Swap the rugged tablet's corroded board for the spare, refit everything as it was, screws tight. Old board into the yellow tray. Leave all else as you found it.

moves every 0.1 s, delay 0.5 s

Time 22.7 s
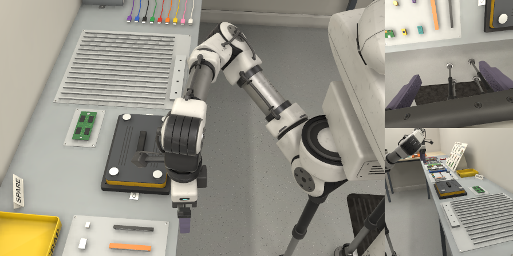C549 R498696363500600500496500600110e521655448

hold
B501497496
B505491487
B509482475
B513474464
B515468455
B517464450
B517462448
B517463450
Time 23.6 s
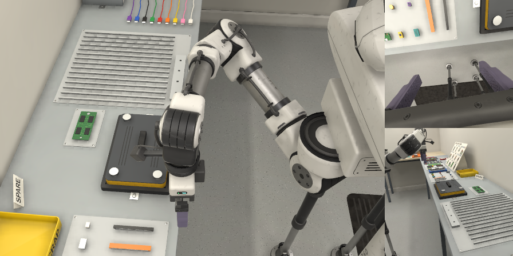C549 R494696375500600500501500600110e522655456

B515467455
B513474463
B509482473
B505490485
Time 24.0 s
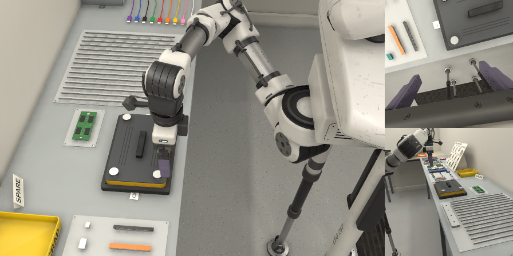C549 R487696407500600500514500599110e526655487

hold
hold
hold
hold
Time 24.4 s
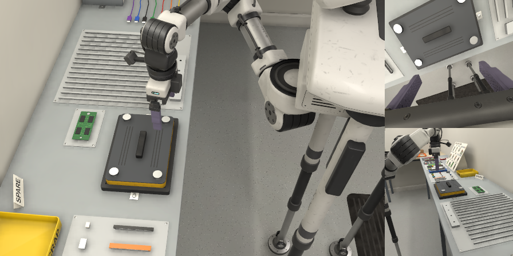C549 R484696438500600499526501596110e532655511

hold
hold
hold
R500507504500510500500
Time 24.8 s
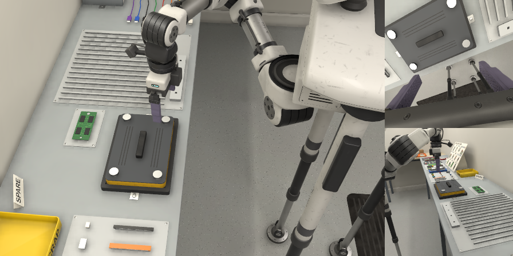C549 R484696438500600500526500596110e532655512

R499516509500522500460
R499524514501534500460
R499529517500541500460e515507508
R499532519500545500500e515511509
R499533519500545500460e516508508
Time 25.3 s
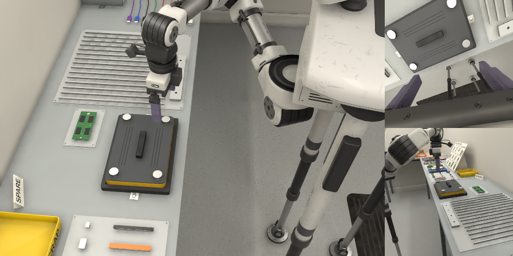C549 R484698439500600500536500593110e533655512

R499531519500544500460e512514508
R499529517500542500460e510514508
R499523513500533501466
R500515509501523501500
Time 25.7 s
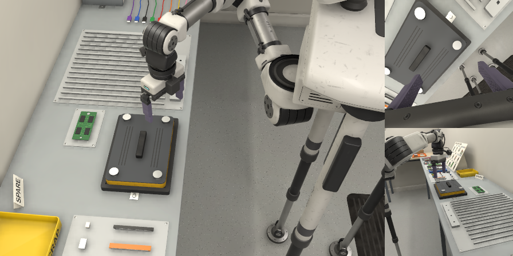C549 R484711447500600500584500555084e540657515

R500507505501512500500
hold
hold
hold
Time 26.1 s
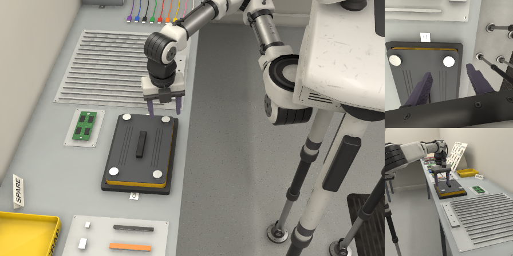C549 R483721453500600500600500507050e545661518

hold
hold
R501505500500503500500
R501510500500505500500
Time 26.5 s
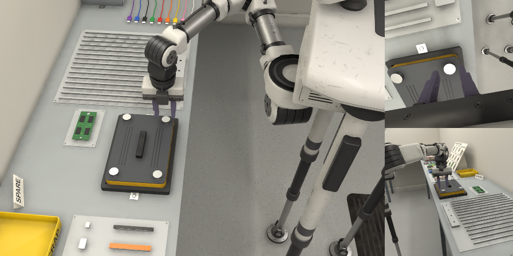C549 R483723454500600500600500496036e546661518

R501512500
R500512500500501500500
R500509500
R500505500
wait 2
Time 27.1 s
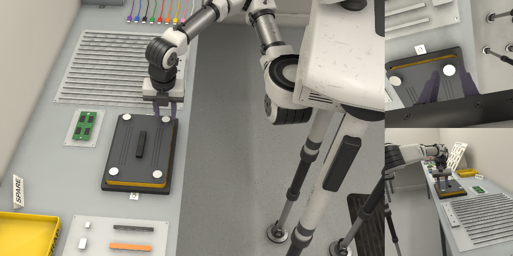C549 R483726454500600500600500492036e546662519

R500500500500500500477
hold
hold
hold
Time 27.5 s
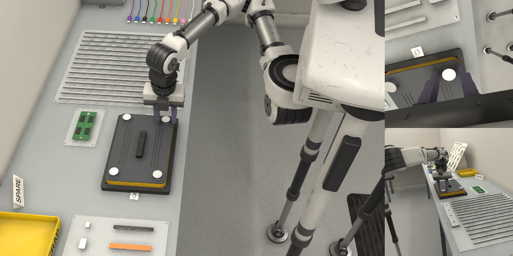C549 R483729454500600500600500492036e545663519

hold
hold
hold
hold
R500500500500495500500
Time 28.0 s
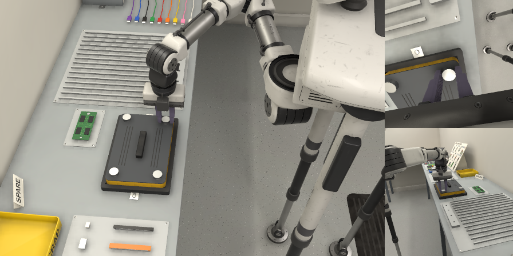C549 R484729454500600500600500492023e545663519

R500500500500487500500
R500500500499473500500
R500500500499459500500e499513503
R500500500500449500500
R500500500500443500500
R500500500500441500500e496518503
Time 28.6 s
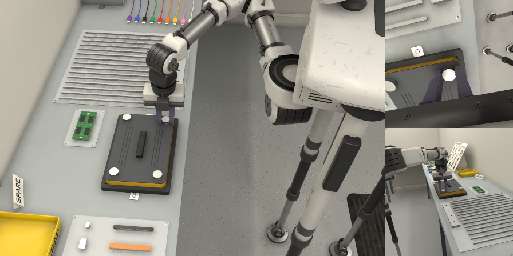C549 R483729454500600500600500500023e545664519

R500500500500440500500
R500500500500440500500
R500500500500441499500e495516501
R501500500500441499500
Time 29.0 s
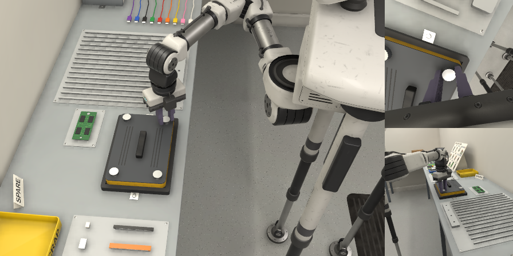C549 R483729454500600500575500566023e544671521

R501500500500441500500e498514501
R501500501500440500500
R500500501500440499500e500498500
R500500501500441499500e501493500
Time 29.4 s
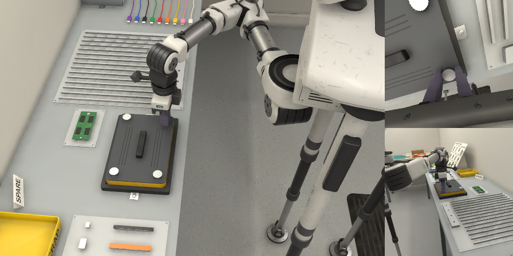C549 R483729454500600500485500599023e542679522

R500500501500441500500
R500500501500440500500e500502500
R500500501500441500500e503491500
R500500501500441500500
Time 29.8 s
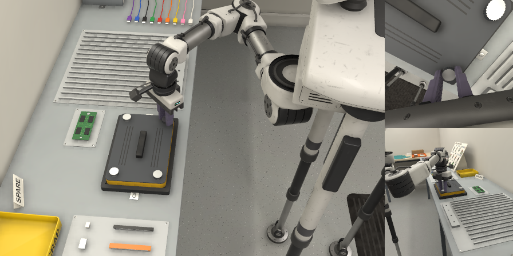C549 R483729454500600500420500560023e541683522

R500500501500441500500e499507500
R499500501500440500500e502493500
R499500501500440500500e502493500
R499500501500441500500
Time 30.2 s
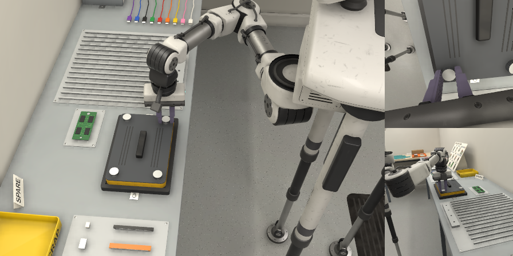C549 R484729454500600500406500465023e541682522

R499500501500443500500e501496500
R499500501500454500500e503488500
R500500500500469500510
R500500500500489500509
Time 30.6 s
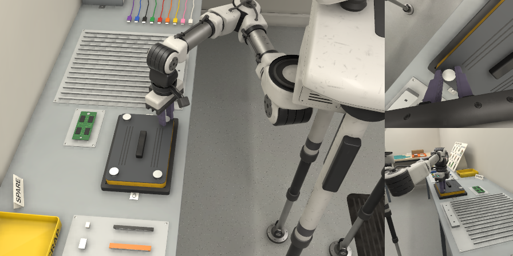C549 R484729454500600500458500409023e542682522

R500500500500507500500
R500500500500526500500
R499500500500541500500e502488499
R500500500501551500500
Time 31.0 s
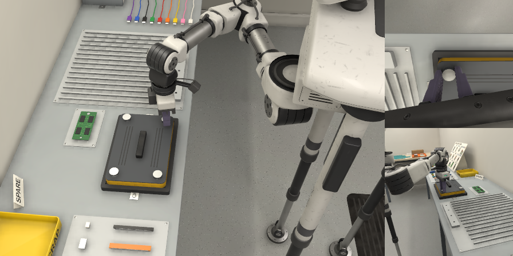C549 R484729454500600500525500403023e542682522

R500500500501557500500e504481499
R500500500500559501500
R500500500500559501500e505480497
R500500500500559500500
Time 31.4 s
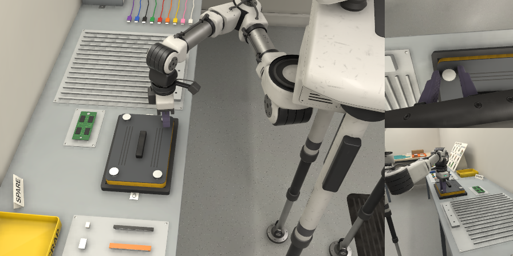C549 R483729454500600500492500400032e542679522

R500500500500560500500e504480496
R500500500500560500500
R500499500500559500500e504479495
R500500500500559500500e503486497
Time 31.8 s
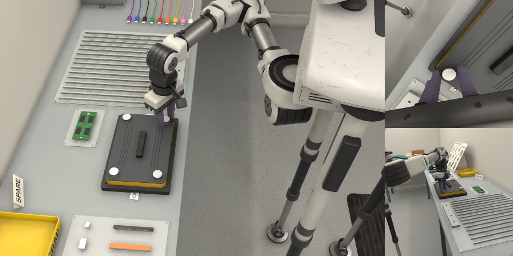C549 R483729454500600500413500451032e544671521

R500500500500560501500e501497499
R500500500500560501500
R500500500500559500500e499502500
R500500499500559500500
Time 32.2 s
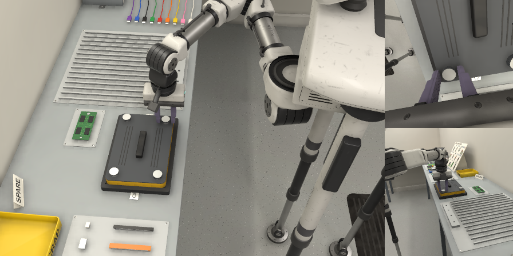C549 R483729454500600500404500527032e545663519

R499500499500559500500e499504502
R500500500500559500500
R500500500500559501500e501502501
R500500500500560501500e501501501
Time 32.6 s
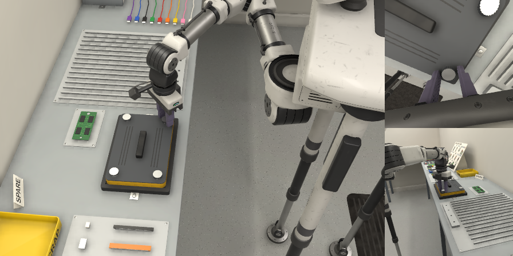C549 R484729454500600500460500592032e546661519

R500500500500560500500e501499501
R500500501500559500500e500501500
R500500500500557500500
R500500500500546500500
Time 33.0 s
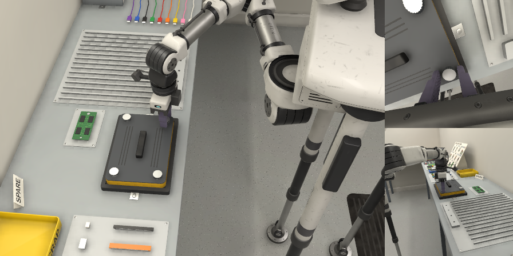C549 R483729454500600500546500589032e545661518

R500500500500531500485
R500500500500511500500
R500500500500493500500
R500500500500474500500
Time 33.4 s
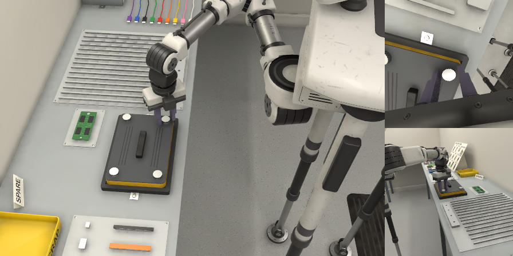C549 R483729454500600500599500513032e546661518

R500500500500459500500e498515505
R500500500500449500500
R500500500500443500494e497519505
R500500500499441500500
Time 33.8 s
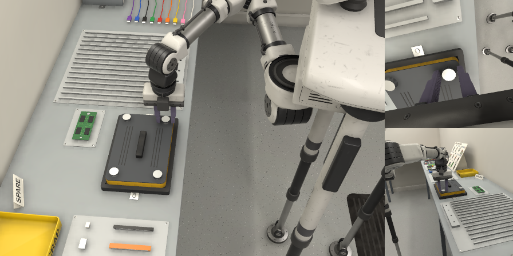C549 R483729454500600500600500505023e546659518

R500500500499441500500e498518504
R500500500500441500500
R500500500500441500500
R500500500500440499500e495518502
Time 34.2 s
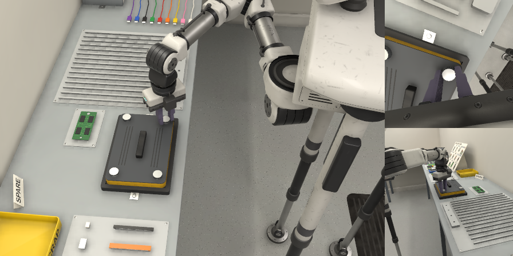C549 R483729454500600500567500574023e544667520

R500500500500440499500
R500500500500441500500e496517501
R500500500500441500500
R500500501500440500500e498510500
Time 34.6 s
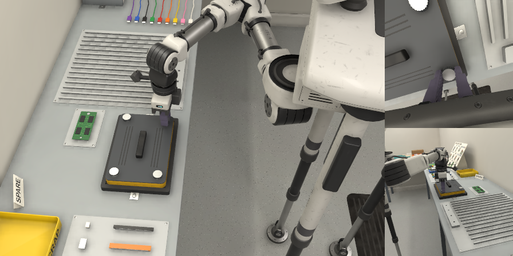C549 R483729454500600500485500599023e543675521

R500500501500440500500e503493500
R500500501500441500500e502495500
R500500501500441499500
R500500500500440499500e499499500
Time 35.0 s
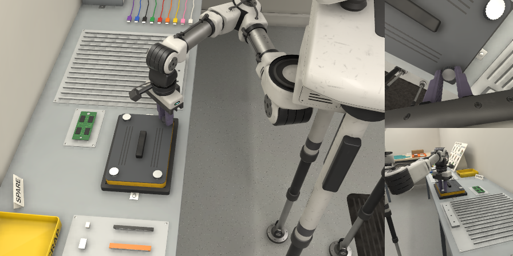C549 R483729454500600500420500560023e541683522

R500500500500441500500e502493500
R500500501500441500500e500502500
R500500501500440500500e501499500
R500500500500440500500e502492500
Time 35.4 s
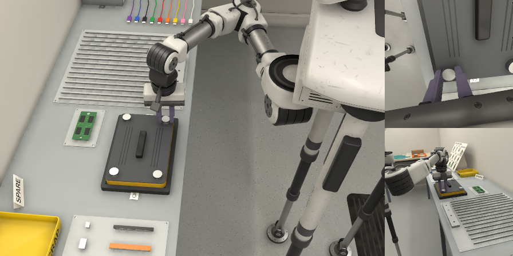C549 R483729454500600500403500476023e541684522

R500500500500443500500
R500500500500454500500e498507500
R500500500500468500500
R500500500500483500500
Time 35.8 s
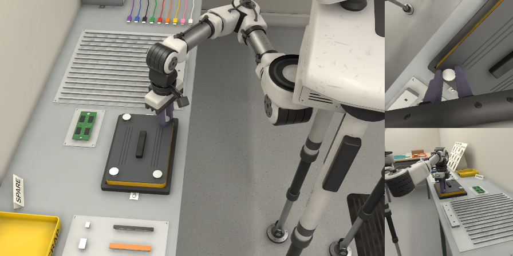C549 R483729454500600500458500409023e541683522

hold
hold
R500500500500506500510
R500500500500514500509
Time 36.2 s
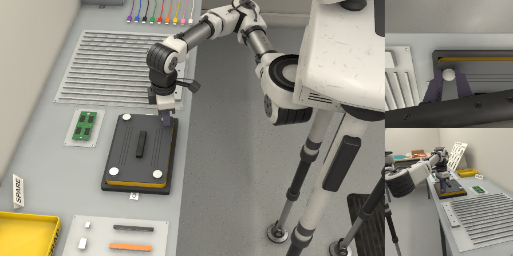C549 R483729454500600500525500403023e541684522

R500500500500527500500e502492500
R500500500500541500500
R500500500500551500500e503486499
R500500500500556500500
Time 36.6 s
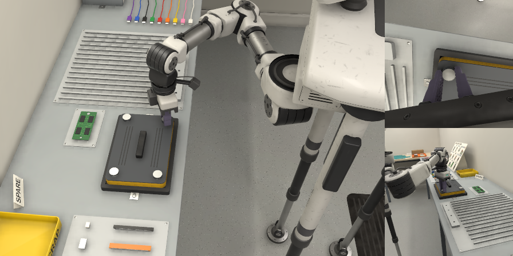C549 R483729454500600500527500404023e541685522

R500500500500559500500e505482499
R500500500500560500500
R500500500501559500500e503482498
R500499500500559500500e504481497
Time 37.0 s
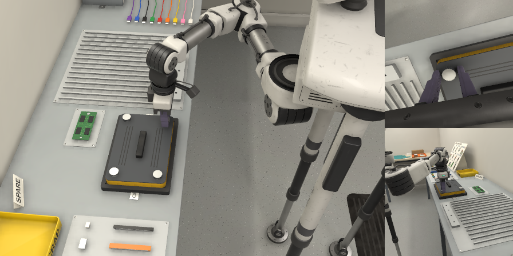C549 R483729454500600500471500404032e542680522

R500499500500559501500
R500500500500560501500e504480495
R500500500500560500500
R500500500500559500500e504477494
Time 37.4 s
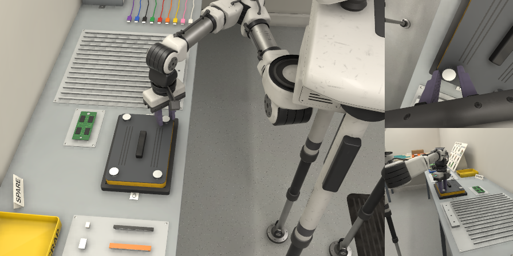C549 R483729454500600500408500461032e543673521

R500500500500559500500e501490497
R500500500500559500500
R500500500500559500500e500500500
R500500500500560500500e500503501
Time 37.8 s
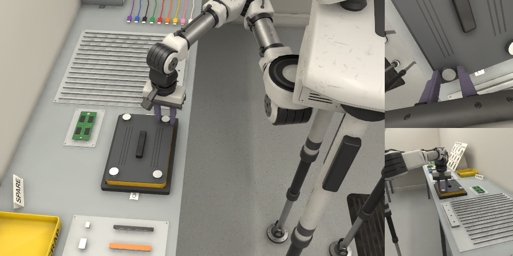C549 R483729454500600500412500548032e545664519

R500500499500560501500
R500500500500559501500e501502501
R500500500500559500500
R500500500500559500500e498504501
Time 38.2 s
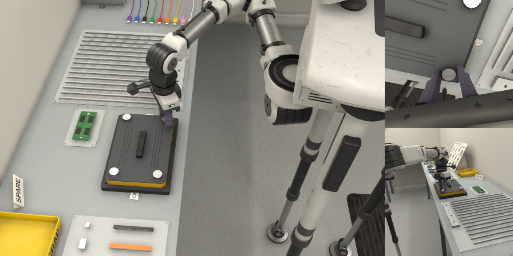C549 R484729454500600500481500598032e546661518

R500500500500560500500
R500500500500557501500e501500500
R500500500500546501500e500506502
R500500500500531500485
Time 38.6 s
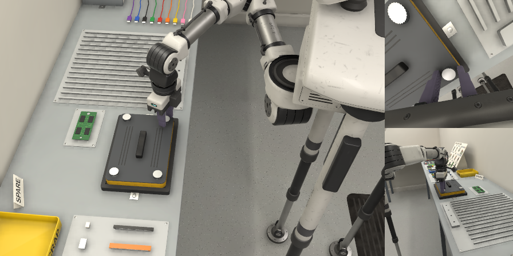C549 R483729454500600500565500576032e546661518

R500500500500511500500
R500500500500493500500
R500500500500474500500
R500500500500459500500
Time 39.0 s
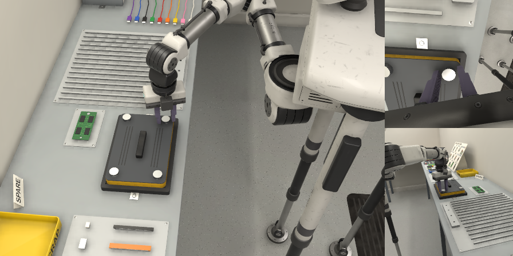C549 R483729454500600500600500506032e546662519

R500500500500449500500
R500500500500443499500e496518504
R500500500500441499500
R500500500500441499500e496517503
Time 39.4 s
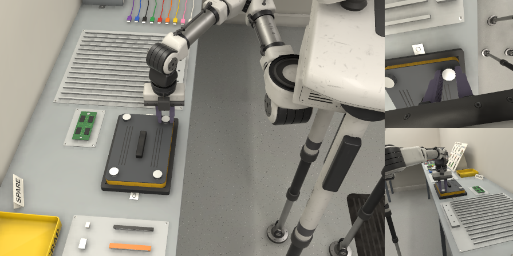C549 R483729454500600500599500512023e545664519

R500500500500441499500
R500500500500440500500e497516502
R500500500500440500500
R500500500500441500500
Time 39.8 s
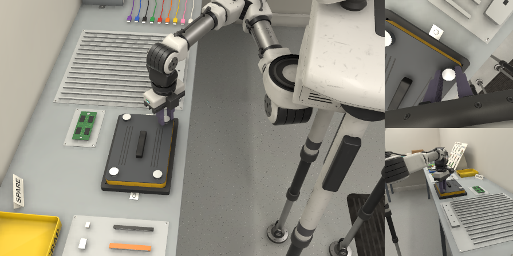C549 R483729454500600500550500587023e544672521

R500500500500441500500e496515500
R500500500500440500500e500501500
R500500500500440499500e501492500
R500500500500441499500
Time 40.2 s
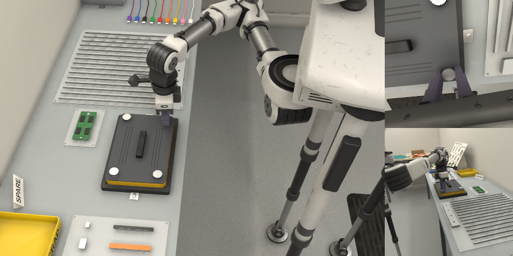C549 R483729454500600500464500593023e542680522

R500500500500441500500e500501500
R500500500500440500500e502494500
R500500500500440500500e500501500
R500500500500441500500e498509500
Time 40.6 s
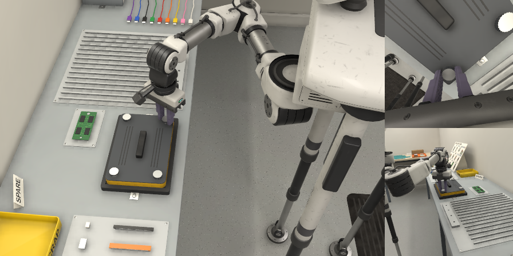C549 R483729454500600500409500541023e541682522

R500500500500441500500e501498500
R500500500500440499500e500496500
R500500500500440499500e498504500
R500500500500443500500e502494500
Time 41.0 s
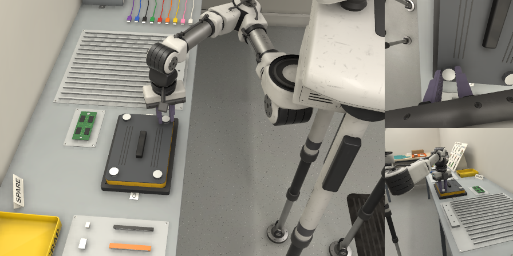C549 R483728454500600500416500445023e541682522

R500500500500454500500e503489500
R500500500500469500510
R500500500500489500508
R500500500500507500500
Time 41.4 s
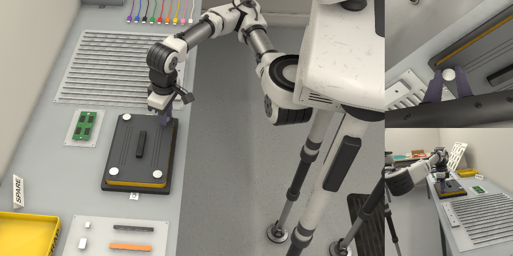C549 R483728454500600500479500402023e541683522

R500500500500526500500
R500500500500541500500e503487499
R500500500500551500500
R500500500500557500500e504482498
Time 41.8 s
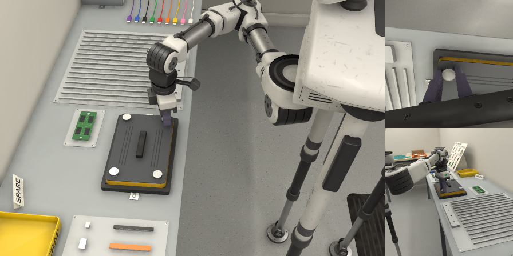C549 R483728454500600500526500403023e541681522

R500500500500559500500
R500500500500559500500e504481497
R500500500500559500500
R500500500500559500500e504479496
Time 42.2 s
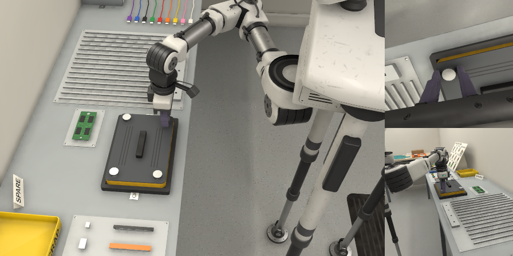C549 R483728454500600500472500404031e542677522

R500500500500560500500
R500499500501560500500e504478495
R500500500500559500500e503487496
R500500500500559501500e501496498
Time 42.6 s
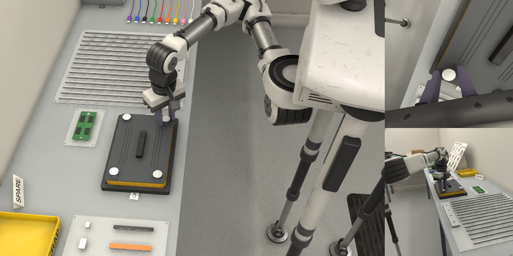C549 R483729454500600500404500472031e544669520

R500500500500559500500
R500500500500559500500e500502501
R500500500500560500500e500503501
R500500500500560500500e499506502
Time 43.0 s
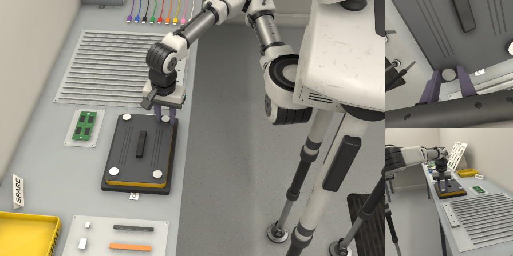C549 R483729454500600500412500547031e546661518

R500500500500559500500
R500500499500559501500e500503501
R500500500500560500500
R500500500500560500500e499502500
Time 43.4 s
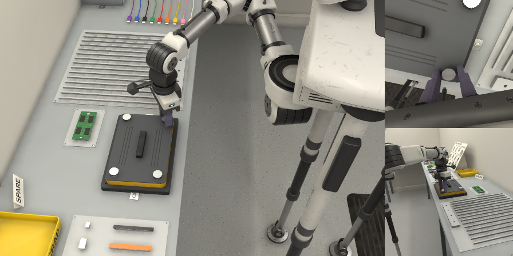C549 R483729454500600500481500598031e546661518

R500500500500559500500e499501500
R500500500500557501500
R500500500500546500500
R500500500500532500485e501497499
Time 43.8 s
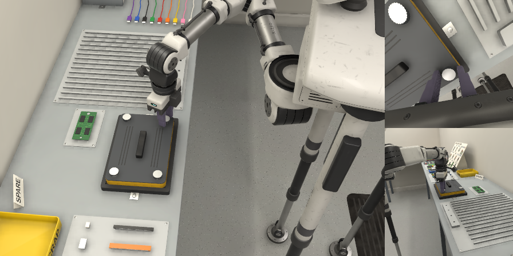C549 R483729454500600500573500568031e546661519

R500500500500517500500
hold
hold
hold
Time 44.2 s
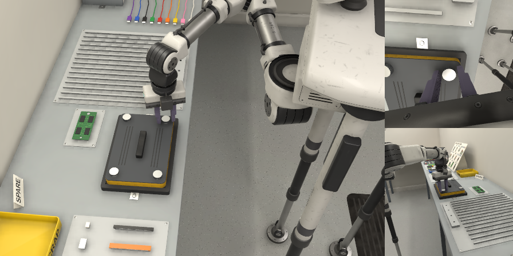C549 R484729454500600500600500506031e546659518

hold
hold
hold
R500500500500480500500
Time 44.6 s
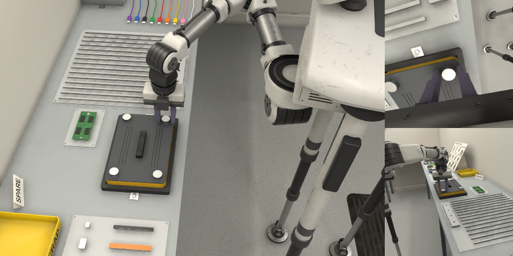C549 R484728454500600500600500491024e546659518

R500500500500460500500
R500500500500449500500
R500500500500444500500e495520504
R500500500500441500500
R500500500500440499500e495518503
R500500500500441499500
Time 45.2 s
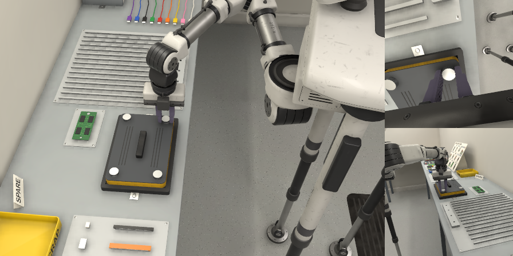C549 R484728454500600500598500520023e546663519

R500500500500441500500e496517502
R500500500500440500500
R500500500500440500500e497516502
R500500500500441500500
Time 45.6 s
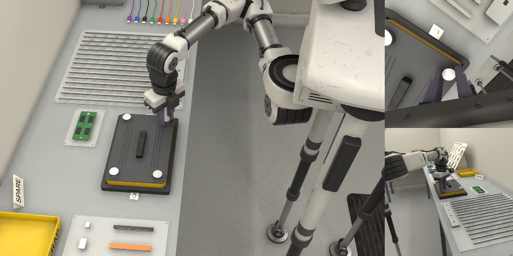C549 R484728454500600500548500588023e544672521

R500500500500441500500
R500500500500440499500e499500500
R500500500500440499500e501492500
R500500500500441500500e500501500
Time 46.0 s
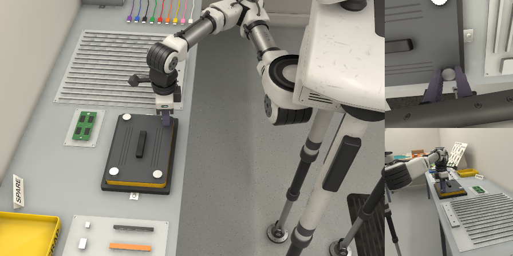C549 R484728454500600500473500596023e542680522

R500500500500441500500e499505500
R500500500500441499500e500497500
R500500500500440499500e499500500
R500500500500440500500e499505500
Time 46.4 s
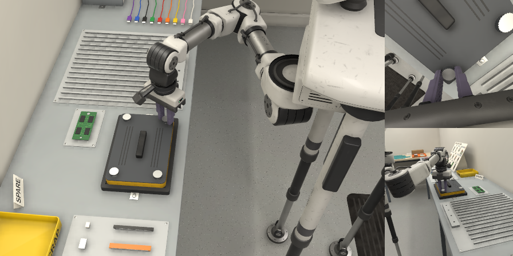C549 R483728454500600500408500539023e541682522

R500500500500441500500e502494500
R500499500500441499500e500496500
R500499500500442499500e497507500
R500500500500451500500e500501500
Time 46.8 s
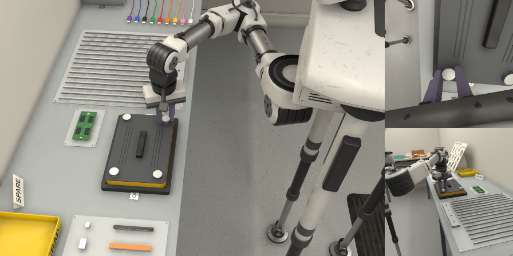C549 R483728454500600500417500444023e541683522

R500500500500463500500e504487500
R500499500500480500500
hold
R500500500500499500500
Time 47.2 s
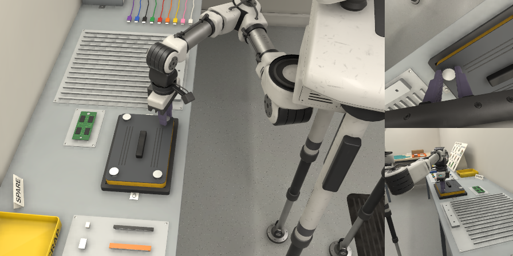C549 R483728454500600500480500402023e541683522

hold
R500499500
R500496500
R500492501
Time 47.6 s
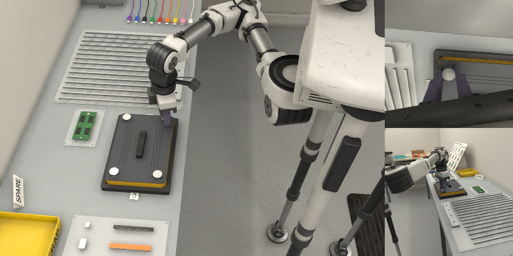C549 R483728454500600500524500403023e541680522

R501485503
R501480506499504500500
R502486511499521500500e514486501
R503495515500539500500e519483501
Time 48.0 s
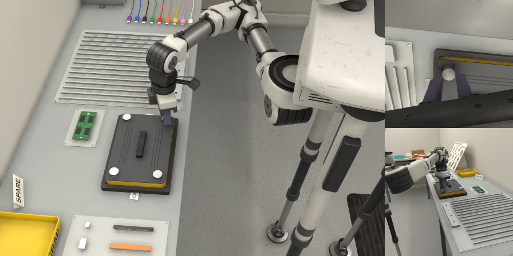C549 R483727454500600500525500403023e541680522

R503499519501548500500e521485501
R504499522500550500500e525487501
R504500523500550500500e526487501
R504500523500550500500e524486499
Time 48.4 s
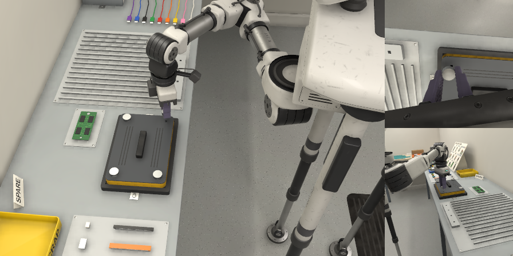C549 R484721457500600500503500400023e545676522

R504500522500550500500e523486498
R504500523501550500500e523485497
R504500523501550500500e521485496
R504500523500550500500e520485495
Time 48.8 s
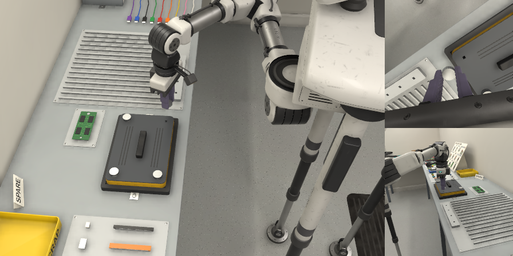C549 R485720466500600500442500419023e555670522

R504499523500550500500e520483494
R504500523500550500500e516497498
R504500522500550500500e512505500
R503501520500546500500e512500499
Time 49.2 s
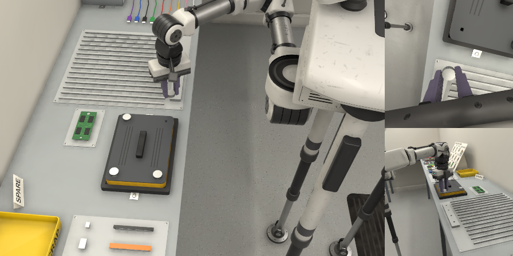C549 R487721476500600500402500481023e565664521

R503505514501531500500e508496498
R502509507501516500500e504499499
R501507503500506500500e502501500
R500502501
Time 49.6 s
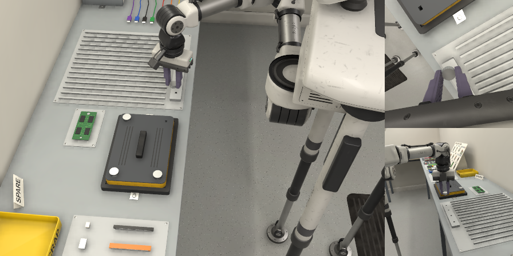C549 R489721485500600500415500553023e572662520

hold
hold
R501505500500500500500
R502511501
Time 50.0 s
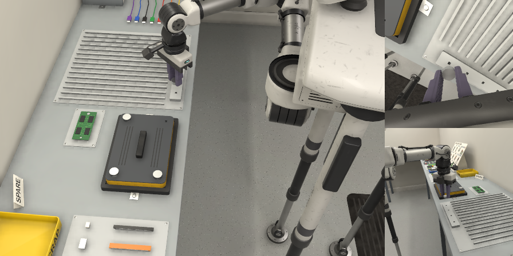C549 R490723490500600500436500577023e575661520

R501517501
R500519500
R500518500
R500515500e499504501
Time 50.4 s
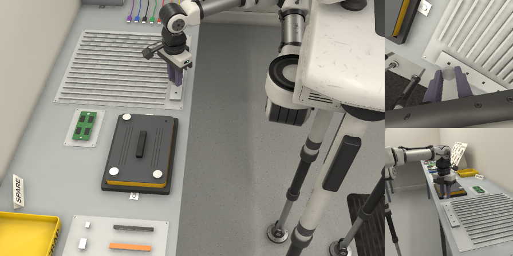C549 R490724490500600500436500577023e575661520

R500510500
R500505500
hold
hold
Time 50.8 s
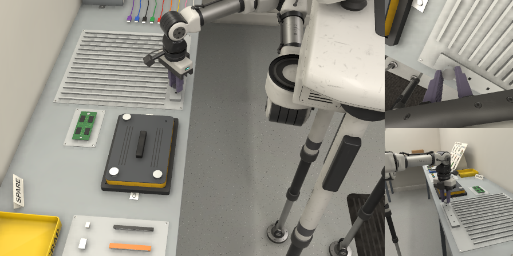C549 R490732490500600500436500577023e574665521

R500500500500500500513
hold
hold
hold
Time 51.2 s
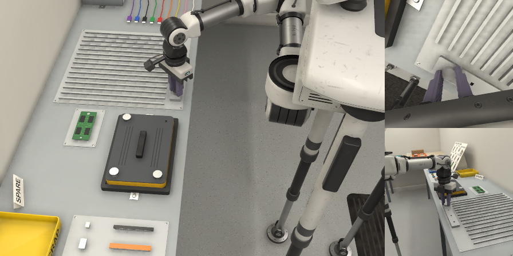C549 R490734490500600500436500577023e574666521

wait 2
R500487500
R499475498500502500500
R494475488500509500500
R489481476500517500500e479489498
R483490464500526500500e467494500
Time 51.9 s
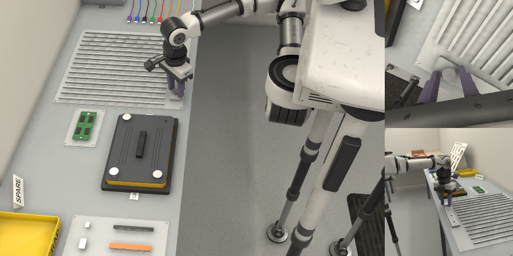C549 R490734490500600500436500577036e574666521

R479496456500532500500e456501501
R477499453500534500500e450502499
R477500452500535500500e450496494
R477500452500535500500e449500492
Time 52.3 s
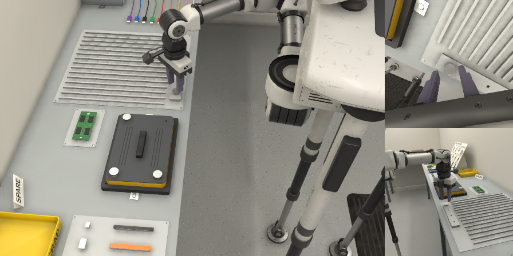C549 R488726486500600500443500582036e570661520

R478500452500535500500e449500488
R477499453500535501500e448505485
R477499452500536501500e450500481
R477500452499536501500e451501477
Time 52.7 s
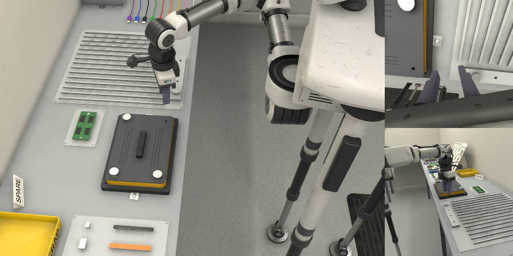C549 R478724465500600500493500600036e550660519

R477499452499535500500e452504474
R478500453500535500500
R478500453500535501500e458501468
R478499453500534501500e460505467
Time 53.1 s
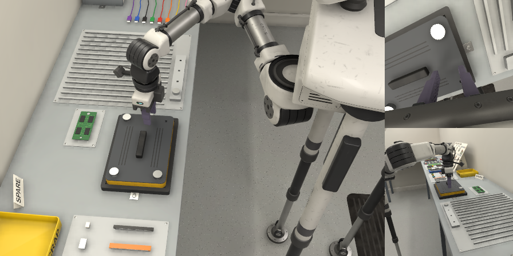C549 R470723447500600501538499593036e527661512

R479499456500533500500
R483500465500526500500
R489499475499518501500
R494499488499510501500
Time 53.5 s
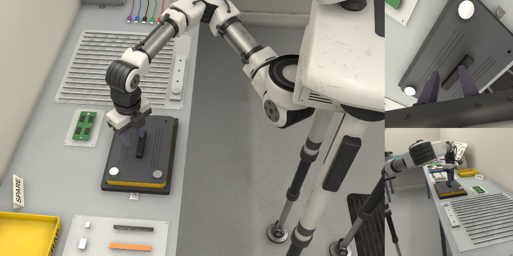C549 R460723426501600501579499561036e507661499

hold
R500500500
hold
R500501500
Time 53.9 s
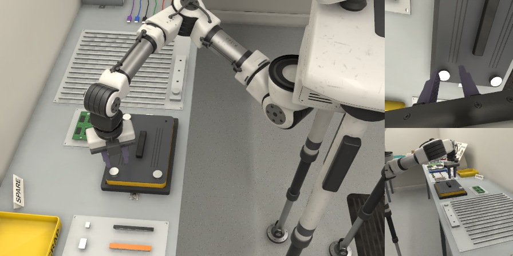C549 R452723408501600500598499520036e495661486

R500505501
R500510502
R499512502
R499512501
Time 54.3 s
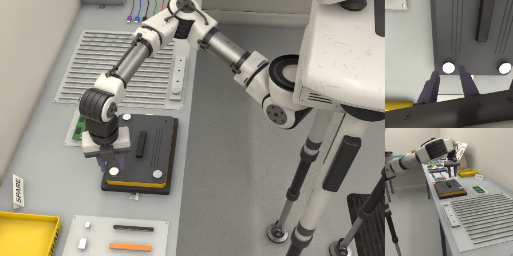C549 R451723407500600500599500516036e495660485

R500509500
R500505500
hold
hold
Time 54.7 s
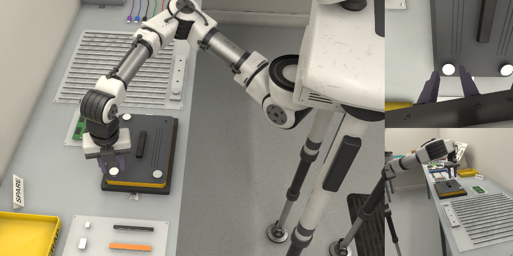C549 R451726407500600500599500517036e495662486

R500500500500499500476
hold
hold
hold
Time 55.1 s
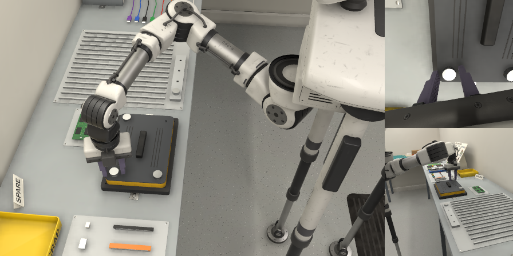C549 R451729408500600500599500517036e494664486

hold
hold
hold
hold
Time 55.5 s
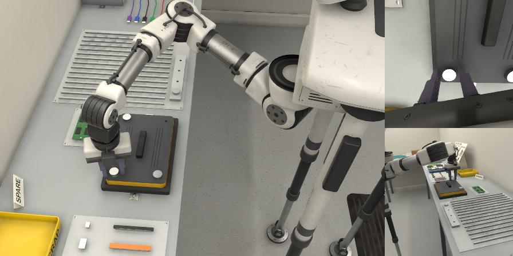C549 R451729408500600500598500518023e494664486

R500500500500495500500
R500500500500487500500e500500500
R500500500500473500500
R500500500500459500500
R500500500500449500500e498510502
R500500500500443500500
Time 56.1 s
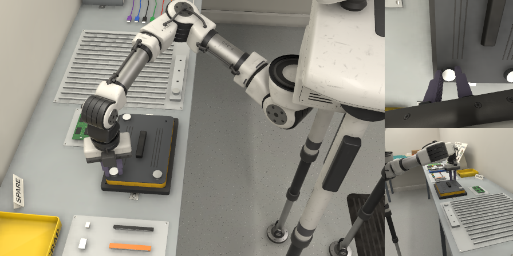C549 R451729408500600500598500520023e494664486

R500500500500441500500e497513501
R500500500500440500500
R501500500500440500500e498511501
R501500500500441499500
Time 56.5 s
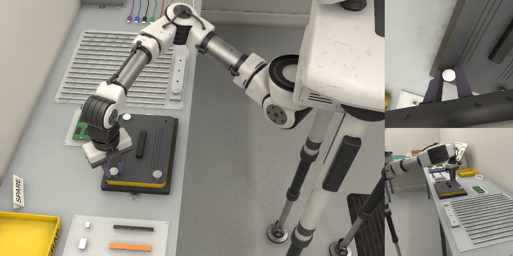C549 R451729407500600500565500576023e493667487

R501500501500441499500e498510500
R501500501500441499500
R500500501500440499500e499508501
R500500501500440499500
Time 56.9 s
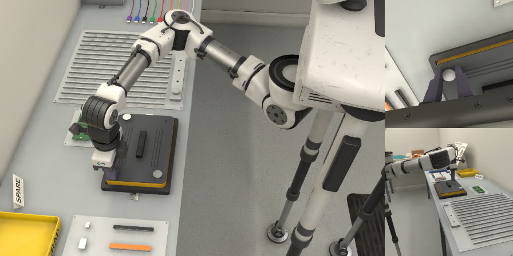C549 R451729407499600500492500600023e492673487

R500500501500441499500e499509501
R500500502500441499500
R500500502500441499500e499508500
R500500502500441499500e500505501
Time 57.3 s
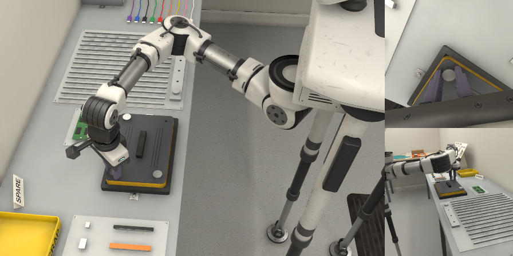C549 R451729407499600500412499547023e491677487

R500500502500441500500
R500500502500440500500e499506499
R500500501500440500500
R499500501500441500500e499505499
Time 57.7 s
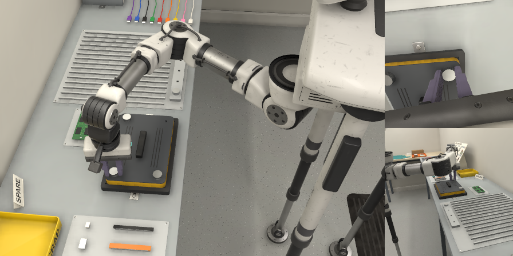C549 R451729407500600500404500472023e491681487

R499500501500441500500
R499500501500443500500e499505499
R500500501500454500500
R500500501500469500510
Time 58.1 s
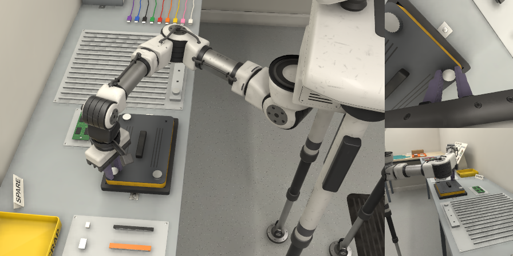C549 R451729407500600500472500404023e490684487

R500500501500489500509
R500500501500507500500e501496501
R500500500500526500500
R500500500500541500500
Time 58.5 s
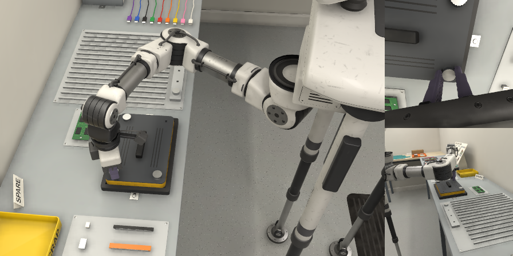C549 R451729407500600500540500408023e490686487

R500500500500551500500e501494501
R500500500500557500500
R500500500500559500500e501491500
R500501500500560500500
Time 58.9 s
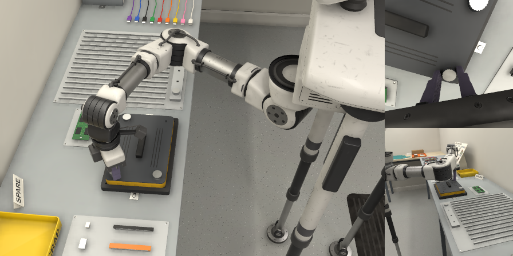C549 R451729408500600500534500406032e490686487

R499500500501560500500
R500499499500559500500e500493499
R500500500500559500500
R500500501500560500500e502490501
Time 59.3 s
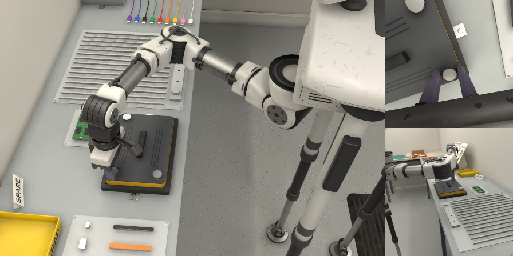C549 R451729408500600500445500416032e491683487

R500500500500560500500
R500499499500559500500e501490499
R500500500500559500500
R500500500501559500500e501490499
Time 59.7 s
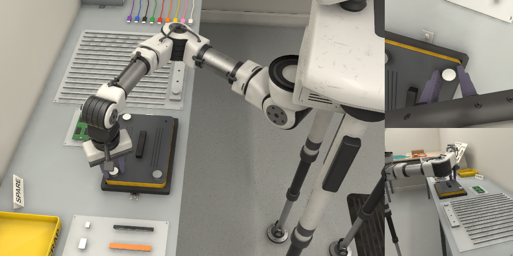C549 R451729407500600500402500479032e491681487

R500500500500559500500
R500500500500560501500e503489501
R500500500500560500500
R500500500500559500500e502487498
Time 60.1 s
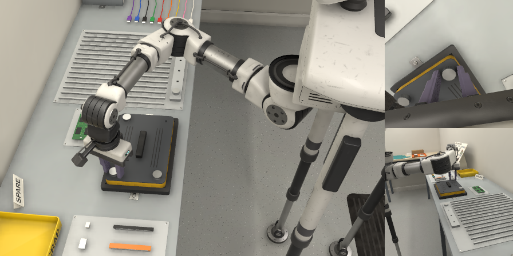C549 R451729408500600500430500571032e492677487

R500500500500559500500
R500500500500560500500e503487499
R500500500500560500500
R500499499500557501500e503486498
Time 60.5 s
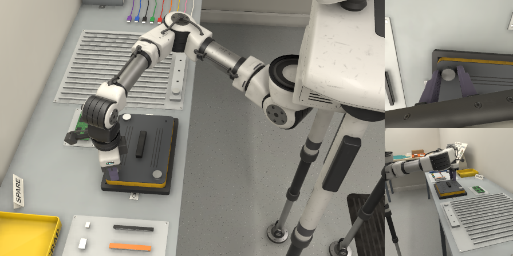C549 R451729408500600500500500600032e492673487

R500500500500545500500
R500500500500531500485
R500500500500511500500
R500500500500492500500
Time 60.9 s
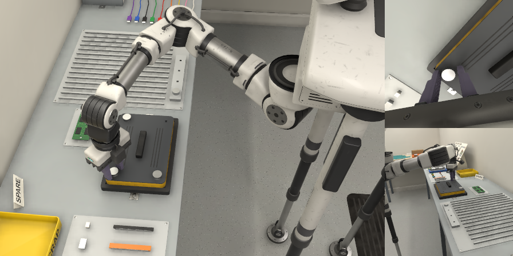C549 R451729408500600500578500563032e493667487

R500500500500474500500e499504501
R500500500500460500500
R500500500500449500500e498511502
R500500500500443500500
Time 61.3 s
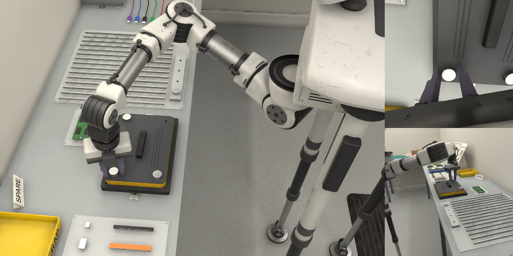C549 R451729408500600500598500521031e494664486

R500500500500441499500e498512502
R500500500500441499500
R500500500500441500500e498511501
R500500500500440500500
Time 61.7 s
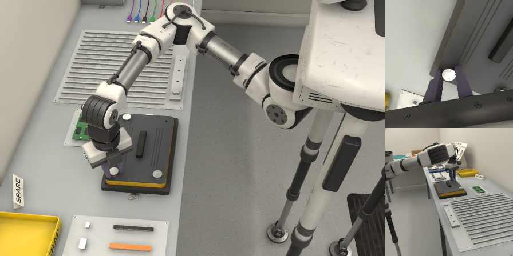C549 R451729407500600500565500576023e493667487

R500500501500440499500e498511501
R500500501500441499500
R500500501500441500500e499509501
R500500501500440500500
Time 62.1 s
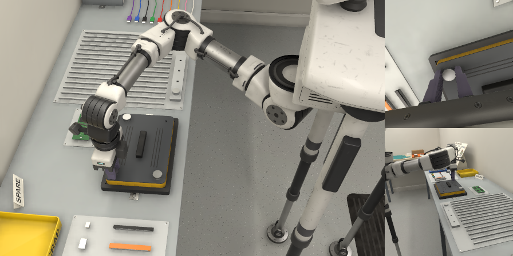C549 R451729407499600500482500598023e492673487

R500500501500440499500e499507500
R500500501500441499500
R500500501500441500500e499507500
R500500501500441500500
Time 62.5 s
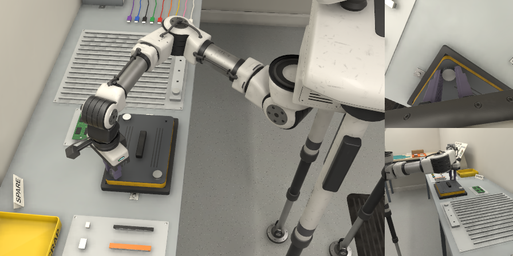C549 R451729407500600500418500557023e491678487

R500500501500441500500e499505499
R500500501500440499500
R500500501500440499500e499504499
R500500501500441500500
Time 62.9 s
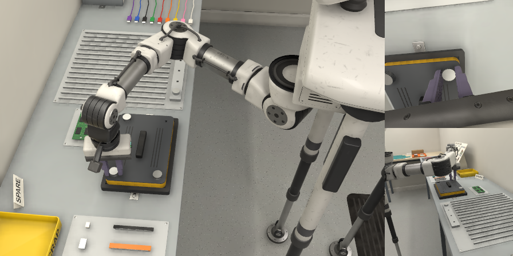C549 R451729407500600500404500472023e491681487

R500500501500441500500e499505499
R500500501500443500500
R500500501500454500500e500502500
R500500501500468500500
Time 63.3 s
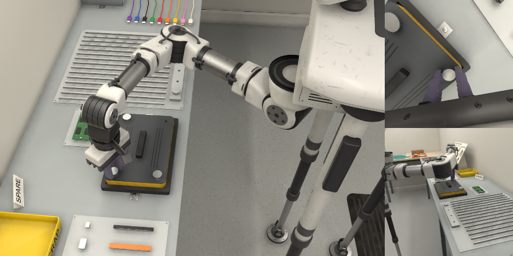C549 R451729407500600500462500408023e490684487

R500500501500483500500
hold
hold
R500500500500500500500
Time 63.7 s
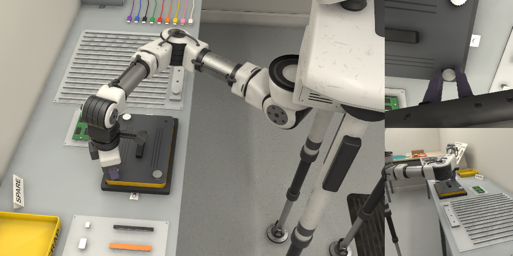C549 R451729407500600500540500408023e490686487

hold
hold
hold
R500500500500506500510e502490502
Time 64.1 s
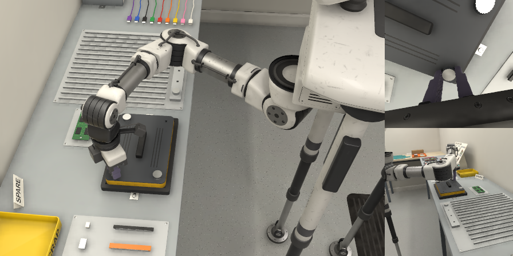C549 R451729407500600500554500416023e490686487

R500500500500514500508e503481502
R500500500500527500500
R500500500500541500500e502490501
R500500500500551500500
R500500501500556500500e502491501
R500500500500559500500
R500500500500560500500e501490499
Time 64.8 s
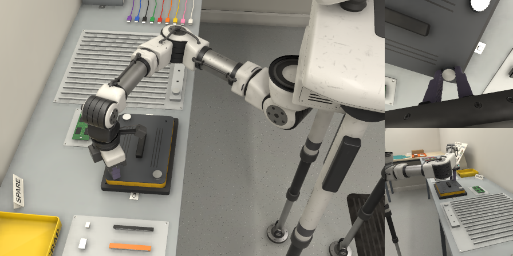C549 R451729407500600500541500409029e491682487

R500500500500559500500
R500500500501559500500e502489500
R500500500501560500500
R500500499500560500500e502488499
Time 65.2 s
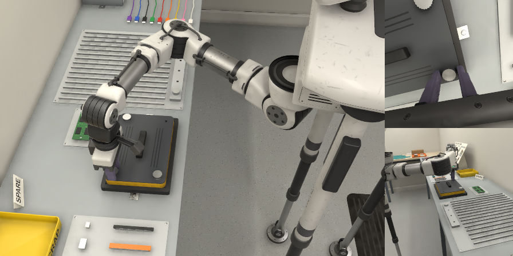C549 R451729407500600500455500411031e491678487

R500500500500559501500
R500500500500559500500
R500500499500559500500
R500500500500559500500
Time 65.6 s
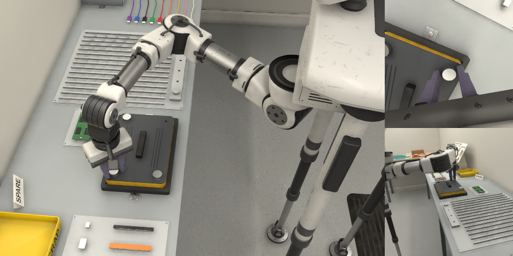C549 R451729407500600500402500479031e492674487

R500499500500560500500e503490500
R500500500500560500500
R500500500500559500500e503485497
R500500500500559500500
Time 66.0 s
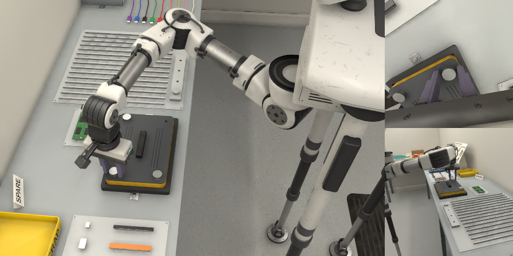C549 R451729407500600500416500554031e493670487

R500499500500560501500
R500500500500560500500
R500500500500559500500e499502499
R500500500500557500500
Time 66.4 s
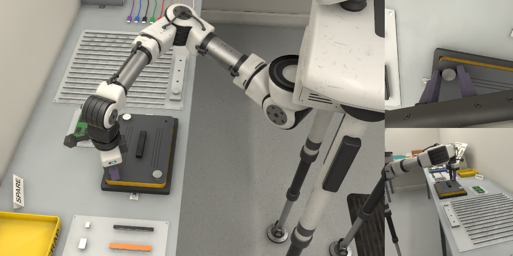C549 R451729407500600500489500599031e494665486

R500500500500546500500
R500500500500531500485
R500500500500511500500
R500500500500492500500
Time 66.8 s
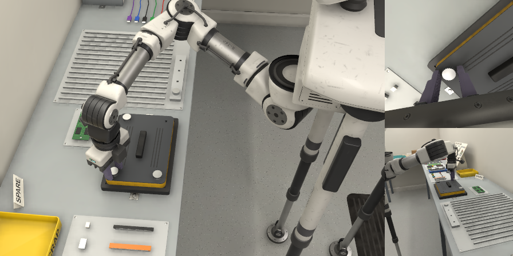C549 R451729408500600500570500571031e495662486

R500500500500474500500
R500500500500459500500
R500500500500449500500e497512502
R500500500500444500500
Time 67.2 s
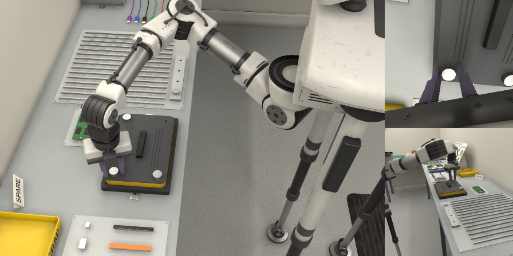C549 R451729407500600500598500520031e495661485

R500500500500441500500e497513502
R500500500500440500500
R500500500500440500500e498512502
R500500500500441499500
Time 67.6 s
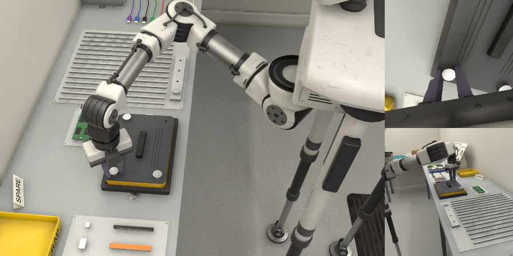C549 R451729407500600500579500561023e494666486

R500500500500441499500e498511501
R500500500500441500500
R500500500500440500500e499509501
R500500500500440499500
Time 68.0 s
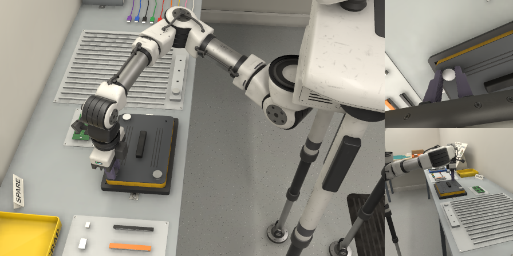C549 R451729407500600500503500600023e493672487

R500500500500441499500e499508501
R500500500500441499500
R500500500499441499500e500508502
R500500500499440499500
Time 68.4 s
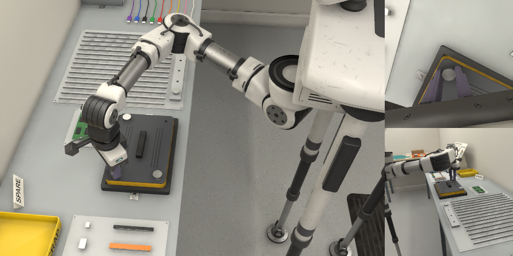C549 R451729407500600500418499557023e492676487

R500500500500440500500e499507500
R500500500500441500500
R500500500500441500500e499507500
R500500500500440500500
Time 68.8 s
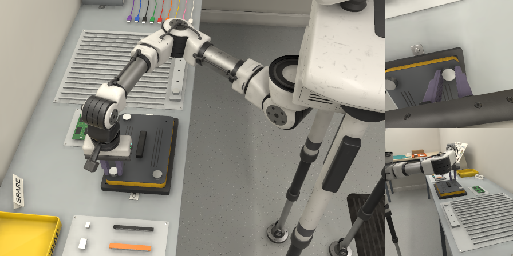C549 R451729407500600500404500472023e491680487

R500500500500440500500e499505499
R500500500500443500500
R500500501500454499500
R500500501500469499510e500501500
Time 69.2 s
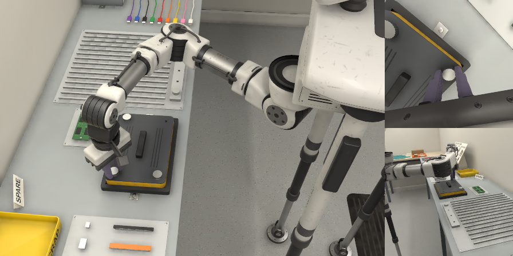C549 R451728407500600500451500413023e490683487

R500500500500489500509
R500500500500507500500
R500500500500526500500
R500500501500541500500e501496501
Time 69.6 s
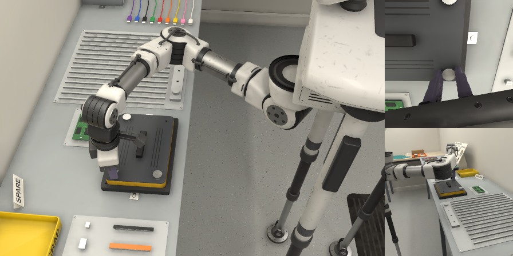C549 R451728407500600500534500406023e490686487

R500500500500551500500
R500500500500557500500e501494501
R500501500500559500500
R500500500501559501500e501491500
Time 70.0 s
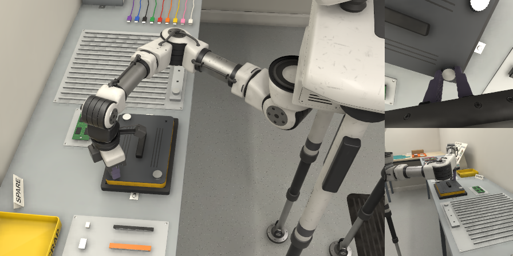C549 R451728407500600500541500409027e490686487

R500500500501559500500
R500499500500560500500e502490501
R500500500500560500500
R500500500500559500500
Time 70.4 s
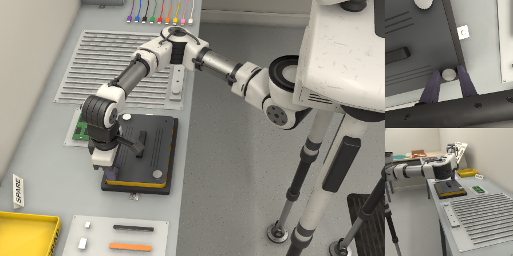C549 R451728407500600500465500406032e490684487

R500500500500559500500e502491501
R500500500500560501500
R500500500501560501500e502489500
R500500500500559500500
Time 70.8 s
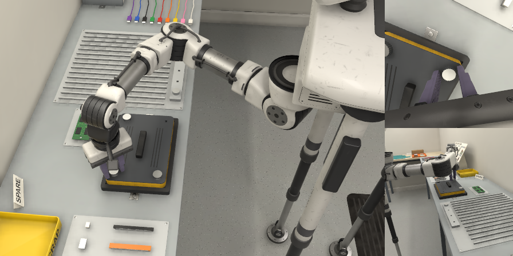C549 R451728407500600500402500479032e491680487

R500500500500559500500e502488499
R500500500500560500500
R500500499500560500500e502488499
R500500500500559500500
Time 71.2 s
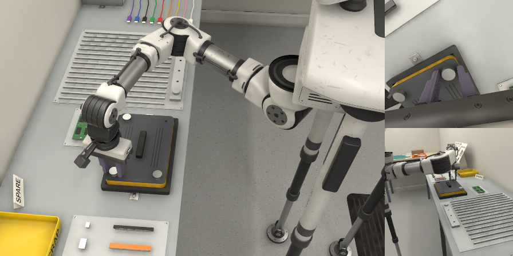C549 R451729407499600500416499554032e492676487

R500499500500559500500e503487499
R500500500500559500500
R500500500500559501500e504485498
R500500500500557501500
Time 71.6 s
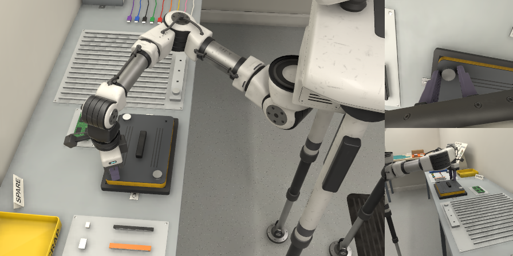C549 R451729407500600500500500600032e493671487

R500500500500546500500
R500500499500532500485e502490498
R500500499500517500500
hold
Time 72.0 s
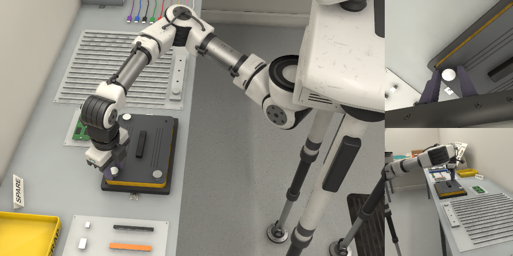C549 R451729407500600500577500563032e494665486

hold
hold
hold
hold
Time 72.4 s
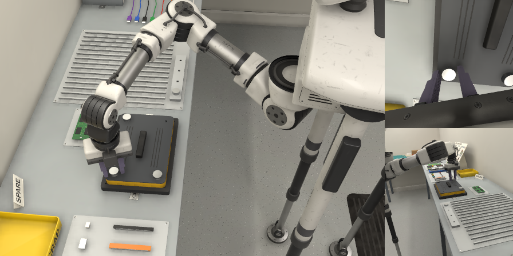C549 R451729407500600500598500519032e495661485

hold
R500499500500481500500
R500499501500460500500
R500500501500448500500e498512503
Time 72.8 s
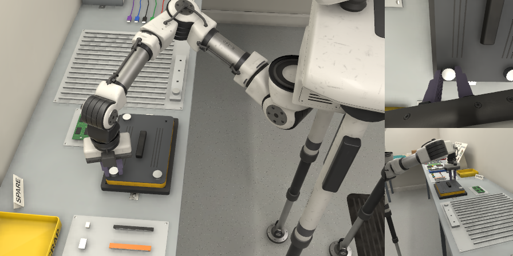C549 R451729407500600500599500517023e495662485

R500499500500444500500
R500499500500442500500e497513502
R500499500500441500500
R500500500500440499500e498513503
R500500500500440499500
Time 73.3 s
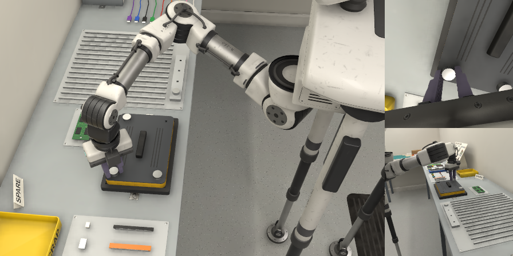C549 R451729407500600500579500562023e494665486

R500500500500440499500e498510501
R500500500500441500500
R500500500500441500500e499508501
R500500500500440499500
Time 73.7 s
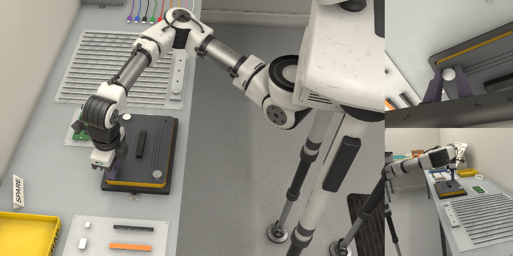C549 R451729407500600500491500600023e493672487

R500500500500440499500e498508499
R500500500499441499500
R500500500499441499500e498509499
R500500500500440499500
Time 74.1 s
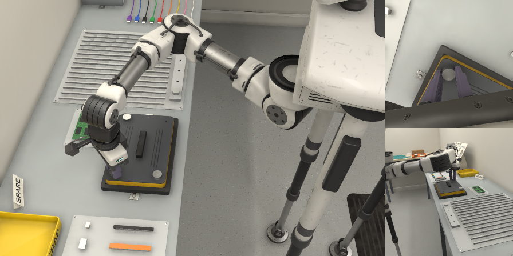C549 R451729407499600500424499565023e492676487

R501500500500440500500e498507498
R501500500500441500500
R501499500500441499500e499505499
R500499500500440499500
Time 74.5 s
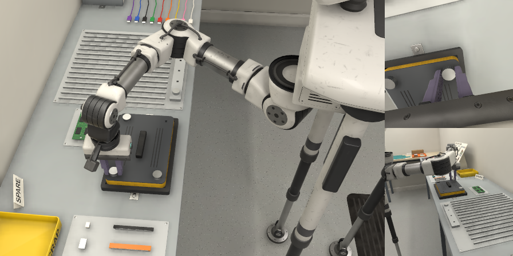C549 R451729407500600500404500471023e491680487

R500499500500440500500e499504499
R500500500500443500500
R500499500500452500500e500500500
R500499500500463500500e502487501
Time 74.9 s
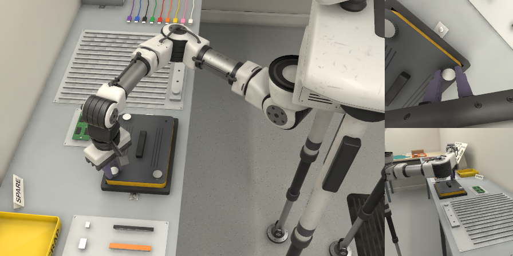C549 R451728407500600500452500412023e490683487

R500499500500479500500
hold
Re501497501
hold
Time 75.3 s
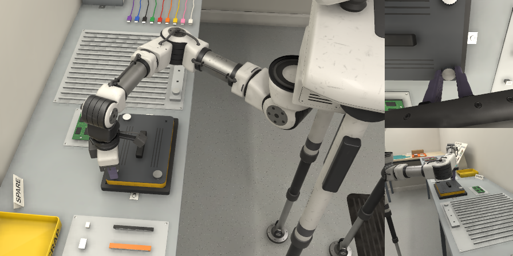C549 R451728407500600500532500405023e490685487

hold
R500497501
R501492501
R502484503
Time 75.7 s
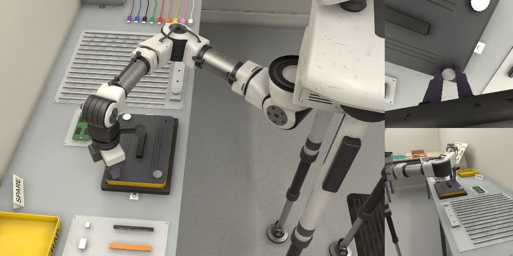C549 R451728407500600500549500413023e491681487

R503480508500503500500
R508486521500518499500e514490516
R514494533500534500500e525491528
R518499543500543500500e533494534
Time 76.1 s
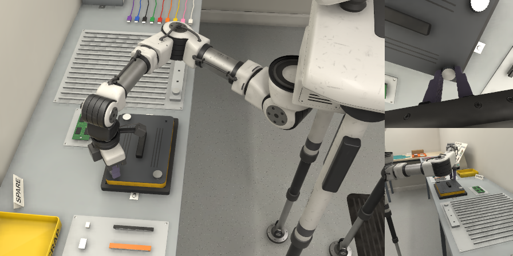C549 R451726407500600500549500413023e491680487

R520500547500545500500e539495536
R520500548500546499500e542494534
R520499548500546499500
R520500549501546500500
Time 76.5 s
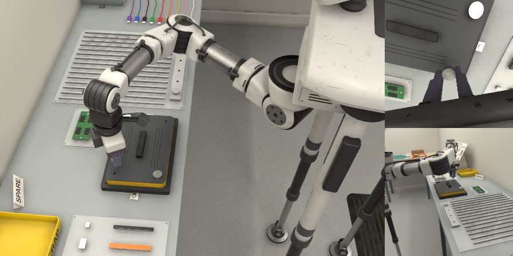C549 R454721416500600500524500403023e497677494

R521500549501546500500e549493525
R521500549500545500500e551492521
R520500549500545499500e551494518
R520500548500546499500e550495514
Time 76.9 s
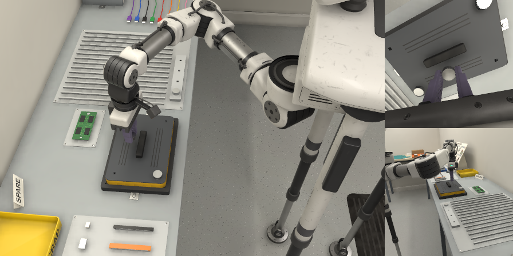C549 R463720437500600499457499410023e515675509

R520500548501546500500e550493510
R520500548501545500500e550493507
R520500549500545500500e548493503
R520500549500546500500
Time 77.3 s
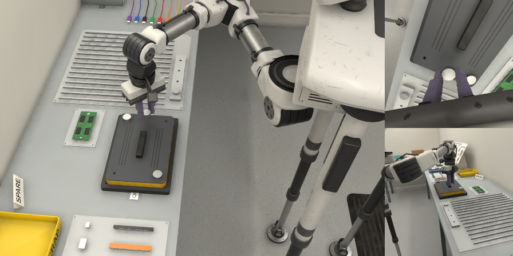C549 R473721461500600499406500466023e537672519

R520499548500545500500
R520500547500544499500e538494496
R519501544501541499500e533493495
R513505530501528500500e521497496
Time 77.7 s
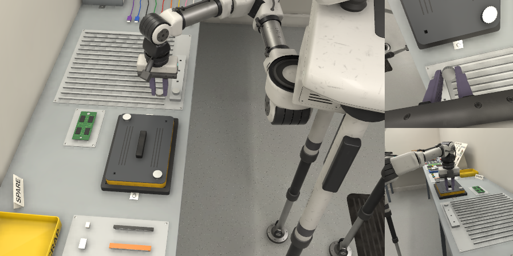C549 R480721479500600500403500525023e559670523

R506509514500514500500e510502499
R501507505500505500500e502501500
R500502501
hold
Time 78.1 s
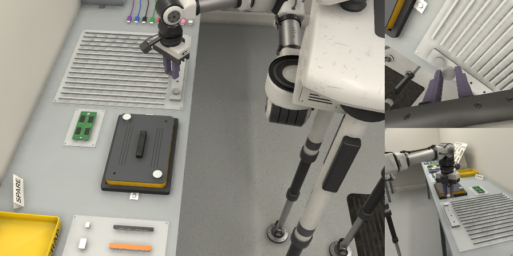C549 R489721500500600500439500579023e576668521

hold
R501505500
R503511500
R503517500
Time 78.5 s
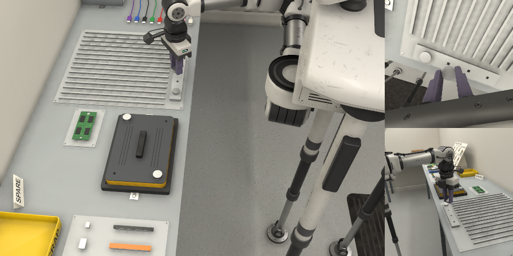C549 R490723504500600500450500587023e579668521

R501519500
R499518500
R500515500
R500510500
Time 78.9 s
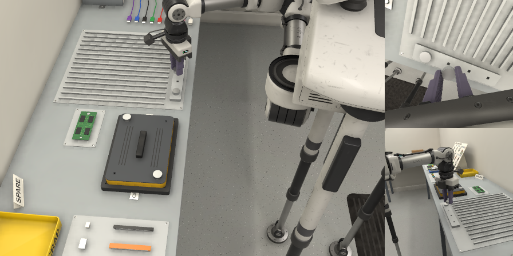C549 R491725503500600500450500586023e579669521

R500505500
R500502500
hold
hold
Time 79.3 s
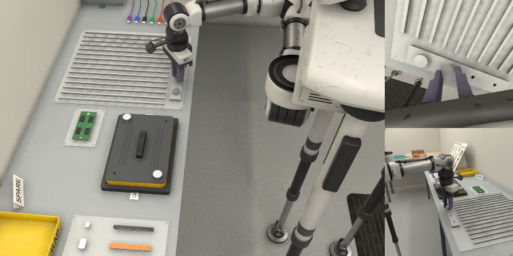C549 R491734503500600500449500586023e579674522

R500500500500500500512
hold
hold
hold
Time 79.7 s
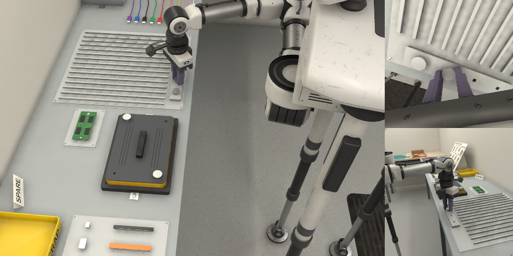C549 R491735503500600500449500586023e580675522

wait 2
R500487500e500490498
R498475498500502500500e498484497
R493474491500513500500e490481497
R486481482500526499500e481480498
R478489472500538499500e471478498
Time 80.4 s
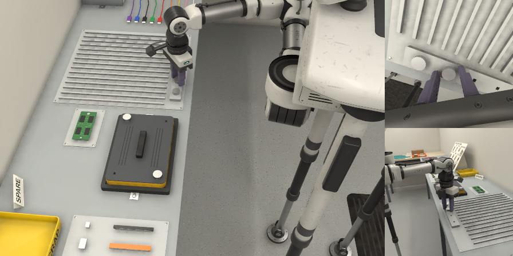C549 R491735503500600500449500586035e580675522

R473495466501547500500e464477496
R471499464501550500500e461487498
R472500464500551501500e459496498
R471500464500552501500e459506500
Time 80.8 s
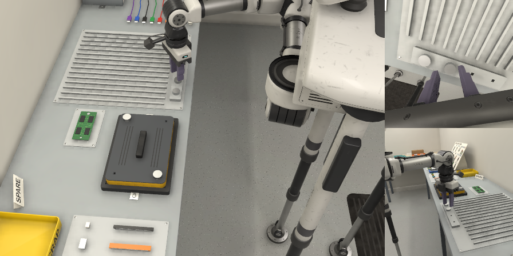C549 R489726501500600500462500592035e575667521

R471499464500552500500e457502496
R471499463500551500500e456505494
R472499463500551501500e458501490
R472500465500550501500e459502488
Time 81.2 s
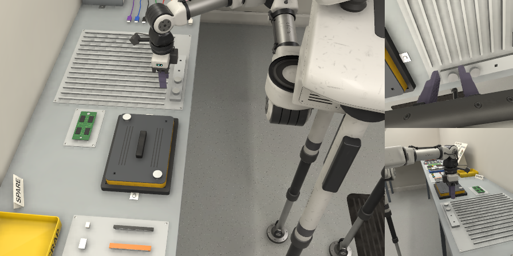C549 R478724486501600501529499596035e559660520

R474499467500548500500e461502487
R479500473500538500500
R486500481500527501500
R493499491500514501500
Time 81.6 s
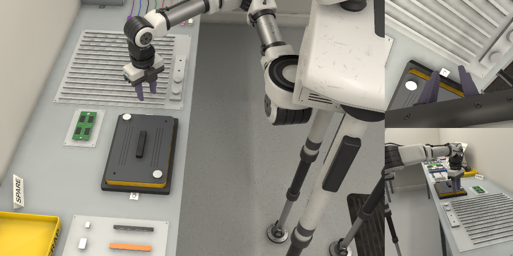C549 R464723468500600500592500540035e539662517

hold
R500500500
R500500500500500500500
hold
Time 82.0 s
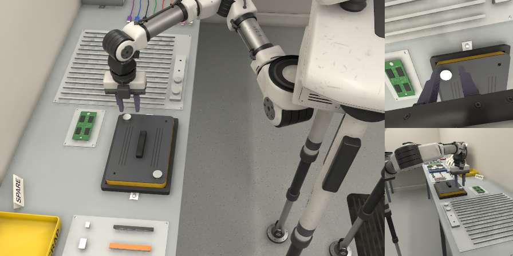C549 R455723457500600500599500484035e526661511

R500501500
R501505500500502500500
R501510500500503500500
R500512501
R500511500
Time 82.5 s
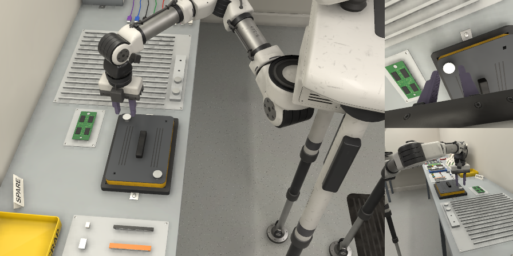C549 R454723456500600500598500480035e525661511

R500508500
R500505500
hold
hold
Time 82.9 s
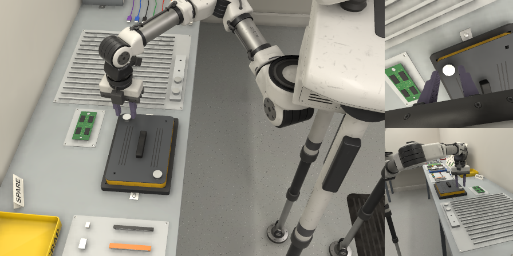C549 R454727456500600500597500477035e525662511

R500500500500500500477
hold
hold
hold
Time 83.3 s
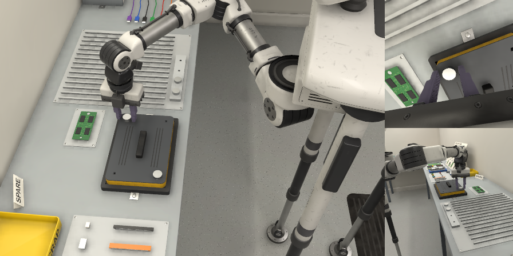C549 R454729456500600500597500477035e525664512

hold
hold
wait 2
R500500500500495500500
R500500500500487500500
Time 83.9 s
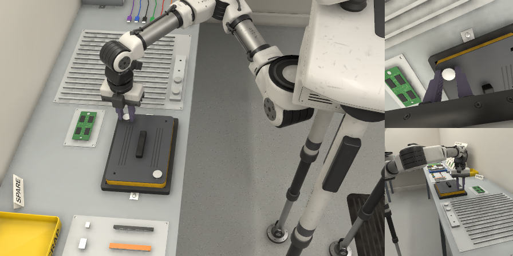C549 R454729456500600500597500477023e525664512

R500500500500473500500e500505502
R500500501500459500500
R500500501500449500500e499512503
R500500500499443500500
R499500500499441500500e499513503
R499500500500440500500
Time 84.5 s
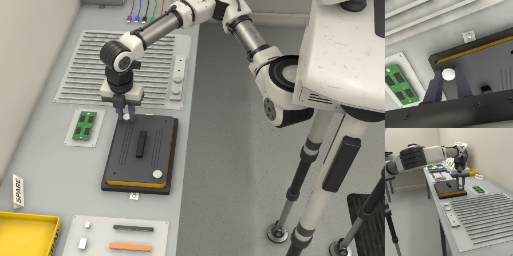C549 R454729456500600500600500491023e525665512

R499500501500440500500e498512502
R500500501500441500500
R500500500500441500500e498511501
R500500500500441500500
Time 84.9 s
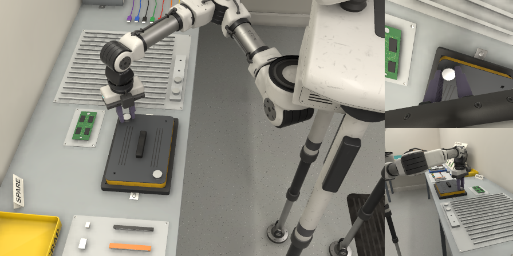C549 R455729456500600500577500563023e524671513

R500500500500440500500e499509501
R500500500500440500500
R500500500500441499500e499508501
R500500500500441499500
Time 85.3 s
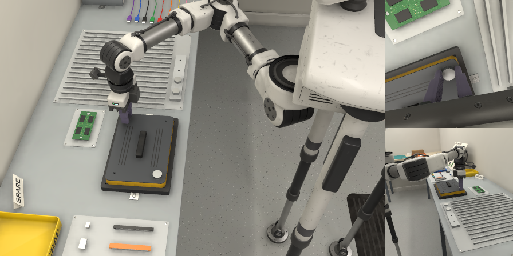C549 R454729456500600500489500599023e523676514

R500500500499440499500e498509500
R500500500499440499500
R500500500500441499500e500506501
R500500500500441500500
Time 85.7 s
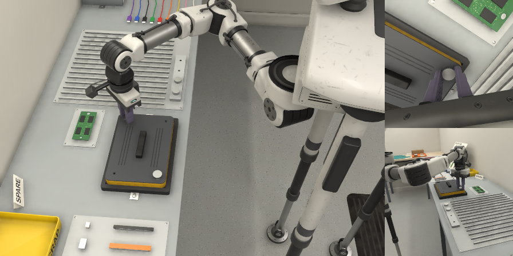C549 R454729456500600500422500563023e522680514

R500500500500440499500e499503500
R500500500500440499500e501490500
R501500500500441500500e502489500
R501500500500443500500
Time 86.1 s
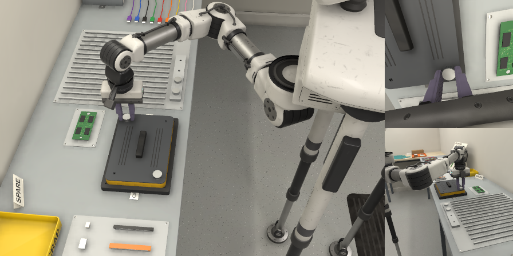C549 R454729456500600500402500479023e522684514

R500500500500454500500e498504499
R500500500500469499510
R500500500500488500509
R500500500500507500500
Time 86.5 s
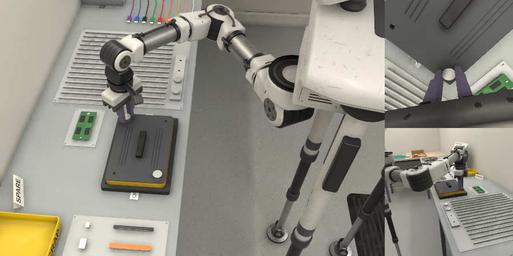C549 R454729456500600500455500411023e522682514

R500500500500526500500e501494500
R500500500500541500500
R500500500500551500500
R500500500500557500500e502491500
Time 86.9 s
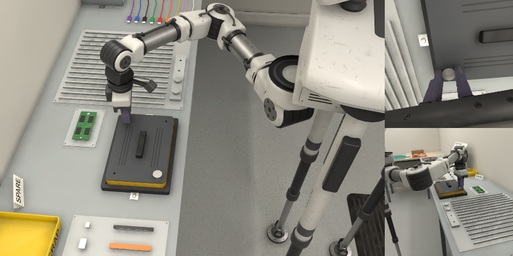C549 R454729456500600500512500401023e522684514

R500500500501559500500
R500499500501559500500e502490500
R500500500500559500500
R500500500500560500500e503489500
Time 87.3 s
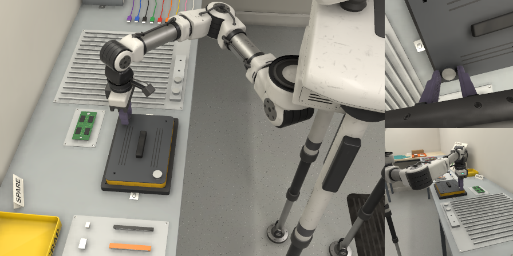C549 R454729456500600500468500405032e522682514

R500500500500560500500
R500500500501559500500e502488499
R500500500500559500500
R500500500500560500500e502487498
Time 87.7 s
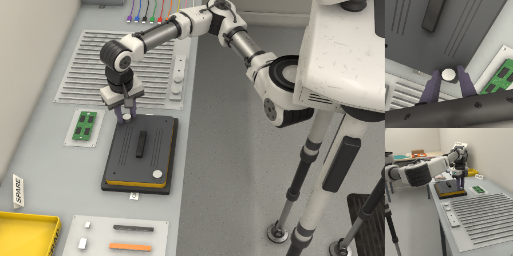C549 R454729456500600500407500464032e523678514

R500500500500560500500
R500500500500559500500e502485497
R500500500500559500500
R500499500501559500500e502485497
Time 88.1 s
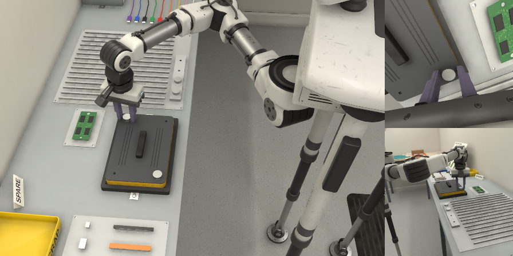C549 R454729456500600500413500550032e523674514

R500500500501559500500
R500500500500560501500e502483495
R500500500500560500500e502494499
R500499500500559500500
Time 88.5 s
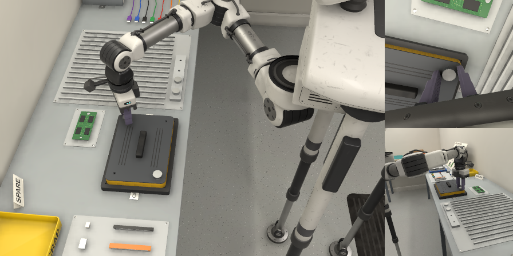C549 R454729456500600500496500600032e524667513

R500500499500559500500e501498500
R500500500500557500500e500506502
R500500500500546500500
R500501500500531500485
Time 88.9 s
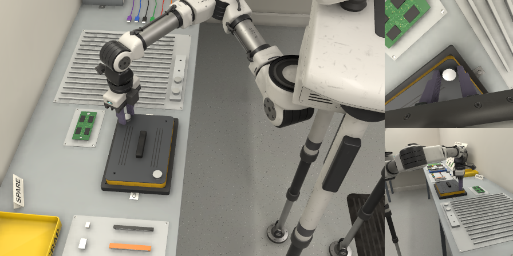C549 R454729456500600500567500574032e525662511

R500500500501511501500
R500500500500493500500
R500500500500474500500
R500500500500459500500
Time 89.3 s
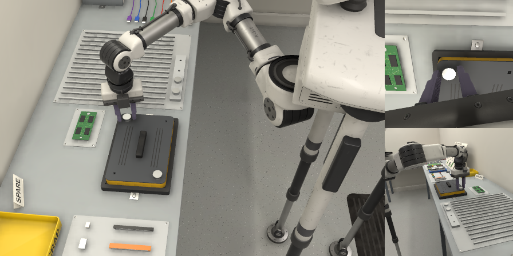C549 R454729456500600500600499492032e525663512

R500500500500449500500e498512503
R500500500500443500500
R500500500500441500500e499512503
R500500500500441499500
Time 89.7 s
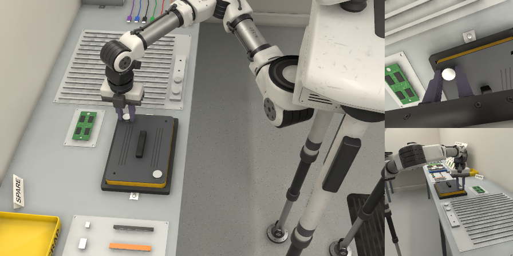C549 R454729456500600500600500498023e525664512

R500500500500441499500e498512502
R499500500499440499500
R499500500499440500500e499512502
R499500500499441500500
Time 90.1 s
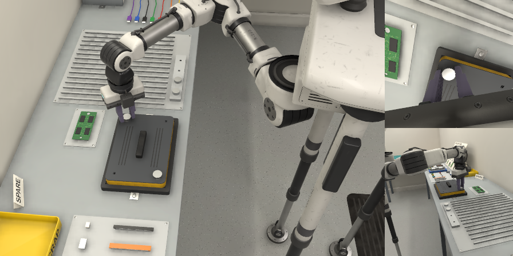C549 R455729456500600500577500563023e524670513

R500500500500441500500e498511501
R500500500500440500500e499509501
R500500500499440500500
R500500500499441500500e500508501
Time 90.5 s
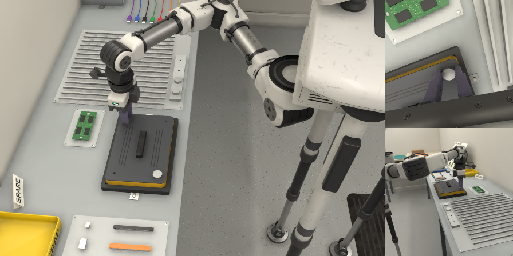C549 R454729456500600500499500600023e523675514

R500500500499441500500
R500500500500440499500e498507500
R500500500500440499500
R500500500500441500500e499506500
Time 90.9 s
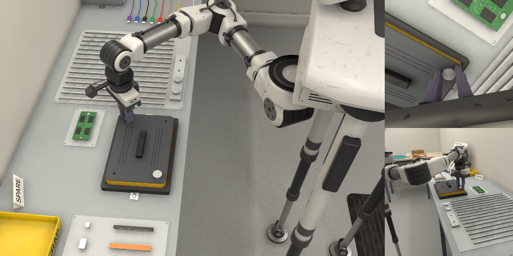C549 R454729456500600500415500553023e522680514

R500500500499441500500
R501500500500440499500e501493500
R500500500500440500500e502488500
R501500500500443500500
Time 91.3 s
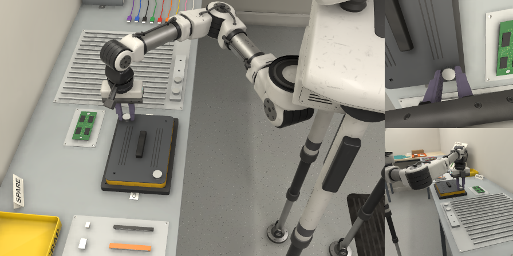C549 R454729456500600500405500468023e522684514

R501500500500454500500e498504499
R501500500500468499500
R501500500500483499500
hold
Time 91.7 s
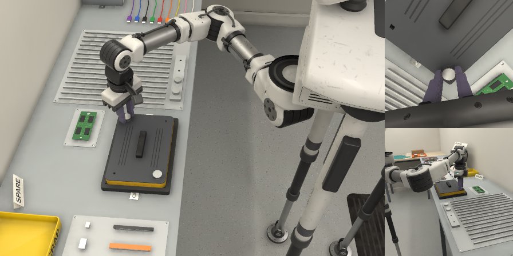C549 R454729456500600500465500406023e522682514

hold
R500500500500506500510
R500500500500514500508
R500500500500528500500e501495500
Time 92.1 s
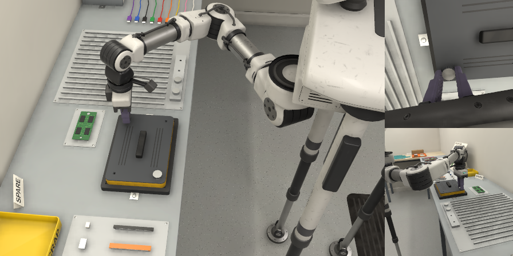C549 R454729456500600500514500401023e521684514

R500500500500541500500
R500500500500551500500e502491500
R500500500500556500500
R500500501500559500500e501490499
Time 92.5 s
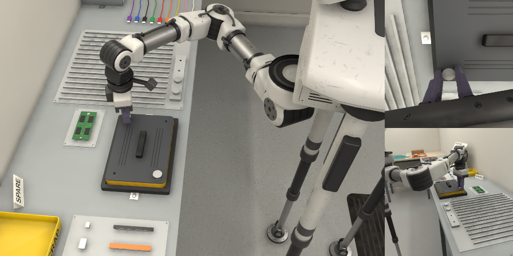C549 R454729456500600500510500400023e521684514

R500500500500559500500
R500500500501559500500e501489499
R500500500501560500500
R500500500500560500500e502489499
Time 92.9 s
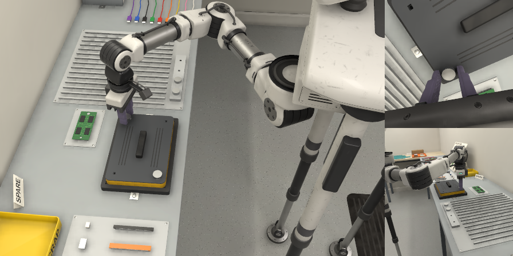C549 R454729456500600500448500414031e522681514

R500500500500559501500
R500499500500559500500e502486498
R500500500500560500500
R500500500500560500500e503486498
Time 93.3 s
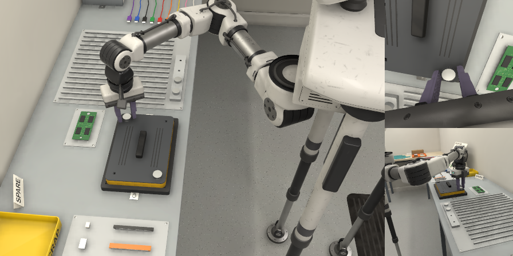C549 R454729456500600500401500486031e523677514

R500500500500559500500
R500499500501559500500e502485497
R500500500500559500500
R500500500500559500500e502484496
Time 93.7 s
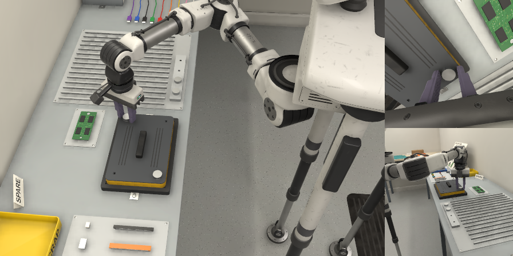C549 R454728456500600500427500568031e524671513

R500500500500560500500
R500500499500560500500e500498499
R500500500500559500500
R500500500501559500500e500500500
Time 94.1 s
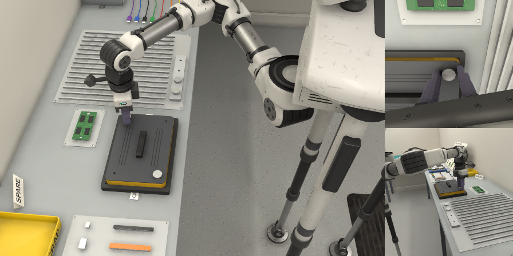C549 R454729456500600500518500598031e525665512

R500500500501557500500e500502501
R500500500500546501500
R500500500500531501485
R500500500500511500500
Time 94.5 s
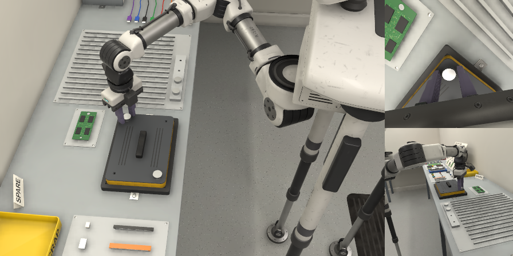C549 R454729456500600500582500557031e525662511

R500500500500493500500
R500500500500474500500
R500500500500459500500
R500500500500449500500e498513503
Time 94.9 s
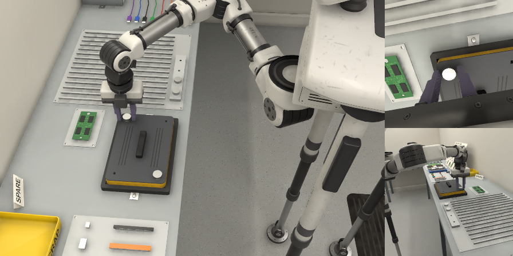C549 R454729456500600500599500486031e525662511

R500500500500443500500
R500500500500441499504e498513503
R500500500500441499500
R500500500500441499500e498511502
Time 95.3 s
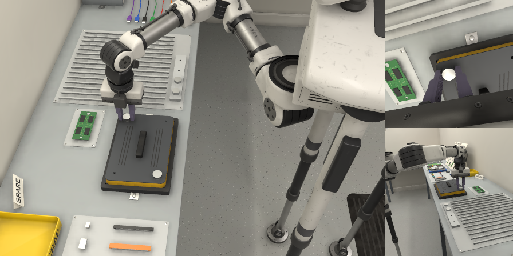C549 R454729456500600500600500506023e525665512

R500500500500440500500
R500500500500440500500e498510501
R500500500500441499500
R500500500500441499500e499511502
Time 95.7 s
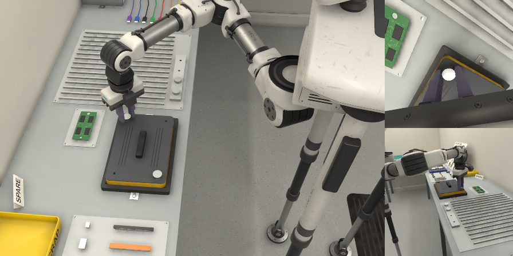C549 R454729456500600500562500579023e524671513

R500500500499440500500
R500500500499440500500e499510501
R500500500499441499500
R500500500500441499500e498507500
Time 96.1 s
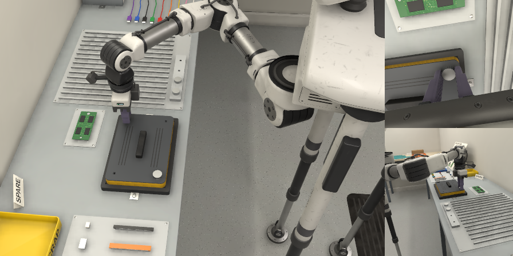C549 R454729456500600500477500597024e523676514

R500500500500440500500
R500500500500440500500e499507500
R500500500500441500500
R500500500500441499500e500507501
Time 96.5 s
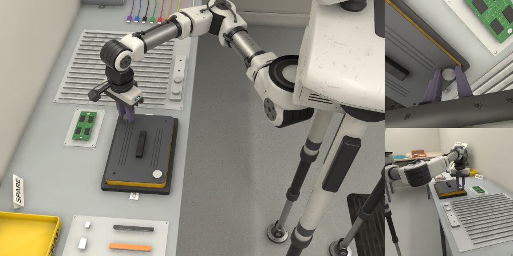C549 R454728456500600500410500544024e522681514

R500500500500440499500e500496500
R500500500500440499500e503488501
R500500500500443500500
R501500500500454500500e500502500
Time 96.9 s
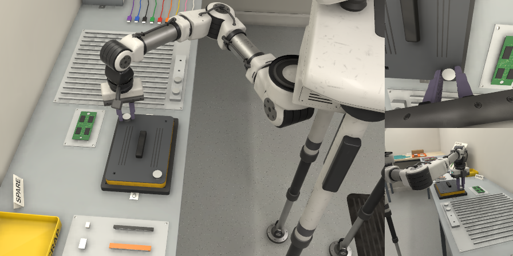C549 R454728456500600500409500458024e522684514

R501500500500469499510
R501500500500489499508
R500500500500507500500
R500500500500526500500e502496501
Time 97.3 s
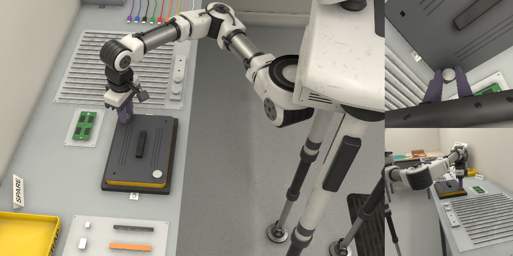C549 R454728456500600500485500401024e522683514

R500500500500541500500
R500500500500551500500e503492501
R500500500500557500500
R500500500501559500500e502490500
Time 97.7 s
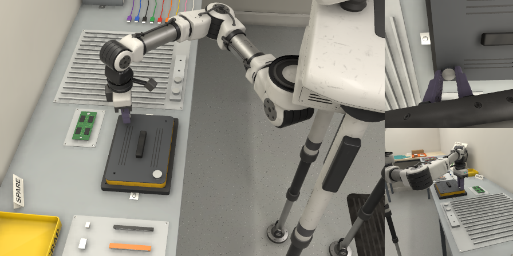C549 R454728456500600500507500400034e522683514

R500500500501559500500
R500500500500559500500e503489500
R500500500500560501500
R500500500500560500500e502489499
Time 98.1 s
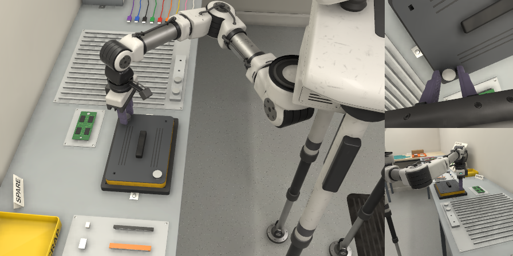C549 R454728456500600500449500414032e522680514

R500500500500559500500
R500500500501559500500e502486498
R500499500501559500500
R500499500500560500500e503486498
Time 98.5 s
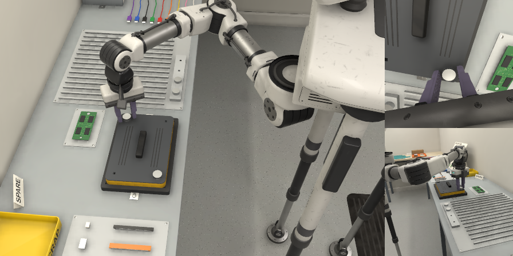C549 R454729456500600500401500486032e523676514

R500500500500560500500
R500500500500559500500e502486497
R500500499500559501500
R500500500500560501500e503484496
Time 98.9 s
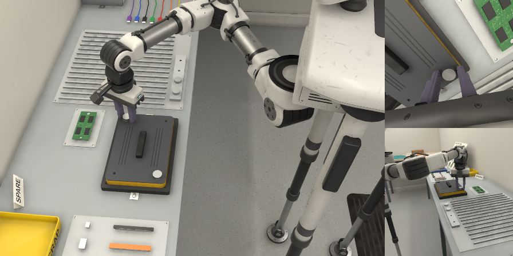C549 R454729456500600501427500568032e524671513

R500500500500559500500e501493498
R500500500500559500500e500500500
R500500500500559500500
R500500500500560500500e499504501
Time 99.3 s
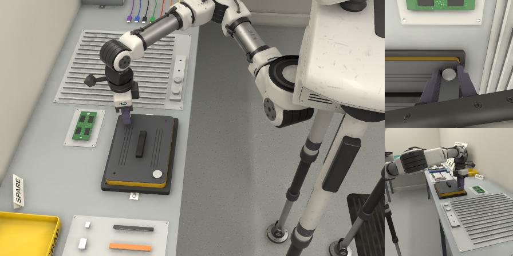C549 R454728456500600500518500598032e525665512

R500500500500558500500
R499500500500546500500
R500500500501531500485
R500500500500516500500
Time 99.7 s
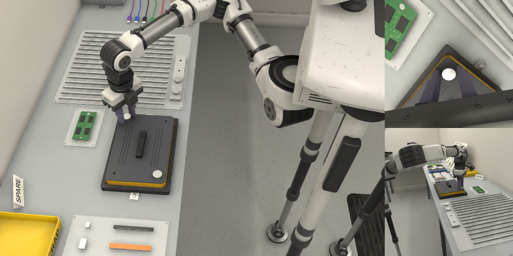C549 R454728456500600500588500548032e525662511

hold
R500500500500501500500
hold
hold
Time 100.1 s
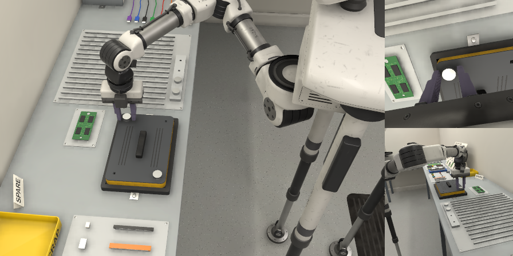C549 R454728456500600500599500486032e525661511

hold
hold
R500500500500480500500
R500500500500460500500e500509503
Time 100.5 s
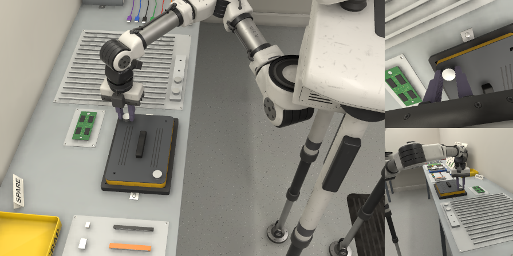C549 R454729456500600500597500477023e525661511

R500500500500449500500
R500500500499444500500e499514504
R500500500499441500500
R500500500500440500500e498514503
R500500500500441500500
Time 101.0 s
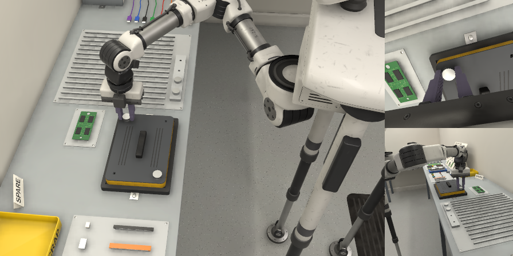C549 R454728456500600500600500506023e525663512

R500500500500441500500e498512502
R500500500500440500500
R500500500500440500500e498511501
R500500500499441499500
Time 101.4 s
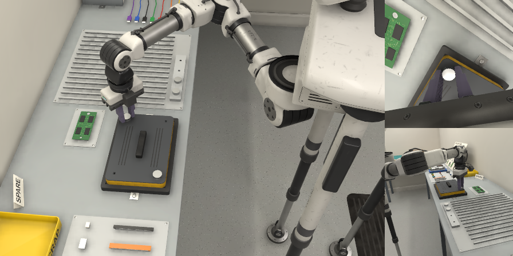C549 R454728456500600500551500586023e524670513

R500500500500441499500e498510501
R500500500500440500500
R500500500499440500500e498509500
R500500500500441500500
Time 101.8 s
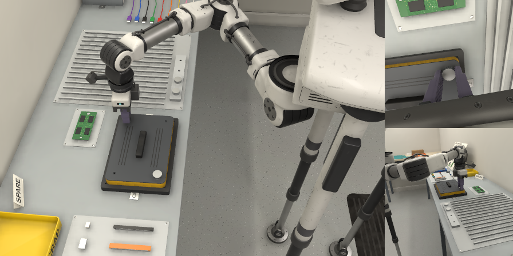C549 R454728456500600500466500594023e523675514

R500500500500441500500e498509500
R500500500500440499500e498508500
R500500500500440500500e499506500
R500500500499441500500
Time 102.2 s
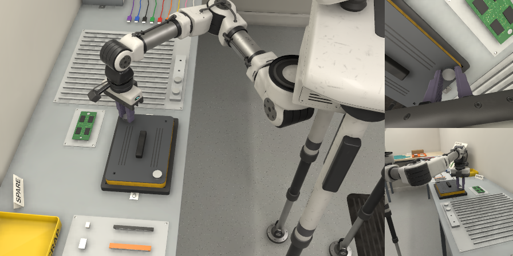C549 R454728456500600500409500543023e522680514

R500499500500441499500e499504500
R500499500500440500500e502489500
R500499500500442500500e502489500
R501499500500452500500
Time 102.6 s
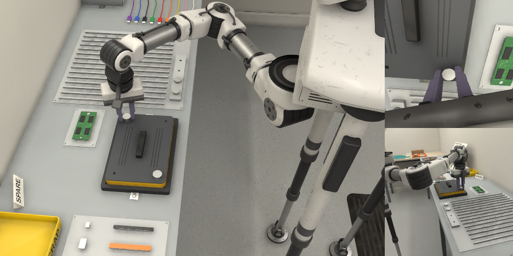C549 R454728456500600500410500456023e522683514

R500500500500464500500e501503501
R500500500500479499500
hold
hold
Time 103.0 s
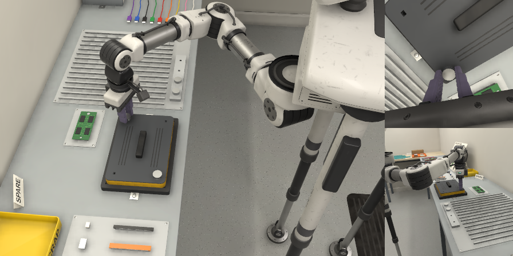C549 R454728456500600500476500403023e522682514

hold
R500496500
R500491501
R502484503499502501500
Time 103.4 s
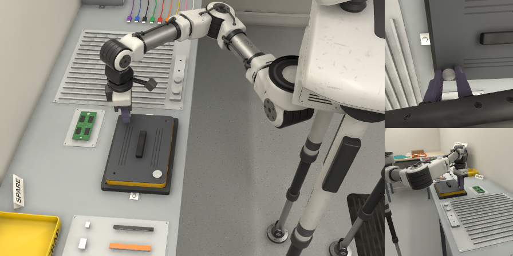C549 R454728456500600500511500401023e521683514

R505480508499507501500e512478503
R512486519500524500500e524471507
R518494529500543499500e534478511
R522500535500551500500e539488512
R523500538500552500500e542490511
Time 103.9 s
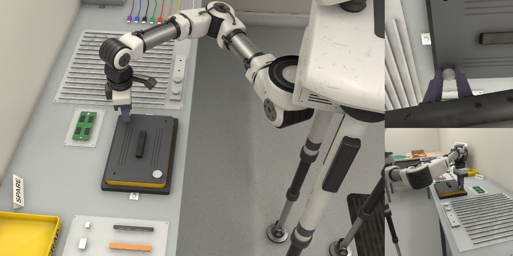C549 R454725456500600500510500401023e522681514

R524500538500553500500e542491509
R524500538500553499500e542491507
R523500539500553499500e541490504
R523500539501553499500e539491502
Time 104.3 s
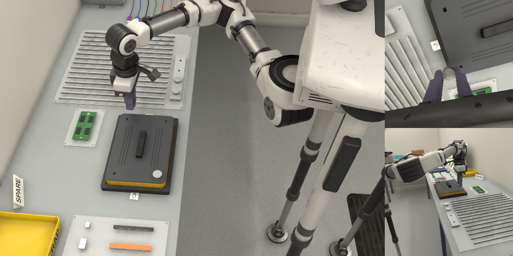C549 R460720466500600500466500406023e536672519

R524500538501553500500e537497501
R524500538501552500500
R523500538500552500500
R523500538500553500500e532491495
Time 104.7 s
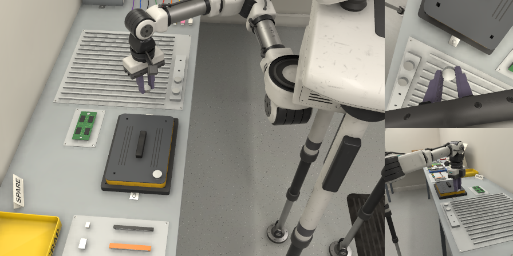C549 R470721483500600499409499459023e554668522

R523500538500552500500e530488493
R522500535500548499500e526489493
R515505524500534499500e516494495
R508509513500518500500e508501498
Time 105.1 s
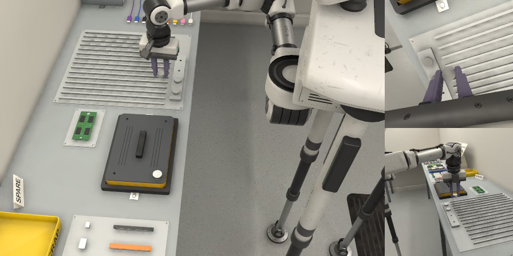C549 R481721499500600500407500536023e570667522

R502507505501506500500
hold
R500500499500500500500
hold
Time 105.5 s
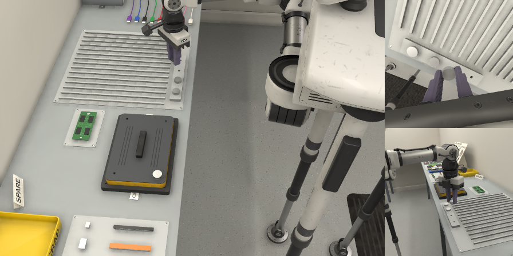C549 R490721515500600500455500589023e581663519

R500501500
R501505500
R503511500
R503516500
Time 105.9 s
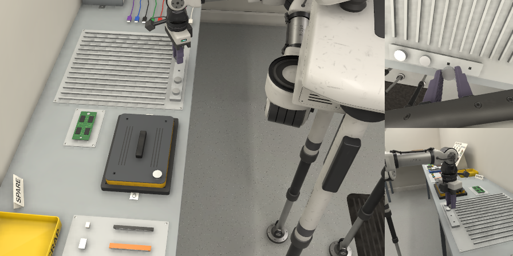C549 R491723517500600500464500593023e581663519

R501519500
R499518500
R499515500e499505502
R500510500e500502501
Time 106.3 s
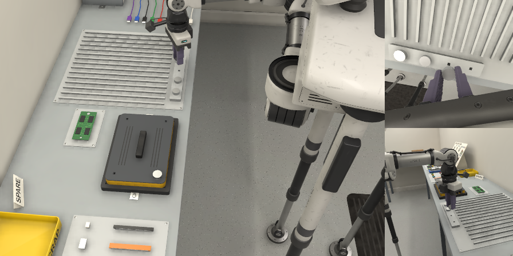C549 R492726517500600500464500593023e582665519

R501505500
R500502500
hold
hold
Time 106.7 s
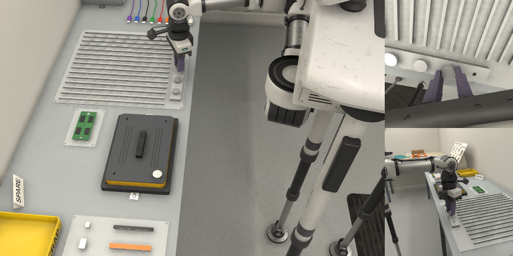C549 R492733517500600500464500593023e582668521

R500500500500500500513
hold
hold
hold
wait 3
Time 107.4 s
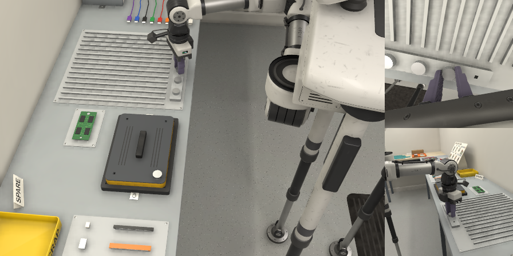C549 R492734517500600500464500593023e582669521

hold
R500488500
R500476498500501500500
R499474489500505500500e499483495
R497480477500509500500
R495489463500514500500
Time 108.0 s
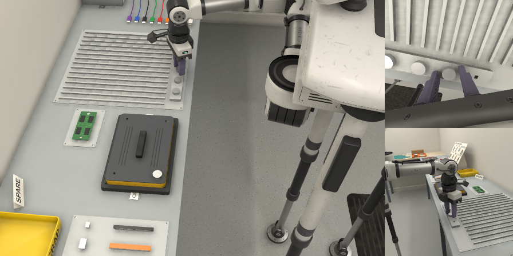C549 R492734517500600500464500593036e582669521

R495496453500519500500e487493500
R494500448500521500500e483501504
R494500448500521500500e479500503
R494500449500520500500e474506505
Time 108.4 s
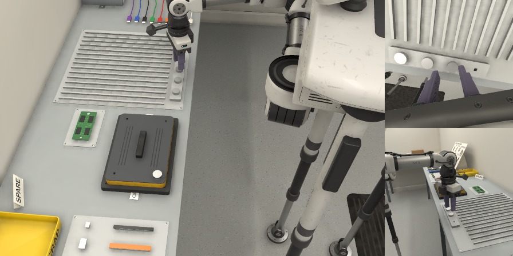C549 R491724510500600500473500596036e581663519

R494499449500520500500
R493500448499521500500
R494500448499521500500e464499500
R494500449499521500500e460503499
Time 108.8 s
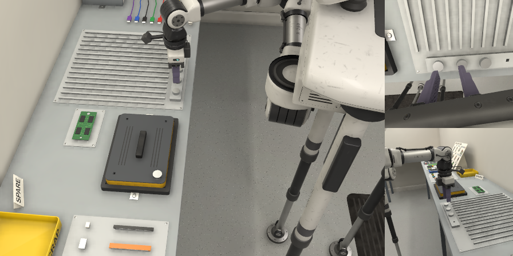C549 R489724490500600500500500600036e574661520

R494500449500521500500e454506497
R494499448500521500500e452499492
R493499448499521500500e451499488
R494499448499521500500e449500484
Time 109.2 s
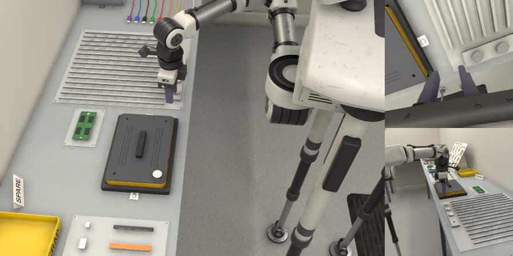C549 R487724468500600500530500596036e560660520

R494500448500521500500e446504481
R494500449500521501500e448503477
R494500449499520501500e452499472
R494499450499520500500e452504469
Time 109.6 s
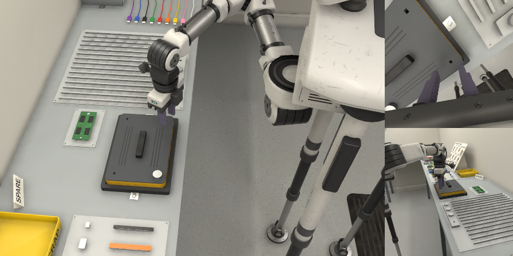C549 R484723443500600500561500579036e539660516

R494499452500519500500e456502467
R495500462500516500500
R497499474500511501500
R499499487499506501500
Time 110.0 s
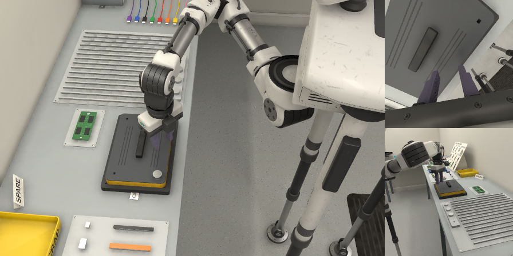C549 R482723423500600500580500560036e517660506

R500500496
hold
hold
R499505500500497500500
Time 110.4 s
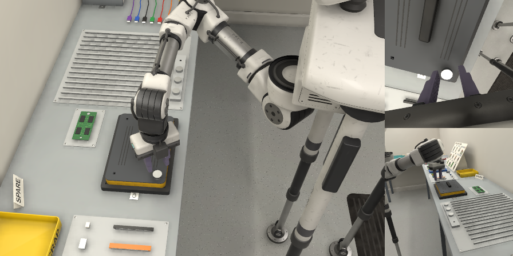C549 R480723406500600501592500540036e502659493

R499510500500495500500
R500512500
R500512500
R500509500
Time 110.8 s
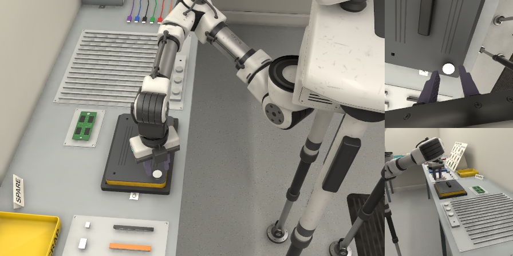C549 R480723405500600500592500539036e502659493

R500505500
hold
hold
R500500500500500500476
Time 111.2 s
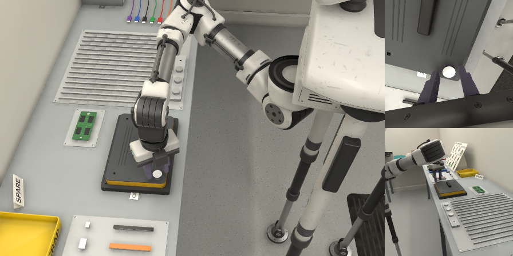C549 R480728405500600500590500543036e501662493

hold
hold
hold
hold
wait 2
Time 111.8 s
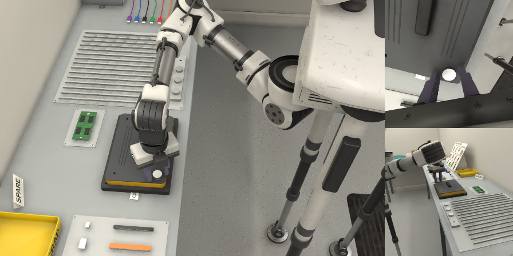C549 R480729405500600500590500543036e500663493

hold
R500500500500494500500
R500500500500486500500
R500500500500473500500e497507499
R500500500500459500500
R500500500500449499500
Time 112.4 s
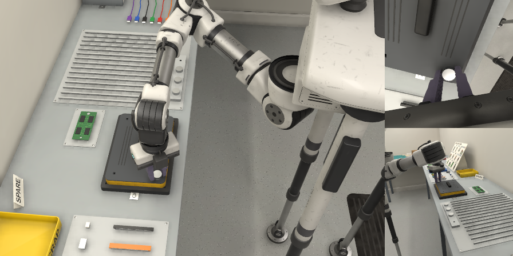C549 R480729405500600500590500543023e500663493

R500500500500443499500e495516500
R500500500500441500500
R500500500500441500500
R500500500501441500500e495516499
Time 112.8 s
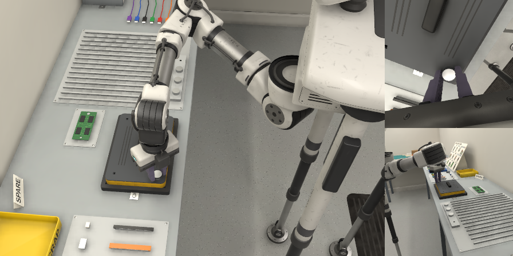C549 R480729405500600500568500574023e499666493

R500500501500440500500
R500500501500440500500e497513498
R500500501501441500500
R500500501501441500500
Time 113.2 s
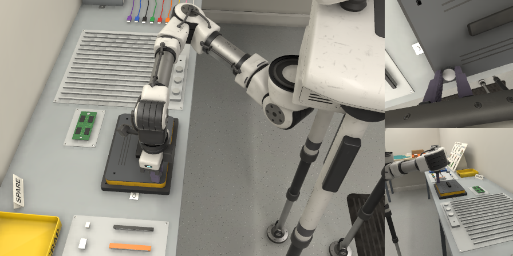C549 R480729405500600500488500599023e497674494

R499500501501440500500e497511498
R499500501500440500500e500500499
R499500501500441500500e502492501
R499500501501441500500
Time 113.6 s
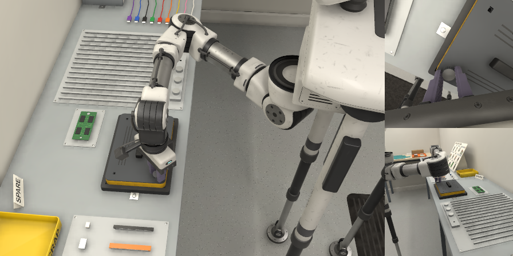C549 R480729405500600500421500562023e496681493

R499500501501441500500e498507499
R499500501500441500500e501496500
R499500501500440500500e502492501
R499500501501440500500
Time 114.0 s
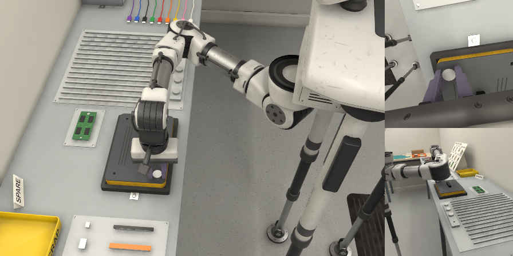C549 R480729405500600499402500478023e495682493

R499500501501441500500e498507499
R499500501500441500500e501494499
R499500501500443500500e502492501
R499500501500454500500
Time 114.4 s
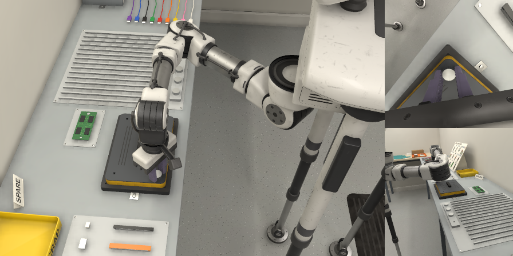C549 R480729405500600500455500410023e495682493

R499500501500469500510
R499500500500489500508
R499500500500507500500e501495501
R499500500500526500500
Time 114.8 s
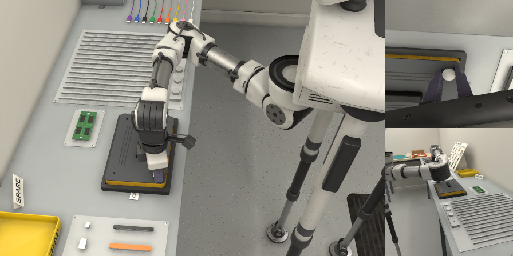C549 R480729405500600500541500409023e495682493

R499500500500541500500
R500500500500551500500e503486501
R501500500500557500500
R500500500500559500500e503484499
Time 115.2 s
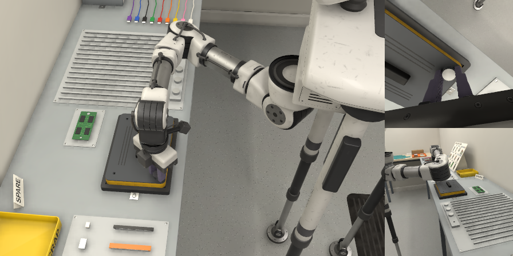C549 R480729405500600500570500428023e495683493

R500500500500560500500
R500500500500560500500e504483500
R500500500500559500500
R500500500500559500500e505481499
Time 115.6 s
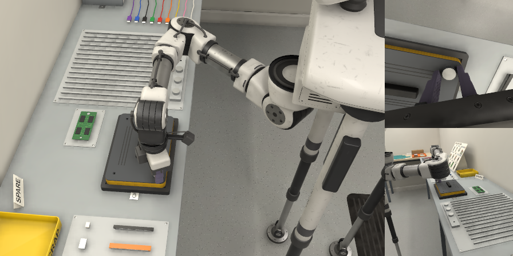C549 R479729405500600500514500401031e496678493

R500500500500559500500
R500500500500559500500e506479498
R500500500500560500500
R501500500500560500500e503488497
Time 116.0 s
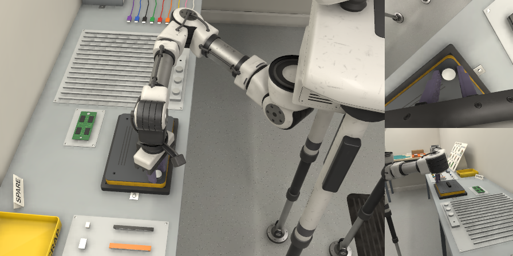C549 R480729405500600500431500427031e498671493

R500500500500559500500e500498499
R500500500500559500500
R500500500500560500500e499503500
R500499500500560500500
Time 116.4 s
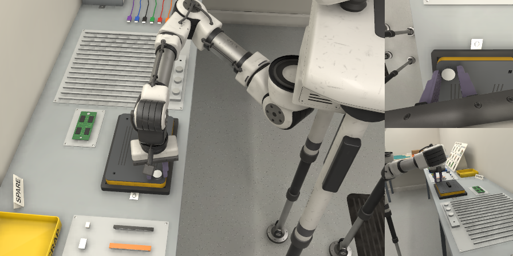C549 R479729405500600500400500507031e500663493

R500500500500559500500e500501500
R500500500501559500500e499501500
R500500499500559500500e500499499
R500500500500559501500e500502501
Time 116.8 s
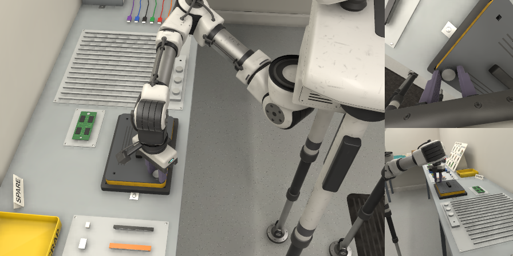C549 R480729405500600500443500582031e500662493

R500500500500557501500
R500500500500546500500
R500500500500531500486
R500500500500511500500
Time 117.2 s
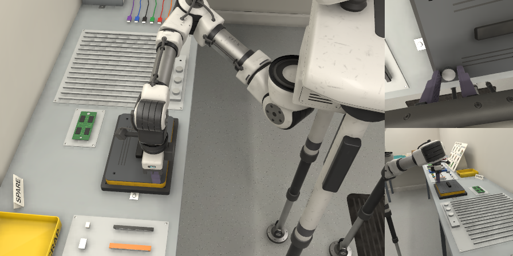C549 R480729405500600500528500596031e500661492

R500500500500493500500
R500500500500474500500
R500500500500459500500e496512501
R500500500500449500500
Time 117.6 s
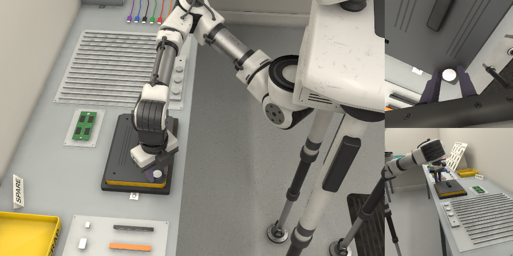C549 R480729405500600500588500548031e501659492

R500500500500444500500
R500500500500441499494e495518502
R500500500500440499500
R500500500500441500500e496517501
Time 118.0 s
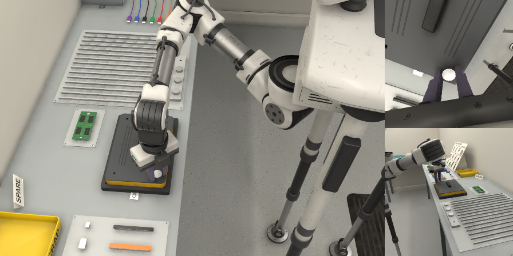C549 R480729405500600500574500567023e500663492

R500500501500441500500
R500500501500440499500e496516499
R500500501500440499500
R499500501500441500500e497515499
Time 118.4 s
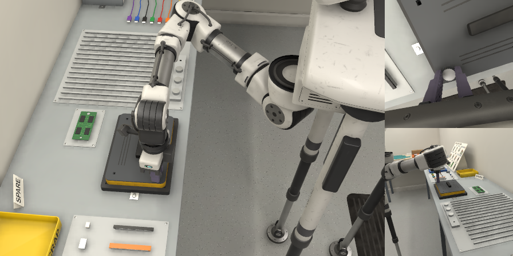C549 R480729405500600500487500599023e498671493

R499500501500441500500
R499500501500441500500e498511499
R500500501500441500500
R500500501500440500500e501495499
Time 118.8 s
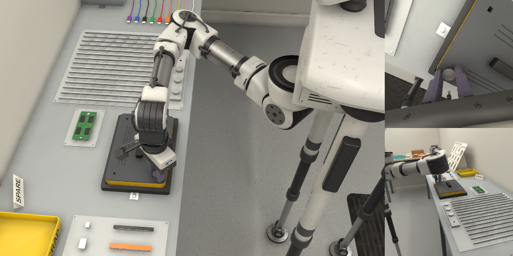C549 R480729405500600500421500562023e496678493

R499500501500440500500e502492501
R499500501501441500500
R499500501501441500500e498506499
R499500501500440500500e501493499
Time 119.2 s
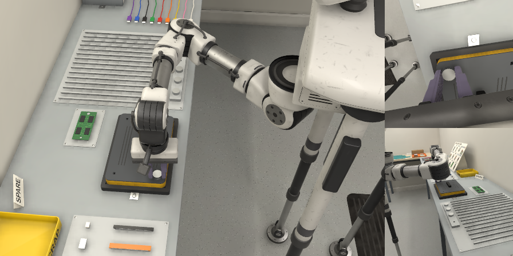C549 R480729405500600500402500478023e495684493

R499500501500440500500e502494502
R499500501500441500500
R499500501500443500500e501496500
R499500501500454500500e503488502
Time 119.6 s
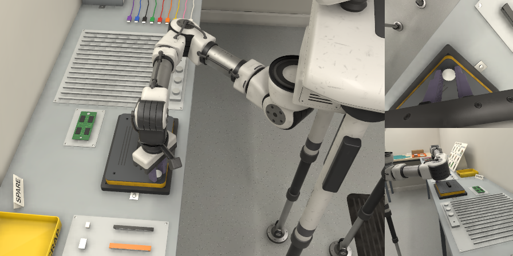C549 R480729405500600500456500410023e495684493

R499500501500468500500
R499500501500484500500
R499500501500495500500
hold
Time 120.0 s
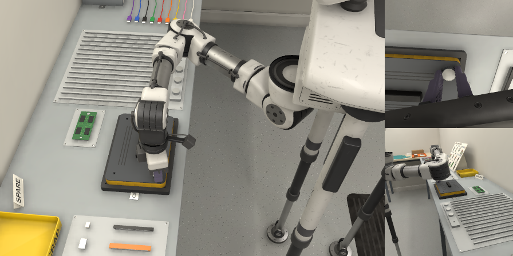C549 R480729405500600500551500414023e495683493

hold
R500500500500500500500
hold
hold
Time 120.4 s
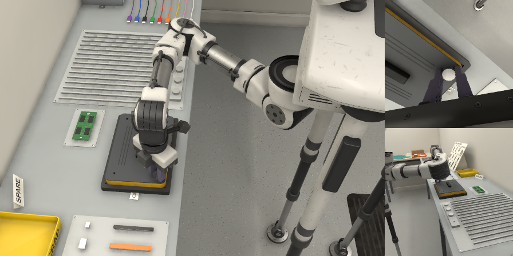C549 R480729405500600500574500433023e495682493

hold
R500500501500507500510
R499500501500514500509
R499500501501527500500
R499500500501541500500e501489500
R500500500500551500500e503485500
R500500500500557500500
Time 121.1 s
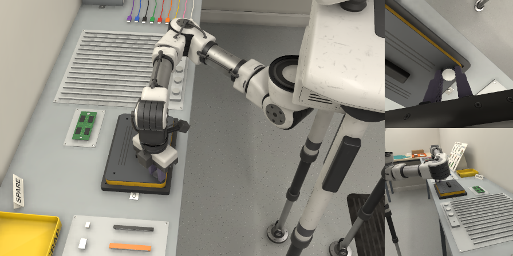C549 R480729405500600500574500432023e495682493

R500500500500559500500e504484501
R500500500500560501500
R500500500500560501500e505481500
R500500500500559500500
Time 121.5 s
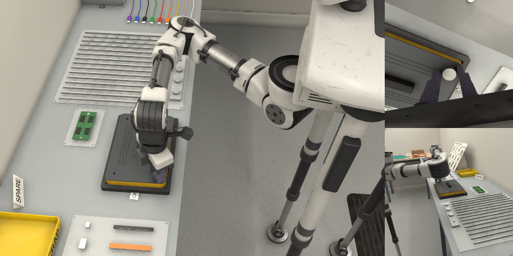C549 R479729405500600500524500403032e496678493

R500499500500559500500e505480498
R500500500500559500500
R501500500500559500500e506479497
R501500500500560500500e503489498
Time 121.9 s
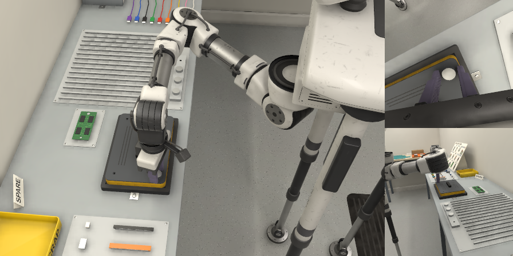C549 R480729405500600500449500414032e498671493

R500500500500560501500e501498500
R500500499500559500500e500499500
R500500500500559500500e499502499
R500500500500559500500
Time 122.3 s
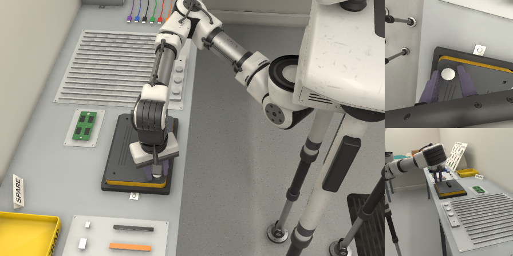C549 R480729405500600500401500485032e500663493

R500500500500559500500e499504501
R500499500500560501500
R500500500500560501500e500503502
R500500500500559500500e500502501
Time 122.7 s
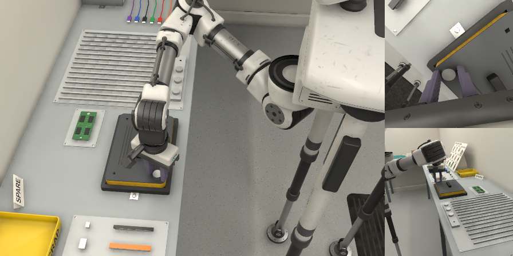C549 R480729405500600500426500568032e500662492

R499500500500559500500
R500500500500557500500e500501501
R501500500500546500500
R500500500500531500485
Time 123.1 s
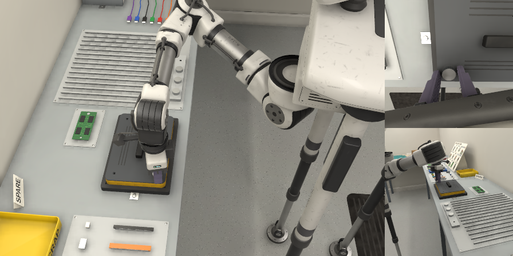C549 R480729405500600500517500598032e500662492

R500500500500511500500
R500500500500493500500
R500500500500474500500
R500500500500459500500
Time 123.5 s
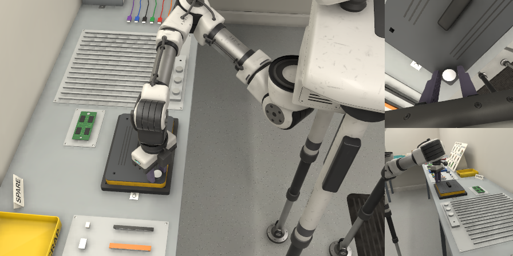C549 R480729405500600500579500561032e500662492

R500500500500449500500
R500500500500444500500e495518502
R500500500500441499500
R500500500500440499500e496516501
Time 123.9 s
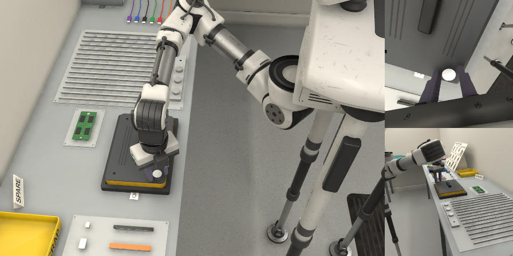C549 R480729405500600500583500555024e500663493

R500500500500441499500
R500500501500441500500e497516500
R500500501500440500500
R500500501500440500500e497515499
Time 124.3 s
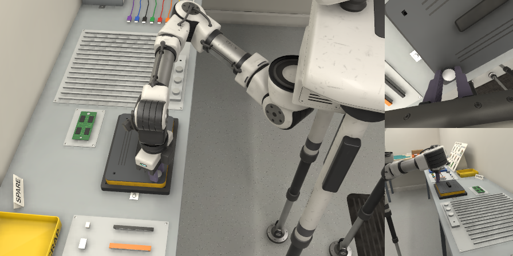C549 R480729405500600500521500598023e498671493

R500500501500441499500
R500500501500441499500e498512500
R500500501500441500500e500502500
R499500501500440500500e502492501
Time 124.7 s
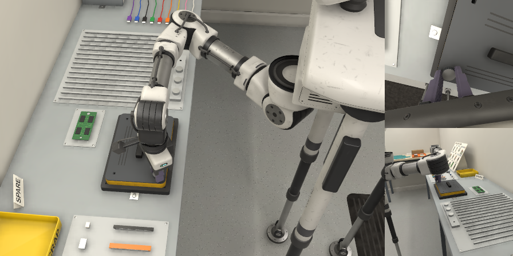C549 R480729405500600500437500578023e496679493

R499500501500440500500
R499500501501441500500e498509500
R499500501501441500500e500496500
R499500501500441500500e502491501
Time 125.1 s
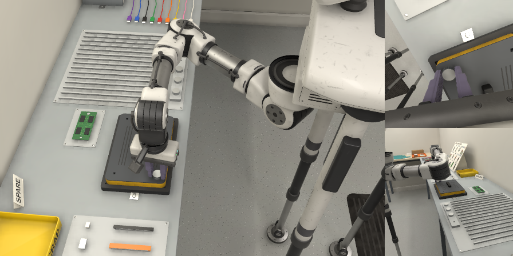C549 R480728405500600500400500500023e495683493

R499500501500441500500
R499500501500440500500e499505499
R499500501500440500500e502492501
R499500501500443500500e502494502
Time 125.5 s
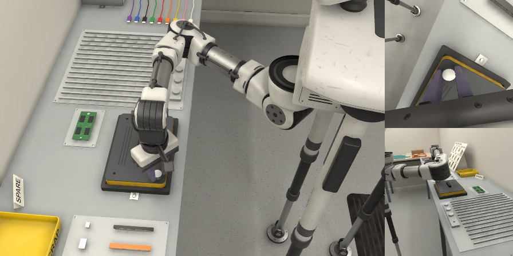C549 R480728405500600500446500416023e495683493

R499500501500455500500
R499500500500469500510
R499500500500489500509
R499500500500507500500e501495501
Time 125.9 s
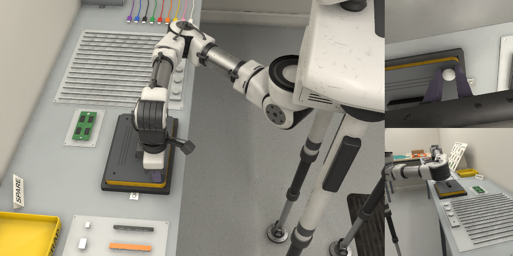C549 R480728405500600500521500402023e495682493

R499500500500526500500
R500500500500541500500
R500501500500551500500e503487501
R500500500500557501500
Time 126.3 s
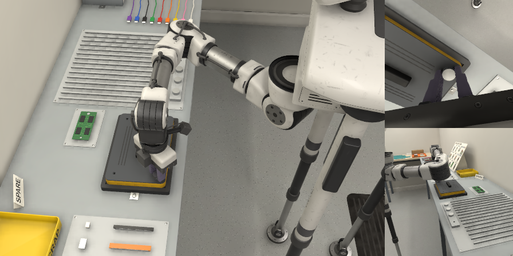C549 R480728405500600500572500430023e495684493

R500500500500559501500e504483501
R500500500500560500500
R500500500500560500500e504483500
R500500500500559500500
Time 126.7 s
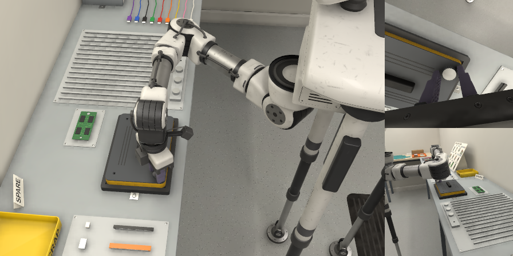C549 R480728405500600500534500406032e496680493

R500499500500559500500e505481499
R500500500500560500500
R500500500500560500500e506479498
R500500500500559500500
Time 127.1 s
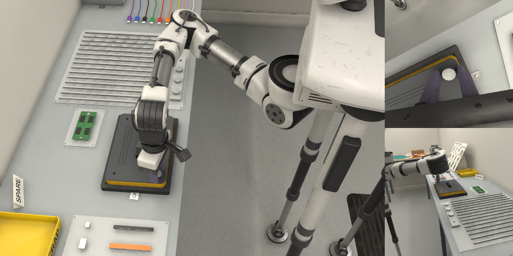C549 R480729405500600500449500414032e497673493

R500499500500559500500e502493499
R500500500500559500500
R500500500500559500500e502494499
R500500500500560501500e500502501
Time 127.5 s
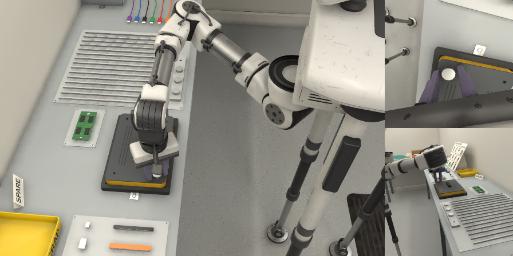C549 R480729405500600500401500486032e500665493

R500500500500560501500
R500500500500559500500e499503500
R500500500500559500500
R500500500500559500500e499503501
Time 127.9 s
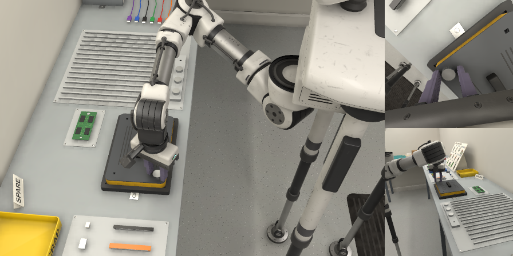C549 R479729405500600500426500567032e501661492

R500500500500560500500e499503501
R500500499500557500500
R500500500500546500500
R501500500500532501485e502496501
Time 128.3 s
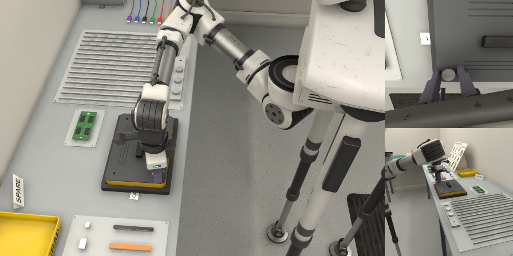C549 R480728405500600500506500600032e501661492

R500500500500517501500
hold
hold
hold
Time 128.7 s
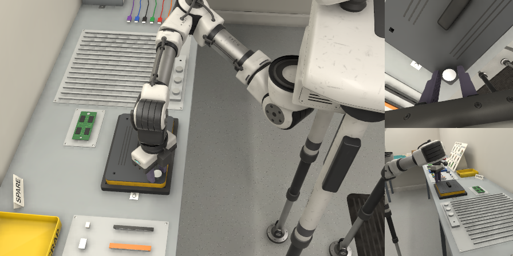C549 R479728405500600500579499561032e501660492

hold
R500500500500480500500
R500500500500460499500
R500500500500449499500
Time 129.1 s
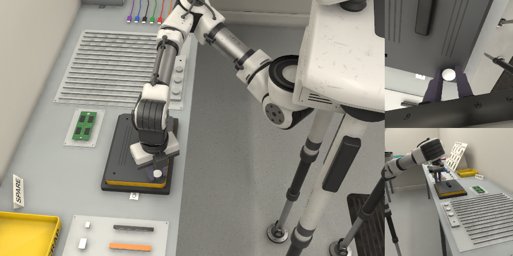C549 R480728405500600500591500542023e501660492

R500500500500444499500e494519501
R500500500500441500500
R500500500500440500500e496517502
R500500500500440499500
R500500500500441499500e496516500
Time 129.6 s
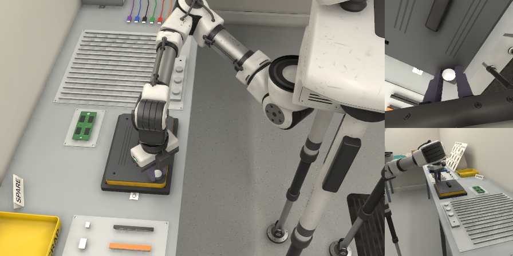C549 R480728405500600500560500580023e499666493

R500500501500441500500
R500500501500441500500e497515500
R500500501500440499500
R500500501500440500500e497515498
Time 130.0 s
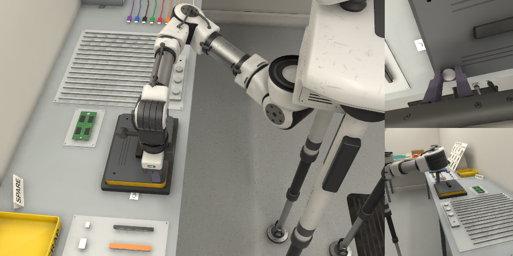C549 R480728405500600500486500599023e497674493

R500500501500441500500
R499500501500441499500e501495500
R499500501500440500500e502490500
R499500501500441500500
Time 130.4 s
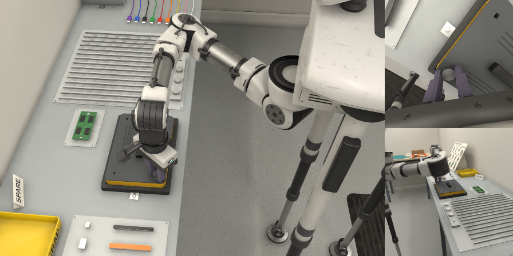C549 R480728405500600500415500552023e496681493

R499500501501441500500e499501500
R499500501500440500500e501492499
R499500501500440500500e501497501
R499500501500441500500
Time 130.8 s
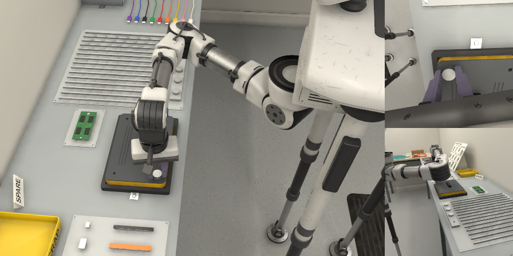C549 R480728405500600499410500456023e495682493

R499499501500441500500e500497499
R500499500500442500500e502490502
R500499500500451501500
R499500500500464500500
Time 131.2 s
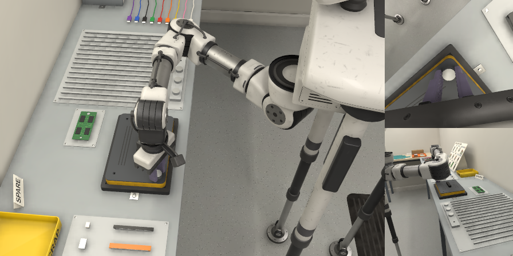C549 R480728405500600500478500402023e495682493

R500500500500480500500
R500499501500493500500
hold
hold
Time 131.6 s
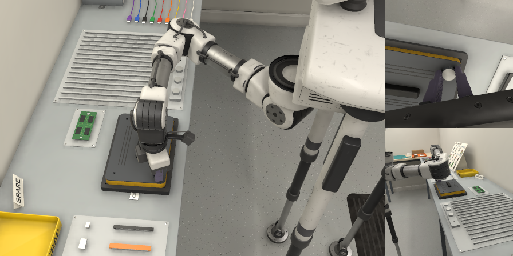C549 R480728405500600500550500413023e495682493

R500497500e501493501
R500492501e501492500
R500484503e502491501
R501480508500502500500e509480507
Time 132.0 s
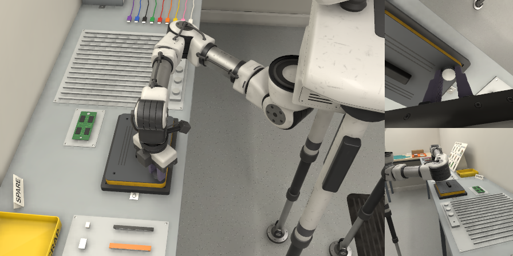C549 R480728405500600500571500429023e495684493

R502485522500511500500e523473519
R504494536500521500500e535483531
R505500546500527500500e542496536
R505500550500528500500e546503536
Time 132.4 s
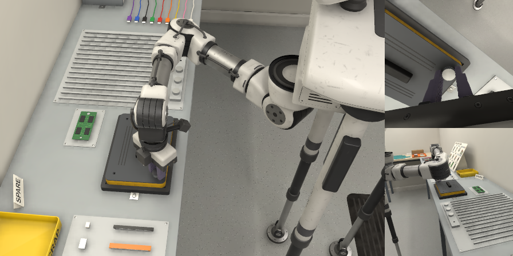C549 R480725406500600500570500429023e495681493

R506500552500528500500e550503533
R506500552500528500500e552502529
R506500552501528499500e552501525
R505500552501528499500e551501520
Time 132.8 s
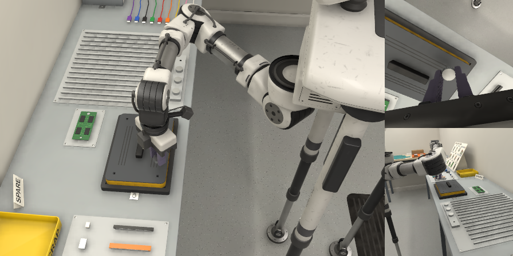C549 R481720417500600500553500416023e509674505

R505500552501528500500e550503516
R506500552500528500500e549504512
R506500552500528500500e548503509
R505500552501528500500e543500505
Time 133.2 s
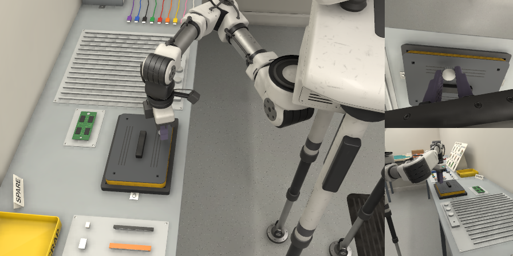C549 R483720442500600500508500400023e531675518

R505500552501528500500e539499502
R506500552501528500500e536502501
R506500551500528500500e532500499
R505500551500528500500e528499498
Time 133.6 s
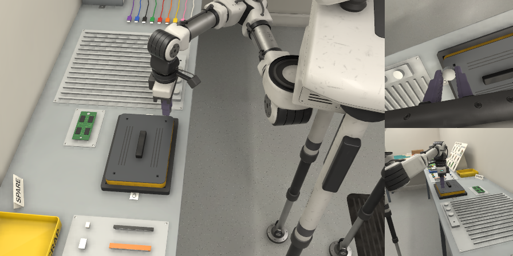C549 R485720462500600499471499404023e553677523

R505500552501528500500e524500498
R505500552501528500500e519498497
R505500551500528500500e516497497
R506500551500528500500e513499498
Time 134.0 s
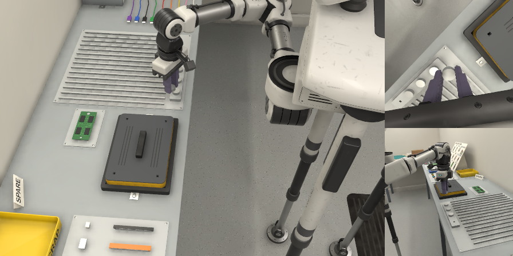C549 R488721488500600499430500428023e569677524

R506499551501527500500e510497498
R505501546501525500500e504499499
R503506531501517500500e501502500
R501509515500508500500e501502500
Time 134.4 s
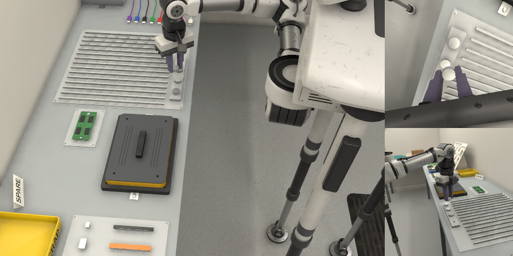C549 R490721508500600500409500459023e578677523

R500507505e500502500
hold
hold
hold
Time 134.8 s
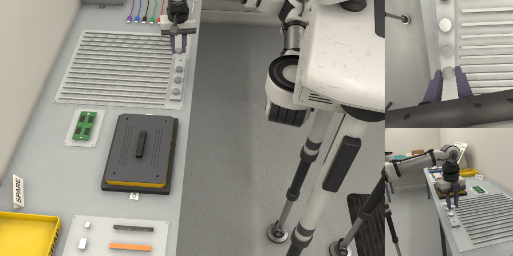C549 R492721528500600500400500497023e581677523

hold
R501505500
R502511500
R502516500
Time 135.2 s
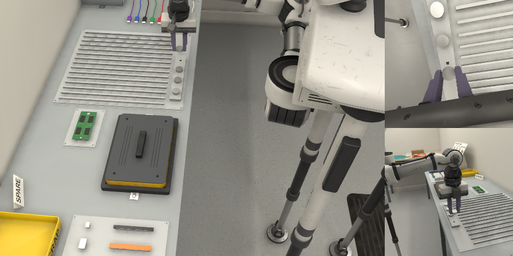C549 R492723530500600500400500500023e581678523

R501519500
R500518500
R500515500
R500509500
R500505500
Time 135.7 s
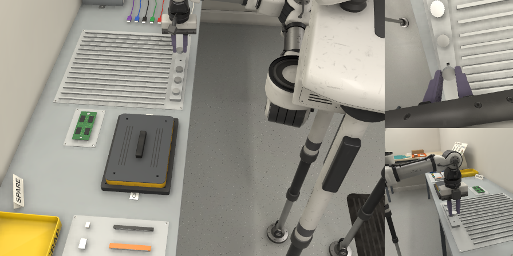C549 R493726531500600500400500500023e582680523

hold
R500501500
hold
hold
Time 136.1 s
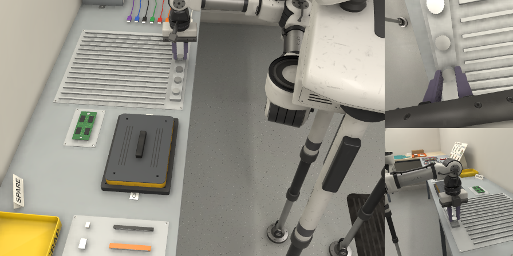C549 R493734531500600500400500500023e582684523

R500500500500501500512
Re499497500
hold
hold
hold
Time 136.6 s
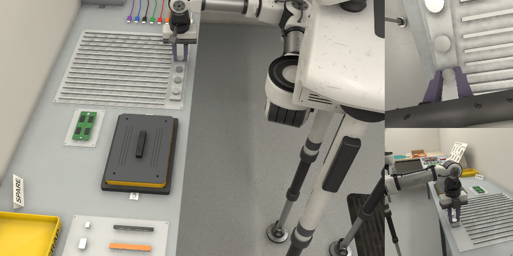C549 R493734531500600500400500500023e582684523

hold
R500487499
R499475497500501500495
R496474488501511500500e496483499
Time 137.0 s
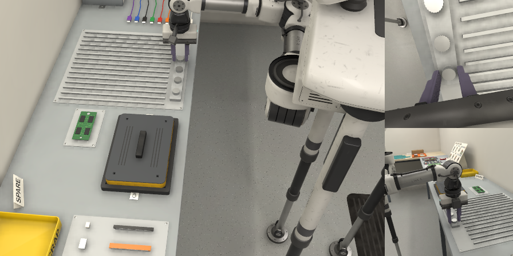C549 R493734531500600500400500501035e582684523

R494480476501523500500e493483499
R490489463500534500500e492483499
R488495454500543500500e487485500
R487498449500547500500e484485500
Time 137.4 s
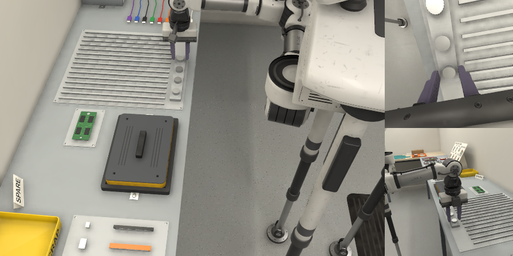C549 R493729530500600500400500502035e582681523

R486499448500548500500e480482499
R486499449499548500500e477478497
R486499449499548500500e475477496
R487499449500548500500e472477495
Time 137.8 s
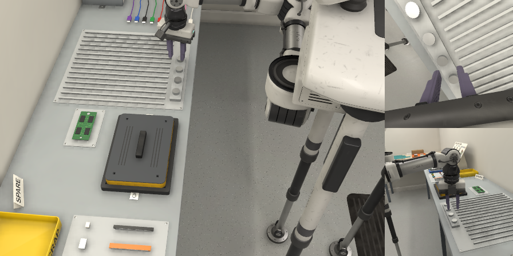C549 R489723515500600501412500548030e578674522

R487499449500548500500e469477493
R486499450500547501500
R486499451500546501500e464491494
R487498451500546501500e460505497
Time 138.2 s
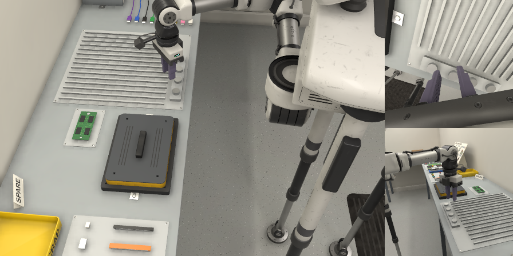C549 R482723490500600500473500596030e568665521

R487499452499546500500e458508495
R487499451499546500500e456506491
R487499450500547501500e453508488
R487499450500547501500e452509485
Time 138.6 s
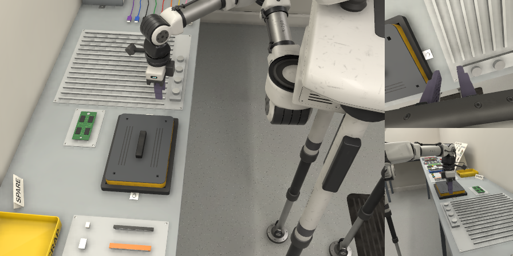C549 R477723471500600501533499594030e553657518

R487499451500546501500e454504481
R489499460500538500500e465494480
R493499471499528500500
R496499484499516501500
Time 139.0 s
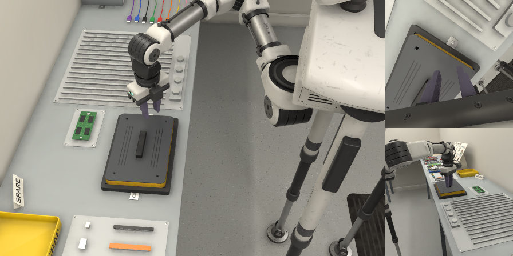C549 R472722449500600501586500552030e534660514

hold
R500500500500501500500
hold
hold
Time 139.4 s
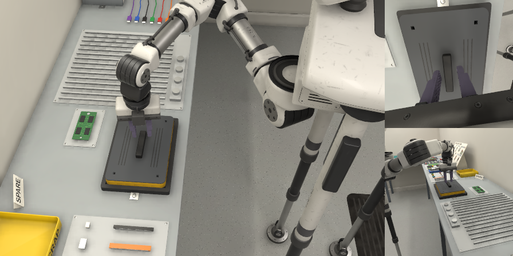C549 R467722432500600500600500498030e518658506

R500505500
R500511501
R500514501
R500514500
R500511500
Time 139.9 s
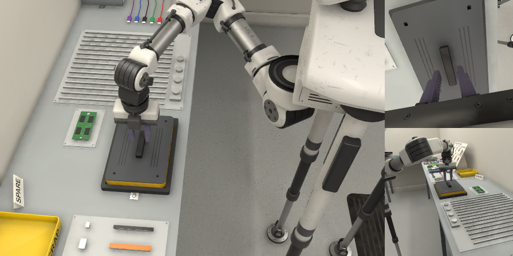C549 R467722431500600500600500493030e517658505

R500506500
R500502500
hold
R500500500500500500478
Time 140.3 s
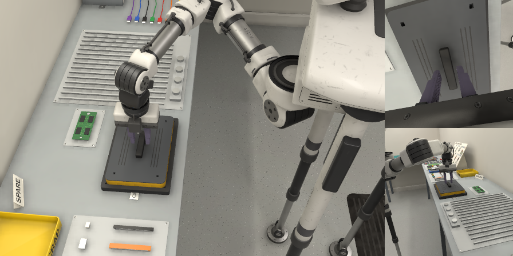C549 R467726431500600500600500493030e516660505

hold
R500500500
hold
hold
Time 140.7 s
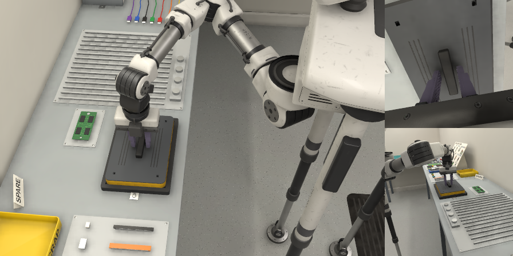C549 R467728431500600500600500493030e516661506

hold
hold
hold
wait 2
R500498500
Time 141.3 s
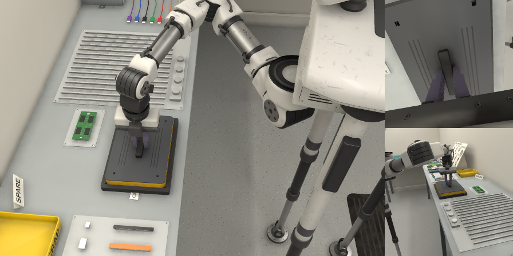C549 R467729431500600500600500493017e516661506

R500496500
R500496500
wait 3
R500494500
R500488502500499500500
R499485511500495500500
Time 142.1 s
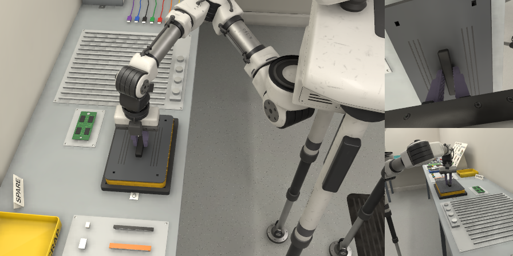C549 R467727431500600500600500493017e516660506

R496486523500491500500
R494492538500485500500e523506516
R493497548500480500500e528511519
R493499553500478500500e529515519
R492500554500478500500e526516516
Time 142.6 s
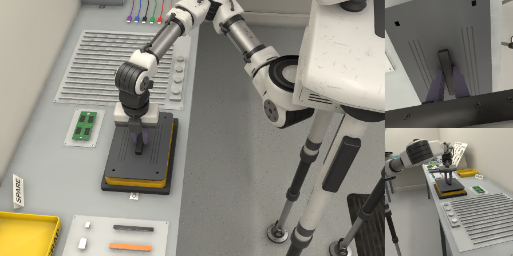C549 R467723434500600500600500498017e518660506

R492500554500478499500e522515513
R492500554500477500500e521513511
R492500553500477500500e519512509
R493500553501478500500e516511507
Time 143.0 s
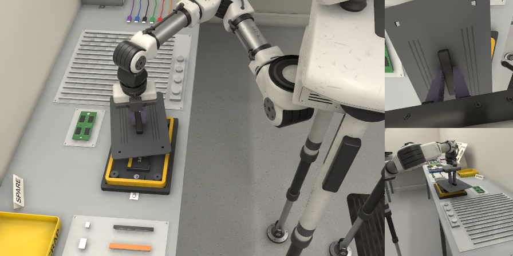C549 R463721455500600500596500527017e529664514

R492499553501478500500e513511506
R492499554500477500500e509507504
R492500553500477500500e507507503
R492500553500477500500e504507502
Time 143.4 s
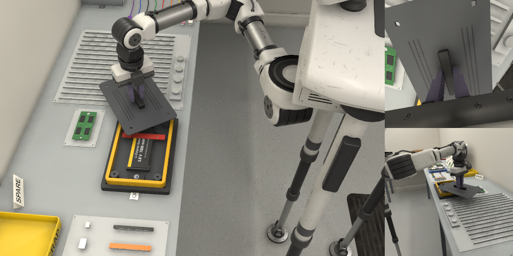C549 R460721478500600499582500558017e538671519

R492500553500477500500e501505501
R492500553500478501500e497503500
R492500553501478501500e494502499
R492500552501478500500e490503498
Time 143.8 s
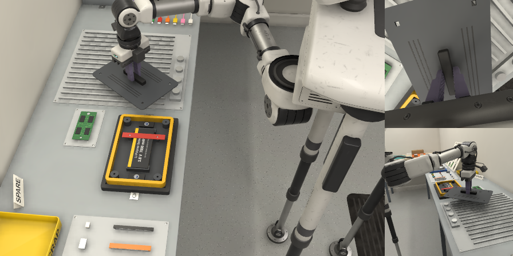C549 R456721502500600500558500582017e543675521

R492503546501479500500e487505498
R493509537500482501500e489505498
R495522522500489501500
R497531510
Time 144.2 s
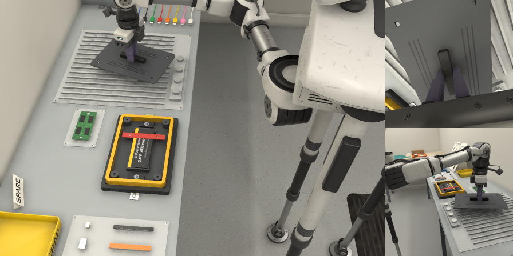C549 R453721522500600499532501595017e542677521

R498526503
R499515500
R500506499
hold
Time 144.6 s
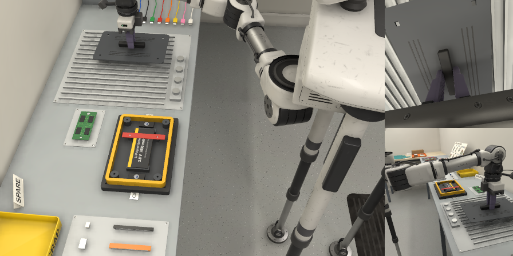C549 R451726538500600499507501600017e538680521

hold
R500500500500500500500
hold
hold
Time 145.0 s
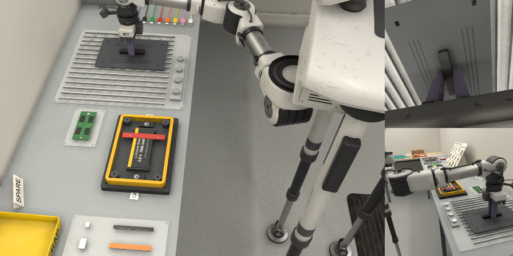C549 R450733539499600501507499600017e539684521

hold
R500501500500500500514
hold
hold
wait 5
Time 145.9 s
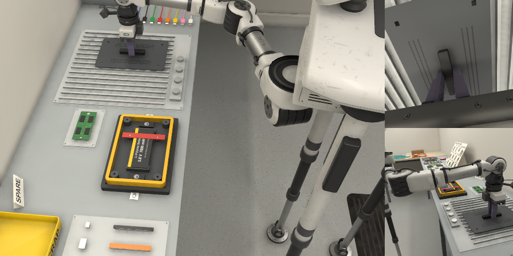C549 R450734539499600501507499600031e539684521

R500487499499500499500
R501476494499500498497
R504476478
R507484460e511490502
R509492450e513495503
R509497447e509497502
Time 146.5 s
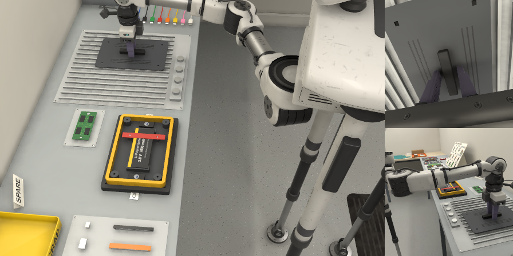C549 R450730539500600500507500600031e538684521

R509500446
R509500445
R509500445e500499500
R509500445e496498499
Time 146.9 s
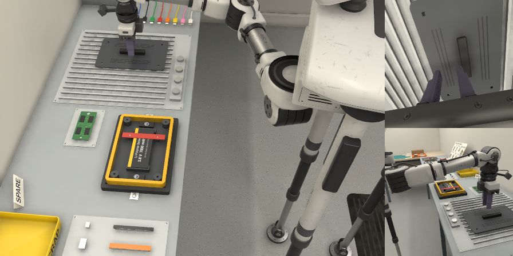C549 R453724521501600500507500600028e541680522

R509500445500500500500e493497498
R509500445e490496497
R509500446
R509500446
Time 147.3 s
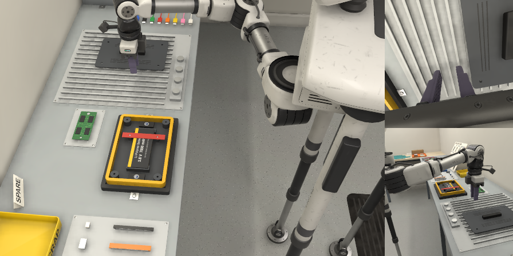C549 R458724498501600500507500600028e543679522

R509500445e480495493
R509499446e477493491
R509499447e474494489
R509500449e473493487
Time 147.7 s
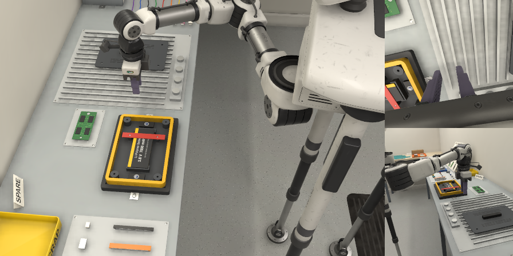C549 R461724477500600500507500600028e539678521

R507500459
R505500471
R502500485
hold
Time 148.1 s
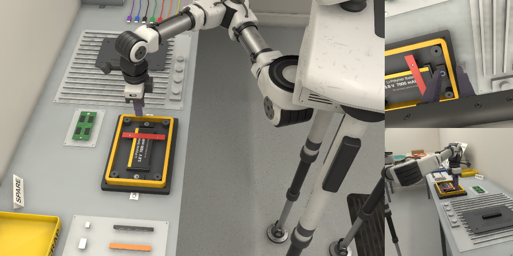C549 R465724454501600500507500600028e529675517

hold
R500500501
R500501500
R500506500
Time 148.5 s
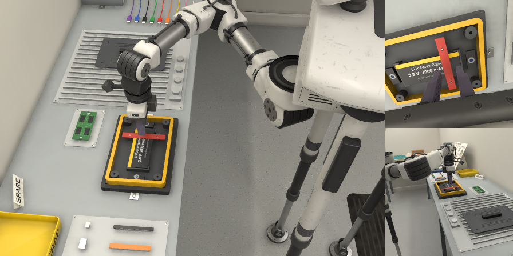C549 R468724440501600500507500600028e521674512

R500512500
R500515500
R500514500
R500509500
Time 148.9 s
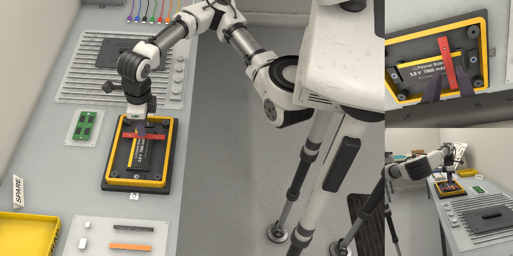C549 R468724440501600499507501600028e521674513

R500505500
hold
R500501500
R500501500500500500480
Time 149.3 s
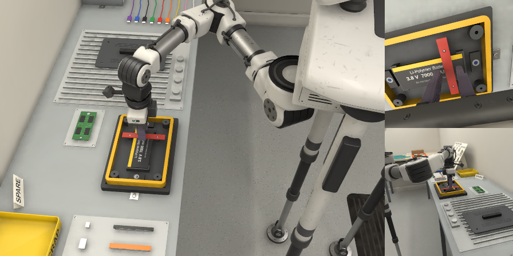C549 R468730440501600499507501600028e521677513

hold
hold
hold
hold
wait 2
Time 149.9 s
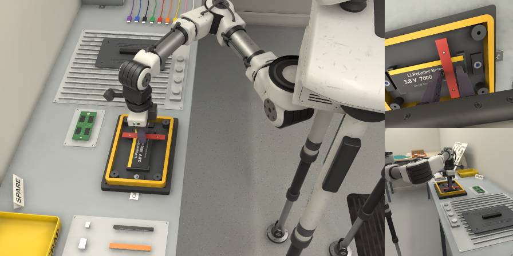C549 R468731440501600499507500600028e521677513

hold
R500500500
R500499500
R500498500
R500496500
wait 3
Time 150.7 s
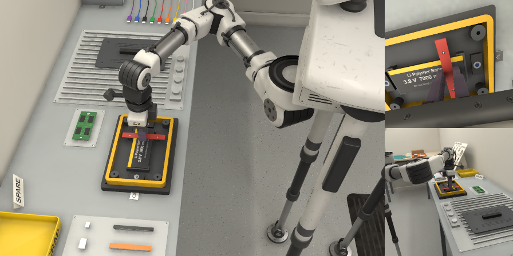C549 R468731440501600499507500600017e521677513

R500495500
R500489501501498501500
R502486510500491500500
R504486521500482500500e518498509
R506491537500469500500e528507514
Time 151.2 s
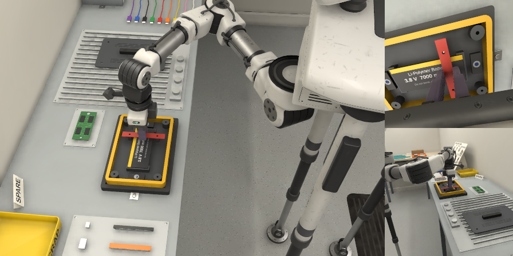C549 R468730440501600499507501600017e521677513

R507497549500458500500e536515517
R508501554500453500500e540520517
R509501554500452500500e539514513
R509500554500452500500e541501510
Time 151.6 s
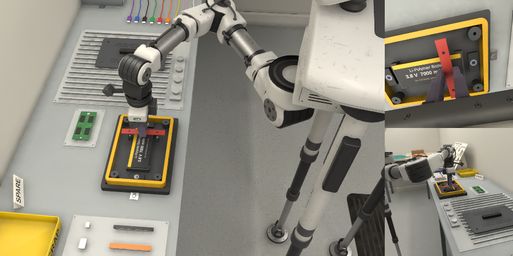C549 R468725443501600500497500600017e525676515

R508500553500452500500e538496507
R508502549500453500500e534491504
R507506542500457500500e528498503
R504518528501473500500e518510503
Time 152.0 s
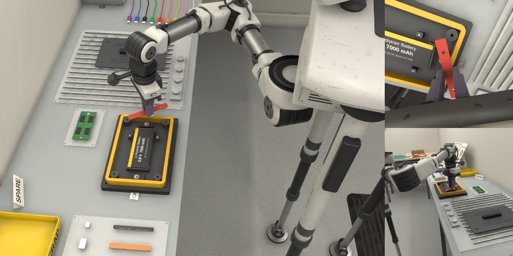C549 R472724467500600499433500574017e541683522

R502530514e508518502
R500527505e503513501
R500517501500500500511e501506500
R500507500e500504500
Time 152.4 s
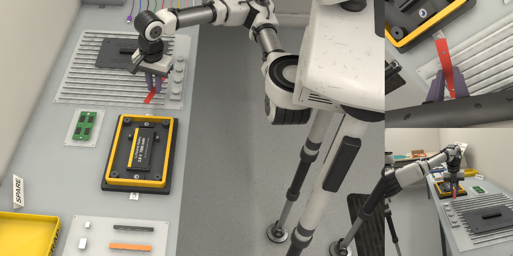C549 R475725486500600499403501523017e556681524

Re500502500
hold
hold
hold
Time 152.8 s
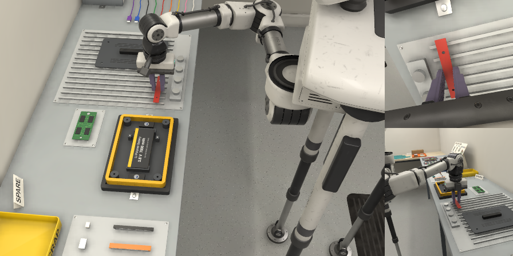C549 R475735492500600500400500507017e558687525

hold
hold
R500486499
R500474498500502500539
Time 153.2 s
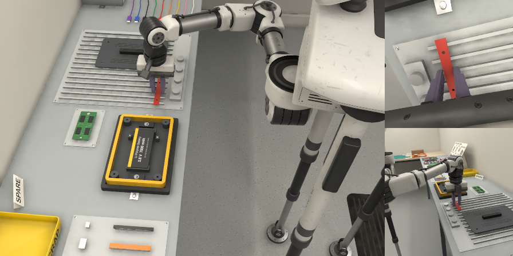C549 R475736492500600500400500507028e559687525

R499472490500512500500
R497478481500525500500e491481498
R495487472500539500500e487480497
R495495467500548500500e482481495
R495500464500552500500e482482495
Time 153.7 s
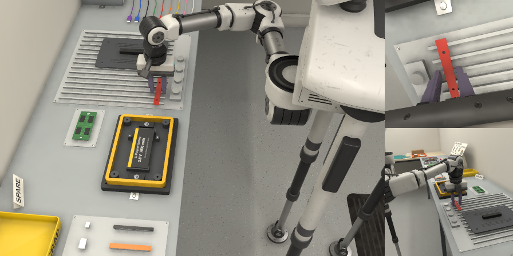C549 R475732492500600500400500507028e558685525

R495500463500553500500e479481493
R495500463500553500500e477480491
R495500463500554500500e477479490
R495500463500554500500e476478488
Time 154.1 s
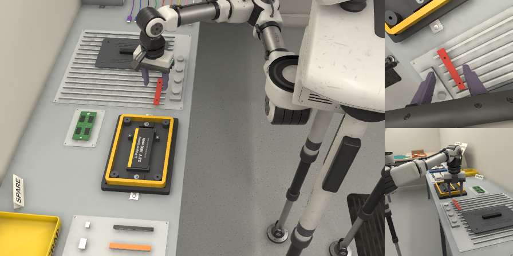C549 R474724481500600500418500557067e552676523

R495500462500553500500e476477486
R495500463500552500500e476476484
R495499464500551500500e475484485
R495499465500551500500e473495487
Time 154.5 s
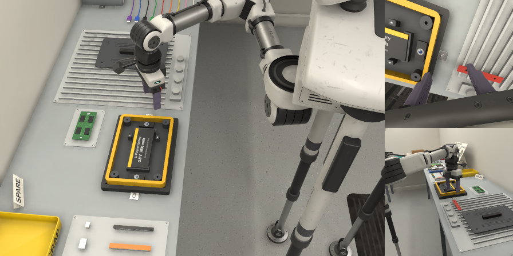C549 R472724465500600500484500599067e543667520

R495501465500551501500e471505489
R495500465500551501500e468514489
R495500465500550500500e469509486
R496502472500541500500
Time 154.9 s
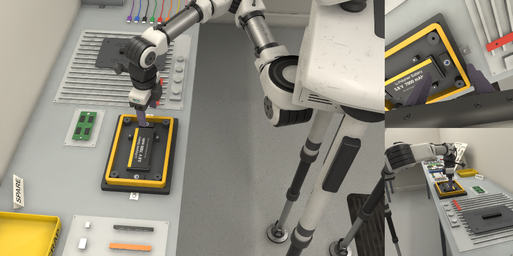C549 R470724448501600500558499582067e532658513

R497503481500528500500
R499502490500514500500
R499501497499505500500
hold
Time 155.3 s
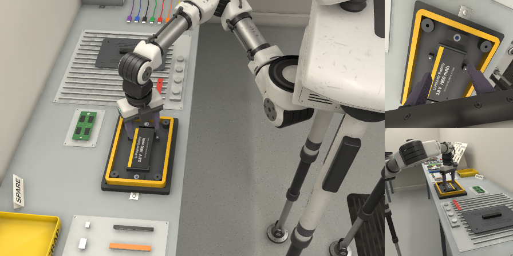C549 R468724435500600500596500529067e519661507

R500500500
hold
R500505500
R500511501
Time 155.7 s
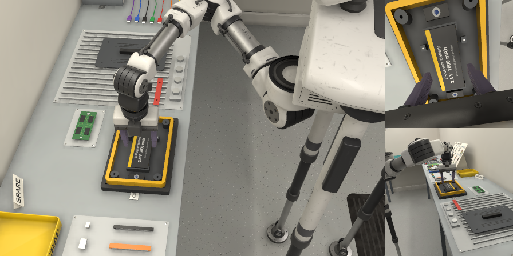C549 R467725428501600500600499494067e515659504

R500514501
R500515500501500501500
R500511500
R500506500
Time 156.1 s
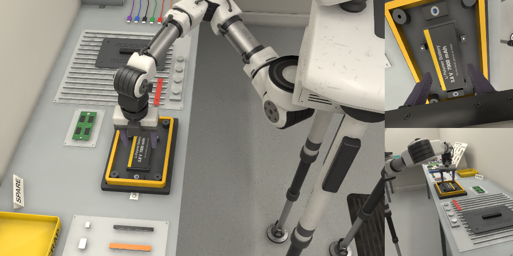C549 R467725428501600499600499493067e515660504

hold
hold
R500500500500500500482
hold
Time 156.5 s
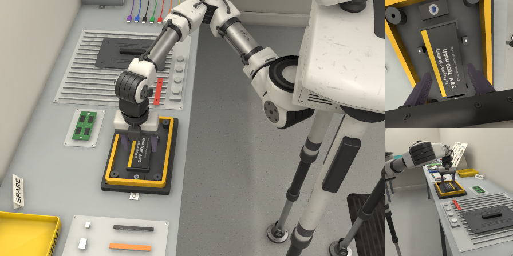C549 R467731428500600500600500493067e514662504

hold
hold
hold
hold
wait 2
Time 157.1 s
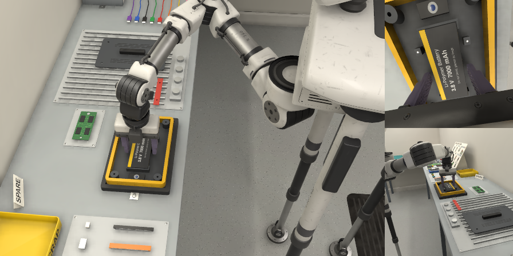C549 R467732428500600500600500493066e513662504

R500498500
R500496500
R500496500
hold
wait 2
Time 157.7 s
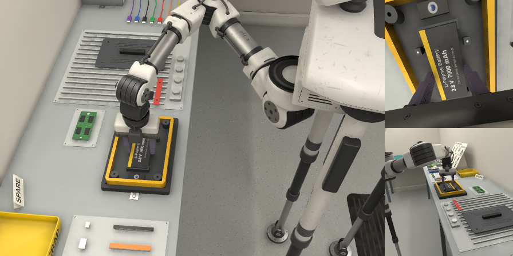C549 R467732428500600500600500493055e514662504

R500494500
R500488502
R499482512
R498481524e520493511
R496488539e528498517
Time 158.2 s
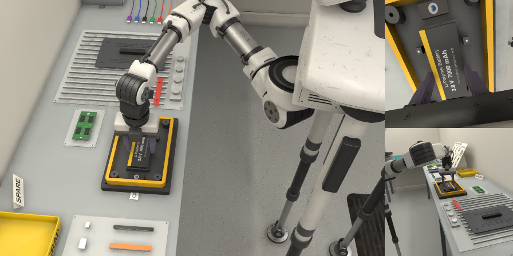C549 R467731428500600500600500493055e514662504

R495496550e532505520
R495500554500500499500e532509519
R494500555e530508516
R494500554500500500500e528509514
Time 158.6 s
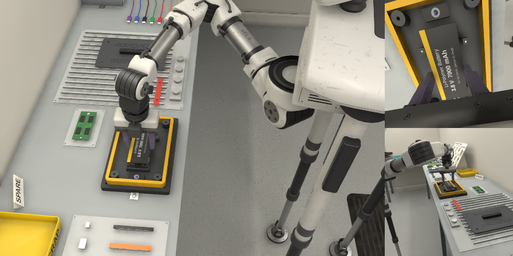C549 R467725431500600500600500493055e518660507

R494500555e526506511
R495500554
R495500554
R494502554
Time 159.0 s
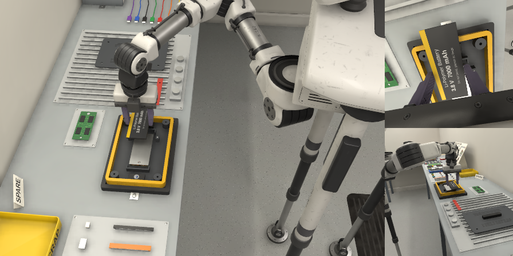C549 R464723453500600500600500493055e532663515

R495507550e512508505
R497520533e507510504
R498531515e503514504
R499527503
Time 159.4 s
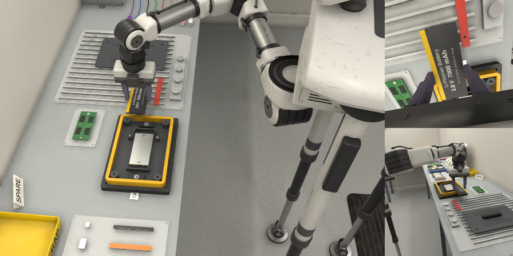C549 R462723476500600499600500493055e542666519

R500516500
R500506499
hold
hold
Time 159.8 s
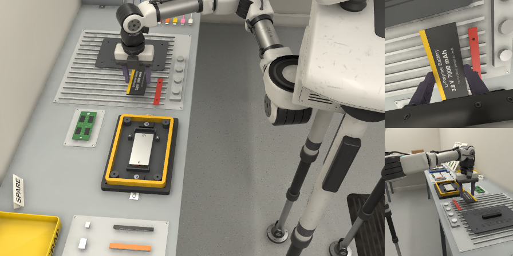C549 R460729494500600500600500493055e546672521

R500501499500500500512
hold
hold
hold
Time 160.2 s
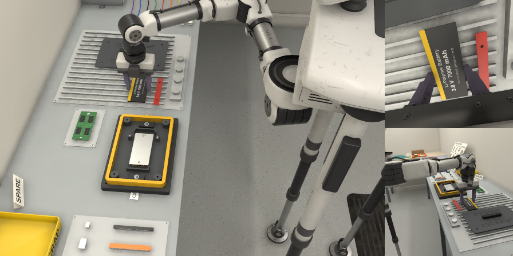C549 R460735495500600500600500493055e546674522

hold
hold
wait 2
R500489500
R500477498500500500497
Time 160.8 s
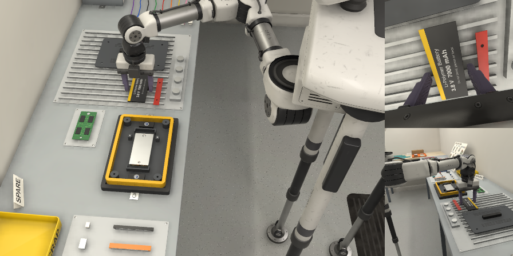C549 R460736494500600500600500493067e545674522

R501472486
R503475472e495484495
R505485460e491485494
R505495453e487490494
R505500451e483494494
R505500450e480495493
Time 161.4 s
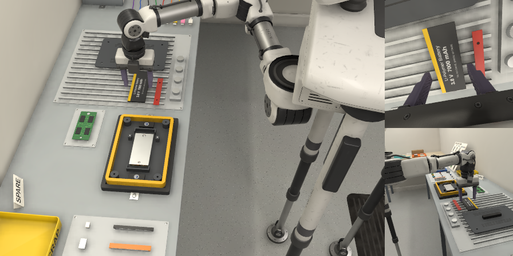C549 R460728492500600500600500493064e545671521

R506499450e478493491
R506500450e476492489
R505500451e474493487
R505500451e472493485
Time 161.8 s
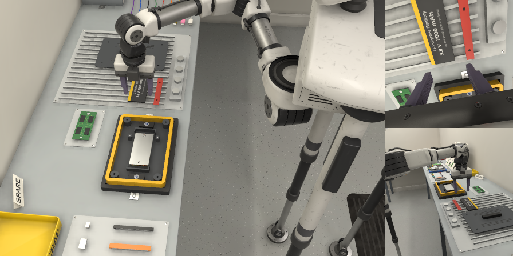C549 R462724470500600500600500493064e540666518

R505500451e471493483
R505501455e472495483
R504505468e479497486
R502507481
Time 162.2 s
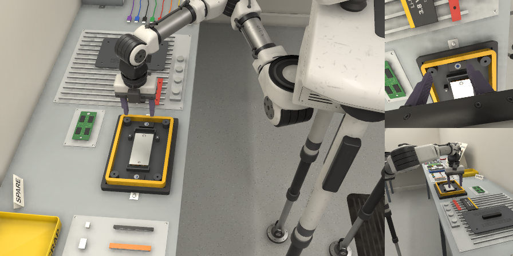C549 R465724449500600500600500493064e530662513

R501505492
R500502498
R500500500
hold
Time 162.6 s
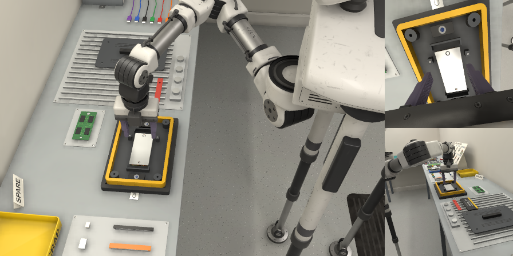C549 R467725433500600500600500493064e518660506

R500501500
R500506500
R500512500
R500514500
R500513499
R500510500
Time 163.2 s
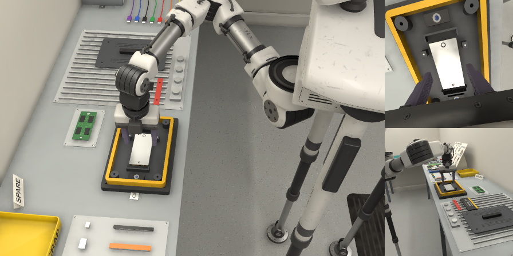C549 R467726431500600500600500493064e517660506

R500506500
hold
hold
R500500501500500500482
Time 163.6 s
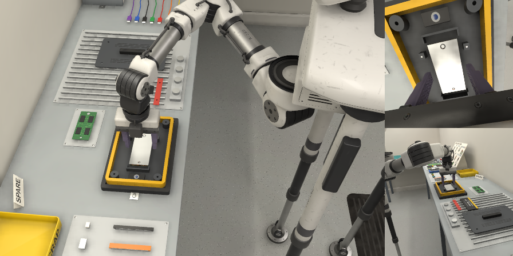C549 R467732430500600500600500493064e516663506

hold
R500500500
hold
hold
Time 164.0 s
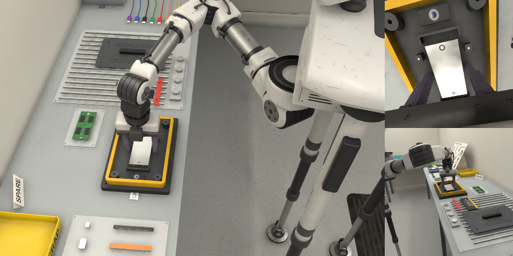C549 R467733430500600500600500493064e515663506

hold
hold
hold
R500499500
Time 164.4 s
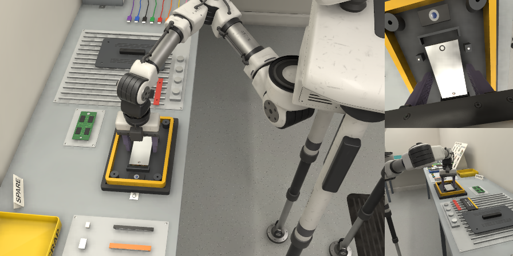C549 R467733431500600500600500493054e515663506

R500498500
R500497500
R500496500
hold
R500499500
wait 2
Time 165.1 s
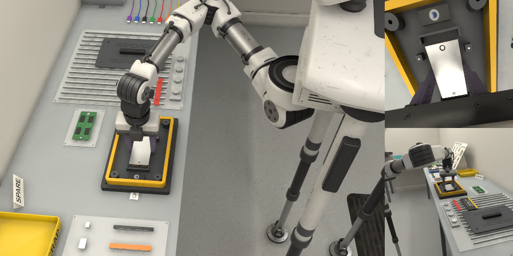C549 R467732431500600500600500493053e515663506

R500495500
R500490501
R497483507
R494479515
R488485528e515496508
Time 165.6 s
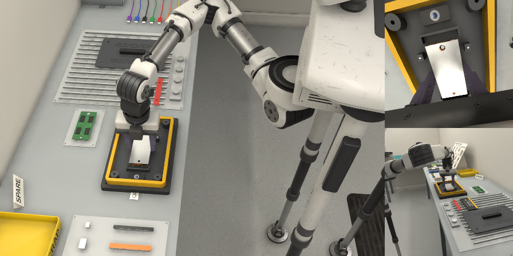C549 R467732431500600500600500493053e515663506

R482495540e518501511
R480500547
R481500547
R481500546
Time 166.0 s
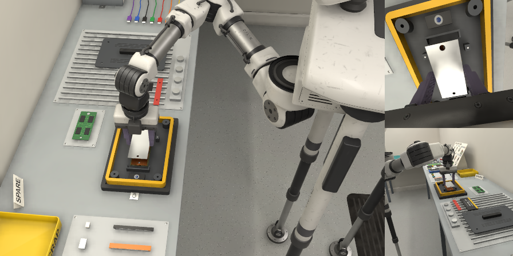C549 R465724435500600500600500493053e518661507

R480500547e511505507
R480501547e508504505
R480500546e505505504
R480500546e502506503
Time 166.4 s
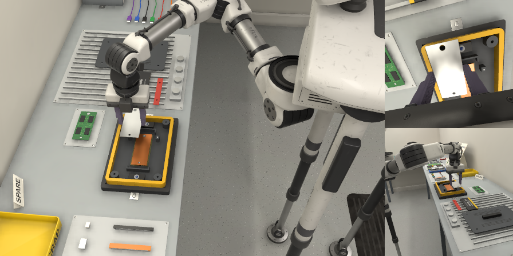C549 R458724452500600499600500493053e525663512

R481501546e500507502
R481505545e497508501
R483511540e494509500
R489521525
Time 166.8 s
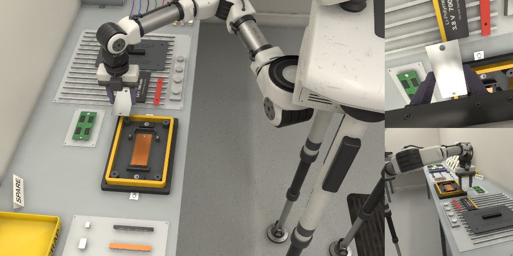C549 R448724475500600500600500493053e529666514

R495529509
R499524501
R500514499500500500512
R500505499
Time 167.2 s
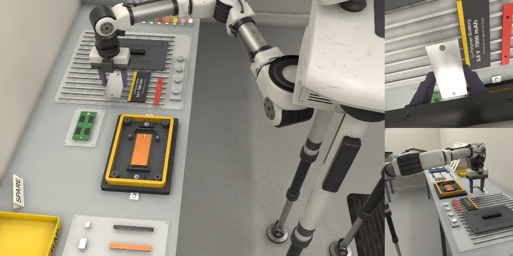C549 R441726492500600500600500493053e528670515

hold
R500501500
hold
hold
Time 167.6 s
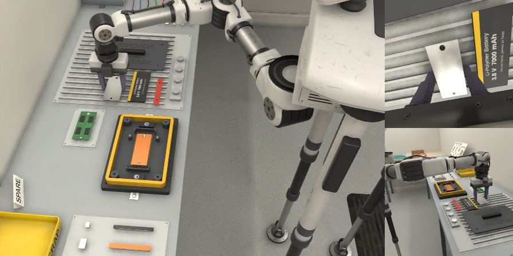C549 R440736494500600500600500493053e527675516

hold
hold
R500488500
R501475497500500500490e500485497
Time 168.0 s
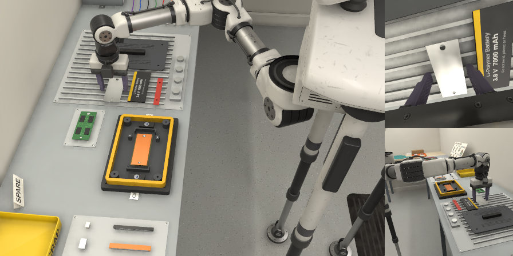C549 R440736494500600500600500493065e527675516

R506470484e503481497
R513475470e505483498
R518486460e505488499
R520495454e503492499
R521500451e499495498
R520500450e496493496
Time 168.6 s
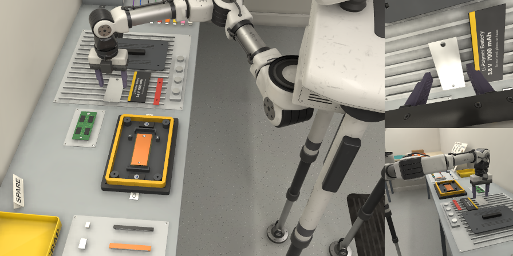C549 R441726490500600500600500493063e528670515

R521500451
R521500451
R520500450
R520500451e484492489
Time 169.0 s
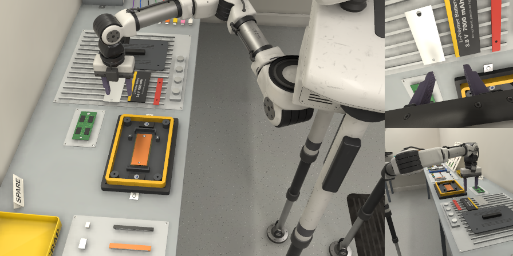C549 R449724472499600500600501493055e529666514

R520500452e483489487
R519501455500500500500
R514505467
R508509481
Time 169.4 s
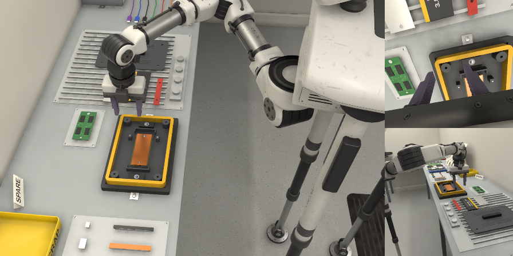C549 R458724451500600500600500493055e525663512

R503507492
hold
hold
R500500500
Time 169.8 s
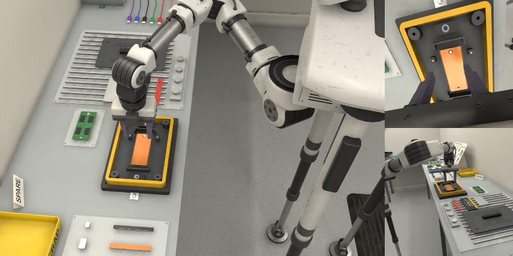C549 R466725432500600501600500493055e518660506

R500501500
R500506500
R501511501
R501514501
R500514500
R500510500
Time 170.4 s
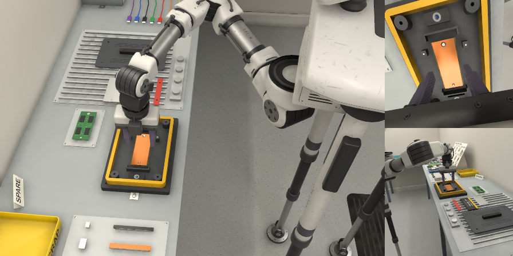C549 R467727430500600500600500493055e516660505

R500505500
hold
hold
R499500500500500500482
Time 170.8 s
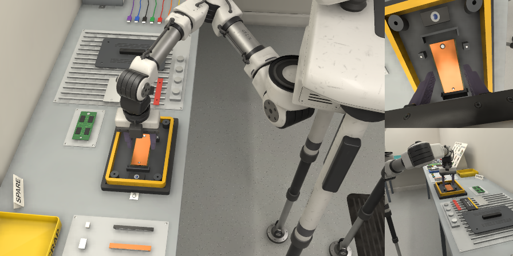C549 R467731431500600500600500493055e515663506

hold
hold
hold
hold
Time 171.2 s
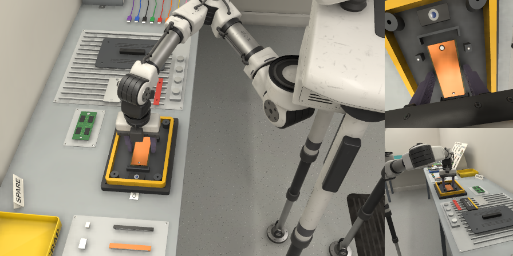C549 R467734430500600500600500493055e515664506

hold
hold
hold
R501498500
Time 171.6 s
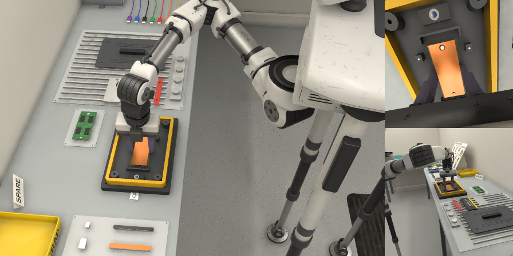C549 R467734430500600500600500493043e515664506

R501496500
R500496500
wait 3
R500495500
R499489501
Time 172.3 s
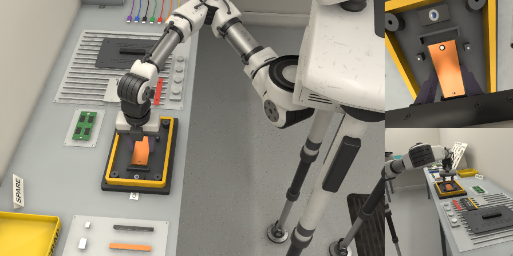C549 R467733431500600500600500493043e515663506

R496481506e506490500
R492477513e509490501
R483484525e510497505
R475495536e510505508
R472500541e508508508
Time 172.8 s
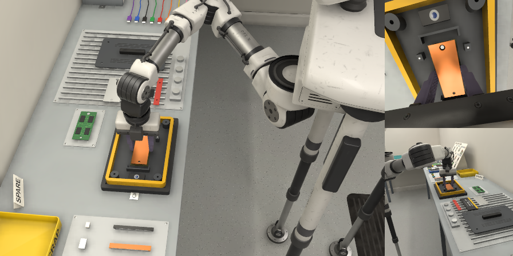C549 R467730431500600500600500493043e516663506

R472500542e506508506
R472500541e503507504
R472500541e501507503
R471500541500500500500e498506501
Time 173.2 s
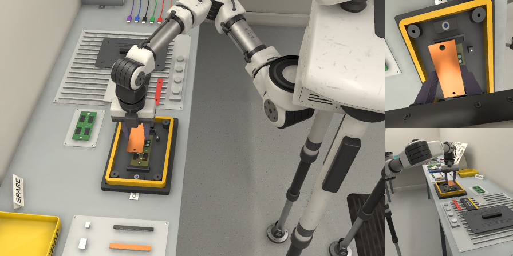C549 R460724441500600500600500493043e520661508

R471500541e496506500
R472500540e494507499
R472500540e491507497
R472500541e489506495
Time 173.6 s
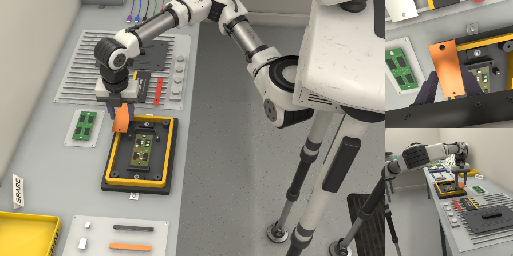C549 R449724457500600500600500493043e521665510

R472501541e487507494
R472505539e484509492
R475511535e484511492
R484521521e490513496
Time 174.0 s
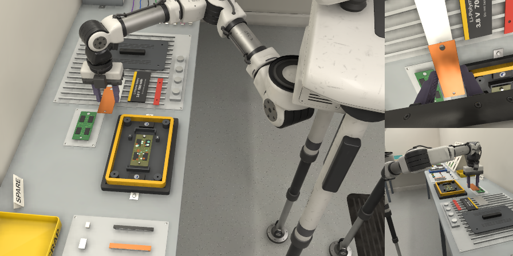C549 R435724477500600500600500493043e518668510

R493528508e495514500
R498523501e500512502
R500514499500500500512e500506501
hold
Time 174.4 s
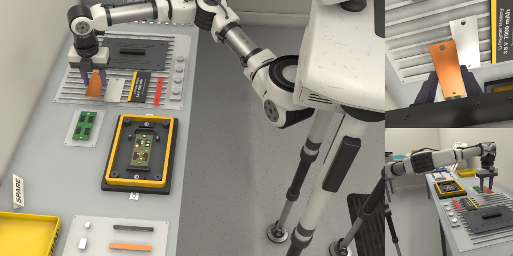C549 R423726494501600500600499493043e512672506

hold
R500501500
hold
hold
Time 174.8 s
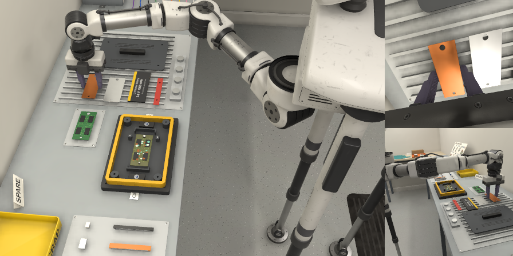C549 R421735496500600500600500493043e511676507

hold
hold
R500488500
R502476497500500500506
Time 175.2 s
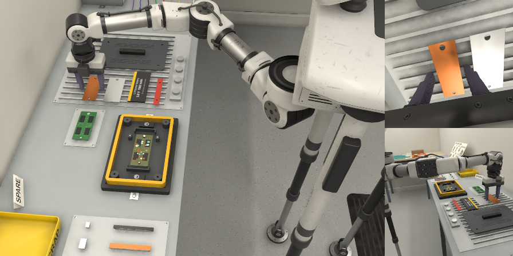C549 R422736496500600500600500493055e511676507

R509471486
R518475474
R525485465e516485507
R529495459e516488507
R530500456e514491506
R530500456e511493504
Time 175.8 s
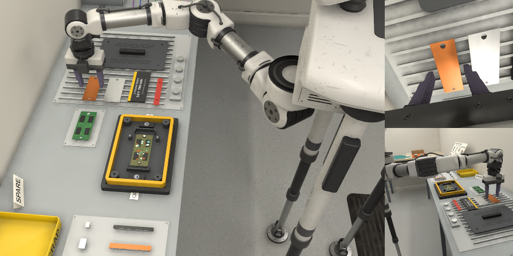C549 R422729495500600500600500493055e512673507

R530499456e508492502
R530500456
R530500456
R530501456
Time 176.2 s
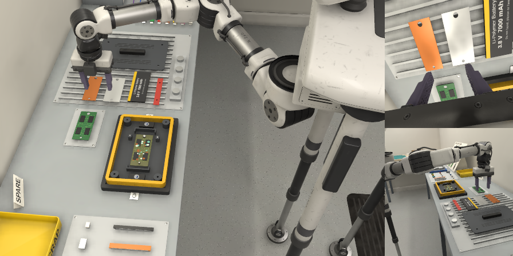C549 R435724477500600501600500493061e519667510

R530500457e498492496
R529500457500500500500e495489493
R529500457
R527501460
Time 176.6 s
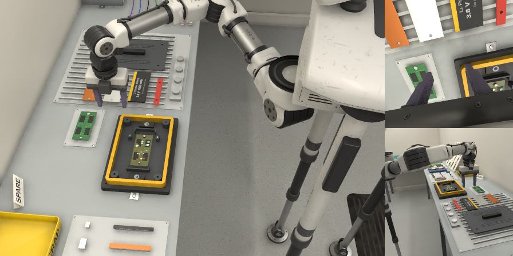C549 R447724460500600500600500493061e521664510

R519507472
R510512485
R504510494
hold
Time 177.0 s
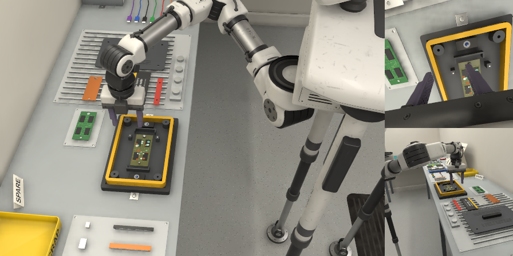C549 R460724441500600501600500493061e519661507

hold
hold
R500506501
R500512500
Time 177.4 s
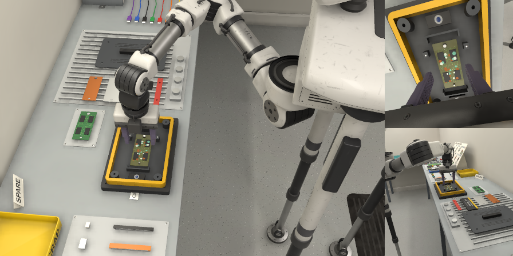C549 R467727431500600500600500493061e516661506

R500514500
R499513500
R500510500
R500506500
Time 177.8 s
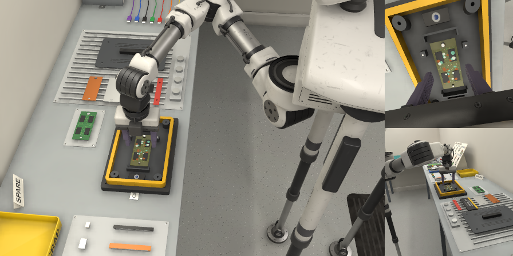C549 R467729431500600500600500493061e516662506

Re500497499
hold
hold
R500500500500500500481
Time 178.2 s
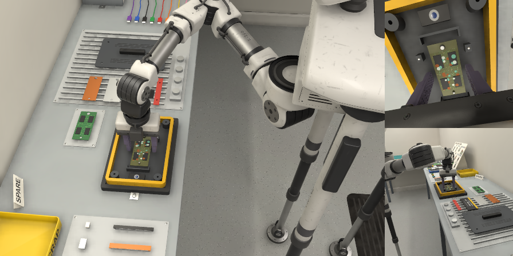C549 R467734431500600500600500493061e515664506

hold
hold
hold
hold
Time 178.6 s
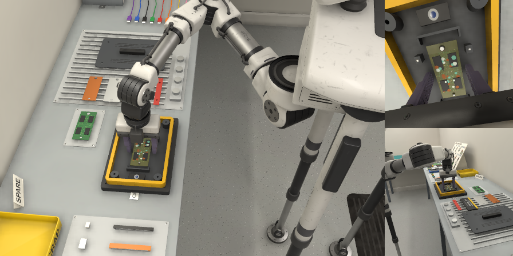C549 R467735431500600500600500493061e515664506

hold
hold
hold
R500497500
R500495500
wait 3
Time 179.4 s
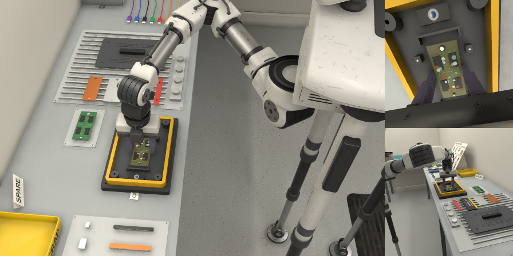C549 R467735431500600500600500493049e515663506

R500496500
R500490500
R500481500
R499473499
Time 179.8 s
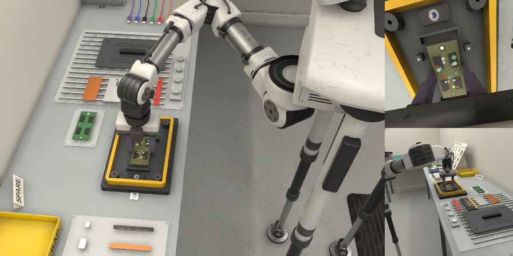C549 R467733431500600500600500493049e515663506

R495464496
R490459491
R483462485e482497486
R478468482e476501482
R481478484
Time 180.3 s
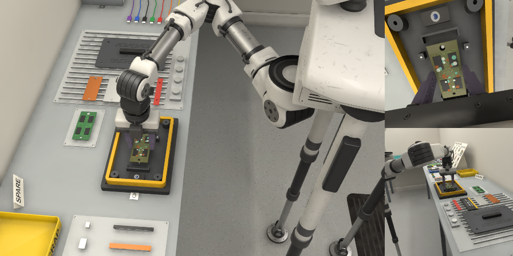C549 R467727431500600500600500493049e516660505

R487485488
R493492494
hold
R500500500
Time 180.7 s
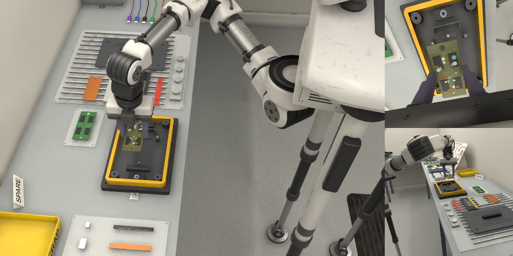C549 R460710425500600500600500493049e510657499

hold
hold
B499503500
B498508500
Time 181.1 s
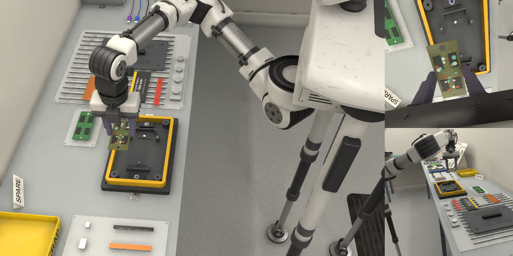C549 R457705422500600500600500493049e507656496

B497514500
B497519500
B496524500
B494529500
B493533500
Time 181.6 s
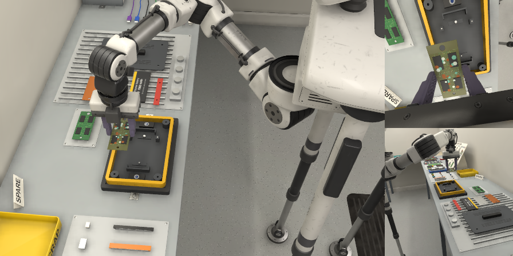C549 R457705421500600500600500493049e507656494

B493536500
B492539499
B492541499
B492542500
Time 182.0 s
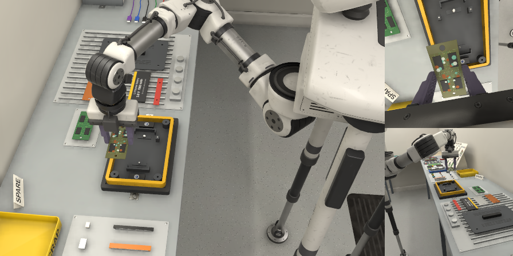C549 R456705412500600500600500493049e506656484

B492542500
B492541500
B492540500
B492538500
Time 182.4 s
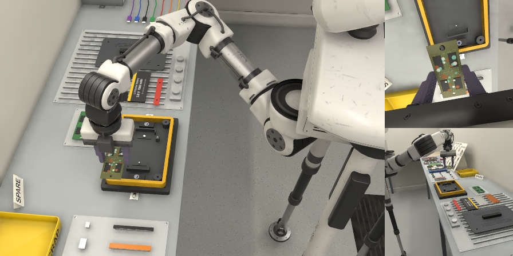C549 R455705396500600500600500493049e505656467

B493535500
B493532500
B494528500
B495524500
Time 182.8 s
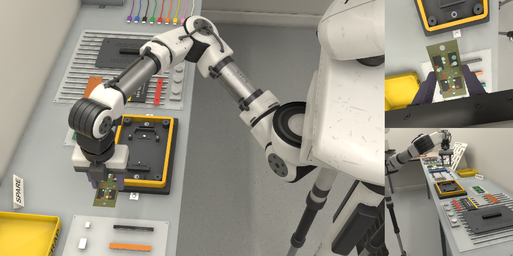C549 R454705377500600500600500493049e504656449

B497518500
B498513499
B499507500
hold
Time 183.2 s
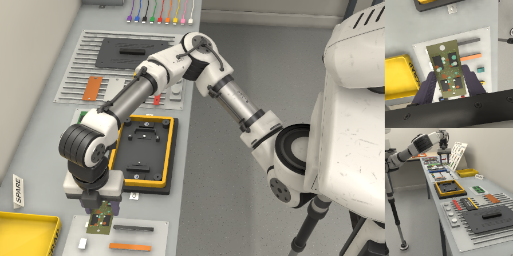C549 R453705362500600500600500493049e503656434

hold
hold
hold
hold
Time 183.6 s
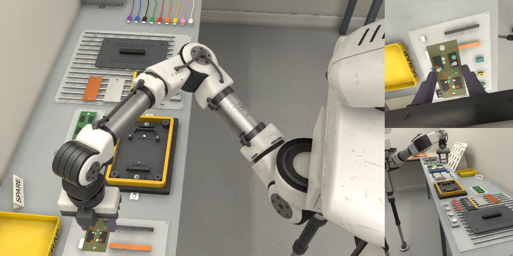C549 R452705355500600500600500493049e502656428

R489504501500490500500
R476508502500479500500
R464513503500469500500
R457516504500462500500e478522487
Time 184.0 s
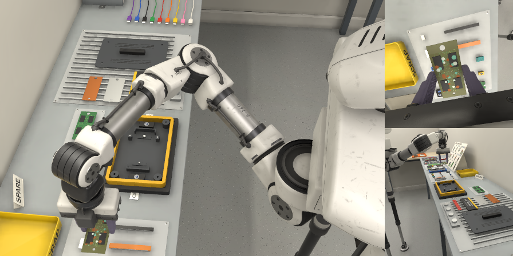C549 R452705354500600500600500493049e502656428

R454517504500459500500e477520483
R453517504500458500500e477521481
R452517504499457501500e478518479
R452518504499457501500e479516477
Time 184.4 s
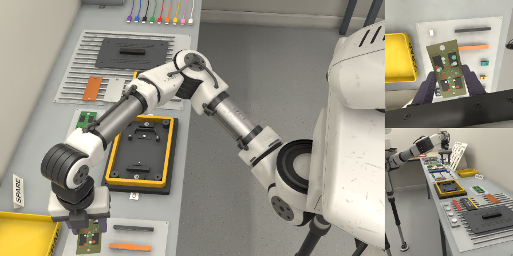C549 R443708355500600500598500521049e497662426

R453517504500459501500e480514474
R456516503500461501500e481512472
R465512503500469501500
R475508502500478501500
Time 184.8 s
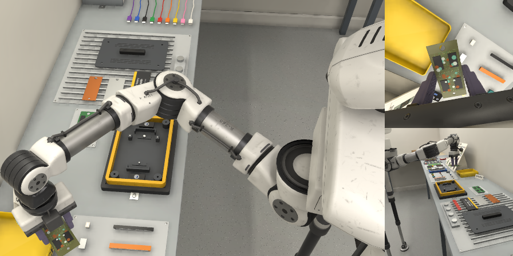C549 R422716357501600500567500575049e487670418

R487504501500488501500
hold
hold
hold
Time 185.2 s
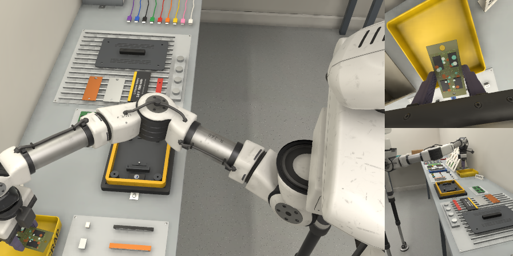C549 R403723358500600500513500599049e479676406

R498511502500501500500
R496523503500502500500
R497529503
R499527501e499511502
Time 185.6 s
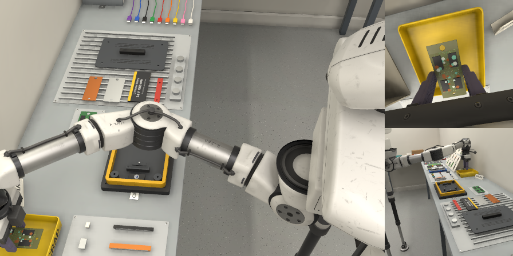C549 R401724358500600500507500600049e478677404

R500519500
R500509500500500500510
R500503500500500500507
hold
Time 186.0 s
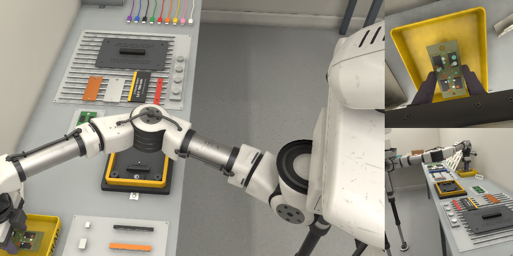C549 R400732359500600500508500600049e477681404

hold
hold
hold
hold
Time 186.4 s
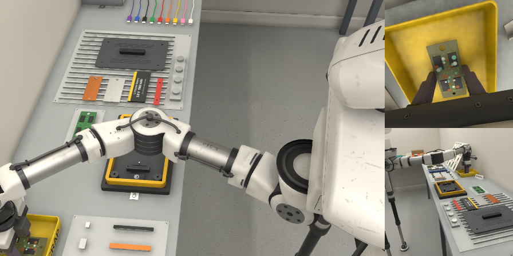C549 R400737359500600500508500600052e477683405

hold
R500487500
R501472500
R504458500
R511454501e506475504
R527462504e514478520
R543475506e522486534
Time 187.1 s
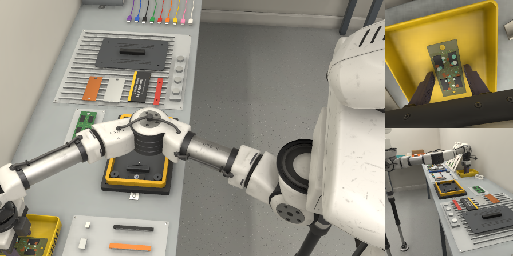C549 R400735359500600500508500600056e477683405

R551484507e526490538
R553488507
R553488506
R554487506e528494530
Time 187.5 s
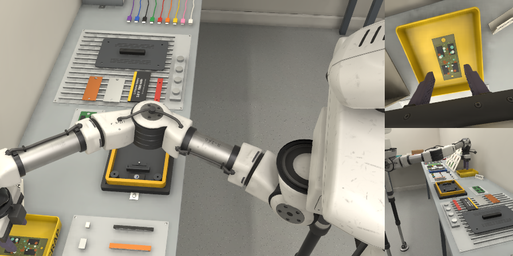C549 R403719360499600500508500600056e480674408

R553487506e529492528
R550489506e528494525
R540492505e522496518
R529494503e519490512
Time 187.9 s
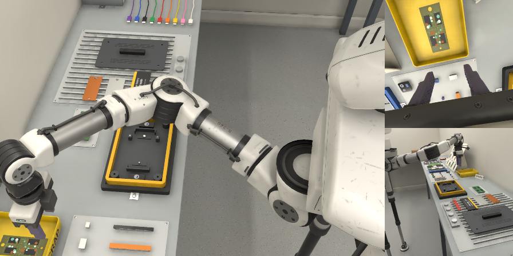C549 R425712362499600500508500600056e492670424

R515496501e512490506
R505499500500500500500
hold
hold
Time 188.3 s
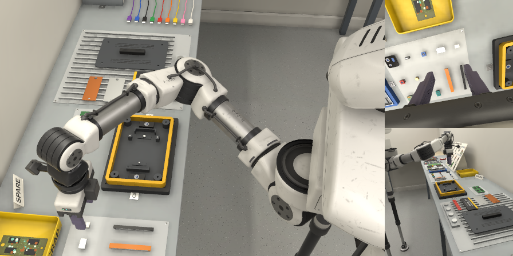C549 R447707365499600500508500600056e503667434

hold
B501497500
B502492500
R500500501 B503486500
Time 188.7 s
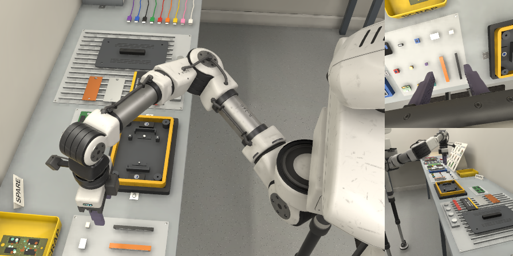C549 R453706366500600500508500600056e507665436

B504480499
B505475499
B505471500
B506467500
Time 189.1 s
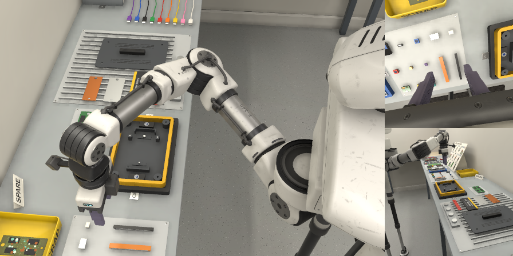C549 R453706368500600500508500600056e506665437

B507464499
B508461499
B508459499
B508458499
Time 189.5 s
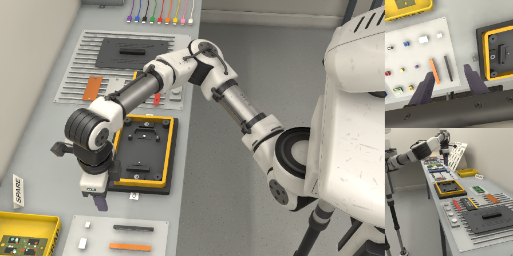C549 R454706378500600500508500600056e507665448

B509458499
B509459500
B508460500
B507462499
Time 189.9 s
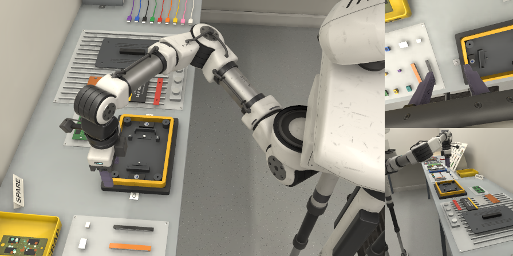C549 R455706395500600500509500600056e509665465

B507465499
B506468499
B506473500
B505478500
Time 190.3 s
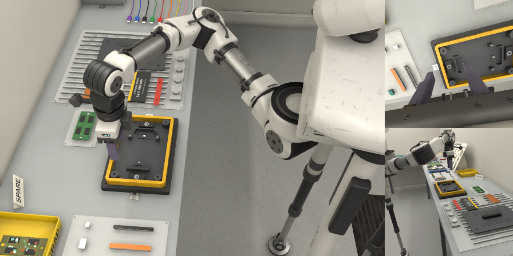C549 R456706414500600500509500600056e510665484

B503483500
B502488499
B501493499
hold
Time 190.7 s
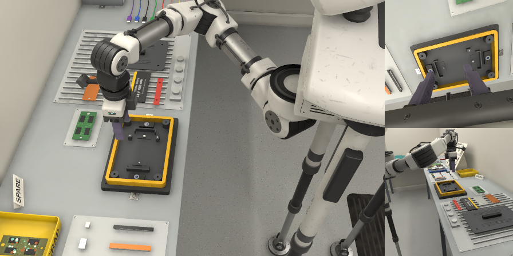C549 R457705429500600500509500600056e512665498

hold
hold
hold
hold
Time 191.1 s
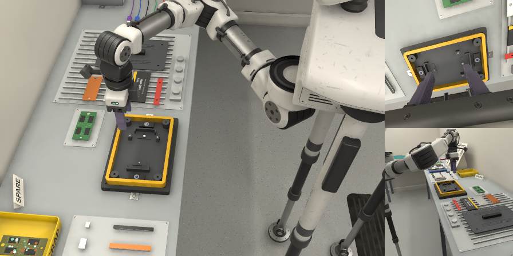C549 R458705435500600500509500600056e512665504

R491505505500489500500
R481510511500476500505e494510499
R472515516500464499500e495505498
R466517519500456500500e493508497
R463519521500452500500e489517496
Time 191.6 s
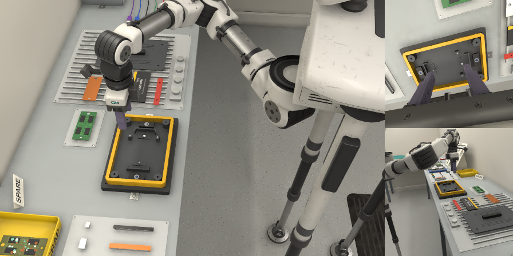C549 R458706435500600500509500600056e512665504

R462520522499451500500e487521495
R462520522499451500500e486519493
R463519521500452501500e485517491
R466520519500455501500e487515491
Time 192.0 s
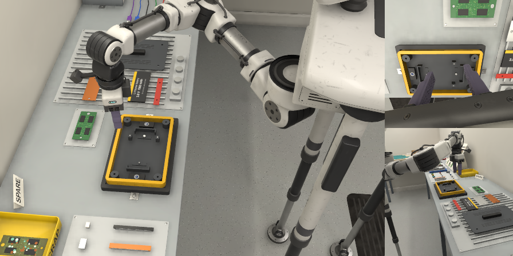C549 R449710440500600500469500595056e509669503

R471520517500461501500e489513492
R482520510500477501500
R492519504500492501500
R498513501
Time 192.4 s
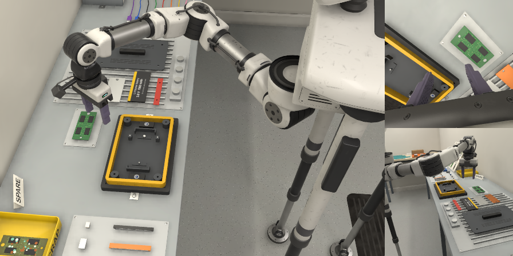C549 R432719449501600499414501550061e503677500

hold
hold
hold
R500506500
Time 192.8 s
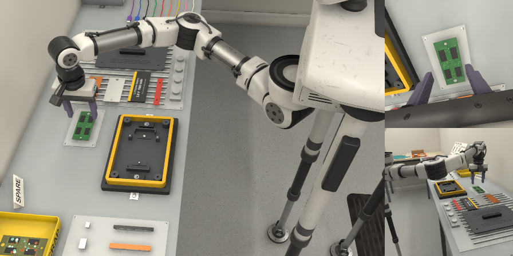C549 R422727455500600500400500507061e500682498

R500512501
R499515501
R499514500
R500510500
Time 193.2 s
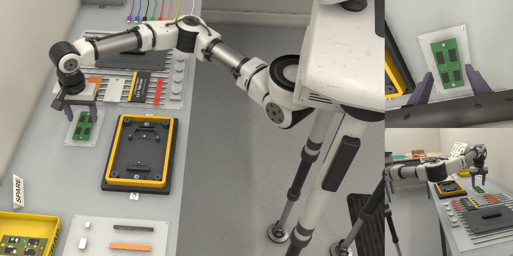C549 R422729455500600500400500507061e500683498

R501505500
hold
R500500500
R500500500500500500482
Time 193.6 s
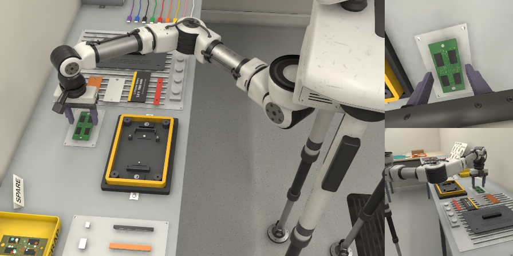C549 R422734456500600500400500507061e500686499

hold
R500500500
hold
hold
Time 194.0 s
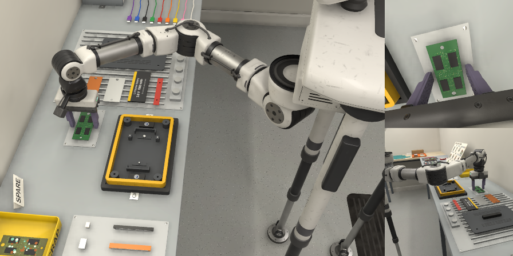C549 R422736456500600500400500507061e500687499

hold
hold
hold
R500494500
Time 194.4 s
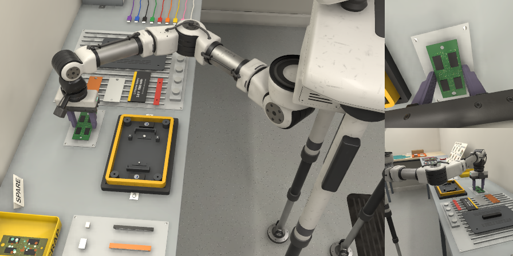C549 R422736455500600500400500507049e500687499

R501486500e501489500
R505474497
R512467493
R527476485
R541491479501500500500e515494513
R547499475e515497513
R548500474e514500512
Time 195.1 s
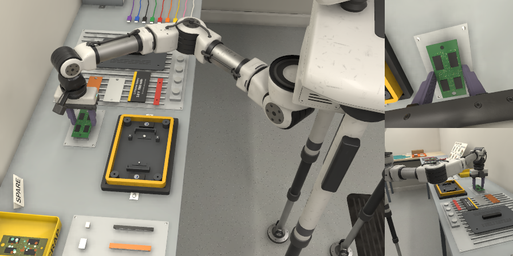C549 R423730455500600500400500507049e501683499

R548500473e513499510
R547501473e510498507
R547501474e507501505
R544502476e505501504
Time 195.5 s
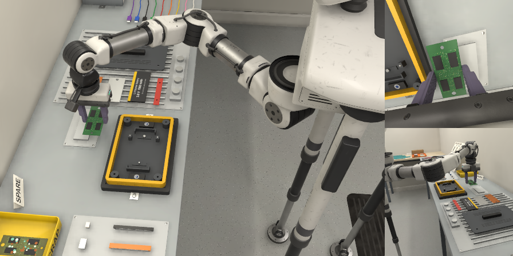C549 R438724447499600501400499507049e506680504

R530510483e503504503
R514517491e501508502
R504513497
hold
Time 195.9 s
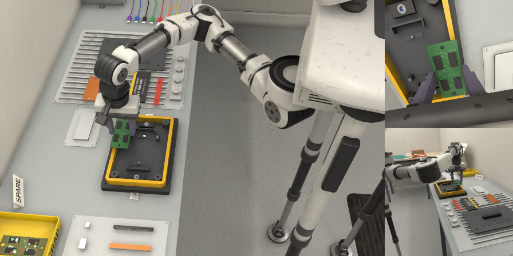C549 R459724436499600501400499507049e511680507

R500500500
hold
R500501500
R500505499
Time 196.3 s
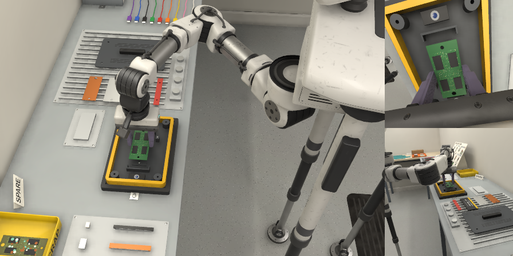C549 R467729431500600500400500507049e512682508

R500510499
R500512500
R501511500
R500508500
R500505500
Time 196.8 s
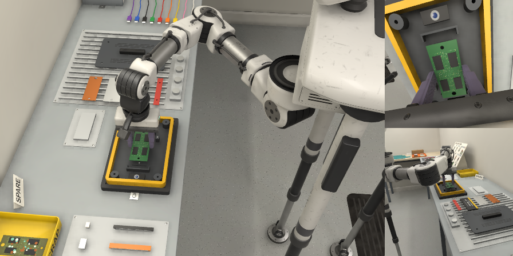C549 R467730431500600500400500507049e512683508

hold
R500501500
hold
hold
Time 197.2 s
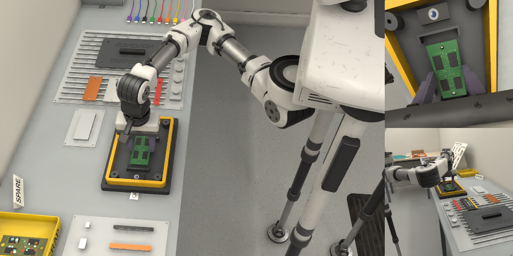C549 R467734431500600500400500507049e512685508

R500501500500500500512
hold
hold
hold
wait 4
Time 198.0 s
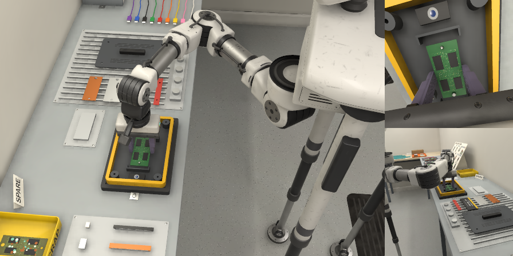C549 R467735431500600500400500507049e512686508

R500488500
R499476502500502500494e500485498
R494474508501511500500e503483501
R489479516500522500500e507486503
R483487525500534500500e511489506
R478495532500544500500e513491507
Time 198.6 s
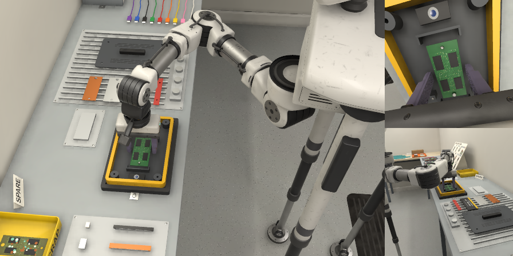C549 R467733431500600500400500507061e512685508

R476500535500549500500e512492506
R475501535500550500500e510493505
R475500536501550500500e507493503
R476500536501549500500e505495502
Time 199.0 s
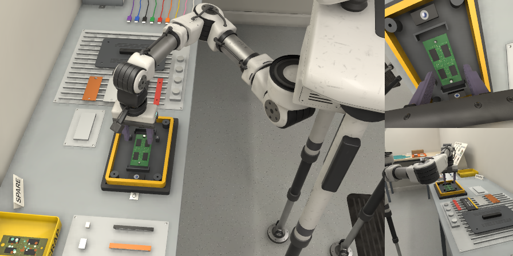C549 R463724437500600500407500537055e515678510

R476500536500549501500e504494501
R475500536500549501500e502494500
R475499535501550500500e499494498
R475500535501550500500e495495496
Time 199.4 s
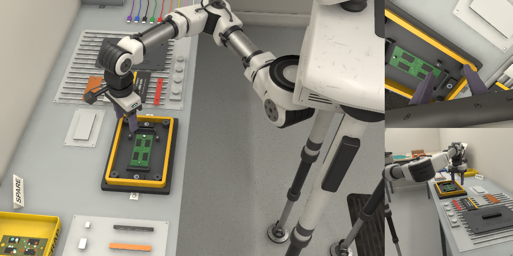C549 R453724451500600500449500586055e519675512

R475500535501549501500e495496496
R476500535500549501500e492497495
R476500535500549500500e492497494
R476501535500549500500e488498492
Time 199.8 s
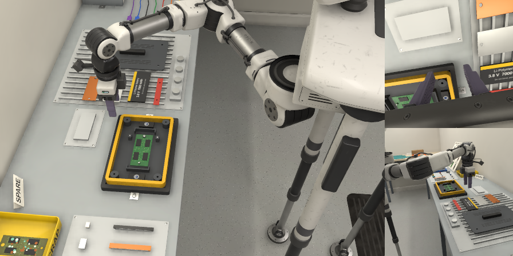C549 R442724466500600500521500598055e519673511

R477501532501547500500e488499491
R481503527501542500500e489501492
R488510517501525501500
R494517508500509501500
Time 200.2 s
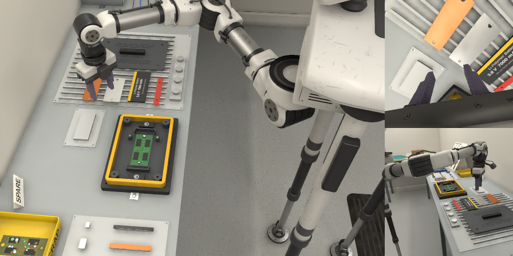C549 R430724484500600500587500550055e516671509

R498512502
hold
hold
R500500500
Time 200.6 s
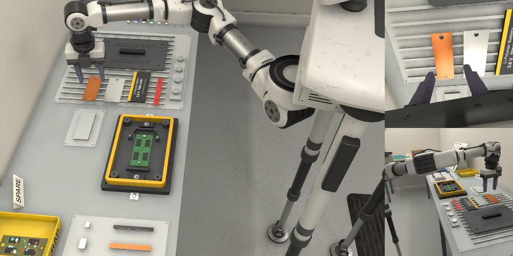C549 R422725495500600500600500496055e511672506

R500501500
R500506500
R500512500
R500515500
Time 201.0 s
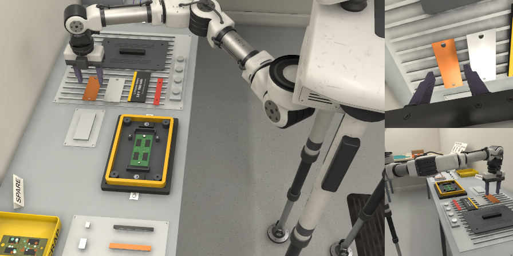C549 R422729496500600500600500493055e511674506

R500514500
R500510500
R500505500
hold
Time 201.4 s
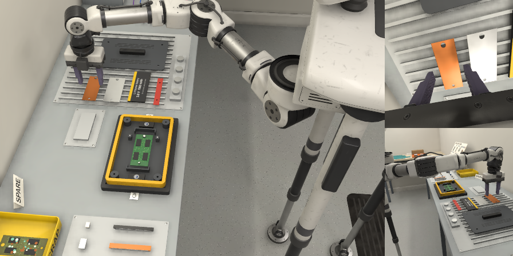C549 R421732496500600500600500493055e511676507

R500501500
R500501500500499500482
hold
R500501500500500499500
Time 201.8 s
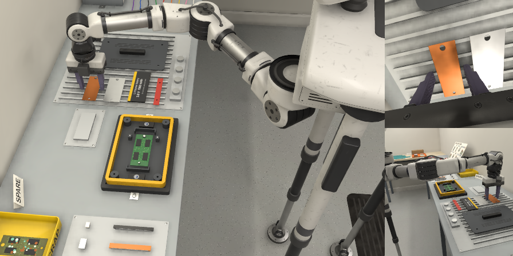C549 R422736496500600500600500493055e511678507

hold
hold
hold
hold
hold
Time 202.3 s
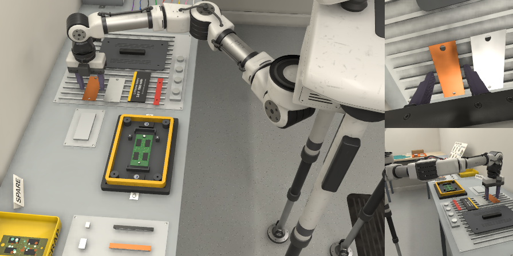C549 R422736496500600500600500494055e511678507

R500496500
R501489500e502491499
R501477498e502485498
R504469494e503482498
R513475480
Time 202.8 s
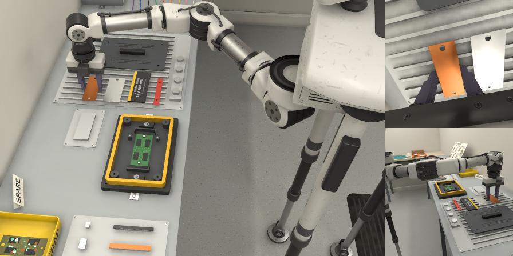C549 R421736496500600500600500494043e511678507

R523486467
R528494460500500500500
R529498458e515492507
R529500457500500500500e512492505
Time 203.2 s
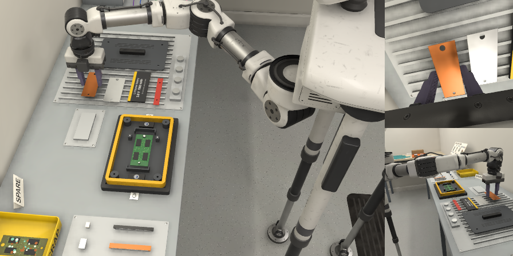C549 R422727495500600500600500494043e512673506

R530500458e509493503
R530500457e506492501
R529500457
R529500457500501500500
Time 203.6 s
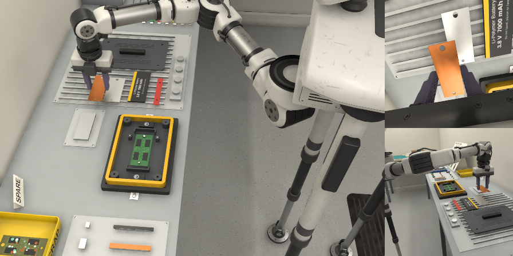C549 R435724477500600500600500494043e518669510

R529501458
R529500458
R529500457e494491493
R528500458e491490491
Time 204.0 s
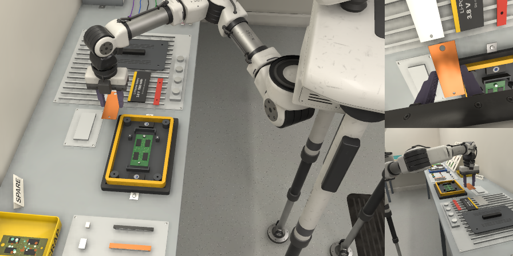C549 R446724460499600500600501494043e521665510

R526502462e489493490
R517509475
R507515489
R502512497
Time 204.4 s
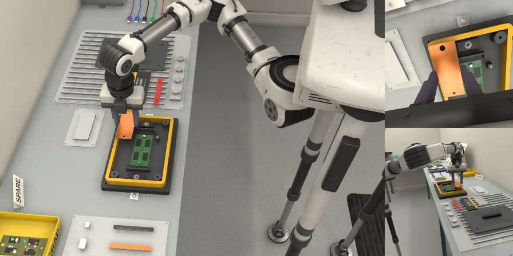C549 R461724440500600501600501493043e520662508

hold
hold
hold
R499504501
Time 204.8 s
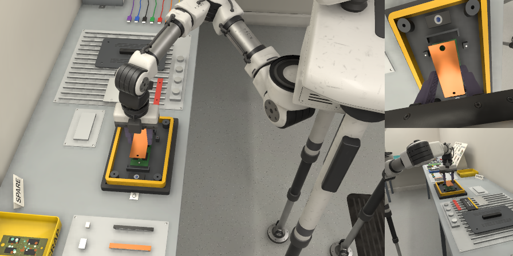C549 R467728431500600500600500493043e516662506

R499508501
R499509501
R500508500
R500507500
R500504500
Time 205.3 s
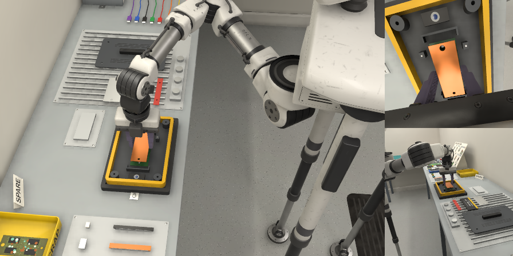C549 R467729431500600500600500493043e516663506

R500502500
hold
hold
R500500500
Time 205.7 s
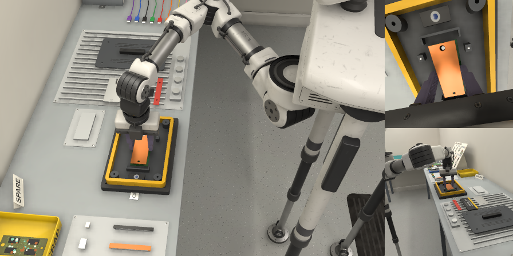C549 R467733431500600500600500493043e515665506

hold
hold
hold
R500500500500500500512
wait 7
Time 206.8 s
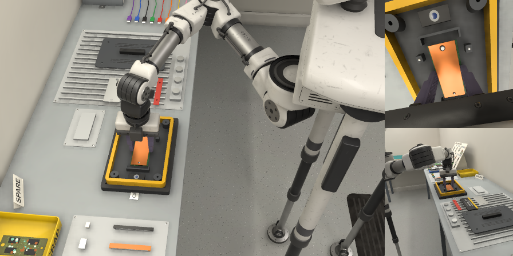C549 R467733431500600500600500493045e515665506

R500488500
R498476504500500500510
R492477519
R485484535
R481492545e520501512
R480498548
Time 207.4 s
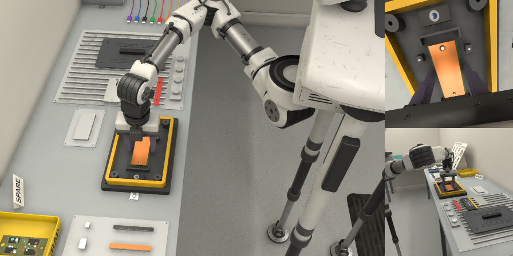C549 R467732431500600500600500493055e515664506

R480500549
R479500549
R479500549
R480500549e507505505
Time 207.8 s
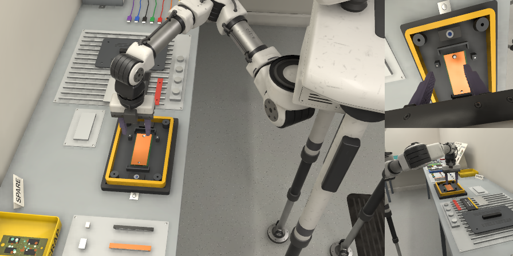C549 R461724444500600500600500493065e522663510

R479501549e504504503
R479501549e501506502
R480501547500499500500e499506501
R482502543e497506500
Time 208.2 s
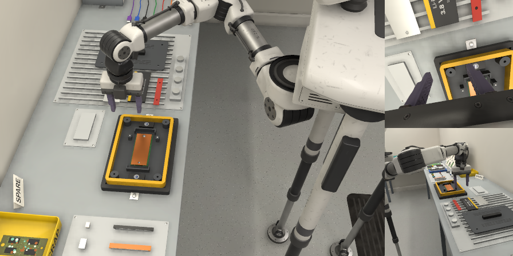C549 R452724465500600500600500493065e528667514

R487510529e496507500
R494517513
R498513503
hold
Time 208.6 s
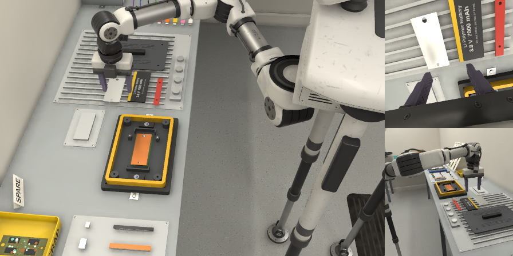C549 R442724489500600500600500494065e528669515

hold
hold
hold
R500506500
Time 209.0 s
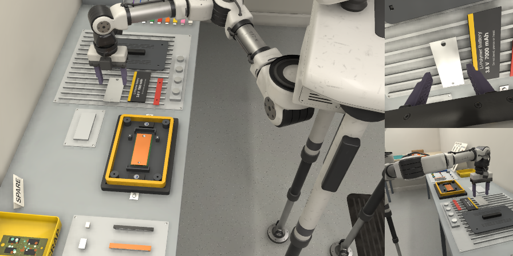C549 R440729494500600500600500494065e527673515

R500512500
R500515500
R500514500
R501510501
R501505500
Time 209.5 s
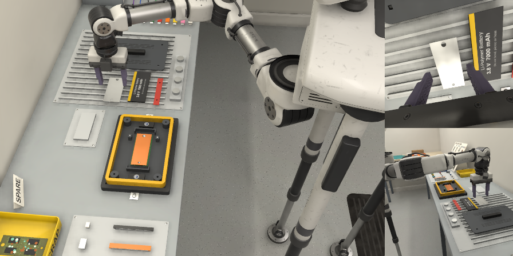C549 R440730494500600500600500494065e527673516

R500502500
hold
R500501500500500500482
hold
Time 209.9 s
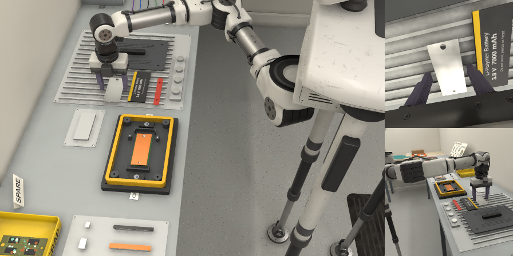C549 R440736495500600500600500494065e527676516

hold
hold
hold
hold
R500501500500500500494
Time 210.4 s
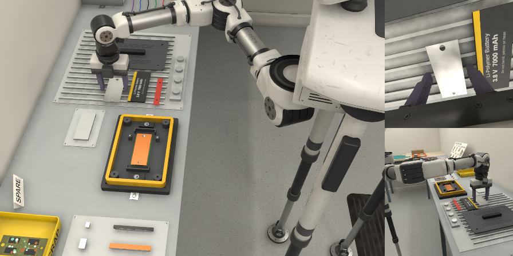C549 R440736495499600500600501494059e527676516

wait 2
R500496500
R500489499
R501477497e499486497
R503469493e500481496
R509475478e504484498
R516487462e504489499
R520496454e502492499
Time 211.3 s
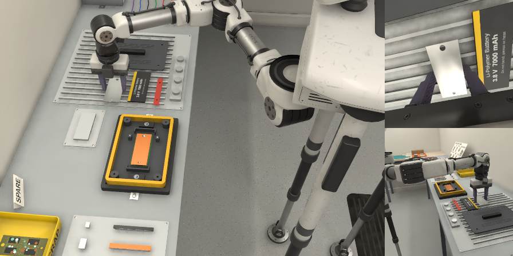C549 R440735494499600500600501494053e527675516

R520498452e499494498
R520500452e497494497
R520501452e494494495
R520500452e492494494
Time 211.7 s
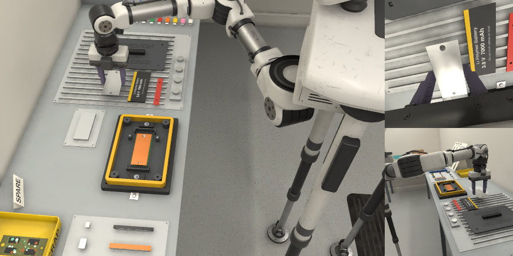C549 R443725488499600501600501493053e529669515

R520500453e489494493
R520500453e486493491
R519500452
R519501453
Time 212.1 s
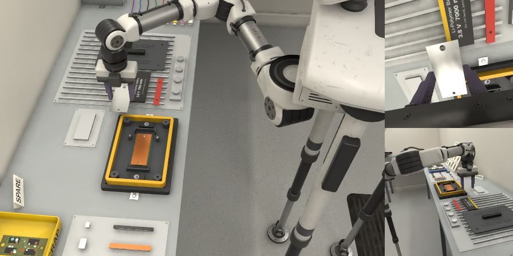C549 R453724464499600501600501493053e528666514

R518502457
R512509472
R505515488
R501512497
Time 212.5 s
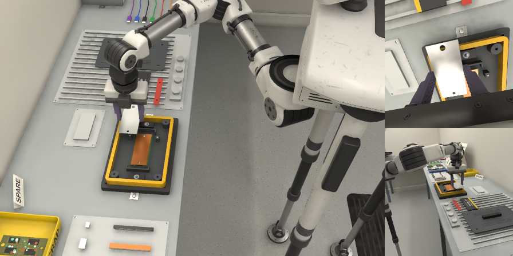C549 R460724446500600500600501493053e522663510

R500504499
hold
hold
R500503501e501497499
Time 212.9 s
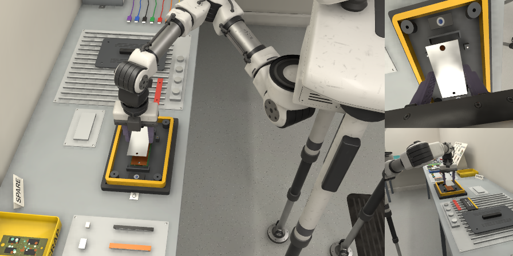C549 R467727431500600500600500494053e516663506

R500507501
R500508501
R500507500
R500506500
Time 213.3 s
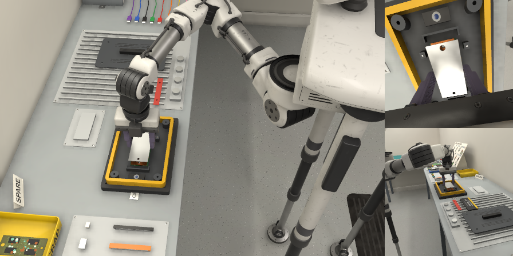C549 R467729430500600500600500493053e515664506

R500504500
R500502500
hold
hold
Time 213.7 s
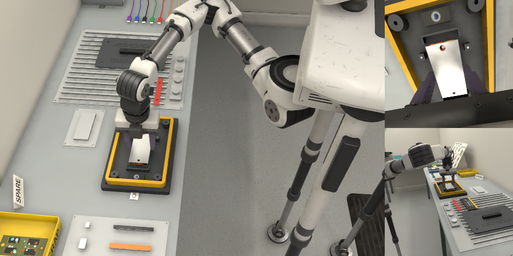C549 R467731431500600500600500493053e515664506

R500500500
hold
hold
hold
R500500500500500500512
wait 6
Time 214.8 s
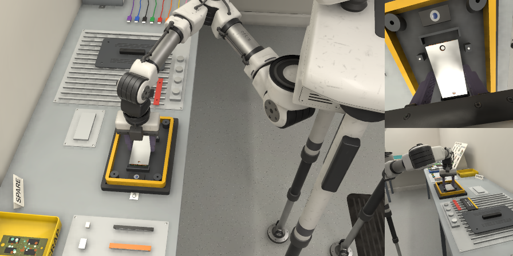C549 R467733431500600500600500493054e515664506

hold
R500497500
R500495499500500500467
R500496500
hold
R500500500
hold
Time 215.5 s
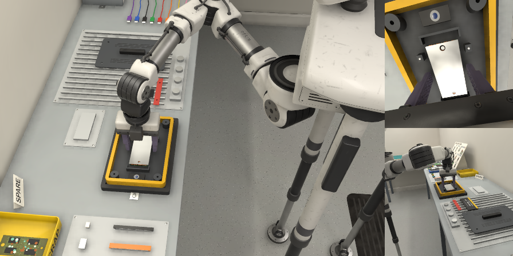C549 R467732431500600500600500494065e515664506

hold
hold
R500502500
R500505500
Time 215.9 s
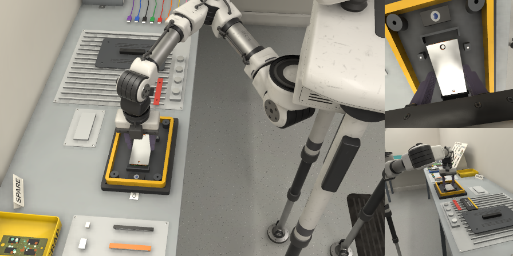C549 R467731431500600500600500494038e515664506

R500506500
R500505500
R500506500
R500507500
hold
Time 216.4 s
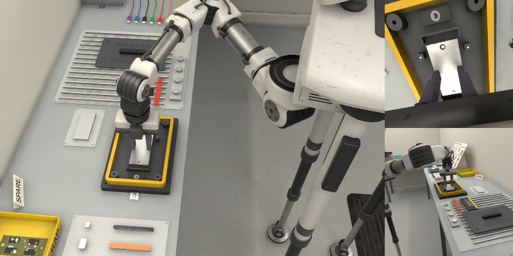C549 R467732431500600500600500493032e515664506

hold
R500509500
R500510500
R500511500
R499511500
R499512500
hold
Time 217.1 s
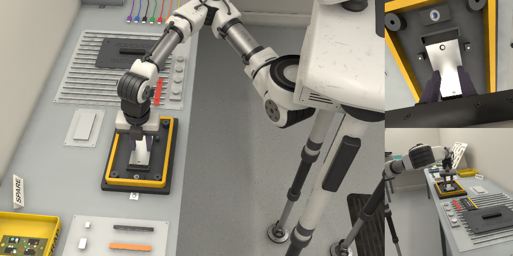C549 R467732431499600500600501493032e515665506

hold
R500500500
R499488503
R498478515
R498475530500500500535e523491511
R496485542e529495515
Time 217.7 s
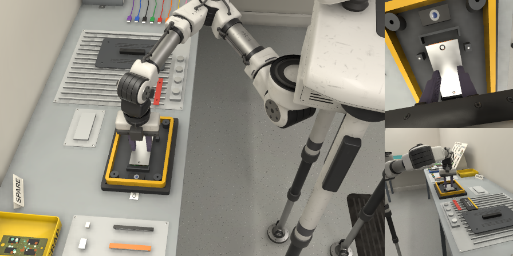C549 R467732431500600500600500493032e515665506

R495495548
R495500551
R495500551
R495501551e526505511
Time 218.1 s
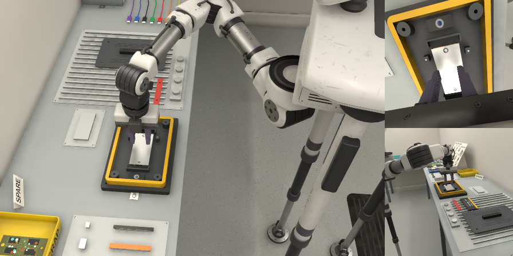C549 R466725437500600500600500494032e520663509

R494500551
R494500551
R495500551
R495501550e516504505
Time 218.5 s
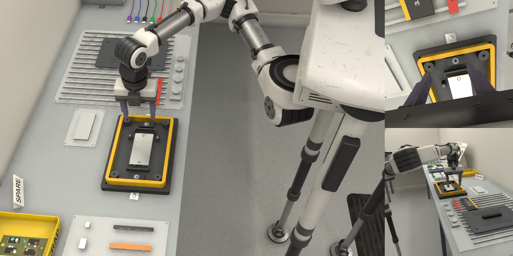C549 R464724458500600500600500494067e533666516

R495502546e511502503
R497509530
R499515514
R499512504
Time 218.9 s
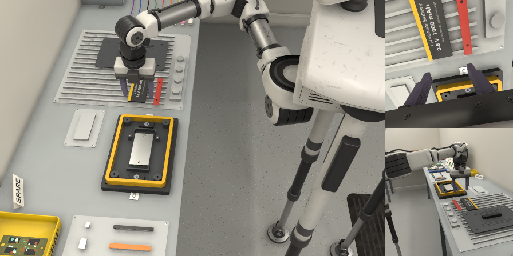C549 R461724481500600500600500494067e543669520

hold
hold
hold
R500506500
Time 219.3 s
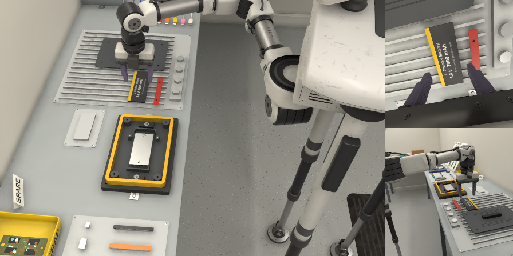C549 R460728495500600500600500494067e546671521

R500512500
R500515500
R500514499
R500510499
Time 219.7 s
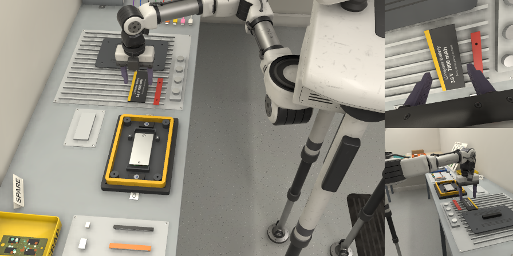C549 R460728495500600500600500494067e546672522

R500505500
R500502500
hold
R500500500500501500482
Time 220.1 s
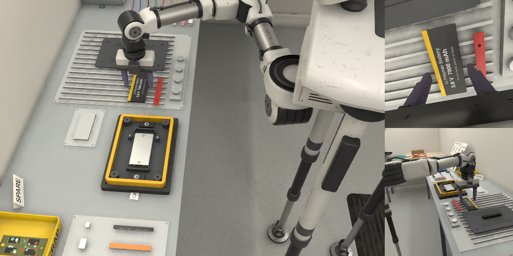C549 R460735494500600500600500494067e546675522

hold
hold
hold
hold
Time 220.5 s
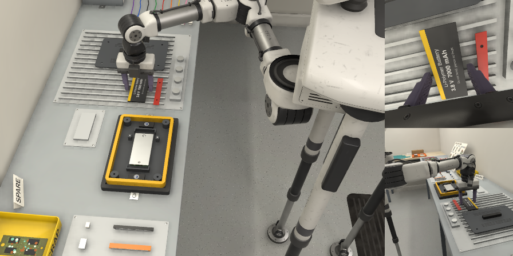C549 R460735494500600500600500493067e545675522

hold
hold
hold
R500495500
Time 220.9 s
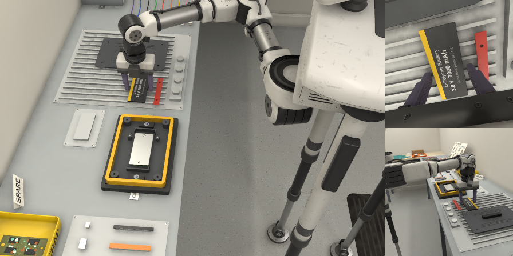C549 R460735494500600500600500493056e545675522

R500488500
R500477498e499486497
R501469492e499481496
R503475475e495484495
R504487459e490489495
R504496452e487492495
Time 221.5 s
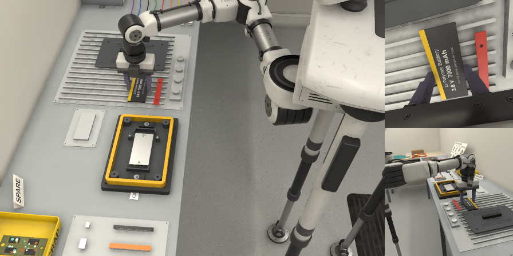C549 R460734494500600500600500493055e546675522

R504498450e483493494
R505500450e481494493
R505500450e478494491
R505500450e476493489
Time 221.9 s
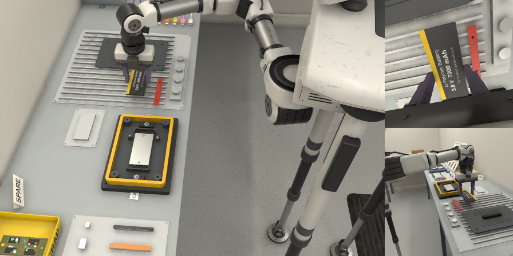C549 R461724485500600500600500493055e544668520

R505500450
R505500450
R505500451
R505500452
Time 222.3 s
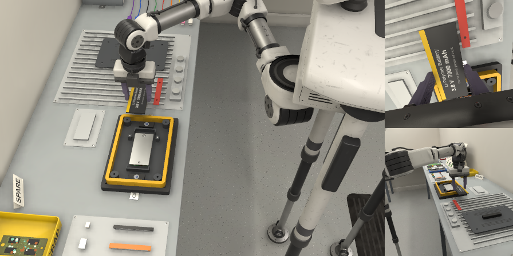C549 R463723463500600500600500493055e535665517

R504502456e472492480
R503510471
R501515487
R500511497
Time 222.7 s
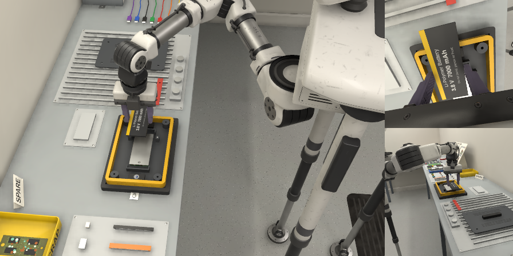C549 R465723441500600500600500493055e523662510

hold
hold
hold
R500503500
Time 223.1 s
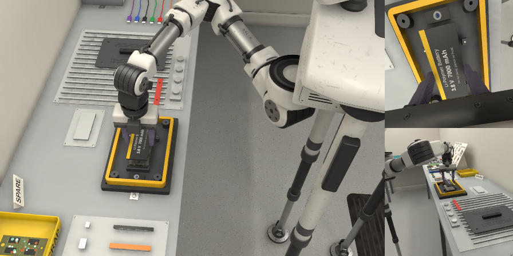C549 R467727428500600500600500493055e514661504

R500507500
R499508500
R499507500
R500506500
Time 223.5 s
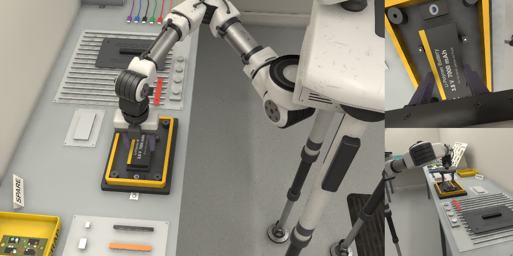C549 R467728428500600500600500493055e514662505

R500505501
hold
R500502500
hold
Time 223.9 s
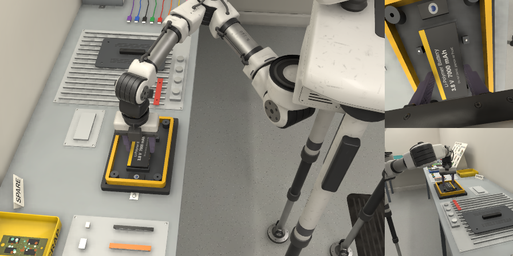C549 R467731428500600500600500493055e513664505

hold
R500500500
hold
hold
hold
R500500500500500500512
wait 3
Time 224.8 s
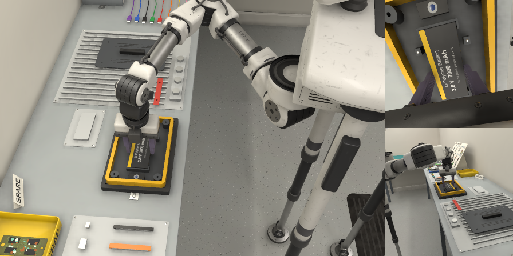C549 R467732428500600500600500493055e513664505

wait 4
R500490501
R500480503501498501461
R502481512501485501500
R503488521500470500500
R504495528500460499500e520514518
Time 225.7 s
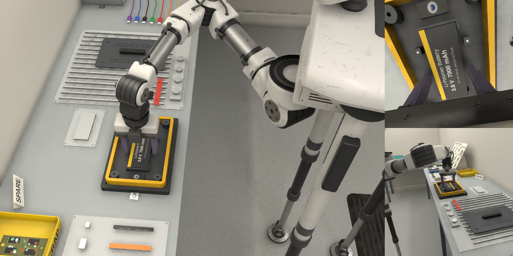C549 R467732428500600500600500493067e513664505

R505498532500454499500e523515518
R505500534500451499500e524519518
R505500535500451499500e524521517
R505500535501451500500e524520515
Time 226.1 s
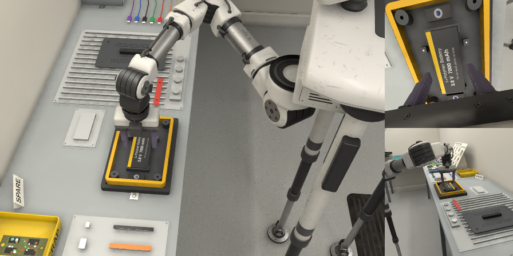C549 R467725433499600500599501515046e518664508

R506500534501451500500e524518513
R506500534500451499500e523518511
R505500534500451499500e524515510
R505500534500451500500e528500508
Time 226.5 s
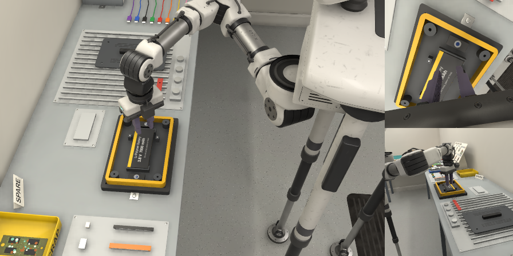C549 R469724447500600500565500576028e528672516

R505500534501451500500e528496507
R505500534501451500500e524505506
R504501534500451500500e524499504
R505500534500451499500e523495503
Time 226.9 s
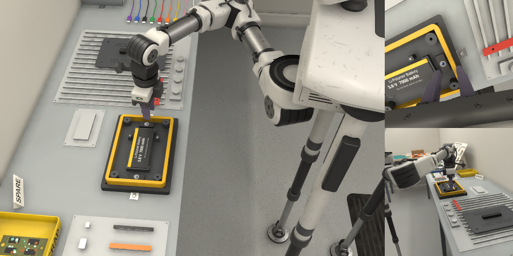C549 R471724460500600500507500600028e539680521

R505499533501452500500e520503503
R504502530500454500500e517509503
R504505526500460500500e517498501
R503510516501476500500e512493500
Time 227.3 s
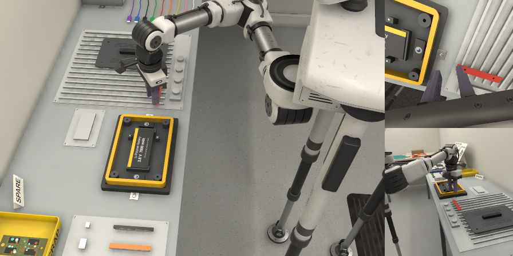C549 R473724475499600500439499579028e550679524

R501515507501491500500e504500500
R500512502e500503500
hold
R500500500
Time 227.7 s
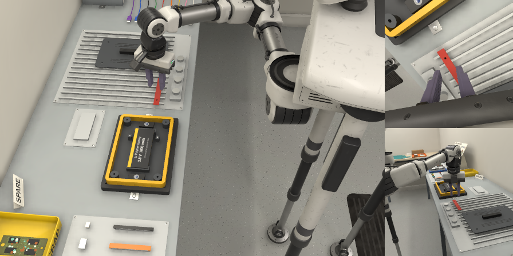C549 R475725489499600500402500521028e558680525

hold
R500501500
R499506500
R499511500
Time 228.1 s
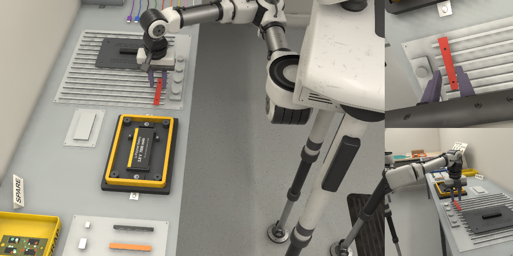C549 R476730492499600501400499507028e559680525

R499513500499500499500
R500513500
R500509500
R500505500
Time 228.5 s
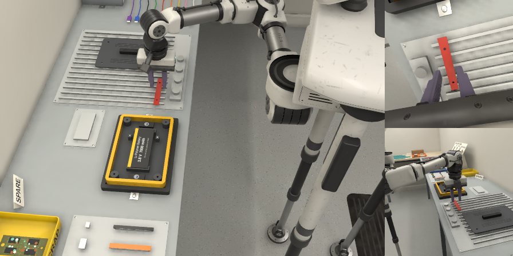C549 R476731492499600501400499507028e559681525

hold
R500502500
R500502500500500500480
hold
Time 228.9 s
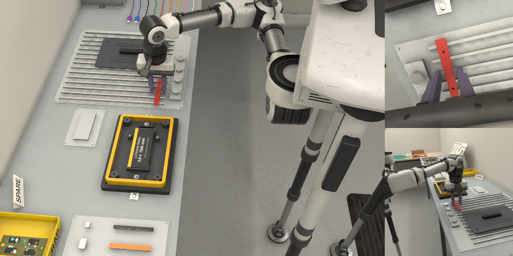C549 R475736492500600500400500507028e559684525

hold
hold
hold
hold
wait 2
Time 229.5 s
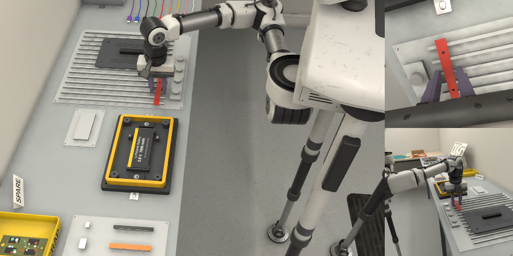C549 R475736492500600500400500507028e559684525

R500497500
R500491500
R500479499e499488499
R500470495500502500500e497482498
R497474483500514500500e491480497
R495485470500528500500e484482496
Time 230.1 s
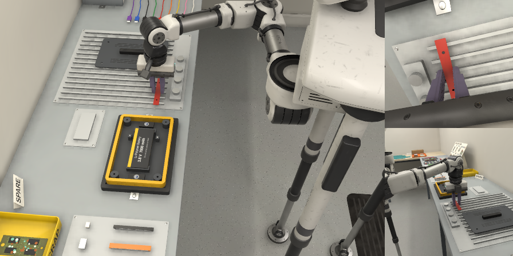C549 R475736492500600500400500507017e559684525

R493494459501537500500e477483495
R492498452500542500500e472482493
R492500450500544500500e468481490
R492501450500545500500e467481488
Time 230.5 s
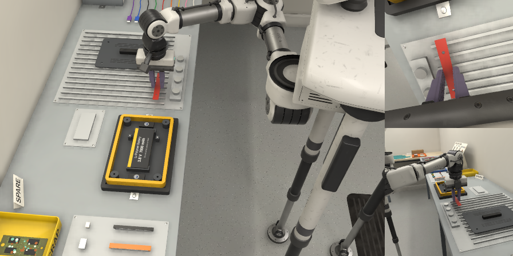C549 R475725489500600500401500516017e557677524

R491500450500545501500e466480485
R492500450499544501500e466478482
R493500454499543500500e466487483
R494501460499540500500e467501486
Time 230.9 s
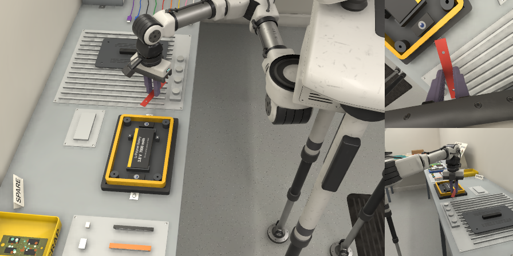C549 R472724472500600500422500563017e545669521

R495508473500526500500e476506491
R497513487500510500500
R499510496
hold
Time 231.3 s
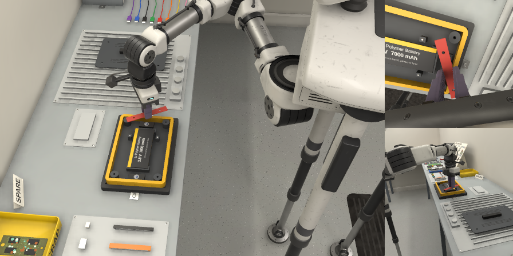C549 R469724451500600500477499597017e530661514

hold
hold
R501502500500500501500
R501504500
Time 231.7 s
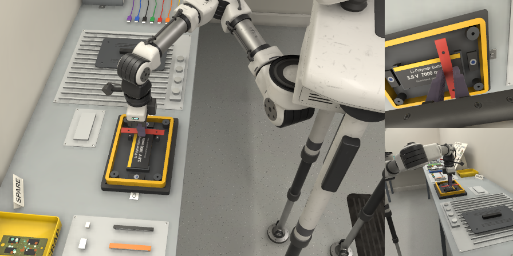C549 R467728441500600500508500600017e523663511

R501505500
R500505500
R500505500
R500504500
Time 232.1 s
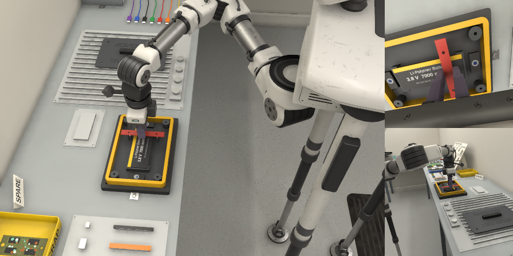C549 R467728441500600500508500600017e523664511

hold
hold
R500501500500500500511
hold
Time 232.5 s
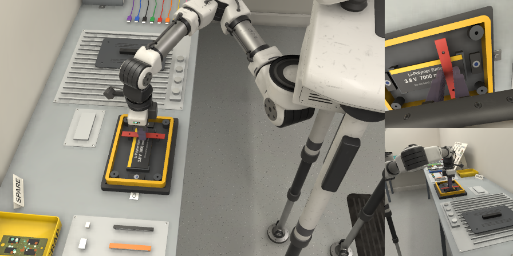C549 R468730441500600500508500600017e523665511

hold
hold
hold
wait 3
R500496500
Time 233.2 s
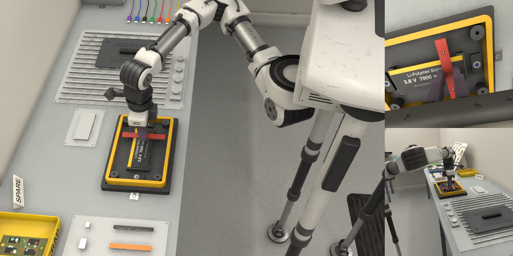C549 R468731441499600500508500600028e523665511

R500492500500500500479
R500494500
hold
hold
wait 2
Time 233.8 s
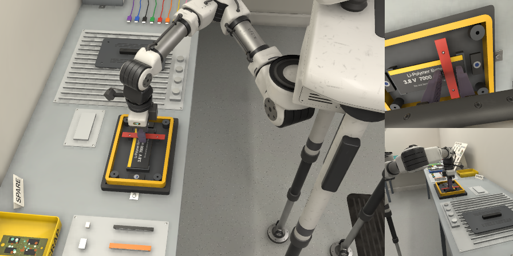C549 R468730441499600500508500600028e523664511

hold
R500502500
R500505500
R500506500
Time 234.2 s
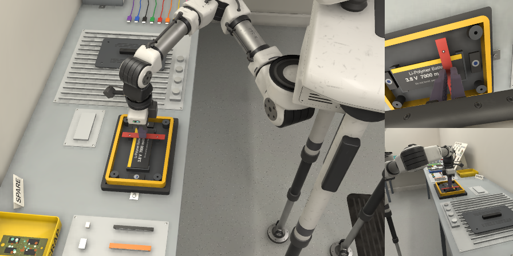C549 R468729441499600500508500600003e523664511

R500505500
R500505500
R500506500
R500506500
hold
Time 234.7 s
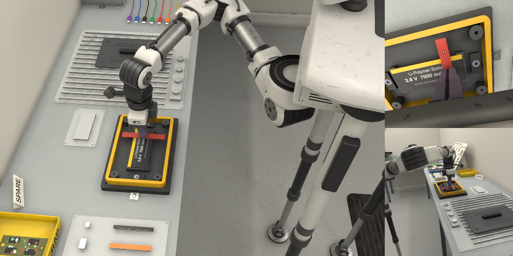C549 R468730441499600500508500600003e523665511

hold
R500494501
R499483504500500500527e506491500
R497481520e515492505
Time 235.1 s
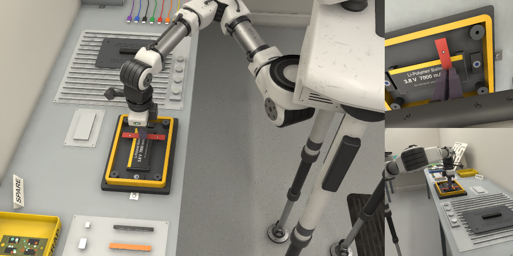C549 R468730440499600500508500600003e523665511

R494487537e523499511
R492495547e526505513
R492499549e525507512
R492500550e521507509
R492500550e520507508
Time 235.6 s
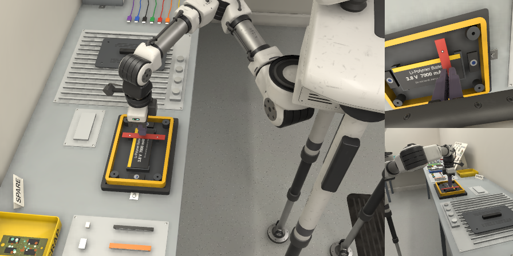C549 R467725444499600500508500600003e526663512

R492500550e517505506
R492500549
R492500549500500500500
R491501549
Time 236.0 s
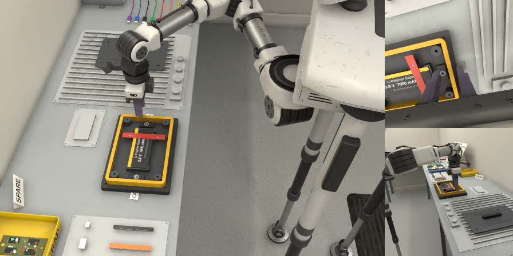C549 R463724468499600500508500600030e537666518

R491500550e506503502
R492500549e503501501
R492500549e501503501
R492501549e498506501
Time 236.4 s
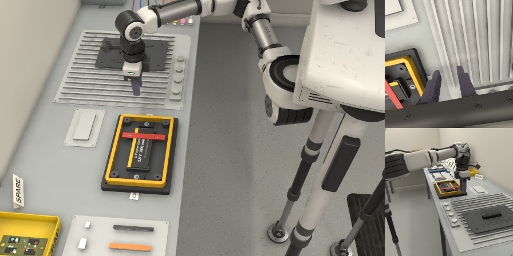C549 R460724486499600500508500600030e544669520

R491500549e495505500
R491500549e491504499
R492500547e489503498
R493501543500500500500e488502497
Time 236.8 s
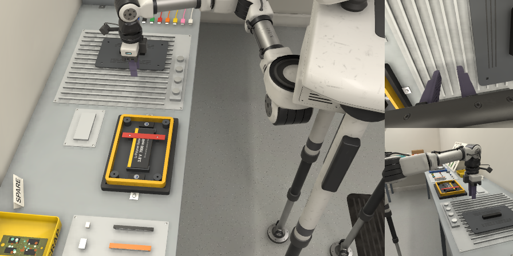C549 R456724511499600500508500600030e545671521

R494504532
R496507519
R498506508
hold
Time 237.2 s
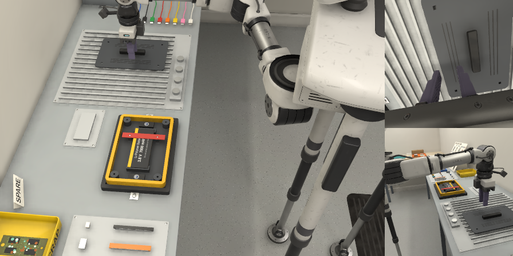C549 R452724530500600500508500600030e542673521

hold
hold
R499507500500499500500
R499513500
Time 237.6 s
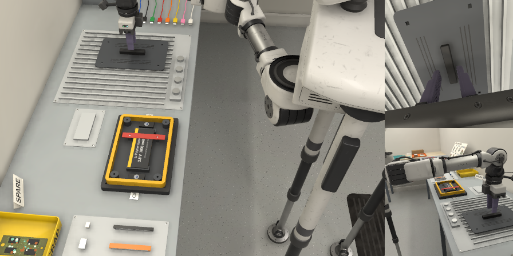C549 R451726539500600500508500600030e539675520

R499515500
R500514500
R500510500
R500505500
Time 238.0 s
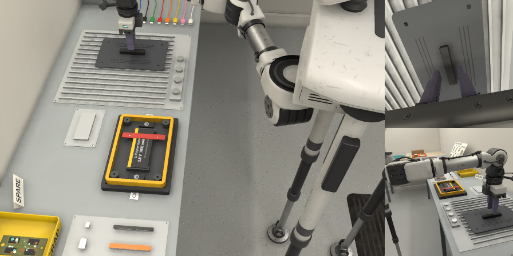C549 R451728539500600500507500600030e539675520

R500502500
hold
R500500500500500500478
hold
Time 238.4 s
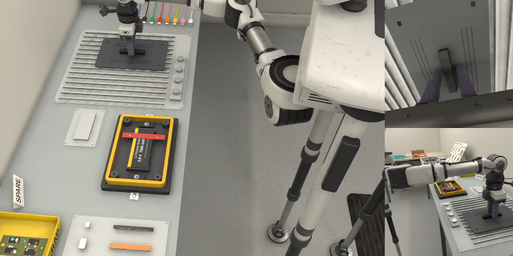C549 R450733539500600500507500600030e539678521

hold
hold
hold
hold
hold
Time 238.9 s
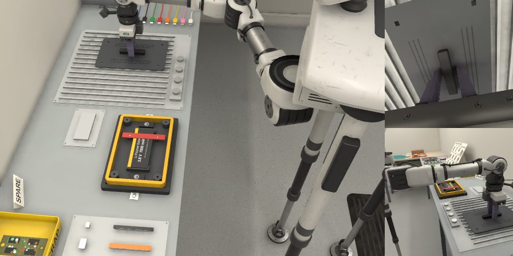C549 R450733539500600500507500600024e539679521

hold
R500494500
R500486499
R501474493e500484498
R502467486501502500500e504478497
R504476474501510500500
R506491462500519499500
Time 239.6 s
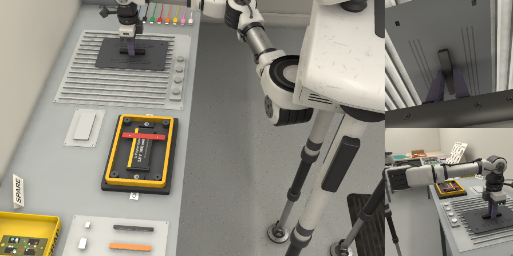C549 R450733539500600500507500600017e539678521

R507499453499522499500
R508499448500522500500e509490500
R508499446500523500500e507489499
R508500446499523500500e503489498
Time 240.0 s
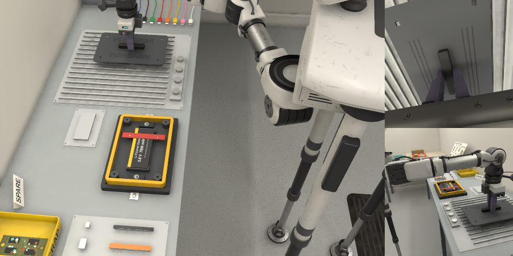C549 R451722535499600501510499600017e540672520

R508501446499523500500
R508500445500523500500
R508499445500522500500e494488495
R507499445499522500500e491485493
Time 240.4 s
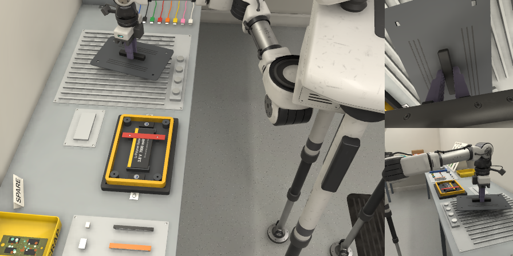C549 R455721511500600501545499589017e544668520

R508500445500523500500e486496495
R508500445500523500500e481504496
R508500446500523500500e480498493
R508500446499523500500e477498491
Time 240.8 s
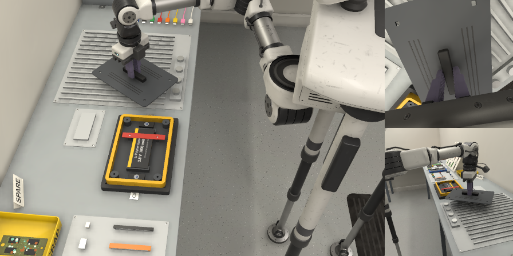C549 R458721491500600501570499572017e543663519

R507500445499523500500e472503490
R507500446500523500500
R508500446500522500500
R508500450500521501500
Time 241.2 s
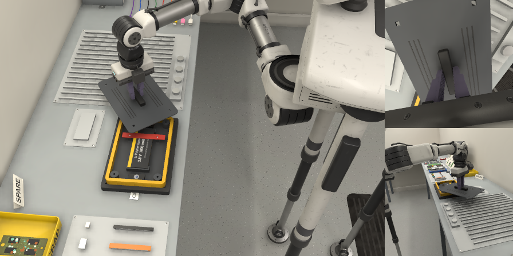C549 R462722464500600501592500540017e535661516

R505505466500514501500
R502510484499507500500
R500508495
hold
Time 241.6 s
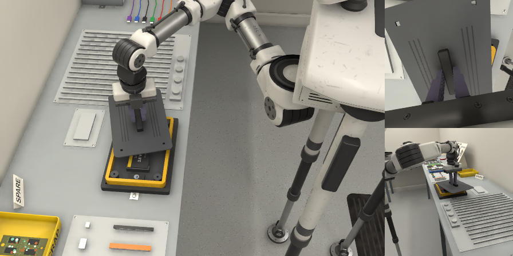C549 R466722440500600501600500507017e523659509

hold
hold
R500503501
R500506501
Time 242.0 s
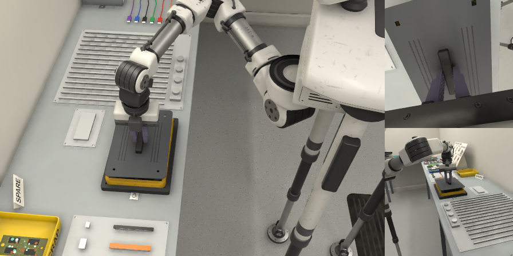C549 R467725431500600500600500493017e517658505

R500507501
R500507500
R500505500
R500504500e499497497
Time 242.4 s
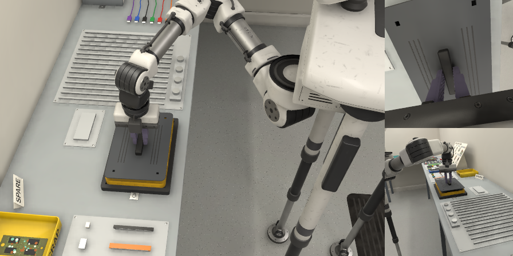C549 R467725431500600500600500494017e517658505

Re500497498
hold
R500503500
hold
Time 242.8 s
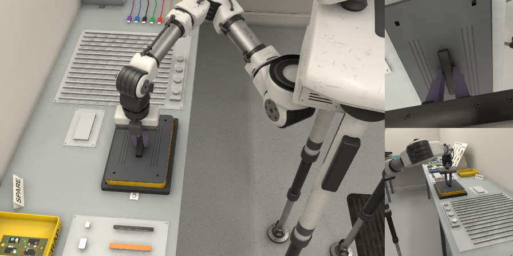C549 R467728431500600500600500493017e517660505

hold
R498503500
R497502500
R497502498
R499502497500501500500
R501501498501500500500
R502501499501499500500
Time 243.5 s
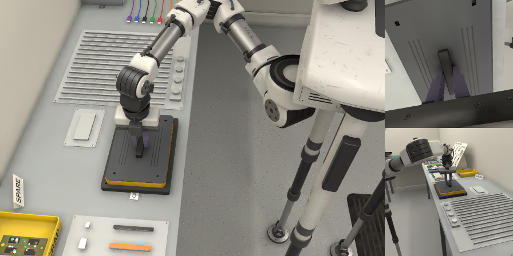C549 R467728431500600500600500493017e517659505

R503501501
R503501502501500500500
R501501503
R500501504500499500500
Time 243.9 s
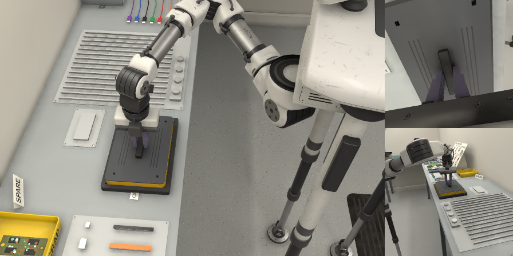C549 R467728430500600500600500493017e516659505

R498501503500500500500
R497501502
R498501501
R499502500
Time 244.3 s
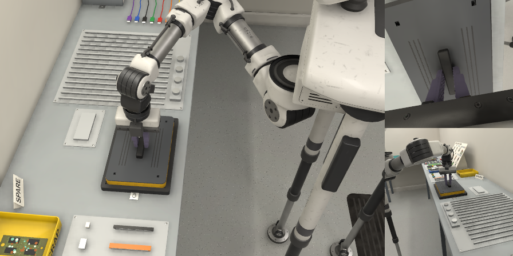C549 R467728431500600500600500493017e517659505

R500502500
hold
hold
R500500500
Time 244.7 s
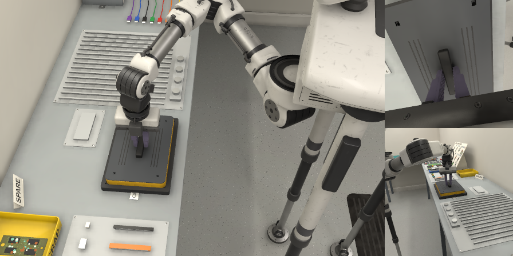C549 R467728431500600500600500493017e517659505

hold
hold
hold
R500500500500500500514
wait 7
R501493503501497500500
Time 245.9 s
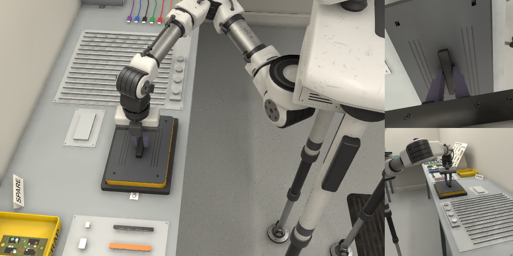C549 R467728431500600500600500493027e517659505

R502487507501491500505
R505489513500476500500
R508496520500461499500e516513515
R510500525500453499500e519518517
R510500526500451499500e520522518
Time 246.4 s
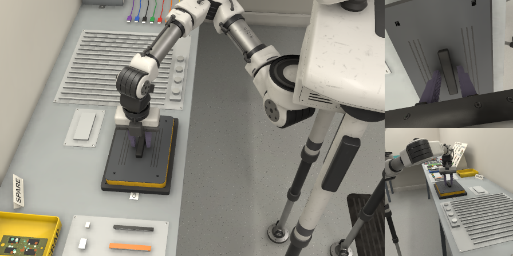C549 R467726432500600501600500496031e517659505

R510500526500450499500e522522518
R510500527500450500500e523519515
R511500527500451500500e524520514
R511500527500451499500e523519512
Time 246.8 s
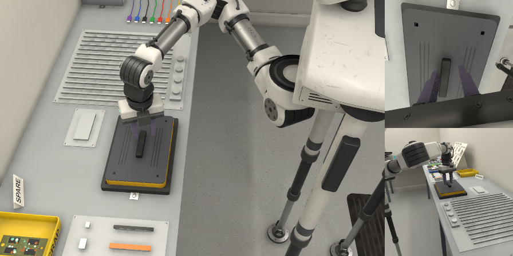C549 R470724439500600501590500544036e524663511

R510501527501450499500e522518510
R510500527500450499500e523517509
R511500526500451499500e527503507
R510500526500451500500e528500506
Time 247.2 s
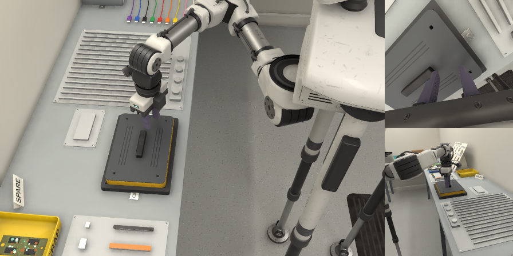C549 R475724452500600500528500596036e534673518

R510500526500450500500e527503505
R510500527500450500500e528497503
R511500527500450500500e527499502
R511499526500451499500e528495502
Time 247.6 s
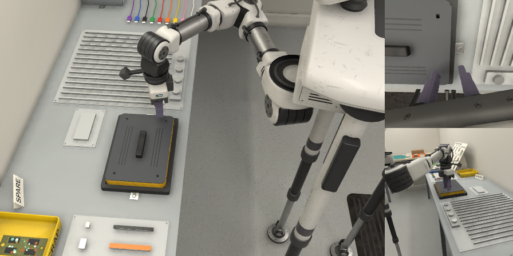C549 R479724462500600500465500593036e545678522

R510500527500451499500e525499501
R510500527500450500500e523503500
R510500524500451500500e523498499
R509501521500456500500e519500499
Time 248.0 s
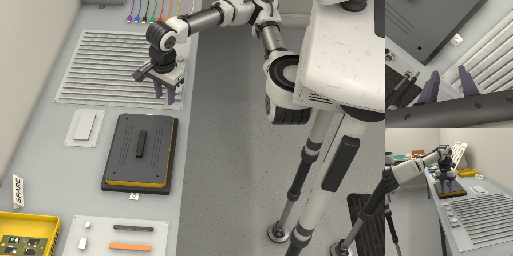C549 R484724474500600500411500545036e557679524

R506506515500471500500e513506500
R503511509500486500500
R501508504
R500502501501499500500
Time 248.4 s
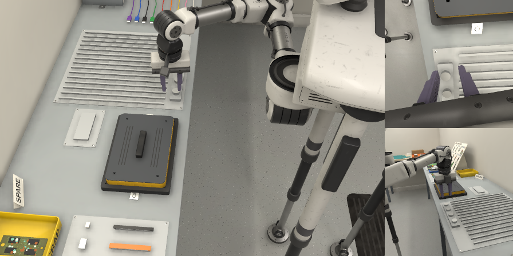C549 R489724486500600500406500466036e568678525

R500500500
hold
hold
R500503499
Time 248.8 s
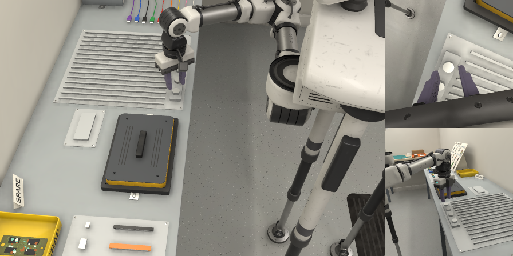C549 R490727490500600500415500448036e572681525

R500507499
R500512500
R500514500
R500513500
R500510500
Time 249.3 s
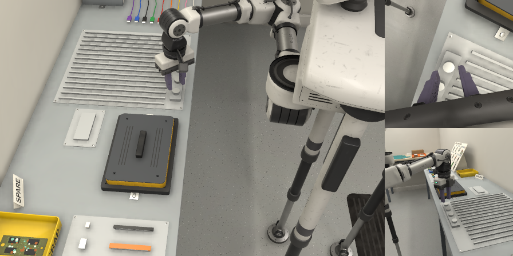C549 R490728490500600501415501447036e572681525

R500507501
R500504500
R500502500
R500502500500500500481
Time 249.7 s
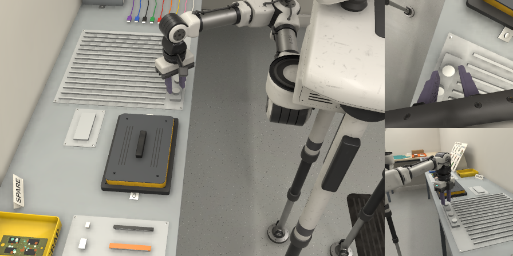C549 R490732490500600501415500447036e572684525

hold
hold
hold
hold
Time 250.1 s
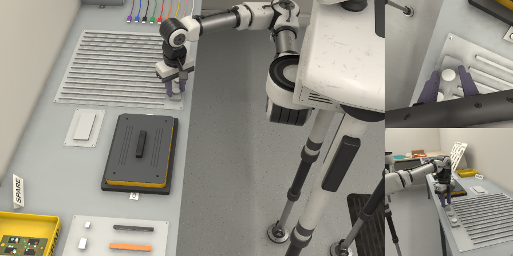C549 R490735490500600501415500447036e572685525

hold
hold
hold
R501498500
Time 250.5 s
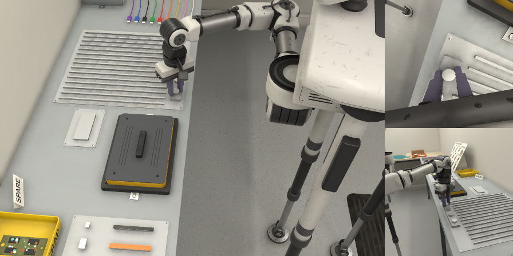C549 R489735490499600501415500447023e572686525

R501493500
R500485500e499488499
R500478499500499500500
R499470493499495500500
R497467485499488500500e491480499
R495478474500473500500e485473497
R494490464500458500500e476484498
R492497458500450499500e467501501
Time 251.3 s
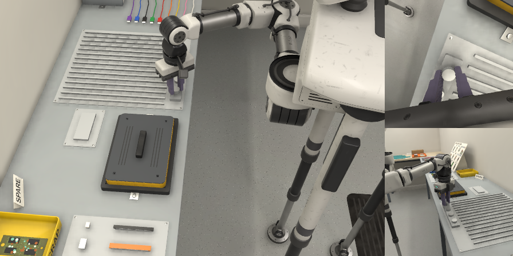C549 R490730490500600501415500447023e572682525

R491499456500449500500e460506499
R492499456499450500500e458506496
R493498458499453500500e459508495
R494499466500463500500e464507494
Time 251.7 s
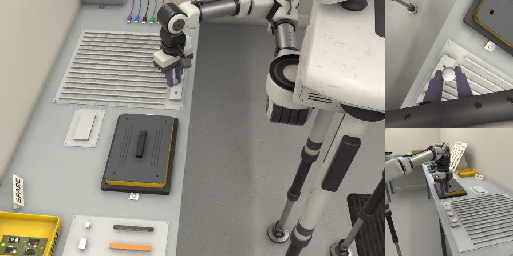C549 R488719479500600501442500419023e565673524

R496500477500474500500e476503495
R498499488499487500500e488502497
R499499496499496500500
hold
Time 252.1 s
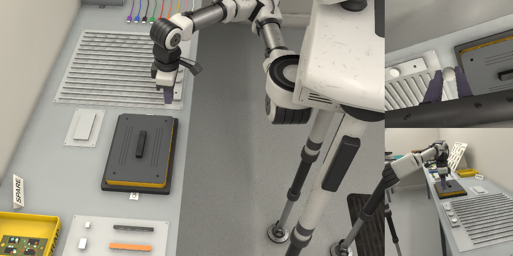C549 R485719462500600501504501400023e547676523

hold
R500506501
R500511501
R499516500
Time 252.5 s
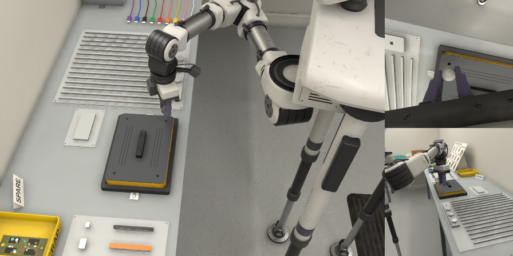C549 R483718453500600500536500407023e540677521

R499519500
R500518500
R501515500e501505500
R500510500e501501500
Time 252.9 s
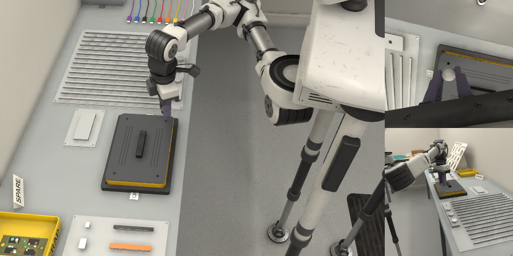C549 R483721454500600500536500407023e540679521

R500505500
hold
hold
R499503500500505500500
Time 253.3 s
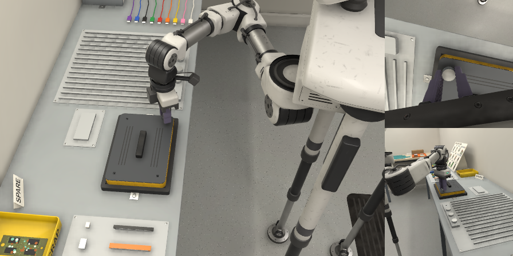C549 R483727454500600500536500407023e541683522

R499503500501513500500
R499503500501527500500
R499503500500541500500e502489499
R500503500500551500500
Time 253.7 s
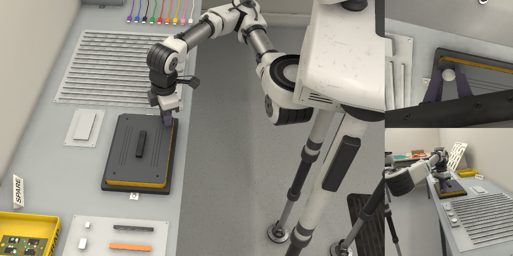C549 R483729454500600500535500406023e541683522

R500503500500557500500e504485499
R500502500500560500500
R499502500501560500500e502483498
R499502500501560500500e503479497
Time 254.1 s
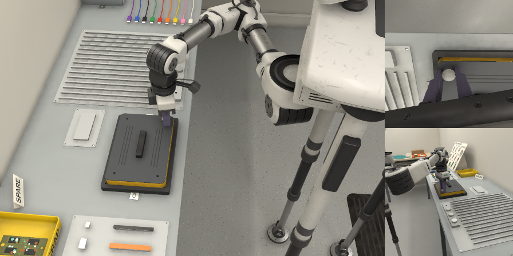C549 R483729454500600500499500400023e541680522

R499502500500560501500
R500502500500560501500e505481496
R499502500500560500500
R499502499501560500500e501478494
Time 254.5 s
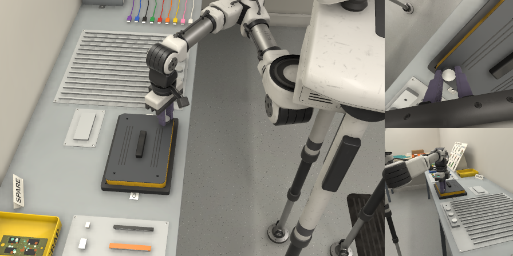C549 R483729454500600500423500436023e543673521

R499502500501560500500e500487496
R499502500500560501500e501497499
R499502500500560501500e501499500
R499501500500560501500e499502500
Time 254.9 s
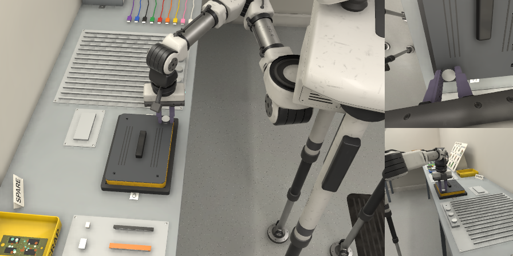C549 R483729454500600500402500519023e545665520

R499501500500560501500
R499501500500560501500e500503501
R499501500500560500500
R499501500500559500500e499503501
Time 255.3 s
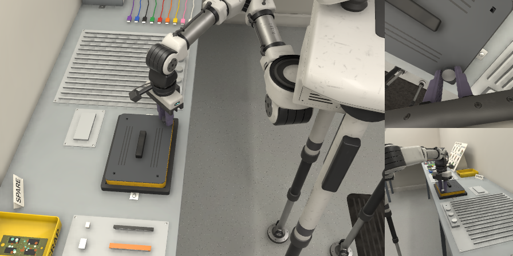C549 R483729454500600500453500589023e545661518

R499501500501559501500e498501500
R499501500501560501500e499500500
R499501500501558500500e498502501
R499501500500546500500
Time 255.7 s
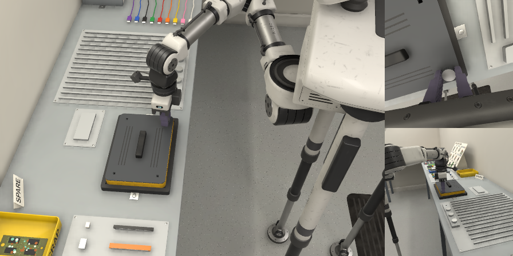C549 R483729454500600500540500592023e545661519

R499501500500531500510
R500501500500511500509
R500501500500493500500
R500501500500474500500
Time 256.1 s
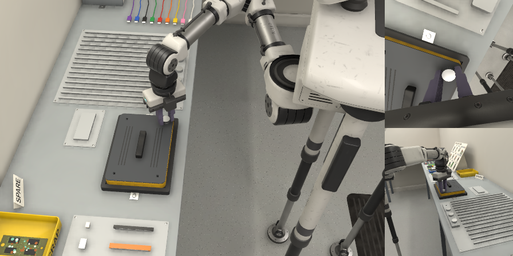C549 R483729454500600500596500528023e545662519

R500500500500459500500e497513503
R500500500500448500500
R500500500500443499500e496518504
R500500500500441499500
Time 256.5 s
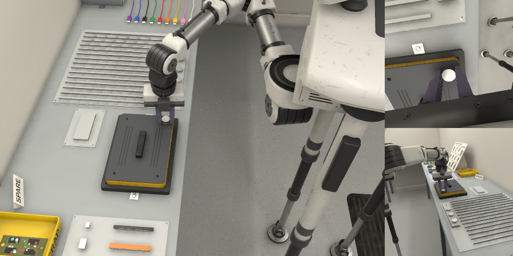C549 R483729454500600500600500507033e545662519

R500499500500441500500e497517503
R500500500500441500500
R500500500500440499500
R500500500500440499500e495516501
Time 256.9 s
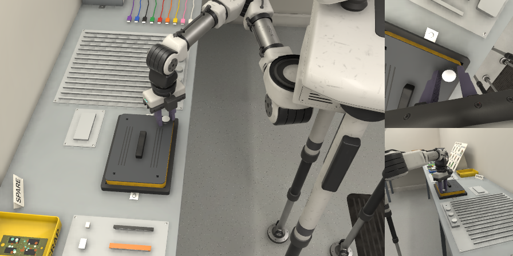C549 R483729454500600500570500571032e544669520

R500500500500441500500
R500500500500441500500e497514501
R500500500500441499500
R500500500500440499500e499499500
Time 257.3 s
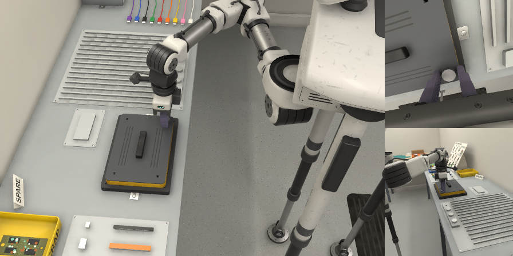C549 R483729454500600500478500598032e542677522

R500500500500440500500e502493500
R500499501500441500500
R500500500500441500500e501498500
R499500500500441500500e502492500
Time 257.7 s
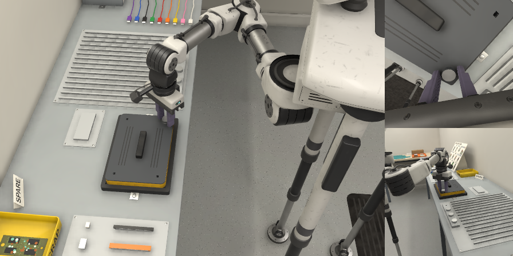C549 R483729454500600500416500554032e540684522

R500499500500441500500
R500500500500440499500e497509500
R500500500500440499500e501494500
R500499500500441500500e502494500
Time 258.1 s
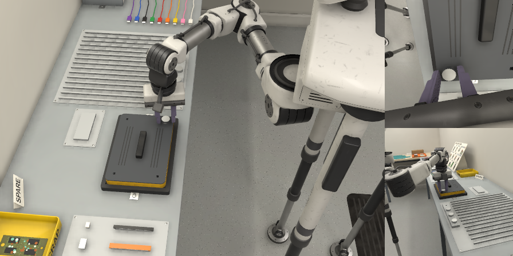C549 R483729454500600500405500469032e541683522

R500499500500443500500
R500501500500454499500e498510501
R500501500500469499485
R500500500500489500500
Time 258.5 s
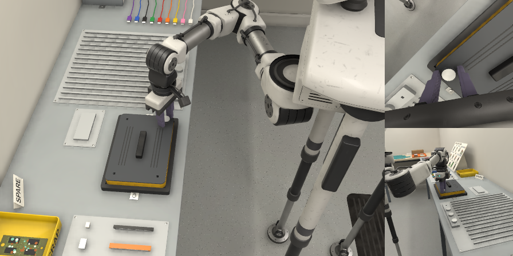C549 R483729454500600501465501406032e540682522

R500500500500507500500
R500500500500526500500
R500500500500541501500e504488500
R500500500500551501500
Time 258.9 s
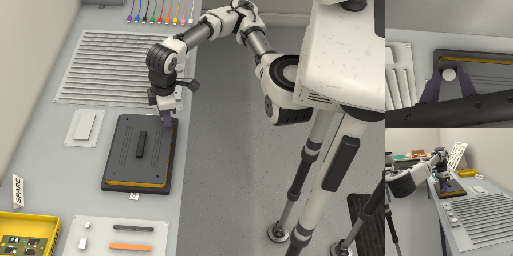C549 R483729454500600501531501405032e540685522

R500500500500557501500e504484499
R500500500500559500500
R500500500500559500500e504481498
R500500500500559501500
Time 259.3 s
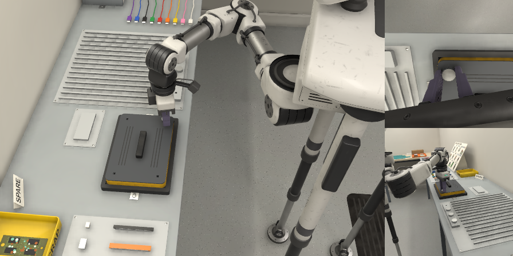C549 R483729454500600501498501400024e540683522

R500500500501560501500
R500500500500560500500e503481496
R500500500500559500500
R500500500500559501500e504480495
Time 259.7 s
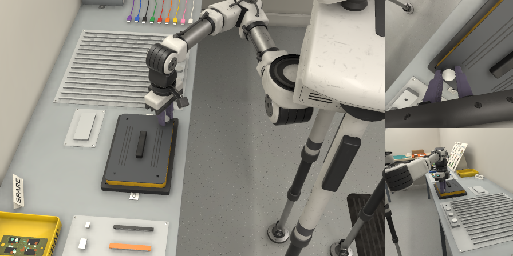C549 R483729454500600500423500436023e542676521

R500500500501560501500
R500499500501560501500
R499499500500559501500e501494498
R499499500500559501500
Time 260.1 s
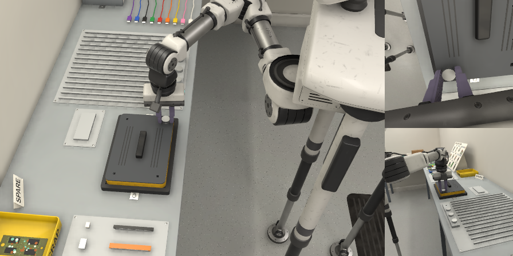C549 R483729454500600500402500520023e544668520

R500500500500559501500e500501500
R500499500500560501500
R500499500501560501500e499505501
R500499500501559501500
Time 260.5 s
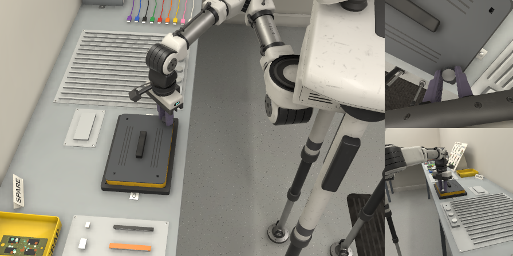C549 R483729454500600500454500589023e545662519

R499500500500559500500e500496499
R500500500500560500500e499500500
R499499500500558501500
R500499500500546501500e501496498
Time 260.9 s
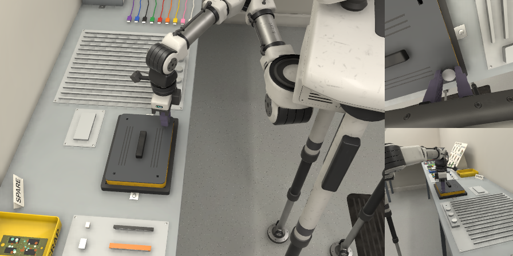C549 R483729454500600500540500592023e545662519

R500500500501532501500e499507502
R500500500500517500500
hold
hold
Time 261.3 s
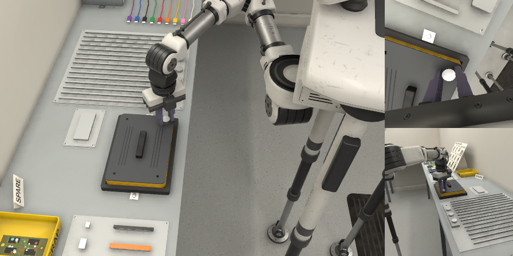C549 R483729454500600500596500528023e545661518

R500500500500494500510
R500500500500486500508
R500500500500473500500
R500500500500460500500
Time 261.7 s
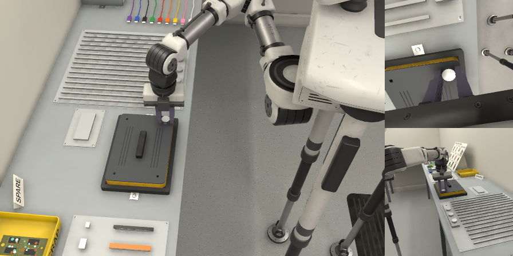C549 R483729454500600500600500498023e545663519

R500500500500449500500
R500500500500443499500e496517504
R500500500500441499500
R500500500500441500500
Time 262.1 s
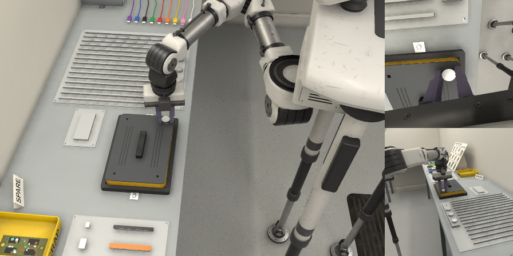C549 R483729454500600500598500520024e545665520

R500500500500441500500e497517502
R500500500500440499500
R500500500500440499500e496514501
R500500500500441500500
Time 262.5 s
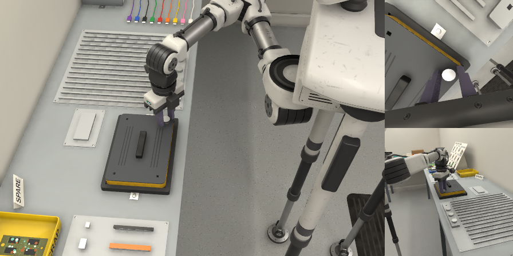C549 R483729454500600500553500585031e543673521

R500500500500441500500e497511500
R500500500500441499500e501494500
R500500500500441499500e501494500
R500500500500440500500
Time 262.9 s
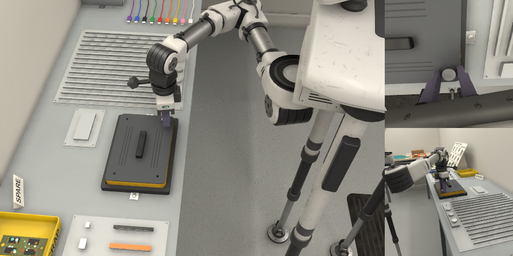C549 R483729454500600500467500594031e541681522

R499500500500440500500e500498500
R500500500500441500500e502493500
R501500500500441500500
R500501500500440499500e500502501
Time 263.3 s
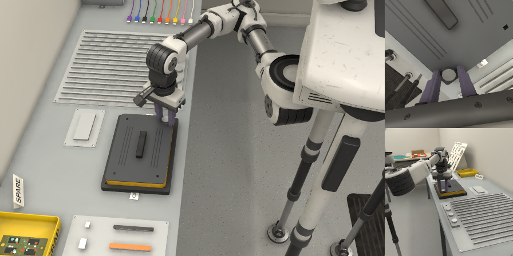C549 R483729454500600500403500524031e541682522

R499500500500440499500e501492500
R500499500500441500500e500500500
R500500500500441500500e500501500
R500501500500443500500e502495500
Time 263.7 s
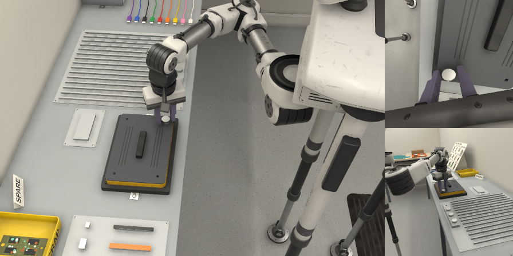C549 R483729454500600500414500449031e541684522

R500500500500454499500e502496501
R500499500500469499485
R500500500500489500500
R500500500500507500500
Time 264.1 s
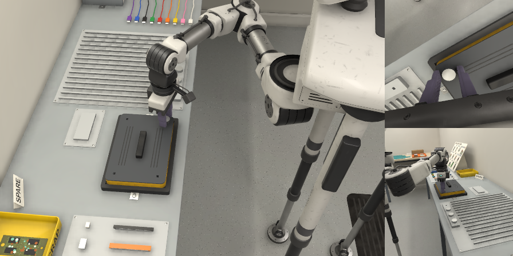C549 R483729454500600501497501400031e540683522

R500500500500526500500
R500500500500541501500e504488500
R500500500500551501500
R500500500500556501500e505483499
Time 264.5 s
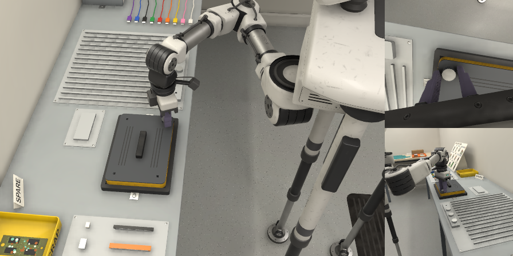C549 R483729454500600501532501405031e540682522

R500500500500559500500
R500500500500560500504e504480497
R500500500500560501500
R500500500500559501500e504479495
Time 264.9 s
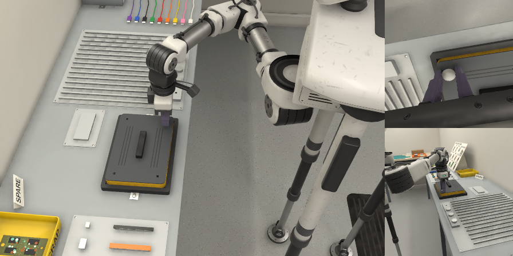C549 R483729454500600500478500402023e542678522

R500500500500559500500
R500500500500559500500e503481495
R500500500500560501500
R500500500501560501500e501493498
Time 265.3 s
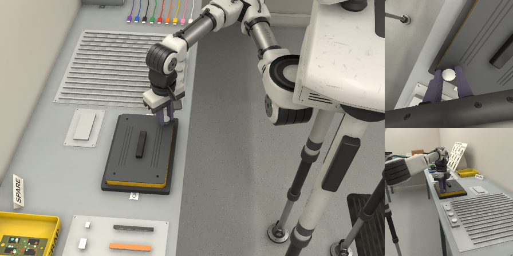C549 R483729454500600500411500455023e543670521

R499500500501559500500
R499500500500559500500e499505502
R499500500500560501500
R499500500500560501500e501496499
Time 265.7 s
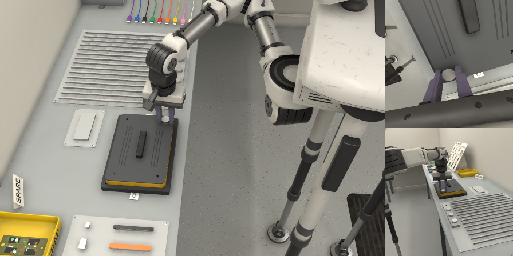C549 R483729454500600500409500541023e545662519

R499500500500559501500e500501500
R499500500501559501500
R499500500501560501500e499501500
R499500500501560501500
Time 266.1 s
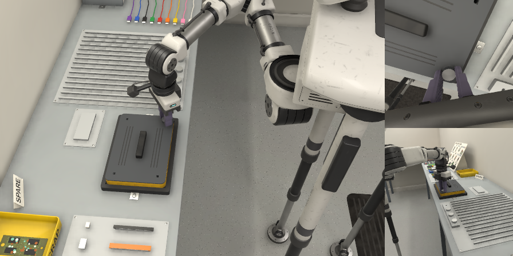C549 R483729454501600500475500597023e545662519

R499500500500559501500e500502501
R499500500500557501500e500501500
R499500500500546501500
R500500500500531501510
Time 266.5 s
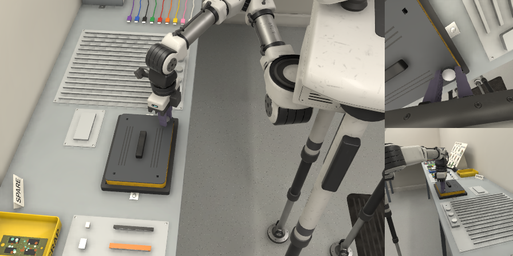C549 R483729454500600500559500581023e545662519

R500500500500511501508
R500500500500493500500
R500500500500474500500
R499500500500459500500
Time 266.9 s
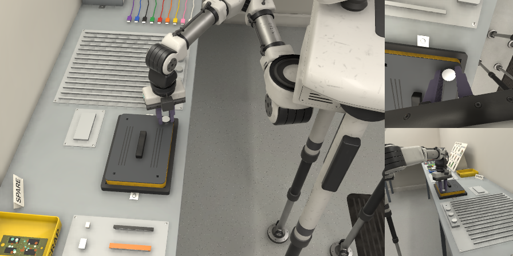C549 R483729454500600500599500513023e545661518

R500500500500450500500e497516504
R500500500500445500500
R500500500500443500500
R500500500500443499500e495517503
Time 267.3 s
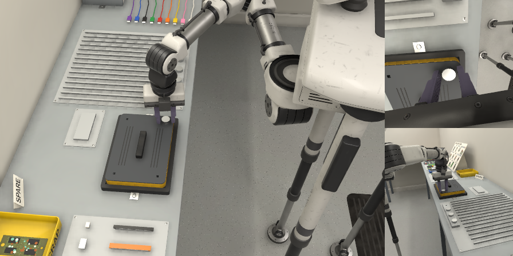C549 R483729454500600500598500520031e545662519

R500500501500442499500
R500500500500442500500e497515502
R500501500500443500500
R500500500500443500500
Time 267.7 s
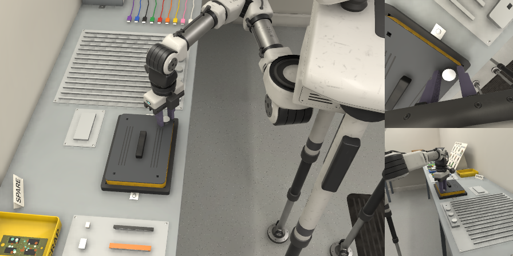C549 R483729454500600500545500589031e544671521

R500500500500442499500e496514501
R500500500500442499500
R500500500500442500500e497511500
R500500500500443500500e500495499
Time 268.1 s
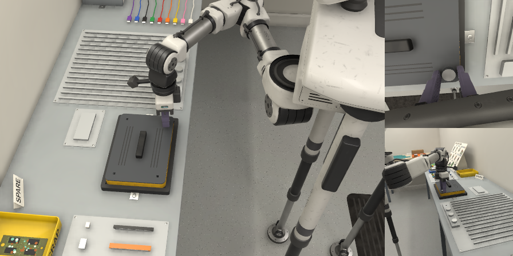C549 R483729454500600500462500592031e542678522

R500500500500443500500e501495500
R500500500500442500500
R500501500500442500500e501498500
R500500500500443499500e502490500
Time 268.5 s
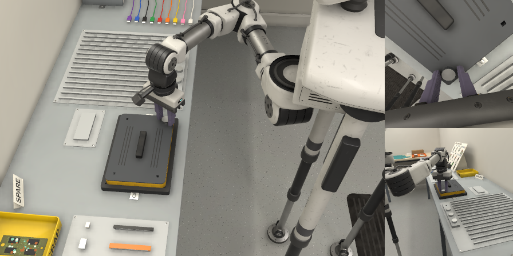C549 R483729454500600500409500541031e540684522

R501499500500443499500
R500500500500442500500e499505500
R499501500500442500500e501495500
R500500500500442500500e501497500
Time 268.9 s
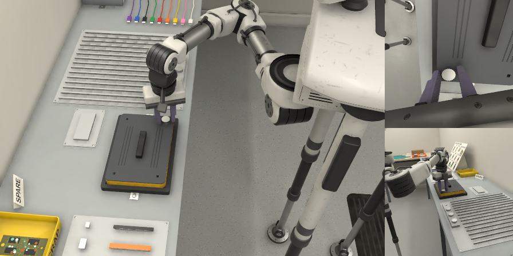C549 R483729454500600501415500448031e541683522

R500500500499443499500
R500500501499445499481e498512500
R500500500500455500500
R500500500500468500500
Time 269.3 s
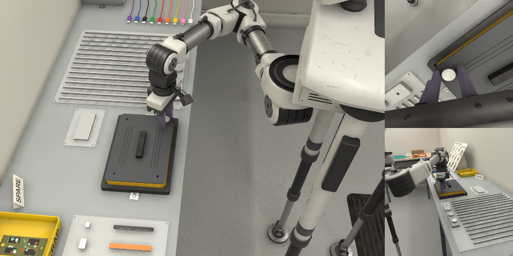C549 R483729454500600501484501401031e540682522

R500500500500483500500
hold
hold
hold
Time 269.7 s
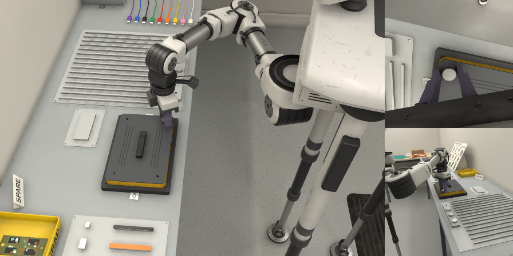C549 R483729454500600500554500416025e540686522

hold
R500500500500517500500
R500500500500534500500e502490500
R500500500500544500500
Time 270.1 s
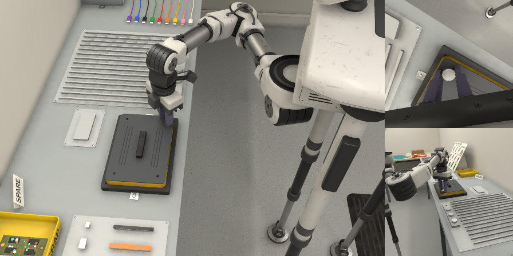C549 R483729454500600500562500422023e539688522

R500500500500548501500e504487500
R500500500500550501500
R500500500501550500500e502485499
R500500500501550500500
R500500500501551500500e503484499
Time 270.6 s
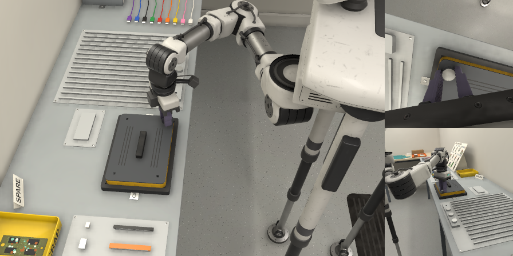C549 R483729454500600500516500401023e540685522

R500500500501551500500
R500500500501550501500e503483498
R500500500501550501500
R500500500500550500500e503483497
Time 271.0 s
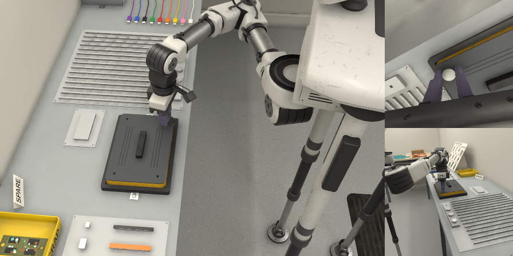C549 R483729454500600500452500412023e542679522

R500500500500550500500
R500500500500551501500e504483496
R500499500500551501500
R499499500500550501500e504481495
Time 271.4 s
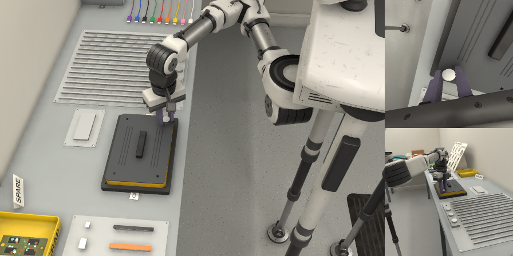C549 R483729454500600501402500478023e543672521

R499499500500550501500
R499499500500551501500e500500500
R499499500501551501500
R499499500501549501500
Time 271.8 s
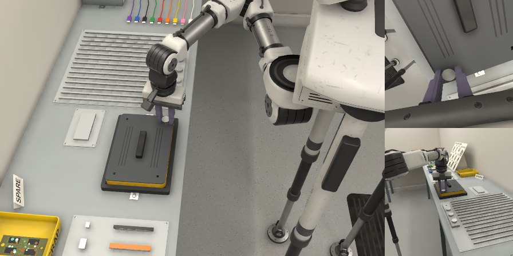C549 R483729454500600500410500543023e544665520

R499499500501543501500e500502501
R499499500500536501500
R499499500500529501500
R499499500500525501500
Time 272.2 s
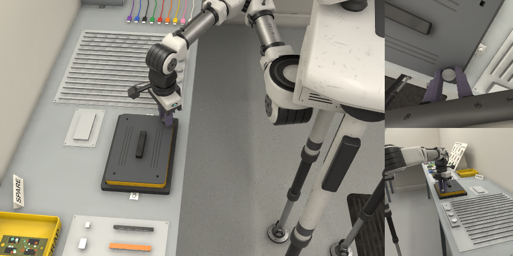C549 R483729454500600500464500593023e545662519

R499499500501523501500e499498499
R499499500501523500500e497509503
R500499500500523500500
R500499500500522500500
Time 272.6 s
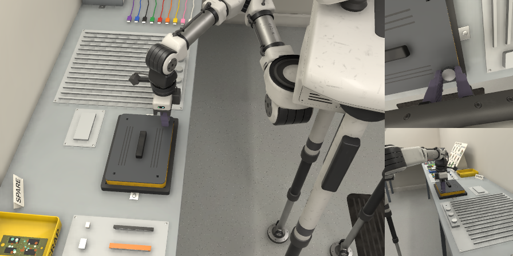C549 R483729454500600500519500598023e545662519

R500499500500516500500
R500499500500511500500
R500499500500509500500
R500499500500508500500
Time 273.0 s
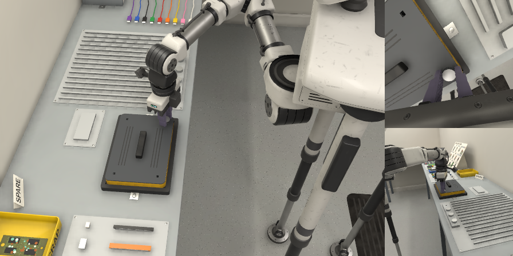C549 R483729454500600500551500586023e545663519

R500499500500508500500
R500499500500509500500
R500499500501509500500
R500499500501509500500
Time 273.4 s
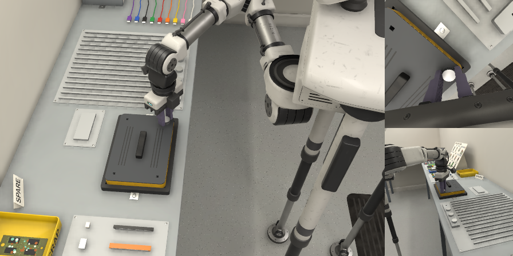C549 R483729454500600500567500574023e545662519

R500500500500499500500
hold
hold
hold
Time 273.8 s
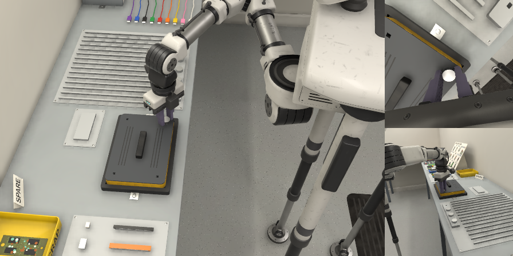C549 R483729454500600500574500567023e545661518

hold
R500500500500507500500
R500500500500514500513e500503501
R500500500500512500500
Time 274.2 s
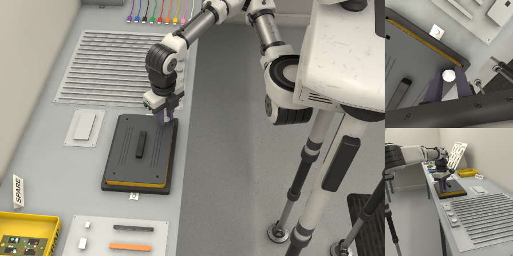C549 R483729454500600500574500568023e545661518

hold
hold
hold
hold
hold
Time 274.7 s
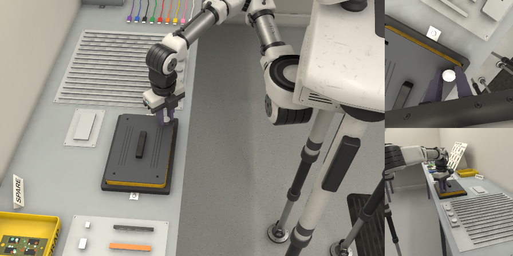C549 R483729454500600500581500558023e545662519

hold
R501490504499498500500
R502482510499494500500
R504486527500481500500
R507495542500467500500
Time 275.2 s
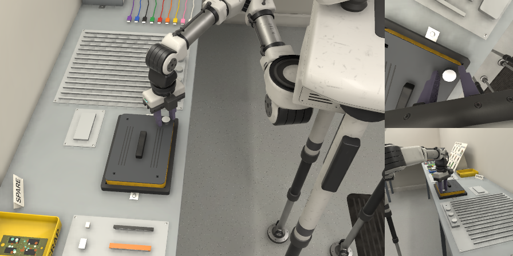C549 R483729454500600500582500557036e545662519

R508500551500461500500e539525511
R508501554500460500500e537523507
R509500554500459500500e533523504
R508500554500459500500e531522503
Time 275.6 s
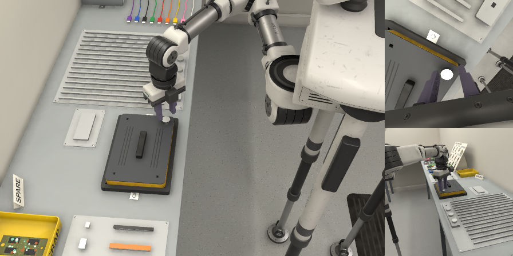C549 R484724459500600500574500568036e551663520

R508500553501460500500e526519501
R508502549501463500500e522517500
R505507534501474500500e514513500
R502511517500487500500e507509500
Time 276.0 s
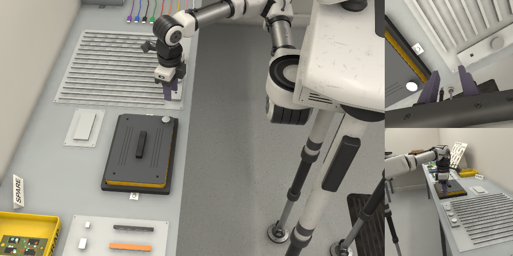C549 R488724482500600499523501597036e567674524

R500508505
R500503501501499500500
hold
hold
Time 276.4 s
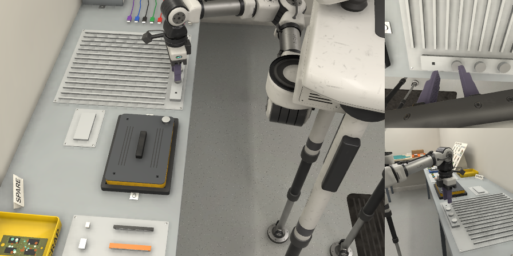C549 R491726503500600499471501596036e577682524

R500504500
R500508500
R500511500
R500513500
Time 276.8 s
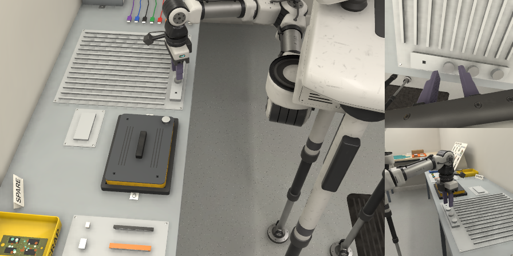C549 R491727503500600500469500595036e577683524

R500513500
R500511499
R500507500
R500504500
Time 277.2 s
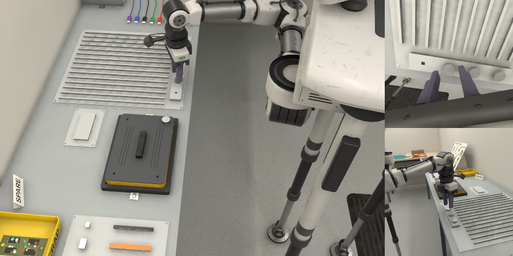C549 R491730503500600500469500595036e577685524

hold
R500502500
R500502500500500499481
hold
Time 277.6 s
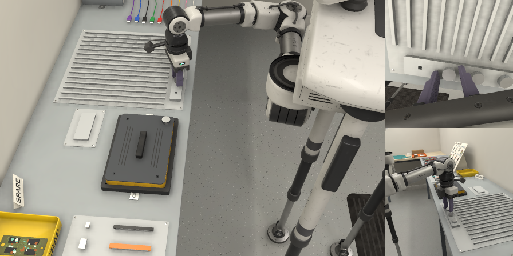C549 R491735503500600500469500595036e578687524

hold
hold
hold
hold
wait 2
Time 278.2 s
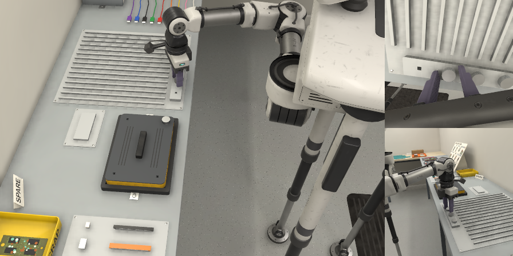C549 R491735503500600500469500595027e577687524

R500498499
R500494499
R500487500
R500481500e501488500
R498472495e497478499
R495466488500497500500e493465497
R491475478500480500500e486473498
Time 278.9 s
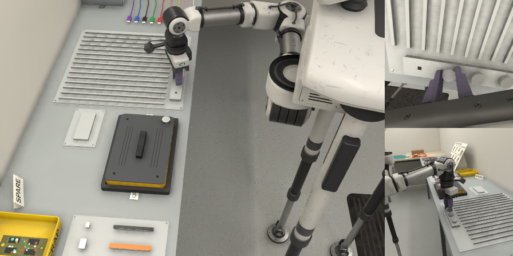C549 R491733503500600500469500595023e577687524

R487488470499462500500e478491501
R483498461499453500500e468504503
R481500456500451500500e460506502
R481499453500451500500e459501500
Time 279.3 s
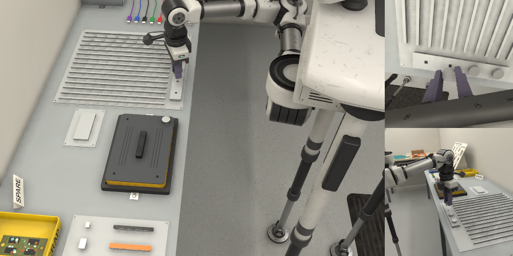C549 R489721500500600500464500593023e576677524

R480499453499452500500e459489495
R480499453499452500500e457491493
R480499453499452501500e454499491
R480500453499451501500e452505489
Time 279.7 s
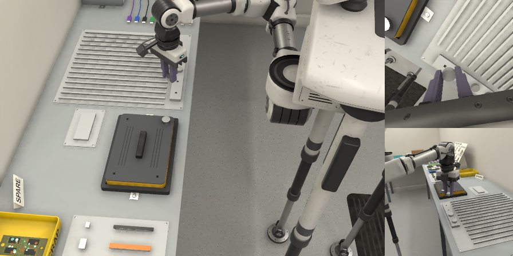C549 R483720485500600500417500556023e562676524

R480500453500451500500e449506485
R480499453500452500500e449506481
R480499453499452500500e451506478
R480499453499451500500e455502476
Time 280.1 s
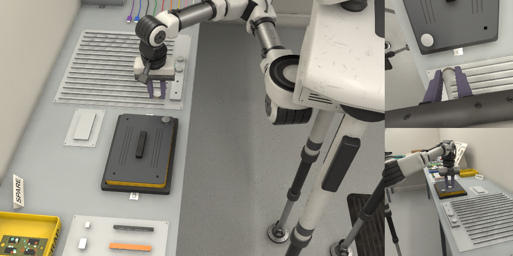C549 R474719462500600500403500477023e543673521

R480499453499451501500e460489472
R480499453499452501500e462490470
R481499454500452500500e461500468
R481500455500453500500e462507466
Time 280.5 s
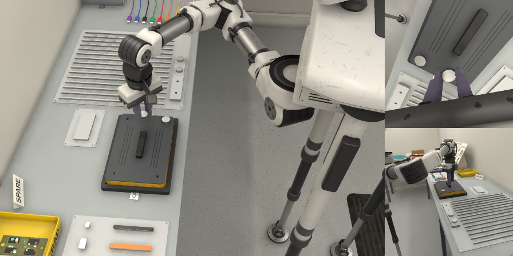C549 R466719444501600500436500423023e521676513

R482500457499455500500e467506466
R486499466499464501500
R490499476499475501500
R495500488500487500500
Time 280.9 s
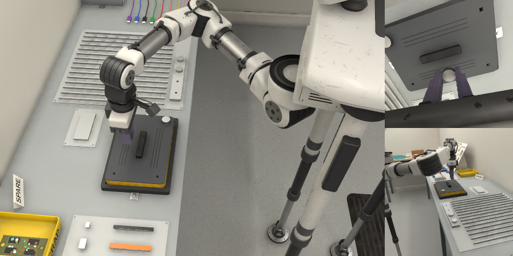C549 R457718421501600500513500401023e503673499

R498500497500496500500
hold
hold
R500505500500501500500
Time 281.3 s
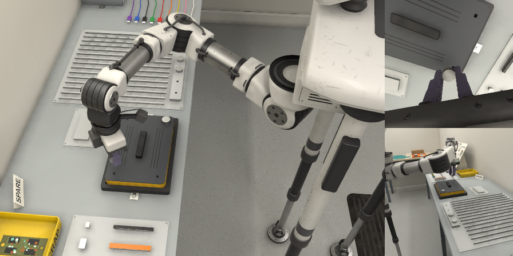C549 R451718407500600500557500418023e492676487

R500511499500502500500
R500516499
R500519500e500508502
R500518500e501506503
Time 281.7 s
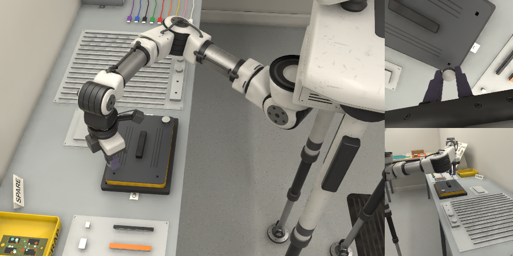C549 R451718407500600500558500418023e491676486

R500515500
R500510500
R500506500
hold
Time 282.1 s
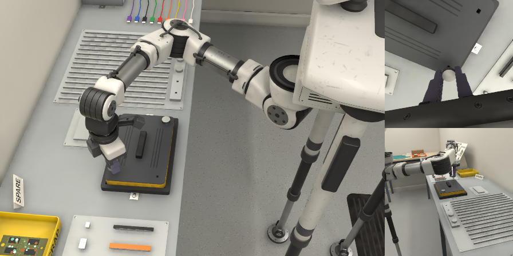C549 R451725407500600500556500417023e491679487

hold
R500502500500506500500
R500502500500514500500
R500502500501527500500e501496501
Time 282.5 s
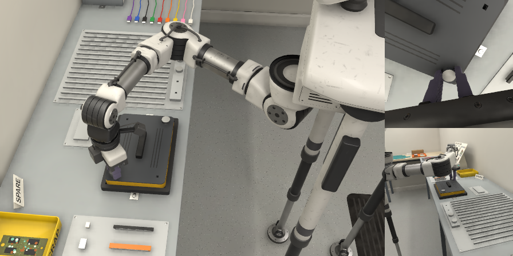C549 R451729407500600500556500417023e491681487

R500502500501540500500
R500502500500551500500e501491499
R500502500500557500500
R500502500501560500500e501490499
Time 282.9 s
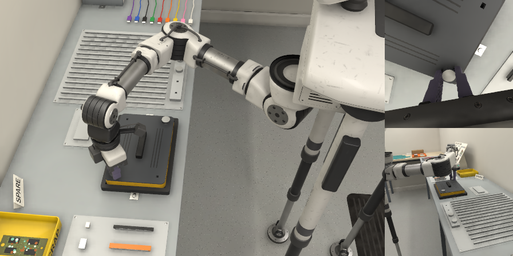C549 R451729407500600499548500412023e491681487

R500502500501561500500
R500502500500560500500e502490500
R500502501500560500500
R500502501500560499500e502488499
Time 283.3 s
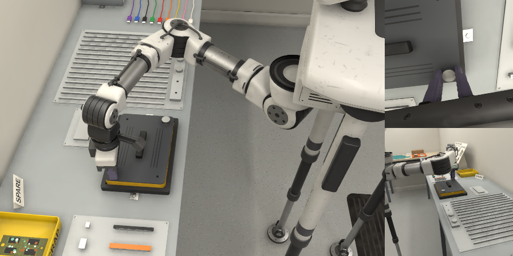C549 R451729407500600499480499402023e492678487

R500502501500560499500
R500501501501561500500e502487498
R501501501501561499500
R501501501500560499500e503486498
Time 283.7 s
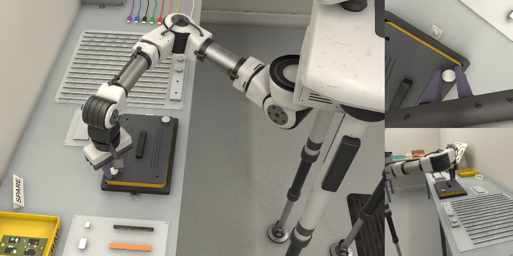C549 R451729407499600500411499454023e492674487

R501501501500560500500
R501501500501560500500e503484496
R501501500500560499500
R501501500500560499500e500498499
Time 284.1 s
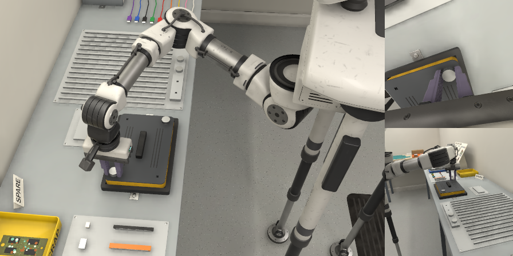C549 R451729407500600500408500540023e493669487

R501501500500560500500
R501501500500560500500
R501501500500561500500e499503500
R501501499500561499500
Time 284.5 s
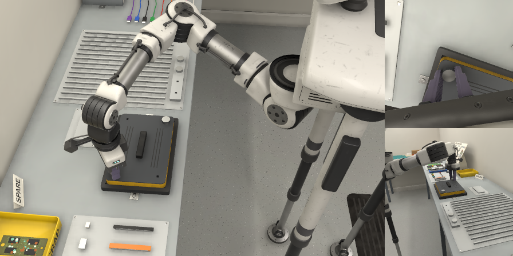C549 R451729407500600500484500599023e495663486

R501501499500558499500
R500501499500546500500e499503500
R500501499500531500510
R500501499500512500509
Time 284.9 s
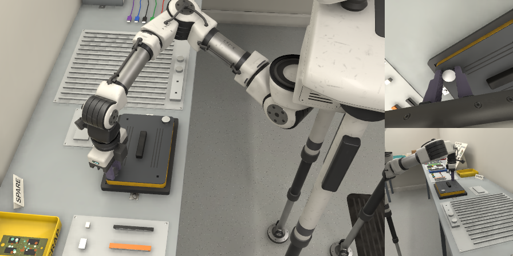C549 R451729407499600500558500581023e495662486

R500501499500494500500
R500501499500474500500
R500500499500459499500
R500500499500449499500
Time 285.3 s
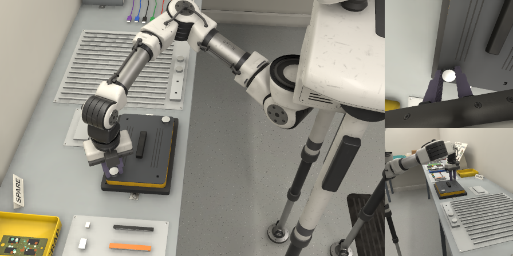C549 R451729407500600500597500525023e495663486

R500500499499443500500e498513503
R501500500499440500500
R500500500500440500500e498512502
R500500500500440499500
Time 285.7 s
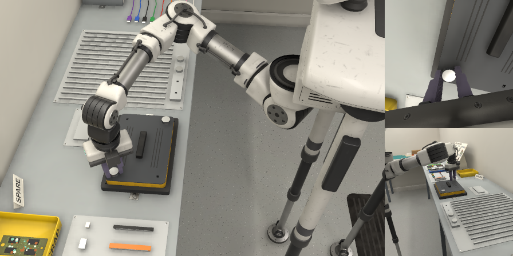C549 R451729407500600500583500556023e494666486

R500499500500440500500e498509500
R500500500500441500500
R500500500500441500500e498509500
R500500500500441500500
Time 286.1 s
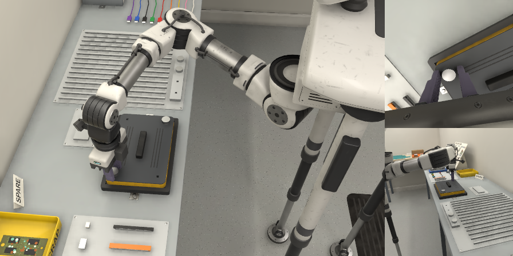C549 R451729407500600500500500600032e493672487

R500500500500441500500e498508499
R500500500500440500500
R500500500500440500500e499507500
R500500500500441500500
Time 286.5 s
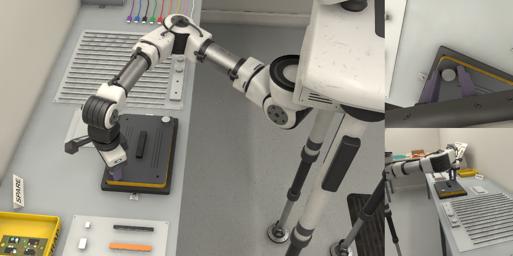C549 R451729407500600500422500563032e492677487

R500500500500441500500e499507500
R500500500500440500500
R500499500500440500500e499505499
R500500500500441500500
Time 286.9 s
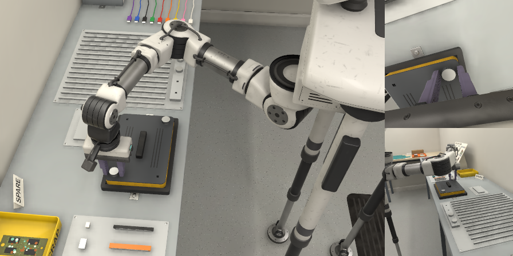C549 R451729407500600500401500490032e491680487

R500499501500441500500e499505499
R500500500500441499500
R500500500500443500500e499504499
R500500500499454500500
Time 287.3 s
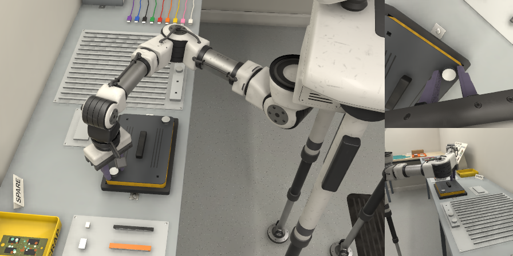C549 R451729407500600500445500416032e491683487

R500500500499469500485e500501500
R500500500500489500500e502490502
R500500500500507500500e503481502
R500500500500526500500
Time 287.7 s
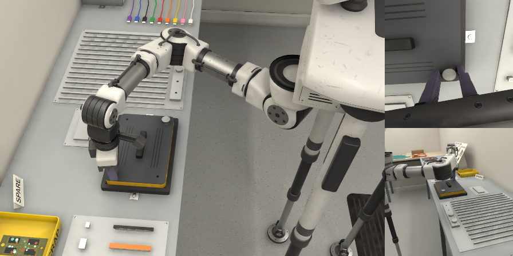C549 R451729407500600500537500407032e490686486

R500499500500541500500e502490501
R500500500500551500500
R500500500501556500500e501492500
R500500500501559500500e501489499
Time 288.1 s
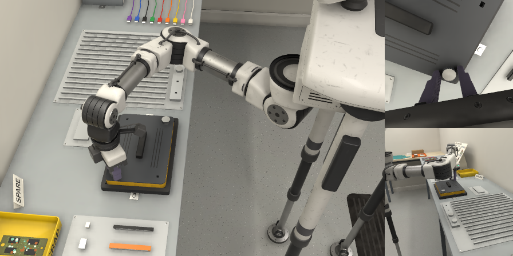C549 R451729407500600500549500413030e491683487

R500500500501560500500
R500500500501560500500e502491501
R500500500501559500500e502488500
R500500500501559500500
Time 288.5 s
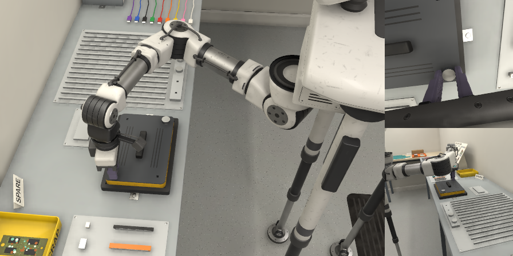C549 R451729407500600500480500402023e491679487

R500500500500560500500e502489499
R500500500500560500500
R500500500500559500500
R500500500500559500500
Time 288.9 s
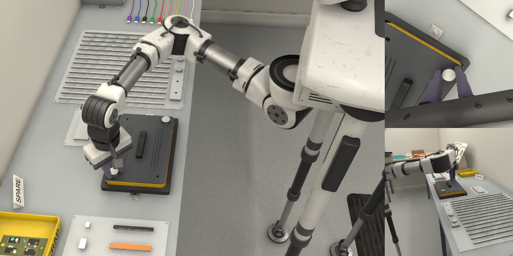C549 R451729407500600500407500464023e492675487

R501500500500560500500
R501500500500560500500e502487497
R500500500501559500500
R500500500501559500500e503485497
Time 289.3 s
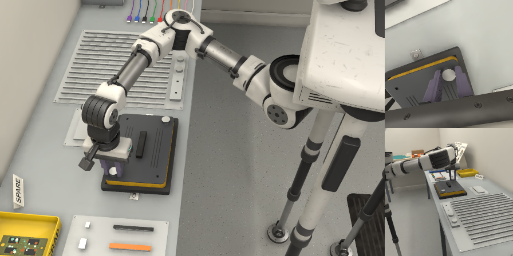C549 R451729407500600500414500550023e493671487

R500500500500559500500
R501499500500560500500e503486497
R500499500500560500500
R500499499500559500500e499505501
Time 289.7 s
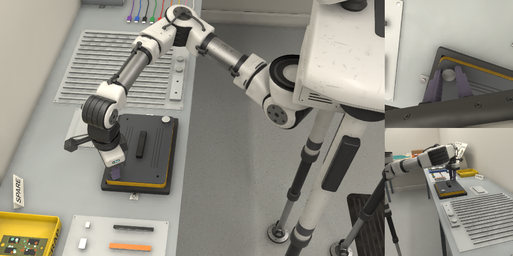C549 R451729407500600500474500597023e494667486

R500499499500557500500
R500499499500546500500
R500499499500532500500
R500499499500517500500
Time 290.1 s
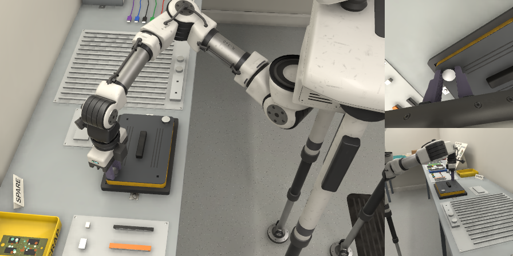C549 R451729407500600500567500574023e495661485

hold
hold
R500499499500494500510
R500499499500486500508
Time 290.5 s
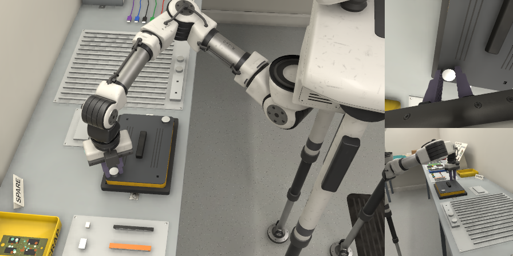C549 R451729407500600500597500526023e495662485

R500499499500472500500e498506501
R500499499500459500500
R500499500500448500500e497512502
R500501501500442499500
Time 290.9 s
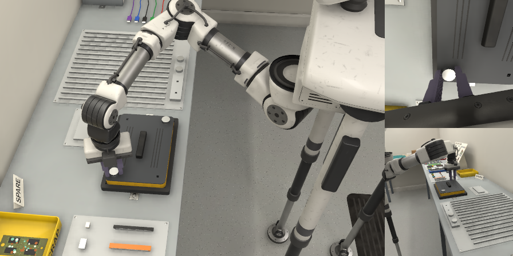C549 R451729407500600500597500523023e495662485

R500501501500441499500e497514502
R500500500500441500500
R500499500499441500500e498510501
R500500500500440500500
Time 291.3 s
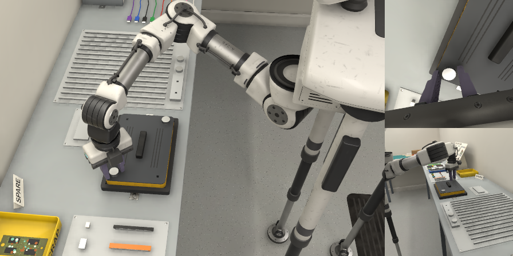C549 R451728407500600500570500571031e494665486

R500500500500440500500e497512500
R500501500500441500500
R500501500500441500500e498509500
R500500500500441500500
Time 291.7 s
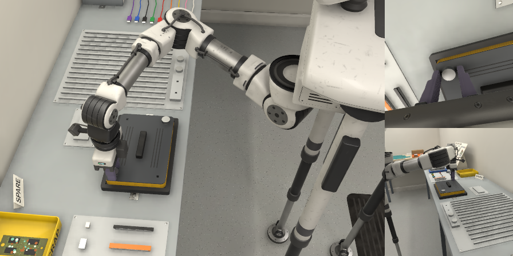C549 R451729407500600500489500599031e493671487

R500499500500441500500e498508499
R500500500500440500500
R500500500500440500500e499507500
R500500500500441500500
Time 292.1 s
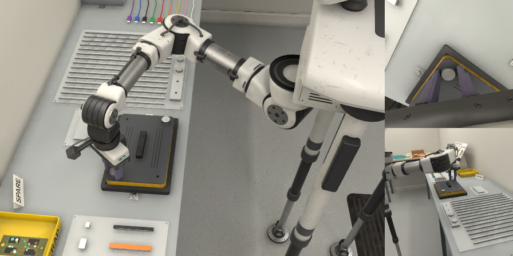C549 R451729407500600500416500554031e492676487

R500500500500441500500e499508500
R500501500500440499500e499507500
R500500500500440500500
R500500500500441500500e500506501
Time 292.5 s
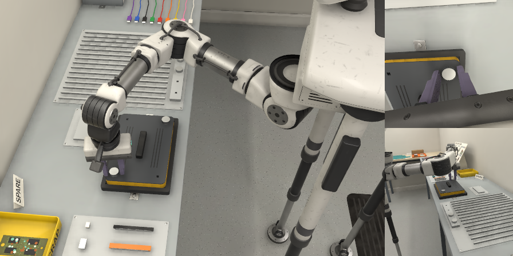C549 R451729407500600500409500458031e491680487

R500500500500441500500
R500500500500443500500e499504499
R500500500499454500500
R500500500500469499485
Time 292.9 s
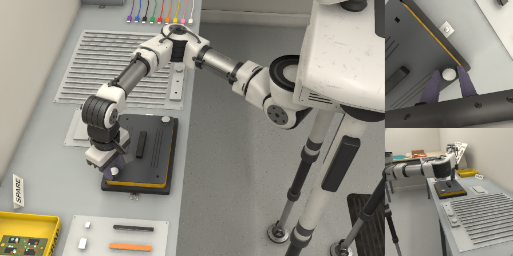C549 R451729407500600500465500406031e490684487

R500501500500489500500
R500500500500507500500
R500500500500526500500e501495501
R500499500500541500500
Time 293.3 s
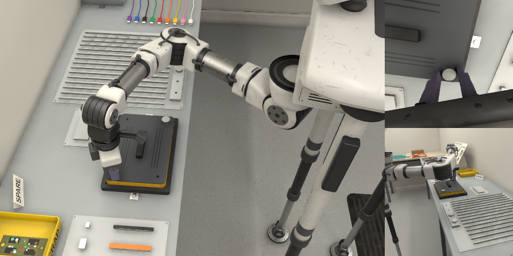C549 R451729407500600500548500412031e490686487

R500499500500551500500e501494501
R500499500501557500500
R500499500501559500504e500492499
R500499500501559500500
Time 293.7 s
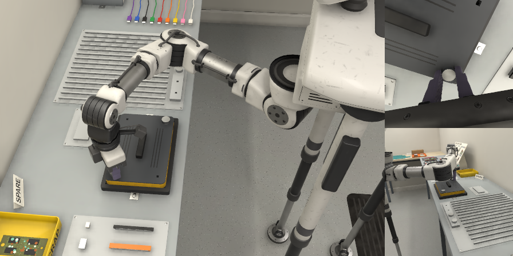C549 R451729407500600500538500407024e490686487

R500499501501559500500e501491500
R500499501501560500500
R500499500501560500500e501488499
R500499500501560500500
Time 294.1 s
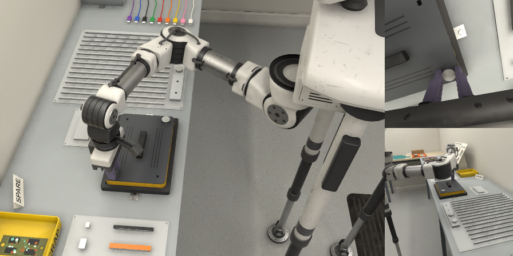C549 R451729407500600499458500409023e491684487

R500499500500559500500e501490499
R500499500500559500500
R500499500500560500500e502490500
R501499500500560500500
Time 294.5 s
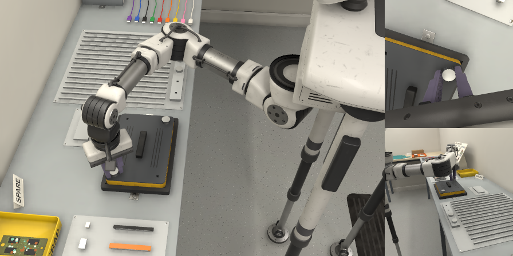C549 R451729407500600500403500475023e491680487

R501499500500559500500e502488499
R500499500501559500500
R500499500501560500500e501487497
R500499500500560500500
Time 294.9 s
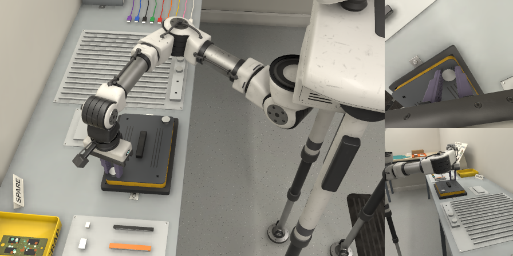C549 R451729407500600500420500560024e492676487

R500499500500559500500e503486498
R500499499500559500500
R500499499500560500500e503484497
R500499499501557500500
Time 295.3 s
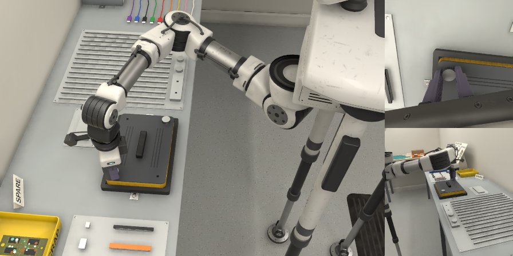C549 R451729407500600500496500600024e493671487

R500499500501546500500
R500499500500531500510
R500499500500511500508
R500499500500493500500e500500500
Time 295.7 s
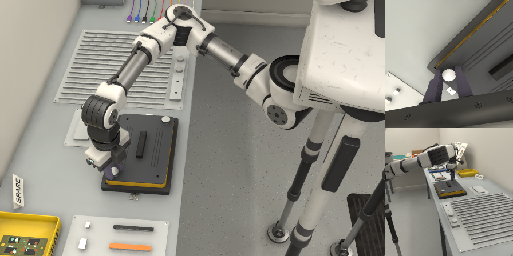C549 R451729407500600500575500566024e494666486

R500499500500474500500
R500499500500459500500e499508503
R500500500500450500500
R500500500500445500500e497513502
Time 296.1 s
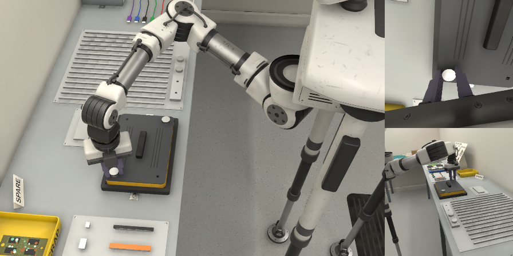C549 R451729407500600500597500525024e494663486

R500501500500443499500
R500500500500442499500e497512501
R500500500500442500500
R500500500500442500500e498511501
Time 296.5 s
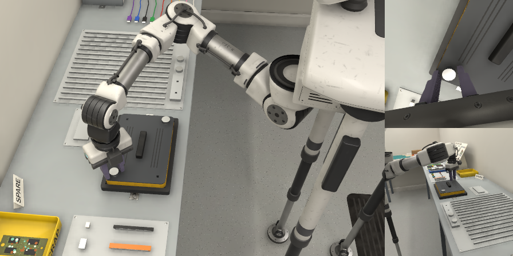C549 R451729407500600500562500578032e494666486

R500500500499443500500
R500500500500443500500e499508501
R500500500500442500500
R500500500500442500500e499508501
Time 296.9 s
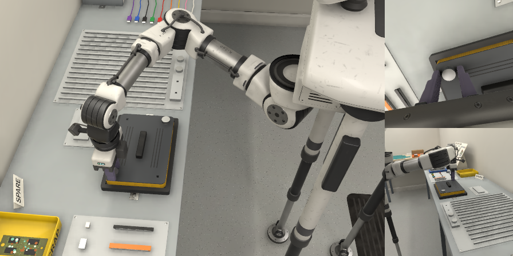C549 R451729407500600500481500598032e492672487

R500501500500442500500
R500500500500442500500e498508499
R500500500500443500500
R500500500500443500500e499507500
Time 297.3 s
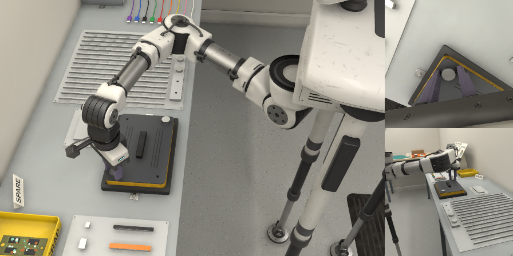C549 R451729407500600500419500558032e492676487

R500501500500442500500
R500500500500442500500e499504499
R500500500500442500500
R500500500500443500500e499505499
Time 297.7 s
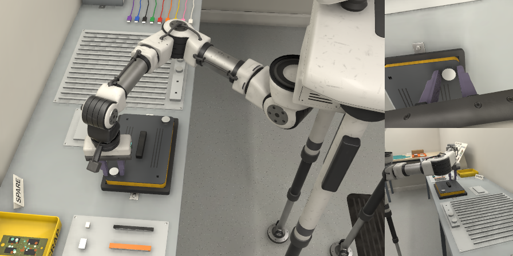C549 R451729407500600500403500476032e491680487

R500500500500443499500
R500500500500442500500e500506501
R500500500499442500500
R500500500500445500481e499504499
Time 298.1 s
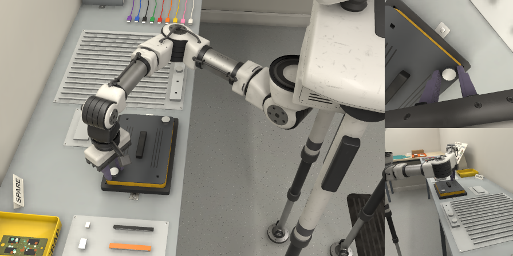C549 R451729407500600500465500406032e491683487

R500500500500455500500
R500500500500468500500
R500500500500484500500
R500500500500495500500
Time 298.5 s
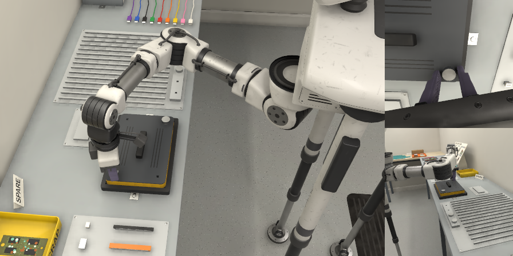C549 R451729407500600500548500412032e490686487

hold
hold
hold
hold
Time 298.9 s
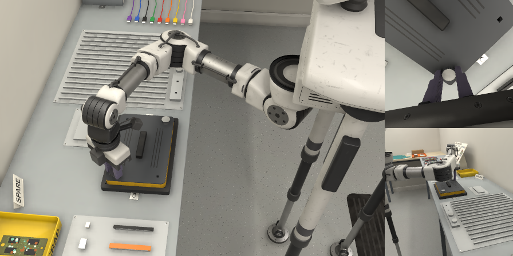C549 R451729407500600500578500437023e490688486

R500500500500517500500e501495501
R500500500500534500500
R500500500500544500500
R500500500500548500500e501494501
R500500500500550500500
R500500500500550500500
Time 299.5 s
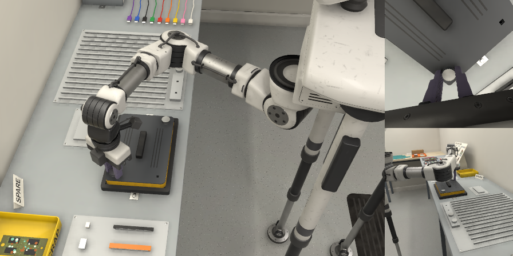C549 R451729407500600500572500430023e490687486

R500500500500550500500e501496501
R500500501501550500500
R500500501501551500500e501491500
R500500501501551500500
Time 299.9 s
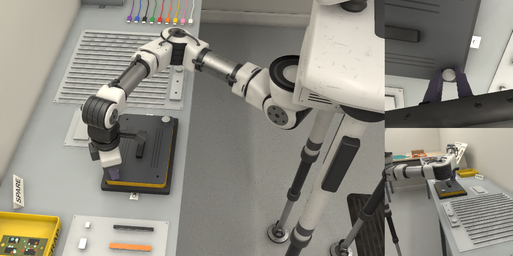C549 R451729407500600500510500401023e490685487

R500500500501550500500
R500500500501550500500e500493499
R500500500501551500500
R500500501500551500500e501490499
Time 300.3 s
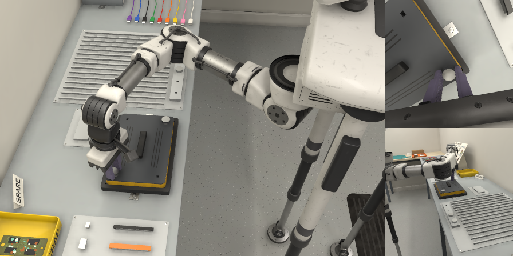C549 R451729407500600499439499420023e491683487

R500500500500550500500
R500500500500550500500
R500500500500550500500e501491499
R500499500500550500500
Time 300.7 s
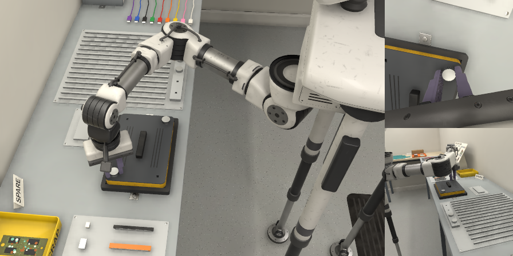C549 R451729407500600500401500484023e491680487

R500499500500551500500e502490500
R500499500500550500500
R500499500500543500500e501490498
R500499500500536500500
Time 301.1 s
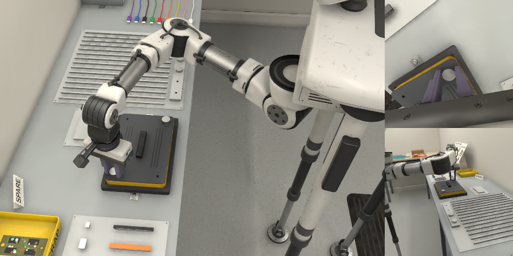C549 R451729407500600500417500555023e492677487

R500499500500530500500
R500499500500525500500
R500499500500523500500
R500499500500522500500e501492498
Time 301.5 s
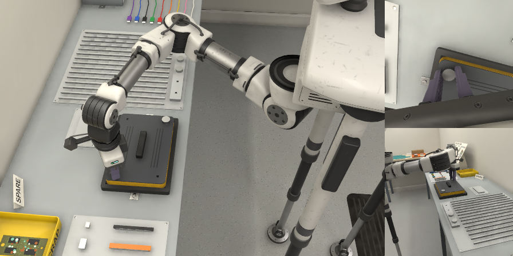C549 R451729407500600500480500598023e492673487

R500499500500522500500
R500499500500522500500
R500499500500523500500
R500499500500523500500
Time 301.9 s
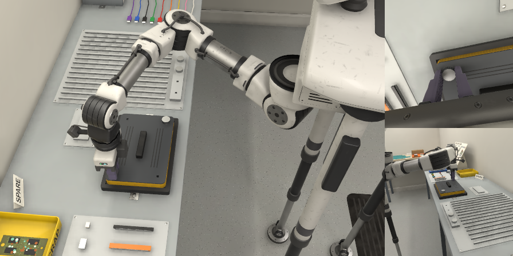C549 R451729407500600500514500599023e493672487

R500499500500522500500e501492498
R500499499500522500500
R500499499500523500500
R500499499500522500500
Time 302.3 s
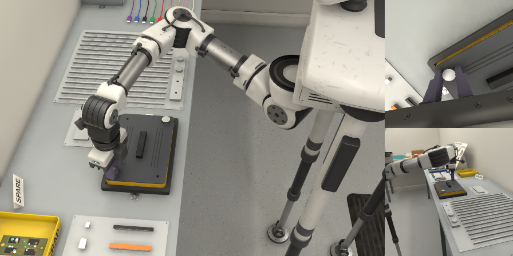C549 R451729407500600500550501587023e493669487

R500499500500517500500
R500499500500511500500
R500499500500508500500
R500499500500508500500e500495497
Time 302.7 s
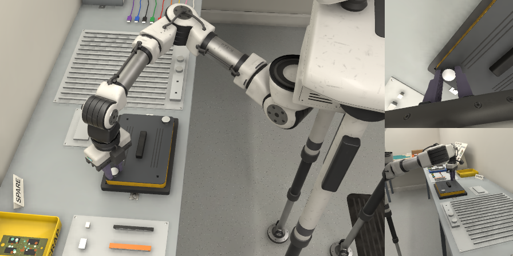C549 R451729407500600500575500566023e494667486

R500499500500508500500
R500499500500509500500
R500499500500515500500
R500499500500519500500
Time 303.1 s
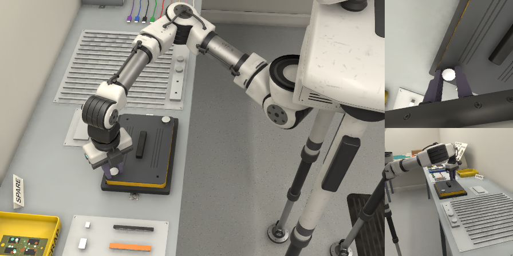C549 R451729407500600500585500553023e494666486

R500499500500517500500
R500499500500512500500
R500500500500496500500
hold
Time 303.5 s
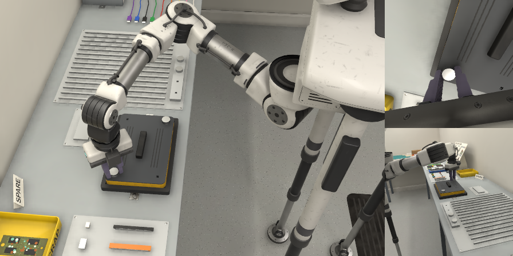C549 R451729407500600500593500537023e494664486

hold
hold
hold
R500500500500507500500
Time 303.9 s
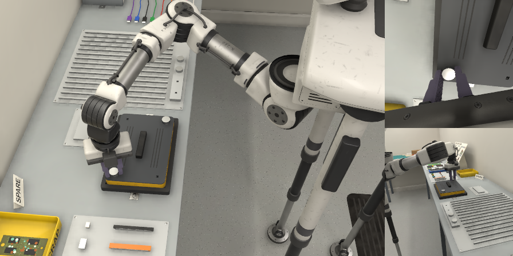C549 R451729407500600500596500529023e494664486

R500500500500513500513
R500500500500511500500
hold
R500500500500502500500
hold
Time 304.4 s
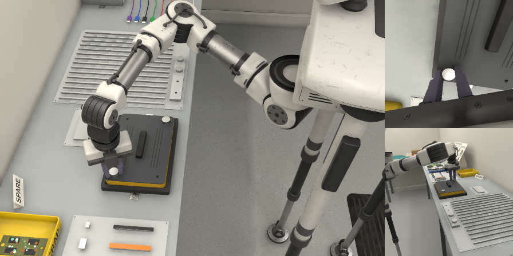C549 R451729407500600500596500529023e494664486

hold
R502490504e504492501
R504482510500497500500
R509486524500490500500
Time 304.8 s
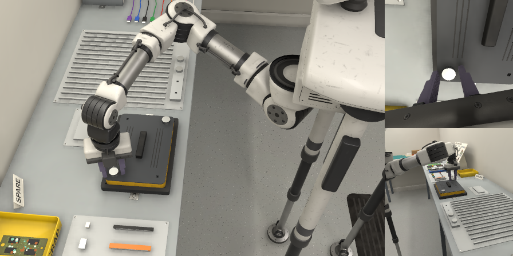C549 R451729407500600500598500519036e494664486

R514496538500484500500
R517500547500481500500e533505536
R519500549500480499500e537505535
R519500549500480499500e539508534
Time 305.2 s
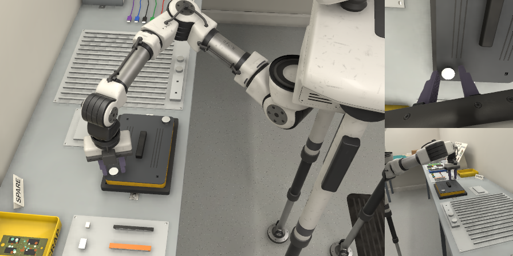C549 R451725409500600500598500521036e496661487

R518500550500480500500e541511532
R518500550501480500500e542511529
R519500550501480500500e543512525
R519501550500479499500e544512522
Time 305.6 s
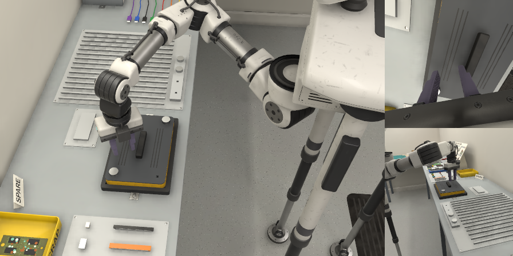C549 R458724428500600500589500546036e510663502

R519500550500479499500
R519500550500480500500
R519500550501480500500e544514513
R518500549501480500500e542510509
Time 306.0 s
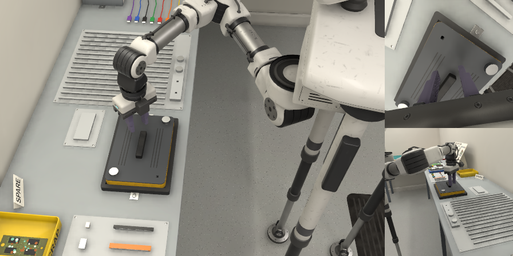C549 R467724452499600500568501573036e528668515

R518500549500480499500e539510506
R519500550500480499500e538511504
R519500550500480500500e537511502
R519500549500479500500e537500499
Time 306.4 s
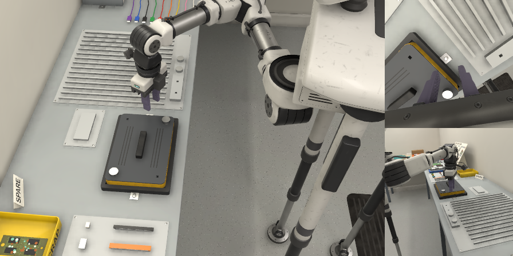C549 R475724471499600500547501588036e548675523

R519500549501479500500e534491496
R518500548501480500500e528495496
R516501544500482500500e523506498
R511507529500488500500e514510499
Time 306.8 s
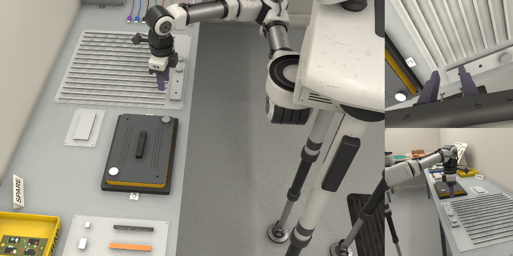C549 R482724493500600499518501598036e566680525

R506511514500494500500e507506499
R502508505e502504500
R500502501
hold
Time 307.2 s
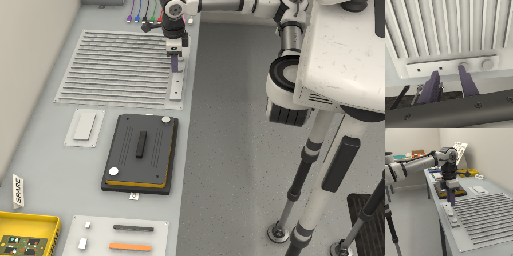C549 R490724513500600500489500599036e579679524

hold
hold
hold
R500504499501500500500
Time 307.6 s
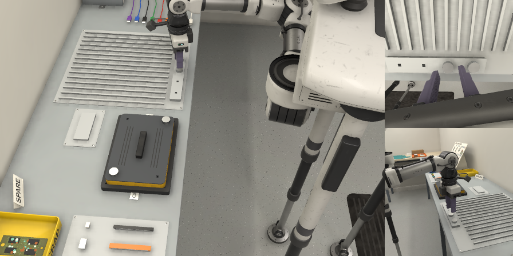C549 R492727517500600499484500599036e581681524

R501508499
R501511500
R500513500
R500513500
R500511500
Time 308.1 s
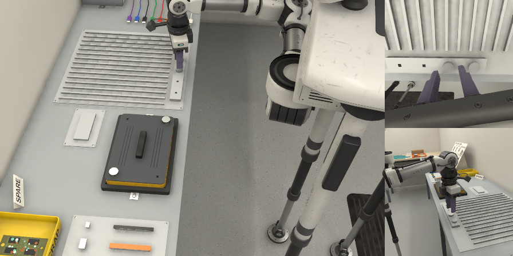C549 R492727517500600500484500599036e581682524

R500507500
R500504500
R500502500
hold
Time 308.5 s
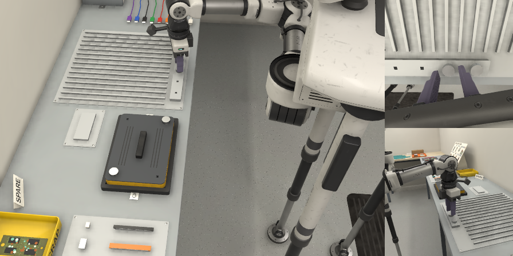C549 R492733517500600500484500599036e581685524

R500501500500500499481
hold
hold
hold
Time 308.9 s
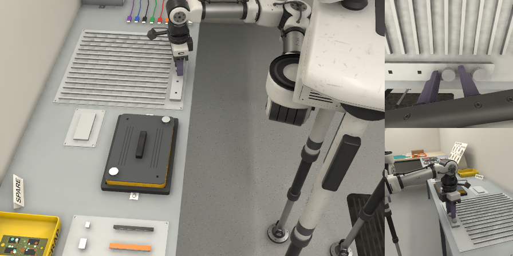C549 R492735517500600500484500599036e581686524

hold
hold
hold
R500501500500500500504
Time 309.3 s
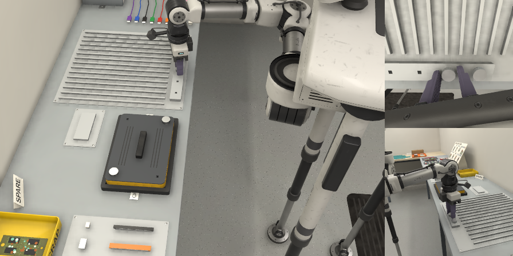C549 R492735517500600500484500599024e581686524

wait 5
R500497500
R500493500
R500486499e500489499
R499479498
R496470494500497500500
R492466488500491500500e490480500
R489477482500475500500e488473498
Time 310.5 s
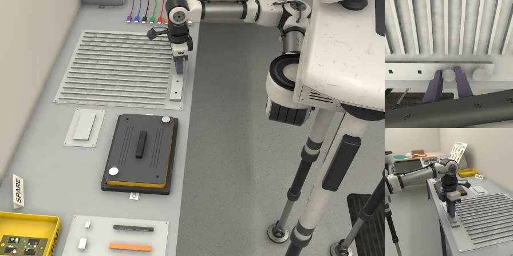C549 R492734517500600500484500599024e581685524

R486491478500460500500e485485500
R483499474499452500500e479502503
R481500470499450500500e474508504
R480499468500450500500e470508503
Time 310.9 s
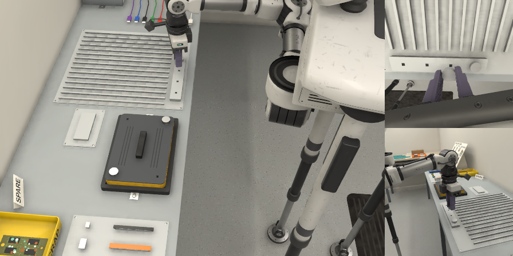C549 R490722514500600501478500598024e578678523

R480499467500451500500e472495500
R480500467500451500500e471487497
R480499468500450500500e469494497
R479499468499450500500e467505498
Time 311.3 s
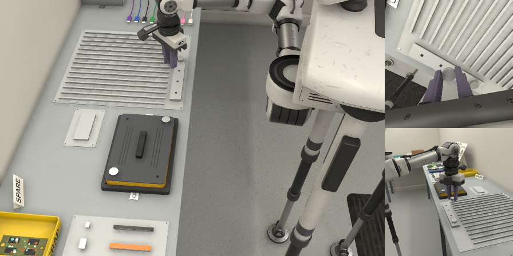C549 R483719503500600500422500563024e569676524

R479500468499450500500e466508497
R480499467500450500500e464508495
R480499467500450500500e467496492
R479499468499451500500e469487489
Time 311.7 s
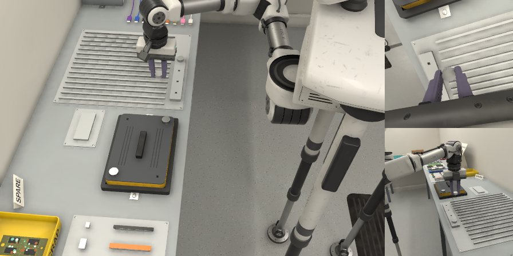C549 R475719489500600501400500493024e556673523

R480499468499451500500e468495489
R480499468499451500500e466506489
R481500470500454500500e467508488
R485500476500464500500e474505489
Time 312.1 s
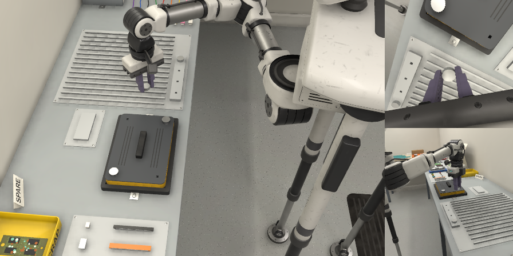C549 R464719473500600501439501421024e541675521

R490500483500475501500e483503492
R495500492500486501500
hold
hold
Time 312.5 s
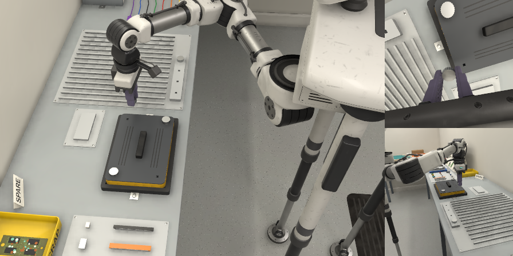C549 R457718461501600501498501400024e526675516

hold
R501505500499501499500
R501510499
R501515499
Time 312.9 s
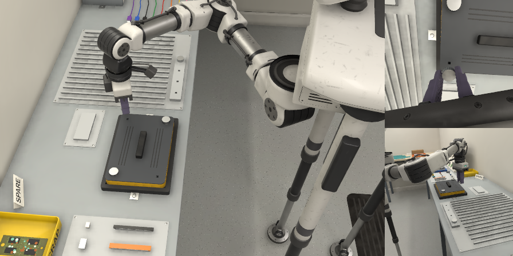C549 R454718456500600501522501402024e522676513

R500519500
R500518500
R500514500e501504501
R500510500
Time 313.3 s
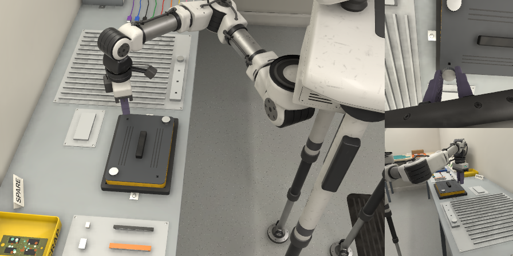C549 R455721456500600500521500402024e522677514

R500505500
R500502500
hold
hold
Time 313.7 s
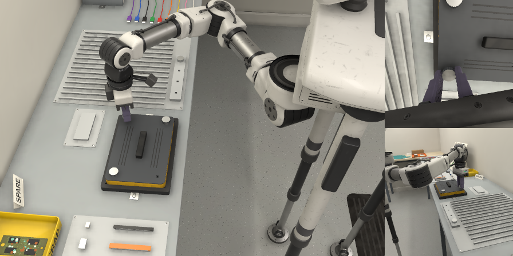C549 R455728456501600500521500402024e522681514

R500502500500506500500
R500502500500514500500
R500502500500527500500e501496500
R500502500500540500500
R500502500501551500500e502491500
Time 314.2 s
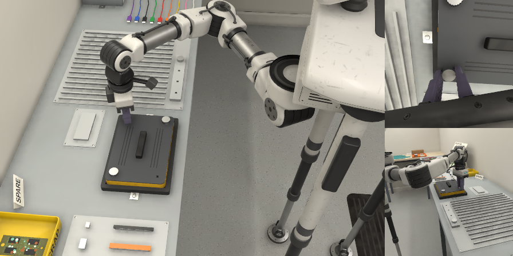C549 R455729456500600500520500402024e522681514

R500502500501558500500
R500501500501560500500e503489500
R500501500501560500500
R500501500501560500500e501487498
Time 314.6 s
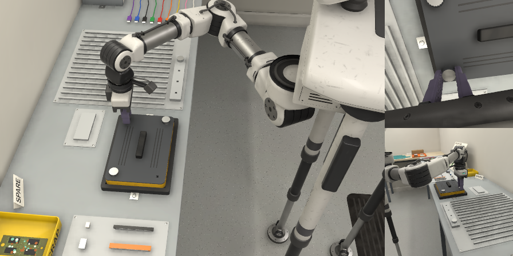C549 R455729456500600500483500401024e522680514

R500501500500559500500
R500501500500559499500e502486498
R500501500500560499500
R500501500501560500500e502485497
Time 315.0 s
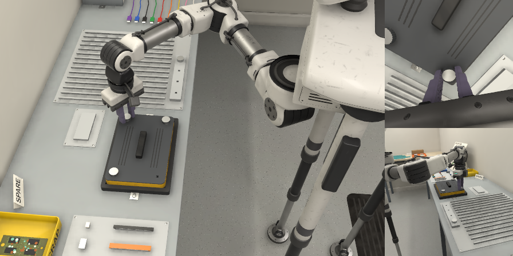C549 R455729456500600500409500460024e523676514

R501501500501559499500
R501501500500559499500e502486497
R501501500500560500500e502482495
R501501500500560500500
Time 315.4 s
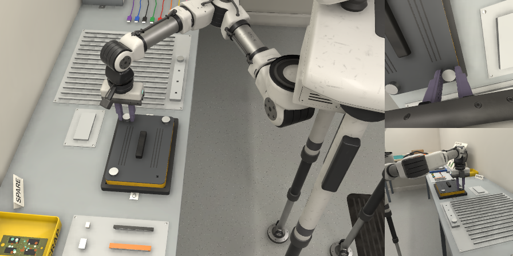C549 R454729456500600500406500535024e524670513

R501501500500559500500e500500500
R501501500500559499500
R501501499500560499500e499502500
R501501499500560500500e499503500
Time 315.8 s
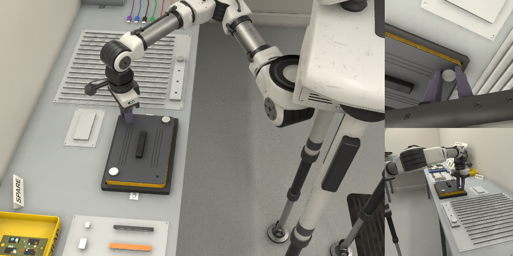C549 R454729456500600500469500595024e525663512

R501501499501559500500
R501501499501559500500e498503500
R500501499500557500500
R500501499499546500500
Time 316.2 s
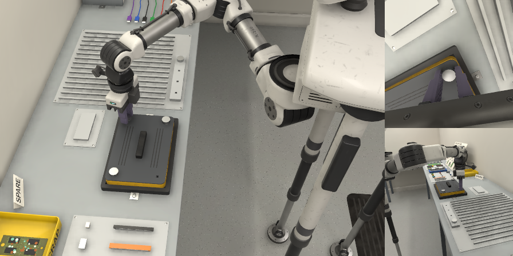C549 R454729456500600500554500584024e525662512

R500501499500531500510
R500500499500511500508
R500500499499492500500
R500500500499474500500e499507502
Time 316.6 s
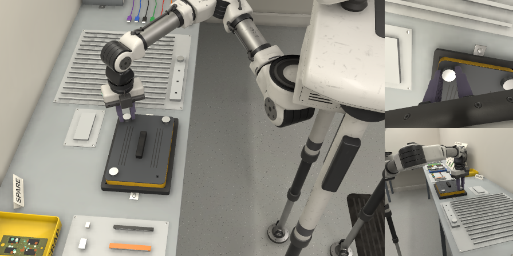C549 R455729456500600500599500512024e525663512

R500500500500460500500
R500500500500449500500e497514503
R500500500500443500500
R500500501500441500500e499512503
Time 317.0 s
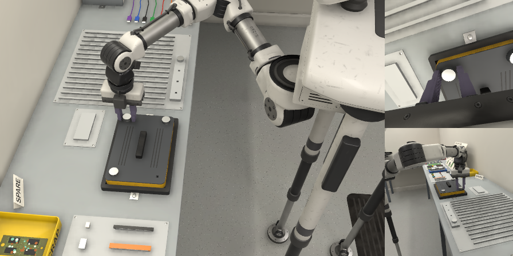C549 R455729456500600500600500497032e525662512

R500500500500441500500
R500499500500441500500e498513502
R500500500500440499500
R500500500500440499500e497511501
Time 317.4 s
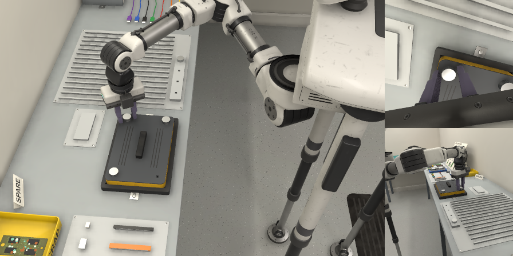C549 R455729456500600500581500559032e524668513

R500500500499441500500
R500500500499441500500e499509501
R500500500500440500500
R500499500500440500500e497510500
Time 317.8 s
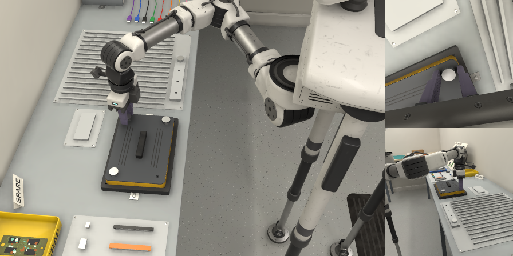C549 R455729456500600500494500600032e523674514

R500500500500441500500e498507500
R500500500500441500500
R500500500499440500500e497509499
R500500500499440500500
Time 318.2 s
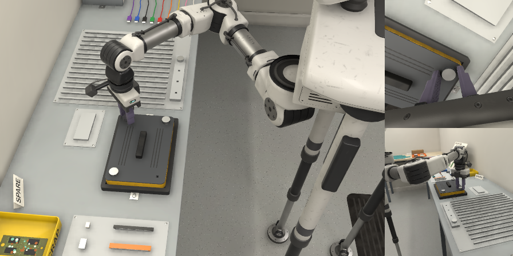C549 R455729456500600500426500567032e523678514

R500500500500441500500e500507501
R500500500500441500500
R500500500500441500500e500499500
R500500500499441500500e502488500
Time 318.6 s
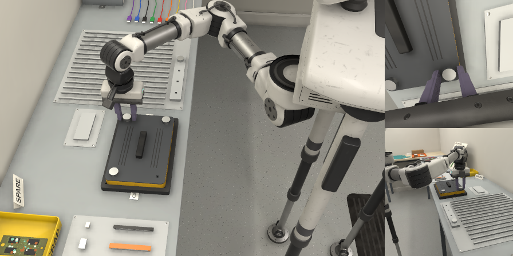C549 R455729456500600500401500484032e522682514

R500499500499443500500e503492501
R500500500500454500500
R500500500500469500485
R500500500500489500500
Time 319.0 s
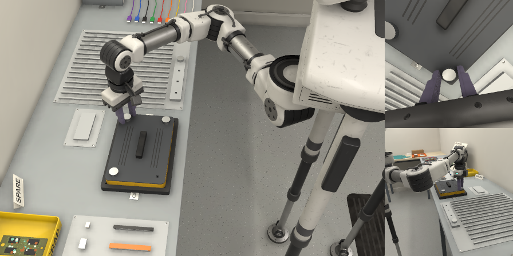C549 R455729456500600500460500408032e521684514

R500500500500507500500e500498500
R500500500500526500500
R500500500500541500500e503492501
R500500500500551500500
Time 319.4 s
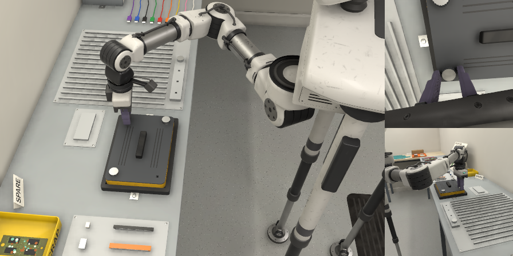C549 R455728456500600500515500401032e521683514

R500500500501556500500e502491500
R500500500501559500500
R500500500501560500500e501489499
R500500500500559500500e502487499
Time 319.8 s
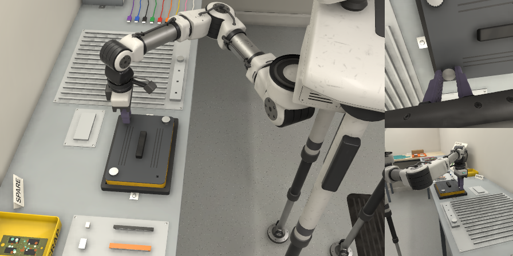C549 R455728456500600500482500402023e522682514

R500500500500559500500
R500500500501560500500e502488499
R500500500501560500500
R500500500500559500500e502487498
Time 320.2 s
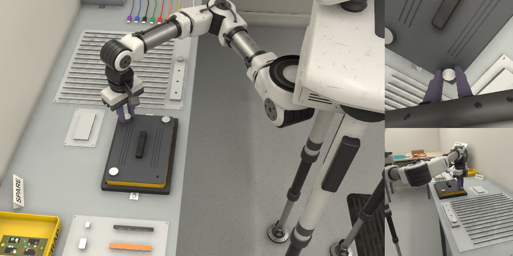C549 R455728456500600500409500460023e523678514

R500500500500559500500
R500500500500560500500e502485497
R500500500500560500500
R500500500501559500500e502484496
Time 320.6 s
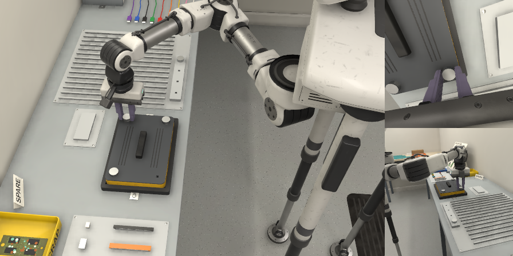C549 R455728456500600500407500536023e523673514

R500500500501559499500e502481495
R500500500500559500500
R500500500501560500500e500499500
R500500500501560500500
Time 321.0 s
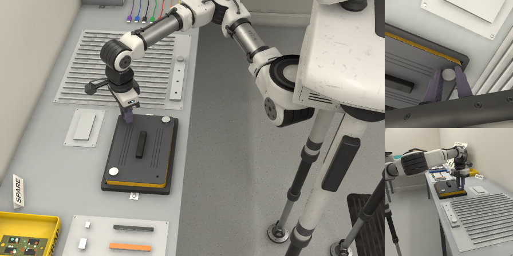C549 R455729456500600500469500595023e525667513

R500500499500559500500
R500500500500559500500e500501500
R500500500500557500500
R500500499500546500500
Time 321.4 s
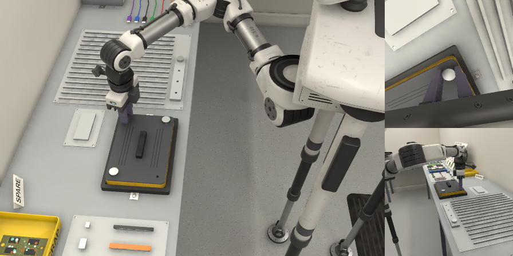C549 R455729456500600500554500584023e525663512

R500500499500532500500
R500500499500517500500
hold
hold
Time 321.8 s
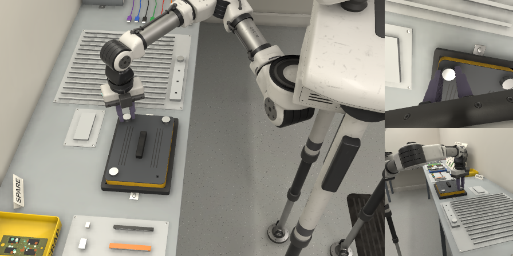C549 R455729456500600500599500513023e525662511

R500500500500494500510
R500500500500486500509
R500500499500473500500e498507502
R500500500500460500500
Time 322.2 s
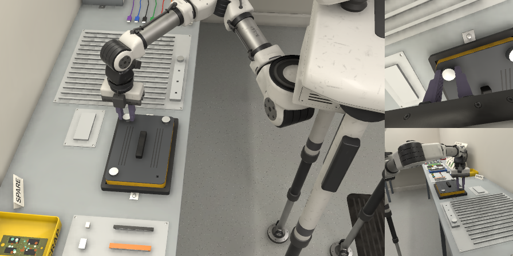C549 R455729456500600500598500482023e525660511

R500500500500449500500e498512503
R500501500500443500500
R500500500500441500500e498514503
R500500500500441500500
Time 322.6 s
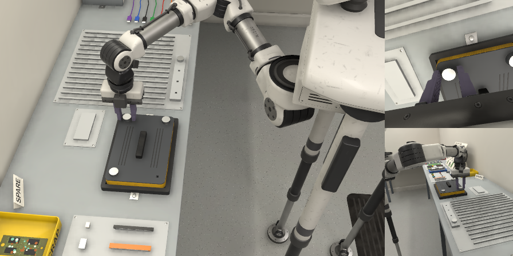C549 R455729456500600500600500504032e525662511

R500500500500441499500e498513503
R500500500500440500500
R500500500499440500500e499511502
R500500501499441499500
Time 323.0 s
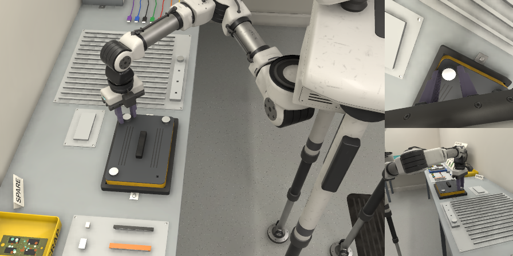C549 R455729456500600500566500575032e524668513

R500500501500441500500e498511501
R500501500500441500500
R500500500500440500500e497510500
R500500500500440500500e498508500
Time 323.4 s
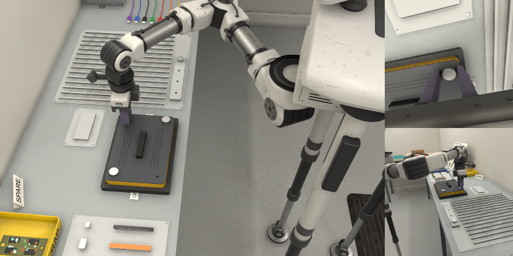C549 R455729456500600500483500599032e523674514

R500500500499441500500e500507501
R500500500499441500500
R500500500500441500500e498509500
R500500500500440500500e499505500
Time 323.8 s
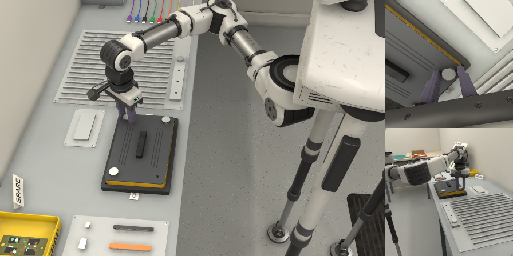C549 R455729456500600500408500539032e522679514

R500500500500440500500
R500500500499441500500e499507500
R500500500499441500500e503491501
R500500500500443500500e503488501
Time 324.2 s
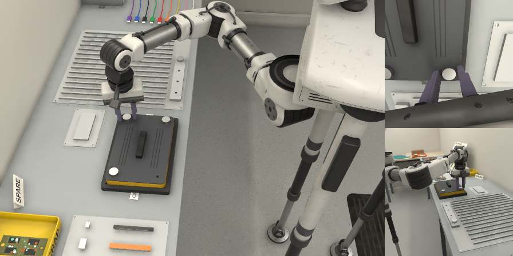C549 R455729456500600500412500453032e522683514

R500500500500454500500
R500500500499469500485
R500500500500489500500
R500500500500507500500e501495500
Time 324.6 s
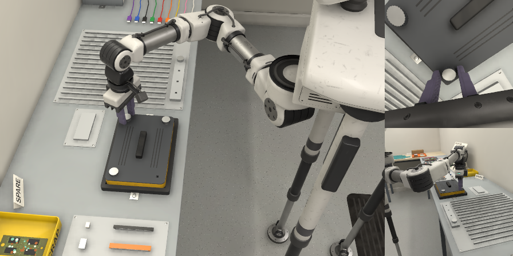C549 R455729456500600500470500405032e522683514

R500500500500526500500
R500500500500541500500
R500500500501551500500e501494500
R500500500501557500500e502490500
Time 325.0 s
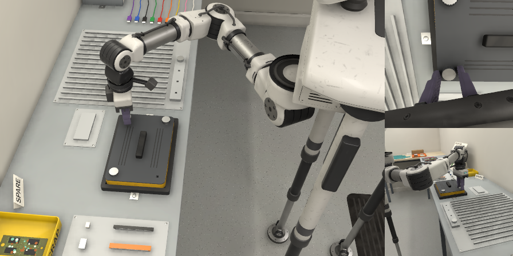C549 R455729456500600500517500401032e522684514

R500500500501559500500e503487500
R500500500501559500500
R500500500501559500500e501490499
R500500500501560500500e502488499
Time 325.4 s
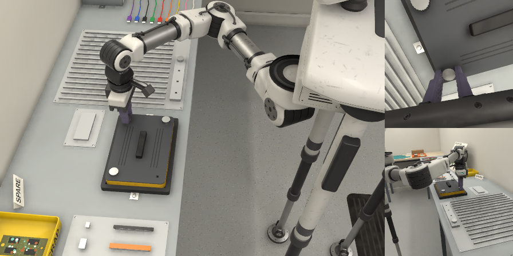C549 R455729456500600500463500407023e522681514

R500500500501560500500
R500500500500559500500e502487498
R500500500500559500500
R500500500500560500500e502487498
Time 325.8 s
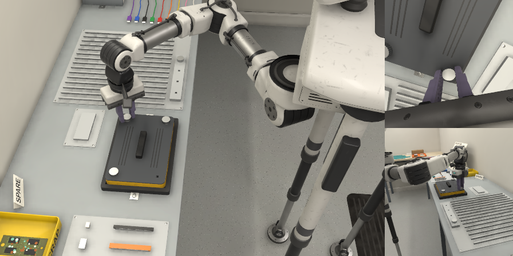C549 R455729456500600500402500481023e523677514

R500500500500560500500
R500500500500559500500e502483496
R500500500500559500500
R500500500501559499500e501483495
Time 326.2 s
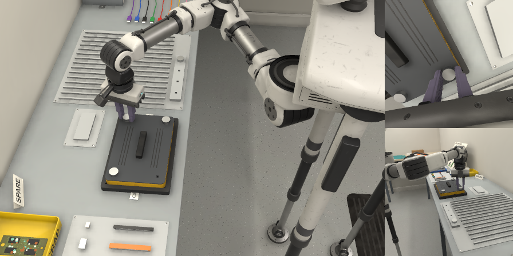C549 R455729456500600500416500555023e524671514

R500500500501560499500
R500500500501560500500e500499500
R500500500501559500500
R500500500500559500500e500503501
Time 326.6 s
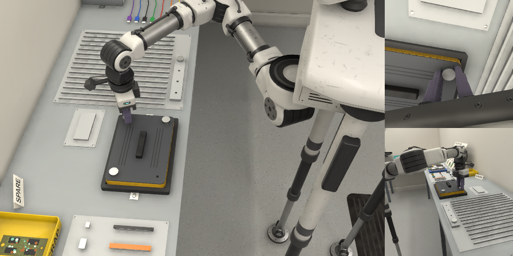C549 R455729456500600500501500600023e525665512

R500500500501560500500e499502500
R500500500501558500500
R500500499501546500500
R500500499500531500510
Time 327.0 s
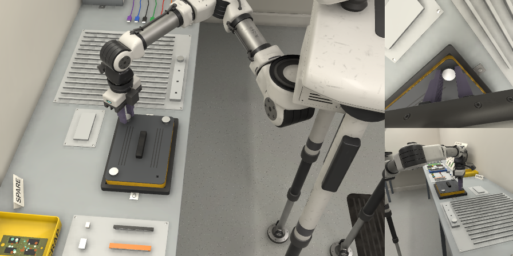C549 R455729456500600500571500570023e525662512

R500500499500511500508e500495498
R500500500500492500500
R500500500500474500500
R500500500500460500500e498511503
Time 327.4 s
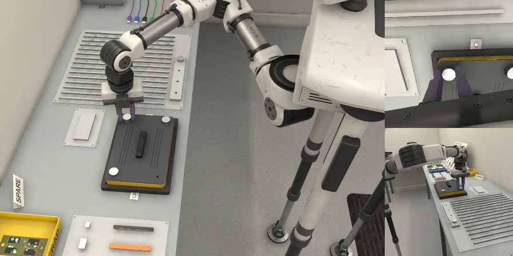C549 R455729456500600500600500497023e525661511

R500500500499450500500
R500500500499444500500e499514504
R500500501500443500500
R500500500500443500500e497513502
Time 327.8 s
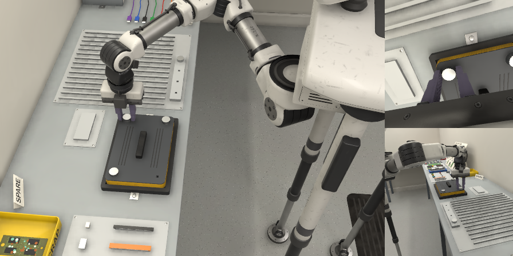C549 R455729456500600500599500511031e525662511

R500501500500442500500
R500500500500442500500e498512502
R500500500500442500500
R500500500500442500500e498510501
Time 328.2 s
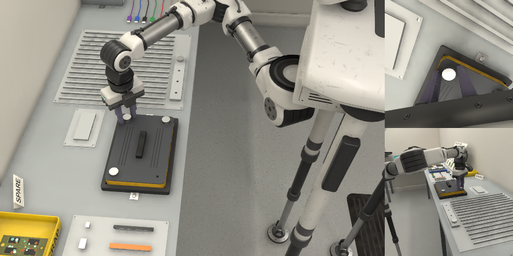C549 R455729456500600500567500574031e524668513

R500500500500443500500
R500500500500443500500e499508501
R500501500500442499500
R500500500500442500500e499509501
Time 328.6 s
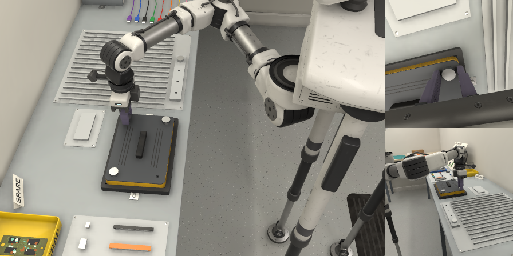C549 R455729456500600500487500599031e523674514

R500500500499442500500
R500500500500443500500e498508500
R500500500500443500500
R500500500500442500500e500507501
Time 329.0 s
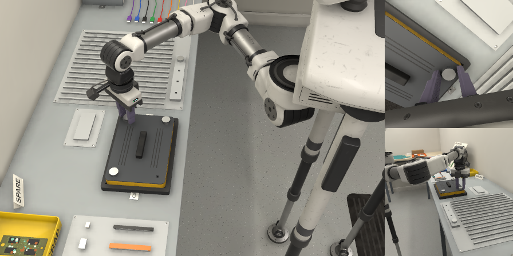C549 R455729456500600500416500555031e523678514

R500500500499442500500
R500500500500443500500e499506500
R500500500500443500500
R500500500500442500500e500491499
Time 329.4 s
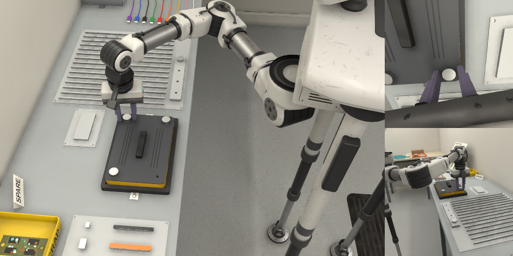C549 R455729456500600500404500472031e522682514

R500500500499442500500e502488500
R501500501499445500481
R500501500500455500500e499505500
R500500500500468500500
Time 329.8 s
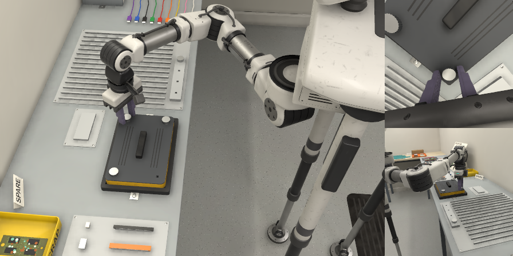C549 R455729456500600500458500409031e521685514

R500499500500483500500
hold
hold
hold
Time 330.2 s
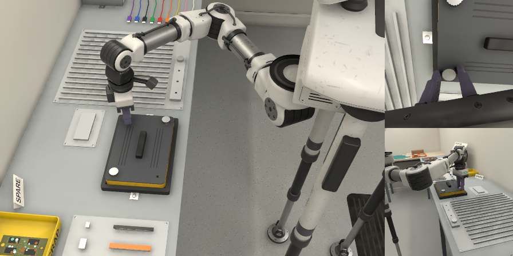C549 R455729456500600500535500406031e522684514

hold
R500500500500517500500e501496500
R500500500500534500500
R500500500500544500500e500493499
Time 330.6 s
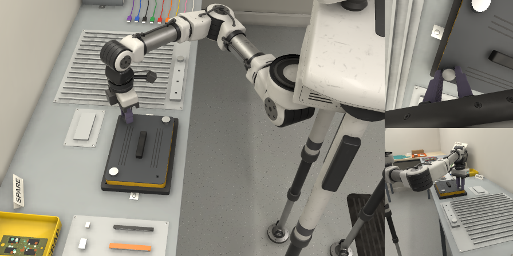C549 R455729456500600500549500413023e522684514

R500500500500548500500
R500500500501550500500e500492499
R500500500501550500500
R500500500501550500500e501489499
R500500500501551500500
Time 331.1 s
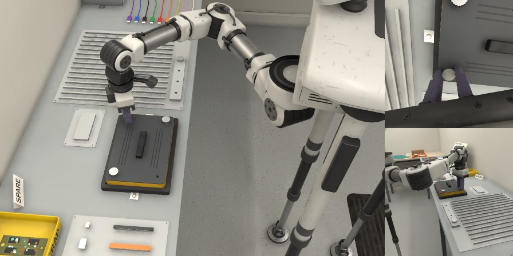C549 R455729456500600500509500400023e522682514

R500500500501551500500e501490499
R500500501501550499500
R500500501501550499500e500489498
R500500501501550499500
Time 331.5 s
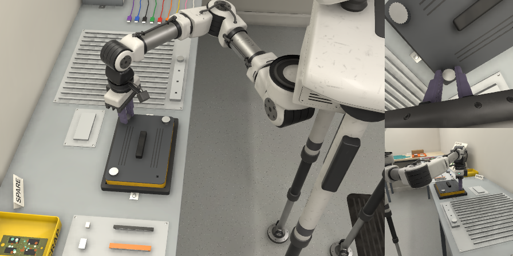C549 R455729456500600499439499421023e523679515

R500500500501551499500e500489498
R500500500500551500500e502487498
R500500500500550500500
R500500500500550499500e502487498
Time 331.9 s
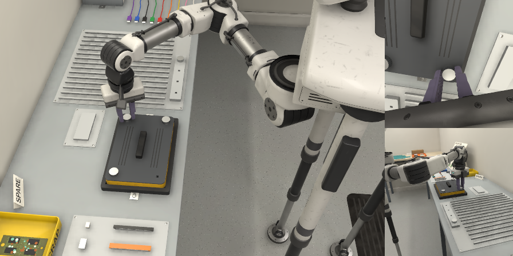C549 R455729456500600500400500494023e523676514

R500500500501550499500
R501500500501551499500
R501500500500551500500e502488497
R501500500500549500500
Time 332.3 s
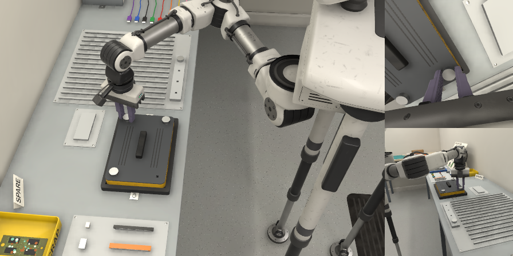C549 R454729456500600500418500557023e524671514

R501500500500543500500e502486496
R501500500501536500500
R501500499501529500500e500497499
R501500499500525500500e499510503
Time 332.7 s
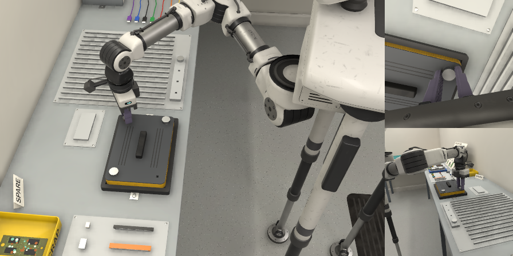C549 R454729456500600500479500598023e525665512

R500500499500524500500
R500500500500522500500
R500500500500516500500
R500500500500511500500
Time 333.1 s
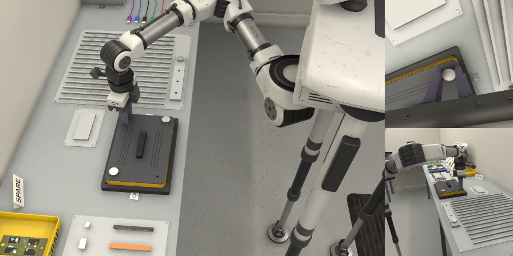C549 R455729456500600500534500594023e525662511

R500500500500509500500
R500500500500509500500
R500500500500508500500
R500500500500508500500
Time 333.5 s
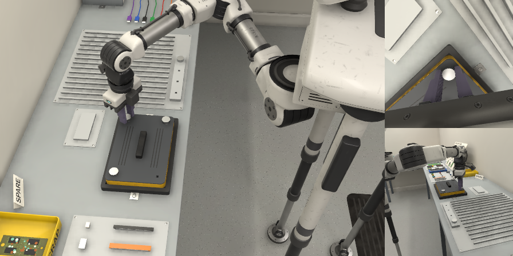C549 R455729456500600500560500580023e525663512

R500500500500509500500
R500500500500509500500
R500500500500497500500
hold
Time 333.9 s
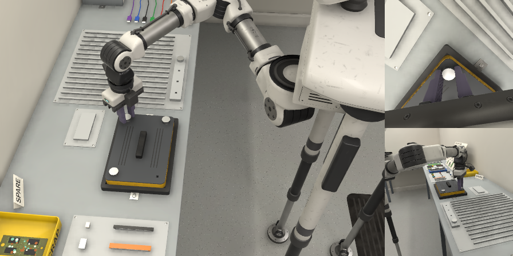C549 R455729456500600500570500572023e525662512

hold
hold
hold
R500500500500507500500
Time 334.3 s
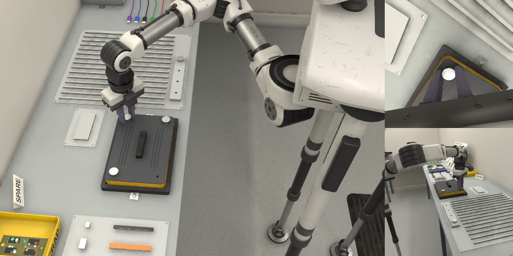C549 R455729456500600500573500568023e525662512

R500500500500513500513
R500500500500511500500
hold
hold
hold
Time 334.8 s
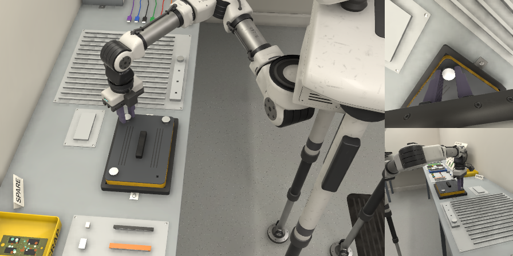C549 R455729456500600500574500567023e525663512

hold
hold
hold
R502491503
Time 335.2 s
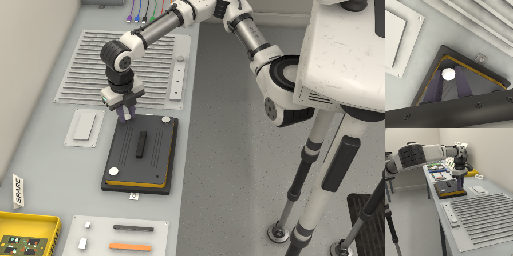C549 R455729456500600500580500561035e525662512

R505483509500498500500e510500505
R512486524500492500500e521511513
R519495538500486500500
R523500546500483500500
R524500547500482500500
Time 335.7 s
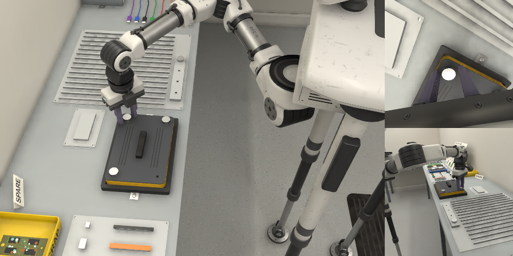C549 R455728456500600500580500560036e526662512

R524501547500483500500e542509512
R524501547500483500500e541500507
R525500547501483499500e541499505
R525500548501483500500e538503503
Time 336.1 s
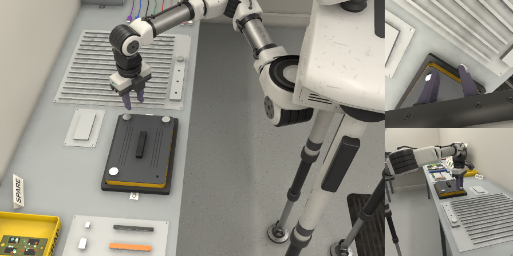C549 R462724471500600500568500573036e539667519

R524500548500482500500e536509503
R524500547500482500500e533509501
R524500547500483500500
R524500547500483499500
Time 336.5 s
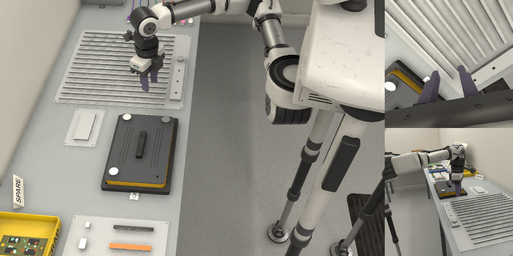C549 R473724491500600500547500588036e557669523

R523500546500483499500e525506498
R522501542500484500500
R515506529501489500500
R507512514501495500500
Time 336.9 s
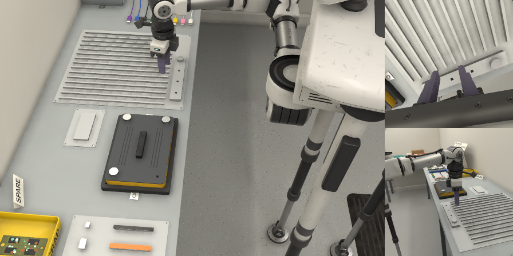C549 R483724512499600500522500597036e573673523

R502509504
R500503501
hold
hold
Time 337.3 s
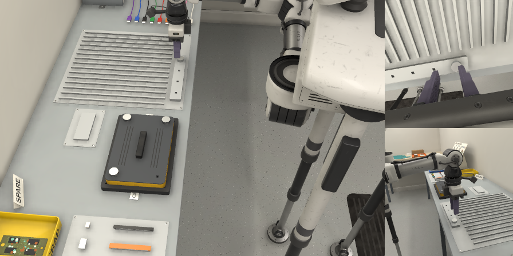C549 R492725529500600500501500600036e581677523

R500503500
R501507500
R501512500
R500514500
R500513500
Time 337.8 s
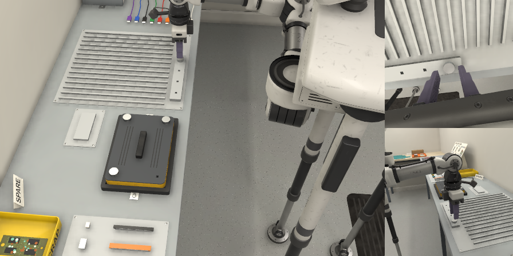C549 R492727531500600500499500600036e582678523

R500510500
R500507500e500500500
R500504500
R500502500
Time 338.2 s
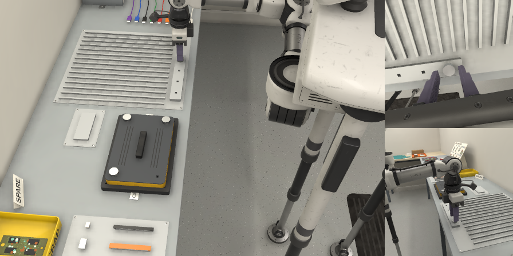C549 R493732531500600500499500600036e582681523

hold
R500501500500500500481
hold
hold
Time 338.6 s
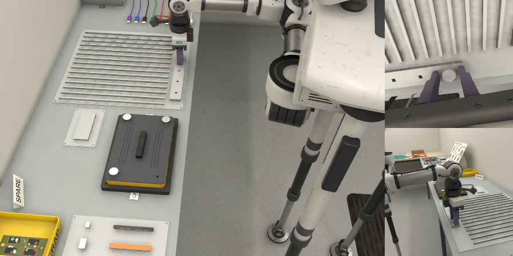C549 R492735531500600500499500600036e582681523

hold
hold
hold
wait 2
R500498501
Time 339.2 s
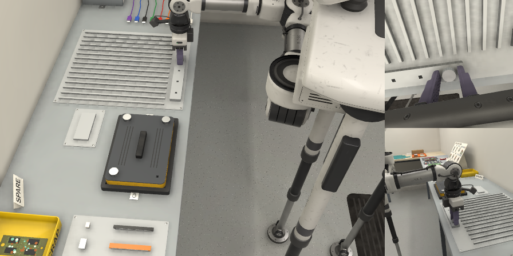C549 R492735530500600500499500600024e582681523

R500493501
R500484500
R500477498500499500500
R499470491500496500500
R498468483500490499500e496482498
R497478470500474499500e496488499
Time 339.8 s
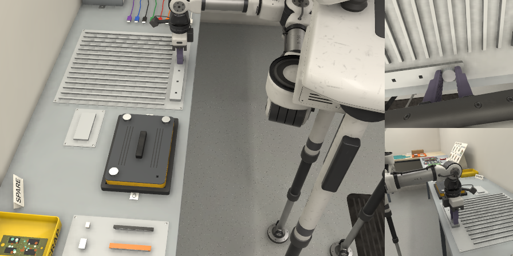C549 R492734531500600500499500600023e582681523

R496491460499458500500e494499501
R494498452499451500500e491506503
R494500448500450500500e487508504
R494499446500450500500e485492501
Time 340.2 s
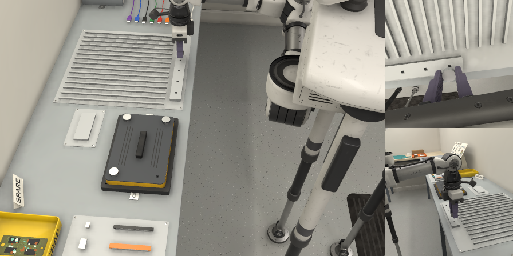C549 R492724528500600500495500600023e581675523

R494499446499450500500e482488500
R495500446499450500500e475497501
R494500446499450500500e470505503
R494499446500450500500e463507502
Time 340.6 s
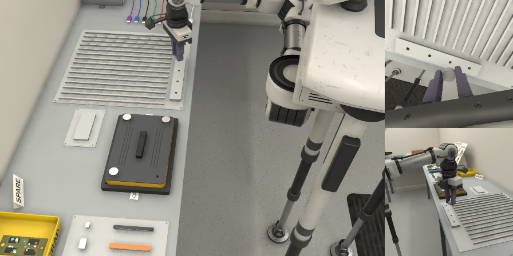C549 R490719510500600500438500578023e577676523

R494499446500450500500e458507500
R494500446499450500500e456507498
R494500446499451500500e455493492
R494499445500451500500e454486489
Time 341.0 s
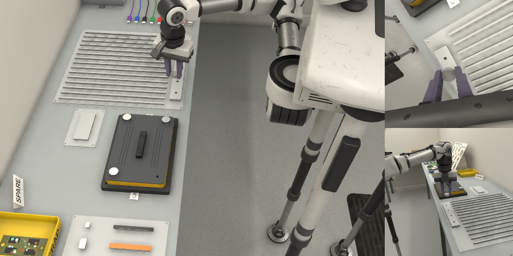C549 R488719486500600500401500514023e567674524

R494499446500450500500e449492485
R494500446499450500500e446501482
R494499446499450500500e444506478
R494499446500450500500e443505472
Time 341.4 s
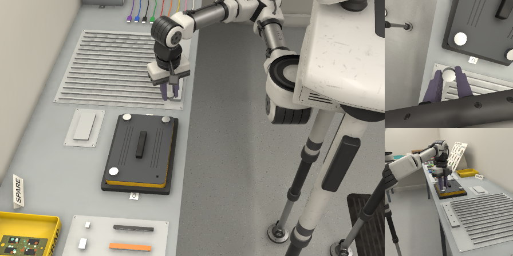C549 R486719463500600500418500442023e548675523

R494499446500450500500e444506467
R494500447499451500500e449505464
R494500449499454500500e454505462
R496499459500463500500e464505467
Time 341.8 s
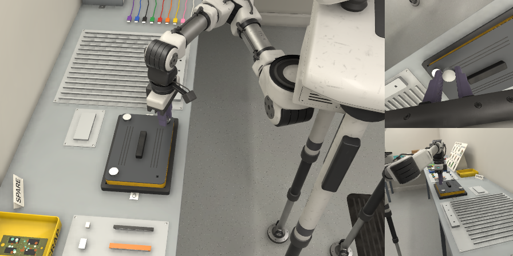C549 R483719436500600500489500401023e525673515

R497499472500474500500e476505476
R498500486499486500500e489503488
hold
R500500500
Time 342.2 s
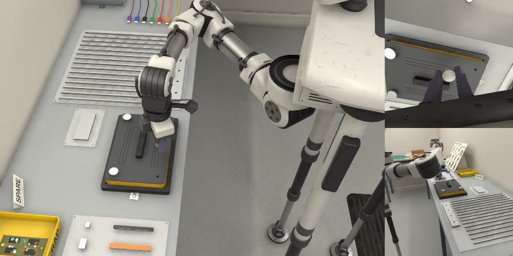C549 R481718413500600500558500419023e502675499

hold
R500501500
R500505500500499500500
R501510500
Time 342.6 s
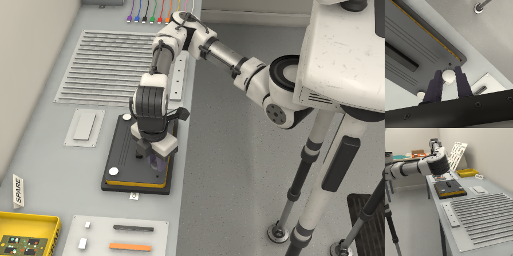C549 R480718405500600500577500436023e496676492

R501516500
R500519500
R499518500
R499515500e500505500
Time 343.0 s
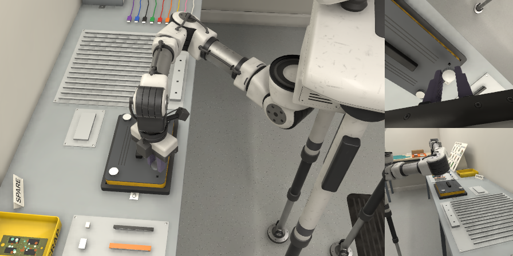C549 R480719405500600500577500436023e496677492

R500510500
R500505500
hold
R500502500
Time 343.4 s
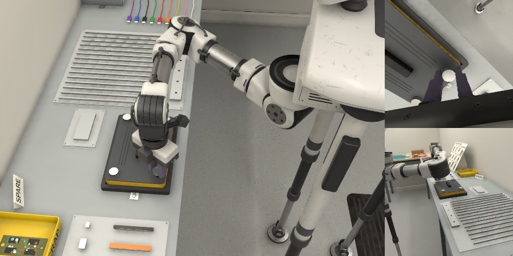C549 R480727405500600500577500437023e495682493

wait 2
R500502500500505500500
R500502500500513500500
R500502500500527500500e501493499
R500502500500541500500
R500502500500551500500e503487501
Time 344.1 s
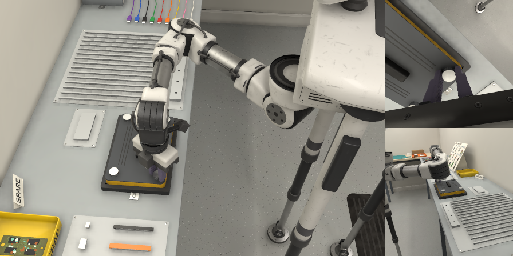C549 R480729405500600500577500437023e495682493

R500502500500557500500
R500502500501560500500e503484500
R499502501501560500500
R499502501500560500500e505482500
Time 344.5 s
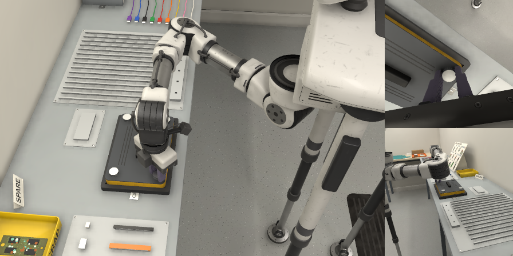C549 R480729405500600500556500417023e496680493

R500501501501561500500
R500501501501561500500e505480499
R500501501500560500500
R500501501501560500500e505480497
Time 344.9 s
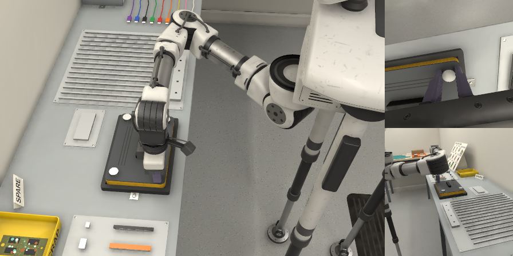C549 R480729405500600500465500406023e497673493

R500501501501560500500
R500501501500560500500e502496500
R501501501500560500500
R501501501501560500500e498504500
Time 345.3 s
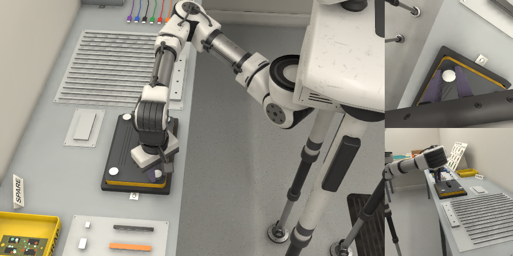C549 R480729405500600500409500458023e499666493

R501501501501560500500
R500501501500560500500e499503500
R501501500500561500500e500502501
R501501500500560500500
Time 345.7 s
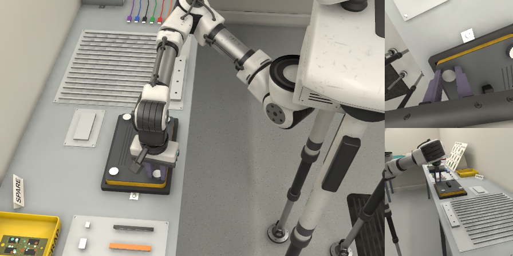C549 R480729405500600499416500554023e501661492

R501501500500560500500e500501501
R501501500500560500500
R501501500500558500500e498505500
R501501499500546500500
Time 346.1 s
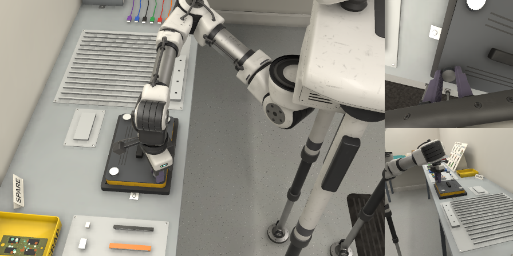C549 R480729405500600500478500597023e500662492

R500501499500531500510
R500501499500512500508
R500501499500493500500
R500500499500474500500
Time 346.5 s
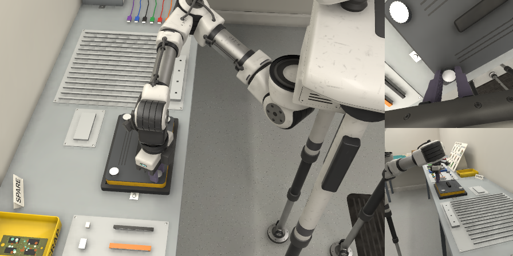C549 R480729405500600500570500572023e500662493

R500499500500459500500
R500499500500449500500
R500500500500444500500e495518501
R500500500500441500500
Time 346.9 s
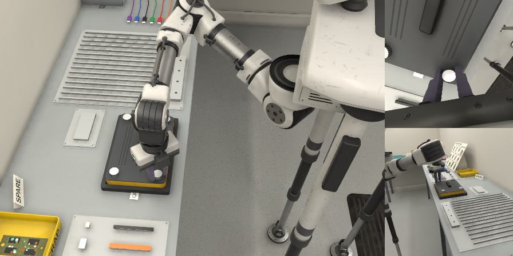C549 R480729405500600500583500556032e500662492

R501500500500440499500e496515500
R500500500501441499500
R500500500500441500500
R500500500500440500500e497516501
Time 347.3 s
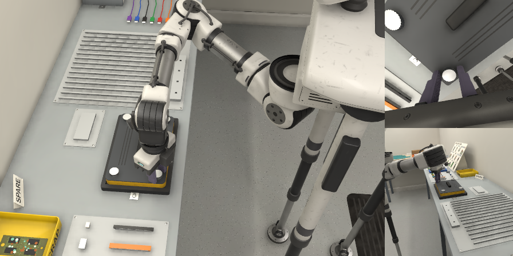C549 R480729405500600500537500593031e498670493

R500500501500440500500
R500499500500441500500e497512498
R500500500500441500500
R500500500500441500500e499503499
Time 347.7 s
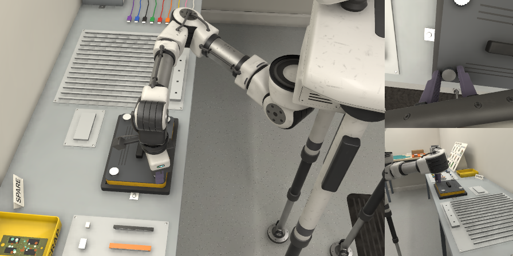C549 R480729405500600500451500587031e496677493

R500500500500441500500e501492499
R500500500500440500500e501496501
R500500500500440499500
R500500500500441500500e500499499
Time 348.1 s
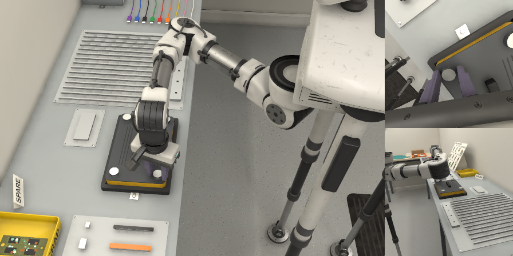C549 R480729405500600500401500517031e495683493

R500500500500441500500e501493500
R500499501500440500500e500499499
R500500500500440500500
R500500500500441500500e501497501
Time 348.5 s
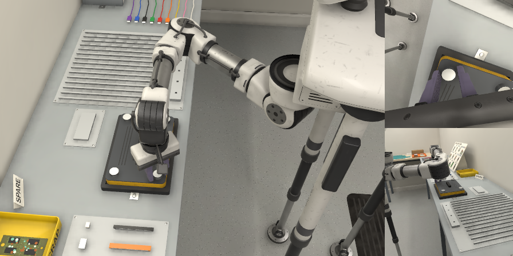C549 R480729405500600500433500426031e495684493

R500500500500443500500e502491501
R500499500500454500500
R500500500500469499485
R500500500500489500500
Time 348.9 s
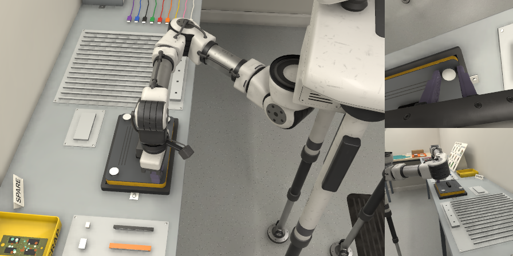C549 R480729405500600500516500401031e495684493

R500500500500508500500
R500500500500526500500e502492502
R500500500500540500500
R500500500500551500500e503486501
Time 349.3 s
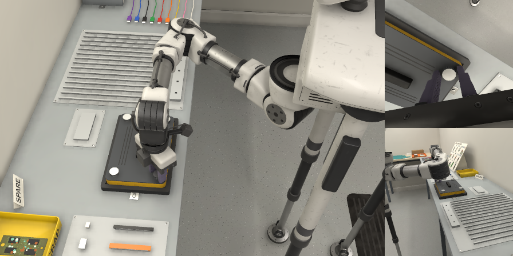C549 R480728405500600500571500430031e495683493

R500500500500557500500
R500500500500559501500e504484501
R500500500501559501504
R500500500500559500500e504482499
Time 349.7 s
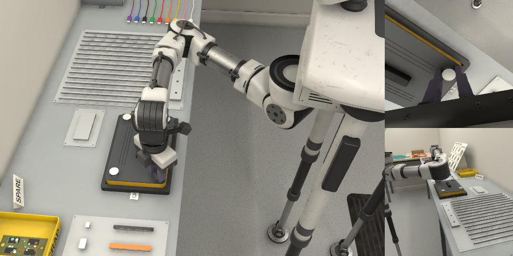C549 R480729405500600500556500417023e495681493

R500500500500560500500
R500500500500560500500e505481499
R500500500500559500500
R500500500500559500500e505480496
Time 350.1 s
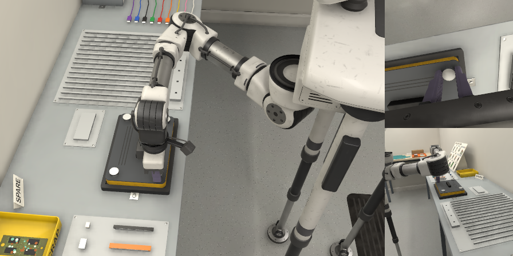C549 R480729405500600500465500406023e497675493

R500500500500560500500
R500500500500560500500e502493498
R500500500501559500500e500498499
R500500500501559500500
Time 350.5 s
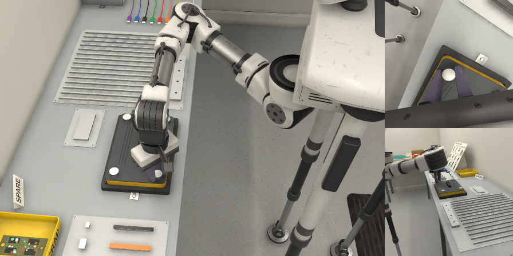C549 R480729405500600500409500458023e499667493

R500500500500560501500e500500500
R500500500500560501500
R500500500500559500500e499503501
R500500500500559500500
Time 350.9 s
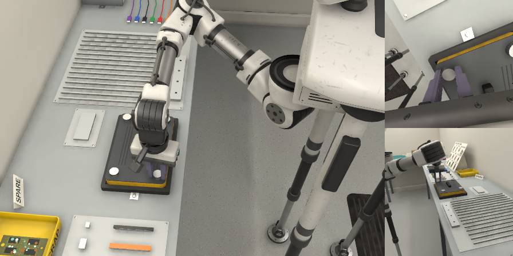C549 R480729405500600500411500545023e500662493

R500500500500560500500e499502500
R500500500500560500500e499503500
R500500500500557500500
R500500500500546500500e502494499
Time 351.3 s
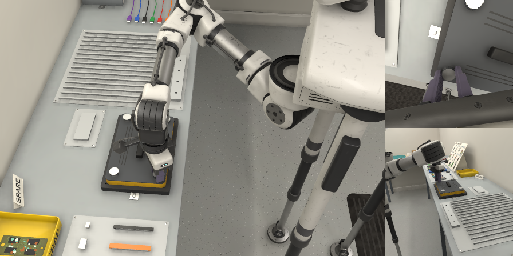C549 R480729405500600500489500599023e501662493

R500500500500532500500e498507501
R500500500500517500500
hold
hold
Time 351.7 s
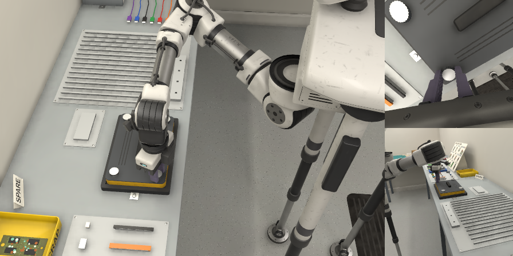C549 R480729405500600500570500572023e501661492

R500500500500494500510
R500500500500486500508
R500500500500473500500
R500500500500460500500
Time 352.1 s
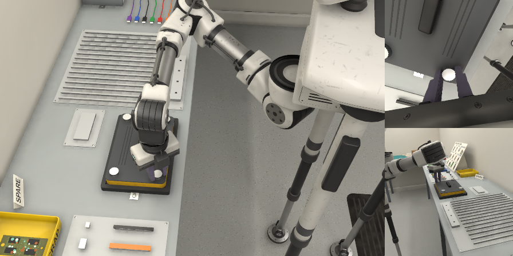C549 R480729405500600500588500548023e500663493

R500500500500449500500
R500500500500443500500e495517500
R500500500500441500500
R500500500500441500500
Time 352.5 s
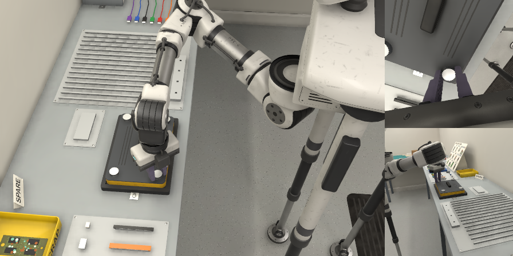C549 R480729405500600500575500566031e500665493

R500500500500441500500e496516499
R500500500501441500500
R500500500501440500500e496512498
R500500500500440499500
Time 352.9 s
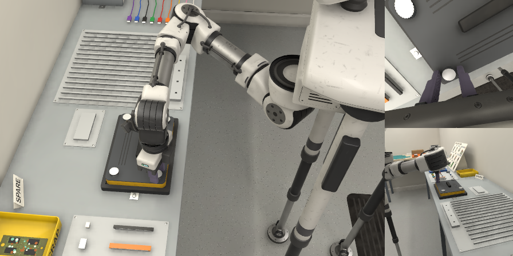C549 R480729405500600500515500599031e497673494

R500500500500441499500e497513498
R500501500500441500500e499507500
R500500500500441500500e502492502
R500500500500441500500
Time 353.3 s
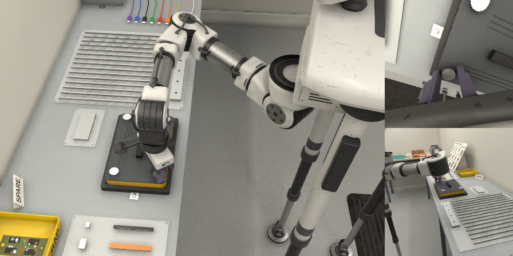C549 R480729405500600500433500574031e496680493

R500500500500440500500e499506500
R500500500500440500500e500499499
R500500500500441500500e501494500
R500500500500441499500e500501501
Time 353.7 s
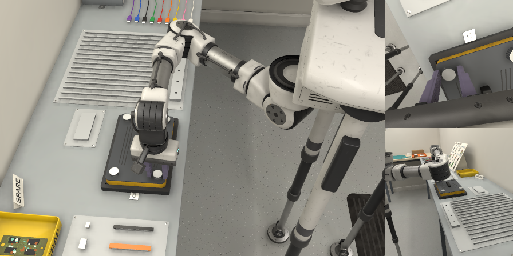C549 R480729405500600500400500494031e495682493

R500500500500440499500
R500500500500440500500e501496501
R500500500500441500500e502491502
R500500500500443500500
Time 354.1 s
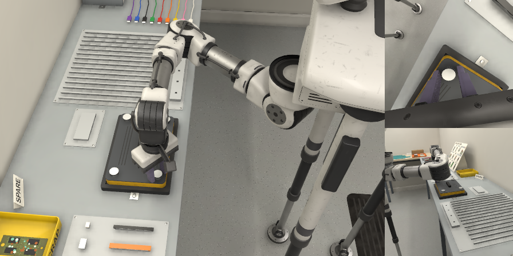C549 R480729405500600500451500413031e495682493

R500501500500454500500e498509498
R500500500500469500486
R500499500500489500500
R500500500500507500500
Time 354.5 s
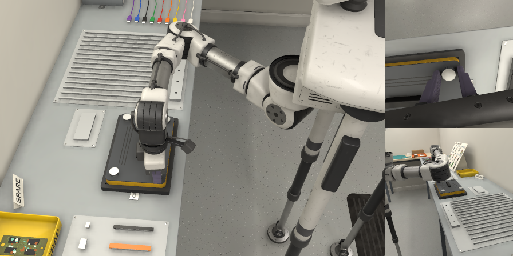C549 R480729405500600500537500407031e495682493

R500500500500526500500e502492502
R500500500500541500500
R500500500500551500500
R500500500500557500500e503486501
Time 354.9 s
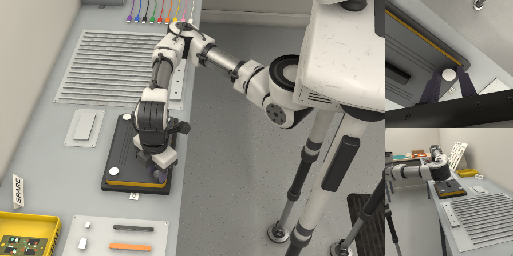C549 R480729405500600500575500434031e495685492

R500500500500559501494
R500500500500559501500e504483501
R500500500500559500500
R500500500500560500500e504482499
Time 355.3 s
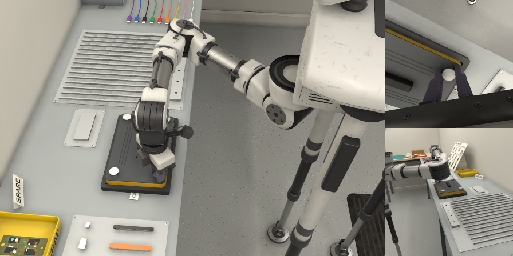C549 R480729405500600500539500408023e495682493

R500500500500560500500
R500500500500559500500e505481499
R500499500500559500500
R500499500500560501500e506480498
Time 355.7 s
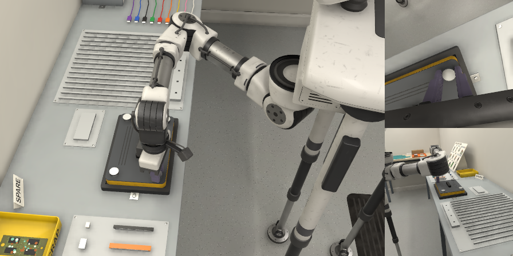C549 R480729405500600500445500417023e497675493

R500499500501560501500
R500499500501559500500e502490498
R500500500500559500500e501497500
R500500500500559501500e501497500
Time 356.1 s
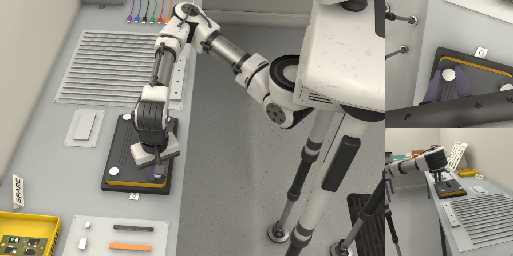C549 R480729405500600500402500479023e499667493

R500500500500560501500e499502500
R500499500500560500500
R500500500500559500500e499503500
R500500500500559500500
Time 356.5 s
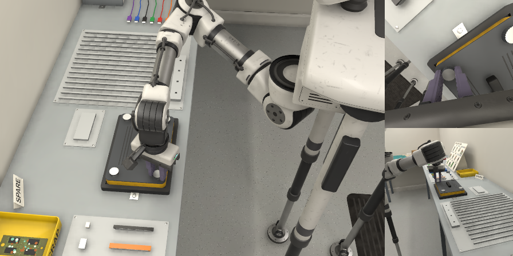C549 R480729405500600500422500563023e500662492

R500499500500560501500e501497499
R500499500500558501500e499502499
R500499500500546500500
R500499500500531500510
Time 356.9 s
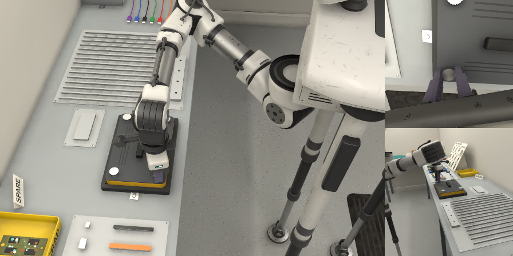C549 R480729405500600500511500599023e500662492

R500499500500511500509
R500499500500493500500
R500500500500474500500
R500501500500459500500e496513501
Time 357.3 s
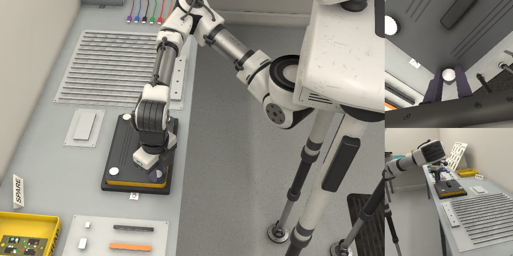C549 R480729405500600500576500565023e500662492

R500501500500450500500
R500500500500445499500
R500500500500443499500e495517500
R500500500500442500500
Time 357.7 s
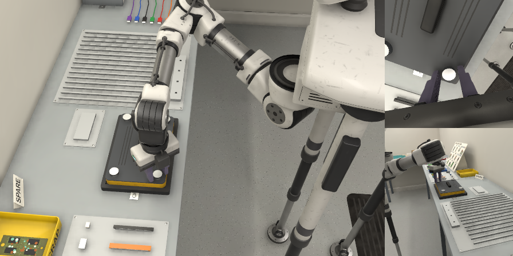C549 R480729405500600500580500560032e500663493

R500500500500442500500e496515500
R500500500500442500500
R500500500500442500500e497514500
R500500500500442500500
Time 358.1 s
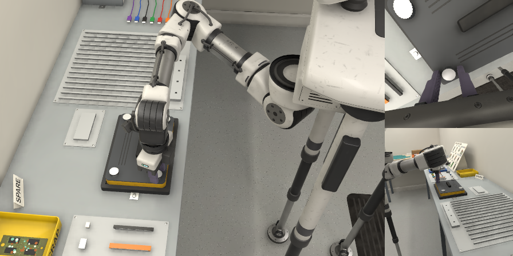C549 R480729405500600500506500600032e498671493

R500500500500443500500
R500500500501443500500e496513498
R500501500501442500500
R500500500500442499500e500499500
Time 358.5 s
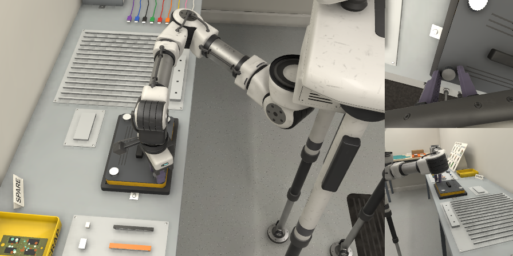C549 R480729405500600500436500577032e496677493

R500500500500443499500e502490501
R500500501500443500500
R500500500500442500500e499508501
R500500500500442500500e500498499
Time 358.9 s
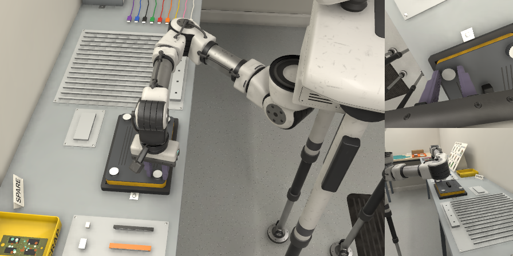C549 R480729405500600500400500501032e495684493

R500500500500442500500e502492502
R500500500500442499500
R500500500500443499500e498509499
R500500500500443500500e501495500
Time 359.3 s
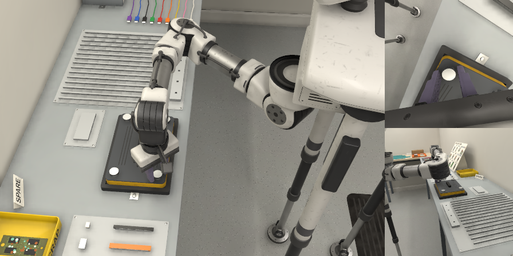C549 R480729405500600500434500425032e495684493

R500500500500442500500e502491502
R500500500500444500480
R500500500499455499500e499510500
R500500500500469499500
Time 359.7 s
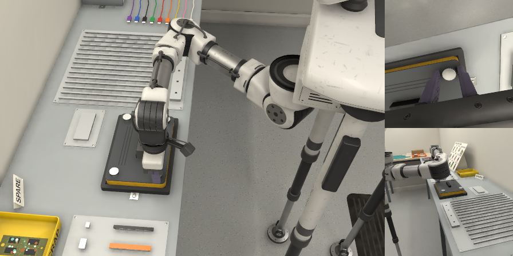C549 R480729405500600500515500401032e495684493

R500500500500484500500
hold
hold
hold
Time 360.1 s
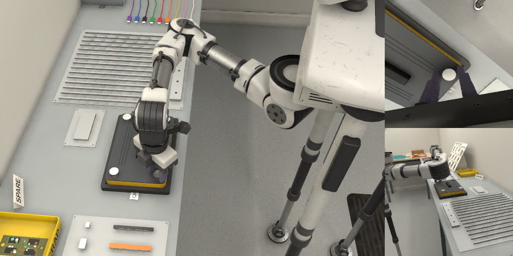C549 R480729405500600500583500444032e495684493

hold
R500500500500516500500
R500500500500534501500e502490501
R500500500500544501500
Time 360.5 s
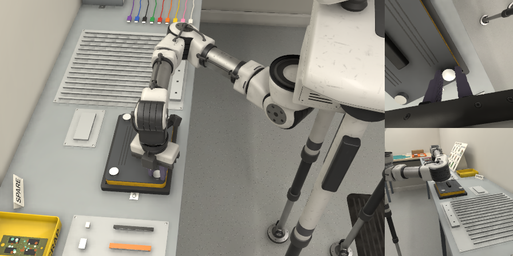C549 R480729405500600500593500462023e495685493

R500500500500548501500e503486501
R500500500500550500500
R500500500501550500500e502486500
R499500500501550500500
R499500500500551500500e503486500
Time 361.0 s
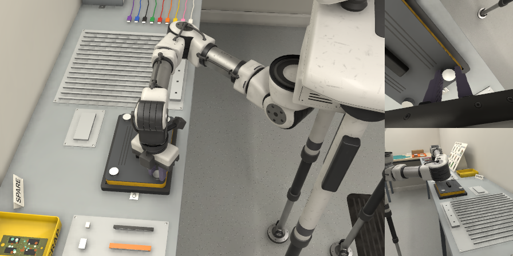C549 R480729405500600500576500434023e495682493

R500500500500551501500
R500500500501550501500e503484499
R500500500501550500500
R500500501500550500500e505484500
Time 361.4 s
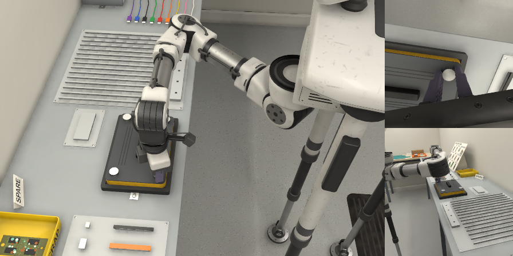C549 R480729405500600500502500400023e496677493

R500500501500550500500
R500500501500551500500e505483498
R500500500501551500500
R500500500501550500500
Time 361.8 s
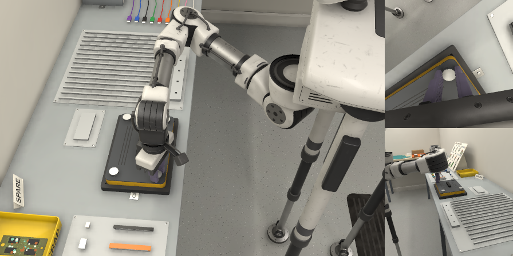C549 R480729405500600500440500420023e498671493

R500500501500550500500e501497500
R500499501500551500500
R500499500500551500500
R500499500500549500500e499503499
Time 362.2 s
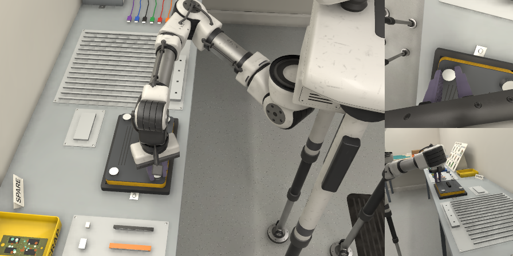C549 R480729405500600500400500492023e500664493

R500499500500543501500
R500499500500536501500
R500499500500530500500
R500499500500525500500e499503500
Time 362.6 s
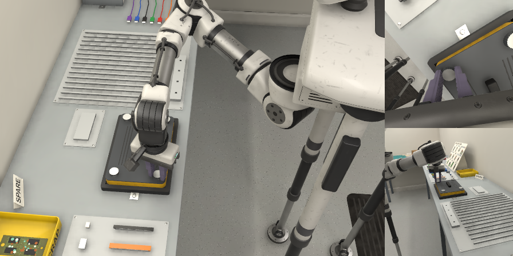C549 R480729405500600500417500555023e501661492

R500499500500523500500e496512501
R501499500500523500500
R501499500500523500500
R500499500500522500500
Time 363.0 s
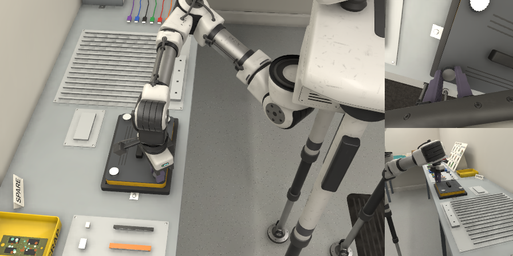C549 R480729405500600500463500593023e501661492

R500499500500517500500
R500499500500512500500
R500500500500495500500
hold
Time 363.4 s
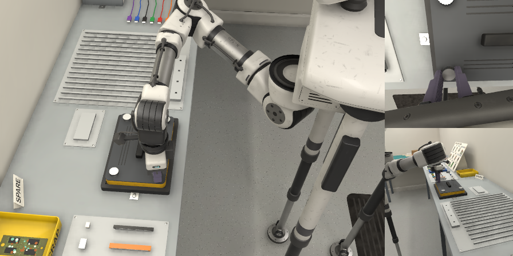C549 R480729405500600500497500600023e500663493

hold
hold
hold
R500500500500507500500
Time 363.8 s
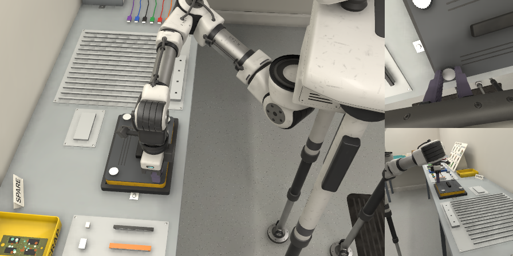C549 R480729405500600500516500599023e500662492

R500500500500514500513
R500500500500511500500
R500500500500505500500
hold
hold
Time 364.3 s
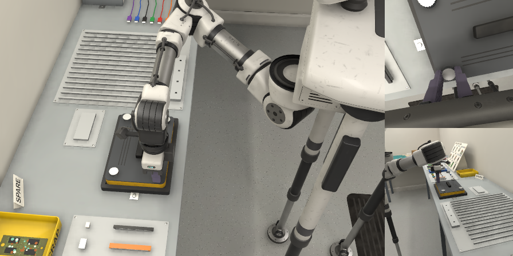C549 R480729405500600500513500599023e500662492

hold
hold
hold
R500489500
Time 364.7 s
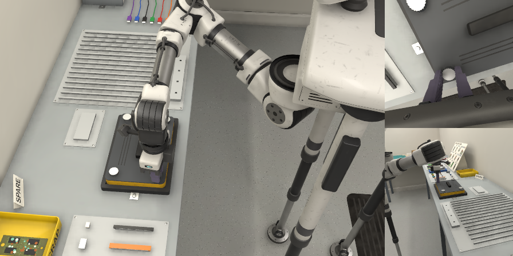C549 R480729405500600500522500597036e500662492

R501477500500500500540
R505466502500500500540e506492502
R510459504500500500540e505498504
R517458507500500500540e506502507
R523461509500500500540e510497508
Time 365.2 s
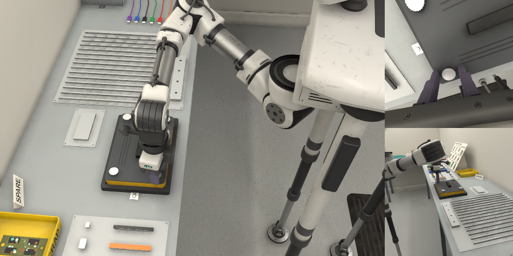C549 R480727405500600500523500597036e501661492

R526463509500500500527
R525465509
R520473507
R514482505
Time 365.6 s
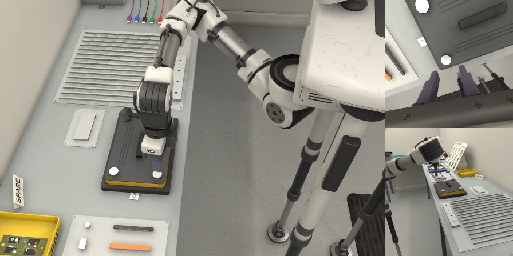C549 R485709407500600500523501597060e503659494

R507491502
hold
R500500500
hold
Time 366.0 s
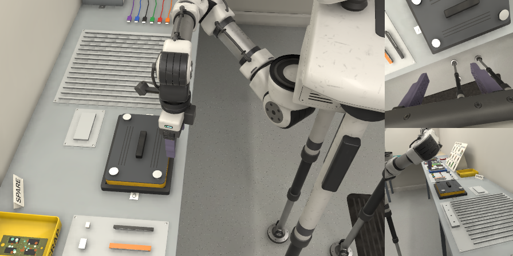C549 R494696410499600500523501597079e509655498

hold
hold
hold
hold
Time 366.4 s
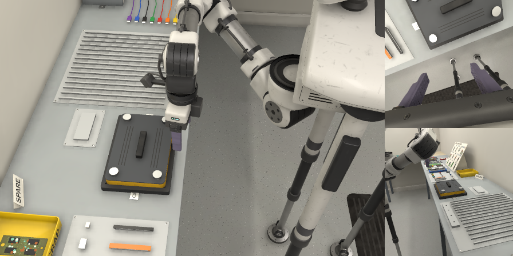C549 R496694411500600500523500597079e510654498

hold
hold
hold
hold
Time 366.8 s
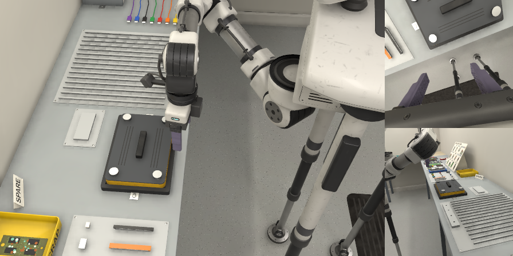C549 R496694411500600500523500597079e510654498

hold
hold
hold
hold
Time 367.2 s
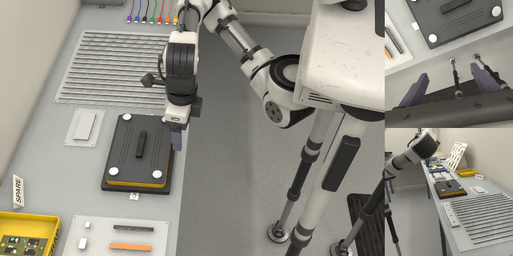C549 R496694411500600500523500597079e510654498

done
